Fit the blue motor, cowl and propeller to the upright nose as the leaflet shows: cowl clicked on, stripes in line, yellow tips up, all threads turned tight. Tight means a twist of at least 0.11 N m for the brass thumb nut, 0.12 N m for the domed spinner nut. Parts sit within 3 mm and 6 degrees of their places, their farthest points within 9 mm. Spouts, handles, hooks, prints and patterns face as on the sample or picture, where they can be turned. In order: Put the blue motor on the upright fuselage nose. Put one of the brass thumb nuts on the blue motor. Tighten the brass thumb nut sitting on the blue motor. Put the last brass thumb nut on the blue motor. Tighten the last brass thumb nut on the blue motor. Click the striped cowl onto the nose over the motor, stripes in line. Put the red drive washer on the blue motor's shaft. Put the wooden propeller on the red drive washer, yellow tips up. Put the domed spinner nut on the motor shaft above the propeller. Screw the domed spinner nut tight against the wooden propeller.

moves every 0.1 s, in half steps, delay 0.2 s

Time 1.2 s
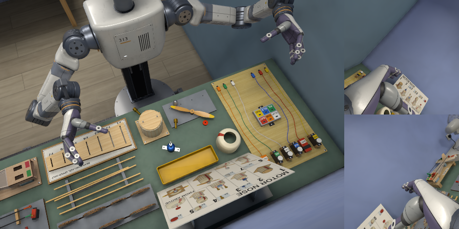C565 R432691310583515447448490415096t515488623i521606624m504606625r487607622l472604602e352750366 L582673385437509423423498563096t515512623i521394624m504394625r487393622l472396602e578736484

hold
R500498500 L500498500
R500492500e500490500 L500490500e500490500
R500482500e500480500 L500480500e500480500
R500470500e499470502 L500470500e500470500
R500460500e499462502 L500462500e500462500
R500452500e501454498 L500454500e500454500
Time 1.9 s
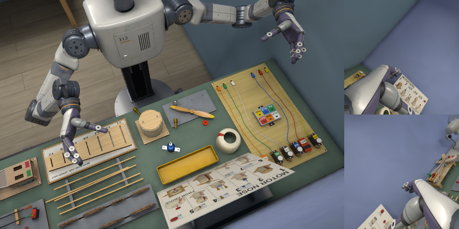C565 R432689310583515447448490415096t515488623i521606624m504606625r487607622l472604602e352748366 L583671385437509423423498563096t515512623i521394624m504394625r487393622l472396602e578734484

R500446500e503448495 L500446500e502446501
R500444500e502446492 L500442500e504444502
R500448500e502450496 L500448500e502448501
R500450500e501452498 L500452500e500452500
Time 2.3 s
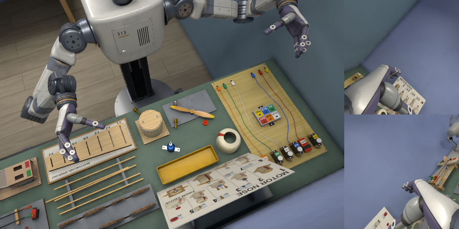C565 R432680310583515447448490415096t515488623i521606624m504606625r487607622l472604602e352739365 L582662385437509423423498563096t515512623i521394624m504394625r487393622l472396602e579726484

R500452500e500452500 L500452500e500454500
R500452500e500452500 L500452500e500452500
R500456500e499454502 L500456500e500456500
R500454500e500454500 L500454500e500454500
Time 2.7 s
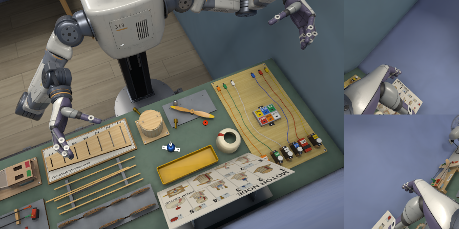C565 R432670310583515447448490415096t515488623i521606624m504606625r487607622l472604602e352730364 L582652385437509423423498563096t515512623i521394624m504394625r487393622l472396602e579715484

R500454500e500456500 L500454500e500456500
R500456500e499456502 L500456500e500456500
R500454500e500454500 L500454500e500454500
R500454500e499454502 L500454500e500454500
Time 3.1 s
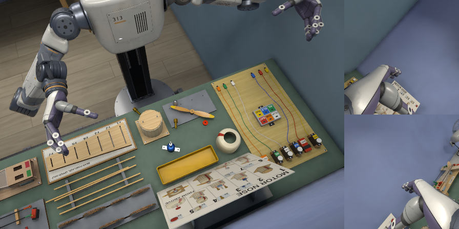C565 R432661310583515447448490415096t515488623i521606624m504606625r487607622l472604602e352721364 L582643385437509423423498563096t515512623i521394624m504394625r487393622l472396602e579706484

R500452500e500454500 L500452500e500454500
R500452500e500452500 L500452500e500452500
R500452500e500452500 L500452500e500452500
R500454500e500452500 L500454500e500452500
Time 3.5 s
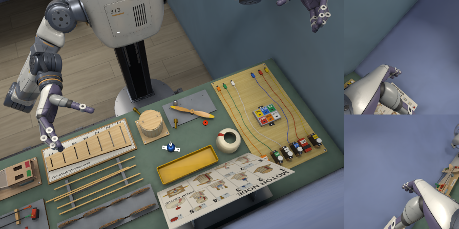C565 R432652310583515447448490415096t515488623i521606624m504606625r487607622l472604602e352712365 L582634385437509423423498563096t515512623i521394624m504394625r487393622l472396602e579698484

R500454500e500454500 L500454500e500454500
R500456500e499456502 L500456500e500456500
R500454500e500454500 L500454500e500454500
R500454500e499456502 L500456500e500456500
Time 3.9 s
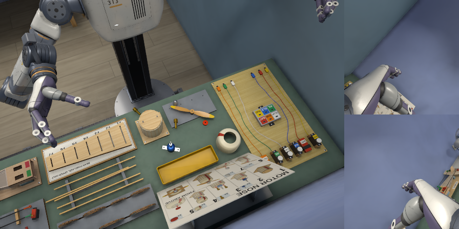C565 R432643310583515447448490415096t515488623i521606624m504606625r487607622l472604602e352702364 L582625385437509423423498563096t515512623i521394624m504394625r487393622l472396602e579688484

R500454500e500454500 L500454500e500454500
R500456500e499456502 L500456500e500456500
R500458500e499456502 L500456500e498458499
R500462500e499460506 L500462500e496462498
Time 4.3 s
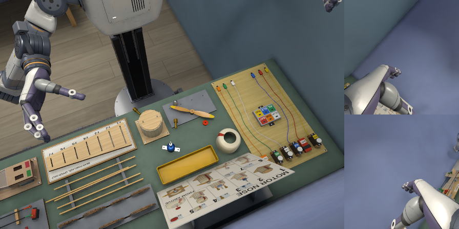C565 R432634310583515447448490415096t515488623i521606624m504606625r487607622l472604602e352694365 L582616385437509423423498563096t515512623i521394624m504394625r487393622l472396602e579680484

R500468500e497464510 L500468500e496468500
R500478500e498476508 L500480500e496478500
R500488500 L500490500
L500496500
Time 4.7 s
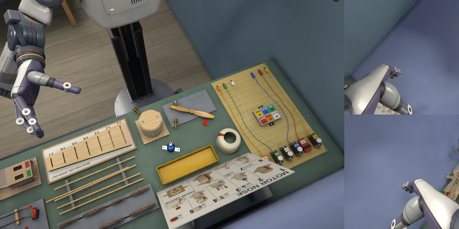C565 R432627310583515447448490415096t515488623i521606624m504606625r487607622l472604602e352686366 L582608385437509423423498563096t515512623i521394624m504394625r487393622l472396602e578672484

hold
hold
hold
hold
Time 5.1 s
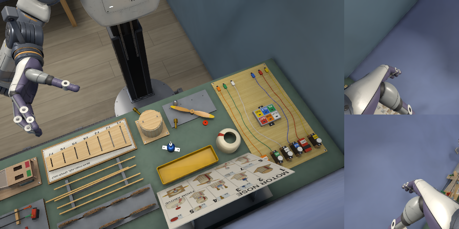C565 R432626310583515447448490415096t515488623i521606624m504606625r487607622l472604602e352684366 L582607385437509423423498563096t515512623i521394624m504394625r487393622l472396602e578671484

hold
Li501500500r500505501
Lm501500500r500528499l501515506
Li502500500m502500500r501560478l505546502
Lr502557452l507562477
Lr505531448l505545454
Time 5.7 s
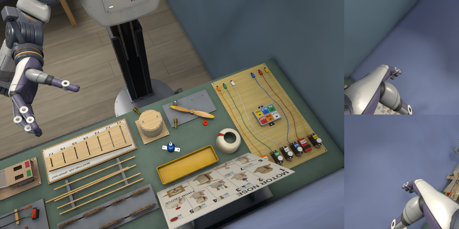C565 R432625310583515447448490415096t515488623i521606624m504606625r487607622l472604602e352684366 L582607385437509423423498563096t515512623i522395624m504394625r487404623l472400604e578671484

Lr502506469l504516459
Lr500500490l501501482
Lr500500498l500499494
Lr500500499l500499497
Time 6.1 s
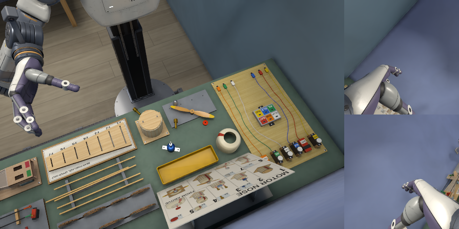C565 R432625310583515447448490415096t515488623i521606624m504606625r487607622l472604602e352684366 L582607385437509423423498563096t515512623i523394624m506394625r490460569l478462566e578671484

Ri498500500m500487500r500495501 Ll501500498
Ri496500500m500461491r500472499l501485506 Ll501500499
Ri495500500m501444468r501440477l505454502
Rm502455454r502443452l507438477
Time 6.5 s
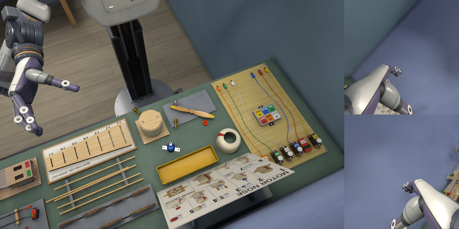C565 R432625310583515447448490415096t515488623i520606624m504597625r487603622l472604603e352684366 L582607385437509423423498563096t515512623i523394624m506394625r490460566l479461560e578671484

Ri498500500m502479461r506469448l506455454
Rm501495481r502493473l504484459
Rr500500493
Rm500500498r500501496l501500495
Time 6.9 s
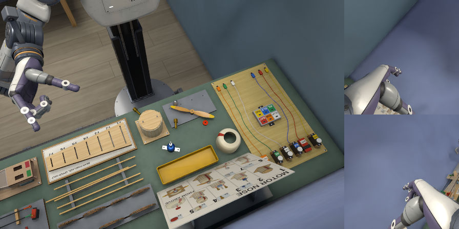C565 R432625310583515447448490415071t515488623i516605624m506544577r490540572l478537572e352684366 L582607385437509423423498563096t515512623i523394624m506394625r490460566l479461560e578671484

R503504499500498504500t500509501i500491501l501500498 L496498498498502504500t500491501i500512501m500509500
R509516496502494514500t500512501i500489501 L489490494493506514500t500488501i500515501m500512500
R515532492503488529500t500514501i500486501 L480482487486512527500t500486501i501513500m500512500
R525550486502482544500t500512500i500487500 L471472482480518542500t500488500i501511500m500512500
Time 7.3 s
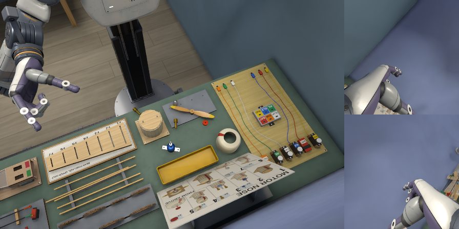C565 R433626310583516447448489415063t515493624i515599625m506544574r491541566l479539561e352684366 L582607385436507423423497564091t515507624i523403626m506399625r490460566l479461560e578671484

R532568485503474556500t500513500i500487500 L467468481476522555500t500488500i500512500m500512500
R538582484501466564500t500513500i500488500 L469464482473526565500t500488500i500511500m500512500
R540590485500458568500t500508500i500492500l500500499 L476462485474528572500t500496500i500505500m500505500
R539594486499452567500t499500500i500498500 L486464488477530574500t500497500i500502500m500505500
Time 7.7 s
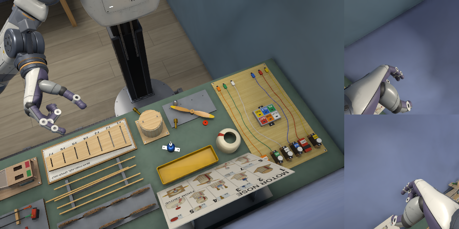C565 R438638308581542459466477409038t515510624i515582625m506544574r491541566l479539560e346678366 L576600382430477433434485574059t515491624i524419625m506415625r490460566l479461560e578674480

R535596489498448564500t500502500i500499500 L496468491478530577500t500497500m500504500
R534598491496444559500t501513498i501486498m500500499r500500499l500500499 L505474494481528576500
R531600492496440554500t500501500i499499500m500500501r499500500l500500501 L513480493483528579500t500494499i500504499m500503499r500500499l500500499
R531602493495436549500t500499500i499503500m500500501l500500501 L523488491486528578500t500499500i500501500m501500500l499500500
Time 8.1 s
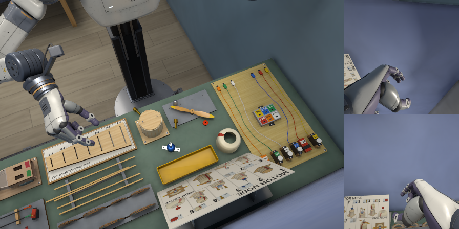C565 R444657306564575482508470405030t515515624i515577625m506544574r491541566l479539559e343670364 L574592381441435453461472588048t515485624i524422625m506422625r490460566l479461560e575682472

R528604494493430544500r500500501 L531496489489528578500l499500500
R528606494491426538500 L537506486490528579500l500500501
R525608495491424529500 L539516482492528579500i500499500r500500501l501500500
R527614496490422524500 L542526479494528580500
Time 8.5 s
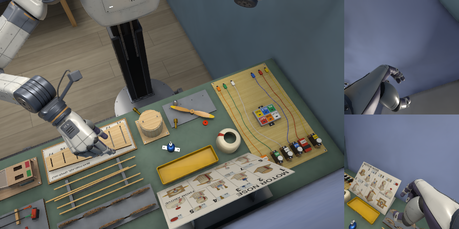C565 R449678306540591502556477420027t515517624i515576625m506544575r490540566l479539560e346669360 L580588379475409468495468595046t515484624i524423625m507423625r490460566l478461560e572687468

R525618495488422514500 L544536476497526580500
R525626495486420506500 L544546471498524580500
R522630496485422499500 L544556469500524581500
R522628498483428493500 L538566466503524581500
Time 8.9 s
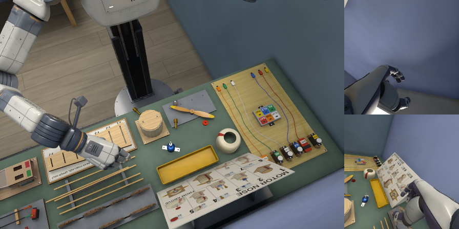C565 R454700305523596512590483460028t515517624i515576625m506544575r490540566l479539560e355674356 L590594375521406472527478594046t515484624i524423625m507423625r490460566l479461560e573685473

R516616495485440490500 L534576461505522581500
R511592497488456489500 L529588459506520582500
R504562497491472491500 L520596458509520582500
R501532498494486495500 L510604460512520581500
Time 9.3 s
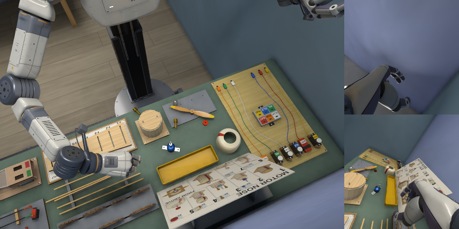C565 R457724304522597514597477505028t515517624i515576625m506544575r490540566l479539560e369684355 L599608368562430464548497588046t515484624i524423625m507423625r490460566l479461560e578673482

L498610461514518582500
R500500500498498499500 L488614462516516581500
L477622463518516582500
L464626465521516581500
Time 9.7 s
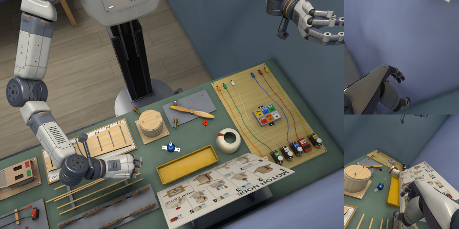C565 R458730304524596513596474515028t515517624i515576625m506544575r490540566l479539560e374687355 L601630360583474451554519582046t515484624i524423625m507423625r490460566l479461560e580668483

L451626472524514580500
L439626479527514577500
L428620487528514576500
L420616494532512573500
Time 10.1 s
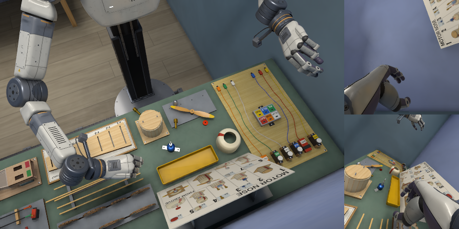C565 R458730304524596513595474515028t515517624i515576625m506544575r490540566l479539560e374687355 L594656353578526443547536581046t515484624i524423625m507423625r490460566l479461560e581666480

L409612502534512572500
L401604512536512569500
L395598519539514568500
L389588530540514566500
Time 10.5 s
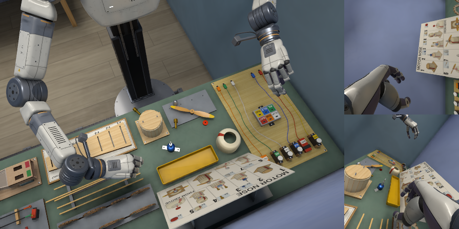C565 R458730304524596513595474515028t515517624i515576625m506544575r490540566l479539560e374687355 L579678352554565447537539585046t515484624i524423625m507423625r490460566l479461560e582666478

L388578536542514563500
L395562542541512555500
L406548541537512546500
L424534537530510538500
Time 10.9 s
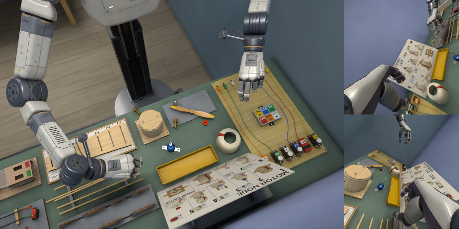C565 R458730304524596513595474515028t515517624i515576625m506544575r490540566l479539560e374687355 L554698359511594468529528592046t515484624i524423625m507423625r490460566l479461560e582667475

L448520527520508526500
L475510514
hold
L500500500502500501500
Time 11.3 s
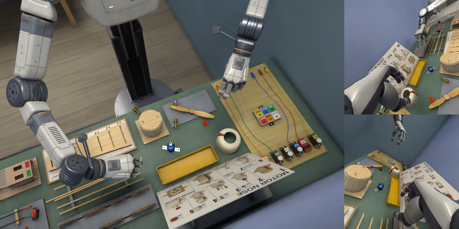C565 R458730304524596513595474515028t515517624i515576625m506544575r490540566l479539560e374687355 L540704366487598485529518594046t515484624i524423625m507423625r490460566l479461560e581669473

hold
hold
L500500500
L498502499
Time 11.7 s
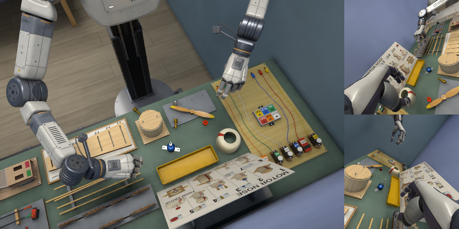C565 R458730304524596513595474515028t515517624i515576625m506544575r490540566l479539560e374687355 L539705366486598487529517594046t515484624i524423625m507423625r490460566l479461560e581669473

L484512487502498501500
L465528472504494505500
L441544453507490508500
L423558439510488512500
L410566430511488513500
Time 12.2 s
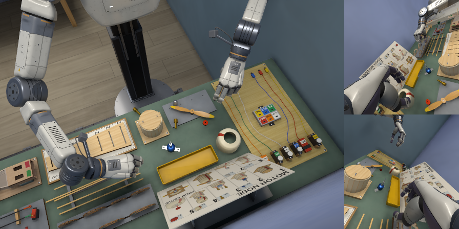C565 R458730304524596512595474515028t515517624i515576625m506544575r490540566l479539560e374687355 L535708363485598488527516595046t515484624i524423625m507423625r490460566l479461560e580673469

L407570428511486513500
L406570430511486513500
L407570431511486513500
L410566430511486513500
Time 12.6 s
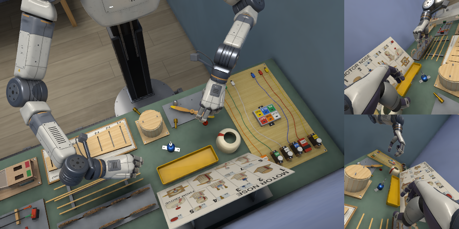C565 R458730304524596513595474515028t515517624i515576625m506544575r490540566l479539560e374687355 L518721350477597494517510598046t515484624i524423625m507423625r490460566l479461560e570689453

L416562436511488510500
L426556443509490509500
L436550453507490508500
L455542465505492507500
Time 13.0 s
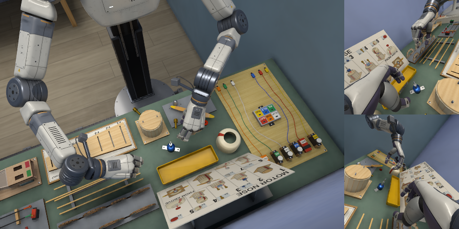C565 R458730304524596513595474515028t515517624i515576625m506544575r490540566l479539560e374687355 L501733338470595500509503600046t515484624i524423625m507423625r490460566l479461560e555700438

L471538478
L487526491502498501500
L495512497
hold
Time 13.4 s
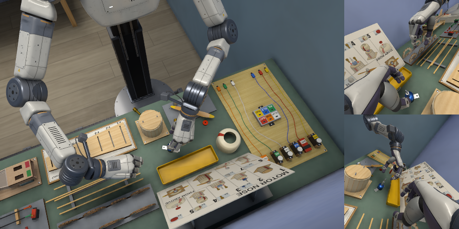C565 R458730304524596513595474515028t515517624i515576625m506544575r490540566l479539560e374687355 L492741331466594502504500600046t515484624i524423625m507423625r490460566l479461560e545704430

L500500500
hold
L500510500
L502532501
L502554501
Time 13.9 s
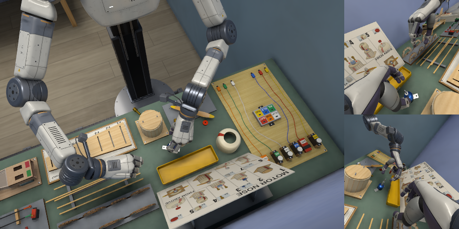C565 R458730304524596513595474515028t515517624i515576625m506544575r490540566l479539560e374687355 L492742331466594502504500600046t515484624i524423625m507423625r490460566l479461560e544704430

L500568500
L501572498
L500572500
L500564500
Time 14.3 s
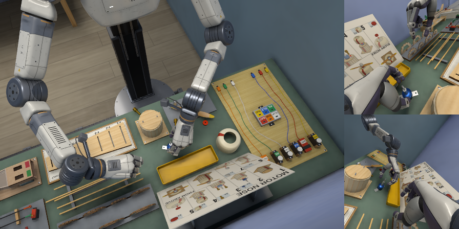C565 R458730304524596513595474515028t515517624i515576625m506544575r490540566l479539560e374687355 L492752331466594502504500600046t515484624i524423625m507423625r490460566l479461560e542706431

L500550500
L502534501
L502520501
L500506500
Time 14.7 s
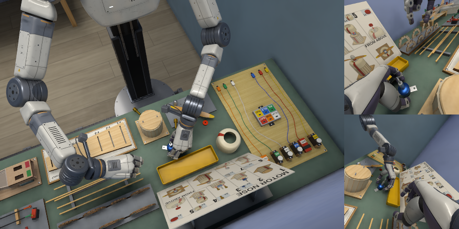C565 R458730304524596513595474515028t515517624i515576625m506544575r490540566l479539560e374687355 L492764331466594502504500600046t515484624i524423625m507423625r490460566l479461560e539708431

hold
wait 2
Lt500496500i500503500m500504500
Lt500495500i500505500m500505500
Lt500495500i500505500m500505500
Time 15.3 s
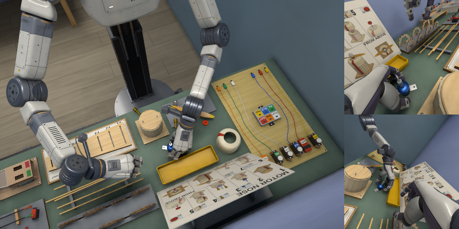C565 R458730304524596513595474515028t515517624i515576625m506544575r490540566l479539560e374687355 L492766331466594502504500600046t515484624i524423625m507423625r490460566l479461560e538708432

Lt500495500i500505500m500505500
Lt500496500i500505500m500505500
Lt500496500i500505500m500505500
Lt500501500i500505500m500505500
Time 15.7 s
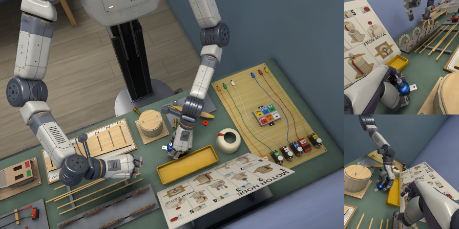C565 R458730304524596513595474515028t515517624i515576625m506544575r490540566l479539560e374687355 L492765331466594502504500600033t515478625i524429625m507430625r490460566l479461560e538708431

Lt500497499i500501499m500501499r500500499
Lt501489497i499503499m499503498r500500498l500500498
Lt501481496i499505499m499505498r500500497l500500497
Lt501482496i499507499m499508498r500500497l501500497
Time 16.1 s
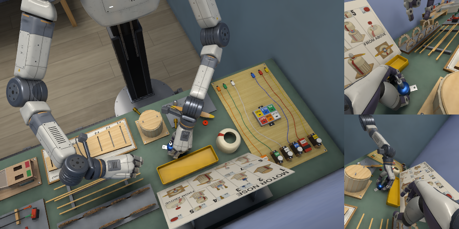C565 R458730304524596513595474515028t515517624i515576625m506544575r490540566l479539560e374687355 L492765331466594502504500600031t515478624i524432625m507432625r491460566l479461559e538708431

Li499509498m500508497r500500497l501499497
Lm500509497r500500497
Lr499500497l500500498
Lr499500497l500500498
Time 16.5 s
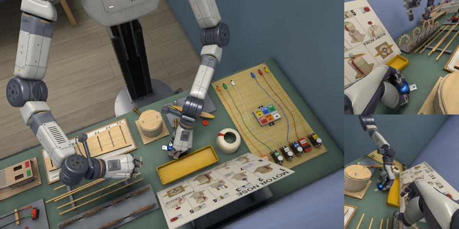C565 R458730304524596513595474515028t515517624i515576625m506544575r490540566l479539560e374687355 L492765331466594502504500600028t515475624i524431626m506432625r491460562l479460556e538708432

hold
L499490502r500499497l500499498
L496466503500496500500
L491434509500490500500
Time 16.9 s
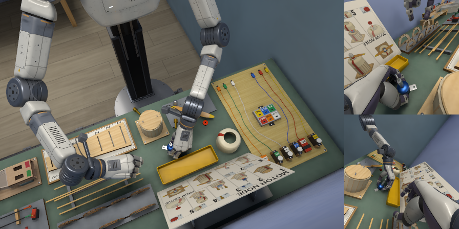C565 R458730304524596513595474515028t515517624i515576625m506544575r490540566l479539560e374687355 L492765331466594502504500600028t515475624i524432625m506432625r490460559l479460553e538708432

L483404520500476500500r500499499l500499499
L471388530500464500500e491516527
L456382531500456500500e469520516
L444396538500454500500r500499499e451526508
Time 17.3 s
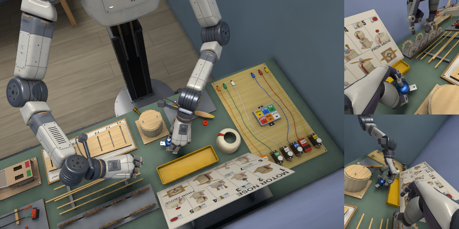C565 R458730304524596513595474515028t515517624i515576625m506544575r490540566l479539560e374687355 L490752333466594498494500600028t515475624i524432625m506432625r490459557l478459552e539709434

L436430561502456501500
L436460579502460501500
L440478584502466501500
L452490570500472500500
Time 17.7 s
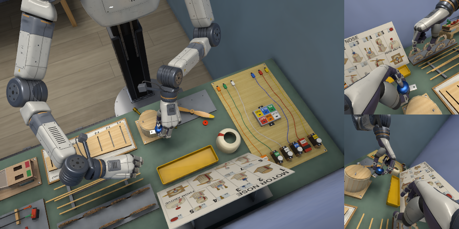C565 R458730304524596513595474515028t515517624i515576625m506544575r490540566l479539560e374687355 L480735343468594488465500594028t515475624i524432625m506432625r490458556l478458551e531714438

L468510549501482498500
L482522526501490498500
L493518510
hold
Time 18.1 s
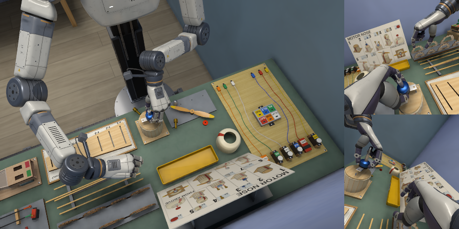C565 R458730304524596512595474515028t515517624i515576625m506544575r490540566l479539560e374687355 L472734355471594483450500586028t515475624i524432625m506432625r490458556l478458551e520720446

L500502500502500501500
hold
hold
hold
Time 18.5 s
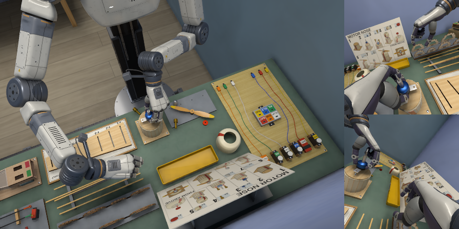C565 R458730304524596513595474515028t515517624i515576625m506544575r490540566l479539560e374687355 L471736355471594483449499586028t515475624i524432625m506432625r490458556l478458551e519720448

L498502499496500498500
L497506501495498497500
hold
hold
hold
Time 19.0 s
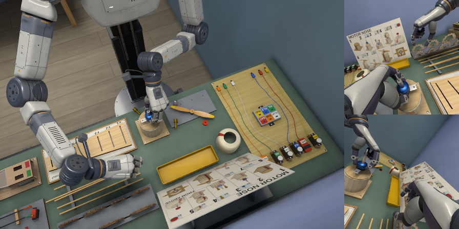C565 R458730304524596513595474515028t515517624i515576625m506544575r490540566l479539560e374687355 L471736355472594481448501586028t515475624i524432625m506432625r490458556l478458551e519720448

hold
L502504501
L502506501
hold
L500502500
L500502500
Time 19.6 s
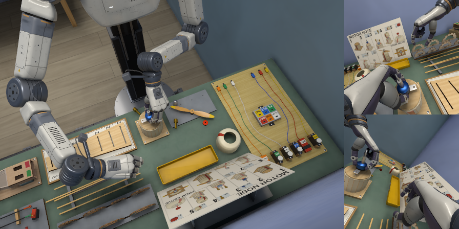C565 R458730304524596513595474515028t515517624i515576625m506544575r490540566l479539560e374687355 L471737355472594481448502585028t515475624i524432625m506432625r490458556l478458551e519720449

L500504500
L500504500
L500504500
L500506500
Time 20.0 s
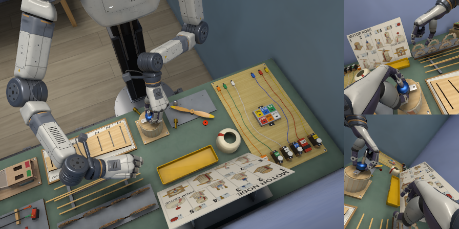C565 R458730304524596513595474515028t515517624i515576625m506544575r490540566l479539560e374687355 L471737355472594481448502585028t515475624i524432625m506432625r490458556l478458551e519720449

L500508500e506498501
L500510500e506498501
L500510500
R500500500 L500510500
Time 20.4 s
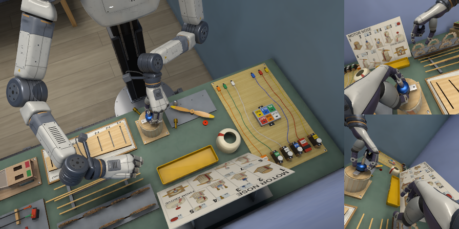C565 R458730304524596513595474515028t515517624i515576625m506544575r490540566l479539560e374687355 L471739355472594481448502585028t515475624i524432625m506432625r490458556l478458551e519720450

L500510500
hold
hold
Lt500488497i499507498m500506498r500499500
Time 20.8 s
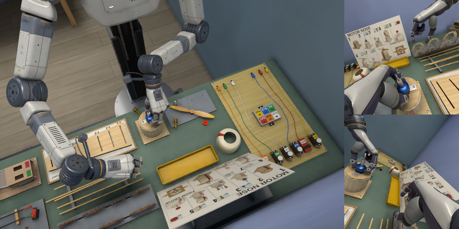C565 R458730304524596513595474515028t515517624i515576625m506544575r490540566l479539560e374687355 L471741355472594481448502585028t515475624i524432625m506432625r490458556l478458551e520720450

Lt500496499i500503499m500502499
Lt500501500i500499500m500499500r500501500
Lt500503500i500497500m500497500r500501500
Lt500505500i500495500m500495500
Lt500508500i500492500m500491500r500500503l500501501
Lt500506500i500494500m500490500r500501504l501502505
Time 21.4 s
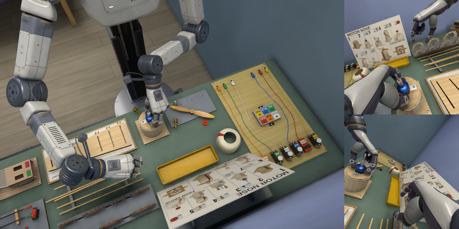C565 R458730304524596513595474515028t515517624i515576625m506544575r490540566l479539560e374687355 L471741355472594481448502585032t515477624i524430625m506431625r490458556l478458551e520720450

Lt500503500m500492500r500501507l500501504
Lm500495500
Lr500501504l500500502
L500496500m500499501r500500502
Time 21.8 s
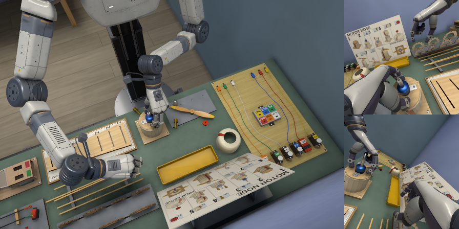C565 R458730304524596513595474515028t515517624i515576625m506544575r490540566l479539560e374687355 L471741355472594481448502585048t515484624i524423625m506420625r491459562l478460555e520720450

L500474500m500500501r500500502l500500502
L500448500m500502500l500500502
L500422500m500504500
L500410500l501501502e493492458
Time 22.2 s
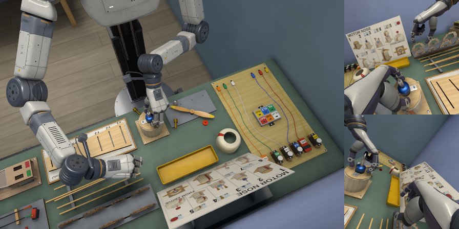C565 R458730304524596513595474515028t515517624i515576625m506544575r490540566l479539560e374687355 L471738355472594481448502585048t515484624i524422625m506419626r491460565l478460557e520720450

L498412499e493490453
L500426500e493490458
L500454500
hold
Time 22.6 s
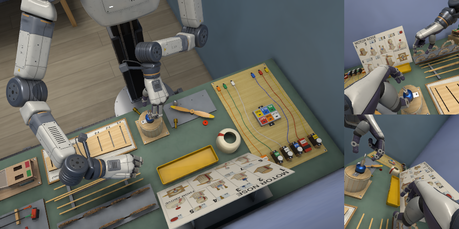C565 R458730304524596513595474515028t515517624i515576625m506544575r490540566l479539560e374687355 L471722355472594481448502585047t515484624i524422625m506422625r491460566l479461560e518719443

hold
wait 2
Lt500503501i499496501m500505498
Lt500511502i497487502m499520487
Lt500521500i495479500m499528471
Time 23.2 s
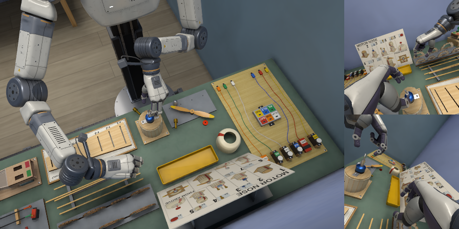C565 R458730304524596513595474515028t515517624i515576625m506544575r490540566l479539560e374687355 L471718355472594481448502585047t515484624i524422625m506422625r491460566l479461560e517718440

Lt500523498i494478497m500526459
Lt500517497i494486496m501513466
Li496494498m501504480
hold
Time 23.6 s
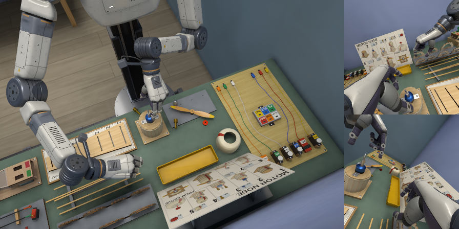C565 R458730304524596513595474515028t515517624i515576625m506544575r490540566l479539560e374687355 L471718355472594481448502585062t515504625i519401626m505453595r491460566l479461560e517718440

Lm500500497
hold
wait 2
L518506505499488502500t500486502i500514502
L538516513498474504500t500483502i500517502
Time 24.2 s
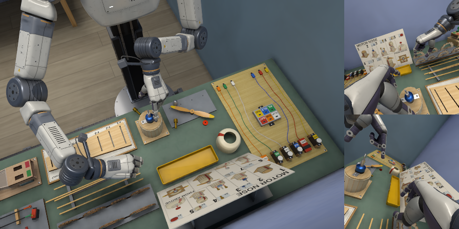C565 R458730304524596513595474515028t515517624i515576625m506544575r490540566l479539560e374687355 L471718355472594481448502585072t515512623i515395624m506456574r491460566l479461560e517718440

L561526521496458503500t500486501i500514501
L575534526496448503500t500490500i500510500
L576546524496442503500t500490500i500510500e495512556
L566560521496440503500t500489500i500510500e486510552
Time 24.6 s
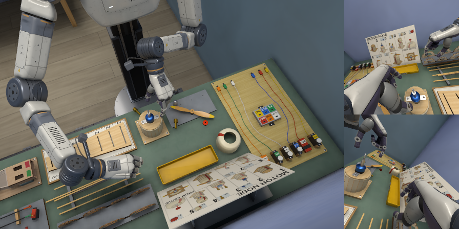C565 R458730304524596513595474515028t515517624i515576625m506544575r490540566l479539560e374687355 L479721358474593474433502574047t515496625i515412626m506456574r491460566l479461560e517720445

L550576517496440503500t500490500i500511500e471510546
L536586512496440503500t500491500i500511500e457510539
L524586510496444503500t500491499i500506499e452508527
L517582507497448501500t500500499i500504499e451504515
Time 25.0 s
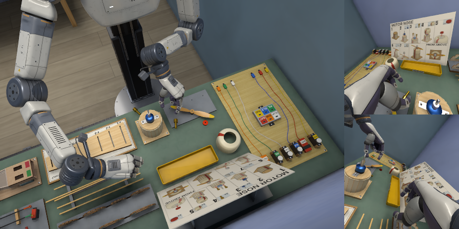C565 R458730304524596513595474515028t515517624i515576625m506544575r490540566l479539560e374687355 L492733361484592464409501542027t515483625i515425626m506456574r491460566l479461560e515722456

L513574505497456501500t501495499i501510498m500500499r499500499l500500499
L512566504497462501500t501500500i500501500m500500501r499500500l500499500
L510554503499474502500t500492499i500505499m500500499r500500499l500500499
L505542503499484502500t500498501i499497501m500500501r500500501l500500501
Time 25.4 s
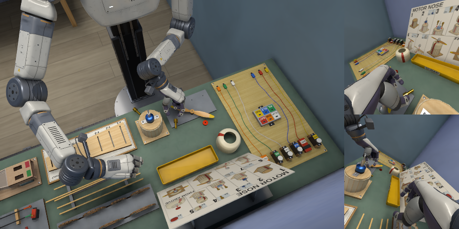C565 R458730304524596512595474515028t515517624i515576625m506544575r490540566l479539560e374687355 L496749362496591458401501510017t515477624i516435624m506457574r490460565l479461559e506723459

L502526501t500497500i500503500m500500499r501500500l501500500
Lt500502501i500498501m500500501r500500501l500500501
Lt500501500i500498500
hold
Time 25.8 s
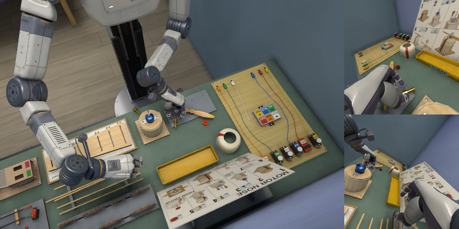C565 R458730304524596513595474515028t515517624i515576625m506544575r490540566l479539560e374687355 L497756363500591457400500500013t515474624i516435625m506457574r490460566l479461560e502723460

hold
L500520500500502500500
L500540500
L499548502500502500500e510500503
L499538502500502500500e509500500
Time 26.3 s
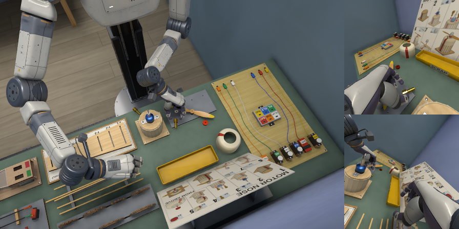C565 R458730304524596513595474515028t515517624i515576625m506544575r490540566l479539560e374687355 L497756363500591457400500500016t515475624i516432625m506457575r490460566l478461560e502723460

L500522500
hold
hold
Lt500499500
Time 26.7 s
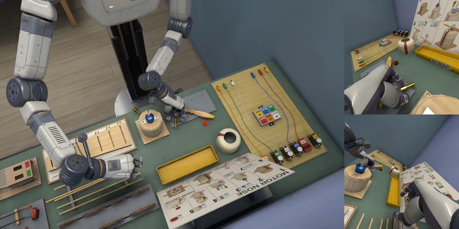C565 R458730304524596513595474515028t515517624i515576625m506544575r490540566l479539560e374687355 L497764363499591458400500501016t515475624i516432625m506457575r490460566l478461560e503723461

Lt499495500i499504500
hold
Lt500495500i500504500
Lt500495500i501504500
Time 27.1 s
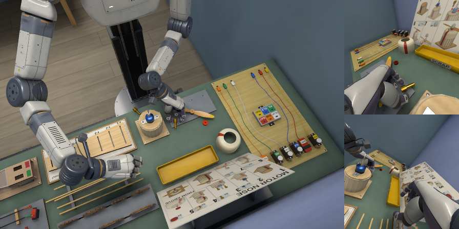C565 R458730304524596513595474515028t515517624i515576625m506544575r490540566l479539560e374687355 L497764363499591457400500502014t515474624i515433625m506457575r490460566l478461560e503723461

Lt499495500i500504500
Lt499495500i500504500
Lt499499500i500501500
Lt500495498i501504498m500500499r500500499l501500499
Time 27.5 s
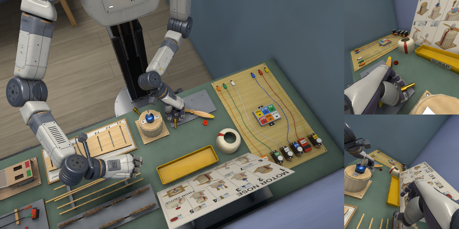C565 R458730304524596513595474515028t515517624i515576625m506544575r490540566l479539560e374687355 L496764363499591457400500502007t516469625i516438625m506457574r490460566l478461560e503723461

Lt500491497i501509497m500500497r500500497l501500497
Lt500487496i501511497
Lm500500497r500500497l501500497
Lm500500497r500500497l501500497
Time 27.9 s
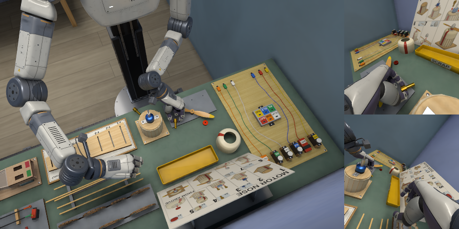C565 R458730304524596513595474515028t515517624i515576625m506544575r490540566l479539560e374687355 L497764363499591458400500502005t516468624i516439625m506456573r490460565l479461559e503723461

Lt500492498i501507498m500500497r500500497
Lt500495499i501504499m500500497r500500497l500500498
Lm500500497r500499498l500499498
L500496500501502498500l500499499
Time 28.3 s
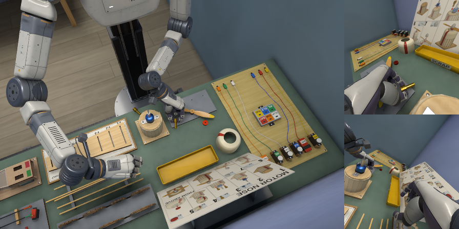C565 R458730304524596513595474515028t515517624i515576625m506544575r490540566l479539560e374687355 L497764363499591458400500502005t516468624i515439625m506456569r490460561l479461555e503723461

L498472499502504496500t500494498i501506498m500500498
L495446497506510489500t500495498i500505498m500500499r499499500
L489426494514522478500
L483420493519534467500t500495499i500504499m500500501
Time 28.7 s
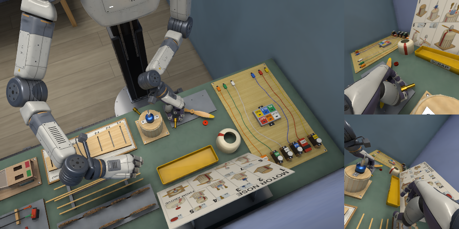C565 R458730304524596513595474515028t515517624i515576625m506544575r490540566l479539560e374687355 L497761363500591458400501503005t515468624i516439625m506456566r490459559l479460554e503723461

L480416492523540460500e525496457
L480416492525542457500
L480416492525544457500t501494498i501506498
L479418493525544457500t501493498i501508498m500500499r500499499l500499499
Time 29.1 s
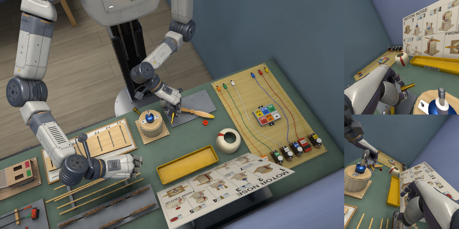C565 R458730304524596513595474515028t515517624i515576625m506544575r490540566l479539560e374687355 L494746362512594469406521527005t515468624i515438625m507456567r490459559l479460554e505723455

L479418493525544457500t501492498m500499498r500499498
L479418493525542457500t501491497i501509497m500500497r500499498l500499498e504492462
L479418493524544458500t501489497i502510496m500499497r500499498e488496476
L476420494524544458500i502511496r500499498e484496478
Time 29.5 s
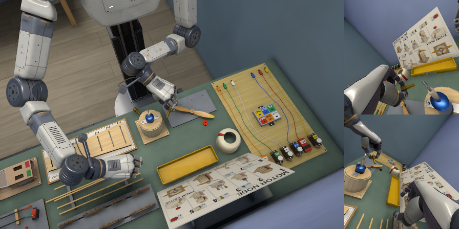C565 R458730304524596513595474515028t515517624i515576625m506544575r490540566l479539560e374687355 L490730361532592478427539556005t515467624i515439625m507456565r490458558l478459553e510721445

L471424494525544457500l500500499e481496481
L468434492523544456500i501510497e483494477
L455452487525544457500e492490464
L443470484525544457500e510480442
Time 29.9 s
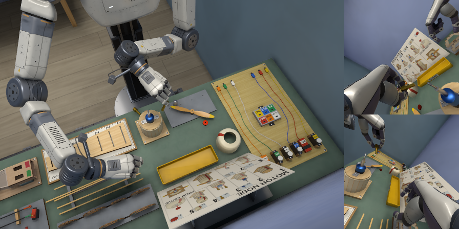C565 R458730304524596513595474515028t515517624i515576625m506544575r490540566l479539560e374687355 L486714360551584481459544580005t515467624i516439625m507455563r490457556l478458551e508720440

L432492480525544457500t501491498i501509498e524468420
L427510480525544457500t501495499i501506499e529460414
L434530484524542458500t501494498i501507498m500500501r500500501l501500501e522468437
L446546487524542458500t501492498i501508497e513480466
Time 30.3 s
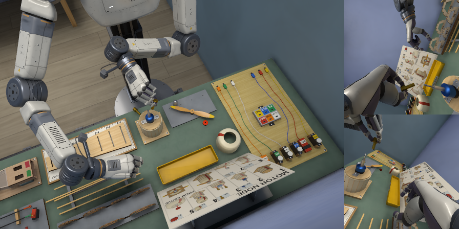C565 R458730304524596513595474515028t515517624i515576625m506544575r490540566l479539560e374687355 L475709356568569475498536593005t515467624i515439625m507455563r490457556l478458551e508716430

L459562492523542460500t501491497i502509497r499500500e510498498
L469568495522540462500t501489497i502510497m500500499r500500499l500500499e511502508
L474566498521534468500
L480558496517528473500i501511497
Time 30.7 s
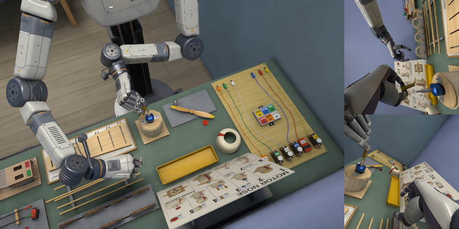C565 R458730304524596513595474515028t515517624i515576625m506544575r490540566l479539560e374687355 L466717354577553465531517593005t516467624i516439625m507455564r490457557l478458552e511712422

L488554498511520483500
L494548499507512490500t501491498i501509497
L497532501t501495499i501506498m500500501l500500501
Lt501496499i501504499m500500502r500500501l501500502
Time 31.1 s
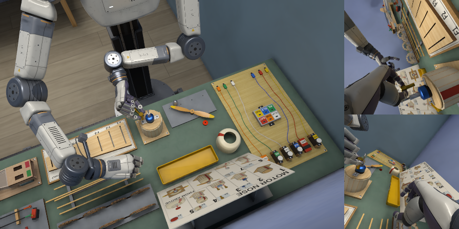C565 R458730304524596513595474515028t515517624i515576625m506544575r490540566l479539560e374687355 L462728353578544456548501587005t516467624i516439625m507455563r490457556l478458551e513712423

Lt500495499m500501503r500501502l501501502
Lr500501502l501501502
Lm500500502r500500502
hold
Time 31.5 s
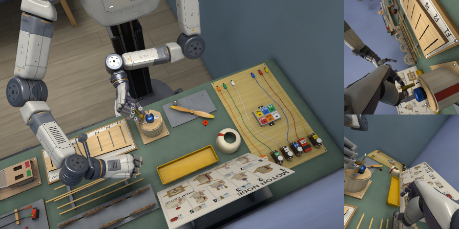C565 R458730304524596513595474515028t515517624i515576625m506544575r490540566l479539560e374687355 L462731353578544456549500587006t516468625i516438625m507456565r490458558l479459553e513713424

hold
L500502500498500499500
L500504500496500498500
hold
L500502500498500499500
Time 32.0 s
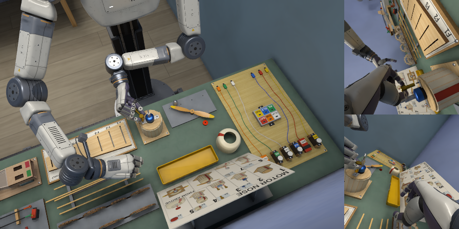C565 R458730304524596513595474515028t515517624i515576625m506544575r490540566l479539560e374687355 L462731353578544456549500587006t516468625i516438625m507455566r490458559l479459554e513713424

hold
hold
hold
L500502500
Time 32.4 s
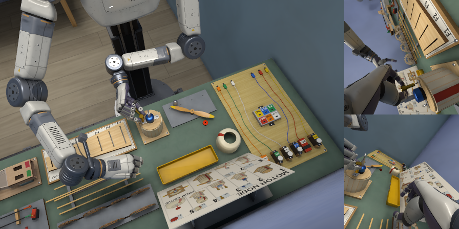C565 R458730304524596513595474515028t515517624i515576625m506544575r490540566l479539560e374687355 L462731353579542455549501587006t516468625i516438625m507455566r490458559l479459554e513713424

L500504500
L500504500498500499500
L500504500
hold
L500504500
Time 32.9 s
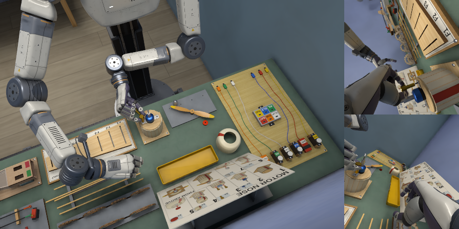C565 R458730304524596513595474515028t515517624i515576625m506544575r490540566l479539560e374687355 L462732353579542455549501587006t516468625i516438625m507455566r490458559l479459554e513713424

hold
L500504500
L500506500
L500508500
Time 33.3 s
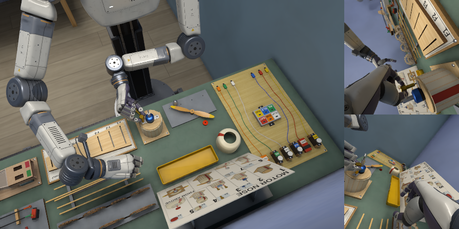C565 R458730304524596513595474515028t515517624i515576625m506544575r490540566l479539560e374687355 L462732353579542455549501587006t515467625i516438626m507455566r490458559l479459554e513713424

L500510500t503495498i501507498
L500510500t503493498i500508497m500500499r500500499
L500508500t503492498i501509497m500500498r500500498l500499499
L500500500t503491497i501509497l500499498
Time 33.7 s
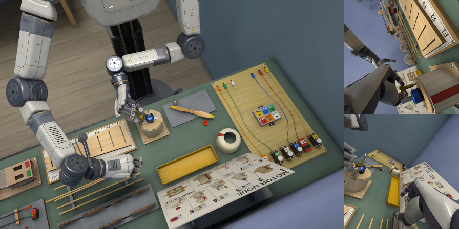C565 R458730304524596513595474515028t515517624i515576625m506544575r490540566l479539560e374687355 L462733353579542455549501587005t515467624i516439625m507455566r490458559l479459554e513713425

Lt503490497m500500498r499499498
hold
hold
hold
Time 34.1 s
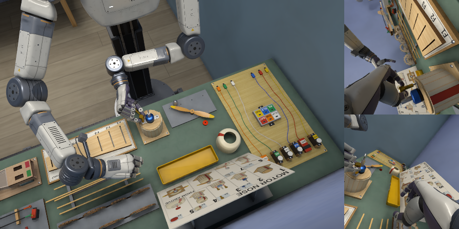C565 R458730304524596513595474515028t515517624i515576625m506544575r490540566l479539560e374687355 L462734353579542455549501587005t516467624i515439625m507455564r490457557l478459552e513713425

L500500500
Lt502493498i501507498
Lt500498500i500502500
Lt500501500i500499500
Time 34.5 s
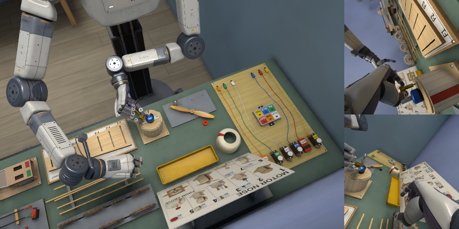C565 R458730304524596513595474515028t515517624i515576625m506544575r490540566l479539560e374687355 L462733353579542455549501587005t516467624i515439625m507455563r490457557l478458552e513713425

Lt500503500i500497500
Lt500505500i500495500m500500501
Lt500506500i500494500m500501505r500502503l501502503
Lt500504500i500496500m500501504r500501503
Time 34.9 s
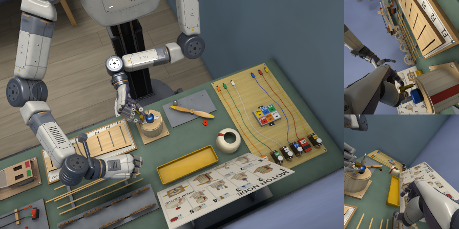C565 R458730304524596513595474515028t515517624i515576625m506544575r490540566l479539560e374687355 L462734353579542455549501587008t516469624i515437625m507455563r490457557l478458552e513713425

Lm499500506r500502507l500501505
Lm499500506l500501504
Lm500500502r500501505l500500504
L500492500m500500502
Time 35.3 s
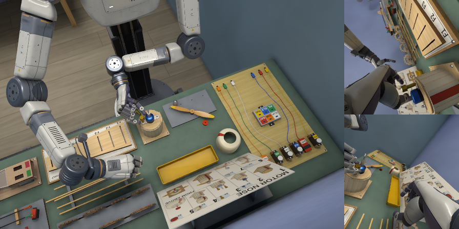C565 R458730304524596513595474515028t515517624i515576625m506544575r490540566l479539560e374687355 L462734353579542455549501587015t515474624i515432625m506456570r490459562l478460556e513713425

L500468500m500500502
L500442500l501500501
L500426500m500500502
L500428500
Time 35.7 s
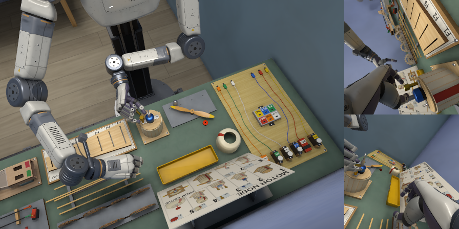C565 R458730304524596513595474515028t515517624i515576625m506544575r490540566l479539560e374687355 L462730353579542455549501587016t515475624i516431625m506457573r490460566l478461559e513713424

L500452500
hold
hold
hold
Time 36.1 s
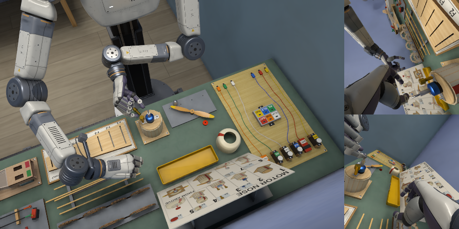C565 R458730304524596513595474515028t515517624i515576625m506544575r490540566l479539560e374687355 L462719353579542455550501587016t515475624i516431625m506457574r490460566l479461560e513711422

L500506504508502511500
L497512510516504522500e510504512
L496518516526504536500e514510521
R501500503500502500500 L494524520530506545500
R502502522499514502500 L495528522534506552500
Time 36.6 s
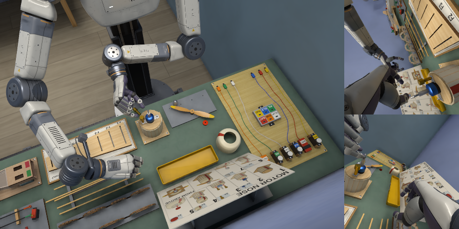C565 R458730304524596513595474515028t515517624i515576625m506544575r490540566l479539560e374687355 L462720353575549456550500586016t515475624i516431625m506457574r490460566l479461560e513712423

R503502547499528502500 L495530522535506554500
R503502576497544501500 L495530522535506554500
R503500594497554501500 L493530521536508553500
R505500602496558498500 L494532524535508550500
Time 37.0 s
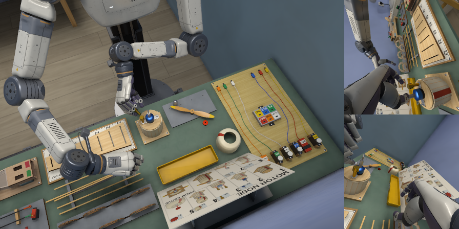C565 R458730308524597510597475507028t515517624i515576625m506544575r490540566l479539560e369688358 L460726358553578467554499584016t515475624i516431625m506457574r490460566l479461560e516715429

R510498598498554495500 L494536524531508548500
R512500597498554490500 L490550533519510533500
R512500594498554487500e478564606 L480570546503512508500
R508500592495554484500 L472580558485514485500
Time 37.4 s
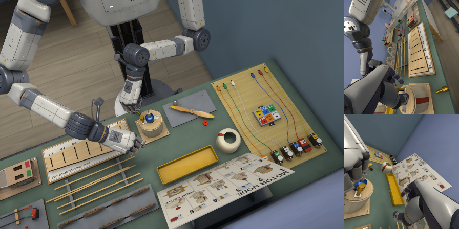C565 R459730325526597499593475473028t515517624i515576625m506544575r490540566l479539560e352689370 L457733363522596486559499581016t515475624i516431625m506457574r490460566l479461560e520717437

R505500590494554481500 L470574557475512471500
R501504584494552481500 L474562550468512465500
R501512571497544485500 L477550540470510466500e487508534
R503522551497534489500 L484544530475508471500e489506526
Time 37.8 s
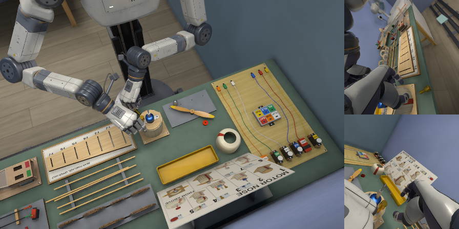C565 R461730343534593486575465444028t515517624i515577625m506544575r490540566l479539560e351704394 L453747372524595479565500576016t515475624i516431625m506457574r490460566l479461560e522720448

R502534526498520495500 L490542519483504480500e491504518
R500538509 L493536510490502488500
R500526500 L495522504
L497508501
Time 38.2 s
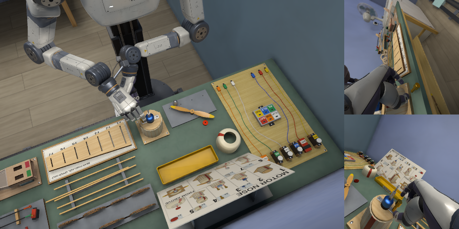C565 R462732353537590476557458429028t515517624i515577625m506544575r490540566l479539560e359713423 L450754378539584463569500572016t515475624i516431625m506457574r490460566l479461560e519721454

hold
hold
hold
R488500505
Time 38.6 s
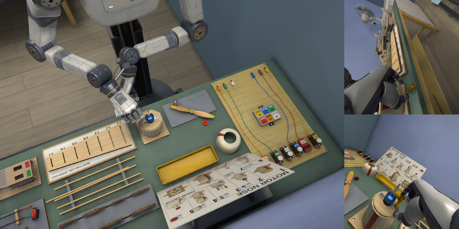C565 R462736354537590475556458428028t515517624i515577625m506544575r490540566l479539560e359713425 L450758379541582461569499572016t515475624i516431625m506457574r490460566l479461560e519721455

R475502509
R472502510
R477502510
R485500512i501496500
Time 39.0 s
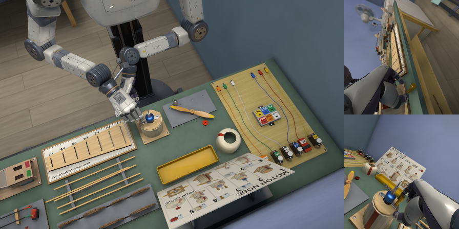C565 R460736354537590475556458429028t515517624i515578625m506544575r490540566l479539560e357712426 L450758378541582461569500572016t515475624i516431625m506457574r490460566l479461560e519721455

R489500517i501495500
R496500520i502494500
R503500524i502493500
R511500522i503493500
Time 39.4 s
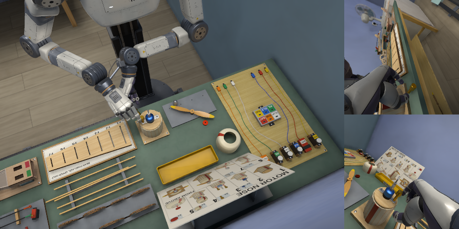C565 R456737356536590475556458428030t515517624i514581625m506544575r490540566l479539560e354710428 L450758378541582461569499572016t515475624i516431625m506457574r490460566l479461560e519721455

R519500519i503494500
R527502517i503495500
R534504513
R529502497i502502501
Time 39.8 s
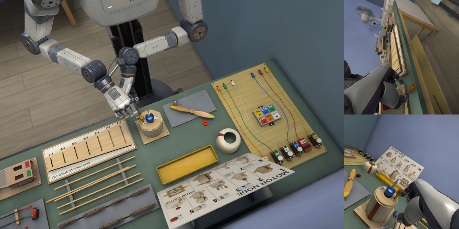C565 R455736358536590474554457428027t515517624i514575625m506543575r490540566l479539560e355710432 L449758378542582461569499572016t515475624i516431625m506457574r490460566l479461560e519721455

R518500487i501504501
R507500483i500505501
R500502482i499504500
R497500480i499505500
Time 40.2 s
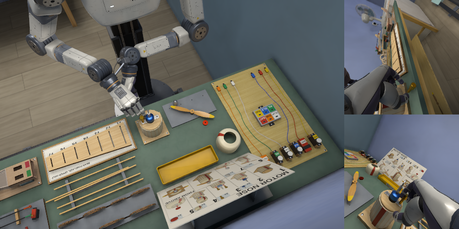C565 R461736359536590475556458429026t515517624i517572625m506544575r490540566l479539560e359712431 L450758379541582461569500572016t515475624i516431625m506457574r490460566l479461560e519721455

R491500479i499505500
R482500482i498504500
R479502489i498501500
R478500500i498498500
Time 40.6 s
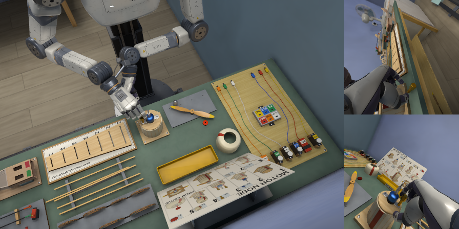C565 R461737356537590475556458429028t515517624i518578626m506544575r490540566l479539560e359712427 L450758379541582461569500572016t515475624i516431625m506457574r490460566l479461560e519721455

R481500506i498496499
R486500513i498494499
R491500518i499494499
R496500520i501493500
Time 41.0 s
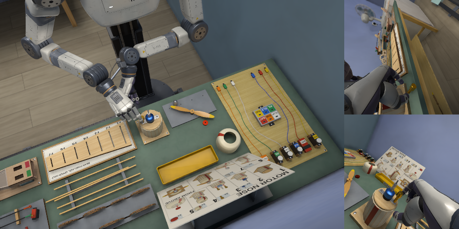C565 R457737355536590475556458429031t515517624i514582626m506544575r490540566l479539560e355711427 L450758378541582461569499572016t515475624i516431625m506457574r490460566l479461560e519721455

R501500523
R510500523i502492500
R518500521
R527500517
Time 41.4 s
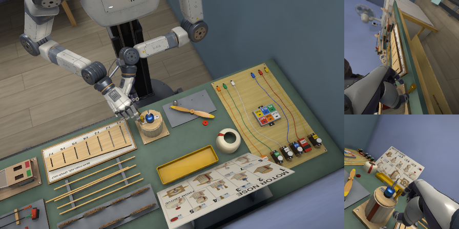C565 R455737357536590475555458428029t515517624i513579625m506543575r490540566l479539560e354710430 L449758378541582461569499572016t515475624i516431625m506457574r490460566l479461560e519721455

R531504510i502498500
R525502495i501502500
R515502488i500505501
R507500483i500507501
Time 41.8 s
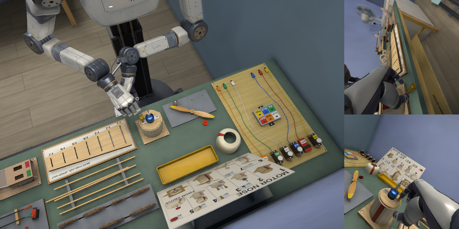C565 R459737360537590475555458428024t515517624i515570625m506543575r490540566l479539560e357711433 L450758379541582461569500572016t515475624i516431625m506457574r490460566l479461560e519721455

R502500479i499508501
R497500476i498509500
R491500475i498510500
R482500479i497508500
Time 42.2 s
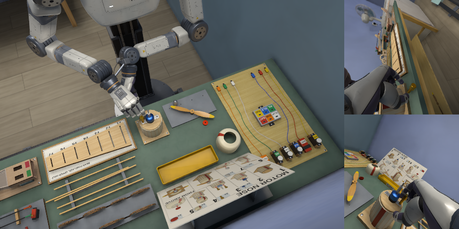C565 R461737359537590476556458429025t515517624i517571625m506544575r490540566l479539560e359712430 L450758379541582461569500572016t515475624i516431625m506457574r490460566l479461560e519721455

R477500488
R479500500i498499500
R483498507
R489500512i500496500
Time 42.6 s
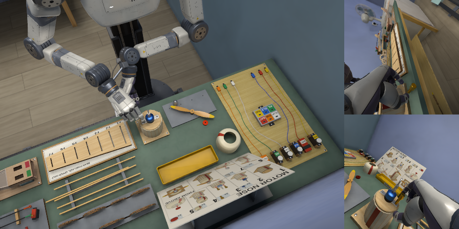C565 R459737355536590476556458429031t515517624i515582625m506544575r490540566l479539560e357712427 L450758378541582461569499572016t515475624i516431625m506457574r490460566l479461560e519721455

R492500516i501495500
R495500518i501493500
R500500522i502492500
R510500523i503491500
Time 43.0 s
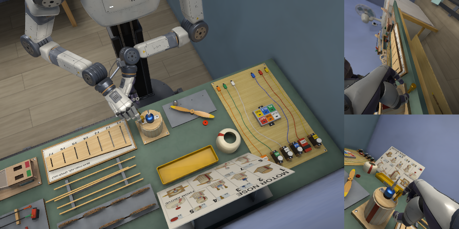C565 R456737356536590475556458428031t515517624i513583625m506544575r490540566l479539560e354710429 L450758378541582461569499572016t515475624i516431625m506457574r490460566l479461560e519721455

R518500521i503492500
R527502517i503493500
R532504512
R522502500i501501500
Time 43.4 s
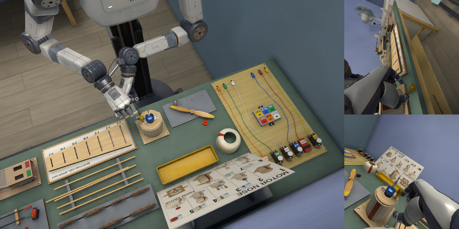C565 R455737358536590474554457428028t515517624i513576625m506543575r490540566l479539560e355710433 L449758378542582461569499572016t515475624i516431625m506457574r490460566l479461560e519721455

Ri500504500
Ri499505500
Ri499506501
hold
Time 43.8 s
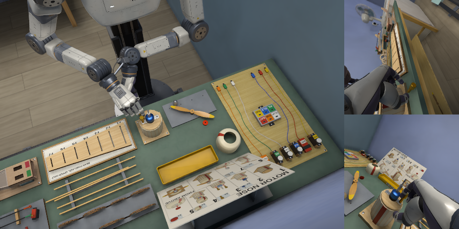C565 R460737360537590475556458428025t515517624i516571625m506544575r490540566l479539560e358711433 L450758379541582461569500572016t515475624i516431625m506457574r490460566l479461560e519721455

R500500496i498506501
R504500493i498506500
R506500489i498507500
R507500486i498507500
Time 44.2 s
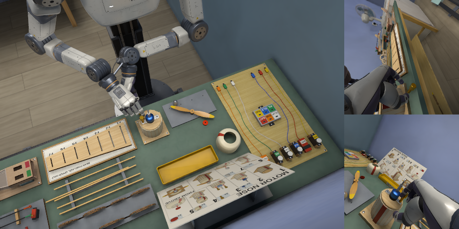C565 R460737361537590476556458429026t515517624i516573626m506544575r490540566l479539560e358711432 L450758379541582461569500572016t515475624i516431625m506457574r490460566l479461560e519721455

R505500482i497508500
R503500481i497509500
R499498481
R493498483
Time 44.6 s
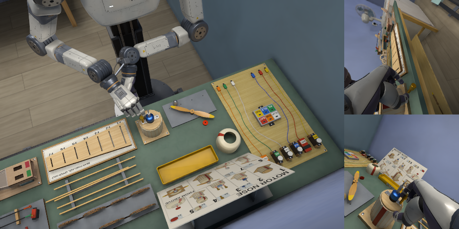C565 R461737359537590476556458429027t515517624i516575625m506544575r490540566l479539560e359712431 L450758379541582461569500572016t515475624i516431625m506457574r490460566l479461560e519721455

R491500486
R491500491i500498500
R492500494i500496500
R491500495i501495500
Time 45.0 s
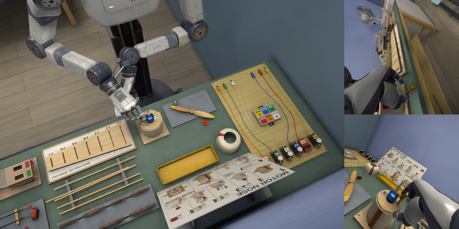C565 R461737356537590476556458429031t515517624i513584625m506544575r490540566l479539560e359713428 L450758378541582461569499572016t515475624i516431625m506457574r490460566l479461560e519721455

R488500496i501494500
R488500498i501494500
R487500502i501494499
R487500507i501494499
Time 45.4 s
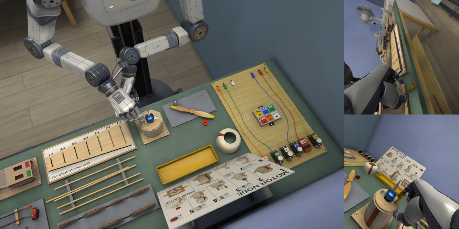C565 R459737355537590475556458429030t515517624i514581626m506544575r490540566l479539560e357712427 L450758378541582461569500572016t515475624i516431625m506457574r490460566l479461560e519721455

R490500511i501493499
R491500513i501493500
R494498515
R499498515i502494500
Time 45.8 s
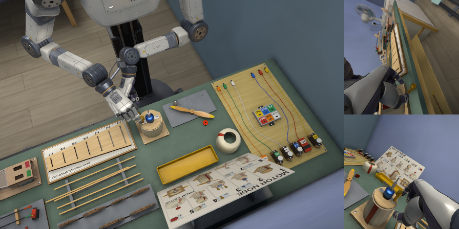C565 R457737355536590475556458428029t515517624i514579625m506544575r490540566l479539560e355710428 L450758378541582461569499572016t515475624i516431625m506457574r490460566l479461560e519721455

R503500515i502495500e495496506
R506500514i502497500
R510500516
R512500515i502500500
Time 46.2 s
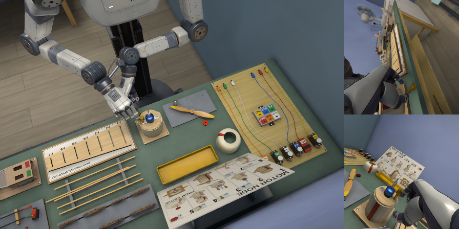C565 R455737357536590475555458428027t515517624i514574625m506543575r490540566l479539560e354710430 L450758378541582461569499572016t515475624i516431625m506457574r490460566l479461560e519721455

R516502513
R514500507i500503501
R512500502i500505501
R512500499i500506501
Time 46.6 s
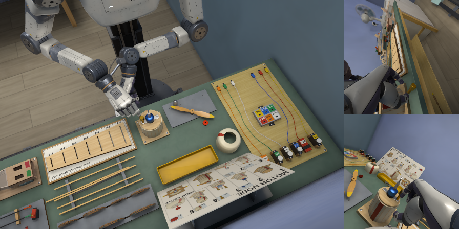C565 R457737360537590475555458428025t515517624i516571625m506543575r490540566l479539560e355710432 L450758379541582461569499572016t515475624i516431625m506457574r490460566l479461560e519721455

R513500496i499507501
R513500493i499508501
R511500488i499509500
R507500486i498509500
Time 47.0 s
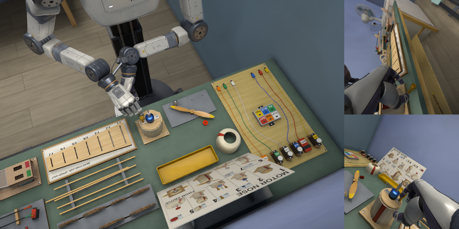C565 R459737361537590476556458429025t515517624i516572625m506543575r490540566l479539560e357711432 L450758379541582461569499572016t515475624i516431625m506457574r490460566l479461560e519721455

R504500484i498509500
R502500483
R498498483
R495500484i498501499
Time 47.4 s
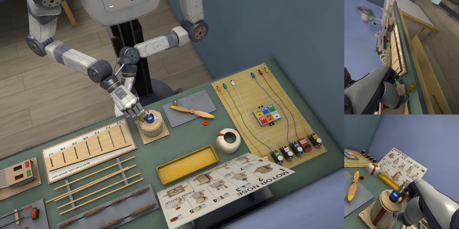C565 R461737359537590476556458429028t515517624i516578626m506544575r490540566l479539560e359712430 L450758379541582461569500572016t515475624i516431625m506457574r490460566l479461560e519721455

R493500487
R491500491i499497500
R490500493i500496500
R488500496i500495500
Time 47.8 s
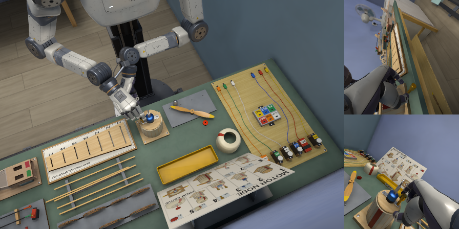C565 R461737356536590476556458429031t515517624i514583625m506544575r490540566l479539560e358712428 L450758378541582461569499572016t515475624i516431625m506457574r490460566l479461560e519721455

R488500498i500494500
R487500500i500494500
R487500502i501493500
R489500508i501493500
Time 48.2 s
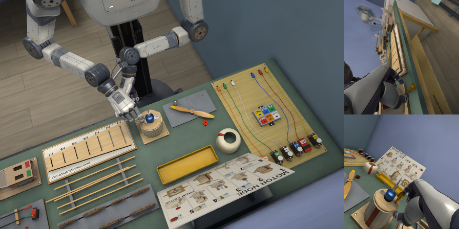C565 R459737355537590476556458429030t515517624i514581625m506544575r490540566l479539560e357711427 L450758378541582461569499572016t515475624i516431625m506457574r490460566l479461560e519721455

R492500511i502493500
R493500514
R494500515
R499500515i502493499
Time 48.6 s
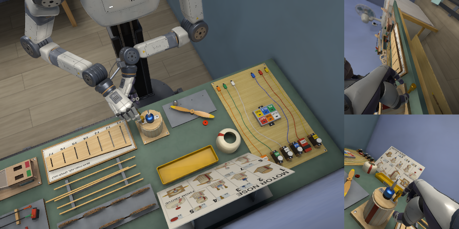C565 R456737355536590475556458428029t515517624i514579626m506543575r490540566l479539560e355710428 L450758378541582461569499572016t515475624i516431625m506457574r490460566l479461560e519721455

R503498515
hold
R505500507i502500500
Ri501502501
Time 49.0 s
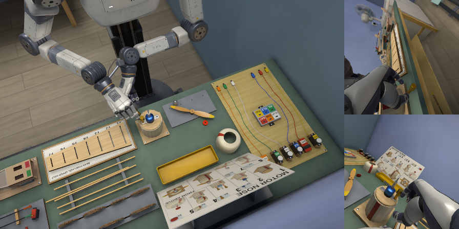C565 R455737357536590475555458428026t515517624i515573625m506543575r490540566l479539560e354709430 L450758378541582461569499572016t515475624i516431625m506457574r490460566l479461560e519721455

R504500502i501504501
Ri500505501
R504500500i500506501
R507500504i500507501
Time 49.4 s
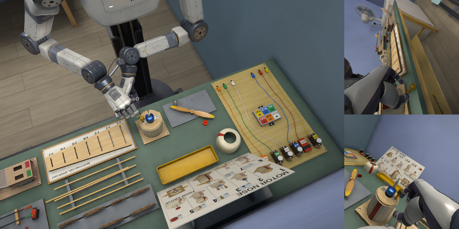C565 R456737358537590475555458428025t515517624i516571625m506543575r490540566l479539560e354709431 L450758379541582461569499572016t515475624i516431625m506457574r490460566l479461560e519721455

R510500507i500508501
R511500508i500509501
R514500507i500510500
R515500506i499510500
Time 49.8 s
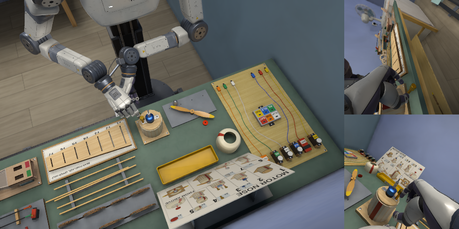C565 R456737359536590475556458428025t515517624i516572625m506543575r490540566l479539560e354709431 L450758379541582461569499572016t515475624i516431625m506457574r490460566l479461560e519721455

R515498501i499511500
R515498497
R515498492i499512500
R515498490i499513501
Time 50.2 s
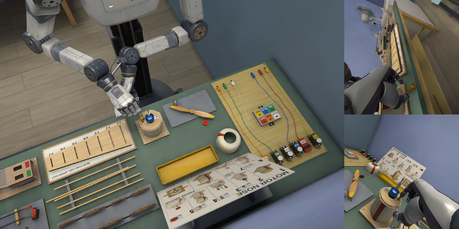C565 R458737361536590476556458428026t515517624i516573625m506544575r490540566l479539560e356710433 L450758379541582461569499572016t515475624i516431625m506457574r490460566l479461560e519721455

R512498486
R507498483i498513500
R505500482
R502500483i498504499
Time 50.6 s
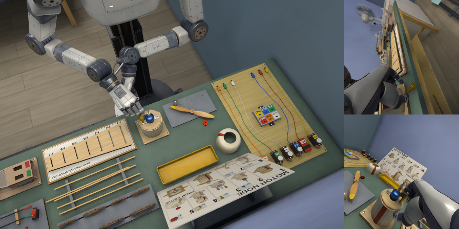C565 R460737360537590476556458429028t515517624i516578626m506544575r490540566l479539560e358712432 L450758379541582461569500572016t515475624i516431625m506457574r490460566l479461560e519721455

R500498487i498498500
R497498489i500493500
R494500490i501491500
R491502491
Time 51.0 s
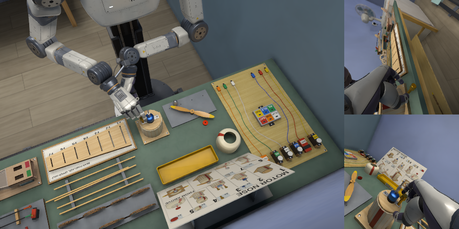C565 R461737357537590475556458429033t515517624i514586625m506544575r490540566l479539560e359713429 L450758378541582461569499572016t515475624i516431625m506457574r490460566l479461560e519721455

R490502493i501493500
R487500495i501493500
R485500499i500493500
R486500502i500492500
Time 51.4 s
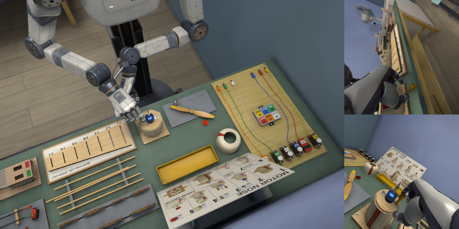C565 R460737355536590475556458429030t515517624i515581625m506544575r490540566l479539560e358712427 L450758378541582461569500572016t515475624i516431625m506457574r490460566l479461560e519721455

R487500507i500491500
R488500510
R491500513i501492499
R494500515
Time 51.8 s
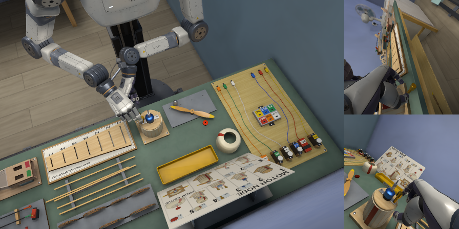C565 R457737355536590475556458428029t515517624i514579626m506544575r490540566l479539560e356711427 L450758378541582461569499572016t515475624i516431625m506457574r490460566l479461560e519721455

R496498516i502493499
R501498516
R503498515i502498500
R508500515i501500500
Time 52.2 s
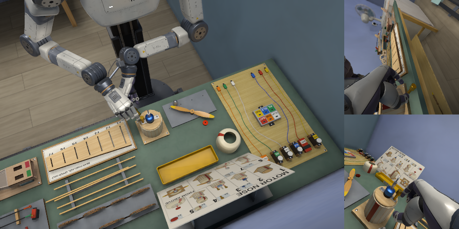C565 R455737357536590475555458428026t515517624i515573625m506543575r490540566l479539560e354710429 L450758378541582461569499572016t515475624i516431625m506457574r490460566l479461560e519721455

R510500515i501501500
R512500511i500503500
R511500508i500504501
R513500505i500506501
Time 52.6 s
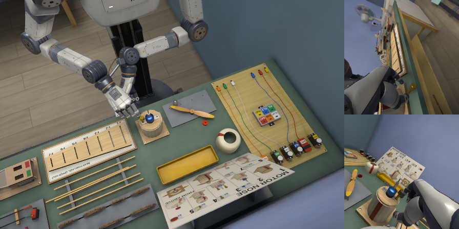C565 R456737359537590475556458428025t515517624i516571625m506543575r490540566l479539560e355710432 L450758378541582461569499572016t515475624i516431625m506457574r490460566l479461560e519721455

R512500502i500506501
R513500498i500507501
R514500494i499508501
R515500490i499509500
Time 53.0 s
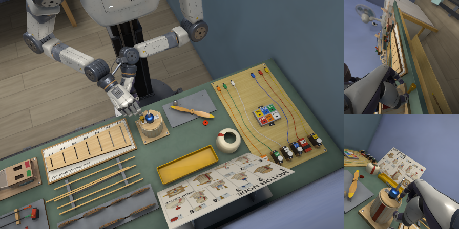C565 R458737361537590475556458429025t515517624i516571625m506543575r490540566l479539560e357711433 L450758379541582461569499572016t515475624i516431625m506457574r490460566l479461560e519721455

R509500487i499510500
R506500485i498510500
R502500483
R501500480i498508500
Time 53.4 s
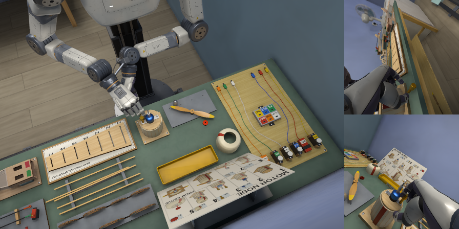C565 R461737360537590476556458429026t515517624i516574625m506544575r490540566l479539560e359712432 L450758379541582461569500572016t515475624i516431625m506457574r490460566l479461560e519721455

R496500482i498504500
R494500486i498500500
R491500491i499497500
R491500491i500496500
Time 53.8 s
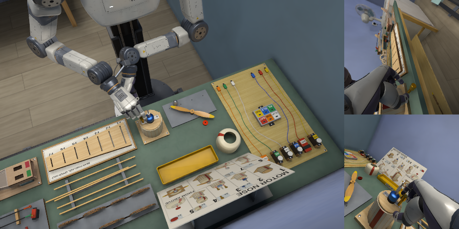C565 R461737357537590475556458429031t515517624i514584625m506544575r490540566l479539560e359713429 L450758378541582461569500572016t515475624i516431625m506457574r490460566l479461560e519721455

R490500493i501495500
R488500496i501494500
R489500499i501494500
R490500502i501494500
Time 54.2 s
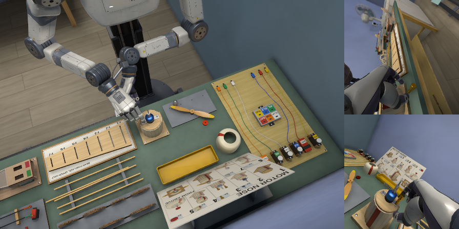C565 R460737355537590475556458429031t515517624i514582625m506544575r490540566l479539560e358712427 L450758378541582461569500572016t515475624i516431625m506457574r490460566l479461560e519721455

R496500503i501493500
hold
Ri501493499
Ri501495499
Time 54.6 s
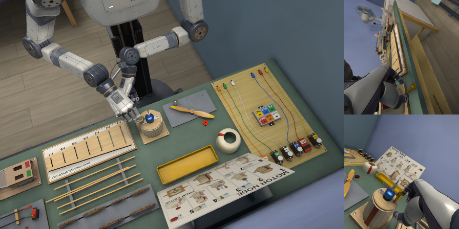C565 R458737355537590475556458429030t515517624i514580626m506544575r490540566l479539560e356711427 L450758378541582461569499572016t515475624i516431625m506457574r490460566l479461560e519721455

R500488500501498503500t500504500i501499500
R504470493502494505500
R510462489504482513500t500504500i500499500
R515472488508466524500t500503500
R519482490511454535500t500503500
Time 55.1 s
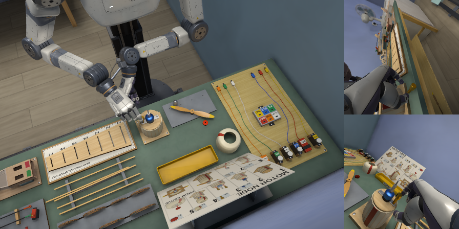C565 R458735354535590476557459429027t515520624i515579626m506544575r490540566l479539560e356711424 L450758378541582461569499572016t515475624i516431625m506457574r490460566l479461560e519721455

R519488490513450540500t500499500i500498500
R520492492514450541500t501511498i502486498m500500498r500500498l500500498
R519496494514454539500t500502500i500495500m500500499r499500500l500500499
R515506497510464528500i500496500
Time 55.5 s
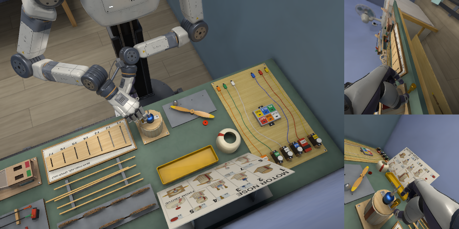C565 R461731353521597489580477445023t515522624i515578625m506544575r490540566l479539560e355707397 L450758378542582461569499572016t515475624i516431625m506457574r490460566l479461560e519721455

R508520497506480514500t500507499i500492499r500499500
R502524501t502523493i503476493m500500497r500500497l501501498
R499514502t500505499i500495499m500500501r501500500l501500500
Rt499490502i499508502r500500501l500500501
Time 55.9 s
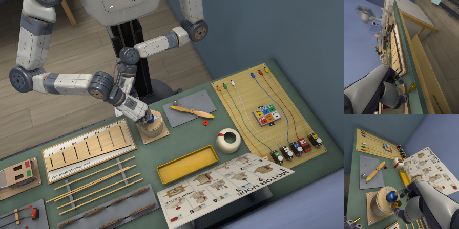C565 R463732352503600499594497465014t516527624i516569625m506543573r490540566l478539559e361703380 L450758378541582461569499572016t515475624i516431625m506457574r490460566l479461560e519721455

Rt499488502i498509502r500500502
Rl500500501
Rt500498500i500501500
Rt500503500i500498500
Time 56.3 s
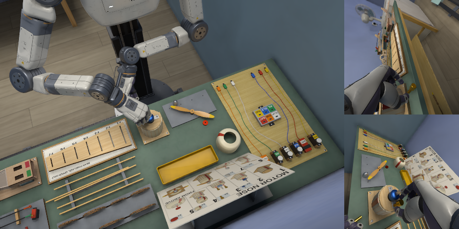C565 R463734352502600499594497466015t515526624i515568625m506543574r490540566l478539559e361703380 L450758379541582461569500572016t515475624i516431625m506457574r490460566l479461560e519721455

Rt500506500i500495500
R501500498i500495500
R502500496t500504500i500494500
Rt500504500i500495500
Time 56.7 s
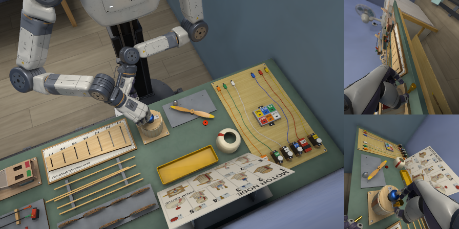C565 R463734352503600499594497466013t515527624i515567626m506543574r490540566l479539560e361703380 L450758378541582461569499572016t515475624i516431625m506457574r490460566l479461560e519721455

Rt500504500i500494500
Rt500504500i501494500
Rt500501500i500498500
Rt502516494i503483493m500500498r500500498l500500499
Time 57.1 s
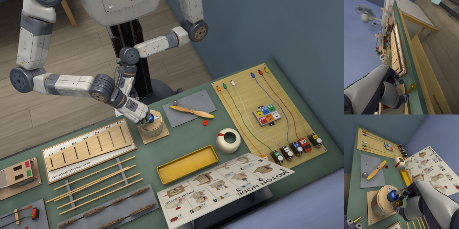C565 R463734352503600499594497466006t515531624i515562626m506543574r490540566l479539560e361703380 L450758378541582461569499572016t515475624i516431625m506457574r490460566l479461560e519721455

Rt504531486i506469484m500500497r500500497l501500497
Rt505539480i508462477m500500497r500500497
Rt505538480i508463478m500500497r500500497l501501497
Rt505538480i508463478m500500497r500500497
Rm500500497r500500497l500500498
Rm500500497r500500497l500500498
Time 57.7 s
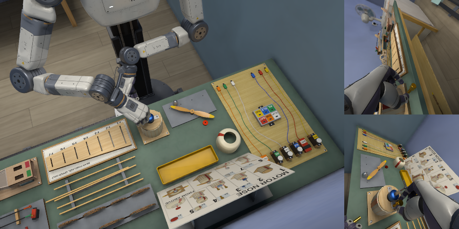C565 R463734352503600499594497466003t515534624i516559625m506544571r490540563l479539556e361703380 L450758378541582461569499572016t515475624i516431625m506457574r490460566l479461560e519721455

hold
R500500500500510500500m500500497r500501497l500501498
R500500500500526500500
R500498500500538500500m500500497l500501498
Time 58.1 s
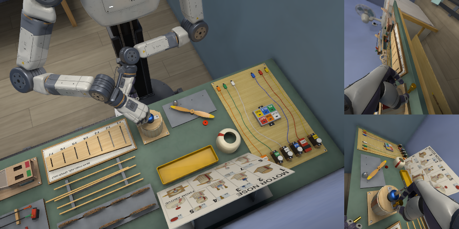C565 R463734352503600499594497466003t515534624i516559625m506544567r490540559l479540554e361703380 L450758378541582461569499572016t515475624i516431625m506457574r490460566l479461560e519721455

R500498500499542502500
R500500500499542502500m500501498r500501499l500501499
R498500499500542500500
R498500499500542500500
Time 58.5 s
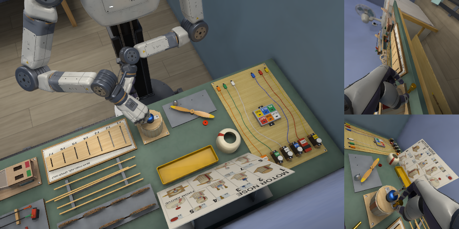C565 R463734352502600499585497447003t515534624i516559625m507544564r490541557l478541552e364707385 L450758378541582461569499572016t515475624i516431625m506457574r490460566l479461560e519721455

R498500499500542500500r499501499
R500500500499542502500
R498498499499542502500
R498498499500542500500
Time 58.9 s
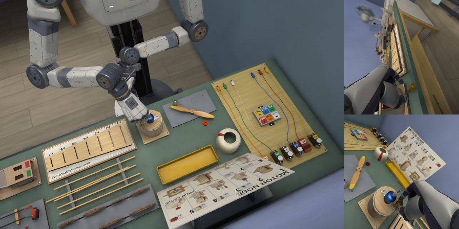C565 R463734352502600498567497426003t514534624i516559625m507545563r490542556l478542551e370713392 L450758379541582461569500572016t515475624i516431625m506457574r490460566l479461560e519721455

R498500499500542500500t508534483i507466481m500500499r500501500
R498500499500542500500t509536482i507464480
R498500499499542502500t511538480i508463478
R498498499499532502500
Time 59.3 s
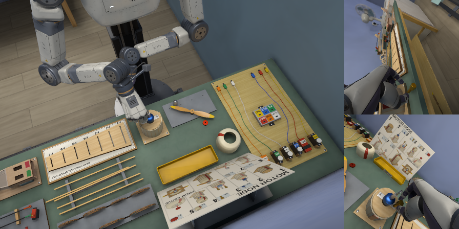C565 R464734352502600498544497410003t512534623i516559625m507545563r490543556l478542551e378717398 L450758378541582461569500572016t515475624i516431625m506457574r490460566l479461560e519721455

hold
hold
R497500501500504500500e501500494
R498500499500516500500
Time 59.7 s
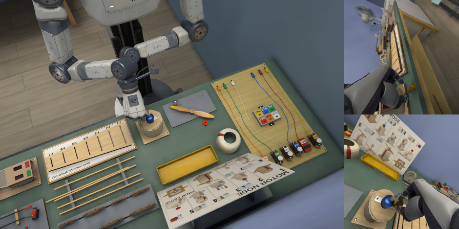C565 R464734352501600497524497403003t512534623i516559625m507545562r490543556l478542551e385720402 L450758378541582461569500572016t515475624i516431625m506457574r490460566l479461560e519721455

R498500499502530501500
R498500499502538501500
R497500501500542500500t513538480
R497500501500542500500
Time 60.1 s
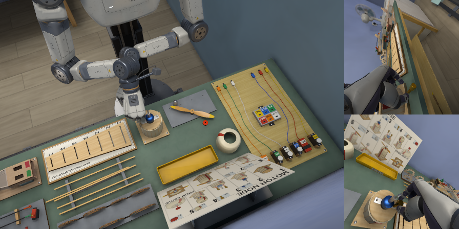C565 R463734352501600497514497401003t512534623i516559625m507545562r490543556l478542551e387721403 L450758378541582461569499572016t515475624i516431625m506457574r490460566l479461560e519721455

R497500501500540500500
R497498501501526503500
R499498502499512502500
hold
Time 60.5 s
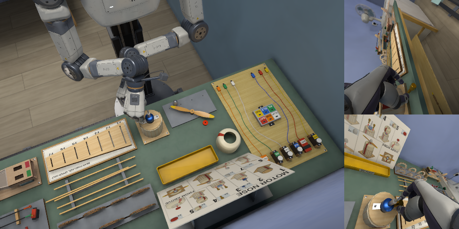C565 R464734352500600497487497401003t511534623i516559625m507545562r490543556l478542551e396722407 L450758378541582461569500572016t515475624i516431625m506457574r490460566l479461560e519721455

R497500501t515538479i508464479
hold
hold
R500500500
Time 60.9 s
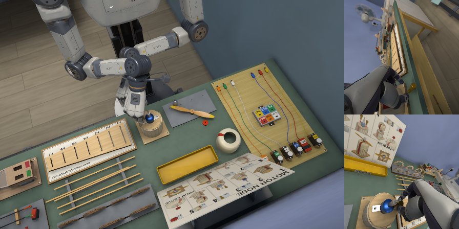C565 R464734352499600497482497402003t511534623i516559625m507545562r490543556l478542551e398722407 L450758378541582461569499572016t515475624i516431625m506457574r490460566l479461560e519721455

hold
hold
hold
Rt516539479
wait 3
Rt512529488i505473488
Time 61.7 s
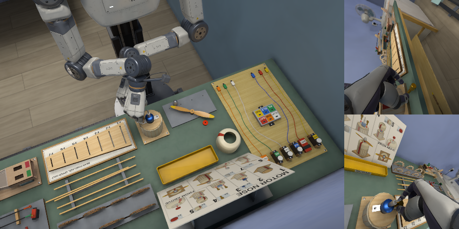C565 R464734352499600497483497402003t512534624i516559625m507545562r490543556l478542551e398722407 L450758378541582461569500572016t515475624i516431625m506457574r490460566l479461560e519721455

Rt504509498i501492498
Rt500499500i500501500
Rt500497500i499503500
Rt501494499i500505499m500500501
Rt503491500i500510500m500500502r500500503l500500503
Rt503493500i500508500m500499507r500499504l500499504
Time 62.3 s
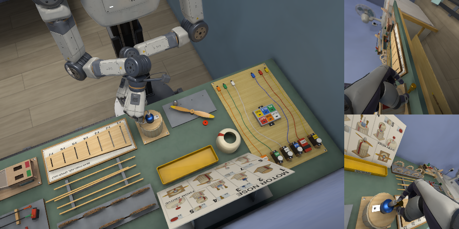C565 R463734352499600497482497402007t511531624i516562626m507545562r490543556l478542551e398722407 L450758378541582461569499572016t515475624i516431625m506457574r490460566l479461560e519721455

Rt502497501i499503500r500496505l501497504
Rm500500506r500498505l501498504
Rm500500505r500500504l500500503
Rt501501500m500499504r500501503l500500503
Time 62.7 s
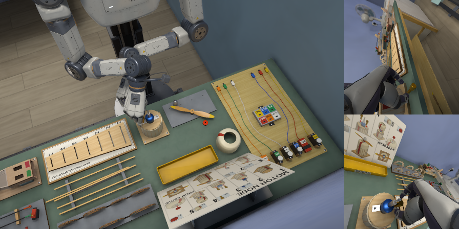C565 R463734352499600497482497402019t514523624i515570625m507544568r490541560l478540555e399722407 L450758378541582461569499572016t515475624i516431625m506457574r490460566l479461560e519721455

Rm499500502r500500502
Rm499500502
Rm500500501r500499501l501500501
R500500500500486500500
R497500501500466500500r500500501
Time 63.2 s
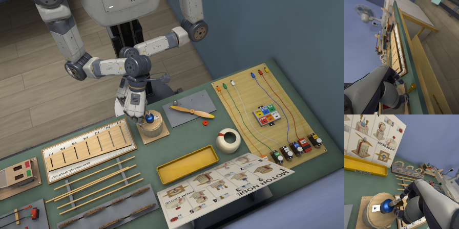C565 R463734352499600497482497402017t515524624i515569625m506543573r490541565l478539559e399722407 L450758378541582461569499572016t515475624i516431625m506457574r490460566l479461560e519721455

R497500501500446500500
R497498501500438500500
R498498499500436500500
R498500499500434500500e425476458
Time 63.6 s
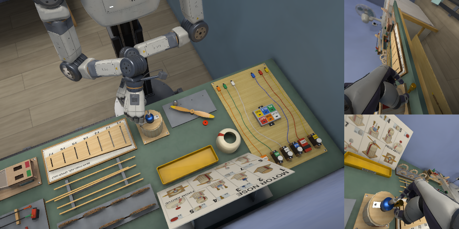C565 R463734352500600497501497400017t515524624i515569625m506543574r490540566l479539560e392722405 L450758378541582461569500572016t515475624i516431625m506457574r490460566l479461560e519721455

R500500500501434498500
R500500500501434498500
R497500501501434498500
R498500499500434500500
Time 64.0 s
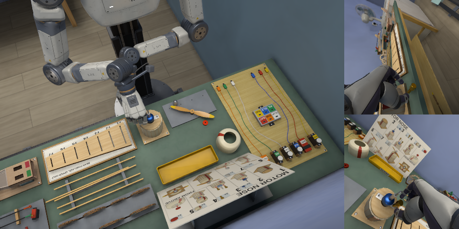C565 R463734352501600497544497410017t515524624i515569625m506543574r490540566l479539560e378718398 L450758378541582461569500572016t515475624i516431625m506457574r490460566l479461560e519721455

R498498499500436500500
R500500500501438498500
R500500500501444498500
R498500499503454499500
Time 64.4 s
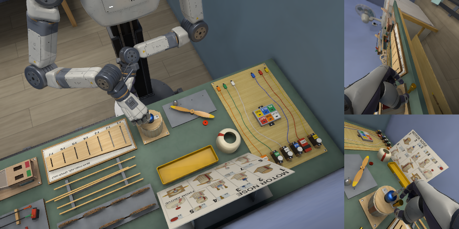C565 R463734352501600498578497437017t515524624i515569625m506543574r490540566l479539560e367710389 L450758378541582461569500572016t515475624i516431625m506457574r490460566l479461560e519721455

R499500497502470501500
hold
hold
hold
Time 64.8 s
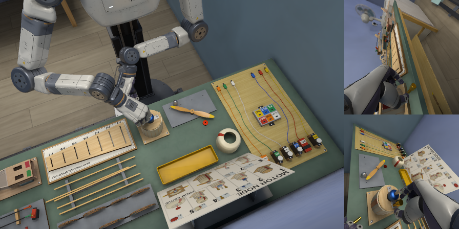C565 R463734352502600499593498464017t515524624i515569625m506543574r490540566l479539560e361704381 L450758378541582461569499572016t515475624i516431625m506457574r490460566l479461560e519721455

Rt500501500
R501500503t500505500i500496500
R501500503499500497500
Rt500504500i500496500
Rt500504500i500496500
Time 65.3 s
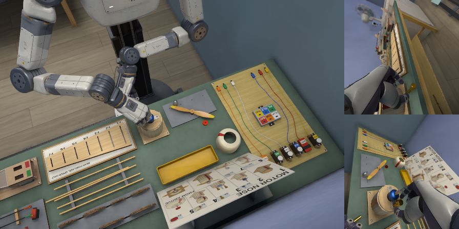C565 R463734352502600499594498466015t515526624i515569625m506543574r490540566l479539560e361703380 L450758378541582461569499572016t515475624i516431625m506457574r490460566l479461560e519721455

Rt500504500i500496500
R500502500t500504500i501496500
Rt500504500i501495500
Rt500506498i501493498
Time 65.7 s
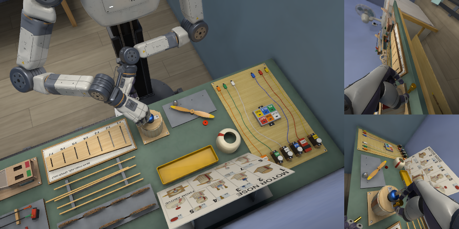C565 R463734352503600499594496466007t515531624i515563625m506543574r490540566l479539560e361704381 L450758378541582461569500572016t515475624i516431625m506457574r490460566l479461560e519721455

Rt502521492i503479492m500500498r500500497l500500498
Rt504534483i506467482m500500497
Rt505538480i508464479m500500497r500500497l501500497
Rt505538480i508463479m500500497r500500497
Rm500500497r500500497l501501497
Rm500500497r500500497
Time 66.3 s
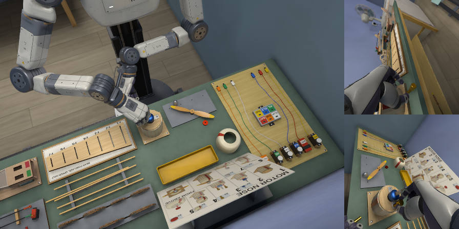C565 R463734352503600499594497466002t516535624i516560625m507543571r490540563l479539558e361704381 L450758378541582461569499572016t515475624i516431625m506457574r490460566l479461560e519721455

R501500498500502500500t504534483i507466482m500500497r500500497l500500498
R501500498500514500500t503527488i505473487m500500497r500501497l500500498
R500498500500528500500t502519493i504481493m500500497l500500498
R500500500500536500500t502517494i503482494m500500497r500501497l500501498
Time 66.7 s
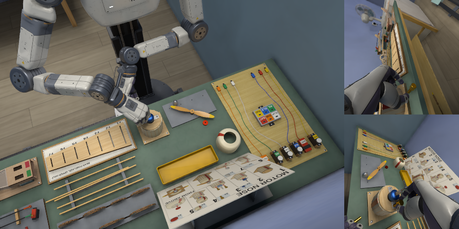C565 R463734352503600499594497465002t516535624i516560625m507544568r490540560l479540554e361704381 L450758378541582461569499572016t515475624i516431625m506457574r490460566l479461560e519721455

R502500501500540500500m500500497l500501498
R502500501500540500500t503521492i502478491m500501498r500501499
R500500500499538502500t504521492i501479491r499501499l500501499
R500500500500538500500t505520493i499481492m500501499r499502499
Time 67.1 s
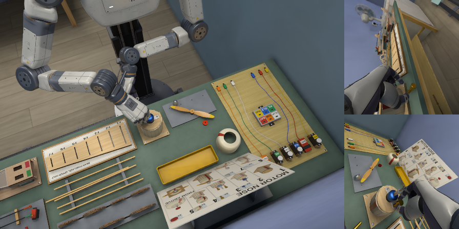C565 R463734352503600498584496447003t514534624i518560626m507544564r490541556l478541552e364708386 L450758378541582461569499572016t515475624i516431625m506457574r490460566l479461560e519721455

R501500498499536502500t507519493i498483492
R496498495499526502500t511522492i503480492
Rt512527489i503477489
Rt510530486i505474487
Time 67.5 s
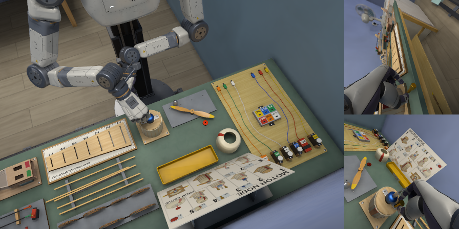C565 R464734353503600498568497427003t510534624i517559625m507545562r490543555l478542551e369713392 L450758379541582461569500572016t515475624i516431625m506457574r490460566l479461560e519721455

Rt502528486i505470484
Rt497521488i505469482
Rt497519488i507469481
Rt497520488i507467481
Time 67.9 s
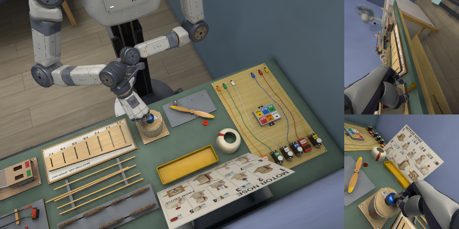C565 R465734353503600498565497424000t523550618i517556624m507545562r490543555l478542551e371714394 L450758379541582461569500572016t515475624i516431625m506457574r490460566l479461560e519721455

R488494496t497517490i506470483m500500502r500500501l500500501
R488486496t494503499i503483493m500498503r500499502l500500503
R488480496t492487505i499500500m500499506r500498506l501498506
R488474498t491481506i498506501m500499507r500498509l501498505
R489476499i498506501
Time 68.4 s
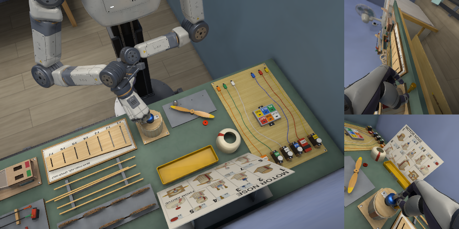C565 R465733353502600498565497424000t524551618i517555624m507544564r490543556l478542552e372714393 L450758378541582461569500572016t515475624i516431625m506457574r490460566l479461560e519721455

R490476497t490483504i499505501r500499504l500500502
R498482499t497494501i500502500m499500502r500500502l500500502
Rt500499500m499500502
R502498501t501502500m500500502
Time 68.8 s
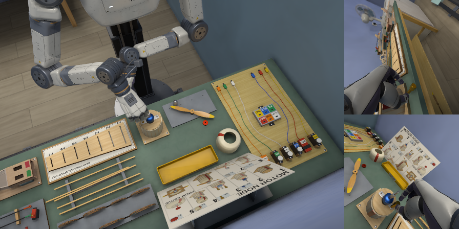C565 R463729352502600497564497424005t515532624i515562625m507543571r490540565l478540557e372714392 L449758379541582461569499572016t515475624i516431625m506457574r490460566l479461560e519721455

Rm500500502
Rl501499501
Rt500494500i499506500
Rt500492500i499507500
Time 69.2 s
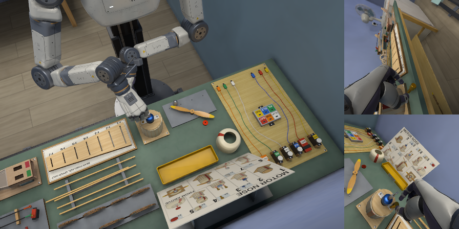C565 R463727352502600497565497424006t515532625i516562625m506543573r490540566l478540559e373714391 L450758379541582461569500572016t515475624i516431625m506457574r490460566l479461560e519721455

hold
hold
hold
hold
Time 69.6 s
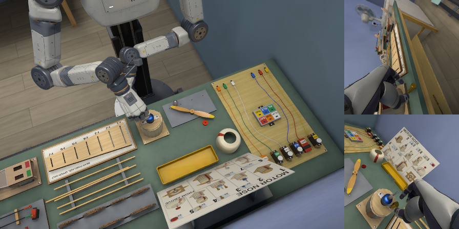C565 R463728352502600497565497424015t515525625i515568625m506543574r490540566l479539560e373714391 L450758378541582461569499572016t515475624i516431625m506457574r490460566l479461560e519721455

hold
hold
R500502500500480500500
R501504498500460500500
R499506497500446500500
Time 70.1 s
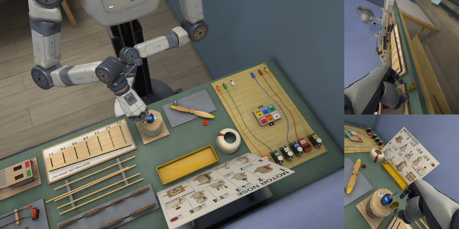C565 R463728352502600498565497424017t515524625i515569625m506543574r490540566l479539560e373714391 L450758378541582461569499572016t515475624i516431625m506457574r490460566l479461560e519721455

R499506497500444500500
R499512497500448500500
R499518497500456500500
R500526500500474500500
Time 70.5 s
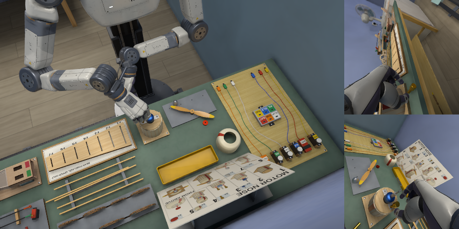C565 R463729352502600498587497451017t515524625i515569625m506543574r490540566l479539560e366708385 L450758378541582461569499572016t515475624i516431625m506457574r490460566l479461560e519721455

R499528502500488500500
R499520502
hold
hold
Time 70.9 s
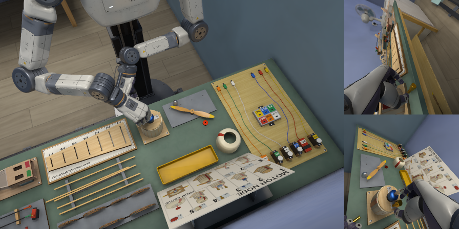C565 R463733352502600498594498466017t515524625i515569625m506543574r490540566l479539560e362705381 L450758378541582461569499572016t515475624i516431625m506457574r490460566l479461560e519721455

hold
Rt500507500i500496500
hold
Rt500506500i500496500
Rt500505500i500496500
Rt500505500i500496500
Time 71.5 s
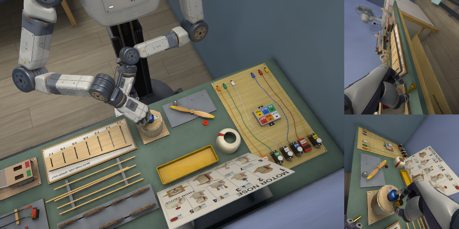C565 R463734352502600498594497466010t515529625i515566625m506543574r490540566l479539560e362705382 L450758378541582461569499572016t515475624i516431625m506457574r490460566l479461560e519721455

Rt500505500i500495500
Rt500500499i500497500
Rt502518494i503484495m500500499r500500498l500500499
Rt504534484i506469485m500500497r500500497l500500497
Rt506544475i509460475r500500497l501500497
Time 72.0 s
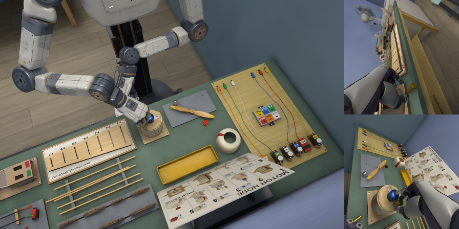C565 R463734352502600498594497466005t515533625i515562626m506543574r490540566l479539560e362705382 L450758378541582461569499572016t515475624i516431625m506457574r490460566l479461560e519721455

Rm500500497r500500497l501501497
Rt506543475i508460475m500500497r500500497
Rm500500497r500500497l500501498
Ri509460475m500500497r500500497l500500498
hold
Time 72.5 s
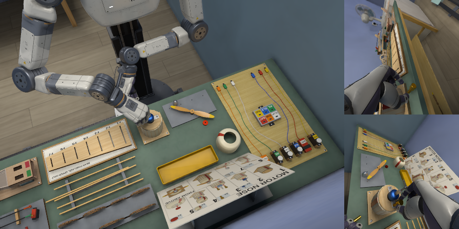C565 R463734352502600498594497466002t515535624i516561625m506543570r490540562l479540555e362705382 L450758378541582461569499572016t515475624i516431625m506457574r490460566l479461560e519721455

R502500501500502500500m500500497r500501497l500501498
R503500499500514500500
R503500499500528500500m500500497r500501498l500501498
R501500498500536500500
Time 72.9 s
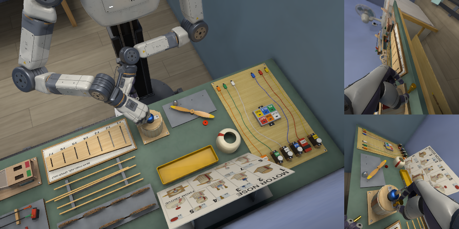C565 R463734352502600498594497465002t515535624i516561625m506543566r490541558l478541553e362705382 L450758378541582461569499572016t515475624i516431625m506457574r490460566l479461560e519721455

R501500498500538500500t508543475m500501498r500501499l500501499
R501500498500540500500
R499498497500538500500
R500498496500526500500t512542476m500501500r499501499
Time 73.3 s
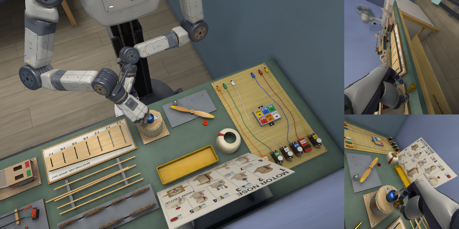C565 R463734352502600498583497445002t511535624i516560625m507544563r490542557l478542551e365709387 L450758379541582461569500572016t515475624i516431625m506457574r490460566l479461560e519721455

hold
Rt515543475i508461476
hold
hold
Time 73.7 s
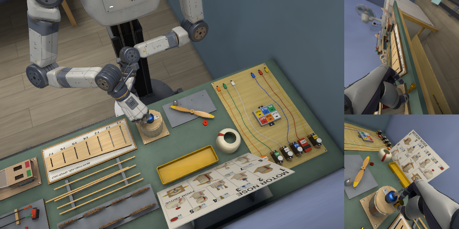C565 R463734352502600499574498433002t509535624i516560625m507545563r490543556l478542551e368712391 L450758379541582461569500572016t515475624i516431625m506457574r490460566l479461560e519721455

R499500497499518502500
R499500497499534502500
R499500497500544500500
R499500497500544500500t516543474
R499498497499544502500
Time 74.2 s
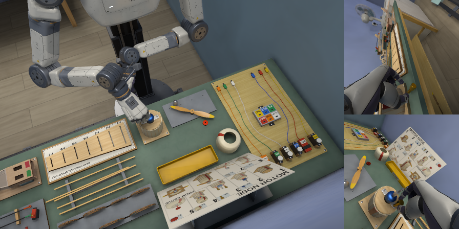C565 R463734352501600498567498426002t510536624i517560625m507545563r489543556l478542551e371714394 L450758379541582461569500572016t515475624i516431625m506457574r490460566l479461560e519721455

R499498497499542502500
R497498496499528502500t520543475
R496498498t522543474i507463477
Re498498495
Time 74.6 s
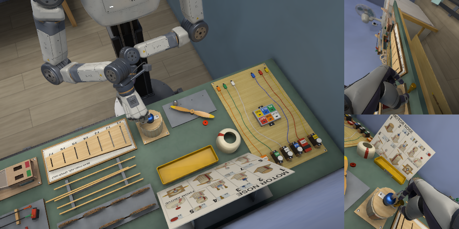C565 R464734352501600498544498410001t506536623i517559624m507545563r489543556l478542551e379718400 L450758379541582461569500572016t515475624i516431625m506457574r490460566l479461560e519721455

R495498497500502500500
Rt524543473
hold
hold
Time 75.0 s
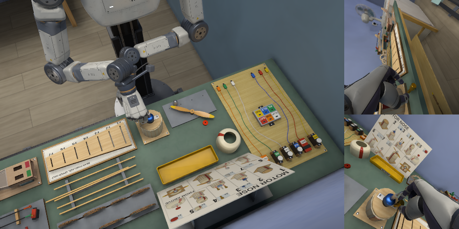C565 R464734352501600498539498408001t506536623i517559624m507545563r489543556l478542551e380719400 L450758378541582461569500572016t515475624i516431625m506457574r490460566l479461560e519721455

R496498498499508502500
R496498498499516502500
R498498499499522502500
R498498499500522500500
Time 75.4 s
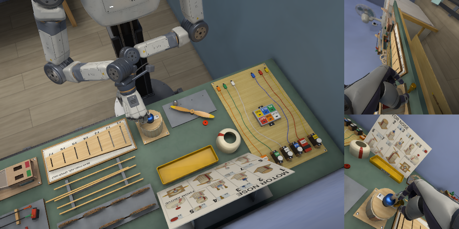C565 R464734352501600498538498408001t506536623i518559624m507545563r489543556l478542551e381719401 L450758378541582461569500572016t515475624i516431625m506457574r490460566l479461560e519721455

hold
hold
R498498499499502502500
hold
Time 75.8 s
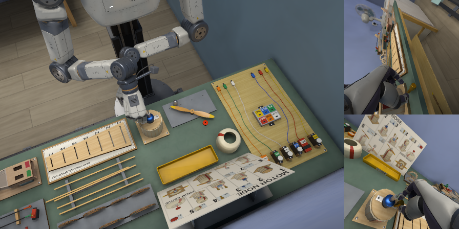C565 R464734352501600498527498404001t506536623i518559624m507545563r489543556l478542551e385720403 L450758378541582461569500572016t515475624i516431625m506457574r490460566l479461560e519721455

hold
R498498499500506500500
R498498499500512500500
R498498499500516500500
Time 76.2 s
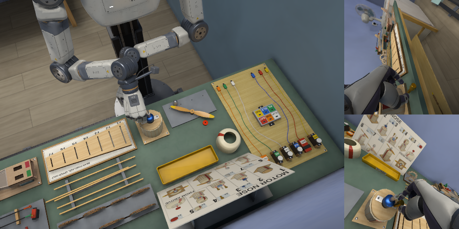C565 R464734352500600497526498404001t506536623i518559624m507545563r489543556l478542551e385720403 L450758378541582461569500572016t515475624i516431625m506457574r490460566l479461560e519721455

R498498499500516500500
hold
hold
hold
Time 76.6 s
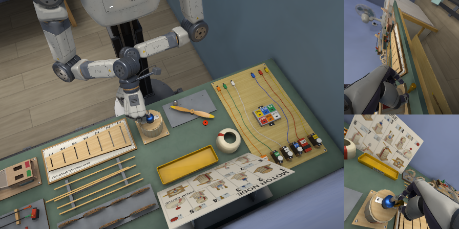C565 R464734352500600498518498402001t506536623i518559624m507545563r489543556l478542551e388721404 L450758378541582461569500572016t515475624i516431625m506457574r490460566l479461560e519721455

Rt514524491i502480491
Rt499500500i500499500
Rt500498500i500502500
Rt501496500i500504500
Rt504488500i499510500m500499503r500499502l500499501
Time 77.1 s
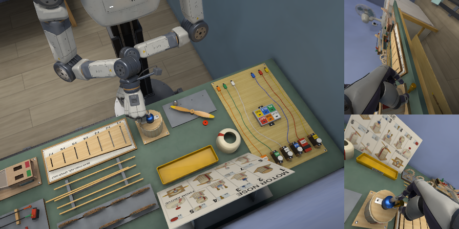C565 R464734352501600497517497401002t505535623i517559625m507545563r489543556l478542551e388721405 L450758378541582461569500572016t515475624i516431625m506457574r490460566l479461560e519721455

Rt508488500i499512500m500499507r501497503l501498505
Rt507493501i498507501m500498507r500498506l500499503
Rt505499501i499500501m500500506r500499504l501499505
Rt503502501i499497500m500500504l501499504
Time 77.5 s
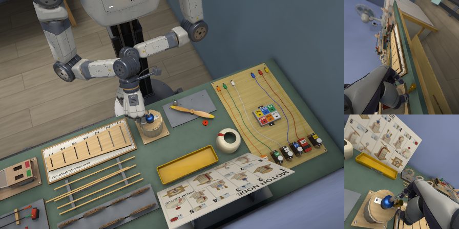C565 R464734352500600497516497401019t511523623i516571625m507544568r490540559l478540554e388721405 L450758378541582461569499572016t515475624i516431625m506457574r490460566l479461560e519721455

Rm500500503r500500502
Rr500500502l500500502
Rm500500501r500500502
Rr500500502l500500501
Rr500500502 L500504500
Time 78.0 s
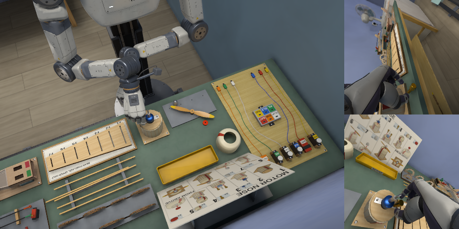C565 R464734352500600498517498401017t515524625i515569625m507543573r490540564l478540559e388721405 L450758378541582461569499572016t515475624i516431625m506457574r490460566l479461560e519721455

L500520500500502500500
L498538499500504500500
L500546500500504500500
L500540500
L500524500
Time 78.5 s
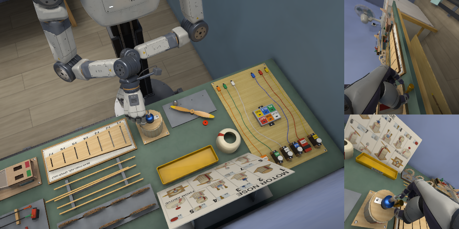C565 R464734352500600498517498401017t515524625i515569625m507543574r490540566l478539559e388721405 L450761378541582460570499571016t515475624i516431625m506457574r490460566l479461560e519721455

hold
hold
hold
Lt500496500i500504500
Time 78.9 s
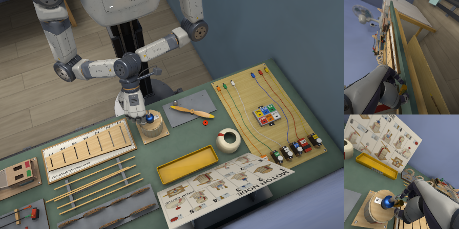C565 R464734352500600498517497401017t515524625i515569625m507543574r490540566l478539559e388721405 L450767378541582460571500571015t515475624i515432625m506457574r490460566l479461560e519721456

hold
Lt500496500i500504500
Lt499496500i500505500
Li500505500
Lt499496500i500505500
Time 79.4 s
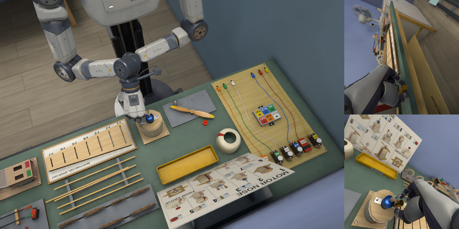C565 R464734352500600498517498401017t515524625i515569625m507543574r490540566l478539559e388721405 L449767378541582460571500571010t516470624i515435625m506457574r490460566l479461560e519721456

Lt500496500i501506500
Lt501497499i501504499
Lt501493498i501508497m500500498r500500498l500500498
Lt502489496i502512495m500500497r500500497
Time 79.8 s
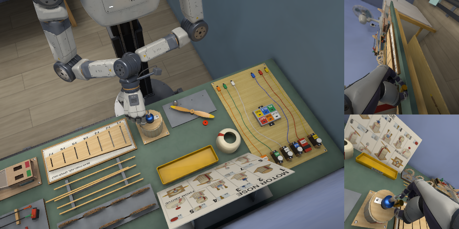C565 R464734352500600498517498401017t515524625i515569625m507543574r490540566l478539559e388721405 L449766378540582460571500571006t515468625i515438626m506457574r490460566l479461560e519721456

Lt501493498i501508498m500500497l501500497
Lt500496499i500504499m500500497r500500497
Lm500500497r500500497l501500498
L500500500m500500497l500500498
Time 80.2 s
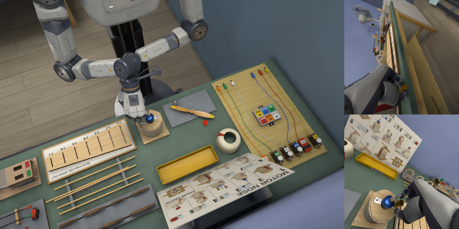C565 R464734352500600498517498401017t515524625i515569625m507543574r490540566l478539559e388721405 L450767378541582460571500571005t515468624i515439625m506456571r490460563l479461557e519721456

Li501504499m500500497r500499498l500499498
R500496500 L500496500
R491478500500498500500 L501474498501500503500
R478462495500492500500 L504446497505498507500
R441472487501480498500 L508416493516496522500e523494483
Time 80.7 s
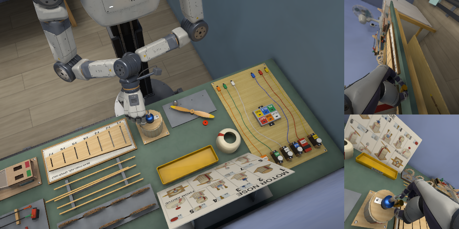C565 R464734352500600498517498401017t515524625i515569625m507543574r490540566l478539559e388721404 L450766378541582460571499571006t515468624i516439626m507456567r490459560l479460554e519721456

R404498477502468496500 L512398490526492536500e529492475
R376516473503458495500 L515388485534490547500t501495498r500499500e530490468
R370520472504456493500 L515384485535490550500t501493498i500506498m500500499r500499499e522490466
R376518473504458493500 L516384486535490550500t501492498i501507498m500499498r500499498l500499499e516490465
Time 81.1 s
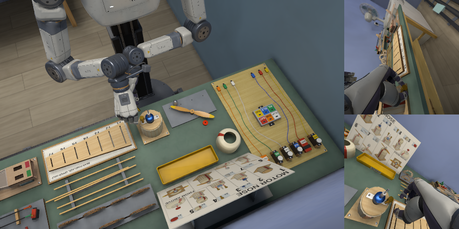C565 R454730350501600498528498404017t515524625i515569625m507543574r490540566l478539559e377718403 L451753378530590469569502573006t515468624i516439626m507456567r490459560l479460554e522720453

R386516476503460495500 L520388488537490551500t501492498i501508497m500499498l500499498e512490464
R400514479503464495500 L527396483537488551500t501490497i501509497m500499498r500499498
R414514482503470495500 L535412476537490551500t501489497i501510497m500500498r500499498l500500498
R431512484502476496500 L551434463537490551500m500500498
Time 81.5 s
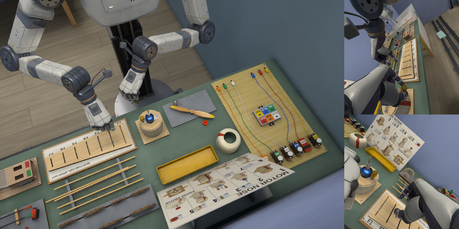C565 R430733345505600501554498416017t515524625i515569625m507543574r490540566l478539559e342699404 L453731376499600492562507578005t515468624i516439625m507455565r490458558l478459553e526718447

R446508487502482496500 L564456455537490551500t501491497i501509497
R471504491501488498500 L582478443537490551500t501495499i501506498
R488502496 L592494437537490551500t501497499i501504499m500500501r500500501l501500501
L584516443533490549500m500501502r500500502l501500502
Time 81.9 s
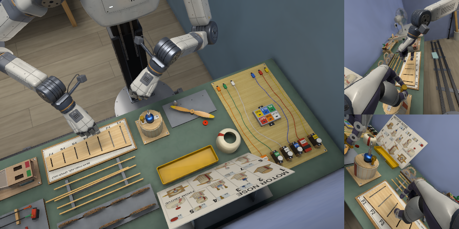C565 R416735342507600504568498426017t515524625i515569625m507543574r490540566l478539559e326679402 L460717370466593514554507584005t515467624i515439625m507455563r490457556l478459551e530716442

L570534453530490545500t500496499m500501503
L545554470527490539500r500501501
L526562480524492533500t500494499i500506499
L513562489516494522500t501493498i501507498m500499500
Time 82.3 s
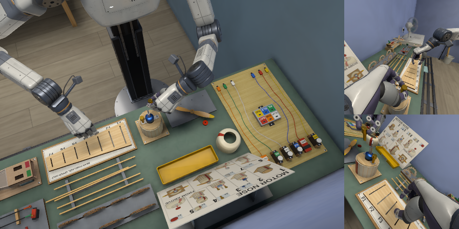C565 R414736342508600504569498428017t515524625i515569625m507543574r490540566l478539559e325676402 L475718360437572530547503588006t516468624i516439625m507456565r490457558l479459553e534714441

L507552495508498511500t501492498i501508497m500499499r499499499l500500499
L503534499t501491498i501509497m500499498r499499498
Lt501495499i501505499
Lt501496499i501504499m500501500r500501500
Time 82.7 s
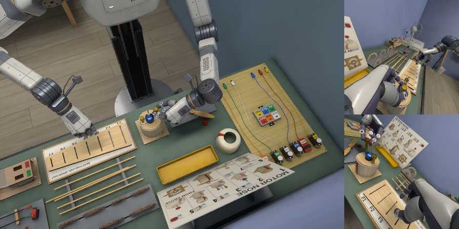C565 R414736342508600504569498428017t515524625i515569625m507543574r490540566l478539559e325676402 L479728357426557535543500590005t515468624i516439626m507456566r490458559l479459553e531716442

Lm500501501r500500501l500500501
Lt500496499m500501502r500500502
hold
hold
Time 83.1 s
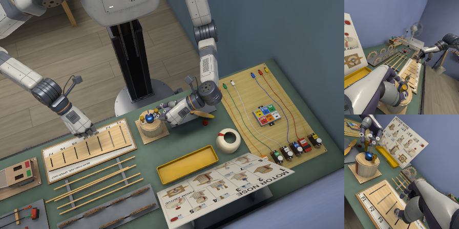C565 R414736342508600504569498428017t515524625i515569625m507543574r490540566l478539559e325676402 L479731357425556535543500590006t515468624i516439625m507456565r490458558l478459552e530716442

R520498488499490497500 L500504500498500499500
R541494474499476493500 L500506500496500500500
R565490453498462490500 L500506500496500500500l501501501
R580490442498452487500
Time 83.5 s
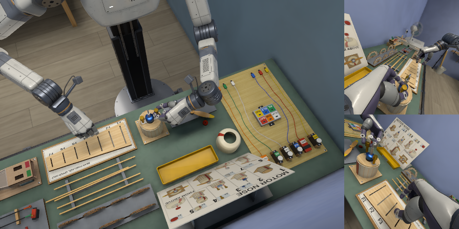C565 R416735341509600504572497431017t515524625i515569625m507543574r490540566l478539559e325677401 L479731357426557535543500590005t515468624i516439625m507456566r490458559l478459553e530716442

R591488435498446486500e574554419
R595486435497444485500 Le493502501
R598484434497442485500 L502500501
R599484432495442484500
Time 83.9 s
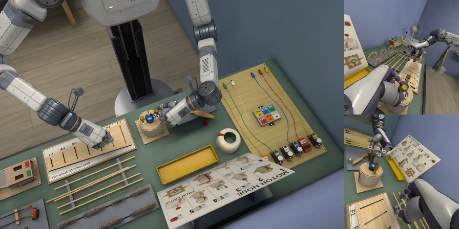C565 R432734330515599507590490457017t515524625i515569625m507543574r490540566l478539559e335682386 L479731357426558534543502590005t515468624i516439625m507456566r490458559l479460554e530716443

R600484430496442482500
R598486434495444484500
R593488438497446485500
R584488443496450487500
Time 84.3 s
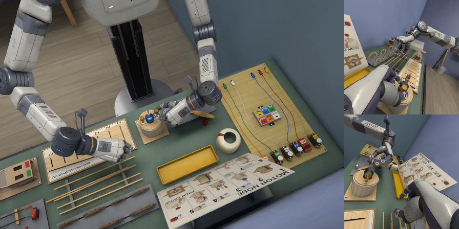C565 R451731317522597512598479494017t515524625i515569625m507543574r490540566l478539559e357692370 L479732357426558534543502590005t515468624i516439625m507456566r490458559l479460554e529716443

R574490449497456489500
R562492456496462491500
R550494465497470492500
R537496472498478495500
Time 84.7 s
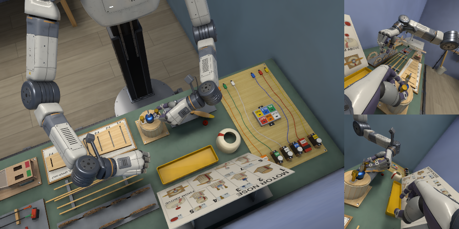C565 R467728307525595518592471526017t515524625i515569625m507543574r490540566l478539559e383691355 L479732357426557534543502590005t515468624i516439625m507456566r490458559l479460554e529716443

R522498484499488497500
hold
hold
hold
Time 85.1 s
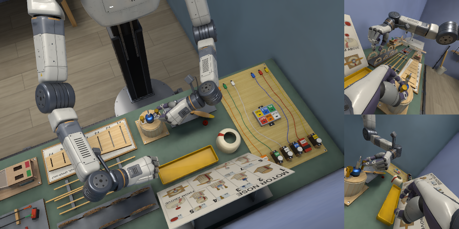C565 R474727302526594521587468538017t515524625i515569625m507543574r490540566l478539559e400684348 L479732357426557534543502590005t515468624i516439625m507456566r490458559l479460554e529716443

hold
hold
hold
L499502497
L499504497503500499500
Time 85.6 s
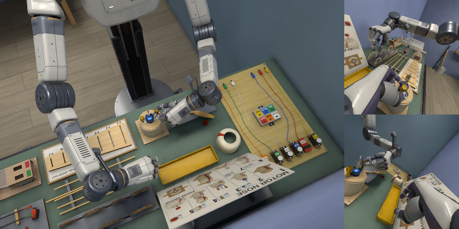C565 R474728302526594521587468538017t515524625i515569625m507543574r490540566l478539559e400684348 L479732357426557534543502590005t515468624i516439625m507456566r490458559l479460554e529716443

L498504499t502496499i500504499
L500504500
hold
L500502500
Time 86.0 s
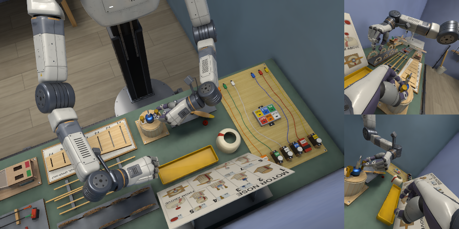C565 R474728302526594521587468538017t515524625i515569625m507543574r490540566l478539559e400684348 L479732357426557535543501590006t516468624i516439625m507456566r490458559l479460554e529716443

L500502500
L500504500
L500506500
L500508500t500496499
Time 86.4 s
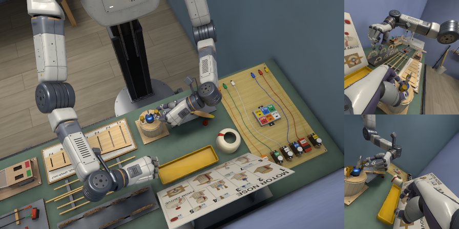C565 R474728302526594521587468538017t515524625i515569625m507543574r490540566l478539559e400684348 L479733357426557535543501590006t516468624i515439625m507456566r490458559l479460554e529716443

L500508500
L500506500
hold
L500502500
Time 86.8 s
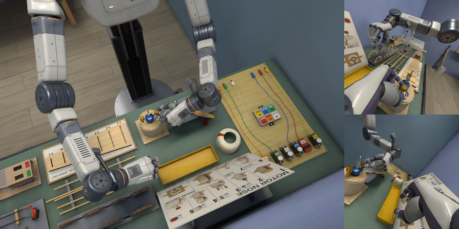C565 R474728302526594521587468538017t515524625i515569625m507543574r490540566l478539559e400684348 L479734357426557535543501590006t516468624i515439625m507456566r490458559l479460554e529716443

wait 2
Lt499498499i500502499
Lt499500500i500499500
Lt500502500i500498500
Lt500504500i500496500
Lt500511500i500490500m500500502r500501502l500500501
Lt499513500i499487500m500501503r500500502l500500503
Lm500502504r500500502
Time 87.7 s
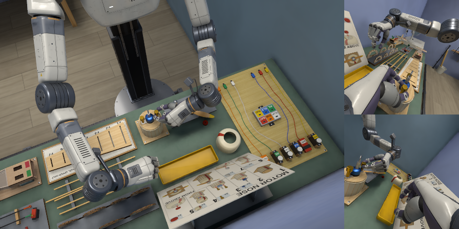C565 R474728302526594521587468538017t515524625i515569625m507543574r490540566l478539559e400684348 L479734357426557535543501590011t516471624i516435625m507456566r490458559l479460554e529716443

Li500495500m499500505r500500502l500500503
Lm499499504r500500502
Lm500499503r500500502
Lr500500502l501500501
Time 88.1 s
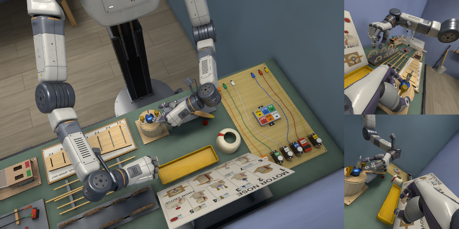C565 R474728302526594521587468538017t515524625i515569625m507543574r490540566l478539559e400684348 L479734357426557535543501590027t515483624i515424625m506457572r490458562l478460557e529716443

hold
L500492500r500501501l500501501
L500480500r500501501l500501501
L500468500
L500462500r500501501
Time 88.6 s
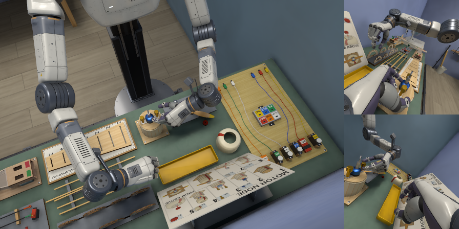C565 R474728302526594521587468538017t515524625i515569625m507543574r490540566l478539559e400684348 L479734357426557535543501590028t515483624i515423625m507457574r490459565l478461559e529716443

L500466500
hold
hold
hold
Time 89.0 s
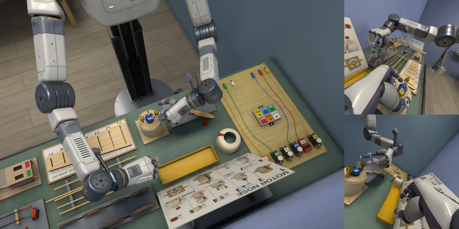C565 R474728302526594521587468538017t515524625i515569625m507543574r490540566l478539559e400684348 L479727357426557535543501590028t515483624i515423625m507457574r490460566l478461559e530716442

L499500502495492493500
L498500504488484485500
L497500510482476475500
L496502512476470467500
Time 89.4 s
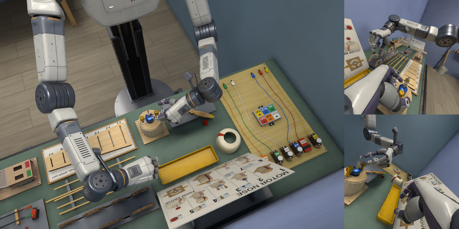C565 R474728302526594521587468538017t515524625i515569625m507543574r490540566l478539559e400684348 L479727357426560531540501592028t515483624i515423625m507457574r490460566l478461559e530716443

L493502512474464464500
L493502512473462461500
L492502511473464461500e455518564
L493502510473464461500
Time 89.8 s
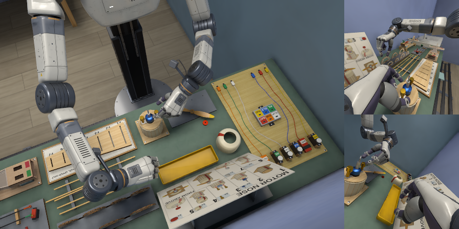C565 R474728302526594521587468538017t515524625i515569625m507543574r490540566l478539559e400684348 L478728358438578506522509597028t515483624i515423625m507457574r490460566l478461559e530718454

L493504510473464461500e433516562
L493506510473464461500e444508559
L493506510474466464500e460504551
L494506508476468467500e470500541
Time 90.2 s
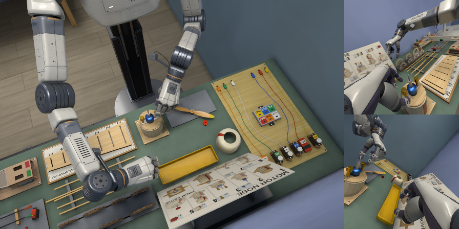C565 R474728302526594521587468538017t515524625i515569625m507543574r490540566l478539559e400684348 L478729359461590479502524597028t515483624i515423625m507457574r490460566l478461559e520721466

L495514506479474471500e473500533
L496522503485480476500e480500526
L499532502491488486500e496498516
L500536500495494493500e506498510
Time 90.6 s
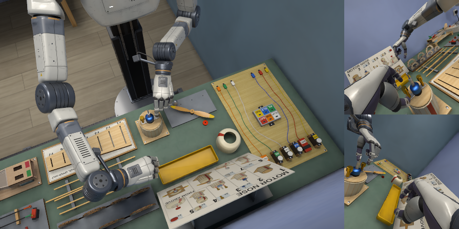C565 R474727302526594521587468538017t515524625i515569625m507543574r490540566l478539559e400684348 L477731360486590460490539592028t515483624i515423625m507457574r490460566l478461559e513722474

L502526501
hold
hold
hold
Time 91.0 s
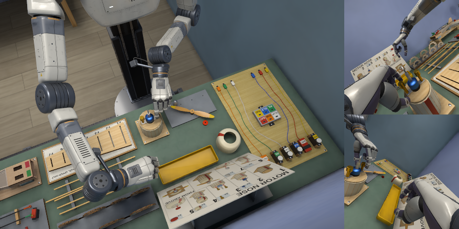C565 R474728302526594521587468538017t515524625i515569625m507543574r490540566l478539559e400684348 L477736360492590456488543590028t515483624i515423625m507457574r490460566l478461559e513721477

L493500510
L484500521
L481500524
L485500519
L492500519
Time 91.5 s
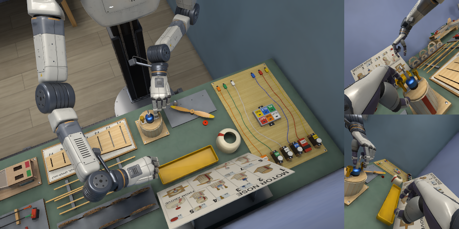C565 R474728302526594521587468538017t515524625i515569625m507543574r490540566l478539559e400684348 L476736362492590457488542590030t515483624i515420626m507457574r490460566l478461559e512721479

L498500521i500506500
L507500522i499507499
L515500519i499508499
L523500512i498506499
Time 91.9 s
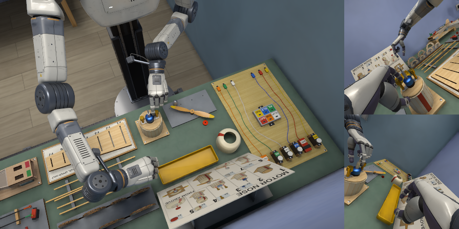C565 R474728302526594521587468538017t515524625i515569625m507543574r490540566l478539559e400684348 L474737365491590457489542590030t515483624i516420626m507457574r490460566l478461559e510721482

R503500499 L527502505
L525504495
L519502490i498497500
L513500484i499495501
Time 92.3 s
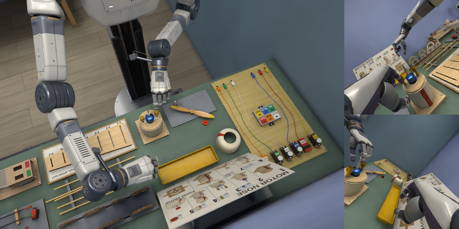C565 R474727302526594521587468538017t515524625i515569625m507543574r490540566l478539559e400684348 L477736368492590456489543590026t515483624i515429624m507457574r490460566l478461559e513720485

L508502481i499492501
L502502479i499490502
L493502478i499489501
L485500481i500490501
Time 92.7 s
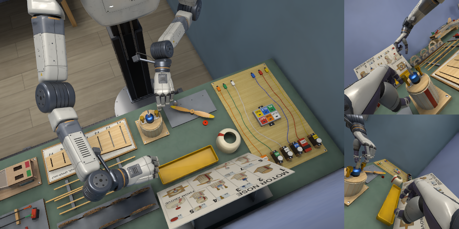C565 R474727302526594520587468538017t515524625i515569625m507543574r490540566l478539559e400684348 L480737366492590456488543590025t515483624i514430624m507457574r490460566l478461559e514720483

L479498484
L480500494
L483500502i501501500
L485500510i501504500
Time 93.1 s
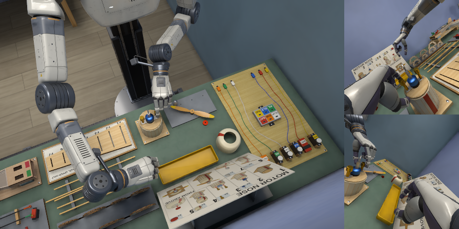C565 R474728302526594521587468538017t515524625i515569625m507543574r490540566l478539559e400684348 L477737362492590457488542590031t515483624i514418626m507457574r490460566l478461559e513721480

L486500513i501505500
L492500516i501507499
L497500519i500509499e506496514
L507500522i500509499
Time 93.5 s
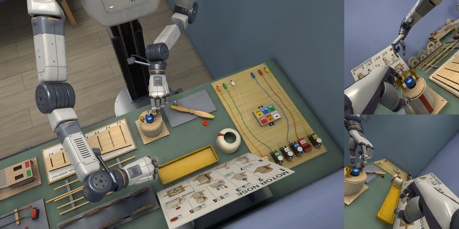C565 R474728302526594521587468538017t515524625i515569625m507543574r490540566l478539559e400684348 L474737364492590457488542590032t515483624i515417626m507457574r490460566l478461559e510721481

L515502519i499508499
L523502512
L527502505i498503500
L524502497i498499501
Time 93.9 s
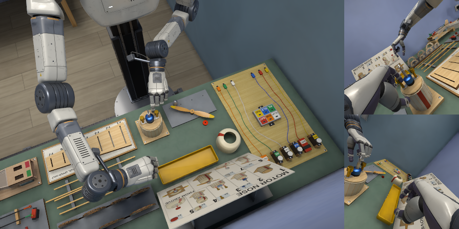C565 R473727302526594521587468538017t515524625i515569625m507543574r490540566l478539559e400684348 L474736367491590456489543590027t515483624i517427625m507457574r490460566l478461559e511720484

L519502490i498496501
L513500484i499495501
L510502481i499491501
L503502477i499489501
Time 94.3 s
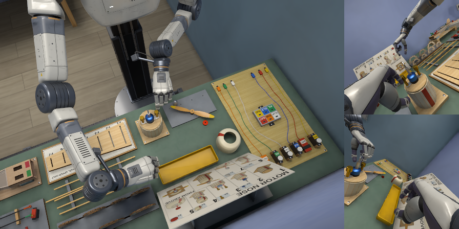C565 R474727302526594521587468538017t515524625i515569625m507543574r490540566l478539559e400684348 L478737367492590456488543590024t515483624i515432624m507457574r490460566l478461559e514720484

L494502477i499488501
L485500481i500489501
L480500487i501493500
L480500496i501498500
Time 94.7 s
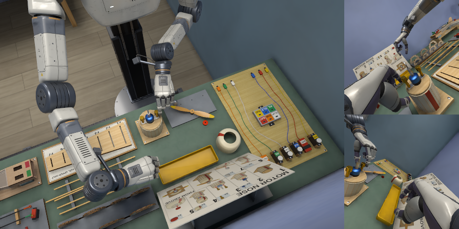C565 R474728302526594521587468538017t515524625i515569625m507543574r490540566l478539559e400684348 L479737364492590456488542590029t515483624i513421626m507457574r490460566l478461559e514720481

L483500502i501502500
L486500509i501505500
L489500512i500506500
L492500516i500507500
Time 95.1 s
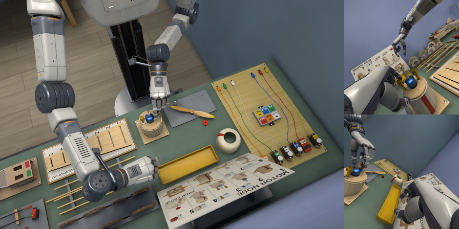C565 R474727302526594521587468538017t515524625i515569625m507543574r490540566l478539559e400684348 L476737363492590457488542590031t515483624i515418626m507457574r490460566l478461559e511721480

L496500520i500508499
L505500521i500509499
L514500521i500509499
L522502514i499507499
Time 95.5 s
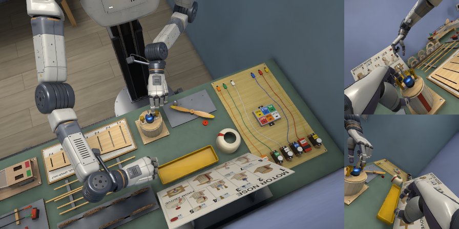C565 R473728302526594521587468538017t515524625i515569625m507543574r490540566l478539559e400684348 L474737365491590457489542590030t515483624i516420626m507457574r490460566l478461559e510721482

L527502505i498503500
L525504495i498499500
L520502492i498496501
L511500492i498494501
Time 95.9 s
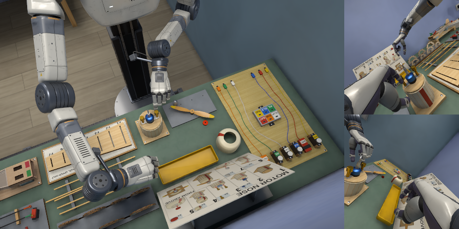C565 R474727302526594521587468538017t515524625i515569625m507543574r490540566l478539559e400684348 L477737368492590457489542590025t515483624i516430625m507457574r490460566l478461559e512720485

L505500494i498492501
Li499491501
L500500496i499490501
Li500490501
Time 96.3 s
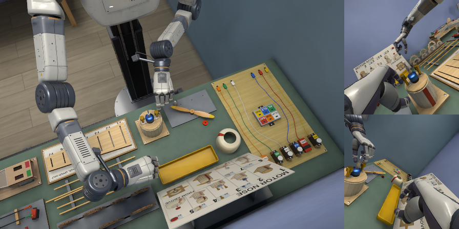C565 R474727302526594521587468538017t515524625i515569625m507543574r490540566l478539559e400684348 L479737367492590457488542590025t515483624i514430625m507457574r490460566l478461559e514720484

Li500490500
L499498493i501490500
L500498487i501490500
L500498482i501490500
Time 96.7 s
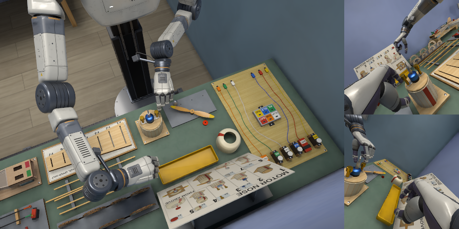C565 R474727302526594521587468538017t515524625i515569625m507543574r490540566l478539559e400684348 L479737367492590457488542590027t515483624i514426625m507457574r490460566l478461559e514720485

L498498483i501490501
L494498486
L492498489i501499500
L491498491i500505500
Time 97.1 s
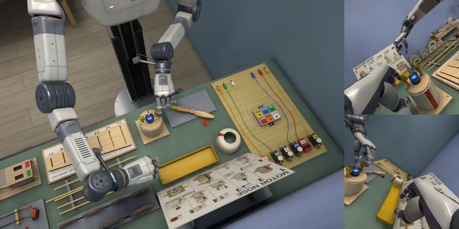C565 R474728302526594521587468538017t515524625i515569625m507543574r490540566l478539559e400684348 L480737365492590457488542590032t515483624i515416626m507457574r490460566l478461559e514720482

L491500491i500507500
L490502493i500507500e497502489
L488502496i500506500
L488500501
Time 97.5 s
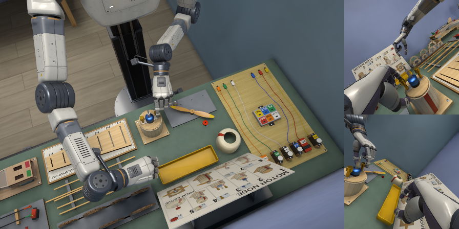C565 R474727302526594521587468538017t515524625i515569625m507543574r490540566l478539559e400684348 L478737363492590457488542590030t515483624i515419626m507457574r490460566l478461559e513721480

L487498504i500505499
L487498507i501505499
L488500510i501506499
L491500513i501507500
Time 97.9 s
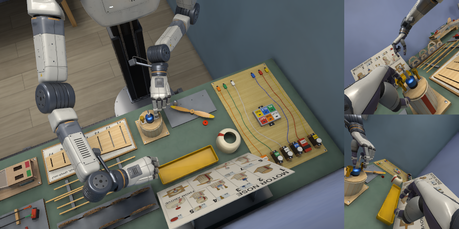C565 R474728302526594521587468538017t515524625i515569625m507543574r490540566l478539559e400684348 L476737362492590457488542590030t515483624i514421625m507457574r490460566l478461559e512721479

L494500515
L499498515i500508500
L503500515
L506500514
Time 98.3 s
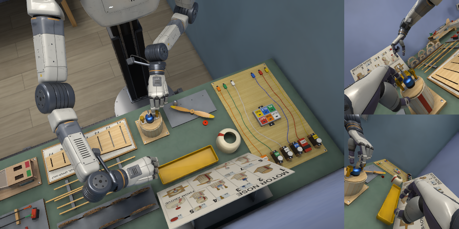C565 R474728302526594521587468538017t515524625i515569625m507543574r490540566l478539559e400684348 L474737364492590457489542590029t515483624i516422626m507457574r490460566l478461559e510721481

L509502514i499503499
L512500511
L516500508i498499499
L518500505i498497500
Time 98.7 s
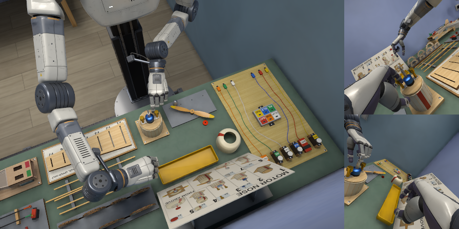C565 R474727302526594521587468538017t515524625i515569625m507543574r490540566l478539559e400684348 L474737367491590457489542590026t515483624i516428625m507457574r490460566l478461559e511720483

L517500502i498495500
L516500499i499494501
L515500497i499492501
L514500491i499492501
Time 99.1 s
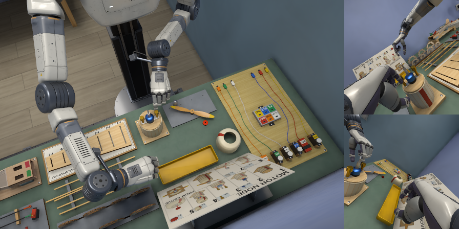C565 R474727302526594521587468538017t515524625i515569625m507543574r490540566l478539559e400684348 L476737368492590457489542590025t515483624i515429624m507457574r490460566l478461559e513720485

L513500489i499491501
L513502484i498489501
L511502483i498487501
L506502480i499485501
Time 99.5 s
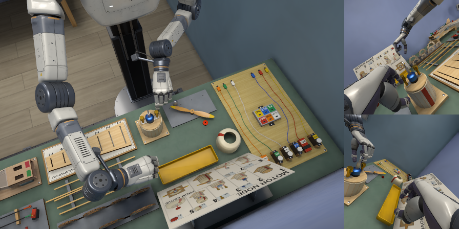C565 R474727302526594520587468538017t515524625i515569625m507543574r490540566l478539559e400684348 L478737368492590456488542590025t515483624i515431624m507457574r490460566l478461559e514720485

L499500481i500487500
L492498485i501492500
L492498489i501500500
L493500492i501506500
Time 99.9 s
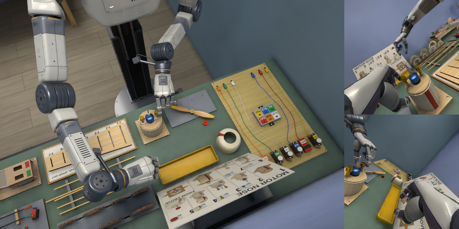C565 R474728302526594521587468538017t515524625i515569625m507543574r490540566l478539559e400684348 L479737364492590457488542590032t515483624i514416625m507457574r490460566l478461559e515720482

L493500492i501508500
L491502495
L488500498i500505500
L486500502i500505500
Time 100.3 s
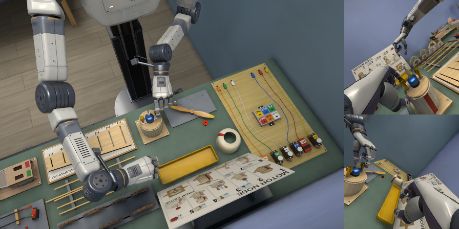C565 R474727302526594521587468538017t515524625i515569625m507543574r490540566l478539559e400684348 L478737362492590457488542590030t515483624i515420625m507457574r490460566l478461559e513721480

L487500504
L489500508i501506500
L490500511
L493500512i501507500
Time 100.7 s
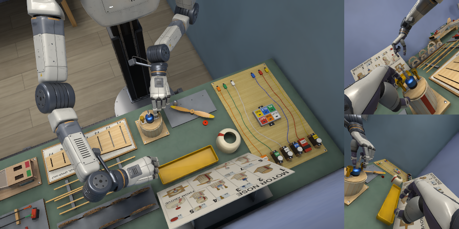C565 R474728302526594521587468538017t515524625i515569625m507543574r490540566l478539559e400684348 L476737362492590457488542590030t515483624i514420626m507457574r490460566l478461559e511721480

L495500513i501508499
L499500515i500508499
L503500515e508496511
L508500515
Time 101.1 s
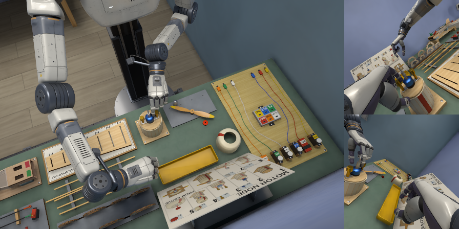C565 R474728302526594521587468538017t515524625i515569625m507543574r490540566l478539559e400684348 L474737364492590457489542590028t515483624i516423626m507457574r490460566l478461559e510721481

L510500512i499502500
L510500507i498500500
Li498498500
Li498496500
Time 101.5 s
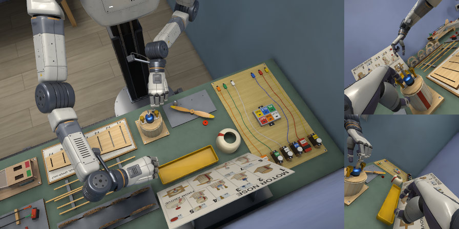C565 R474727302526594521587468538017t515524625i515569625m507543574r490540566l478539559e400684348 L474737367491590457489542590026t515483624i516429625m507457574r490460566l478461559e511720483

Li498495500
Li498494500
Li498493500
L509500500i499492501
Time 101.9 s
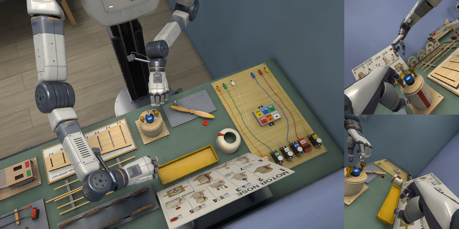C565 R474727302526594521587468538017t515524625i515569625m507543574r490540566l478539559e400684348 L474737367491590457489542590025t515483624i515429625m507457574r490460566l478461559e511720484

L512500502i499491501
L517500502i498490501
L519500499i498490501
L519500494i498489500
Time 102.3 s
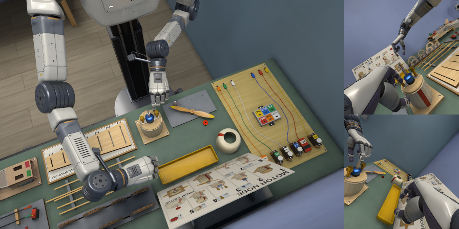C565 R474727302526594521587468538017t515524625i515569625m507543574r490540566l478539559e400684348 L475737368491590457489542590026t515483624i515427625m507457574r490460566l478461559e512720484

L518500491i498489500
L518500487i498488500
L515500485i498487501
L514500482i498485501
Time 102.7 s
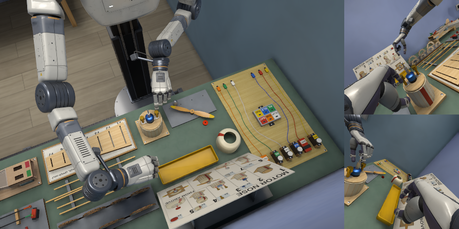C565 R474727302526594520587468538017t515524625i515569625m507543574r490540566l478539559e400684348 L477737368491590457489542590026t515483624i515428625m507457574r490460566l478461559e514719485

L511500479i498483501
L506502476i498481500
L499500477i499482500
L493500483i501492500
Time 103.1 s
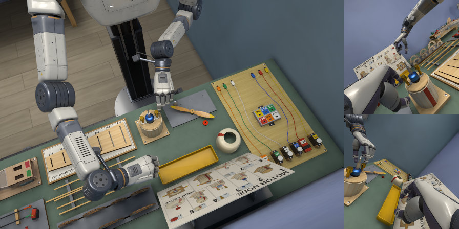C565 R474727303526594520587468538017t515524625i515569625m507543574r490540566l478539559e400684348 L480737366492590456488543590028t515483624i514423626m507457574r490460566l478461559e515720484

L494498490i502507500
L491500495i502512500
L491500495i501511500
L489500494
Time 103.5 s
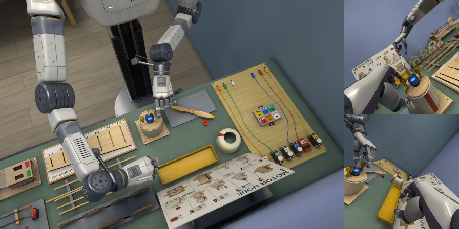C565 R474727302526594521587468538017t515524625i515569625m507543574r490540566l478539559e400684348 L478737363492590457488542590032t515483624i514415625m507457574r490460566l478461559e514720480

L488500498i500505500
L487500502i501505500
L487500507i501505500
L489500508
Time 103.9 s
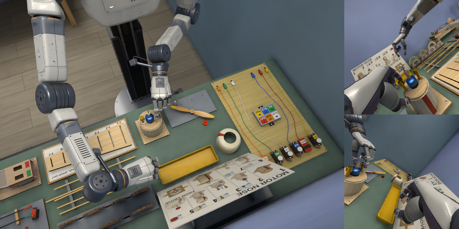C565 R474728302526594521587468538017t515524625i515569625m507543574r490540566l478539559e400684348 L477737362492590457488542590030t515483624i515421625m507457574r490460566l478461559e512721479

L490500511i500506499
L493500512i500507499
L497500514
L501500516i500507500
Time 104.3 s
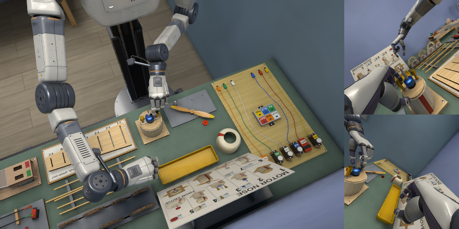C565 R474728302526594521587468538017t515524625i515569625m507543574r490540566l478539559e400684348 L474737363492590457488542590029t515483624i515421625m507457574r490460566l478461559e511721480

L505500516
L508500515
L512500511
L514500507i498499500
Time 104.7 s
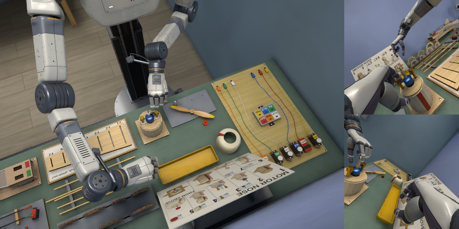C565 R474727302526594521587468538017t515524625i515569625m507543574r490540566l478539559e400684348 L474737366491590457489542590026t515483624i516428625m507457574r490460566l478461559e510720482

L515500506i498497500
L516500504i498495500
L516500499i499494500
L515500497i499493500
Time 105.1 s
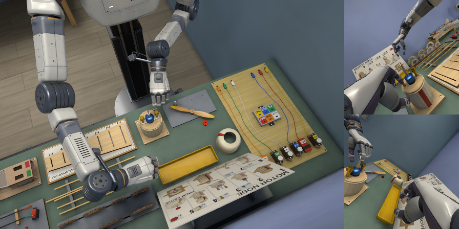C565 R474727302526594521587468538017t515524625i515569625m507543574r490540566l478539559e400684348 L476737368492590457489542590025t515483624i515430625m507457574r490460566l478461559e512720484

L515500492i499492500
L515500490i498491500
L514500487i498489501
L513502484i498487501
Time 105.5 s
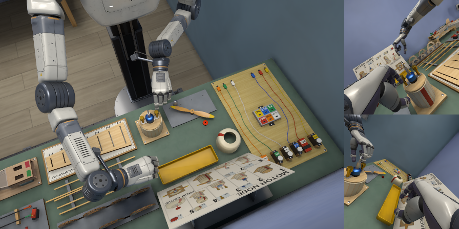C565 R474727302526594521587468538017t515524625i515569625m507543574r490540566l478539559e400684348 L478737368491590457489542590025t515483624i516430624m507457574r490460566l478461559e514719485

L510502481i498484501
L509502478i497481501
L501502498500500500500i496478502
Li496475502
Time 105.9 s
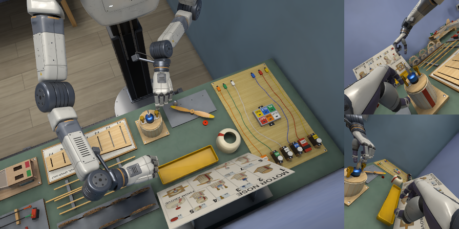C565 R474727303526594520587468538017t515524625i515569625m507543574r490540566l478539559e400684348 L478737367491590456489543590023t515483624i516434623m507457574r490460566l478461559e515720484

Li496474501
Li497476500
Li497475499
Li497474499
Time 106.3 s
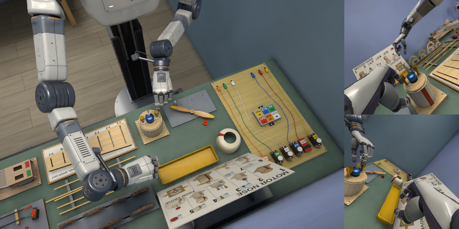C565 R474727302526594520587468538017t515524625i515569625m507543574r490540566l478539559e400684348 L478737368491590456489543590025t515483624i515429625m507457574r490460566l478461559e514719485

Li498474498e511502488
Li498473498e539500473
Le567496458
Li498473498e580490447
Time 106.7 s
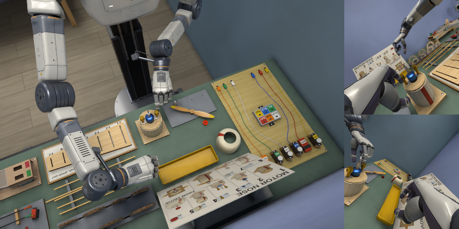C565 R474727303526594520587468538017t515524625i515569625m507543574r490540566l478539559e400684348 L478737368491590457489542590026t515483624i515427625m507457574r490460566l478461559e515719485

Li498472498e580486442
Le577484439
Li498471498e575480435
Li498470498e569476432
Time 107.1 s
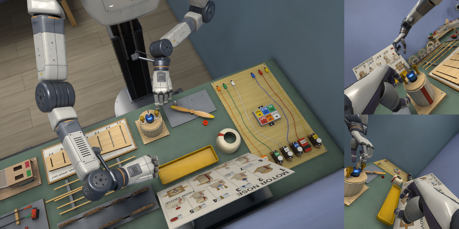C565 R474727303526594520587468538017t515524625i515569625m507543574r490540566l478539559e400684348 L478737369491590457489542590027t515483624i515426625m507457574r490460566l478461559e528718478

Lt500498500i498475499e565472432
L504488488t500495500i499497501e548476446
L501472498500498500500t500495500i500502500e525486470
L499464497508484502500t500495500i500504500e483508476
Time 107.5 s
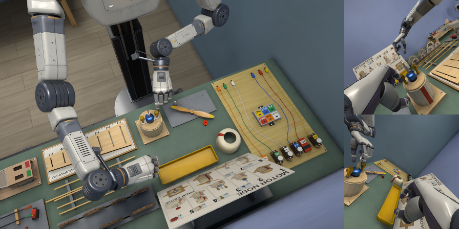C565 R474727303526594520587468538017t515524625i515569625m507543574r490540566l478539559e400684348 L478737369491590457489542590026t515482624i515426625m507457574r490460566l478461559e542713467

L498470487520466504500t500499500i500501500
L497480476529450504500t500496499i500506499m500500499r500500499l501500499
L496486469534444504500t500491498i501510498m500500497r500500497l501500497
L495490466534444504500t500499500i500501500m500500501r500499500l501500500
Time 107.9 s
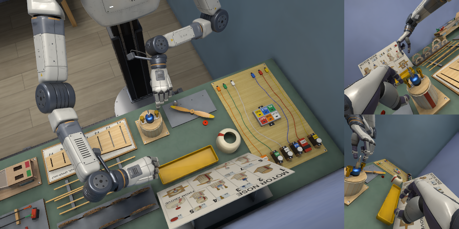C565 R474727302526594521587468538017t515524625i515569625m507543574r490540566l478539559e400684348 L478732367495593463476535590020t515478624i515429625m507457574r490460566l478461559e540714461

L498492465534442504500t500496500i500503500m499500500r500499500l500499500e385514417
L500494466532444503500t500503501i499496501m500500502r500500502l500500502
L501498469531446505500e412490418
L500510478525460504500e453484435
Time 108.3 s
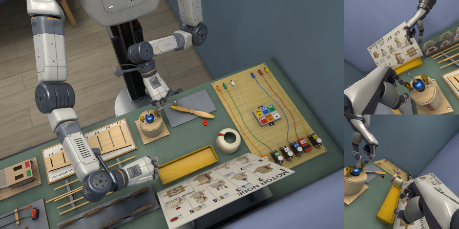C565 R474728302526594521587468538017t515524625i515569625m507543574r490540566l478539559e400684348 L478731362502599484442514580012t515473624i515434625m506457573r490459565l479460559e517720447

L499524488512478502500e489488465
L502524496504492500500
L502514501
hold
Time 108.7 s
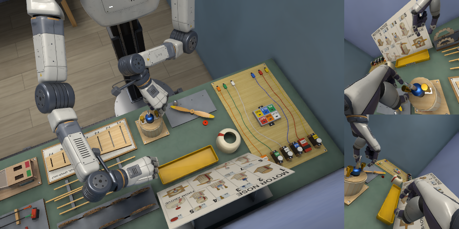C565 R474728302526594521587468538017t515524625i515569625m507543574r490540566l478539559e400684348 L477733358502600498424502565016t515475624i515431625m507457574r490460566l479461560e507718435

hold
hold
L499502497t500495500i500504500
L497500496498502499500
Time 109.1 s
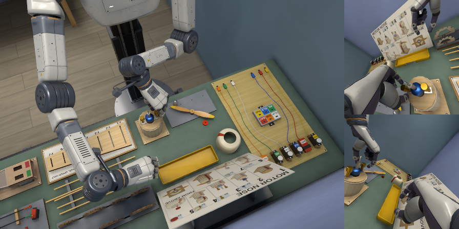C565 R474727302526594521587468538017t515524625i515569625m507543574r490540566l478539559e400684348 L478734358502600499424502565016t515475624i515431625m507457574r490460566l479461560e507718435

Li500505500
Lt500496500i501505500
Li501505500
Lt500497500i501505500
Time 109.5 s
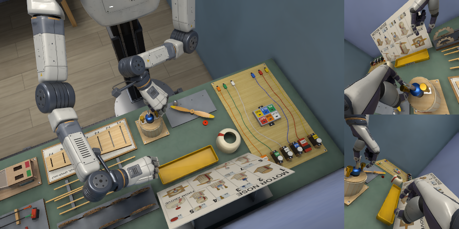C565 R474727302526594521587468538017t515524625i515569625m507543574r490540566l478539559e400684348 L477734358502600498425503566009t515470624i515436625m507457574r490460566l479461560e507718435

Lt500499500i499500500
Lt501486496i502515495m500500499r500500498l500500499
Lt503473489i505527488m500500497r500500497l500500497
Lt504466483i507534481r500500497l501500497
Lt504466483i507534481m500500497r500500497l501499497
Lt504465482i507535480m500500497r500500497
Lt504464482i507536480m500500497r500500497l500500498
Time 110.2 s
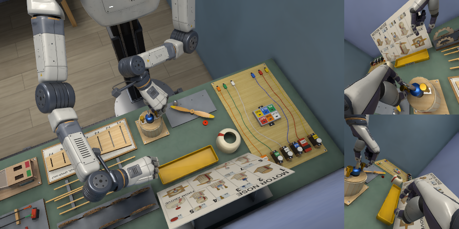C565 R474728302526594521587468538017t515524625i515569625m507543574r490540566l478539559e400684348 L477734358502600498425503566003t515466624i516440625m507457571r490460563l479461557e507718435

Lt504464481i507536479m500500497r500500497l500500498
L500500500500504500500t505463480i508537478m500500497l500500498
L499500502500516500500m500500497r500499497l500499498
L499500502500530500500m500500497l500499498
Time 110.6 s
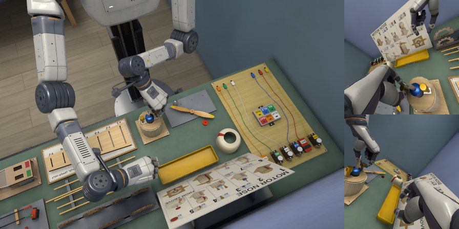C565 R474727302526594521587468538017t515524625i515569625m507543574r490540566l478539559e400684348 L477734358502600498425503566002t515466624i516440625m507457568r490460560l479460554e507718435

L502500501500540500500
L502500501500542500500i508538478m500499498r500499499l500499499
L500500500500542500500
L500500500500542500500
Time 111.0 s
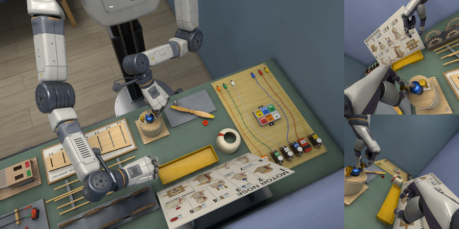C565 R474727302526594521587468538017t515524625i515569625m507543574r490540566l478539559e400684348 L477734358502600497439503580002t518466624i516440625m507457564r490459557l478459552e512718437

L500500500500542500500t500464481r499499499e552492505
L500500500500542500500
L498500499500542500500
L499500502500542500500
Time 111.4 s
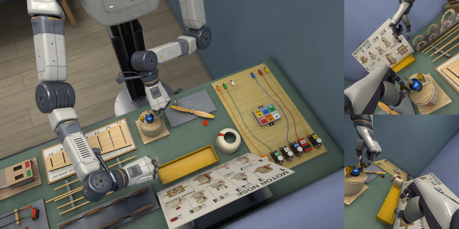C565 R474727302526594521587468538017t515524625i515569625m507543574r490540566l478539559e400684348 L478734358502600497460503592003t519465623i516440625m507456563r490458556l478458551e521717439

L499500502499542502500
L500500500501542503500
L499500502502542501500
L497500501500540500500
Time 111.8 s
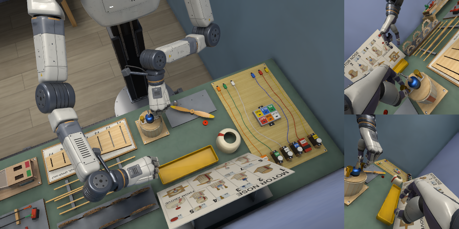C565 R474727302526594521587468538017t515524625i515569625m507543574r490540566l478539559e400684348 L478734358501600497491503599002t519465623i516440625m507456563r490458556l478458551e530715439

L497500501500528500500t497464481i508539477r500499500
hold
hold
hold
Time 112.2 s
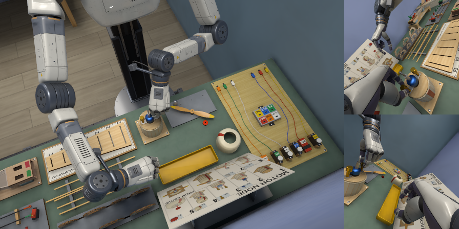C565 R474728302526594521587468538017t515524625i515569625m507543574r490540566l478539559e400684348 L478734358500600497512503599002t520465623i516440625m507456563r490457556l478458551e537712439

L497500501500512500500
L497500501500524500500e530482495
L499500502500532500500
L499500502500532500500t495464481
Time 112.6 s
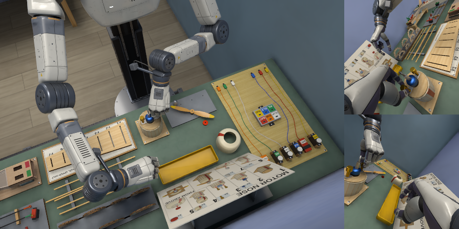C565 R474727302526594521587468538017t515524625i515569625m507543574r490540566l478539559e400684348 L478734358500600497517503598002t520465623i516440625m507456563r490457556l478458551e538711439

L499500502502522501500
hold
hold
hold
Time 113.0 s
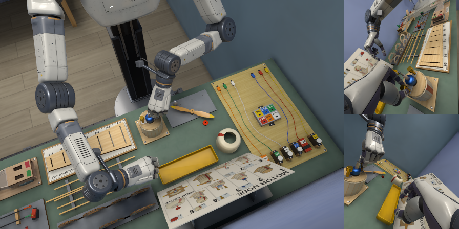C565 R474728302526594521587468538017t515524625i515569625m507543574r490540566l478539559e400684348 L478734358499600497534503594002t519465623i516440625m507456563r490457556l478458551e544708438

hold
L502500501500512500500t495465482i508540476
L502500501500522500500
L503500499500528500500
L503500499500528500500
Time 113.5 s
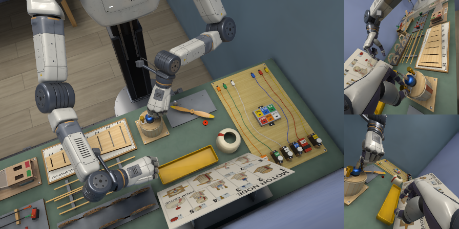C565 R474727302526594521587468538017t515524625i515569625m507543574r490540566l478539559e400684348 L477734358499600497536503593002t519465623i516440625m507456563r490457556l478458551e545707438

L506498497500520500500
hold
hold
hold
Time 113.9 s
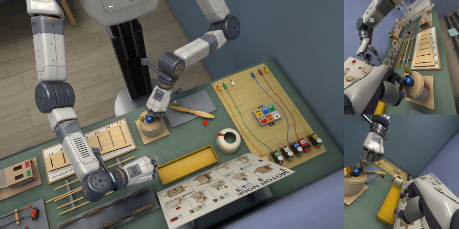C565 R474727302526594521587468538017t515524625i515569625m507543574r490540566l478539559e400684348 L477734359498600498551503586001t517464623i516441625m507456563r490457556l478458551e549704436

hold
L502500501500500500500
hold
hold
hold
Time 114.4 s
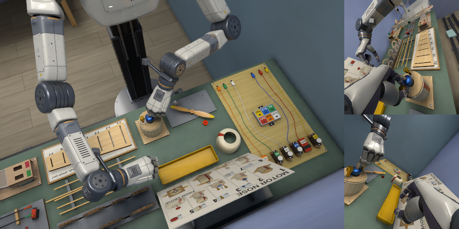C565 R474727302526594521587468538017t515524625i515569625m507543574r490540566l478539559e400684348 L477734359497600499551503586001t517464623i516441625m507456563r490457556l478458551e549704436

L500500500500500500500
hold
hold
hold
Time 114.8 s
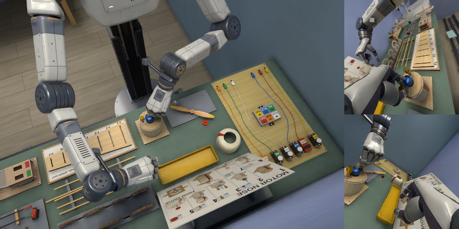C565 R474727302526594521587468538017t515524625i515569625m507543574r490540566l478539559e400684348 L477734359496600500550502586000t516464623i516441625m507456563r490457556l478458551e549704437

hold
Lt497482493i503521491
Lt500499500i500500501
Lt500502500i500498500
Lt500503500i500496500
Lt499510500i500492500m500500502r500501502l500501501
Lt499511500i500490500m500503504r500502504l500502504
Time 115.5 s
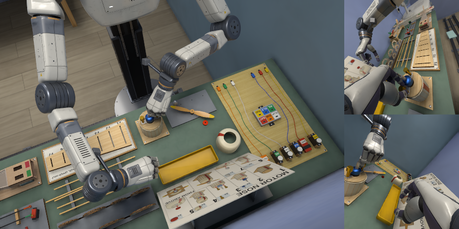C565 R474727302526594521587468538017t515524625i515569625m507543574r490540566l478539559e400684348 L477734359496600500550502586003t517466624i515439626m507456563r490457556l478458551e548704437

Lt499507501i500491500m499501506r500501503l500501503
Li500493500m499500506r500501506l501502503
Li500496500m500499506l501502503
Li500502500r500501505l501501503
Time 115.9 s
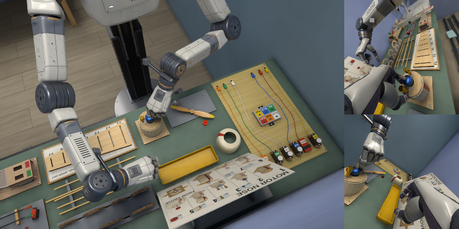C565 R474727302526594521587468538017t515524625i515569625m507543574r490540566l478539559e400684348 L477734359496600499551503586017t515476624i515429625m507458567r490459560l478460554e549704437

Li500504500m500500503r500500502
Li500504500r500500502l501500501
Li500503500l500500501
L502496501
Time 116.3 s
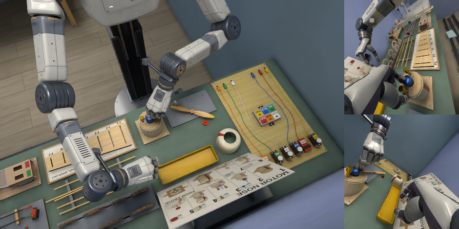C565 R474727302526594521587468538017t515524625i515569625m507543574r490540566l478539559e400684348 L477734359496600499551503586019t515476625i515428625m507457573r490460565l479462558e549704437

L511478497497498496500l500499501
L525460491495492497500
L558472481496474503500
L591502473499456511500
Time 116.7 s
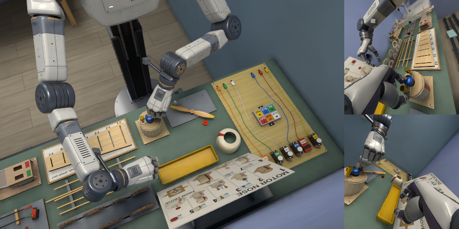C565 R474727302526594521587468538017t515524625i515569625m507543574r490540566l478539559e400684348 L478732358497600498550503586017t515476625i515431625m506457574r490460566l479461559e549704436

L613524469499444515500
L620528468499440515500
L619528467499440515500
L620528466499440515500
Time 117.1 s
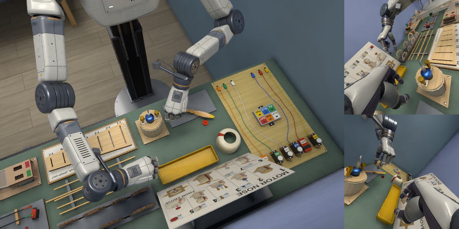C565 R474727302526594521587468538017t515524625i515569625m507543574r490540566l478539559e400684348 L495732353491600495523507597017t515476625i516431625m506457574r490460566l479461559e553703442

L620528466499440515500
L619528467499440515500
L617528466499438515500
L616528468500440513500
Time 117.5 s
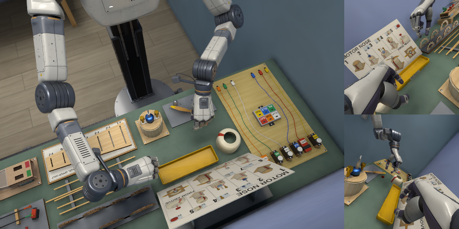C565 R474727302526594521587468538017t515524625i515569625m507543574r490540566l478539559e400684348 L517737346484598490483507598017t515476625i516431625m506457574r490460566l479461559e554705450

L608524471498444512500e488508493
L598524472499448511500e489506487
L585520477499454511500
L572518479500462509500
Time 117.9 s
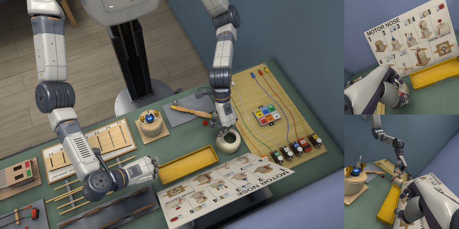C565 R474727302526594521587468538017t515524625i515569625m507543574r490540566l478539559e400684348 L539742340479596482446504584017t515476625i516431625m506457574r490460566l479461559e551707451

L550522486500474504500
L530524491499484502500
L513518496
hold
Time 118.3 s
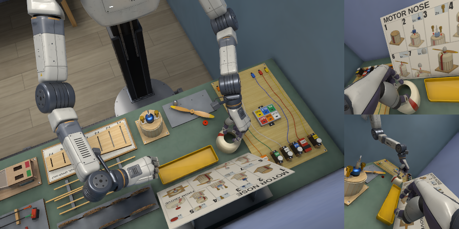C565 R474727302526594521587468538017t515524625i515569625m507543574r490540566l478539559e400684348 L551745336479595478429501571017t515476625i516431625m506457574r490460566l479461559e549707448

hold
L500500500
hold
Lt500501500i499496500m500499501
Lt499515502i499481500m499496511r500501505l500500502
Lt499536498i500460494m498473535r498491529l501502514
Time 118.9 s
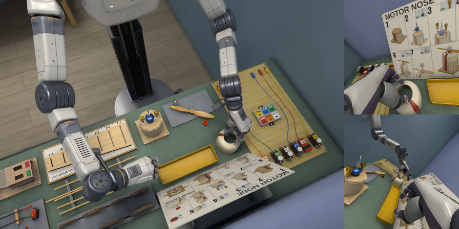C565 R474727302526594521587468538017t515524625i515569625m507543574r490540566l478539559e400684348 L553748336479595476427501568017t515476625i516431625m506457574r490460566l479461559e548708448

Lt499549487i501451484m497436537r496456547l497481540
Lt500543481i503462483m499422519r494419533l492438538
Lt500526483i504480488m500445499r496428510l488417508
Lt501510491i505492495m501476494r502454490l494439486
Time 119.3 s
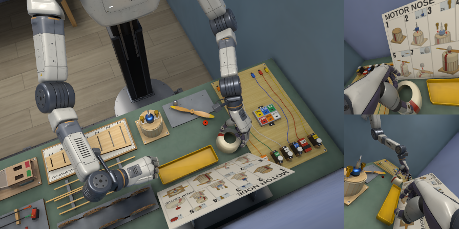C565 R474727302526594521587468538017t515524625i515569625m507543574r490540566l478539559e400684348 L553748336479595476427501568065t514501625i515400623m505443601r490457587l479463570e548708448

Lt501503497i503497498m500490496r503482491l499473481
Lr503492495l501492491
L499512502499498502500t500493507i500512510m500511509r501510509l503508508
L496532503t500488509m500512510r500511509l502511511
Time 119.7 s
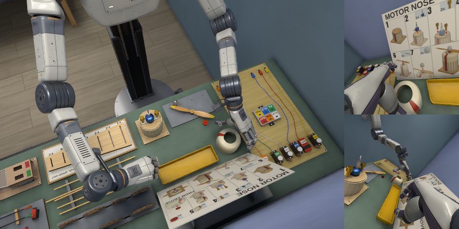C565 R474727302526594521587468538017t515524625i515569625m507543574r490540566l478539559e400684348 L553748336479595476427501568096t515536607i521371608m504373610r486372607l469379588e548708448

L495550504498498504500t500488509i500514510m500513510r500512509
L495558504498498504500t500491505m500506503
L495552504498498504500t500495503m500503502
L496542503t500498502i500502501m500502501r500502501
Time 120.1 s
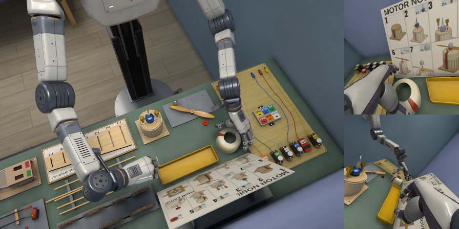C565 R474727302526594521587468538017t515524625i515569625m507543574r490540566l478539559e400684348 L552753336478595476426501568096t515526615i521383618m504382619r487382615l471387596e546709448

L500526500t500496502i500508503m500505502
L500514500t500504498i500499500m500501500
Lt500498500i500499500
Lt500500499i500496498m500497499
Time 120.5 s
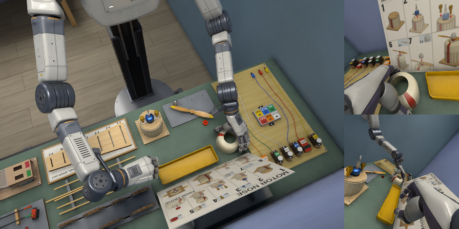C565 R474727302526594521587468538017t515524625i515569625m507543574r490540566l478539559e400684348 L552761337477594475426500567096t515521619i521387620m504386621r487385617l471388597e544711449

Lt500499500
Lt500497502i500505503m500504503r500504503l500504503
Li500504503
Lt500496503i500505503m500505503r500505503l501508505
Lt500496503i500506503m500506502r500506502l501507504
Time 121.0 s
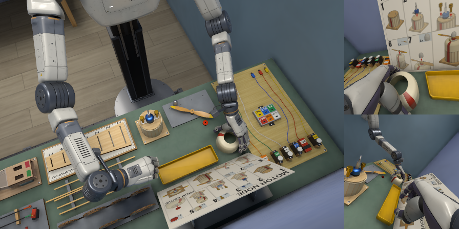C565 R474727302526594521587468538017t515524625i515569625m507543574r490540566l478539559e400684348 L552762337477594475426500567096t515519619i521388620m504387622r487386618l471389597e544711449

Lt500495502i500506502m500506501r500506502
Lt500498501i500502501m500505501l500501501
Lm500506500r500506500
Lm500506500
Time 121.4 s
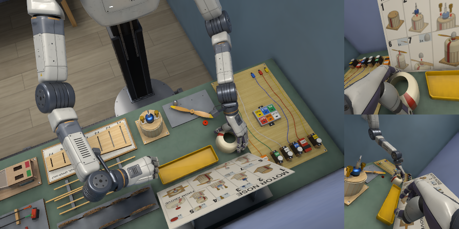C565 R474727302526594521587468538017t515524625i515569625m507543574r490540566l478539559e400684348 L552762337477594475426500567096t515516621i521392623m504393625r488393621l472397603e544711449

Li500501500m500505500r500505500l500502501
Lm500501500r500505500l500503502
Lt500489504i500505502m500501501r500502500l500505502
Lt500483505i500507502m500503500
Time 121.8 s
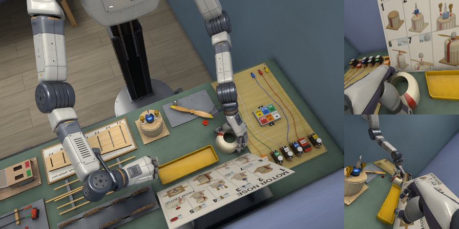C565 R474727302526594521587468538017t515524625i515569625m507543574r490540566l478539559e400684348 L552761337477594475426500567096t515518621i521392623m504401625r488401622l472398604e544711449

Lt500479506i499508503m500504501
Li499509503m500506500
Lt499485504
Li499512503m500508500r500501500
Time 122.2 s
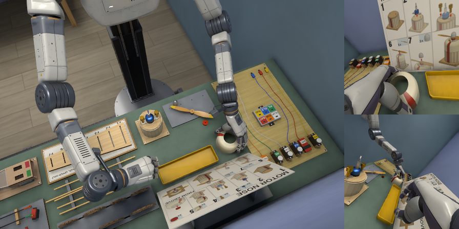C565 R474727302526594521587468538017t515524625i515569625m507543574r490540566l478539559e400684348 L552761337477594475426500567096t516513623i521393623m504399625r488402621l473406607e544711449

Lt499485504i499510503
hold
R488502501499506502500 L497490501
R468504501498516504500 L493466501500502500500r500502501
R446506503499524506500 L475438505500508500500
R435506504499528506500 L447418511500518500500e523488512
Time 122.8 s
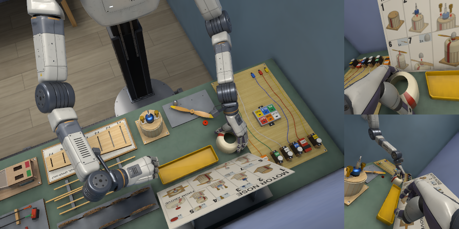C565 R473727302526594520587468537017t515524625i515569625m507543574r490540566l478539559e399684348 L552761337477594475426500567096t515513623i521394624m504399625r487402621l473406607e544711449

R438506506499528506500 L424408516500524500500e524486510
R448506504497526505500 L414404518500528500500e522486505
R465504502498518504500 L414404518500528500500e518488496
L412406517499528502500
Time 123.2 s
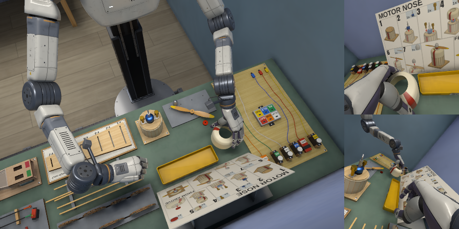C565 R462729302525596515594472522017t515524625i515569625m507543574r490540566l478539559e384689354 L543747339475594477432500574096t515513623i521394624m504399625r487402622l473406607e547709451

L412404517499528502500
R500500500 L410406516502530501500
L407414519502530501500t498487503i499509503m501508500
L399424520500530500500
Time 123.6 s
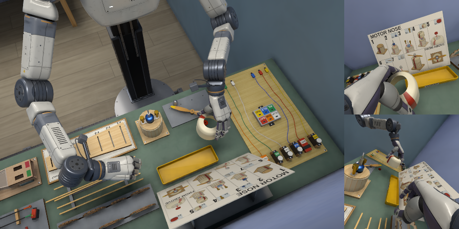C565 R458729303524596512595474514017t515524625i515569625m507543574r490540566l478539559e378691356 L526729342471594481447500585096t515513623i521394624m504399625r487402622l473406607e550707450

L389440523500530500500
L381454524500530500500
L376468525502530501500
L373480526502528501500t501487504
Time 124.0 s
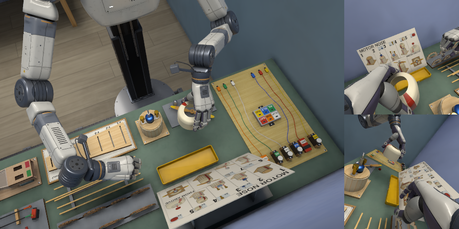C565 R458729303524596512595474514017t515524625i515569625m507543574r490540566l478539559e377691356 L507714347468594488464500593096t514513622i521394624m504401625r487403622l473405607e548706442

L376490525502528501500
L383498525499526502500e458508469
L408516520499520502500
L444544511499512502500
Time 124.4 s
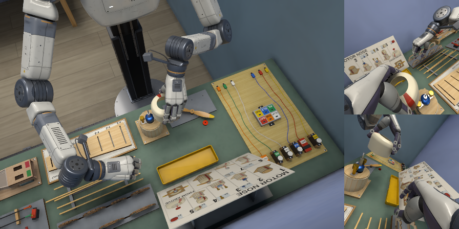C565 R458729303524596512595474514017t515524625i515569625m507543574r490540566l478539559e378691356 L483710352467594495483499598096t514515622i521394624m504401625r487404622l473405607e540708434

L474562507500506500500
L492560503
L499544502
L502522501
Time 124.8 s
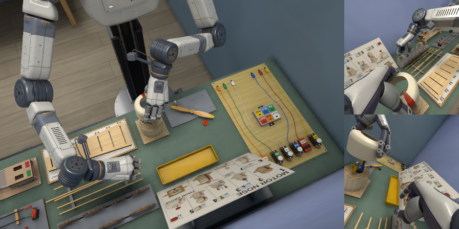C565 R458729303524596512595474514017t515524625i515569625m507543574r490540566l478539559e378690356 L470717355466594498493500600096t514515622i521394624m504401625r487404622l473405607e535711434

hold
hold
L501518498
L500538496499498502500t502485504i499508502m501505500
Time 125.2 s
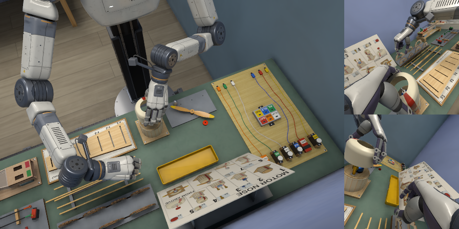C565 R458729303524596512595474514017t515524625i515569625m507543574r490540566l478539559e378690356 L469722355466594498493500600096t514515622i521394624m504401625r487404622l473405607e535712437

L499552497
L501552498
L500546500498500499500t499488503m500507501r500501500
L500538500
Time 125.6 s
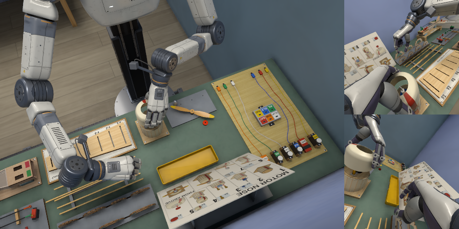C565 R458729303524596512595474514017t515524625i515569625m507543574r490540566l478539559e378690356 L469728354465594497492500600096t516512623i521395624m504400625r487403622l473405607e535713440

L500520500
hold
L500500500
L500500500
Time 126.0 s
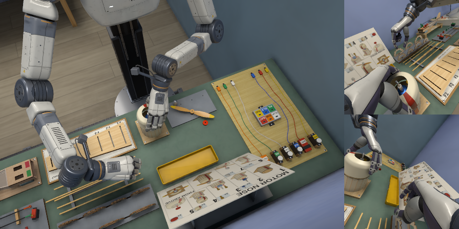C565 R458729303524596512595474514017t515524625i515569625m507543574r490540566l478539559e378690356 L469735354466594497492501600096t515512623i521396624m504400626r487404622l473405607e534714443

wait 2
L500500500501502498500t499487503i499507502m501508500r500502500
L501502503500502496500t498486503
L501506503501504494500
L501508503500502496500r500502500
L500508500
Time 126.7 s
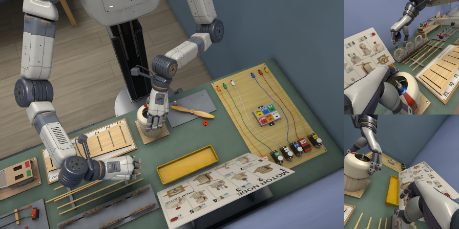C565 R458729303524596512595474514017t515524625i515569625m507543574r490540566l478539559e378690356 L470736354467594497493501600096t515511623i521396624m504401626r487404622l473404607e534714443

L500508500
L500506500
L500508500
L500510500
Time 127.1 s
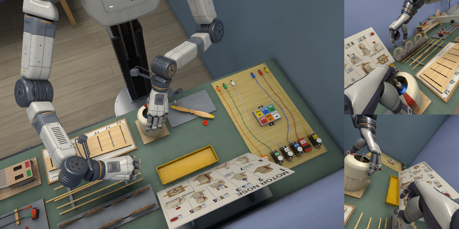C565 R458729303524596512595474514017t515524625i515569625m507543574r490540566l478539559e378690356 L470737355469595497494501600096t514511623i521396624m504401626r487404622l473404607e534714443

L500512500
L500516500
L500518500
L502518501
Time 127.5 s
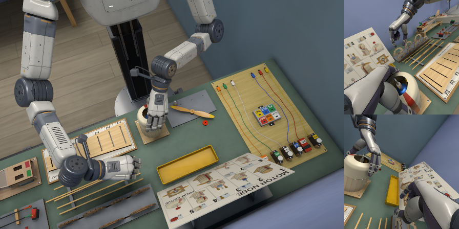C565 R458729303524596512595474514017t515524625i515569625m507543574r490540566l478539559e378690356 L470738355469595497494502600096t514512623i521396624m504401626r487404622l473404606e534714443

L501500498
L500500500
hold
hold
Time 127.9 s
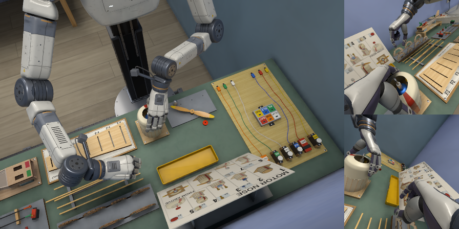C565 R458729303524596512595474514017t515524625i515569625m507543574r490540566l478539559e378690356 L470737355469595497494501600096t515512623i521396624m504401625r487404622l473404606e534714443

hold
hold
Lt500478504i499511503m500511500
L502504501t501462504i499519504m500515500r501502501
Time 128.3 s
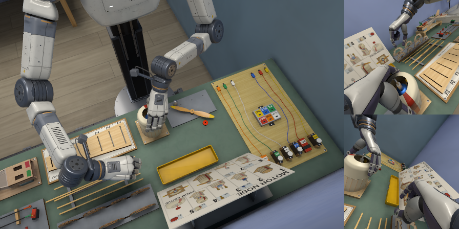C565 R458729303524596512595474514017t515524625i515569625m507543574r490540566l478539559e378690356 L470737355469595497494501600096t514512623i521396624m504401625r487404622l473404606e534714443

L502508501t501459503i499521504m500516500r501503501
L502510501t501455502i499526504m500521499r501507501l500502501
L500514500m500522499
L500516500
L502520501
L502522501
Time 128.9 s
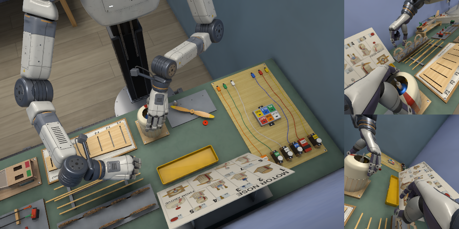C565 R458729303524596512595474514017t515524625i515569625m507543574r490540566l478539559e378690356 L470737355469595497494502600094t516508624i522398625m504402626r487405623l473406607e534714444

L502526501
L500528500t501451501i499526504m501517499r501503500
L502530501503500499500
L500534500
L500536500
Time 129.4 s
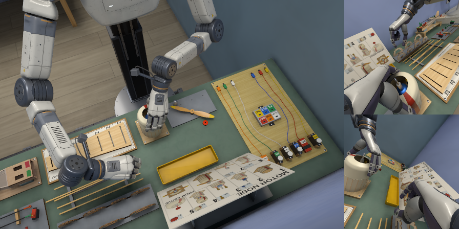C565 R458729303524596512595474515017t515524625i515569625m507543574r490540566l478539559e378690356 L470738355468595496494502600094t517508624i522398625m504402626r487405623l473406607e534714444

L500538500
L500540500
L500542500
L500546500
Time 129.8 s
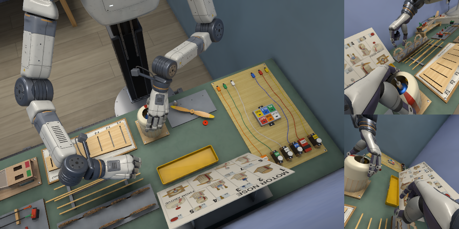C565 R458729303524596512595474515017t515524625i515569625m507543574r490540566l478539559e378690356 L470738355468595496494502600095t518509624i523397625m504401626r488405622l473406607e534714444

L501502494500500500500
hold
L499504493
hold
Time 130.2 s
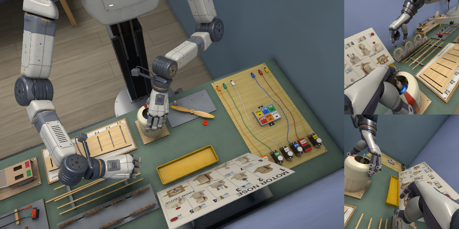C565 R458729304524596512595474515017t515524625i515569625m507543574r490540566l478539559e378690356 L470738355468595497495502600094t519508624i523396625m504401625r488405622l473406607e534714444

hold
L499506493500500500500
L501504494
L501502494
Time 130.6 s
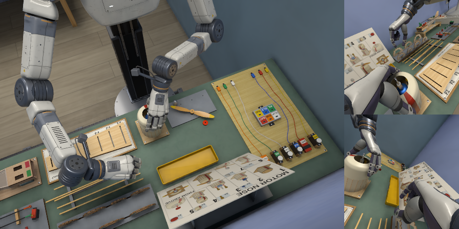C565 R458729303524596512595474515017t515524625i515569625m507543574r490540566l478539559e378690356 L470738355468595496495502600094t518508624i522397625m504401626r487405622l473406607e534714444

L501500494
L501496494
hold
hold
L501500498500500500500
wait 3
R500502500 L500500500
hold
Lt501451500r500504500
hold
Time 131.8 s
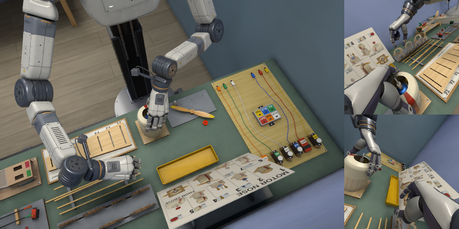C565 R458729303524596512595474514017t515524625i515569625m507543574r490540566l478539559e377690356 L470737355468595497494502600094t518508624i522396625m504401626r487404622l473406607e534714444

hold
L501500498t500476503i499513503m500509500r500502500
L500498496t500501500i500501500m500501500r501500500
L501496494t500503499i500498500m500498500r500498500l500498499
Lt499503498i500497499m500496500r500496500l500496498
Lt499506496i500489494m500485495r500484497l500489494
Lt501511493i499491495m500487495r500484495l500485492
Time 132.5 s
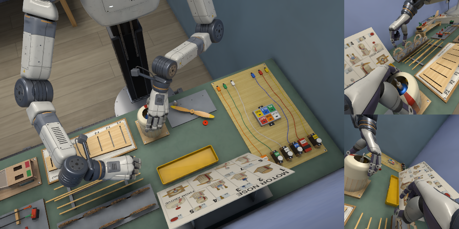C565 R458729303524596512595474514017t515524625i515569625m507543574r490540566l478539559e377690356 L470737355468595497495501600096t518512623i522396624m504400626r487404622l473406607e534714444

Lt497510495r500488496
Lt498502499i499499499
Ll499496497
Lr501499499l499496497
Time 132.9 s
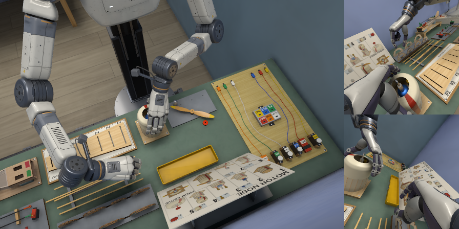C565 R458729303524596512595474514017t515524625i515569625m507543574r490540566l478539559e377690356 L470737354468595497494502600096t518522617i522386619m504386621r487387618l473394601e534714443

L500490500
L500474500
L500454500t499501500l499497497
L497442501
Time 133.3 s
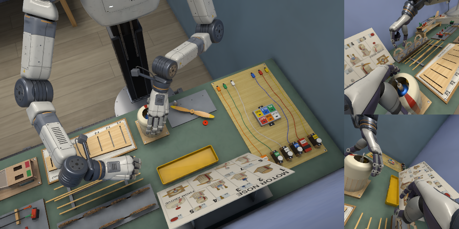C565 R458729303524596512595474514017t515524625i515569625m507543574r490540566l478539559e377690356 L470737354468595497495501600096t516520618i521386619m504386621r488385617l473391599e534714443

L498438499
L500440500
L500456500
L500478500
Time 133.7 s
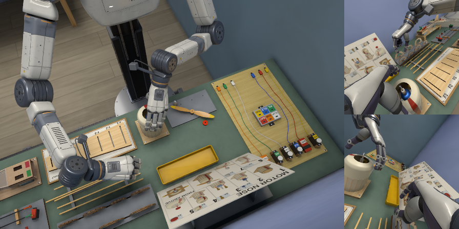C565 R458729303524596512595474514017t515524625i515569625m507543574r490540566l478539559e377690356 L470726354468595497494502600096t515520618i521386619m504386621r488385617l473391599e534713439

L500494500
hold
hold
Lm500501500l499497498
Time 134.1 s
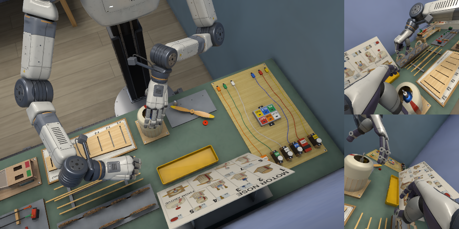C565 R458729303524596512595474514017t515524625i515569625m507543574r490540566l478539559e377690356 L470721354468595497494501600096t515521618i521386619m504386621r488385617l473391599e534712436

Lt500498501i498502502m500517502r500509502
Lt500495503i496505503m500547492r499536501l501519508
Lt500493504i495507504m502561469r501565479l505555503
Lt500493504i496506503m502547456r502561454l507568475
Lt500496502m503522465r501533452l505545454
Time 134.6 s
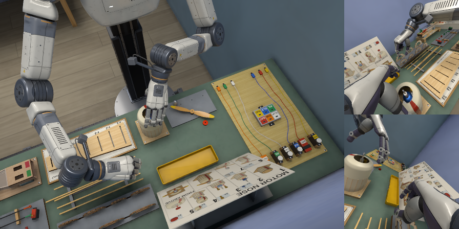C565 R458729303524596512595474514017t515524625i515569625m507543574r490540566l478539559e377690356 L470721354468595497495502600096t515519620i519388621m504409621r487400619l472394601e534712436

Lm501506484l502515464
Lm500502494r501501494l500501484
Lr500500498l500500496
L510506498498508499500t500488501i500512501m500500499r500500498l500500497
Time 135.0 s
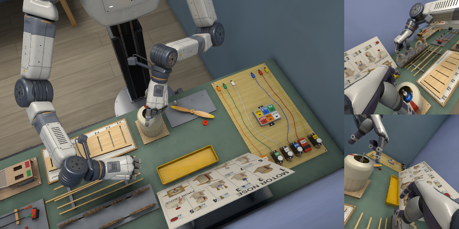C565 R458729303524596512595474514017t515524625i515569625m507543574r490540566l478539559e377690356 L470721354468595497495502600072t515512623i515395624m506456577r490460569l479461565e534712436

L528518494498520499500
L553532489498536499500t500488500i500512498
L574542484496550498500t501491496i500512488l501500500
L586550482497560496500t500489490i500513483
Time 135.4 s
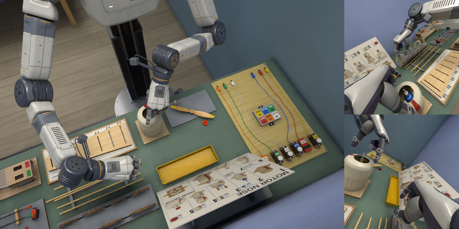C565 R458729303525596512595474514017t515524625i515569625m507543574r490540566l478539559e377690356 L472722354468595498500502600056t515503624i515406626m506457574r490460567l478461560e537711437

L592554480496564495500t501488484i501510486
L592554483496566498500t500490486i501509493
L591554487496564498500t501491492i501503498
L589554495495564497500t500497497i501503500
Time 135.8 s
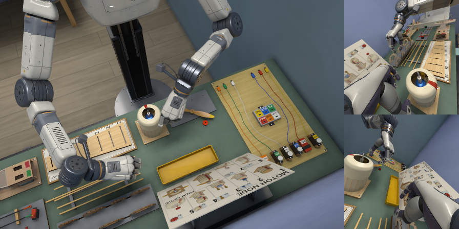C565 R458729303524596512595474514017t515524625i515569625m507543574r490540566l478539559e377690356 L487731351472596508537503593034t516488614i516422609m506456574r490460567l479461560e552702438

L586558504495566497500t500498499i500500501
L584558517495568497500t500496499i501505499m500500499r500499498l500500499
L579560526495568497500t500497500i500501500m500500499r500500499l500500499
L575558530496564495500t500495499i500506498m500500499r500500499
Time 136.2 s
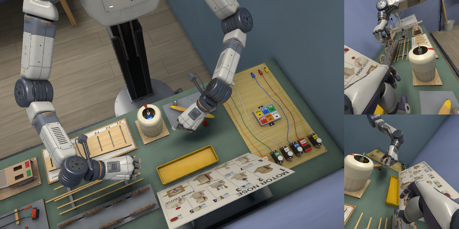C565 R458729303524596512595474514017t515524625i515569625m507543574r490540566l478539559e377690356 L505742350479596516572504569024t516481606i517427608m506456574r490460567l479461560e558695435

L571556533496562495500t500500501i499499501m500500501r500500501l500500501
L565550532496556495500m500500501
L556544527497548496500
L543540521499538497500t500501500i500499500
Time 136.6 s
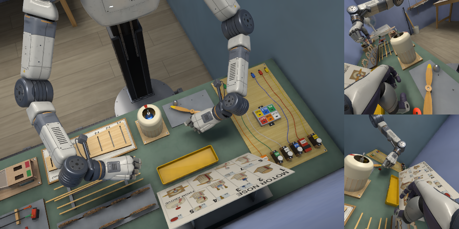C565 R458729303524596512595474514017t515524625i515569625m507543574r490540566l478539559e377690356 L520753356489597520594504533018t516477606i517431607m506456574r490460566l479461559e558693429

L529538513499526497500
L516530508498514499500
L507516504
hold
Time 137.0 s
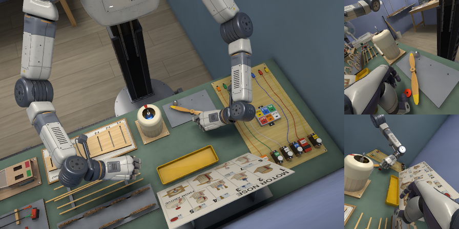C565 R458729303524596512595474514017t515524625i515569625m507543574r490540566l478539559e377690356 L529762360496598521600503507021t516478607i517428608m506456574r490460566l478461560e555692425

hold
hold
L498518499
L499534502
L499540502
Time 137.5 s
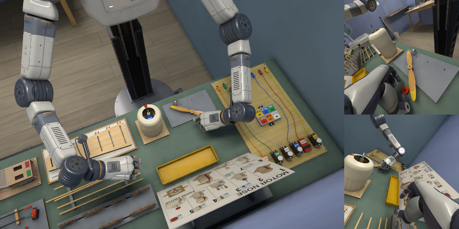C565 R458729303524596512595474514017t515524625i515569625m507543574r490540566l478539559e377690356 L530764360496598520600503505021t516478607i517428608m506456574r490460566l478461560e555692424

L499530502
L498518499
hold
hold
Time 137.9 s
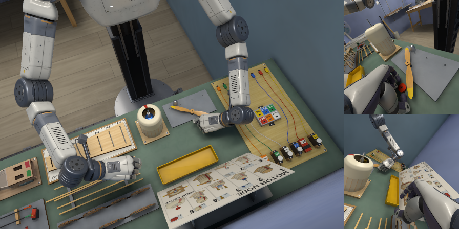C565 R458729303524596512595474514017t515524625i515569625m507543574r490540566l478539559e377690356 L530770361496598520600503505021t516478607i517428608m506456574r490460566l478461560e552694422

hold
L502500501
hold
L500502500
L500504500
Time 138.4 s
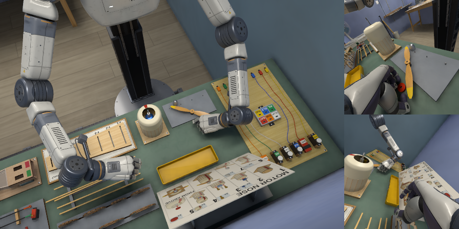C565 R458729303524596512595474514017t515524625i515569625m507543574r490540566l478539559e377690356 L530771361496598520600503505021t516478607i517428608m506456574r490460566l478461560e551694422

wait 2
Lt501495500i501505500
hold
Li500505500
Li500505500
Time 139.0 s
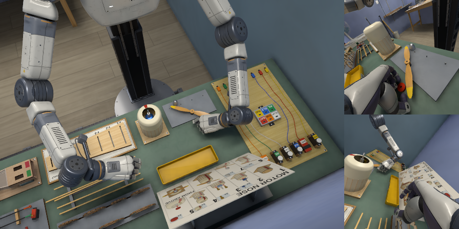C565 R458729303524596512595474514017t515524625i515569625m507543574r490540566l478539559e377690356 L530771360496598520600503505020t517478606i517430608m506456574r490460566l478461560e551694422

Lt500498500i501505500
Lt500498500i501505500
Lt500497500i501505500
Lt500500501i500501499
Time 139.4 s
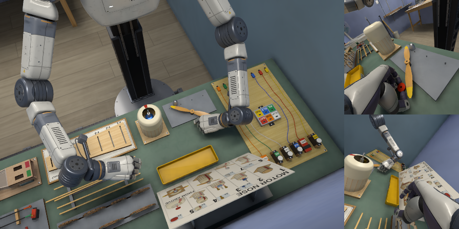C565 R458729303524596512595474514017t515524625i515569625m507543574r490540566l478539559e377690356 L530771360496598520600503505012t518474606i518436608m506456574r490460566l478461560e551694422

Lt500498499i500502498m500500499r500500499l501500499
Lt500496498i500504497m500500497r500500497l501500497
L500504500t500496499
Li501506498m500500497r500500497l501500497
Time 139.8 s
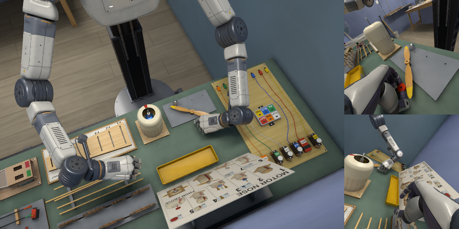C565 R458729303524596512595474514017t515524625i515569625m507543574r490540566l478539559e377690356 L530771361496598520600503505010t518472606i518438608m506456574r490460566l479461560e551694422

Li501506498m500500497r500500497l501500497
Lm500500497r500500497
Lm500500497r500500497l500500498
hold
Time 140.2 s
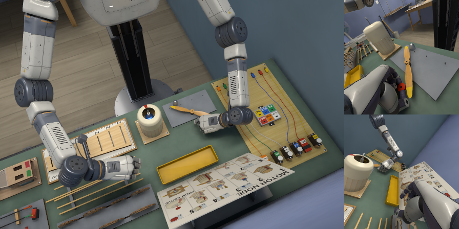C565 R458729303524596512595474514017t515524625i515569625m507543574r490540566l478539559e377690356 L530771360496598520600503505009t518471606i518437608m506456570r490460562l479461556e551694422

L496488498500498500500m500500497r500499497l500500498
L490466497500492500500
L476444490500478500500t499498498i501505498m500500497l500499498
L457436479500458500500t499500499i501504499m500499498r500498499l500499500
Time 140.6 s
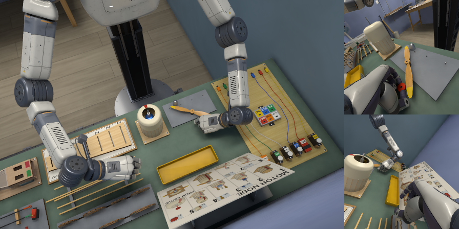C565 R458729303524596512595474514017t515524625i515569625m507543574r490540566l478539559e377690356 L530771360496598520600503505009t518470606i518437608m506456567r490460560l479461554e551694422

L440434473500444500500m500499501r500499501l500499501
L431434468500436500500t499500499
L428434469501436503500m500501503r500500502l500500502
L430434470501434503500
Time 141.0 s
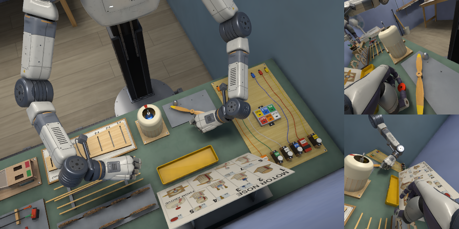C565 R458729303525596512595474514017t515524625i515569625m507543574r490540566l478539559e377690356 L522759357492598519596502529010t518471606i518438608m506456564r490458558l479460553e556695430

L428436478499434502500
L425434483500434500500
L421436495500434500500t500498499i500504498
L419438503500434500500t500497499m500499499r499500499l501500499
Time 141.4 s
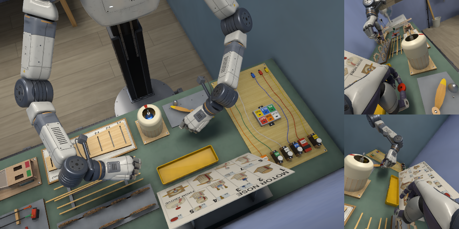C565 R458729303525596512595474514017t515524625i515569625m507543574r490540566l478539559e377690356 L508747351485598514575502566009t517472606i518438608m506456567r490458560l478460554e558696436

L417442511500434500500i501505498m500499498r499500498l500499498
L416440514499432502500t500497498i501506497m500499498r500499498
L418442514499434502500i501506497m500500497r500499498l500499498
L423446514500438500500m500500498r500499498
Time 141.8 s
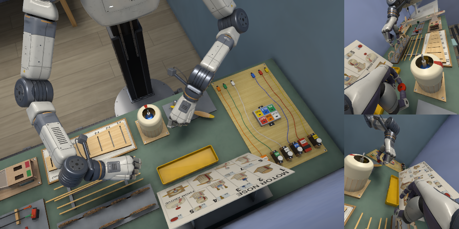C565 R458729303524596512595474514017t515524625i515569625m507543574r490540566l478539559e377690356 L493735351481598506540502592009t517471607i518438608m506456566r490458559l478459553e555701440

L430450513500442500500
L437456512500448500500
L452472509500460500500
L467498507503474499500
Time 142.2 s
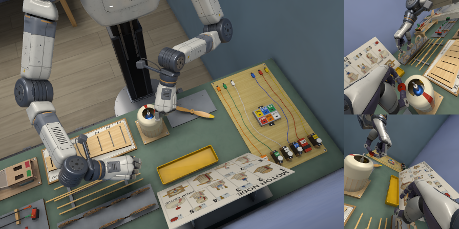C565 R458729303524596512595474514017t515524625i515569625m507543574r490540566l478539559e378690356 L478724354479598497499503600009t518471607i518438608m506455564r490457556l478458551e540710437

L484514505501488498500
L495514502500496500500t499499499i501504498
L500506500t499500499m500500501r500501501l501500501
Lm500500503r500501502l501501502
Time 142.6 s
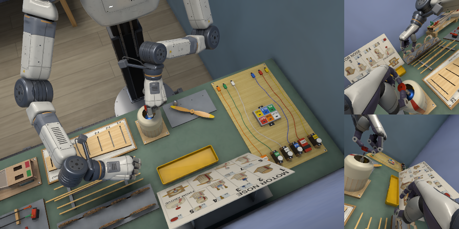C565 R458729303524596512595474514017t515524625i515569625m507543574r490540566l478539559e378690356 L470722355480598493479503598009t518471607i518438608m506455564r490457556l478458551e529713434

Lr500501503
Lm500501503l500501502
hold
hold
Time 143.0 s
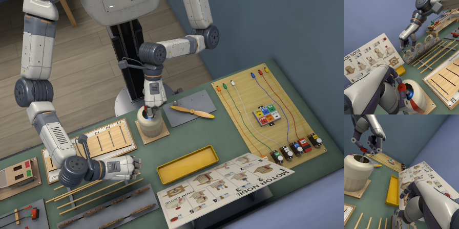C565 R458729303524596512595474514017t515524625i515569625m507543574r490540566l478539559e377690356 L470722355480598493479503598010t517471606i518438608m506456566r490458558l479459553e528714435

L502502496
L501506494503500499500
hold
hold
hold
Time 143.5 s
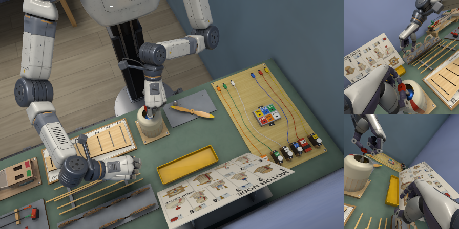C565 R458729303524596512595474514017t515524625i515569625m507543574r490540566l478539559e377690356 L470723355480598493479502598009t517471606i518438608m506457568r490458560l478460554e528713434

hold
L500502500
L501504498499500502500
hold
L502504501
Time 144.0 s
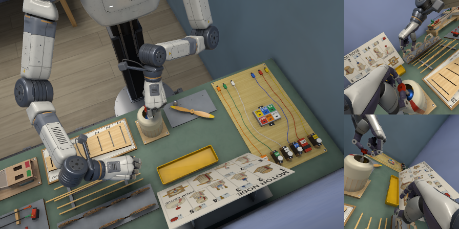C565 R458729303524596512595474514017t515524625i515569625m507543574r490540566l478539559e377690356 L470723354480598494479502598009t517471606i518438608m506457568r490458560l478460554e528713434

hold
L500504500
L500506500
L500510500
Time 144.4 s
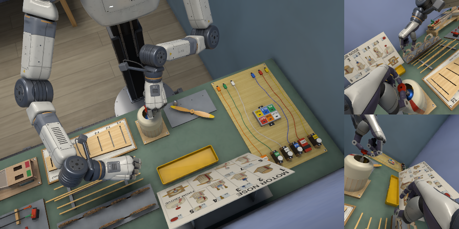C565 R458729303524596512595474514017t515524625i515569625m507543574r490540566l478539559e377690356 L471724354480598494479502598009t517471606i518438608m506457568r490458560l478460554e529714435

L500512500
L500512500
L500512500
L500512500
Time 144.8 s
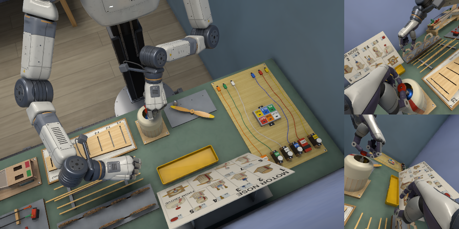C565 R458729303524596512595474514017t515524625i515569625m507543574r490540566l478539559e377690356 L470726354480598494479502598009t517472606i518438608m506457568r490458560l478460554e529714436

L500512500
L500512500
L500512500e507498504
L500510500
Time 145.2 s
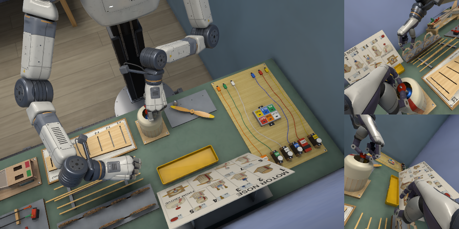C565 R458729303524596512595474514017t515524625i515569625m507543574r490540566l478539559e377690356 L470728354480598494479502598009t517472606i518438608m506457568r490458560l478460554e529714437

L500510500
L500510500
L500508500
hold
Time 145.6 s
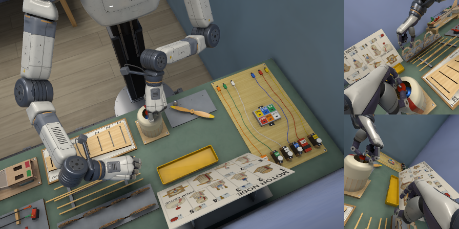C565 R458729303524596512595474514017t515524625i515569625m507543574r490540566l478539559e378690356 L471730354480598494479502598009t517472606i518438608m506457568r490458560l478460554e529714437

hold
Lt500499499i500502499r500500501
Lt500499500i500501500r500500501
Lt500501500i500499500r500500499
Lt500504500i500497500r500500499
Lt499506501i499495499
Lt499508501i499490499m500500503r500500502l500500502
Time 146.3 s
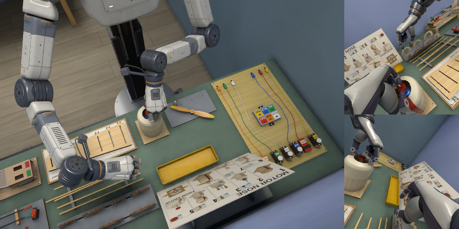C565 R458729303524596512595474514017t515524625i515569625m507543574r490540566l478539559e378690356 L470731354480598494479502598010t517472606i518437608m506457568r490459560l478460554e529714438

Lt500503500i499493500m500500505r500501505
Lm500500505
Lr500501503l500500502
Lm500500502r500500502
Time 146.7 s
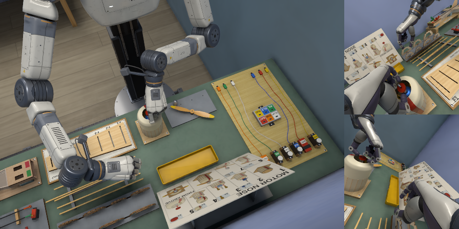C565 R458729303524596512595474514017t515524625i515569625m507543574r490540566l478539559e378690356 L471731354480598494479502598022t516479607i517428607m506457571r490459562l478460556e529714438

L500496500l500500502
L500484500r500500501
L500468500l501500501
L500458500l501501501
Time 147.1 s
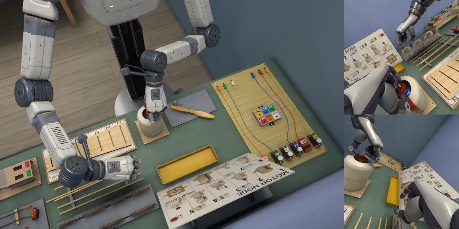C565 R458729303524596512595474514017t515524625i515569625m507543574r490540566l478539559e378690356 L471730354480598494479502598021t517478606i517428608m506457574r490460566l478460558e529714438

L500456500
L500470500
hold
hold
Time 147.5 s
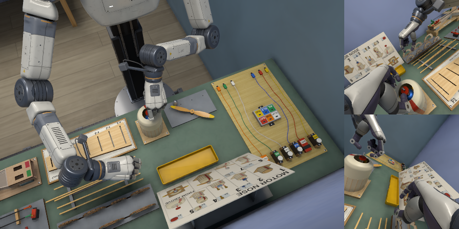C565 R458729303524596512595474514017t515524625i515569625m507543574r490540566l478539559e378690356 L471723354480598494479502598021t517478606i517428608m506457574r490460566l479461559e529713435

hold
Lt500500501i500499502m500500501
Lt501505508i500492510m499499511
Lt501516516i501480516m498485534
Lt501527515i503472513m499463546
Lt497527507i506478505m501443536
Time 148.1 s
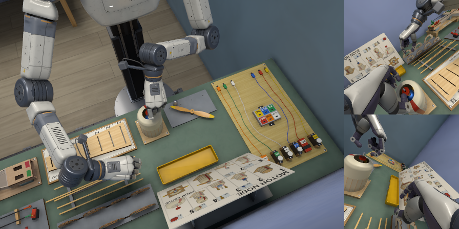C565 R458729303524596512595474514017t515524625i515569625m507543574r490540566l478539559e378690356 L471722354480598494479502598024t517480609i516425612m506457578r490460566l479461559e529713434

Lt499516501i506490500m502454516
Lt498507499i504497499m501473501
Lt499503500
Lm500496499
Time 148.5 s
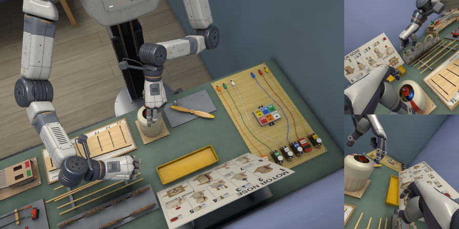C565 R458729303524596512595474514017t515524625i515569625m507543574r490540566l478539559e378690356 L471722354480598494479502598095t516509624i522395625m506403627r490460566l479461559e529713434

hold
L502500501t500494501i500502500m500506500
L520504508500504500500t500485502i500510500m500513500
L544508516500510500500t500486501m500513500
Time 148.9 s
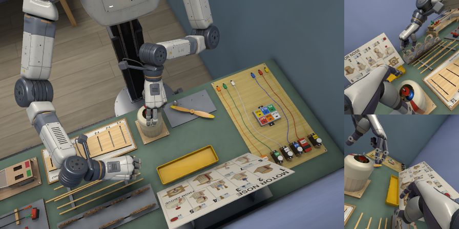C565 R458729303524596512595474514017t515524625i515569625m507543574r490540566l478539559e378690356 L471722354480598494479502598096t515512623i523398626m506394625r490460566l479461559e529713434

L574514527501518498500i501506498m500513500
L594518536501526498500i501507499m500512500e603470566
L605532541501530498500t500496498i500511499m500512500
L605546541501530498500t500489500i500513500m500512500
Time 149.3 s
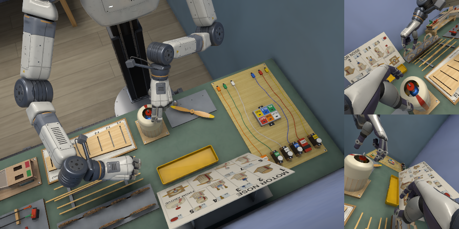C565 R458730303525596512595474514017t515524625i515569625m507543574r490540566l478539559e378690356 L478723357480598495485502599073t515496626i523409626m506409625r490460566l479461559e536712439

L595564539502530496500t500487500i500513500m500512500
L584576533502528496500t500488500i500512500m500511500
L575582530501528498500t500490500i500505500m500505500
L567578526501524498500t500495500m501500500
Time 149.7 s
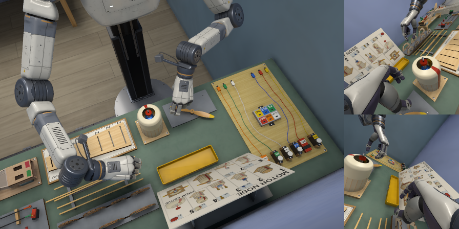C565 R458729303524596512595474514017t515524625i515569625m507543574r490540566l478539559e378690356 L497732365481598500505501600048t515487624i524424625m506425625r490460566l479461559e556704455

L559568522501522498500i500502500m500503500r500500499
L549558519501518498500t500498500m500502500r500500501
L534548513500512500500t500498500i500501500m500501500r499500500
L520540508500508500500t500492499i500503500m500503499r500500498l500500498
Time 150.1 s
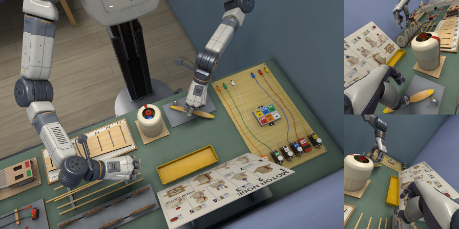C565 R458729303524596512595474514017t515524625i515569625m507543574r490540566l478539559e377690356 L511747370483598504522500598034t515479624i524429625m506430625r490460566l479461559e565696465

L507526504t500498500i500500501m500501500r500499500l501500500
L504512502t500495499i500502499m500502499r500500499l500500499
Lt499502501i500499500m500498501r500500501l500500501
hold
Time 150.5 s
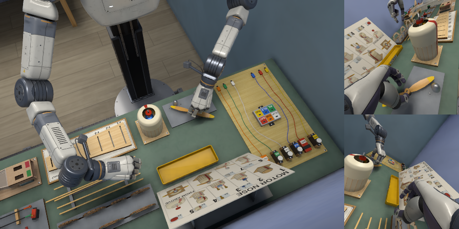C565 R458729303524596512595474514017t515524625i515569625m507543574r490540566l478539559e377690356 L516754372483599505528500596026t516474624i524432625m506433625r490460565l479461558e566694466

hold
L498518499
L498534499
L497542501
L500532500
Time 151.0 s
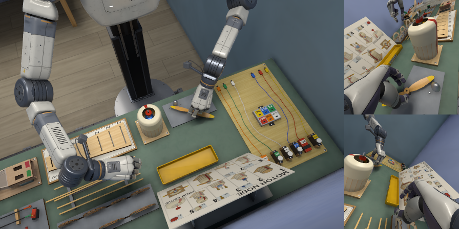C565 R458729303524596512595474514017t515524625i515569625m507543574r490540566l478539559e378690356 L516756372484599505528500596029t515476625i524431625m506431626r490460566l479461559e566694466

L500520500
hold
hold
hold
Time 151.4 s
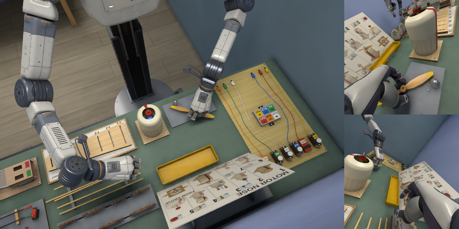C565 R458729303524596512595474514017t515524625i515569625m507543574r490540566l478539559e377690356 L516762372483599505528500596029t515476625i524431625m506431626r490460566l479461559e564696466

Lt500492500i500505500m500506500
hold
Lt500493500i500505500m500506500
Lt500493500i500505500m500506500
Lt500494500i500505500m500506500
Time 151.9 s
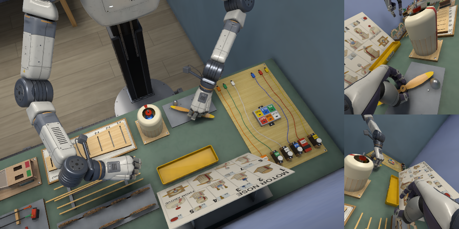C565 R458729303524596512595474514017t515524625i515569625m507543574r490540566l478539559e377690356 L516762372484599505528500596020t515470625i524435625m506436626r490460566l479461559e564696466

Lt500498499i500506500m500501499
Lt500494498i500502499m500503498
Lt501489497i499502499m500505498r500500498l500500499
Lt501490498m500504499r500500497l501500497
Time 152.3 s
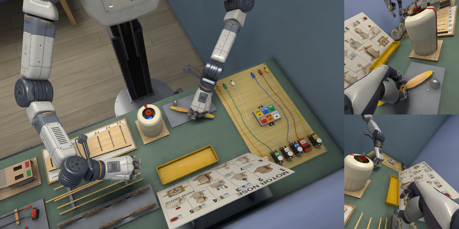C565 R458729303524596512595474514017t515524625i515569625m507543574r490540566l478539559e377690356 L516762372483599505528500596013t515467626i524440626m506439626r490460566l479461559e564696466

Lt501492498r500500497
Lt501493498r500500497
Lr500499498l500499498
hold
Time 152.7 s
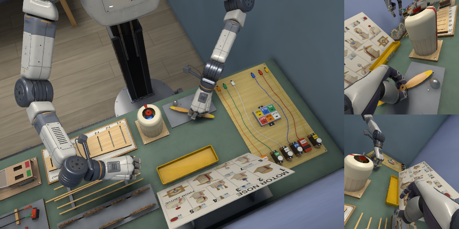C565 R458729303524596512595474514017t515524625i515569625m507543574r490540566l478539559e378690356 L516762372484599505528500596012t515466625i524439626m507439626r490460563l479461557e564696466

L500496500
L500472500
L498442499500496500500
L489408494500488500500r500499499
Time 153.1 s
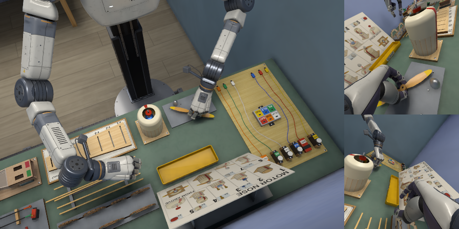C565 R458729303524596512595474514017t515524625i515569625m507543574r490540566l478539559e377690356 L516762372484599505528500596012t515466625i524439626m507439626r490459561l479460555e564696466

L475388491500480500500
L466374487500472500500t500492498i500504499m500505498l500500499
L460370486500466500500r500500499
L451376481502464501500e476524438
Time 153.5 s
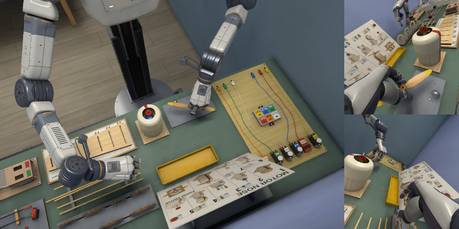C565 R458729303524596512595474514017t515524625i515569625m507543574r490540566l478539559e378690356 L513744371483599503519500598012t515466625i524439626m507439626r490458560l479460555e566694466

L436386476502462501500e459534411
L416412467501462498500i499503499m499505498r499500499
L394438460501460498500
L385468456501464498500
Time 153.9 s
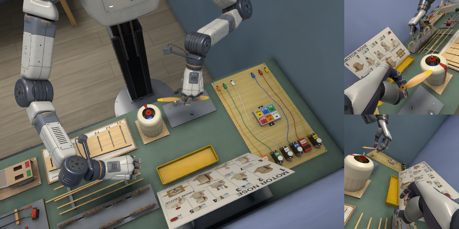C565 R458729303524596512595474514017t515524625i515569625m507543574r490540566l478539559e377691356 L503721367482598499495500600012t515466625i524439626m507439626r490458560l478460554e562699456

L385486456500466500500
L398498462500472500500
L415502469500478500500e410510435
L441516478500484500500
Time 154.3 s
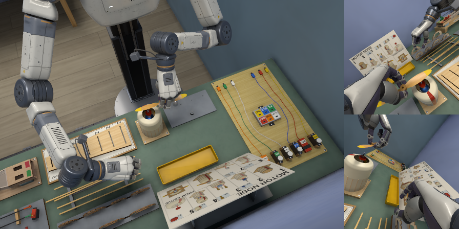C565 R458730303524596512595474514017t515524625i515569625m507543574r490540566l478539559e377690356 L481714359484598495471500596012t515466625i524439626m506440626r490459559l478460554e540708434

L466526487
L485524494500496500500
hold
hold
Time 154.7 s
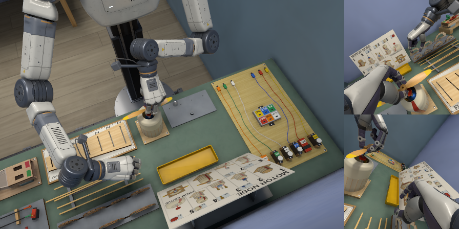C565 R458730303524596512595474514017t515524625i515569625m507543574r490540566l478539559e377691356 L470718355484599493462500592012t515466625i524439626m506440626r490459559l478460554e527710426

hold
L501504503501508498500
L502508505501514498500
hold
hold
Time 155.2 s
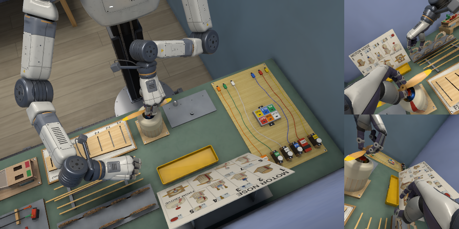C565 R458729303524596512595474514017t515524625i515569625m507543574r490540566l478539559e377691356 L470718355484599494462500593012t515466625i524439626m506440626r490459559l478460554e527710426

hold
hold
hold
L500502500498502499500
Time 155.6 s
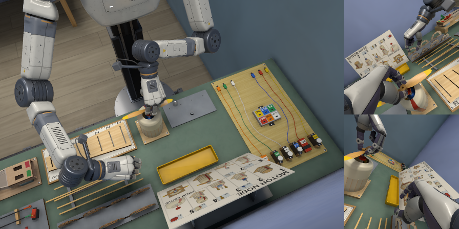C565 R458729303524596512595474514017t515524625i515569625m507543574r490540566l478539559e377691356 L471719355485599495467500594012t515466625i524439626m506440626r490459559l478460554e528710427

L498502499
L498504499
hold
L500504500
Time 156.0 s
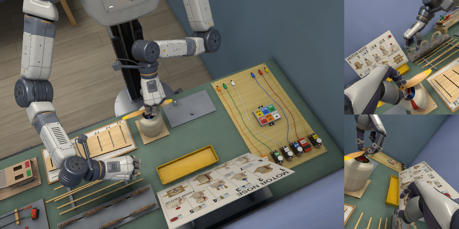C565 R458729303524596512595474514017t515524625i515569625m507543574r490540566l478539559e377691356 L470719355485599494468501595012t515466625i524439626m506440626r490459559l478460554e529710427

hold
L500504500
L500504500
L500506500
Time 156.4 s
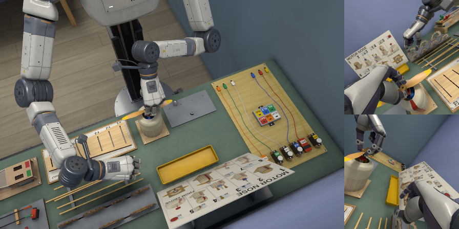C565 R458729303524596512595474514017t515524625i515569625m507543574r490540566l478539559e377691356 L470720355485599494468501595012t515466625i524439626m506440626r490459559l478460554e529710427

L500510500
L500512500
L500512500
L501512498
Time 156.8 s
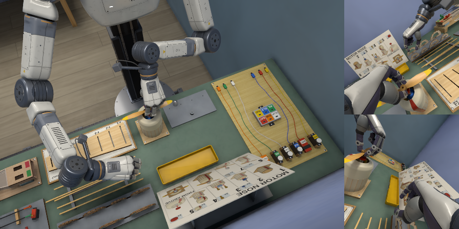C565 R458729303524596512595474514017t515524625i515569625m507543574r490540566l478539559e377691356 L470721355485599494468501595012t515466625i524439626m506440626r490459559l478460554e529711428

L501512498
L502512501
L500510500
L500500500t499492497i499504498m500503499
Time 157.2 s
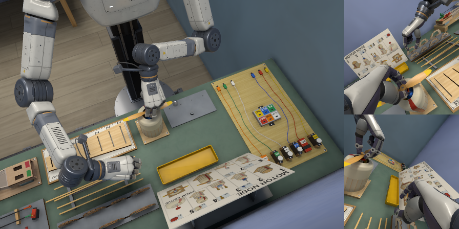C565 R458729303524596512595474514017t515524625i515569625m507543574r490540566l478539559e377691356 L470724355485599494468501595012t515466625i524439626m506440626r490459559l478460554e529711429

hold
hold
hold
hold
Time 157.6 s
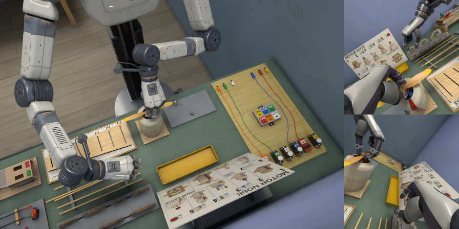C565 R458729303524596512595474514017t515524625i515569625m507543574r490540566l478539559e377691356 L470724355485599494468501595012t514466625i524440625m506440626r490459559l478460554e529711429

hold
L500500500500496500500
L500500500500492500500
L499500502501492498500
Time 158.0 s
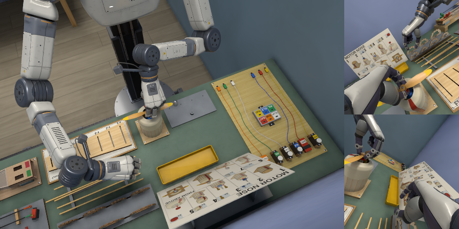C565 R458729303524596512595474514017t515524625i515569625m507543574r490540566l478539559e377691356 L470724355485599494468501595012t514466625i524440625m506440626r490459559l478460554e529711429

hold
L500500500
hold
hold
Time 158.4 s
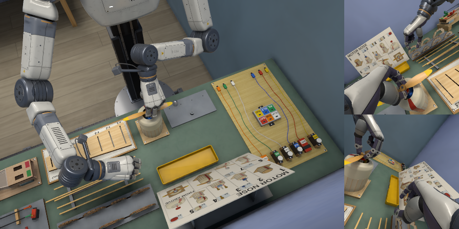C565 R458729303524596512595474514017t515524625i515569625m507543574r490540566l478539559e377691356 L470724355486599494464501593012t514466625i524440625m506439626r490459559l478460554e527712429

Lt501494499i500503500m500503499
Lt500498500i500501500m500501500
Lt500501500i500499500m500499500
Lt500503500i500497500m500497500
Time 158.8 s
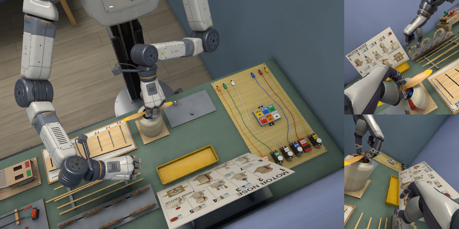C565 R458729303524596512595474514017t515524625i515569625m507543574r490540566l478539559e377691356 L470724355486599494464501593012t514467625i524439625m506439626r490459559l478460554e527712429

Lt500505500i500495500m500495500
Lt500508499i500492500m500492499r500500502l500500502
Lt501506499i500495500m500494499l500501504
Lm500497500
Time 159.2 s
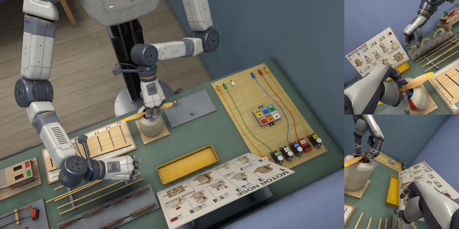C565 R458729303524596512595474514017t515524625i515569625m507543574r490540566l478539559e377691356 L470724355486599494464501593021t514471625i524435625m506435626r490459559l478460554e527712429

Lt501501500r500500502l501501503
Ll501500502
L500496500r500500502
L500486500r500500502
L500474500r500500502
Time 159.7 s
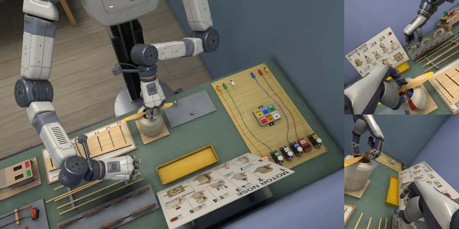C565 R458729303524596512595474514017t515524625i515569625m507543574r490540566l478539559e377691356 L470724355486599494464501593030t515476624i524432625m506431626r490459563l479461559e527712429

L500464500
L500462500r500501501
L500474500
L500490500500500500500r500501501
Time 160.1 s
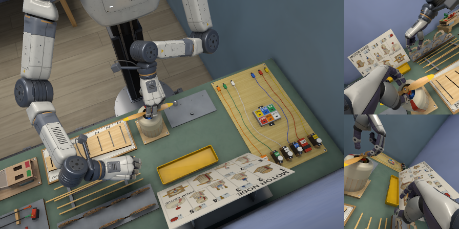C565 R458729303524596512595474514017t515524625i515569625m507543574r490540566l478539559e377691356 L470719355486599494464501593030t515476624i524432625m506431626r490459565l479461559e527711427

hold
hold
L517500520500502500500t500501500i500498500m500499500
L535500541500504500500
L560500566499506497500e566502559
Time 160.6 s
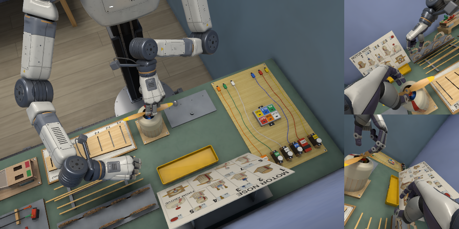C565 R458729303524596512595474514017t515524625i515569625m507543574r490540566l478539559e377691356 L470716355486599494464501593030t515476624i524432625m506431626r490460566l479461559e526710425

L575504580499506497500t500501500e581496578
L579524587500508496500e589490601
L574546584502510496500e589484619
L560576567502510496500e576478621
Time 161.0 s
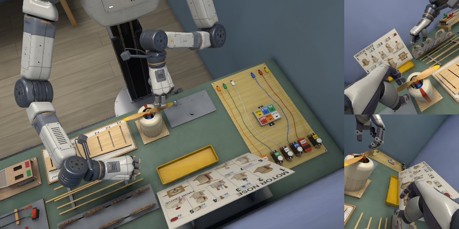C565 R458730303525596512595474514017t515524625i515569625m507543574r490540566l478539559e377691356 L480717366487599493467502594032t515477624i524430625m506430626r490460566l479461559e537711436

L544598550502508496500e558476609
L530608534500508496500e537480589
L523604525e523484568
L518592518499506497500
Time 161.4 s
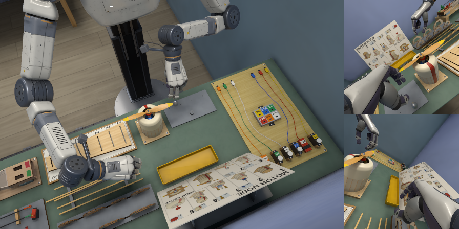C565 R458729303525596512595474514017t515524625i515569625m507543574r490540566l478539559e377690356 L492729379489599495473502596032t515477624i524430625m506430626r490460566l479461559e552707458

L514580516
L511564510501504498500
L507548508
L504528502
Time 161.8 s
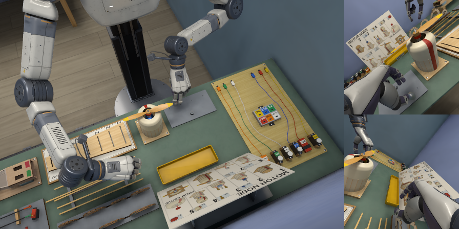C565 R458729303524596512595474514017t515524625i515569625m507543574r490540566l478539559e377690356 L496748384491599495477503597032t515477624i524430625m506430626r490460566l479461559e555705469

hold
hold
hold
hold
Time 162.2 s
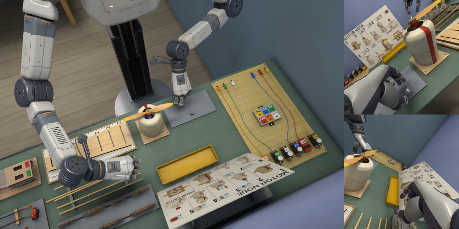C565 R458729303524596512595474514017t515524625i515569625m507543574r490540566l478539559e377690356 L497754385491600496478502597032t515477624i524430625m506430626r490460566l479461559e555705471

hold
L498516499
L498532499497502501500
L499542502
L500538500
L500532500
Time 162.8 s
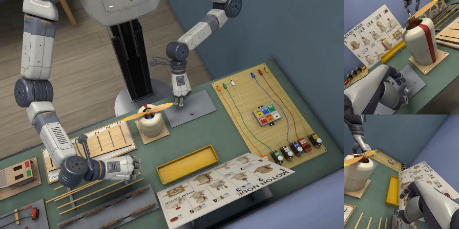C565 R458729303524596512595474514017t515524625i515569625m507543574r490540566l478539559e377690356 L497756384491599495478502597032t515477624i524430625m506430626r490460566l479461559e554705471

L500526500
hold
L500506500
hold
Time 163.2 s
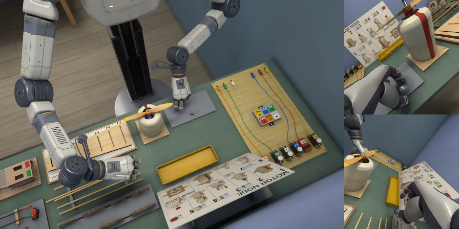C565 R458729303524596512595474514017t515524625i515569625m507543574r490540566l478539559e377690356 L497763384491599495478503598032t515477624i524430625m506430626r490460566l479461559e552706473

hold
Lt500495500i500505500m500506499
hold
Li500505500m500505500
Lt500496500i500505500m500504500
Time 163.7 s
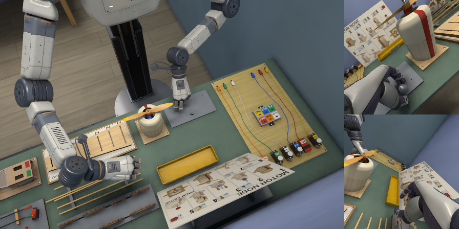C565 R458729303524596512595474514017t515524625i515569625m507543574r490540566l478539559e377690356 L497764384491599495478503598030t515476624i524431625m506431625r490460566l479461559e552706473

Lt500496500i500505500m500504500
Lt500501500i500505500m500505500
Lt500497499i499501499m500501499
Lt501492498i499502499m500502499r500500498l500500499
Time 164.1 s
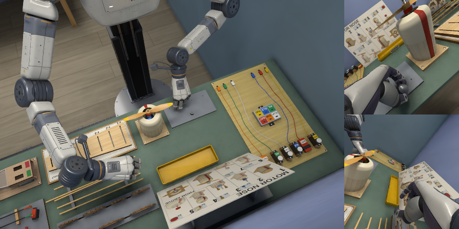C565 R458729303524596512595474514017t515524625i515569625m507543574r490540566l478539559e377690356 L497764384491599495478503598020t515472624i524437626m506437625r490460566l479461559e552706473

Lt501486497i499503499m500503498r500500497l501500497
Lt501488497i499504499
Lt501489497i499506498m500506498r500500497l501499497
Lr500500497
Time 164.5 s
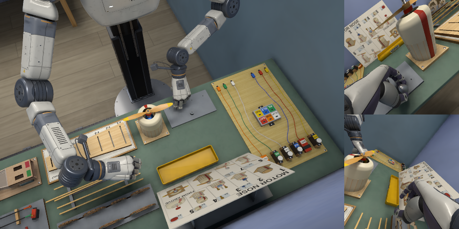C565 R458729303524596512595474514017t515524625i515569625m507543574r490540566l478539559e377690356 L497764384491599495478503598018t515471624i524437625m506437625r490460564l479461558e552706473

Ll500500498
Lr500500497l500500498
hold
L500496500i499505499r500499497l500499498
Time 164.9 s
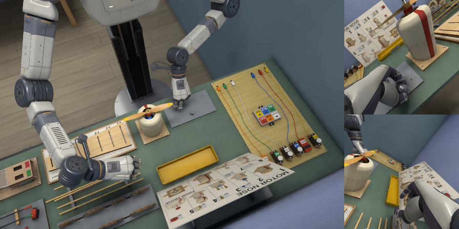C565 R458729303524596512595474514017t515524625i515569625m507543574r490540566l478539559e377690356 L497764384491599495478503598017t515470624i524438625m507438625r490460561l479460555e552706473

L498476499e511494492
L497448496
L492418489501500498500r500499499l500499499
L484396483502500496500
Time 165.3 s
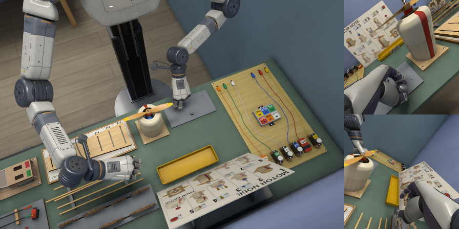C565 R458729303524596512595474514017t515524625i515569625m507543574r490540566l478539559e377690356 L497763384491599495478503598017t515470624i524438625m507438625r490459558l478459552e553706472

L478384477503500495500
L476378476503500495500t500489497r500499499l500500499e487512426
L475380474505500496500e479510410
L472386467505500496500e468510397
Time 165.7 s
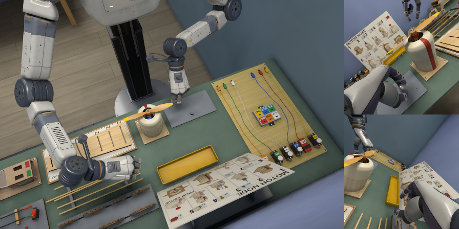C565 R458729303524596512595474514017t515524625i515569625m507543574r490540566l478539559e377690356 L494744382493600495478503598017t515470624i524438625m507438625r490459557l478458552e553706466

L456406450501500498500e447512386
L439428432e432512381
L428452422498500504500e427508389
L430466423498500504500
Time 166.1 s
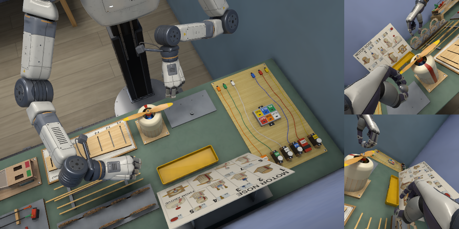C565 R458729303524596512595474514017t515524625i515569625m507543574r490540566l478539559e378690356 L489723375495600497478502598017t515470624i524438625m507438625r490458556l478458551e547708447

L439476432497500505500
L449482442495500504500
L465500459495500504500
L480518478
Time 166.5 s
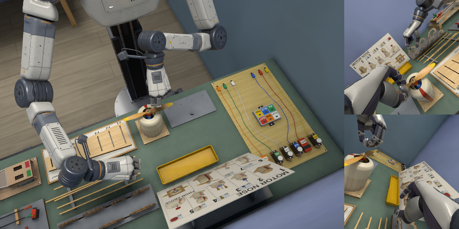C565 R458730303524596512595474514017t515524625i515569625m507543574r490540566l478539559e377691356 L477716362493600496478502598017t515470624i524438625m507437625r490458556l478458551e533709428

L491520491499500502500
hold
L500502500
hold
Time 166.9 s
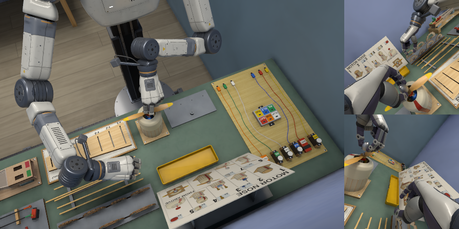C565 R458729303524596512595474514017t515524625i515569625m507543574r490540566l478539559e377691356 L470717355491599494478504598017t515470624i524438625m507437625r490458556l478458551e529709425

hold
L500506500
L502510501
hold
hold
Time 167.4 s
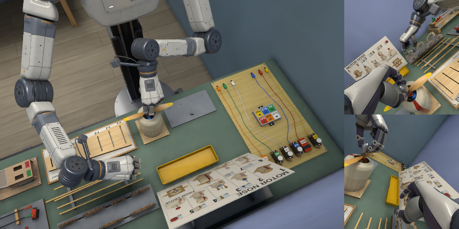C565 R458729303524596512595474514017t515524625i515569625m507543574r490540566l478539559e377691356 L470717355491599494478504598017t515470624i524438625m507437625r490458556l478458551e529709425

L500500500
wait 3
L500502500501500498500
L500504500t501489497m499507497r499499500
hold
L500504500
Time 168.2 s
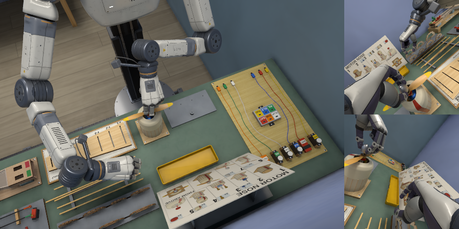C565 R458729303524596512595474514017t515524625i515569625m507543574r490540566l478539559e377691356 L470718355491599494478504598017t515470624i524438625m507437625r490458556l478458551e529710426

hold
L500504500
hold
L500504500
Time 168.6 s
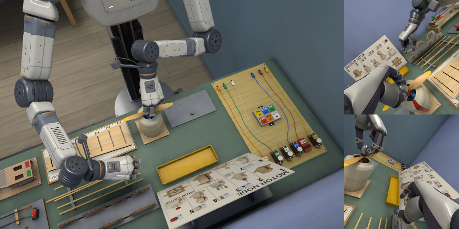C565 R458729303524596512595474514017t515524625i515569625m507543574r490540566l478539559e377691356 L470719355492599495478503598017t515470624i524438625m506438625r489457556l478458551e529710426

L500504500
L500506500
L500506500
L500506500
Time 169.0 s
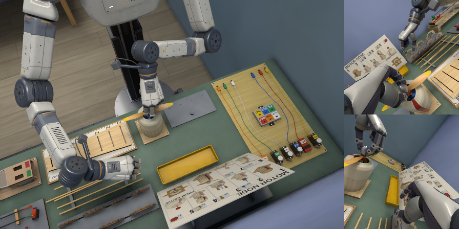C565 R458729303524596512595474514017t515524625i515569625m507543574r490540566l478539559e377691356 L470720355492600495478503598017t515470624i524438625m506438625r489457556l478458551e529710426

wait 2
Lt500495499i500503499m500503499
Lt500501500i500501500m500501500
Lt500502500i500498500m500498500
Lt500504500i500496500m500496500
Lt500506500i500491500m500492500r500501502l500501501
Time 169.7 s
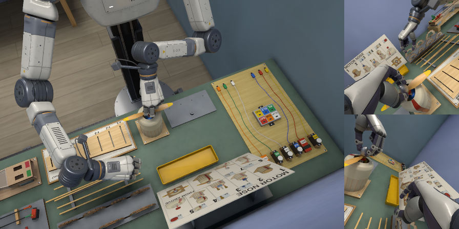C565 R458729303524596512595474514017t515524625i515569625m507543574r490540566l478539559e377691356 L470721355492599495478504598019t515471624i524437626m506437625r489457556l478458551e529710427

Lt500505500i500493500r500500504l501503503
Lr500501504l501502505
Lr501503504
Lr501502504
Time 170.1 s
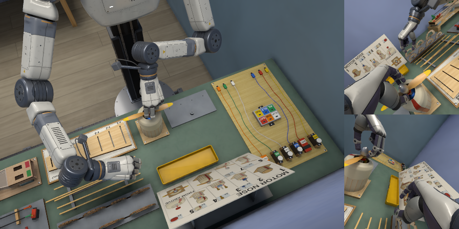C565 R458729303524596512595474514017t515524625i515569625m507543574r490540566l478539559e377691356 L470721355492599495478503598033t515477624i524429626m506429625r490458559l478461553e529710427

Lr500501505l500499503
L500492500
L500476500l500500502
L500462500
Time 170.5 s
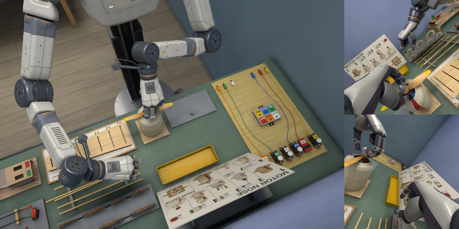C565 R458729303524596512595474514017t515524625i515569625m507543574r490540566l478539559e377691356 L470721355492599495478503598034t515478624i524429626m506429625r490460565l478460557e529710427

L500454500l501500501e496486473
L500462500l501500501e497486476
hold
L500494500
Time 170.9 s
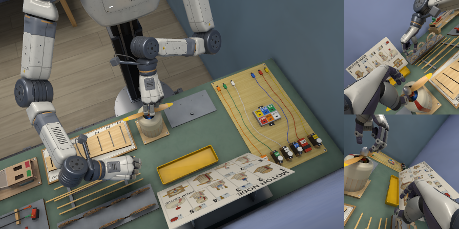C565 R458729303524596512595474514017t515524625i515569625m507543574r490540566l478539559e377691356 L470715355492599494478504598034t515478624i524429626m506429625r490460566l478460559e529709424

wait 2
Li500499500m500501500
Lt500508502i498490502m500510494
Lt500520502i496478502m499524477
Lt500529500i494472499m500524462
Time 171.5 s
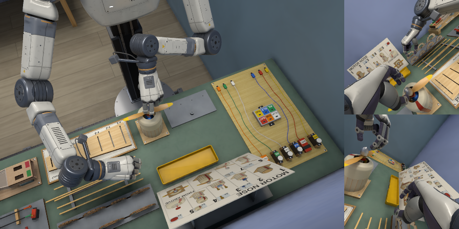C565 R458729303524596512595474514017t515524625i515569625m507543574r490540566l478539559e377691356 L470712355492599495478503598034t515478624i524429626m506429625r490460566l479460559e528708422

Lt500525497i496477496m499513463
Lt501515497m501504475
Li497495498
Lm501501494
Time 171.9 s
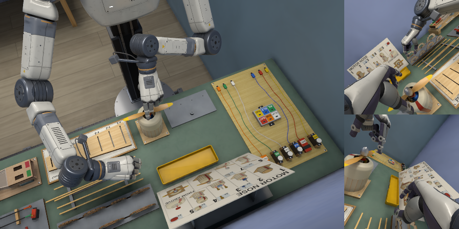C565 R458729303524596512595474514017t515524625i515569625m507543574r490540566l478539559e377691356 L470712355492599495478504598064t514506625i519399626m505456587r490460566l479460559e528708422

hold
L499506502494504499500t500487501i499511501m500500499
L499514506483508498500t499484502i499512502
L502524510474512498500t500486501i500513501
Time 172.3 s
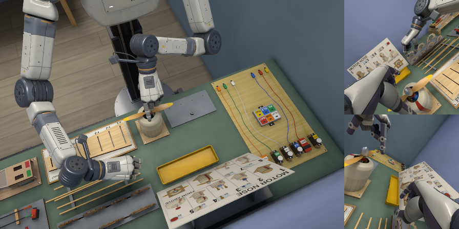C565 R458729303524596512595474514017t515524625i515569625m507543574r490540566l478539559e377691356 L470712355492599495478503598072t515512623i516394624m506456575r490460566l479460559e528708422

L501528512467512503500t500489500i500512500
L501534512470510505500t500490500i500511500
L499540506482506504500t500489500i500511500
L499536502t500498500i500502500m500500499
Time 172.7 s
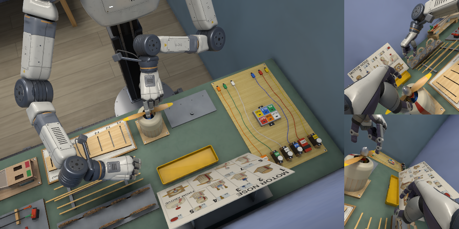C565 R458729303525596512595474514017t515524625i515569625m507543574r490540566l478539559e377691356 L470716356492598481485518597046t515494625i515411626m506456575r490460566l479460559e534710430

L498524499t500494499i500506499m500500498r500500498l500500499
Lt500498500i500503500m500501500r500500501l500501500
Lt500497500i500503500m500500501r500500501
Lt500498500i500504500m500500501r500500501
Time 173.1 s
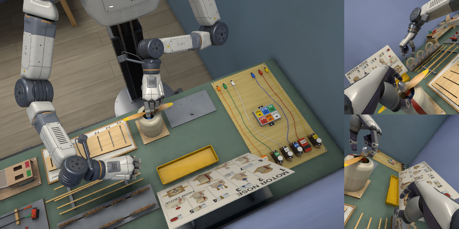C565 R458729303524596512595474514017t515524625i515569625m507543574r490540566l478539559e377691356 L470722356489596473487525596034t515487625i515419626m506456574r490460566l479460559e537711438

L499500502t500500499i500501500
L491498513t500500499
L481498524t500501500e492504503
L478500529i500499500
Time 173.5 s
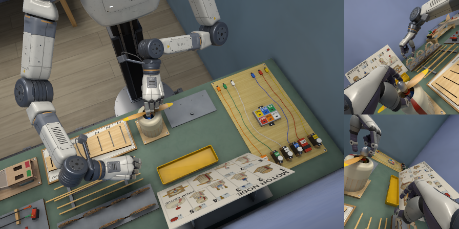C565 R458729303524596512595474514017t515524625i515569625m507543574r490540566l478539559e377691356 L470722356489596473487525596027t515483624i515425625m506457574r490460566l479461559e537711438

L482500526
L492500528i500506499
L503500529t500499500i500508499
L516500526i499509499
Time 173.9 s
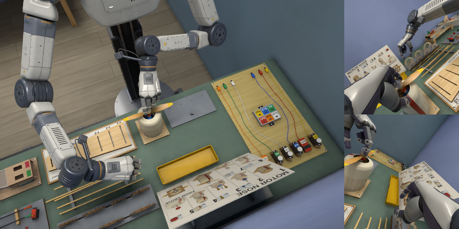C565 R458730302524596512595474514017t515524625i515569625m507543574r490540566l478539559e377691356 L467722360489596473487525596032t515484624i515417626m506457574r490460566l479461559e535712439

L528500519i499507500
L535502507i498504500
L534504495i498499500
L525502486i498497500
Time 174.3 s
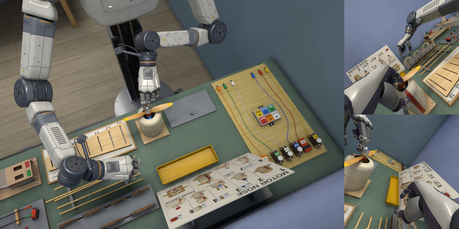C565 R457729303525596512595474514017t515524625i515569625m507543574r490540566l478539559e377690356 L467722365489596473488526596026t515483624i517428625m506457574r490460566l479461559e537713442

L517500477i498495501
L506500471i498493501
L497500471i499490501
L484500474i499488501
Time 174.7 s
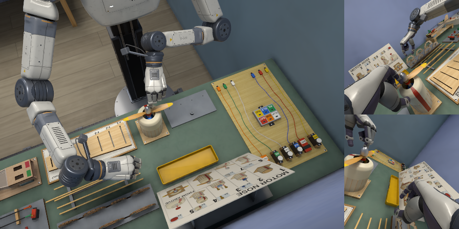C565 R458729303524596512595474515017t515524625i515569625m507543574r490540566l478539559e378691356 L473722364489596473487525596024t515483624i515431624m506457574r490460566l479461559e541711443

L473500479i500490501e483500476
L469500490i501496500
L471500503
L481500515i501502500
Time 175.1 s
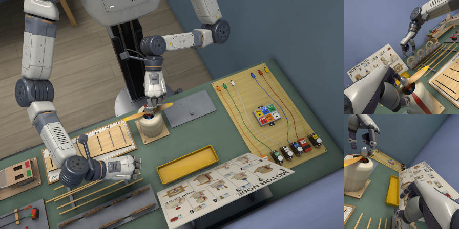C565 R458730303524596512595474514017t515524625i515569625m507543574r490540566l478539559e377690356 L471722359489596473486525596030t515483624i513419626m506457574r490460566l479461559e538711440

L487500520i501504500
L495500522i501506500
L502500526i500509500
L513500527i499511499
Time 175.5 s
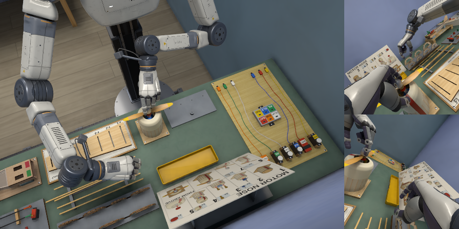C565 R458729303524596512595474514017t515524625i515569625m507543574r490540566l478539559e377690356 L467722361489596473487525596032t515483624i515415626m506457574r490460566l479461559e535712439

L525500522i499512499
L536502510i499509499
L539504498i498504500
L528504485500498500500i498499500
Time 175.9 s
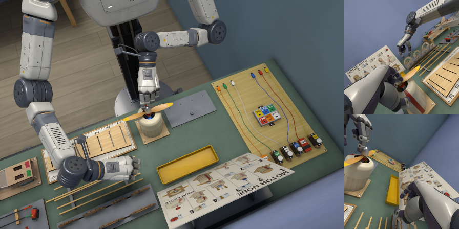C565 R457729303525596512595474514017t515524625i515569625m507543574r490540566l478539559e377690356 L466722365489596473488526596027t515483624i518425625m506457574r490460566l479461559e537712442

L517502477i497496500
L505500473i498494501
L497500471i498490501
L484500474i499488501e490498472
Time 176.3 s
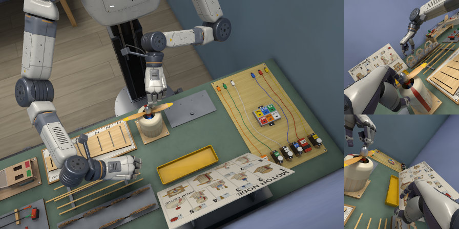C565 R458729303524596512595474515017t515524625i515569625m507543574r490540566l478539559e378690356 L473722364489596473487526596023t515483624i515433624m506457574r490460566l479461559e541711444

L475500478i499488501
L467500490i500494501
L470498502
L476498515i501501500
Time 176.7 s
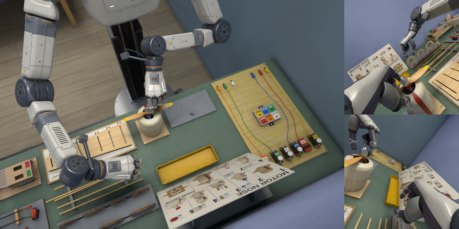C565 R458730303524596512596474514017t515524625i515569625m507543574r490540566l478539559e378691356 L472723359489596473486526596029t515483624i513420625m506457574r490460566l479461559e539711440

L486500522i501503500
L496500525i501505500
L505502525i501508500
L514502525i500511499
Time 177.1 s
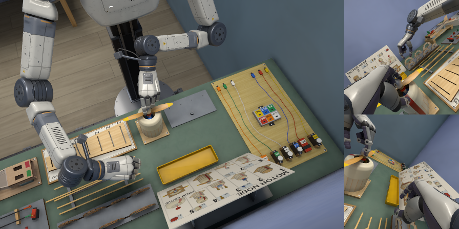C565 R458729303525596512595474514017t515524625i515569625m507543574r490540566l478539559e377690356 L466722361489596473487526596032t515483624i515415626m506457574r490460566l479461559e535712439

L525500522i499512499
L535500511i498510499
L538502497i497505499
L529502484i498500500
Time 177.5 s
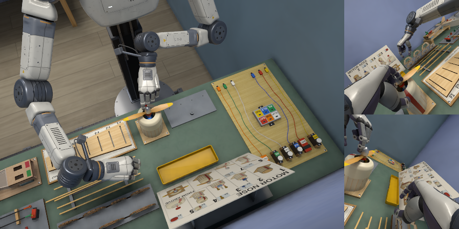C565 R457729303525596512595474514017t515524625i515569625m507543574r490540566l478539559e377690356 L466722365489596473488526596028t515483624i518424625m506457574r490460566l479461559e537712442

L517502477i498497500
L505500473i498494501
L496500473i499491501
L484500474i499489501
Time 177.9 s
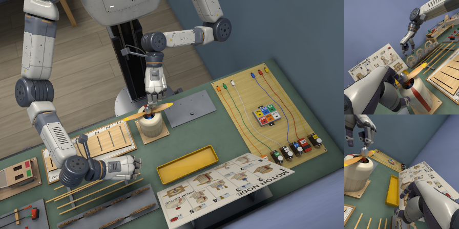C565 R458729303524596512595474515017t515524625i515569625m507543574r490540566l478539559e378691356 L473723364489596473487526596023t515483624i515433624m506457574r490460566l479461559e541711443

L475500478i499489501e484500474
L475500487i501493501
hold
Li501501500
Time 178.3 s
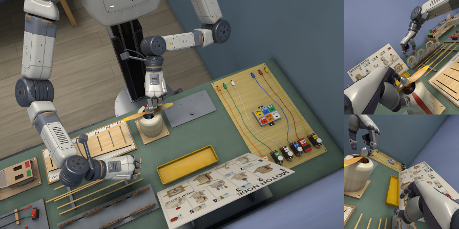C565 R458730303524596512596474514017t515524625i515569625m507543574r490540566l478539559e378691356 L472723359489596473486526596029t515483624i513421625m506457574r490460566l479461559e539711440

Li501504500
Li501505499
Li500506499
Li500506499
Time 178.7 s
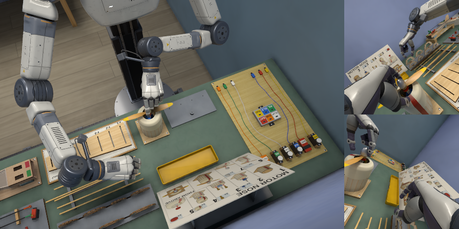C565 R458729303524596512595474514017t515524625i515569625m507543574r490540566l478539559e377691356 L470723359489596473487526596031t515483624i515418626m506457574r490460566l479461559e538711439

L495500502i500506500
L491500504
L488500505i500506500
L485500508i501507500
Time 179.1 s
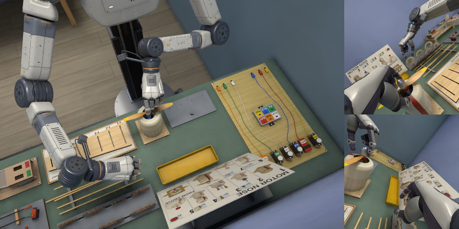C565 R458730303524596512595474514017t515524625i515569625m507543574r490540566l478539559e377691356 L470723359489596473487526596029t515483624i515421625m506457574r490460566l479461559e538711438

L484500510i501508500
L486500513
L490500515i501509499
L493500517i500510499
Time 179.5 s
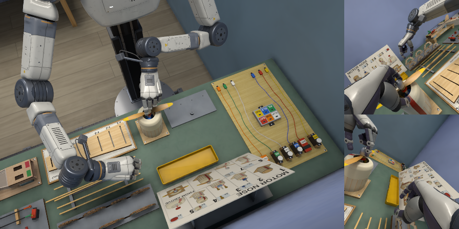C565 R458730303524596512595474514017t515524625i515569625m507543574r490540566l478539559e377691356 L468723359490596473487526596030t515483624i515420626m506457574r490460566l479461559e536712438

L498500517
L502500517
L508500515
L509502514
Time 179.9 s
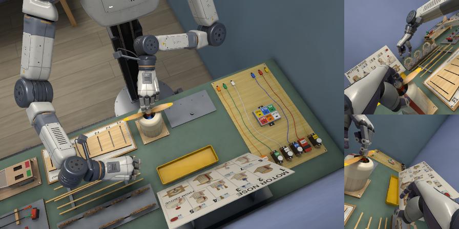C565 R458730303525596512595474514017t515524625i515569625m507543574r490540566l478539559e377691356 L466723361489596473487526596027t515483624i516425626m506457574r490460566l479461559e535712439

L512502511i498499499
L512502511i498497500
L514500507i498495500
L515500506i498494500
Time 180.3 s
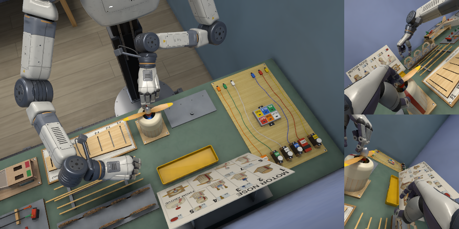C565 R458729303525596512595474514017t515524625i515569625m507543574r490540566l478539559e377691356 L466723364489596473487526596024t515483624i516431625m506457574r490460566l479461559e536713441

L515500501i498493500
L516502499i498492501
L516502495i499492501
L515502492i499491501
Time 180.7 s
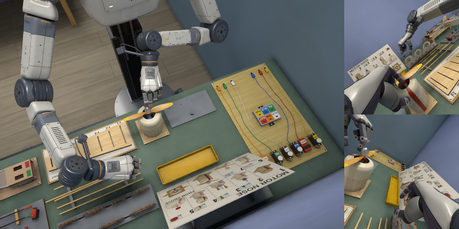C565 R458729303525596512595474514017t515524625i515569625m507543574r490540566l478539559e377691356 L469723366489596473487526596025t515483624i515429624m506457574r490460566l479461559e538712443

L515502490i499491501
L511502488i499489501
L508502484
L505500482i500489500
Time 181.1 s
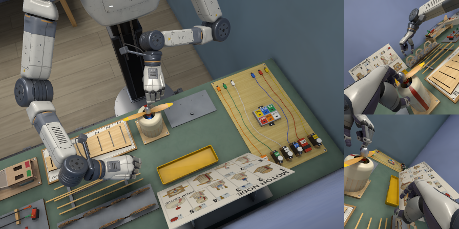C565 R458729303524596512595474515017t515524625i515569625m507543574r490540566l478539559e378691356 L471723366489596473487526596026t515483624i515428625m506457574r490460566l479461559e540712444

L503500481i500489500
L499500481
L496500487i501496500
L495500488i501501500
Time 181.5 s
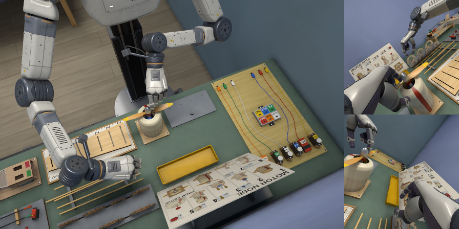C565 R458729303524596512595474514017t515524625i515569625m507543574r490540566l478539559e378691356 L473723363490596473486526596030t515483624i513419625m506457574r490460566l479461559e541711443

L494500490i501503500e498496486
L492500489i501504500
L491500491i501505500
L490500493i501505500
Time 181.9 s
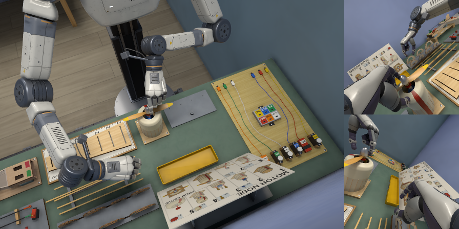C565 R458729303524596512595474514017t515524625i515569625m507543574r490540566l478539559e377691356 L472723361489596473487526596032t515483624i514416625m506457574r490460566l479461559e540711441

L488500496i501505500
L486500497i501506500
L487500500
L487500502i501506500
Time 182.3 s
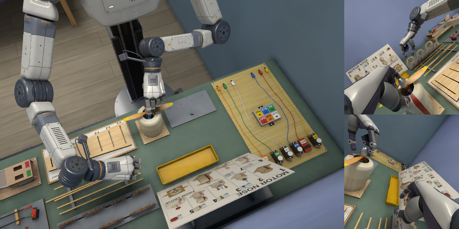C565 R458730303524596512595474514017t515524625i515569625m507543574r490540566l478539559e377690356 L471723359489596473487526596030t515483624i515419625m506457574r490460566l479461559e539711439

L487500507i500506500
L486500509i500507500
L489500512
L491500513i500508499
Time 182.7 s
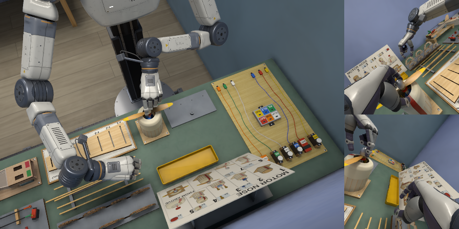C565 R458730303524596512595474514017t515524625i515569625m507543574r490540566l478539559e377691356 L468723359489596473487526596029t515483624i515420626m506457574r490460566l479461559e537712438

L494500515i500508499
L498500517i500509499
L502500517
L507502517
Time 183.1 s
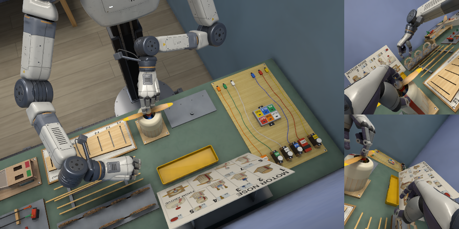C565 R458730303525596512595474514017t515524625i515569625m507543574r490540566l478539559e377691356 L466723360489596473487526596029t515483624i515422626m506457574r490460566l479461559e535712439

L510502515
L511502513i499500500
L513502509i498498500
L514502507i498496500
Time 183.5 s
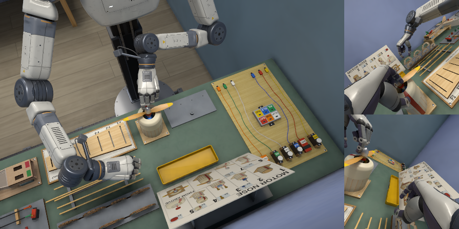C565 R458729303525596512595474514017t515524625i515569625m507543574r490540566l478539559e377691356 L466723364489596473487526596025t515483624i516430625m506457574r490460566l479461559e536713441

L515502506i498495500
L516500504i498493500
L518500500i499493500
L518502496i499492500
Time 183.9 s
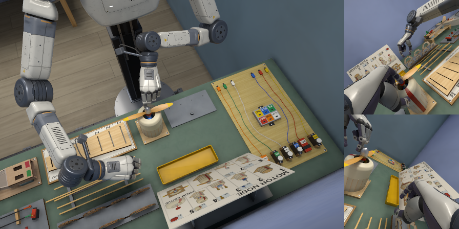C565 R458729303525596512595474514017t515524625i515569625m507543574r490540566l478539559e377691356 L467723365489596473487526596025t515483624i515430625m506457574r490460566l479461559e538713443

L517502493i499492501
L516502490i499491501
L515502488i499490501
L513502484i499489501
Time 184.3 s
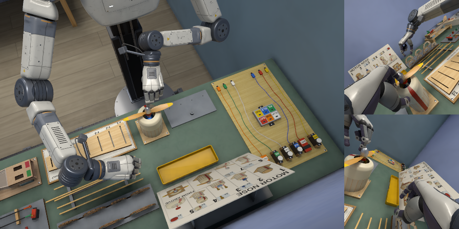C565 R458729303524596512595474515017t515524625i515569625m507543574r490540566l478539559e377691356 L470723366489596473487526596025t515483624i515428625m506457574r490460566l479461559e540712444

L509502482i499488501e508492489
L504502484i499487501
Li500488500
hold
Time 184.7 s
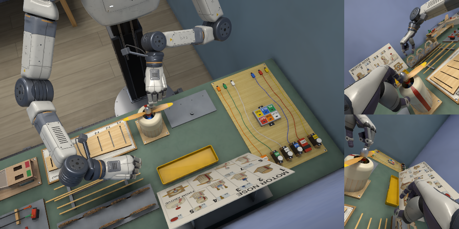C565 R458729303524596512595474515017t515524625i515569625m507543574r490540566l478539559e378691356 L473723365489596473486526596026t515483624i514426625m506457574r490460566l479461559e541711444

Li502498500
Li502502500
Li502504500
L499500497i502506500
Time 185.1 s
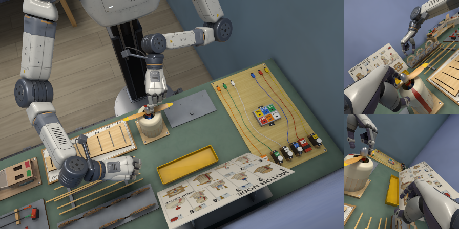C565 R458730303524596512595474514017t515524625i515569625m507543574r490540566l478539559e377691356 L473723363489596473486526596032t515483624i513414625m506457574r490460566l479461559e542710443

L497500492i502507500
L497498489i502508500
L494498490i502508500
L492500489
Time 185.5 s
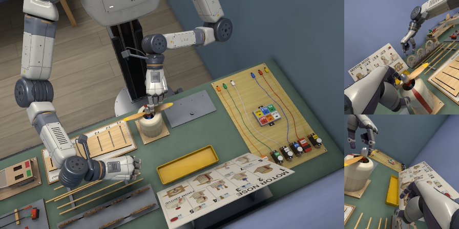C565 R458730303524596512595474514017t515524625i515569625m507543574r490540566l478539559e377690356 L473723363489596473486526596032t515483624i514416625m506457574r490460566l479461559e542710442

L489500490i502506500
L487500491
L485500494i501505500
L484500496
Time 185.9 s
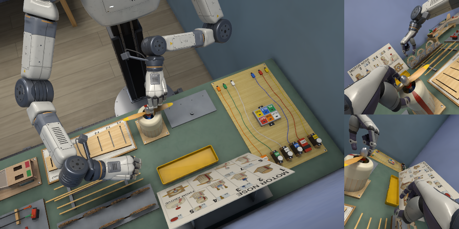C565 R458729303524596512595474514017t515524625i515569625m507543574r490540566l478539559e377691356 L473723360490596473486526596029t515483624i515422625m506457574r490460566l479461559e541710441

L483500498i501506500
L484498501
L484498505i501507500
L485500508
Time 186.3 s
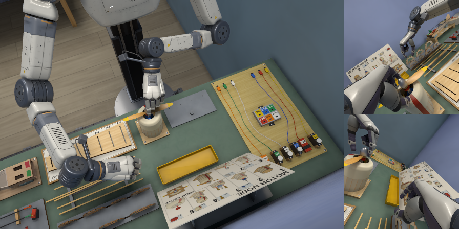C565 R458730303524596512595474514017t515524625i515569625m507543574r490540566l478539559e377691356 L470723359489596473486526596029t515483624i515421626m506457574r490460566l479461559e538711439

L485500510i501508499
L489500512
L493500514i500508499
L496500516
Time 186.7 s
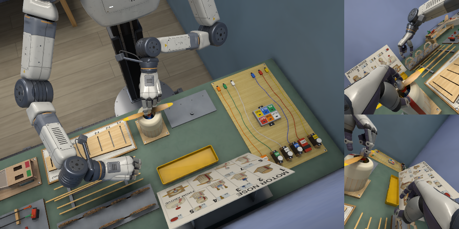C565 R458730303524596512595474514017t515524625i515569625m507543574r490540566l478539559e377691356 L467723359489596473487526596029t515483624i516422626m506457574r490460566l479461559e536712438

L498500517
L502500517i499507499
L505502516
L509502514i498501499
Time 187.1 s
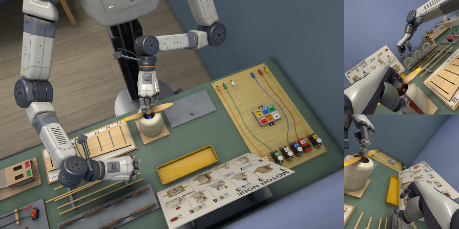C565 R458730303525596512595474514017t515524625i515569625m507543574r490540566l478539559e377691356 L466723361489596473487526596027t515483624i517425626m506457574r490460566l479461559e535712439

L511502510i498498500
L511500508i498496500
L514502507i498495500
L517502507i498494500
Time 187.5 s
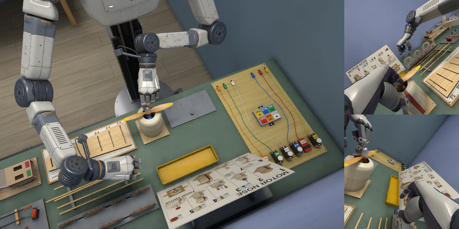C565 R458729303525596512595474514017t515524625i515569625m507543574r490540566l478539559e377691356 L466723364489596473487526596024t515483624i516431624m506457574r490460566l479461559e536713441

L519502503i499493500e516494504
L518500500i499492501e517492502
L518502496i499492501
L517502493i499492501
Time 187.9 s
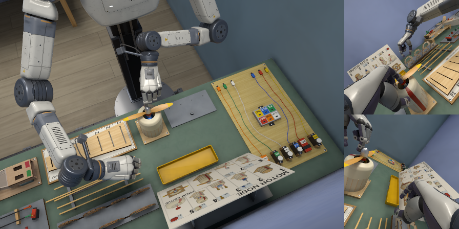C565 R458729303525596512595474514017t515524625i515569625m507543574r490540566l478539559e377691356 L468723366489596473487526596025t515483624i515428624m506457574r490460566l479461559e538712443

L516502490i499491501
L514502487i499490501
L513502484i498489500
L514502482i498487500
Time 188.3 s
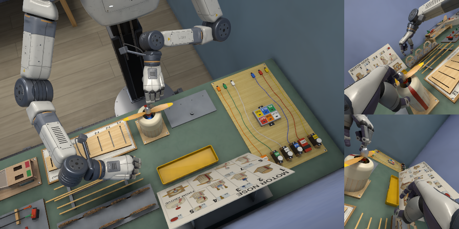C565 R458729303524596512595474514017t515524625i515569625m507543574r490540566l478539559e377690356 L471723366489596473487526596025t515483624i515428625m506457574r490460566l479461559e541711443

L513502480i497484501
L512502477i497481501
L501502498500500500500i497479501
Li497475501
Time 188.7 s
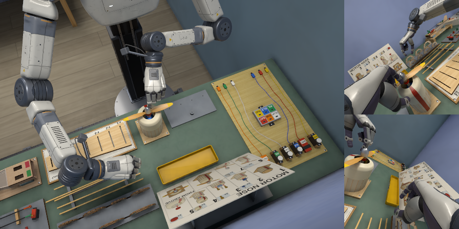C565 R458729303525596512595474515017t515524625i515569625m507543574r490540566l478539559e377690356 L472723365489596473487526596023t515483624i516432624m506457574r490460566l479461559e542711443

L499502497i497475500
Li498477500
Li498477500
Li498476499
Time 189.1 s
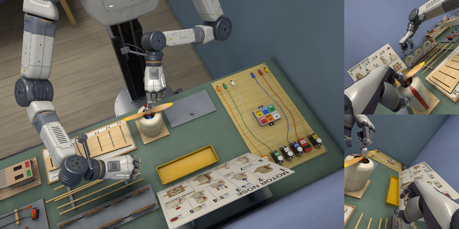C565 R458729303524596512595474515017t515524625i515569625m507543574r490540566l478539559e378690356 L471723366488596473488526596025t515483624i515428625m506457574r490460566l479461559e541711444

L504498488t500499500i499489501
L502486496t500494500i500502500m500500499r500500499
L501470503501498498500t500490499i501508499m500500497r500500497l501499498
L497460494508488497500t501488498i502511498m500500497
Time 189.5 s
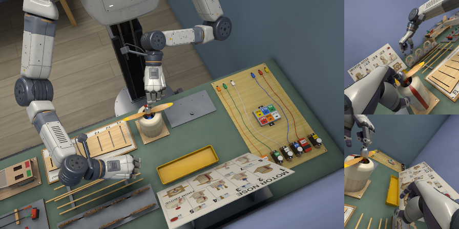C565 R458729303524596512595474515017t515524625i515569625m507543574r490540566l478539559e377690356 L471723366488596473488525596026t515483624i515427625m506457574r490460566l479461559e541711444

L496460478518476496500t500502500i500498500m500500501r500500501l500500501
L493470458526464493500e412500404
L492484446532456490500e404492400
L493506449531460492500e416488420
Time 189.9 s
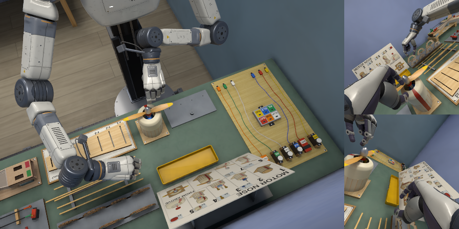C565 R458729303524596512595474514017t515524625i515569625m507543574r490540566l478539559e377690356 L471717365492597477481521596012t516473623i516434624m506457572r490460564l479461558e536712438

L495522461524468492500
L500534479513482496500
L501532494
L502522501
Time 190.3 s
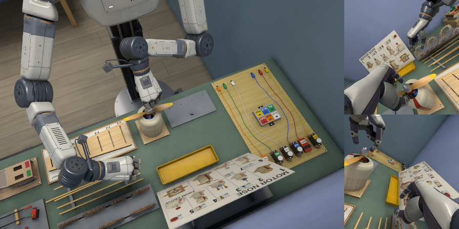C565 R458730302524596512595474514017t515524625i515569625m507543574r490540566l478539559e377690356 L470717356500600496457504590022t515479624i515427625m506457574r490460566l478461560e520710422

hold
hold
hold
L497502496t500496500i500504500
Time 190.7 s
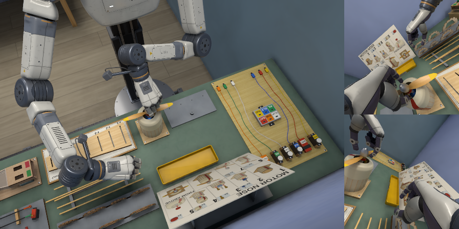C565 R458729303524596512595474514017t515524625i515569625m507543574r490540566l478539559e378690356 L471721355501600498455502589022t515479624i515427625m506457574r490460566l478461560e519711423

L497502496
L497500496t500496500i500504500
Lt500497500i500504500
Lt500497500i500504500
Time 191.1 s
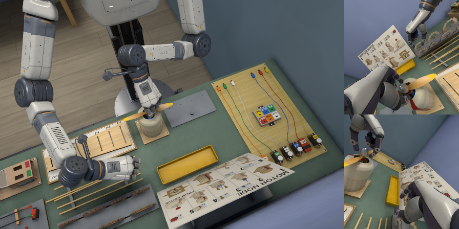C565 R458729303524596512595474514017t515524625i515569625m507543574r490540566l478539559e377690356 L470722355501600498455503589018t515476624i515430625m506457574r490460566l478461560e518711423

Lt500497500i500504500
Lt500497500i500504500
Lt500497500i500505500
Lt500497500i499500500
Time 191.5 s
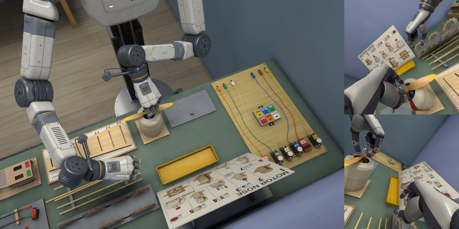C565 R458729303524596512595474514017t515524625i515569625m507543574r490540566l478539559e377690356 L470721355501600498455503589013t515473624i515434625m506457574r490460566l478461560e518711423

Lt500494499i501508498
Lt502479493i504523491m500500498r500499498l501499498
Lt504466484i507536482m500500497r500500497
Lt504462481i507538479m500500497r500500497l501500497
Li508538479m500500497r500500497l500500498
Lm500500497r500500497l500500498
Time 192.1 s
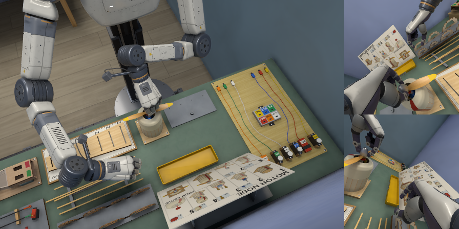C565 R458729303524596512595474514017t515524625i515569625m507543574r490540566l478539559e378690356 L470722355501600498455503589007t516469624i515437625m506457572r490460564l479460558e518711423

Lm500500497r500500497l500500498
L498500499500502500500m500500497r500500497l501499498
L498500499500510500500
L500498500500516500500m500500497r500499497l500499498
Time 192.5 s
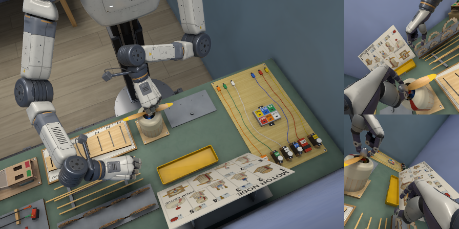C565 R458729303524596512595474514017t515524625i515569625m507543574r490540566l478539559e377690356 L470722355501600498455503589007t516468624i515437625m506456568r490460560l479460555e518711423

L500498500500520500500
L498498499500520500500
L498498499500514500500t502464482i508539479m500499498r500499499l500499498
hold
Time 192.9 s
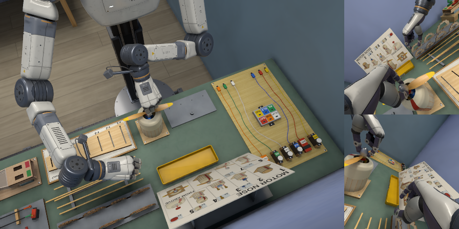C565 R458729303524596512595474514017t515524625i515569625m507543574r490540566l478539559e377690356 L470722355501600497464503593007t517468624i515437625m507456565r490459557l479459552e521711423

hold
L498500499500506500500t501464482r499499499
L498500499500512500500
L498500499500514500500
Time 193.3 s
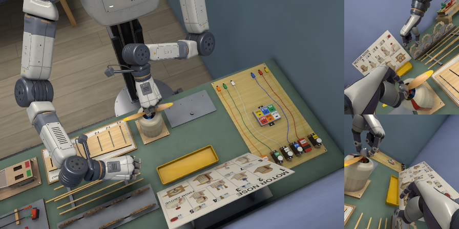C565 R458729303524596512595474514017t515524625i515569625m507543574r490540566l478539559e377690356 L470722355501600497468503595007t517468624i515437625m507455563r490458557l478458551e522710424

L500498500500514500500
hold
hold
hold
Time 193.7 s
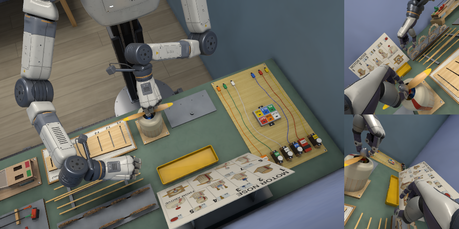C565 R458729303524596512595474514017t515524625i515569625m507543574r490540566l478539559e377690356 L470722355501600497476503597007t517468624i515436625m507455563r490458556l478458551e524710424

L498500499500506500500
L500500500500510500500
L500500500500512500500
L500500500502510501500
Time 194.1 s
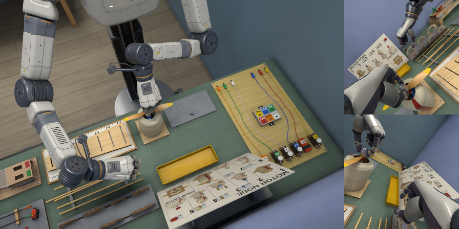C565 R458729303524596512595474514017t515524625i515569625m507543574r490540566l478539559e377690356 L470722355501600497478503597007t517468624i515437625m507455563r490458556l478458551e525710425

L498500499502508501500t499464482r500499500
hold
L500500500
hold
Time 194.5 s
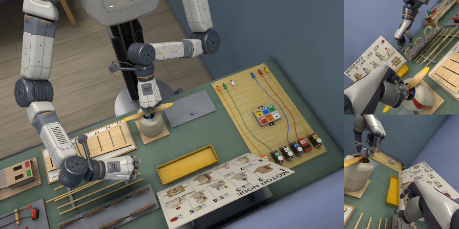C565 R458729303524596512595474514017t515524625i515569625m507543574r490540566l478539559e377690356 L470722355501600497483503599007t518468624i515436625m507455563r490457556l478458551e527710425

hold
hold
L504500502500500500500
hold
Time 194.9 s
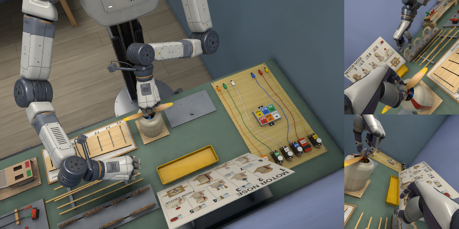C565 R457729303525596512595474514017t515524625i515569625m507543574r490540566l478539559e377690356 L469722355500600497484503599006t514468623i516438625m507455563r490457556l478458551e527710425

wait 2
Lt504470486i506533483
Lt502487496i502515495
L506500501t500501500i500499500
Lt500503500i500497500
Lt500504500i500496500
Lt500510500i500491500m500501504r500502503l500501503
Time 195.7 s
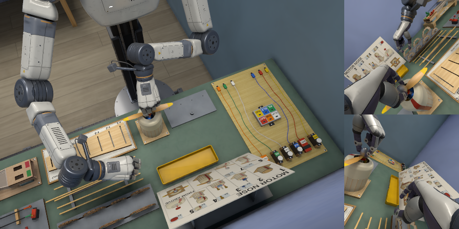C565 R458730303525596512595474514017t515524625i515569625m507543574r490540566l478539559e377690356 L469722355500600497485503599009t513469624i516436625m507455563r490457556l478458551e527710425

Lt501511501i499490500m500502507r500503504
Lt501506501i499495500m500501507r500502506l501502506
Li499500500m500500506r500500504l500501503
Lt501499500m500499504r500500502l500500503
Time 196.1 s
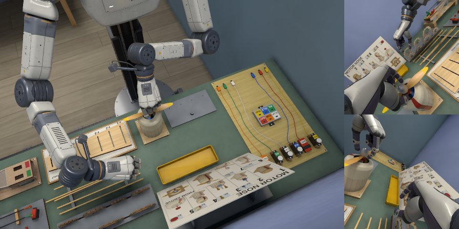C565 R458729303524596512595474514017t515524625i515569625m507543574r490540566l478539559e378690356 L470722355500600497484503599023t514479624i516426625m507457568r490460560l478459554e527710425

Lm500499503r500500502l500500502
Lr500500502
Lr500500502
Lr500500502l501500501
L501498498500494500500
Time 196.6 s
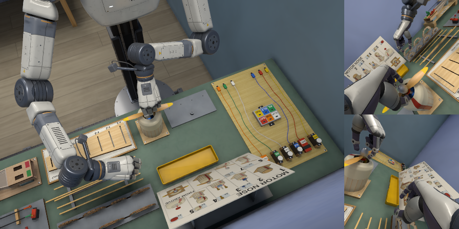C565 R458729303524596512595474514017t515524625i515569625m507543574r490540566l478539559e377690356 L470722355500600497484503599023t515479624i515427625m507456574r490460564l478460558e527710425

L505498498500482500500
L507498499500474500500l500501501
L506498501500474500500
L504498500500480500500
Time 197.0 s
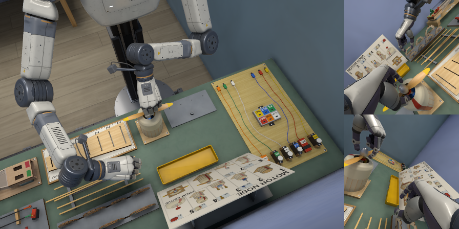C565 R458729303524596512595474514017t515524625i515569625m507543574r490540566l478539559e377690356 L470722355500600498477503597023t515479624i515427625m507456574r490460566l479460559e526710425

L502500501500488500500
L500500500
hold
hold
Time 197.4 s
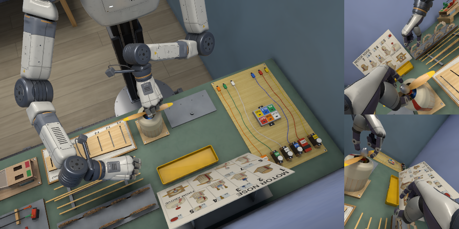C565 R458729303524596512595474514017t515524625i515569625m507543574r490540566l478539559e377690356 L471721355500600497466503594023t515479624i515427625m507456574r490460566l478461560e522711424

L497500501501500498500t500495500i500505500
L496502500
L496502500i500505500
Lt500496500i500505500
Li500505500
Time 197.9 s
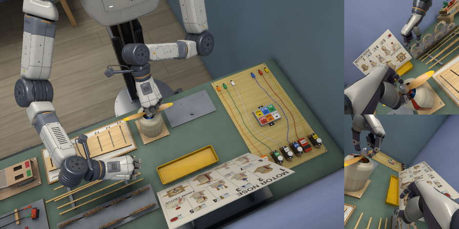C565 R458729303524596512595474514017t515524625i515569625m507543574r490540566l478539559e377690356 L470721355501600498466503594016t515475624i515431625m507456574r490460566l478461560e521711424

L500500500t500496500i500505500
Lt500496500i500501500
Lt500496500
Lt501487496i502516495m500500499r500500499l500500499
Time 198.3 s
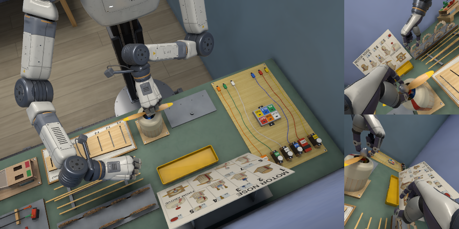C565 R458729303524596512595474514017t515524625i515569625m507543574r490540566l478539559e377690356 L470721355501600498466503594011t515471624i515435626m507456574r490460566l478461560e521711424

Lt503472489i506531487m500500497r500500497l501500497
Lt505462481i509540478
Li508539479m500500497r500500497l501499497
Lt504462481m500500497r500500497l501499497
Li508539478m500500497
L498498499500502500500m500500497r500500497l500500498
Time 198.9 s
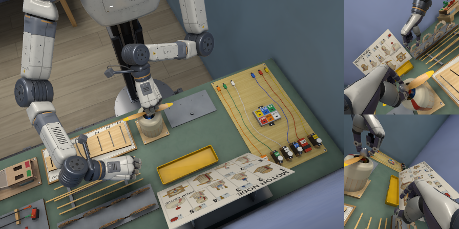C565 R458729303524596512595474514017t515524625i515569625m507543574r490540566l478539559e378690356 L470722355501600498466503594007t516468624i515437625m507456570r490460562l479460556e521711424

hold
Lm500500497r500499497l500500498
L498498499500504500500
L498498499500512500500m500500497r500499498l500499498
L500498500500518500500
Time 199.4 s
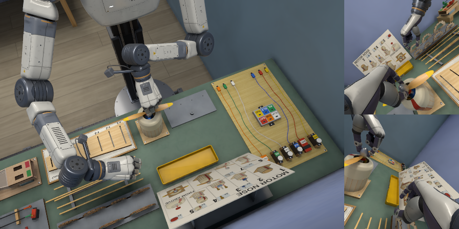C565 R458729303524596512595474514017t515524625i515569625m507543574r490540566l478539559e378690356 L470722355501600498466503594007t516468624i515437625m507456566r490460559l479460553e521711424

L500498500500522500500
L498498499500518500500m500499499r499499499l500499499
hold
hold
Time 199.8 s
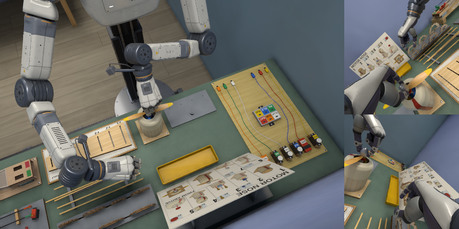C565 R458729303524596512595474514017t515524625i515569625m507543574r490540566l478539559e377690356 L471722355501600498475503597007t518468624i515437625m507456563r490459557l478459551e524710425

Lt499463481r500499500
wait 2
L497498501500504500500
L498498499500506500500
L498498499500508500500
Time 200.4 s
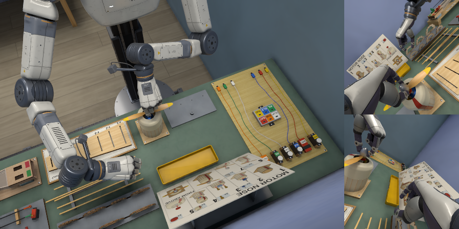C565 R458729303524596512595474514017t515524625i515569625m507543574r490540566l478539559e377690356 L471722355502600498479503598008t519468624i515437625m507455563r490457556l478458551e525710425

L498498499499508502500
hold
L498498499500504500500
Lt497463481i508540477
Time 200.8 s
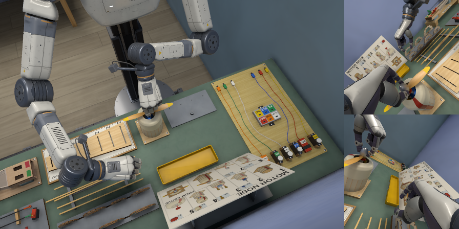C565 R458729303524596512595474514017t515524625i515569625m507543574r490540566l478539559e377690356 L471722355501600497483503599007t519468624i515437625m507455563r490457556l478458551e527710425

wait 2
Lt497480493i504522492
Lt501500500i500501500
Lt500502500i500498500
Lt500503500i500496500
Lt498510500i500491500m500500502r500501502l500501501
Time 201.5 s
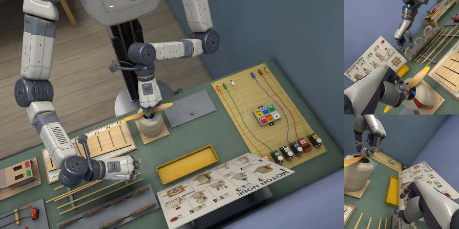C565 R458729303524596512595474514017t515524625i515569625m507543574r490540566l478539559e377690356 L471721355501600497484503599009t520470624i515436626m507455563r490457556l478458551e527710425

Lt496510500i500490500m500501507r500501504l501502505
Lt496506500i500495500m499502507l500501504
L502502501i500500499m499501507r500501506l501502504
Lt499499500i500502500m500500505r500501505l501501504
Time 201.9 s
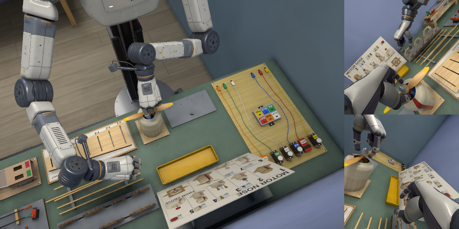C565 R458729303524596512595474514017t515524625i515569625m507543574r490540566l478539559e377690356 L470721355501600497485503599022t518478624i515427626m507455566r490458558l478460552e527710425

Lm500500502r500501505l501500504
Lm500500502r500500502
Lr500500501
Ll500500501
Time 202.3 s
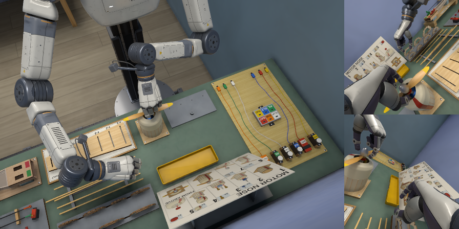C565 R458729303524596512595474514017t515524625i515569625m507543574r490540566l478539559e377690356 L471721355501600497485503599023t516479624i515427626m506456573r490460565l479461558e527710425

L500496500t499506500i500495500
L502476501t499511500i500489500
L508454497e506486476
L537444494502502501500t500506500
L570448492501502503500e558472492
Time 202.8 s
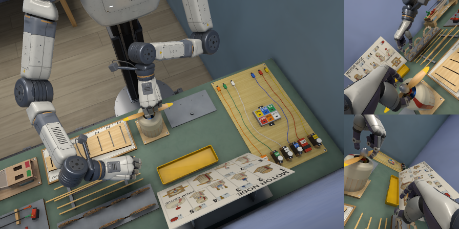C565 R458729303524596512595474514017t515524625i515569625m507543574r490540566l478539559e377690356 L471720355501600497485503599030t515484624i515422626m506457574r490460566l479461560e527709425

L591456491493504510500e583476523
L591464494481504515500
L578474498474504516500
L561480500470502514500
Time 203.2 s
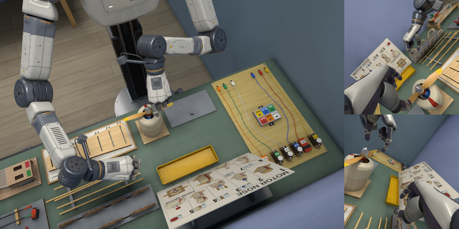C565 R458730303525596512595474514017t515524625i515569625m507543574r490540566l478539559e377690356 L481710353499600496486504599039t515490624i515416626m506457574r490460566l479461560e536705423

L543484500473502513500
L532488499481500510500
L519494499488500505500
L510498498
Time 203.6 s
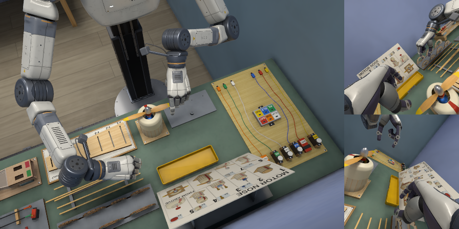C565 R458729303525596512595474514017t515524625i515569625m507543574r490540566l478539559e377691356 L493705353489597479487520597039t515490624i515416626m506457574r490460566l479461560e548705437

hold
hold
hold
hold
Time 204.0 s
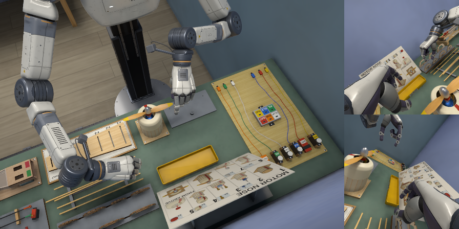C565 R458729303524596512595474514017t515524625i515569625m507543574r490540566l478539559e377690356 L496705352487596474486524596039t515490624i515416626m506457574r490460566l479461560e551704441

hold
hold
hold
hold
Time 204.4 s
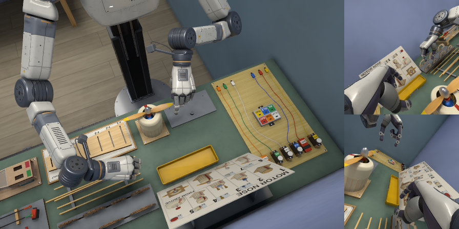C565 R458729303524596512595474514017t515524625i515569625m507543574r490540566l478539559e377690356 L496705352487596474486524596039t515490624i515416626m506457574r490460566l479461560e551704441

hold
hold
hold
hold
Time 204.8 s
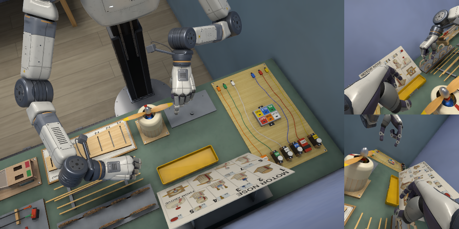C565 R458729303524596512595474514017t515524625i515569625m507543574r490540566l478539559e377690356 L496705352487596474486524596039t515490624i515416626m506457574r490460566l479461560e550704441

done
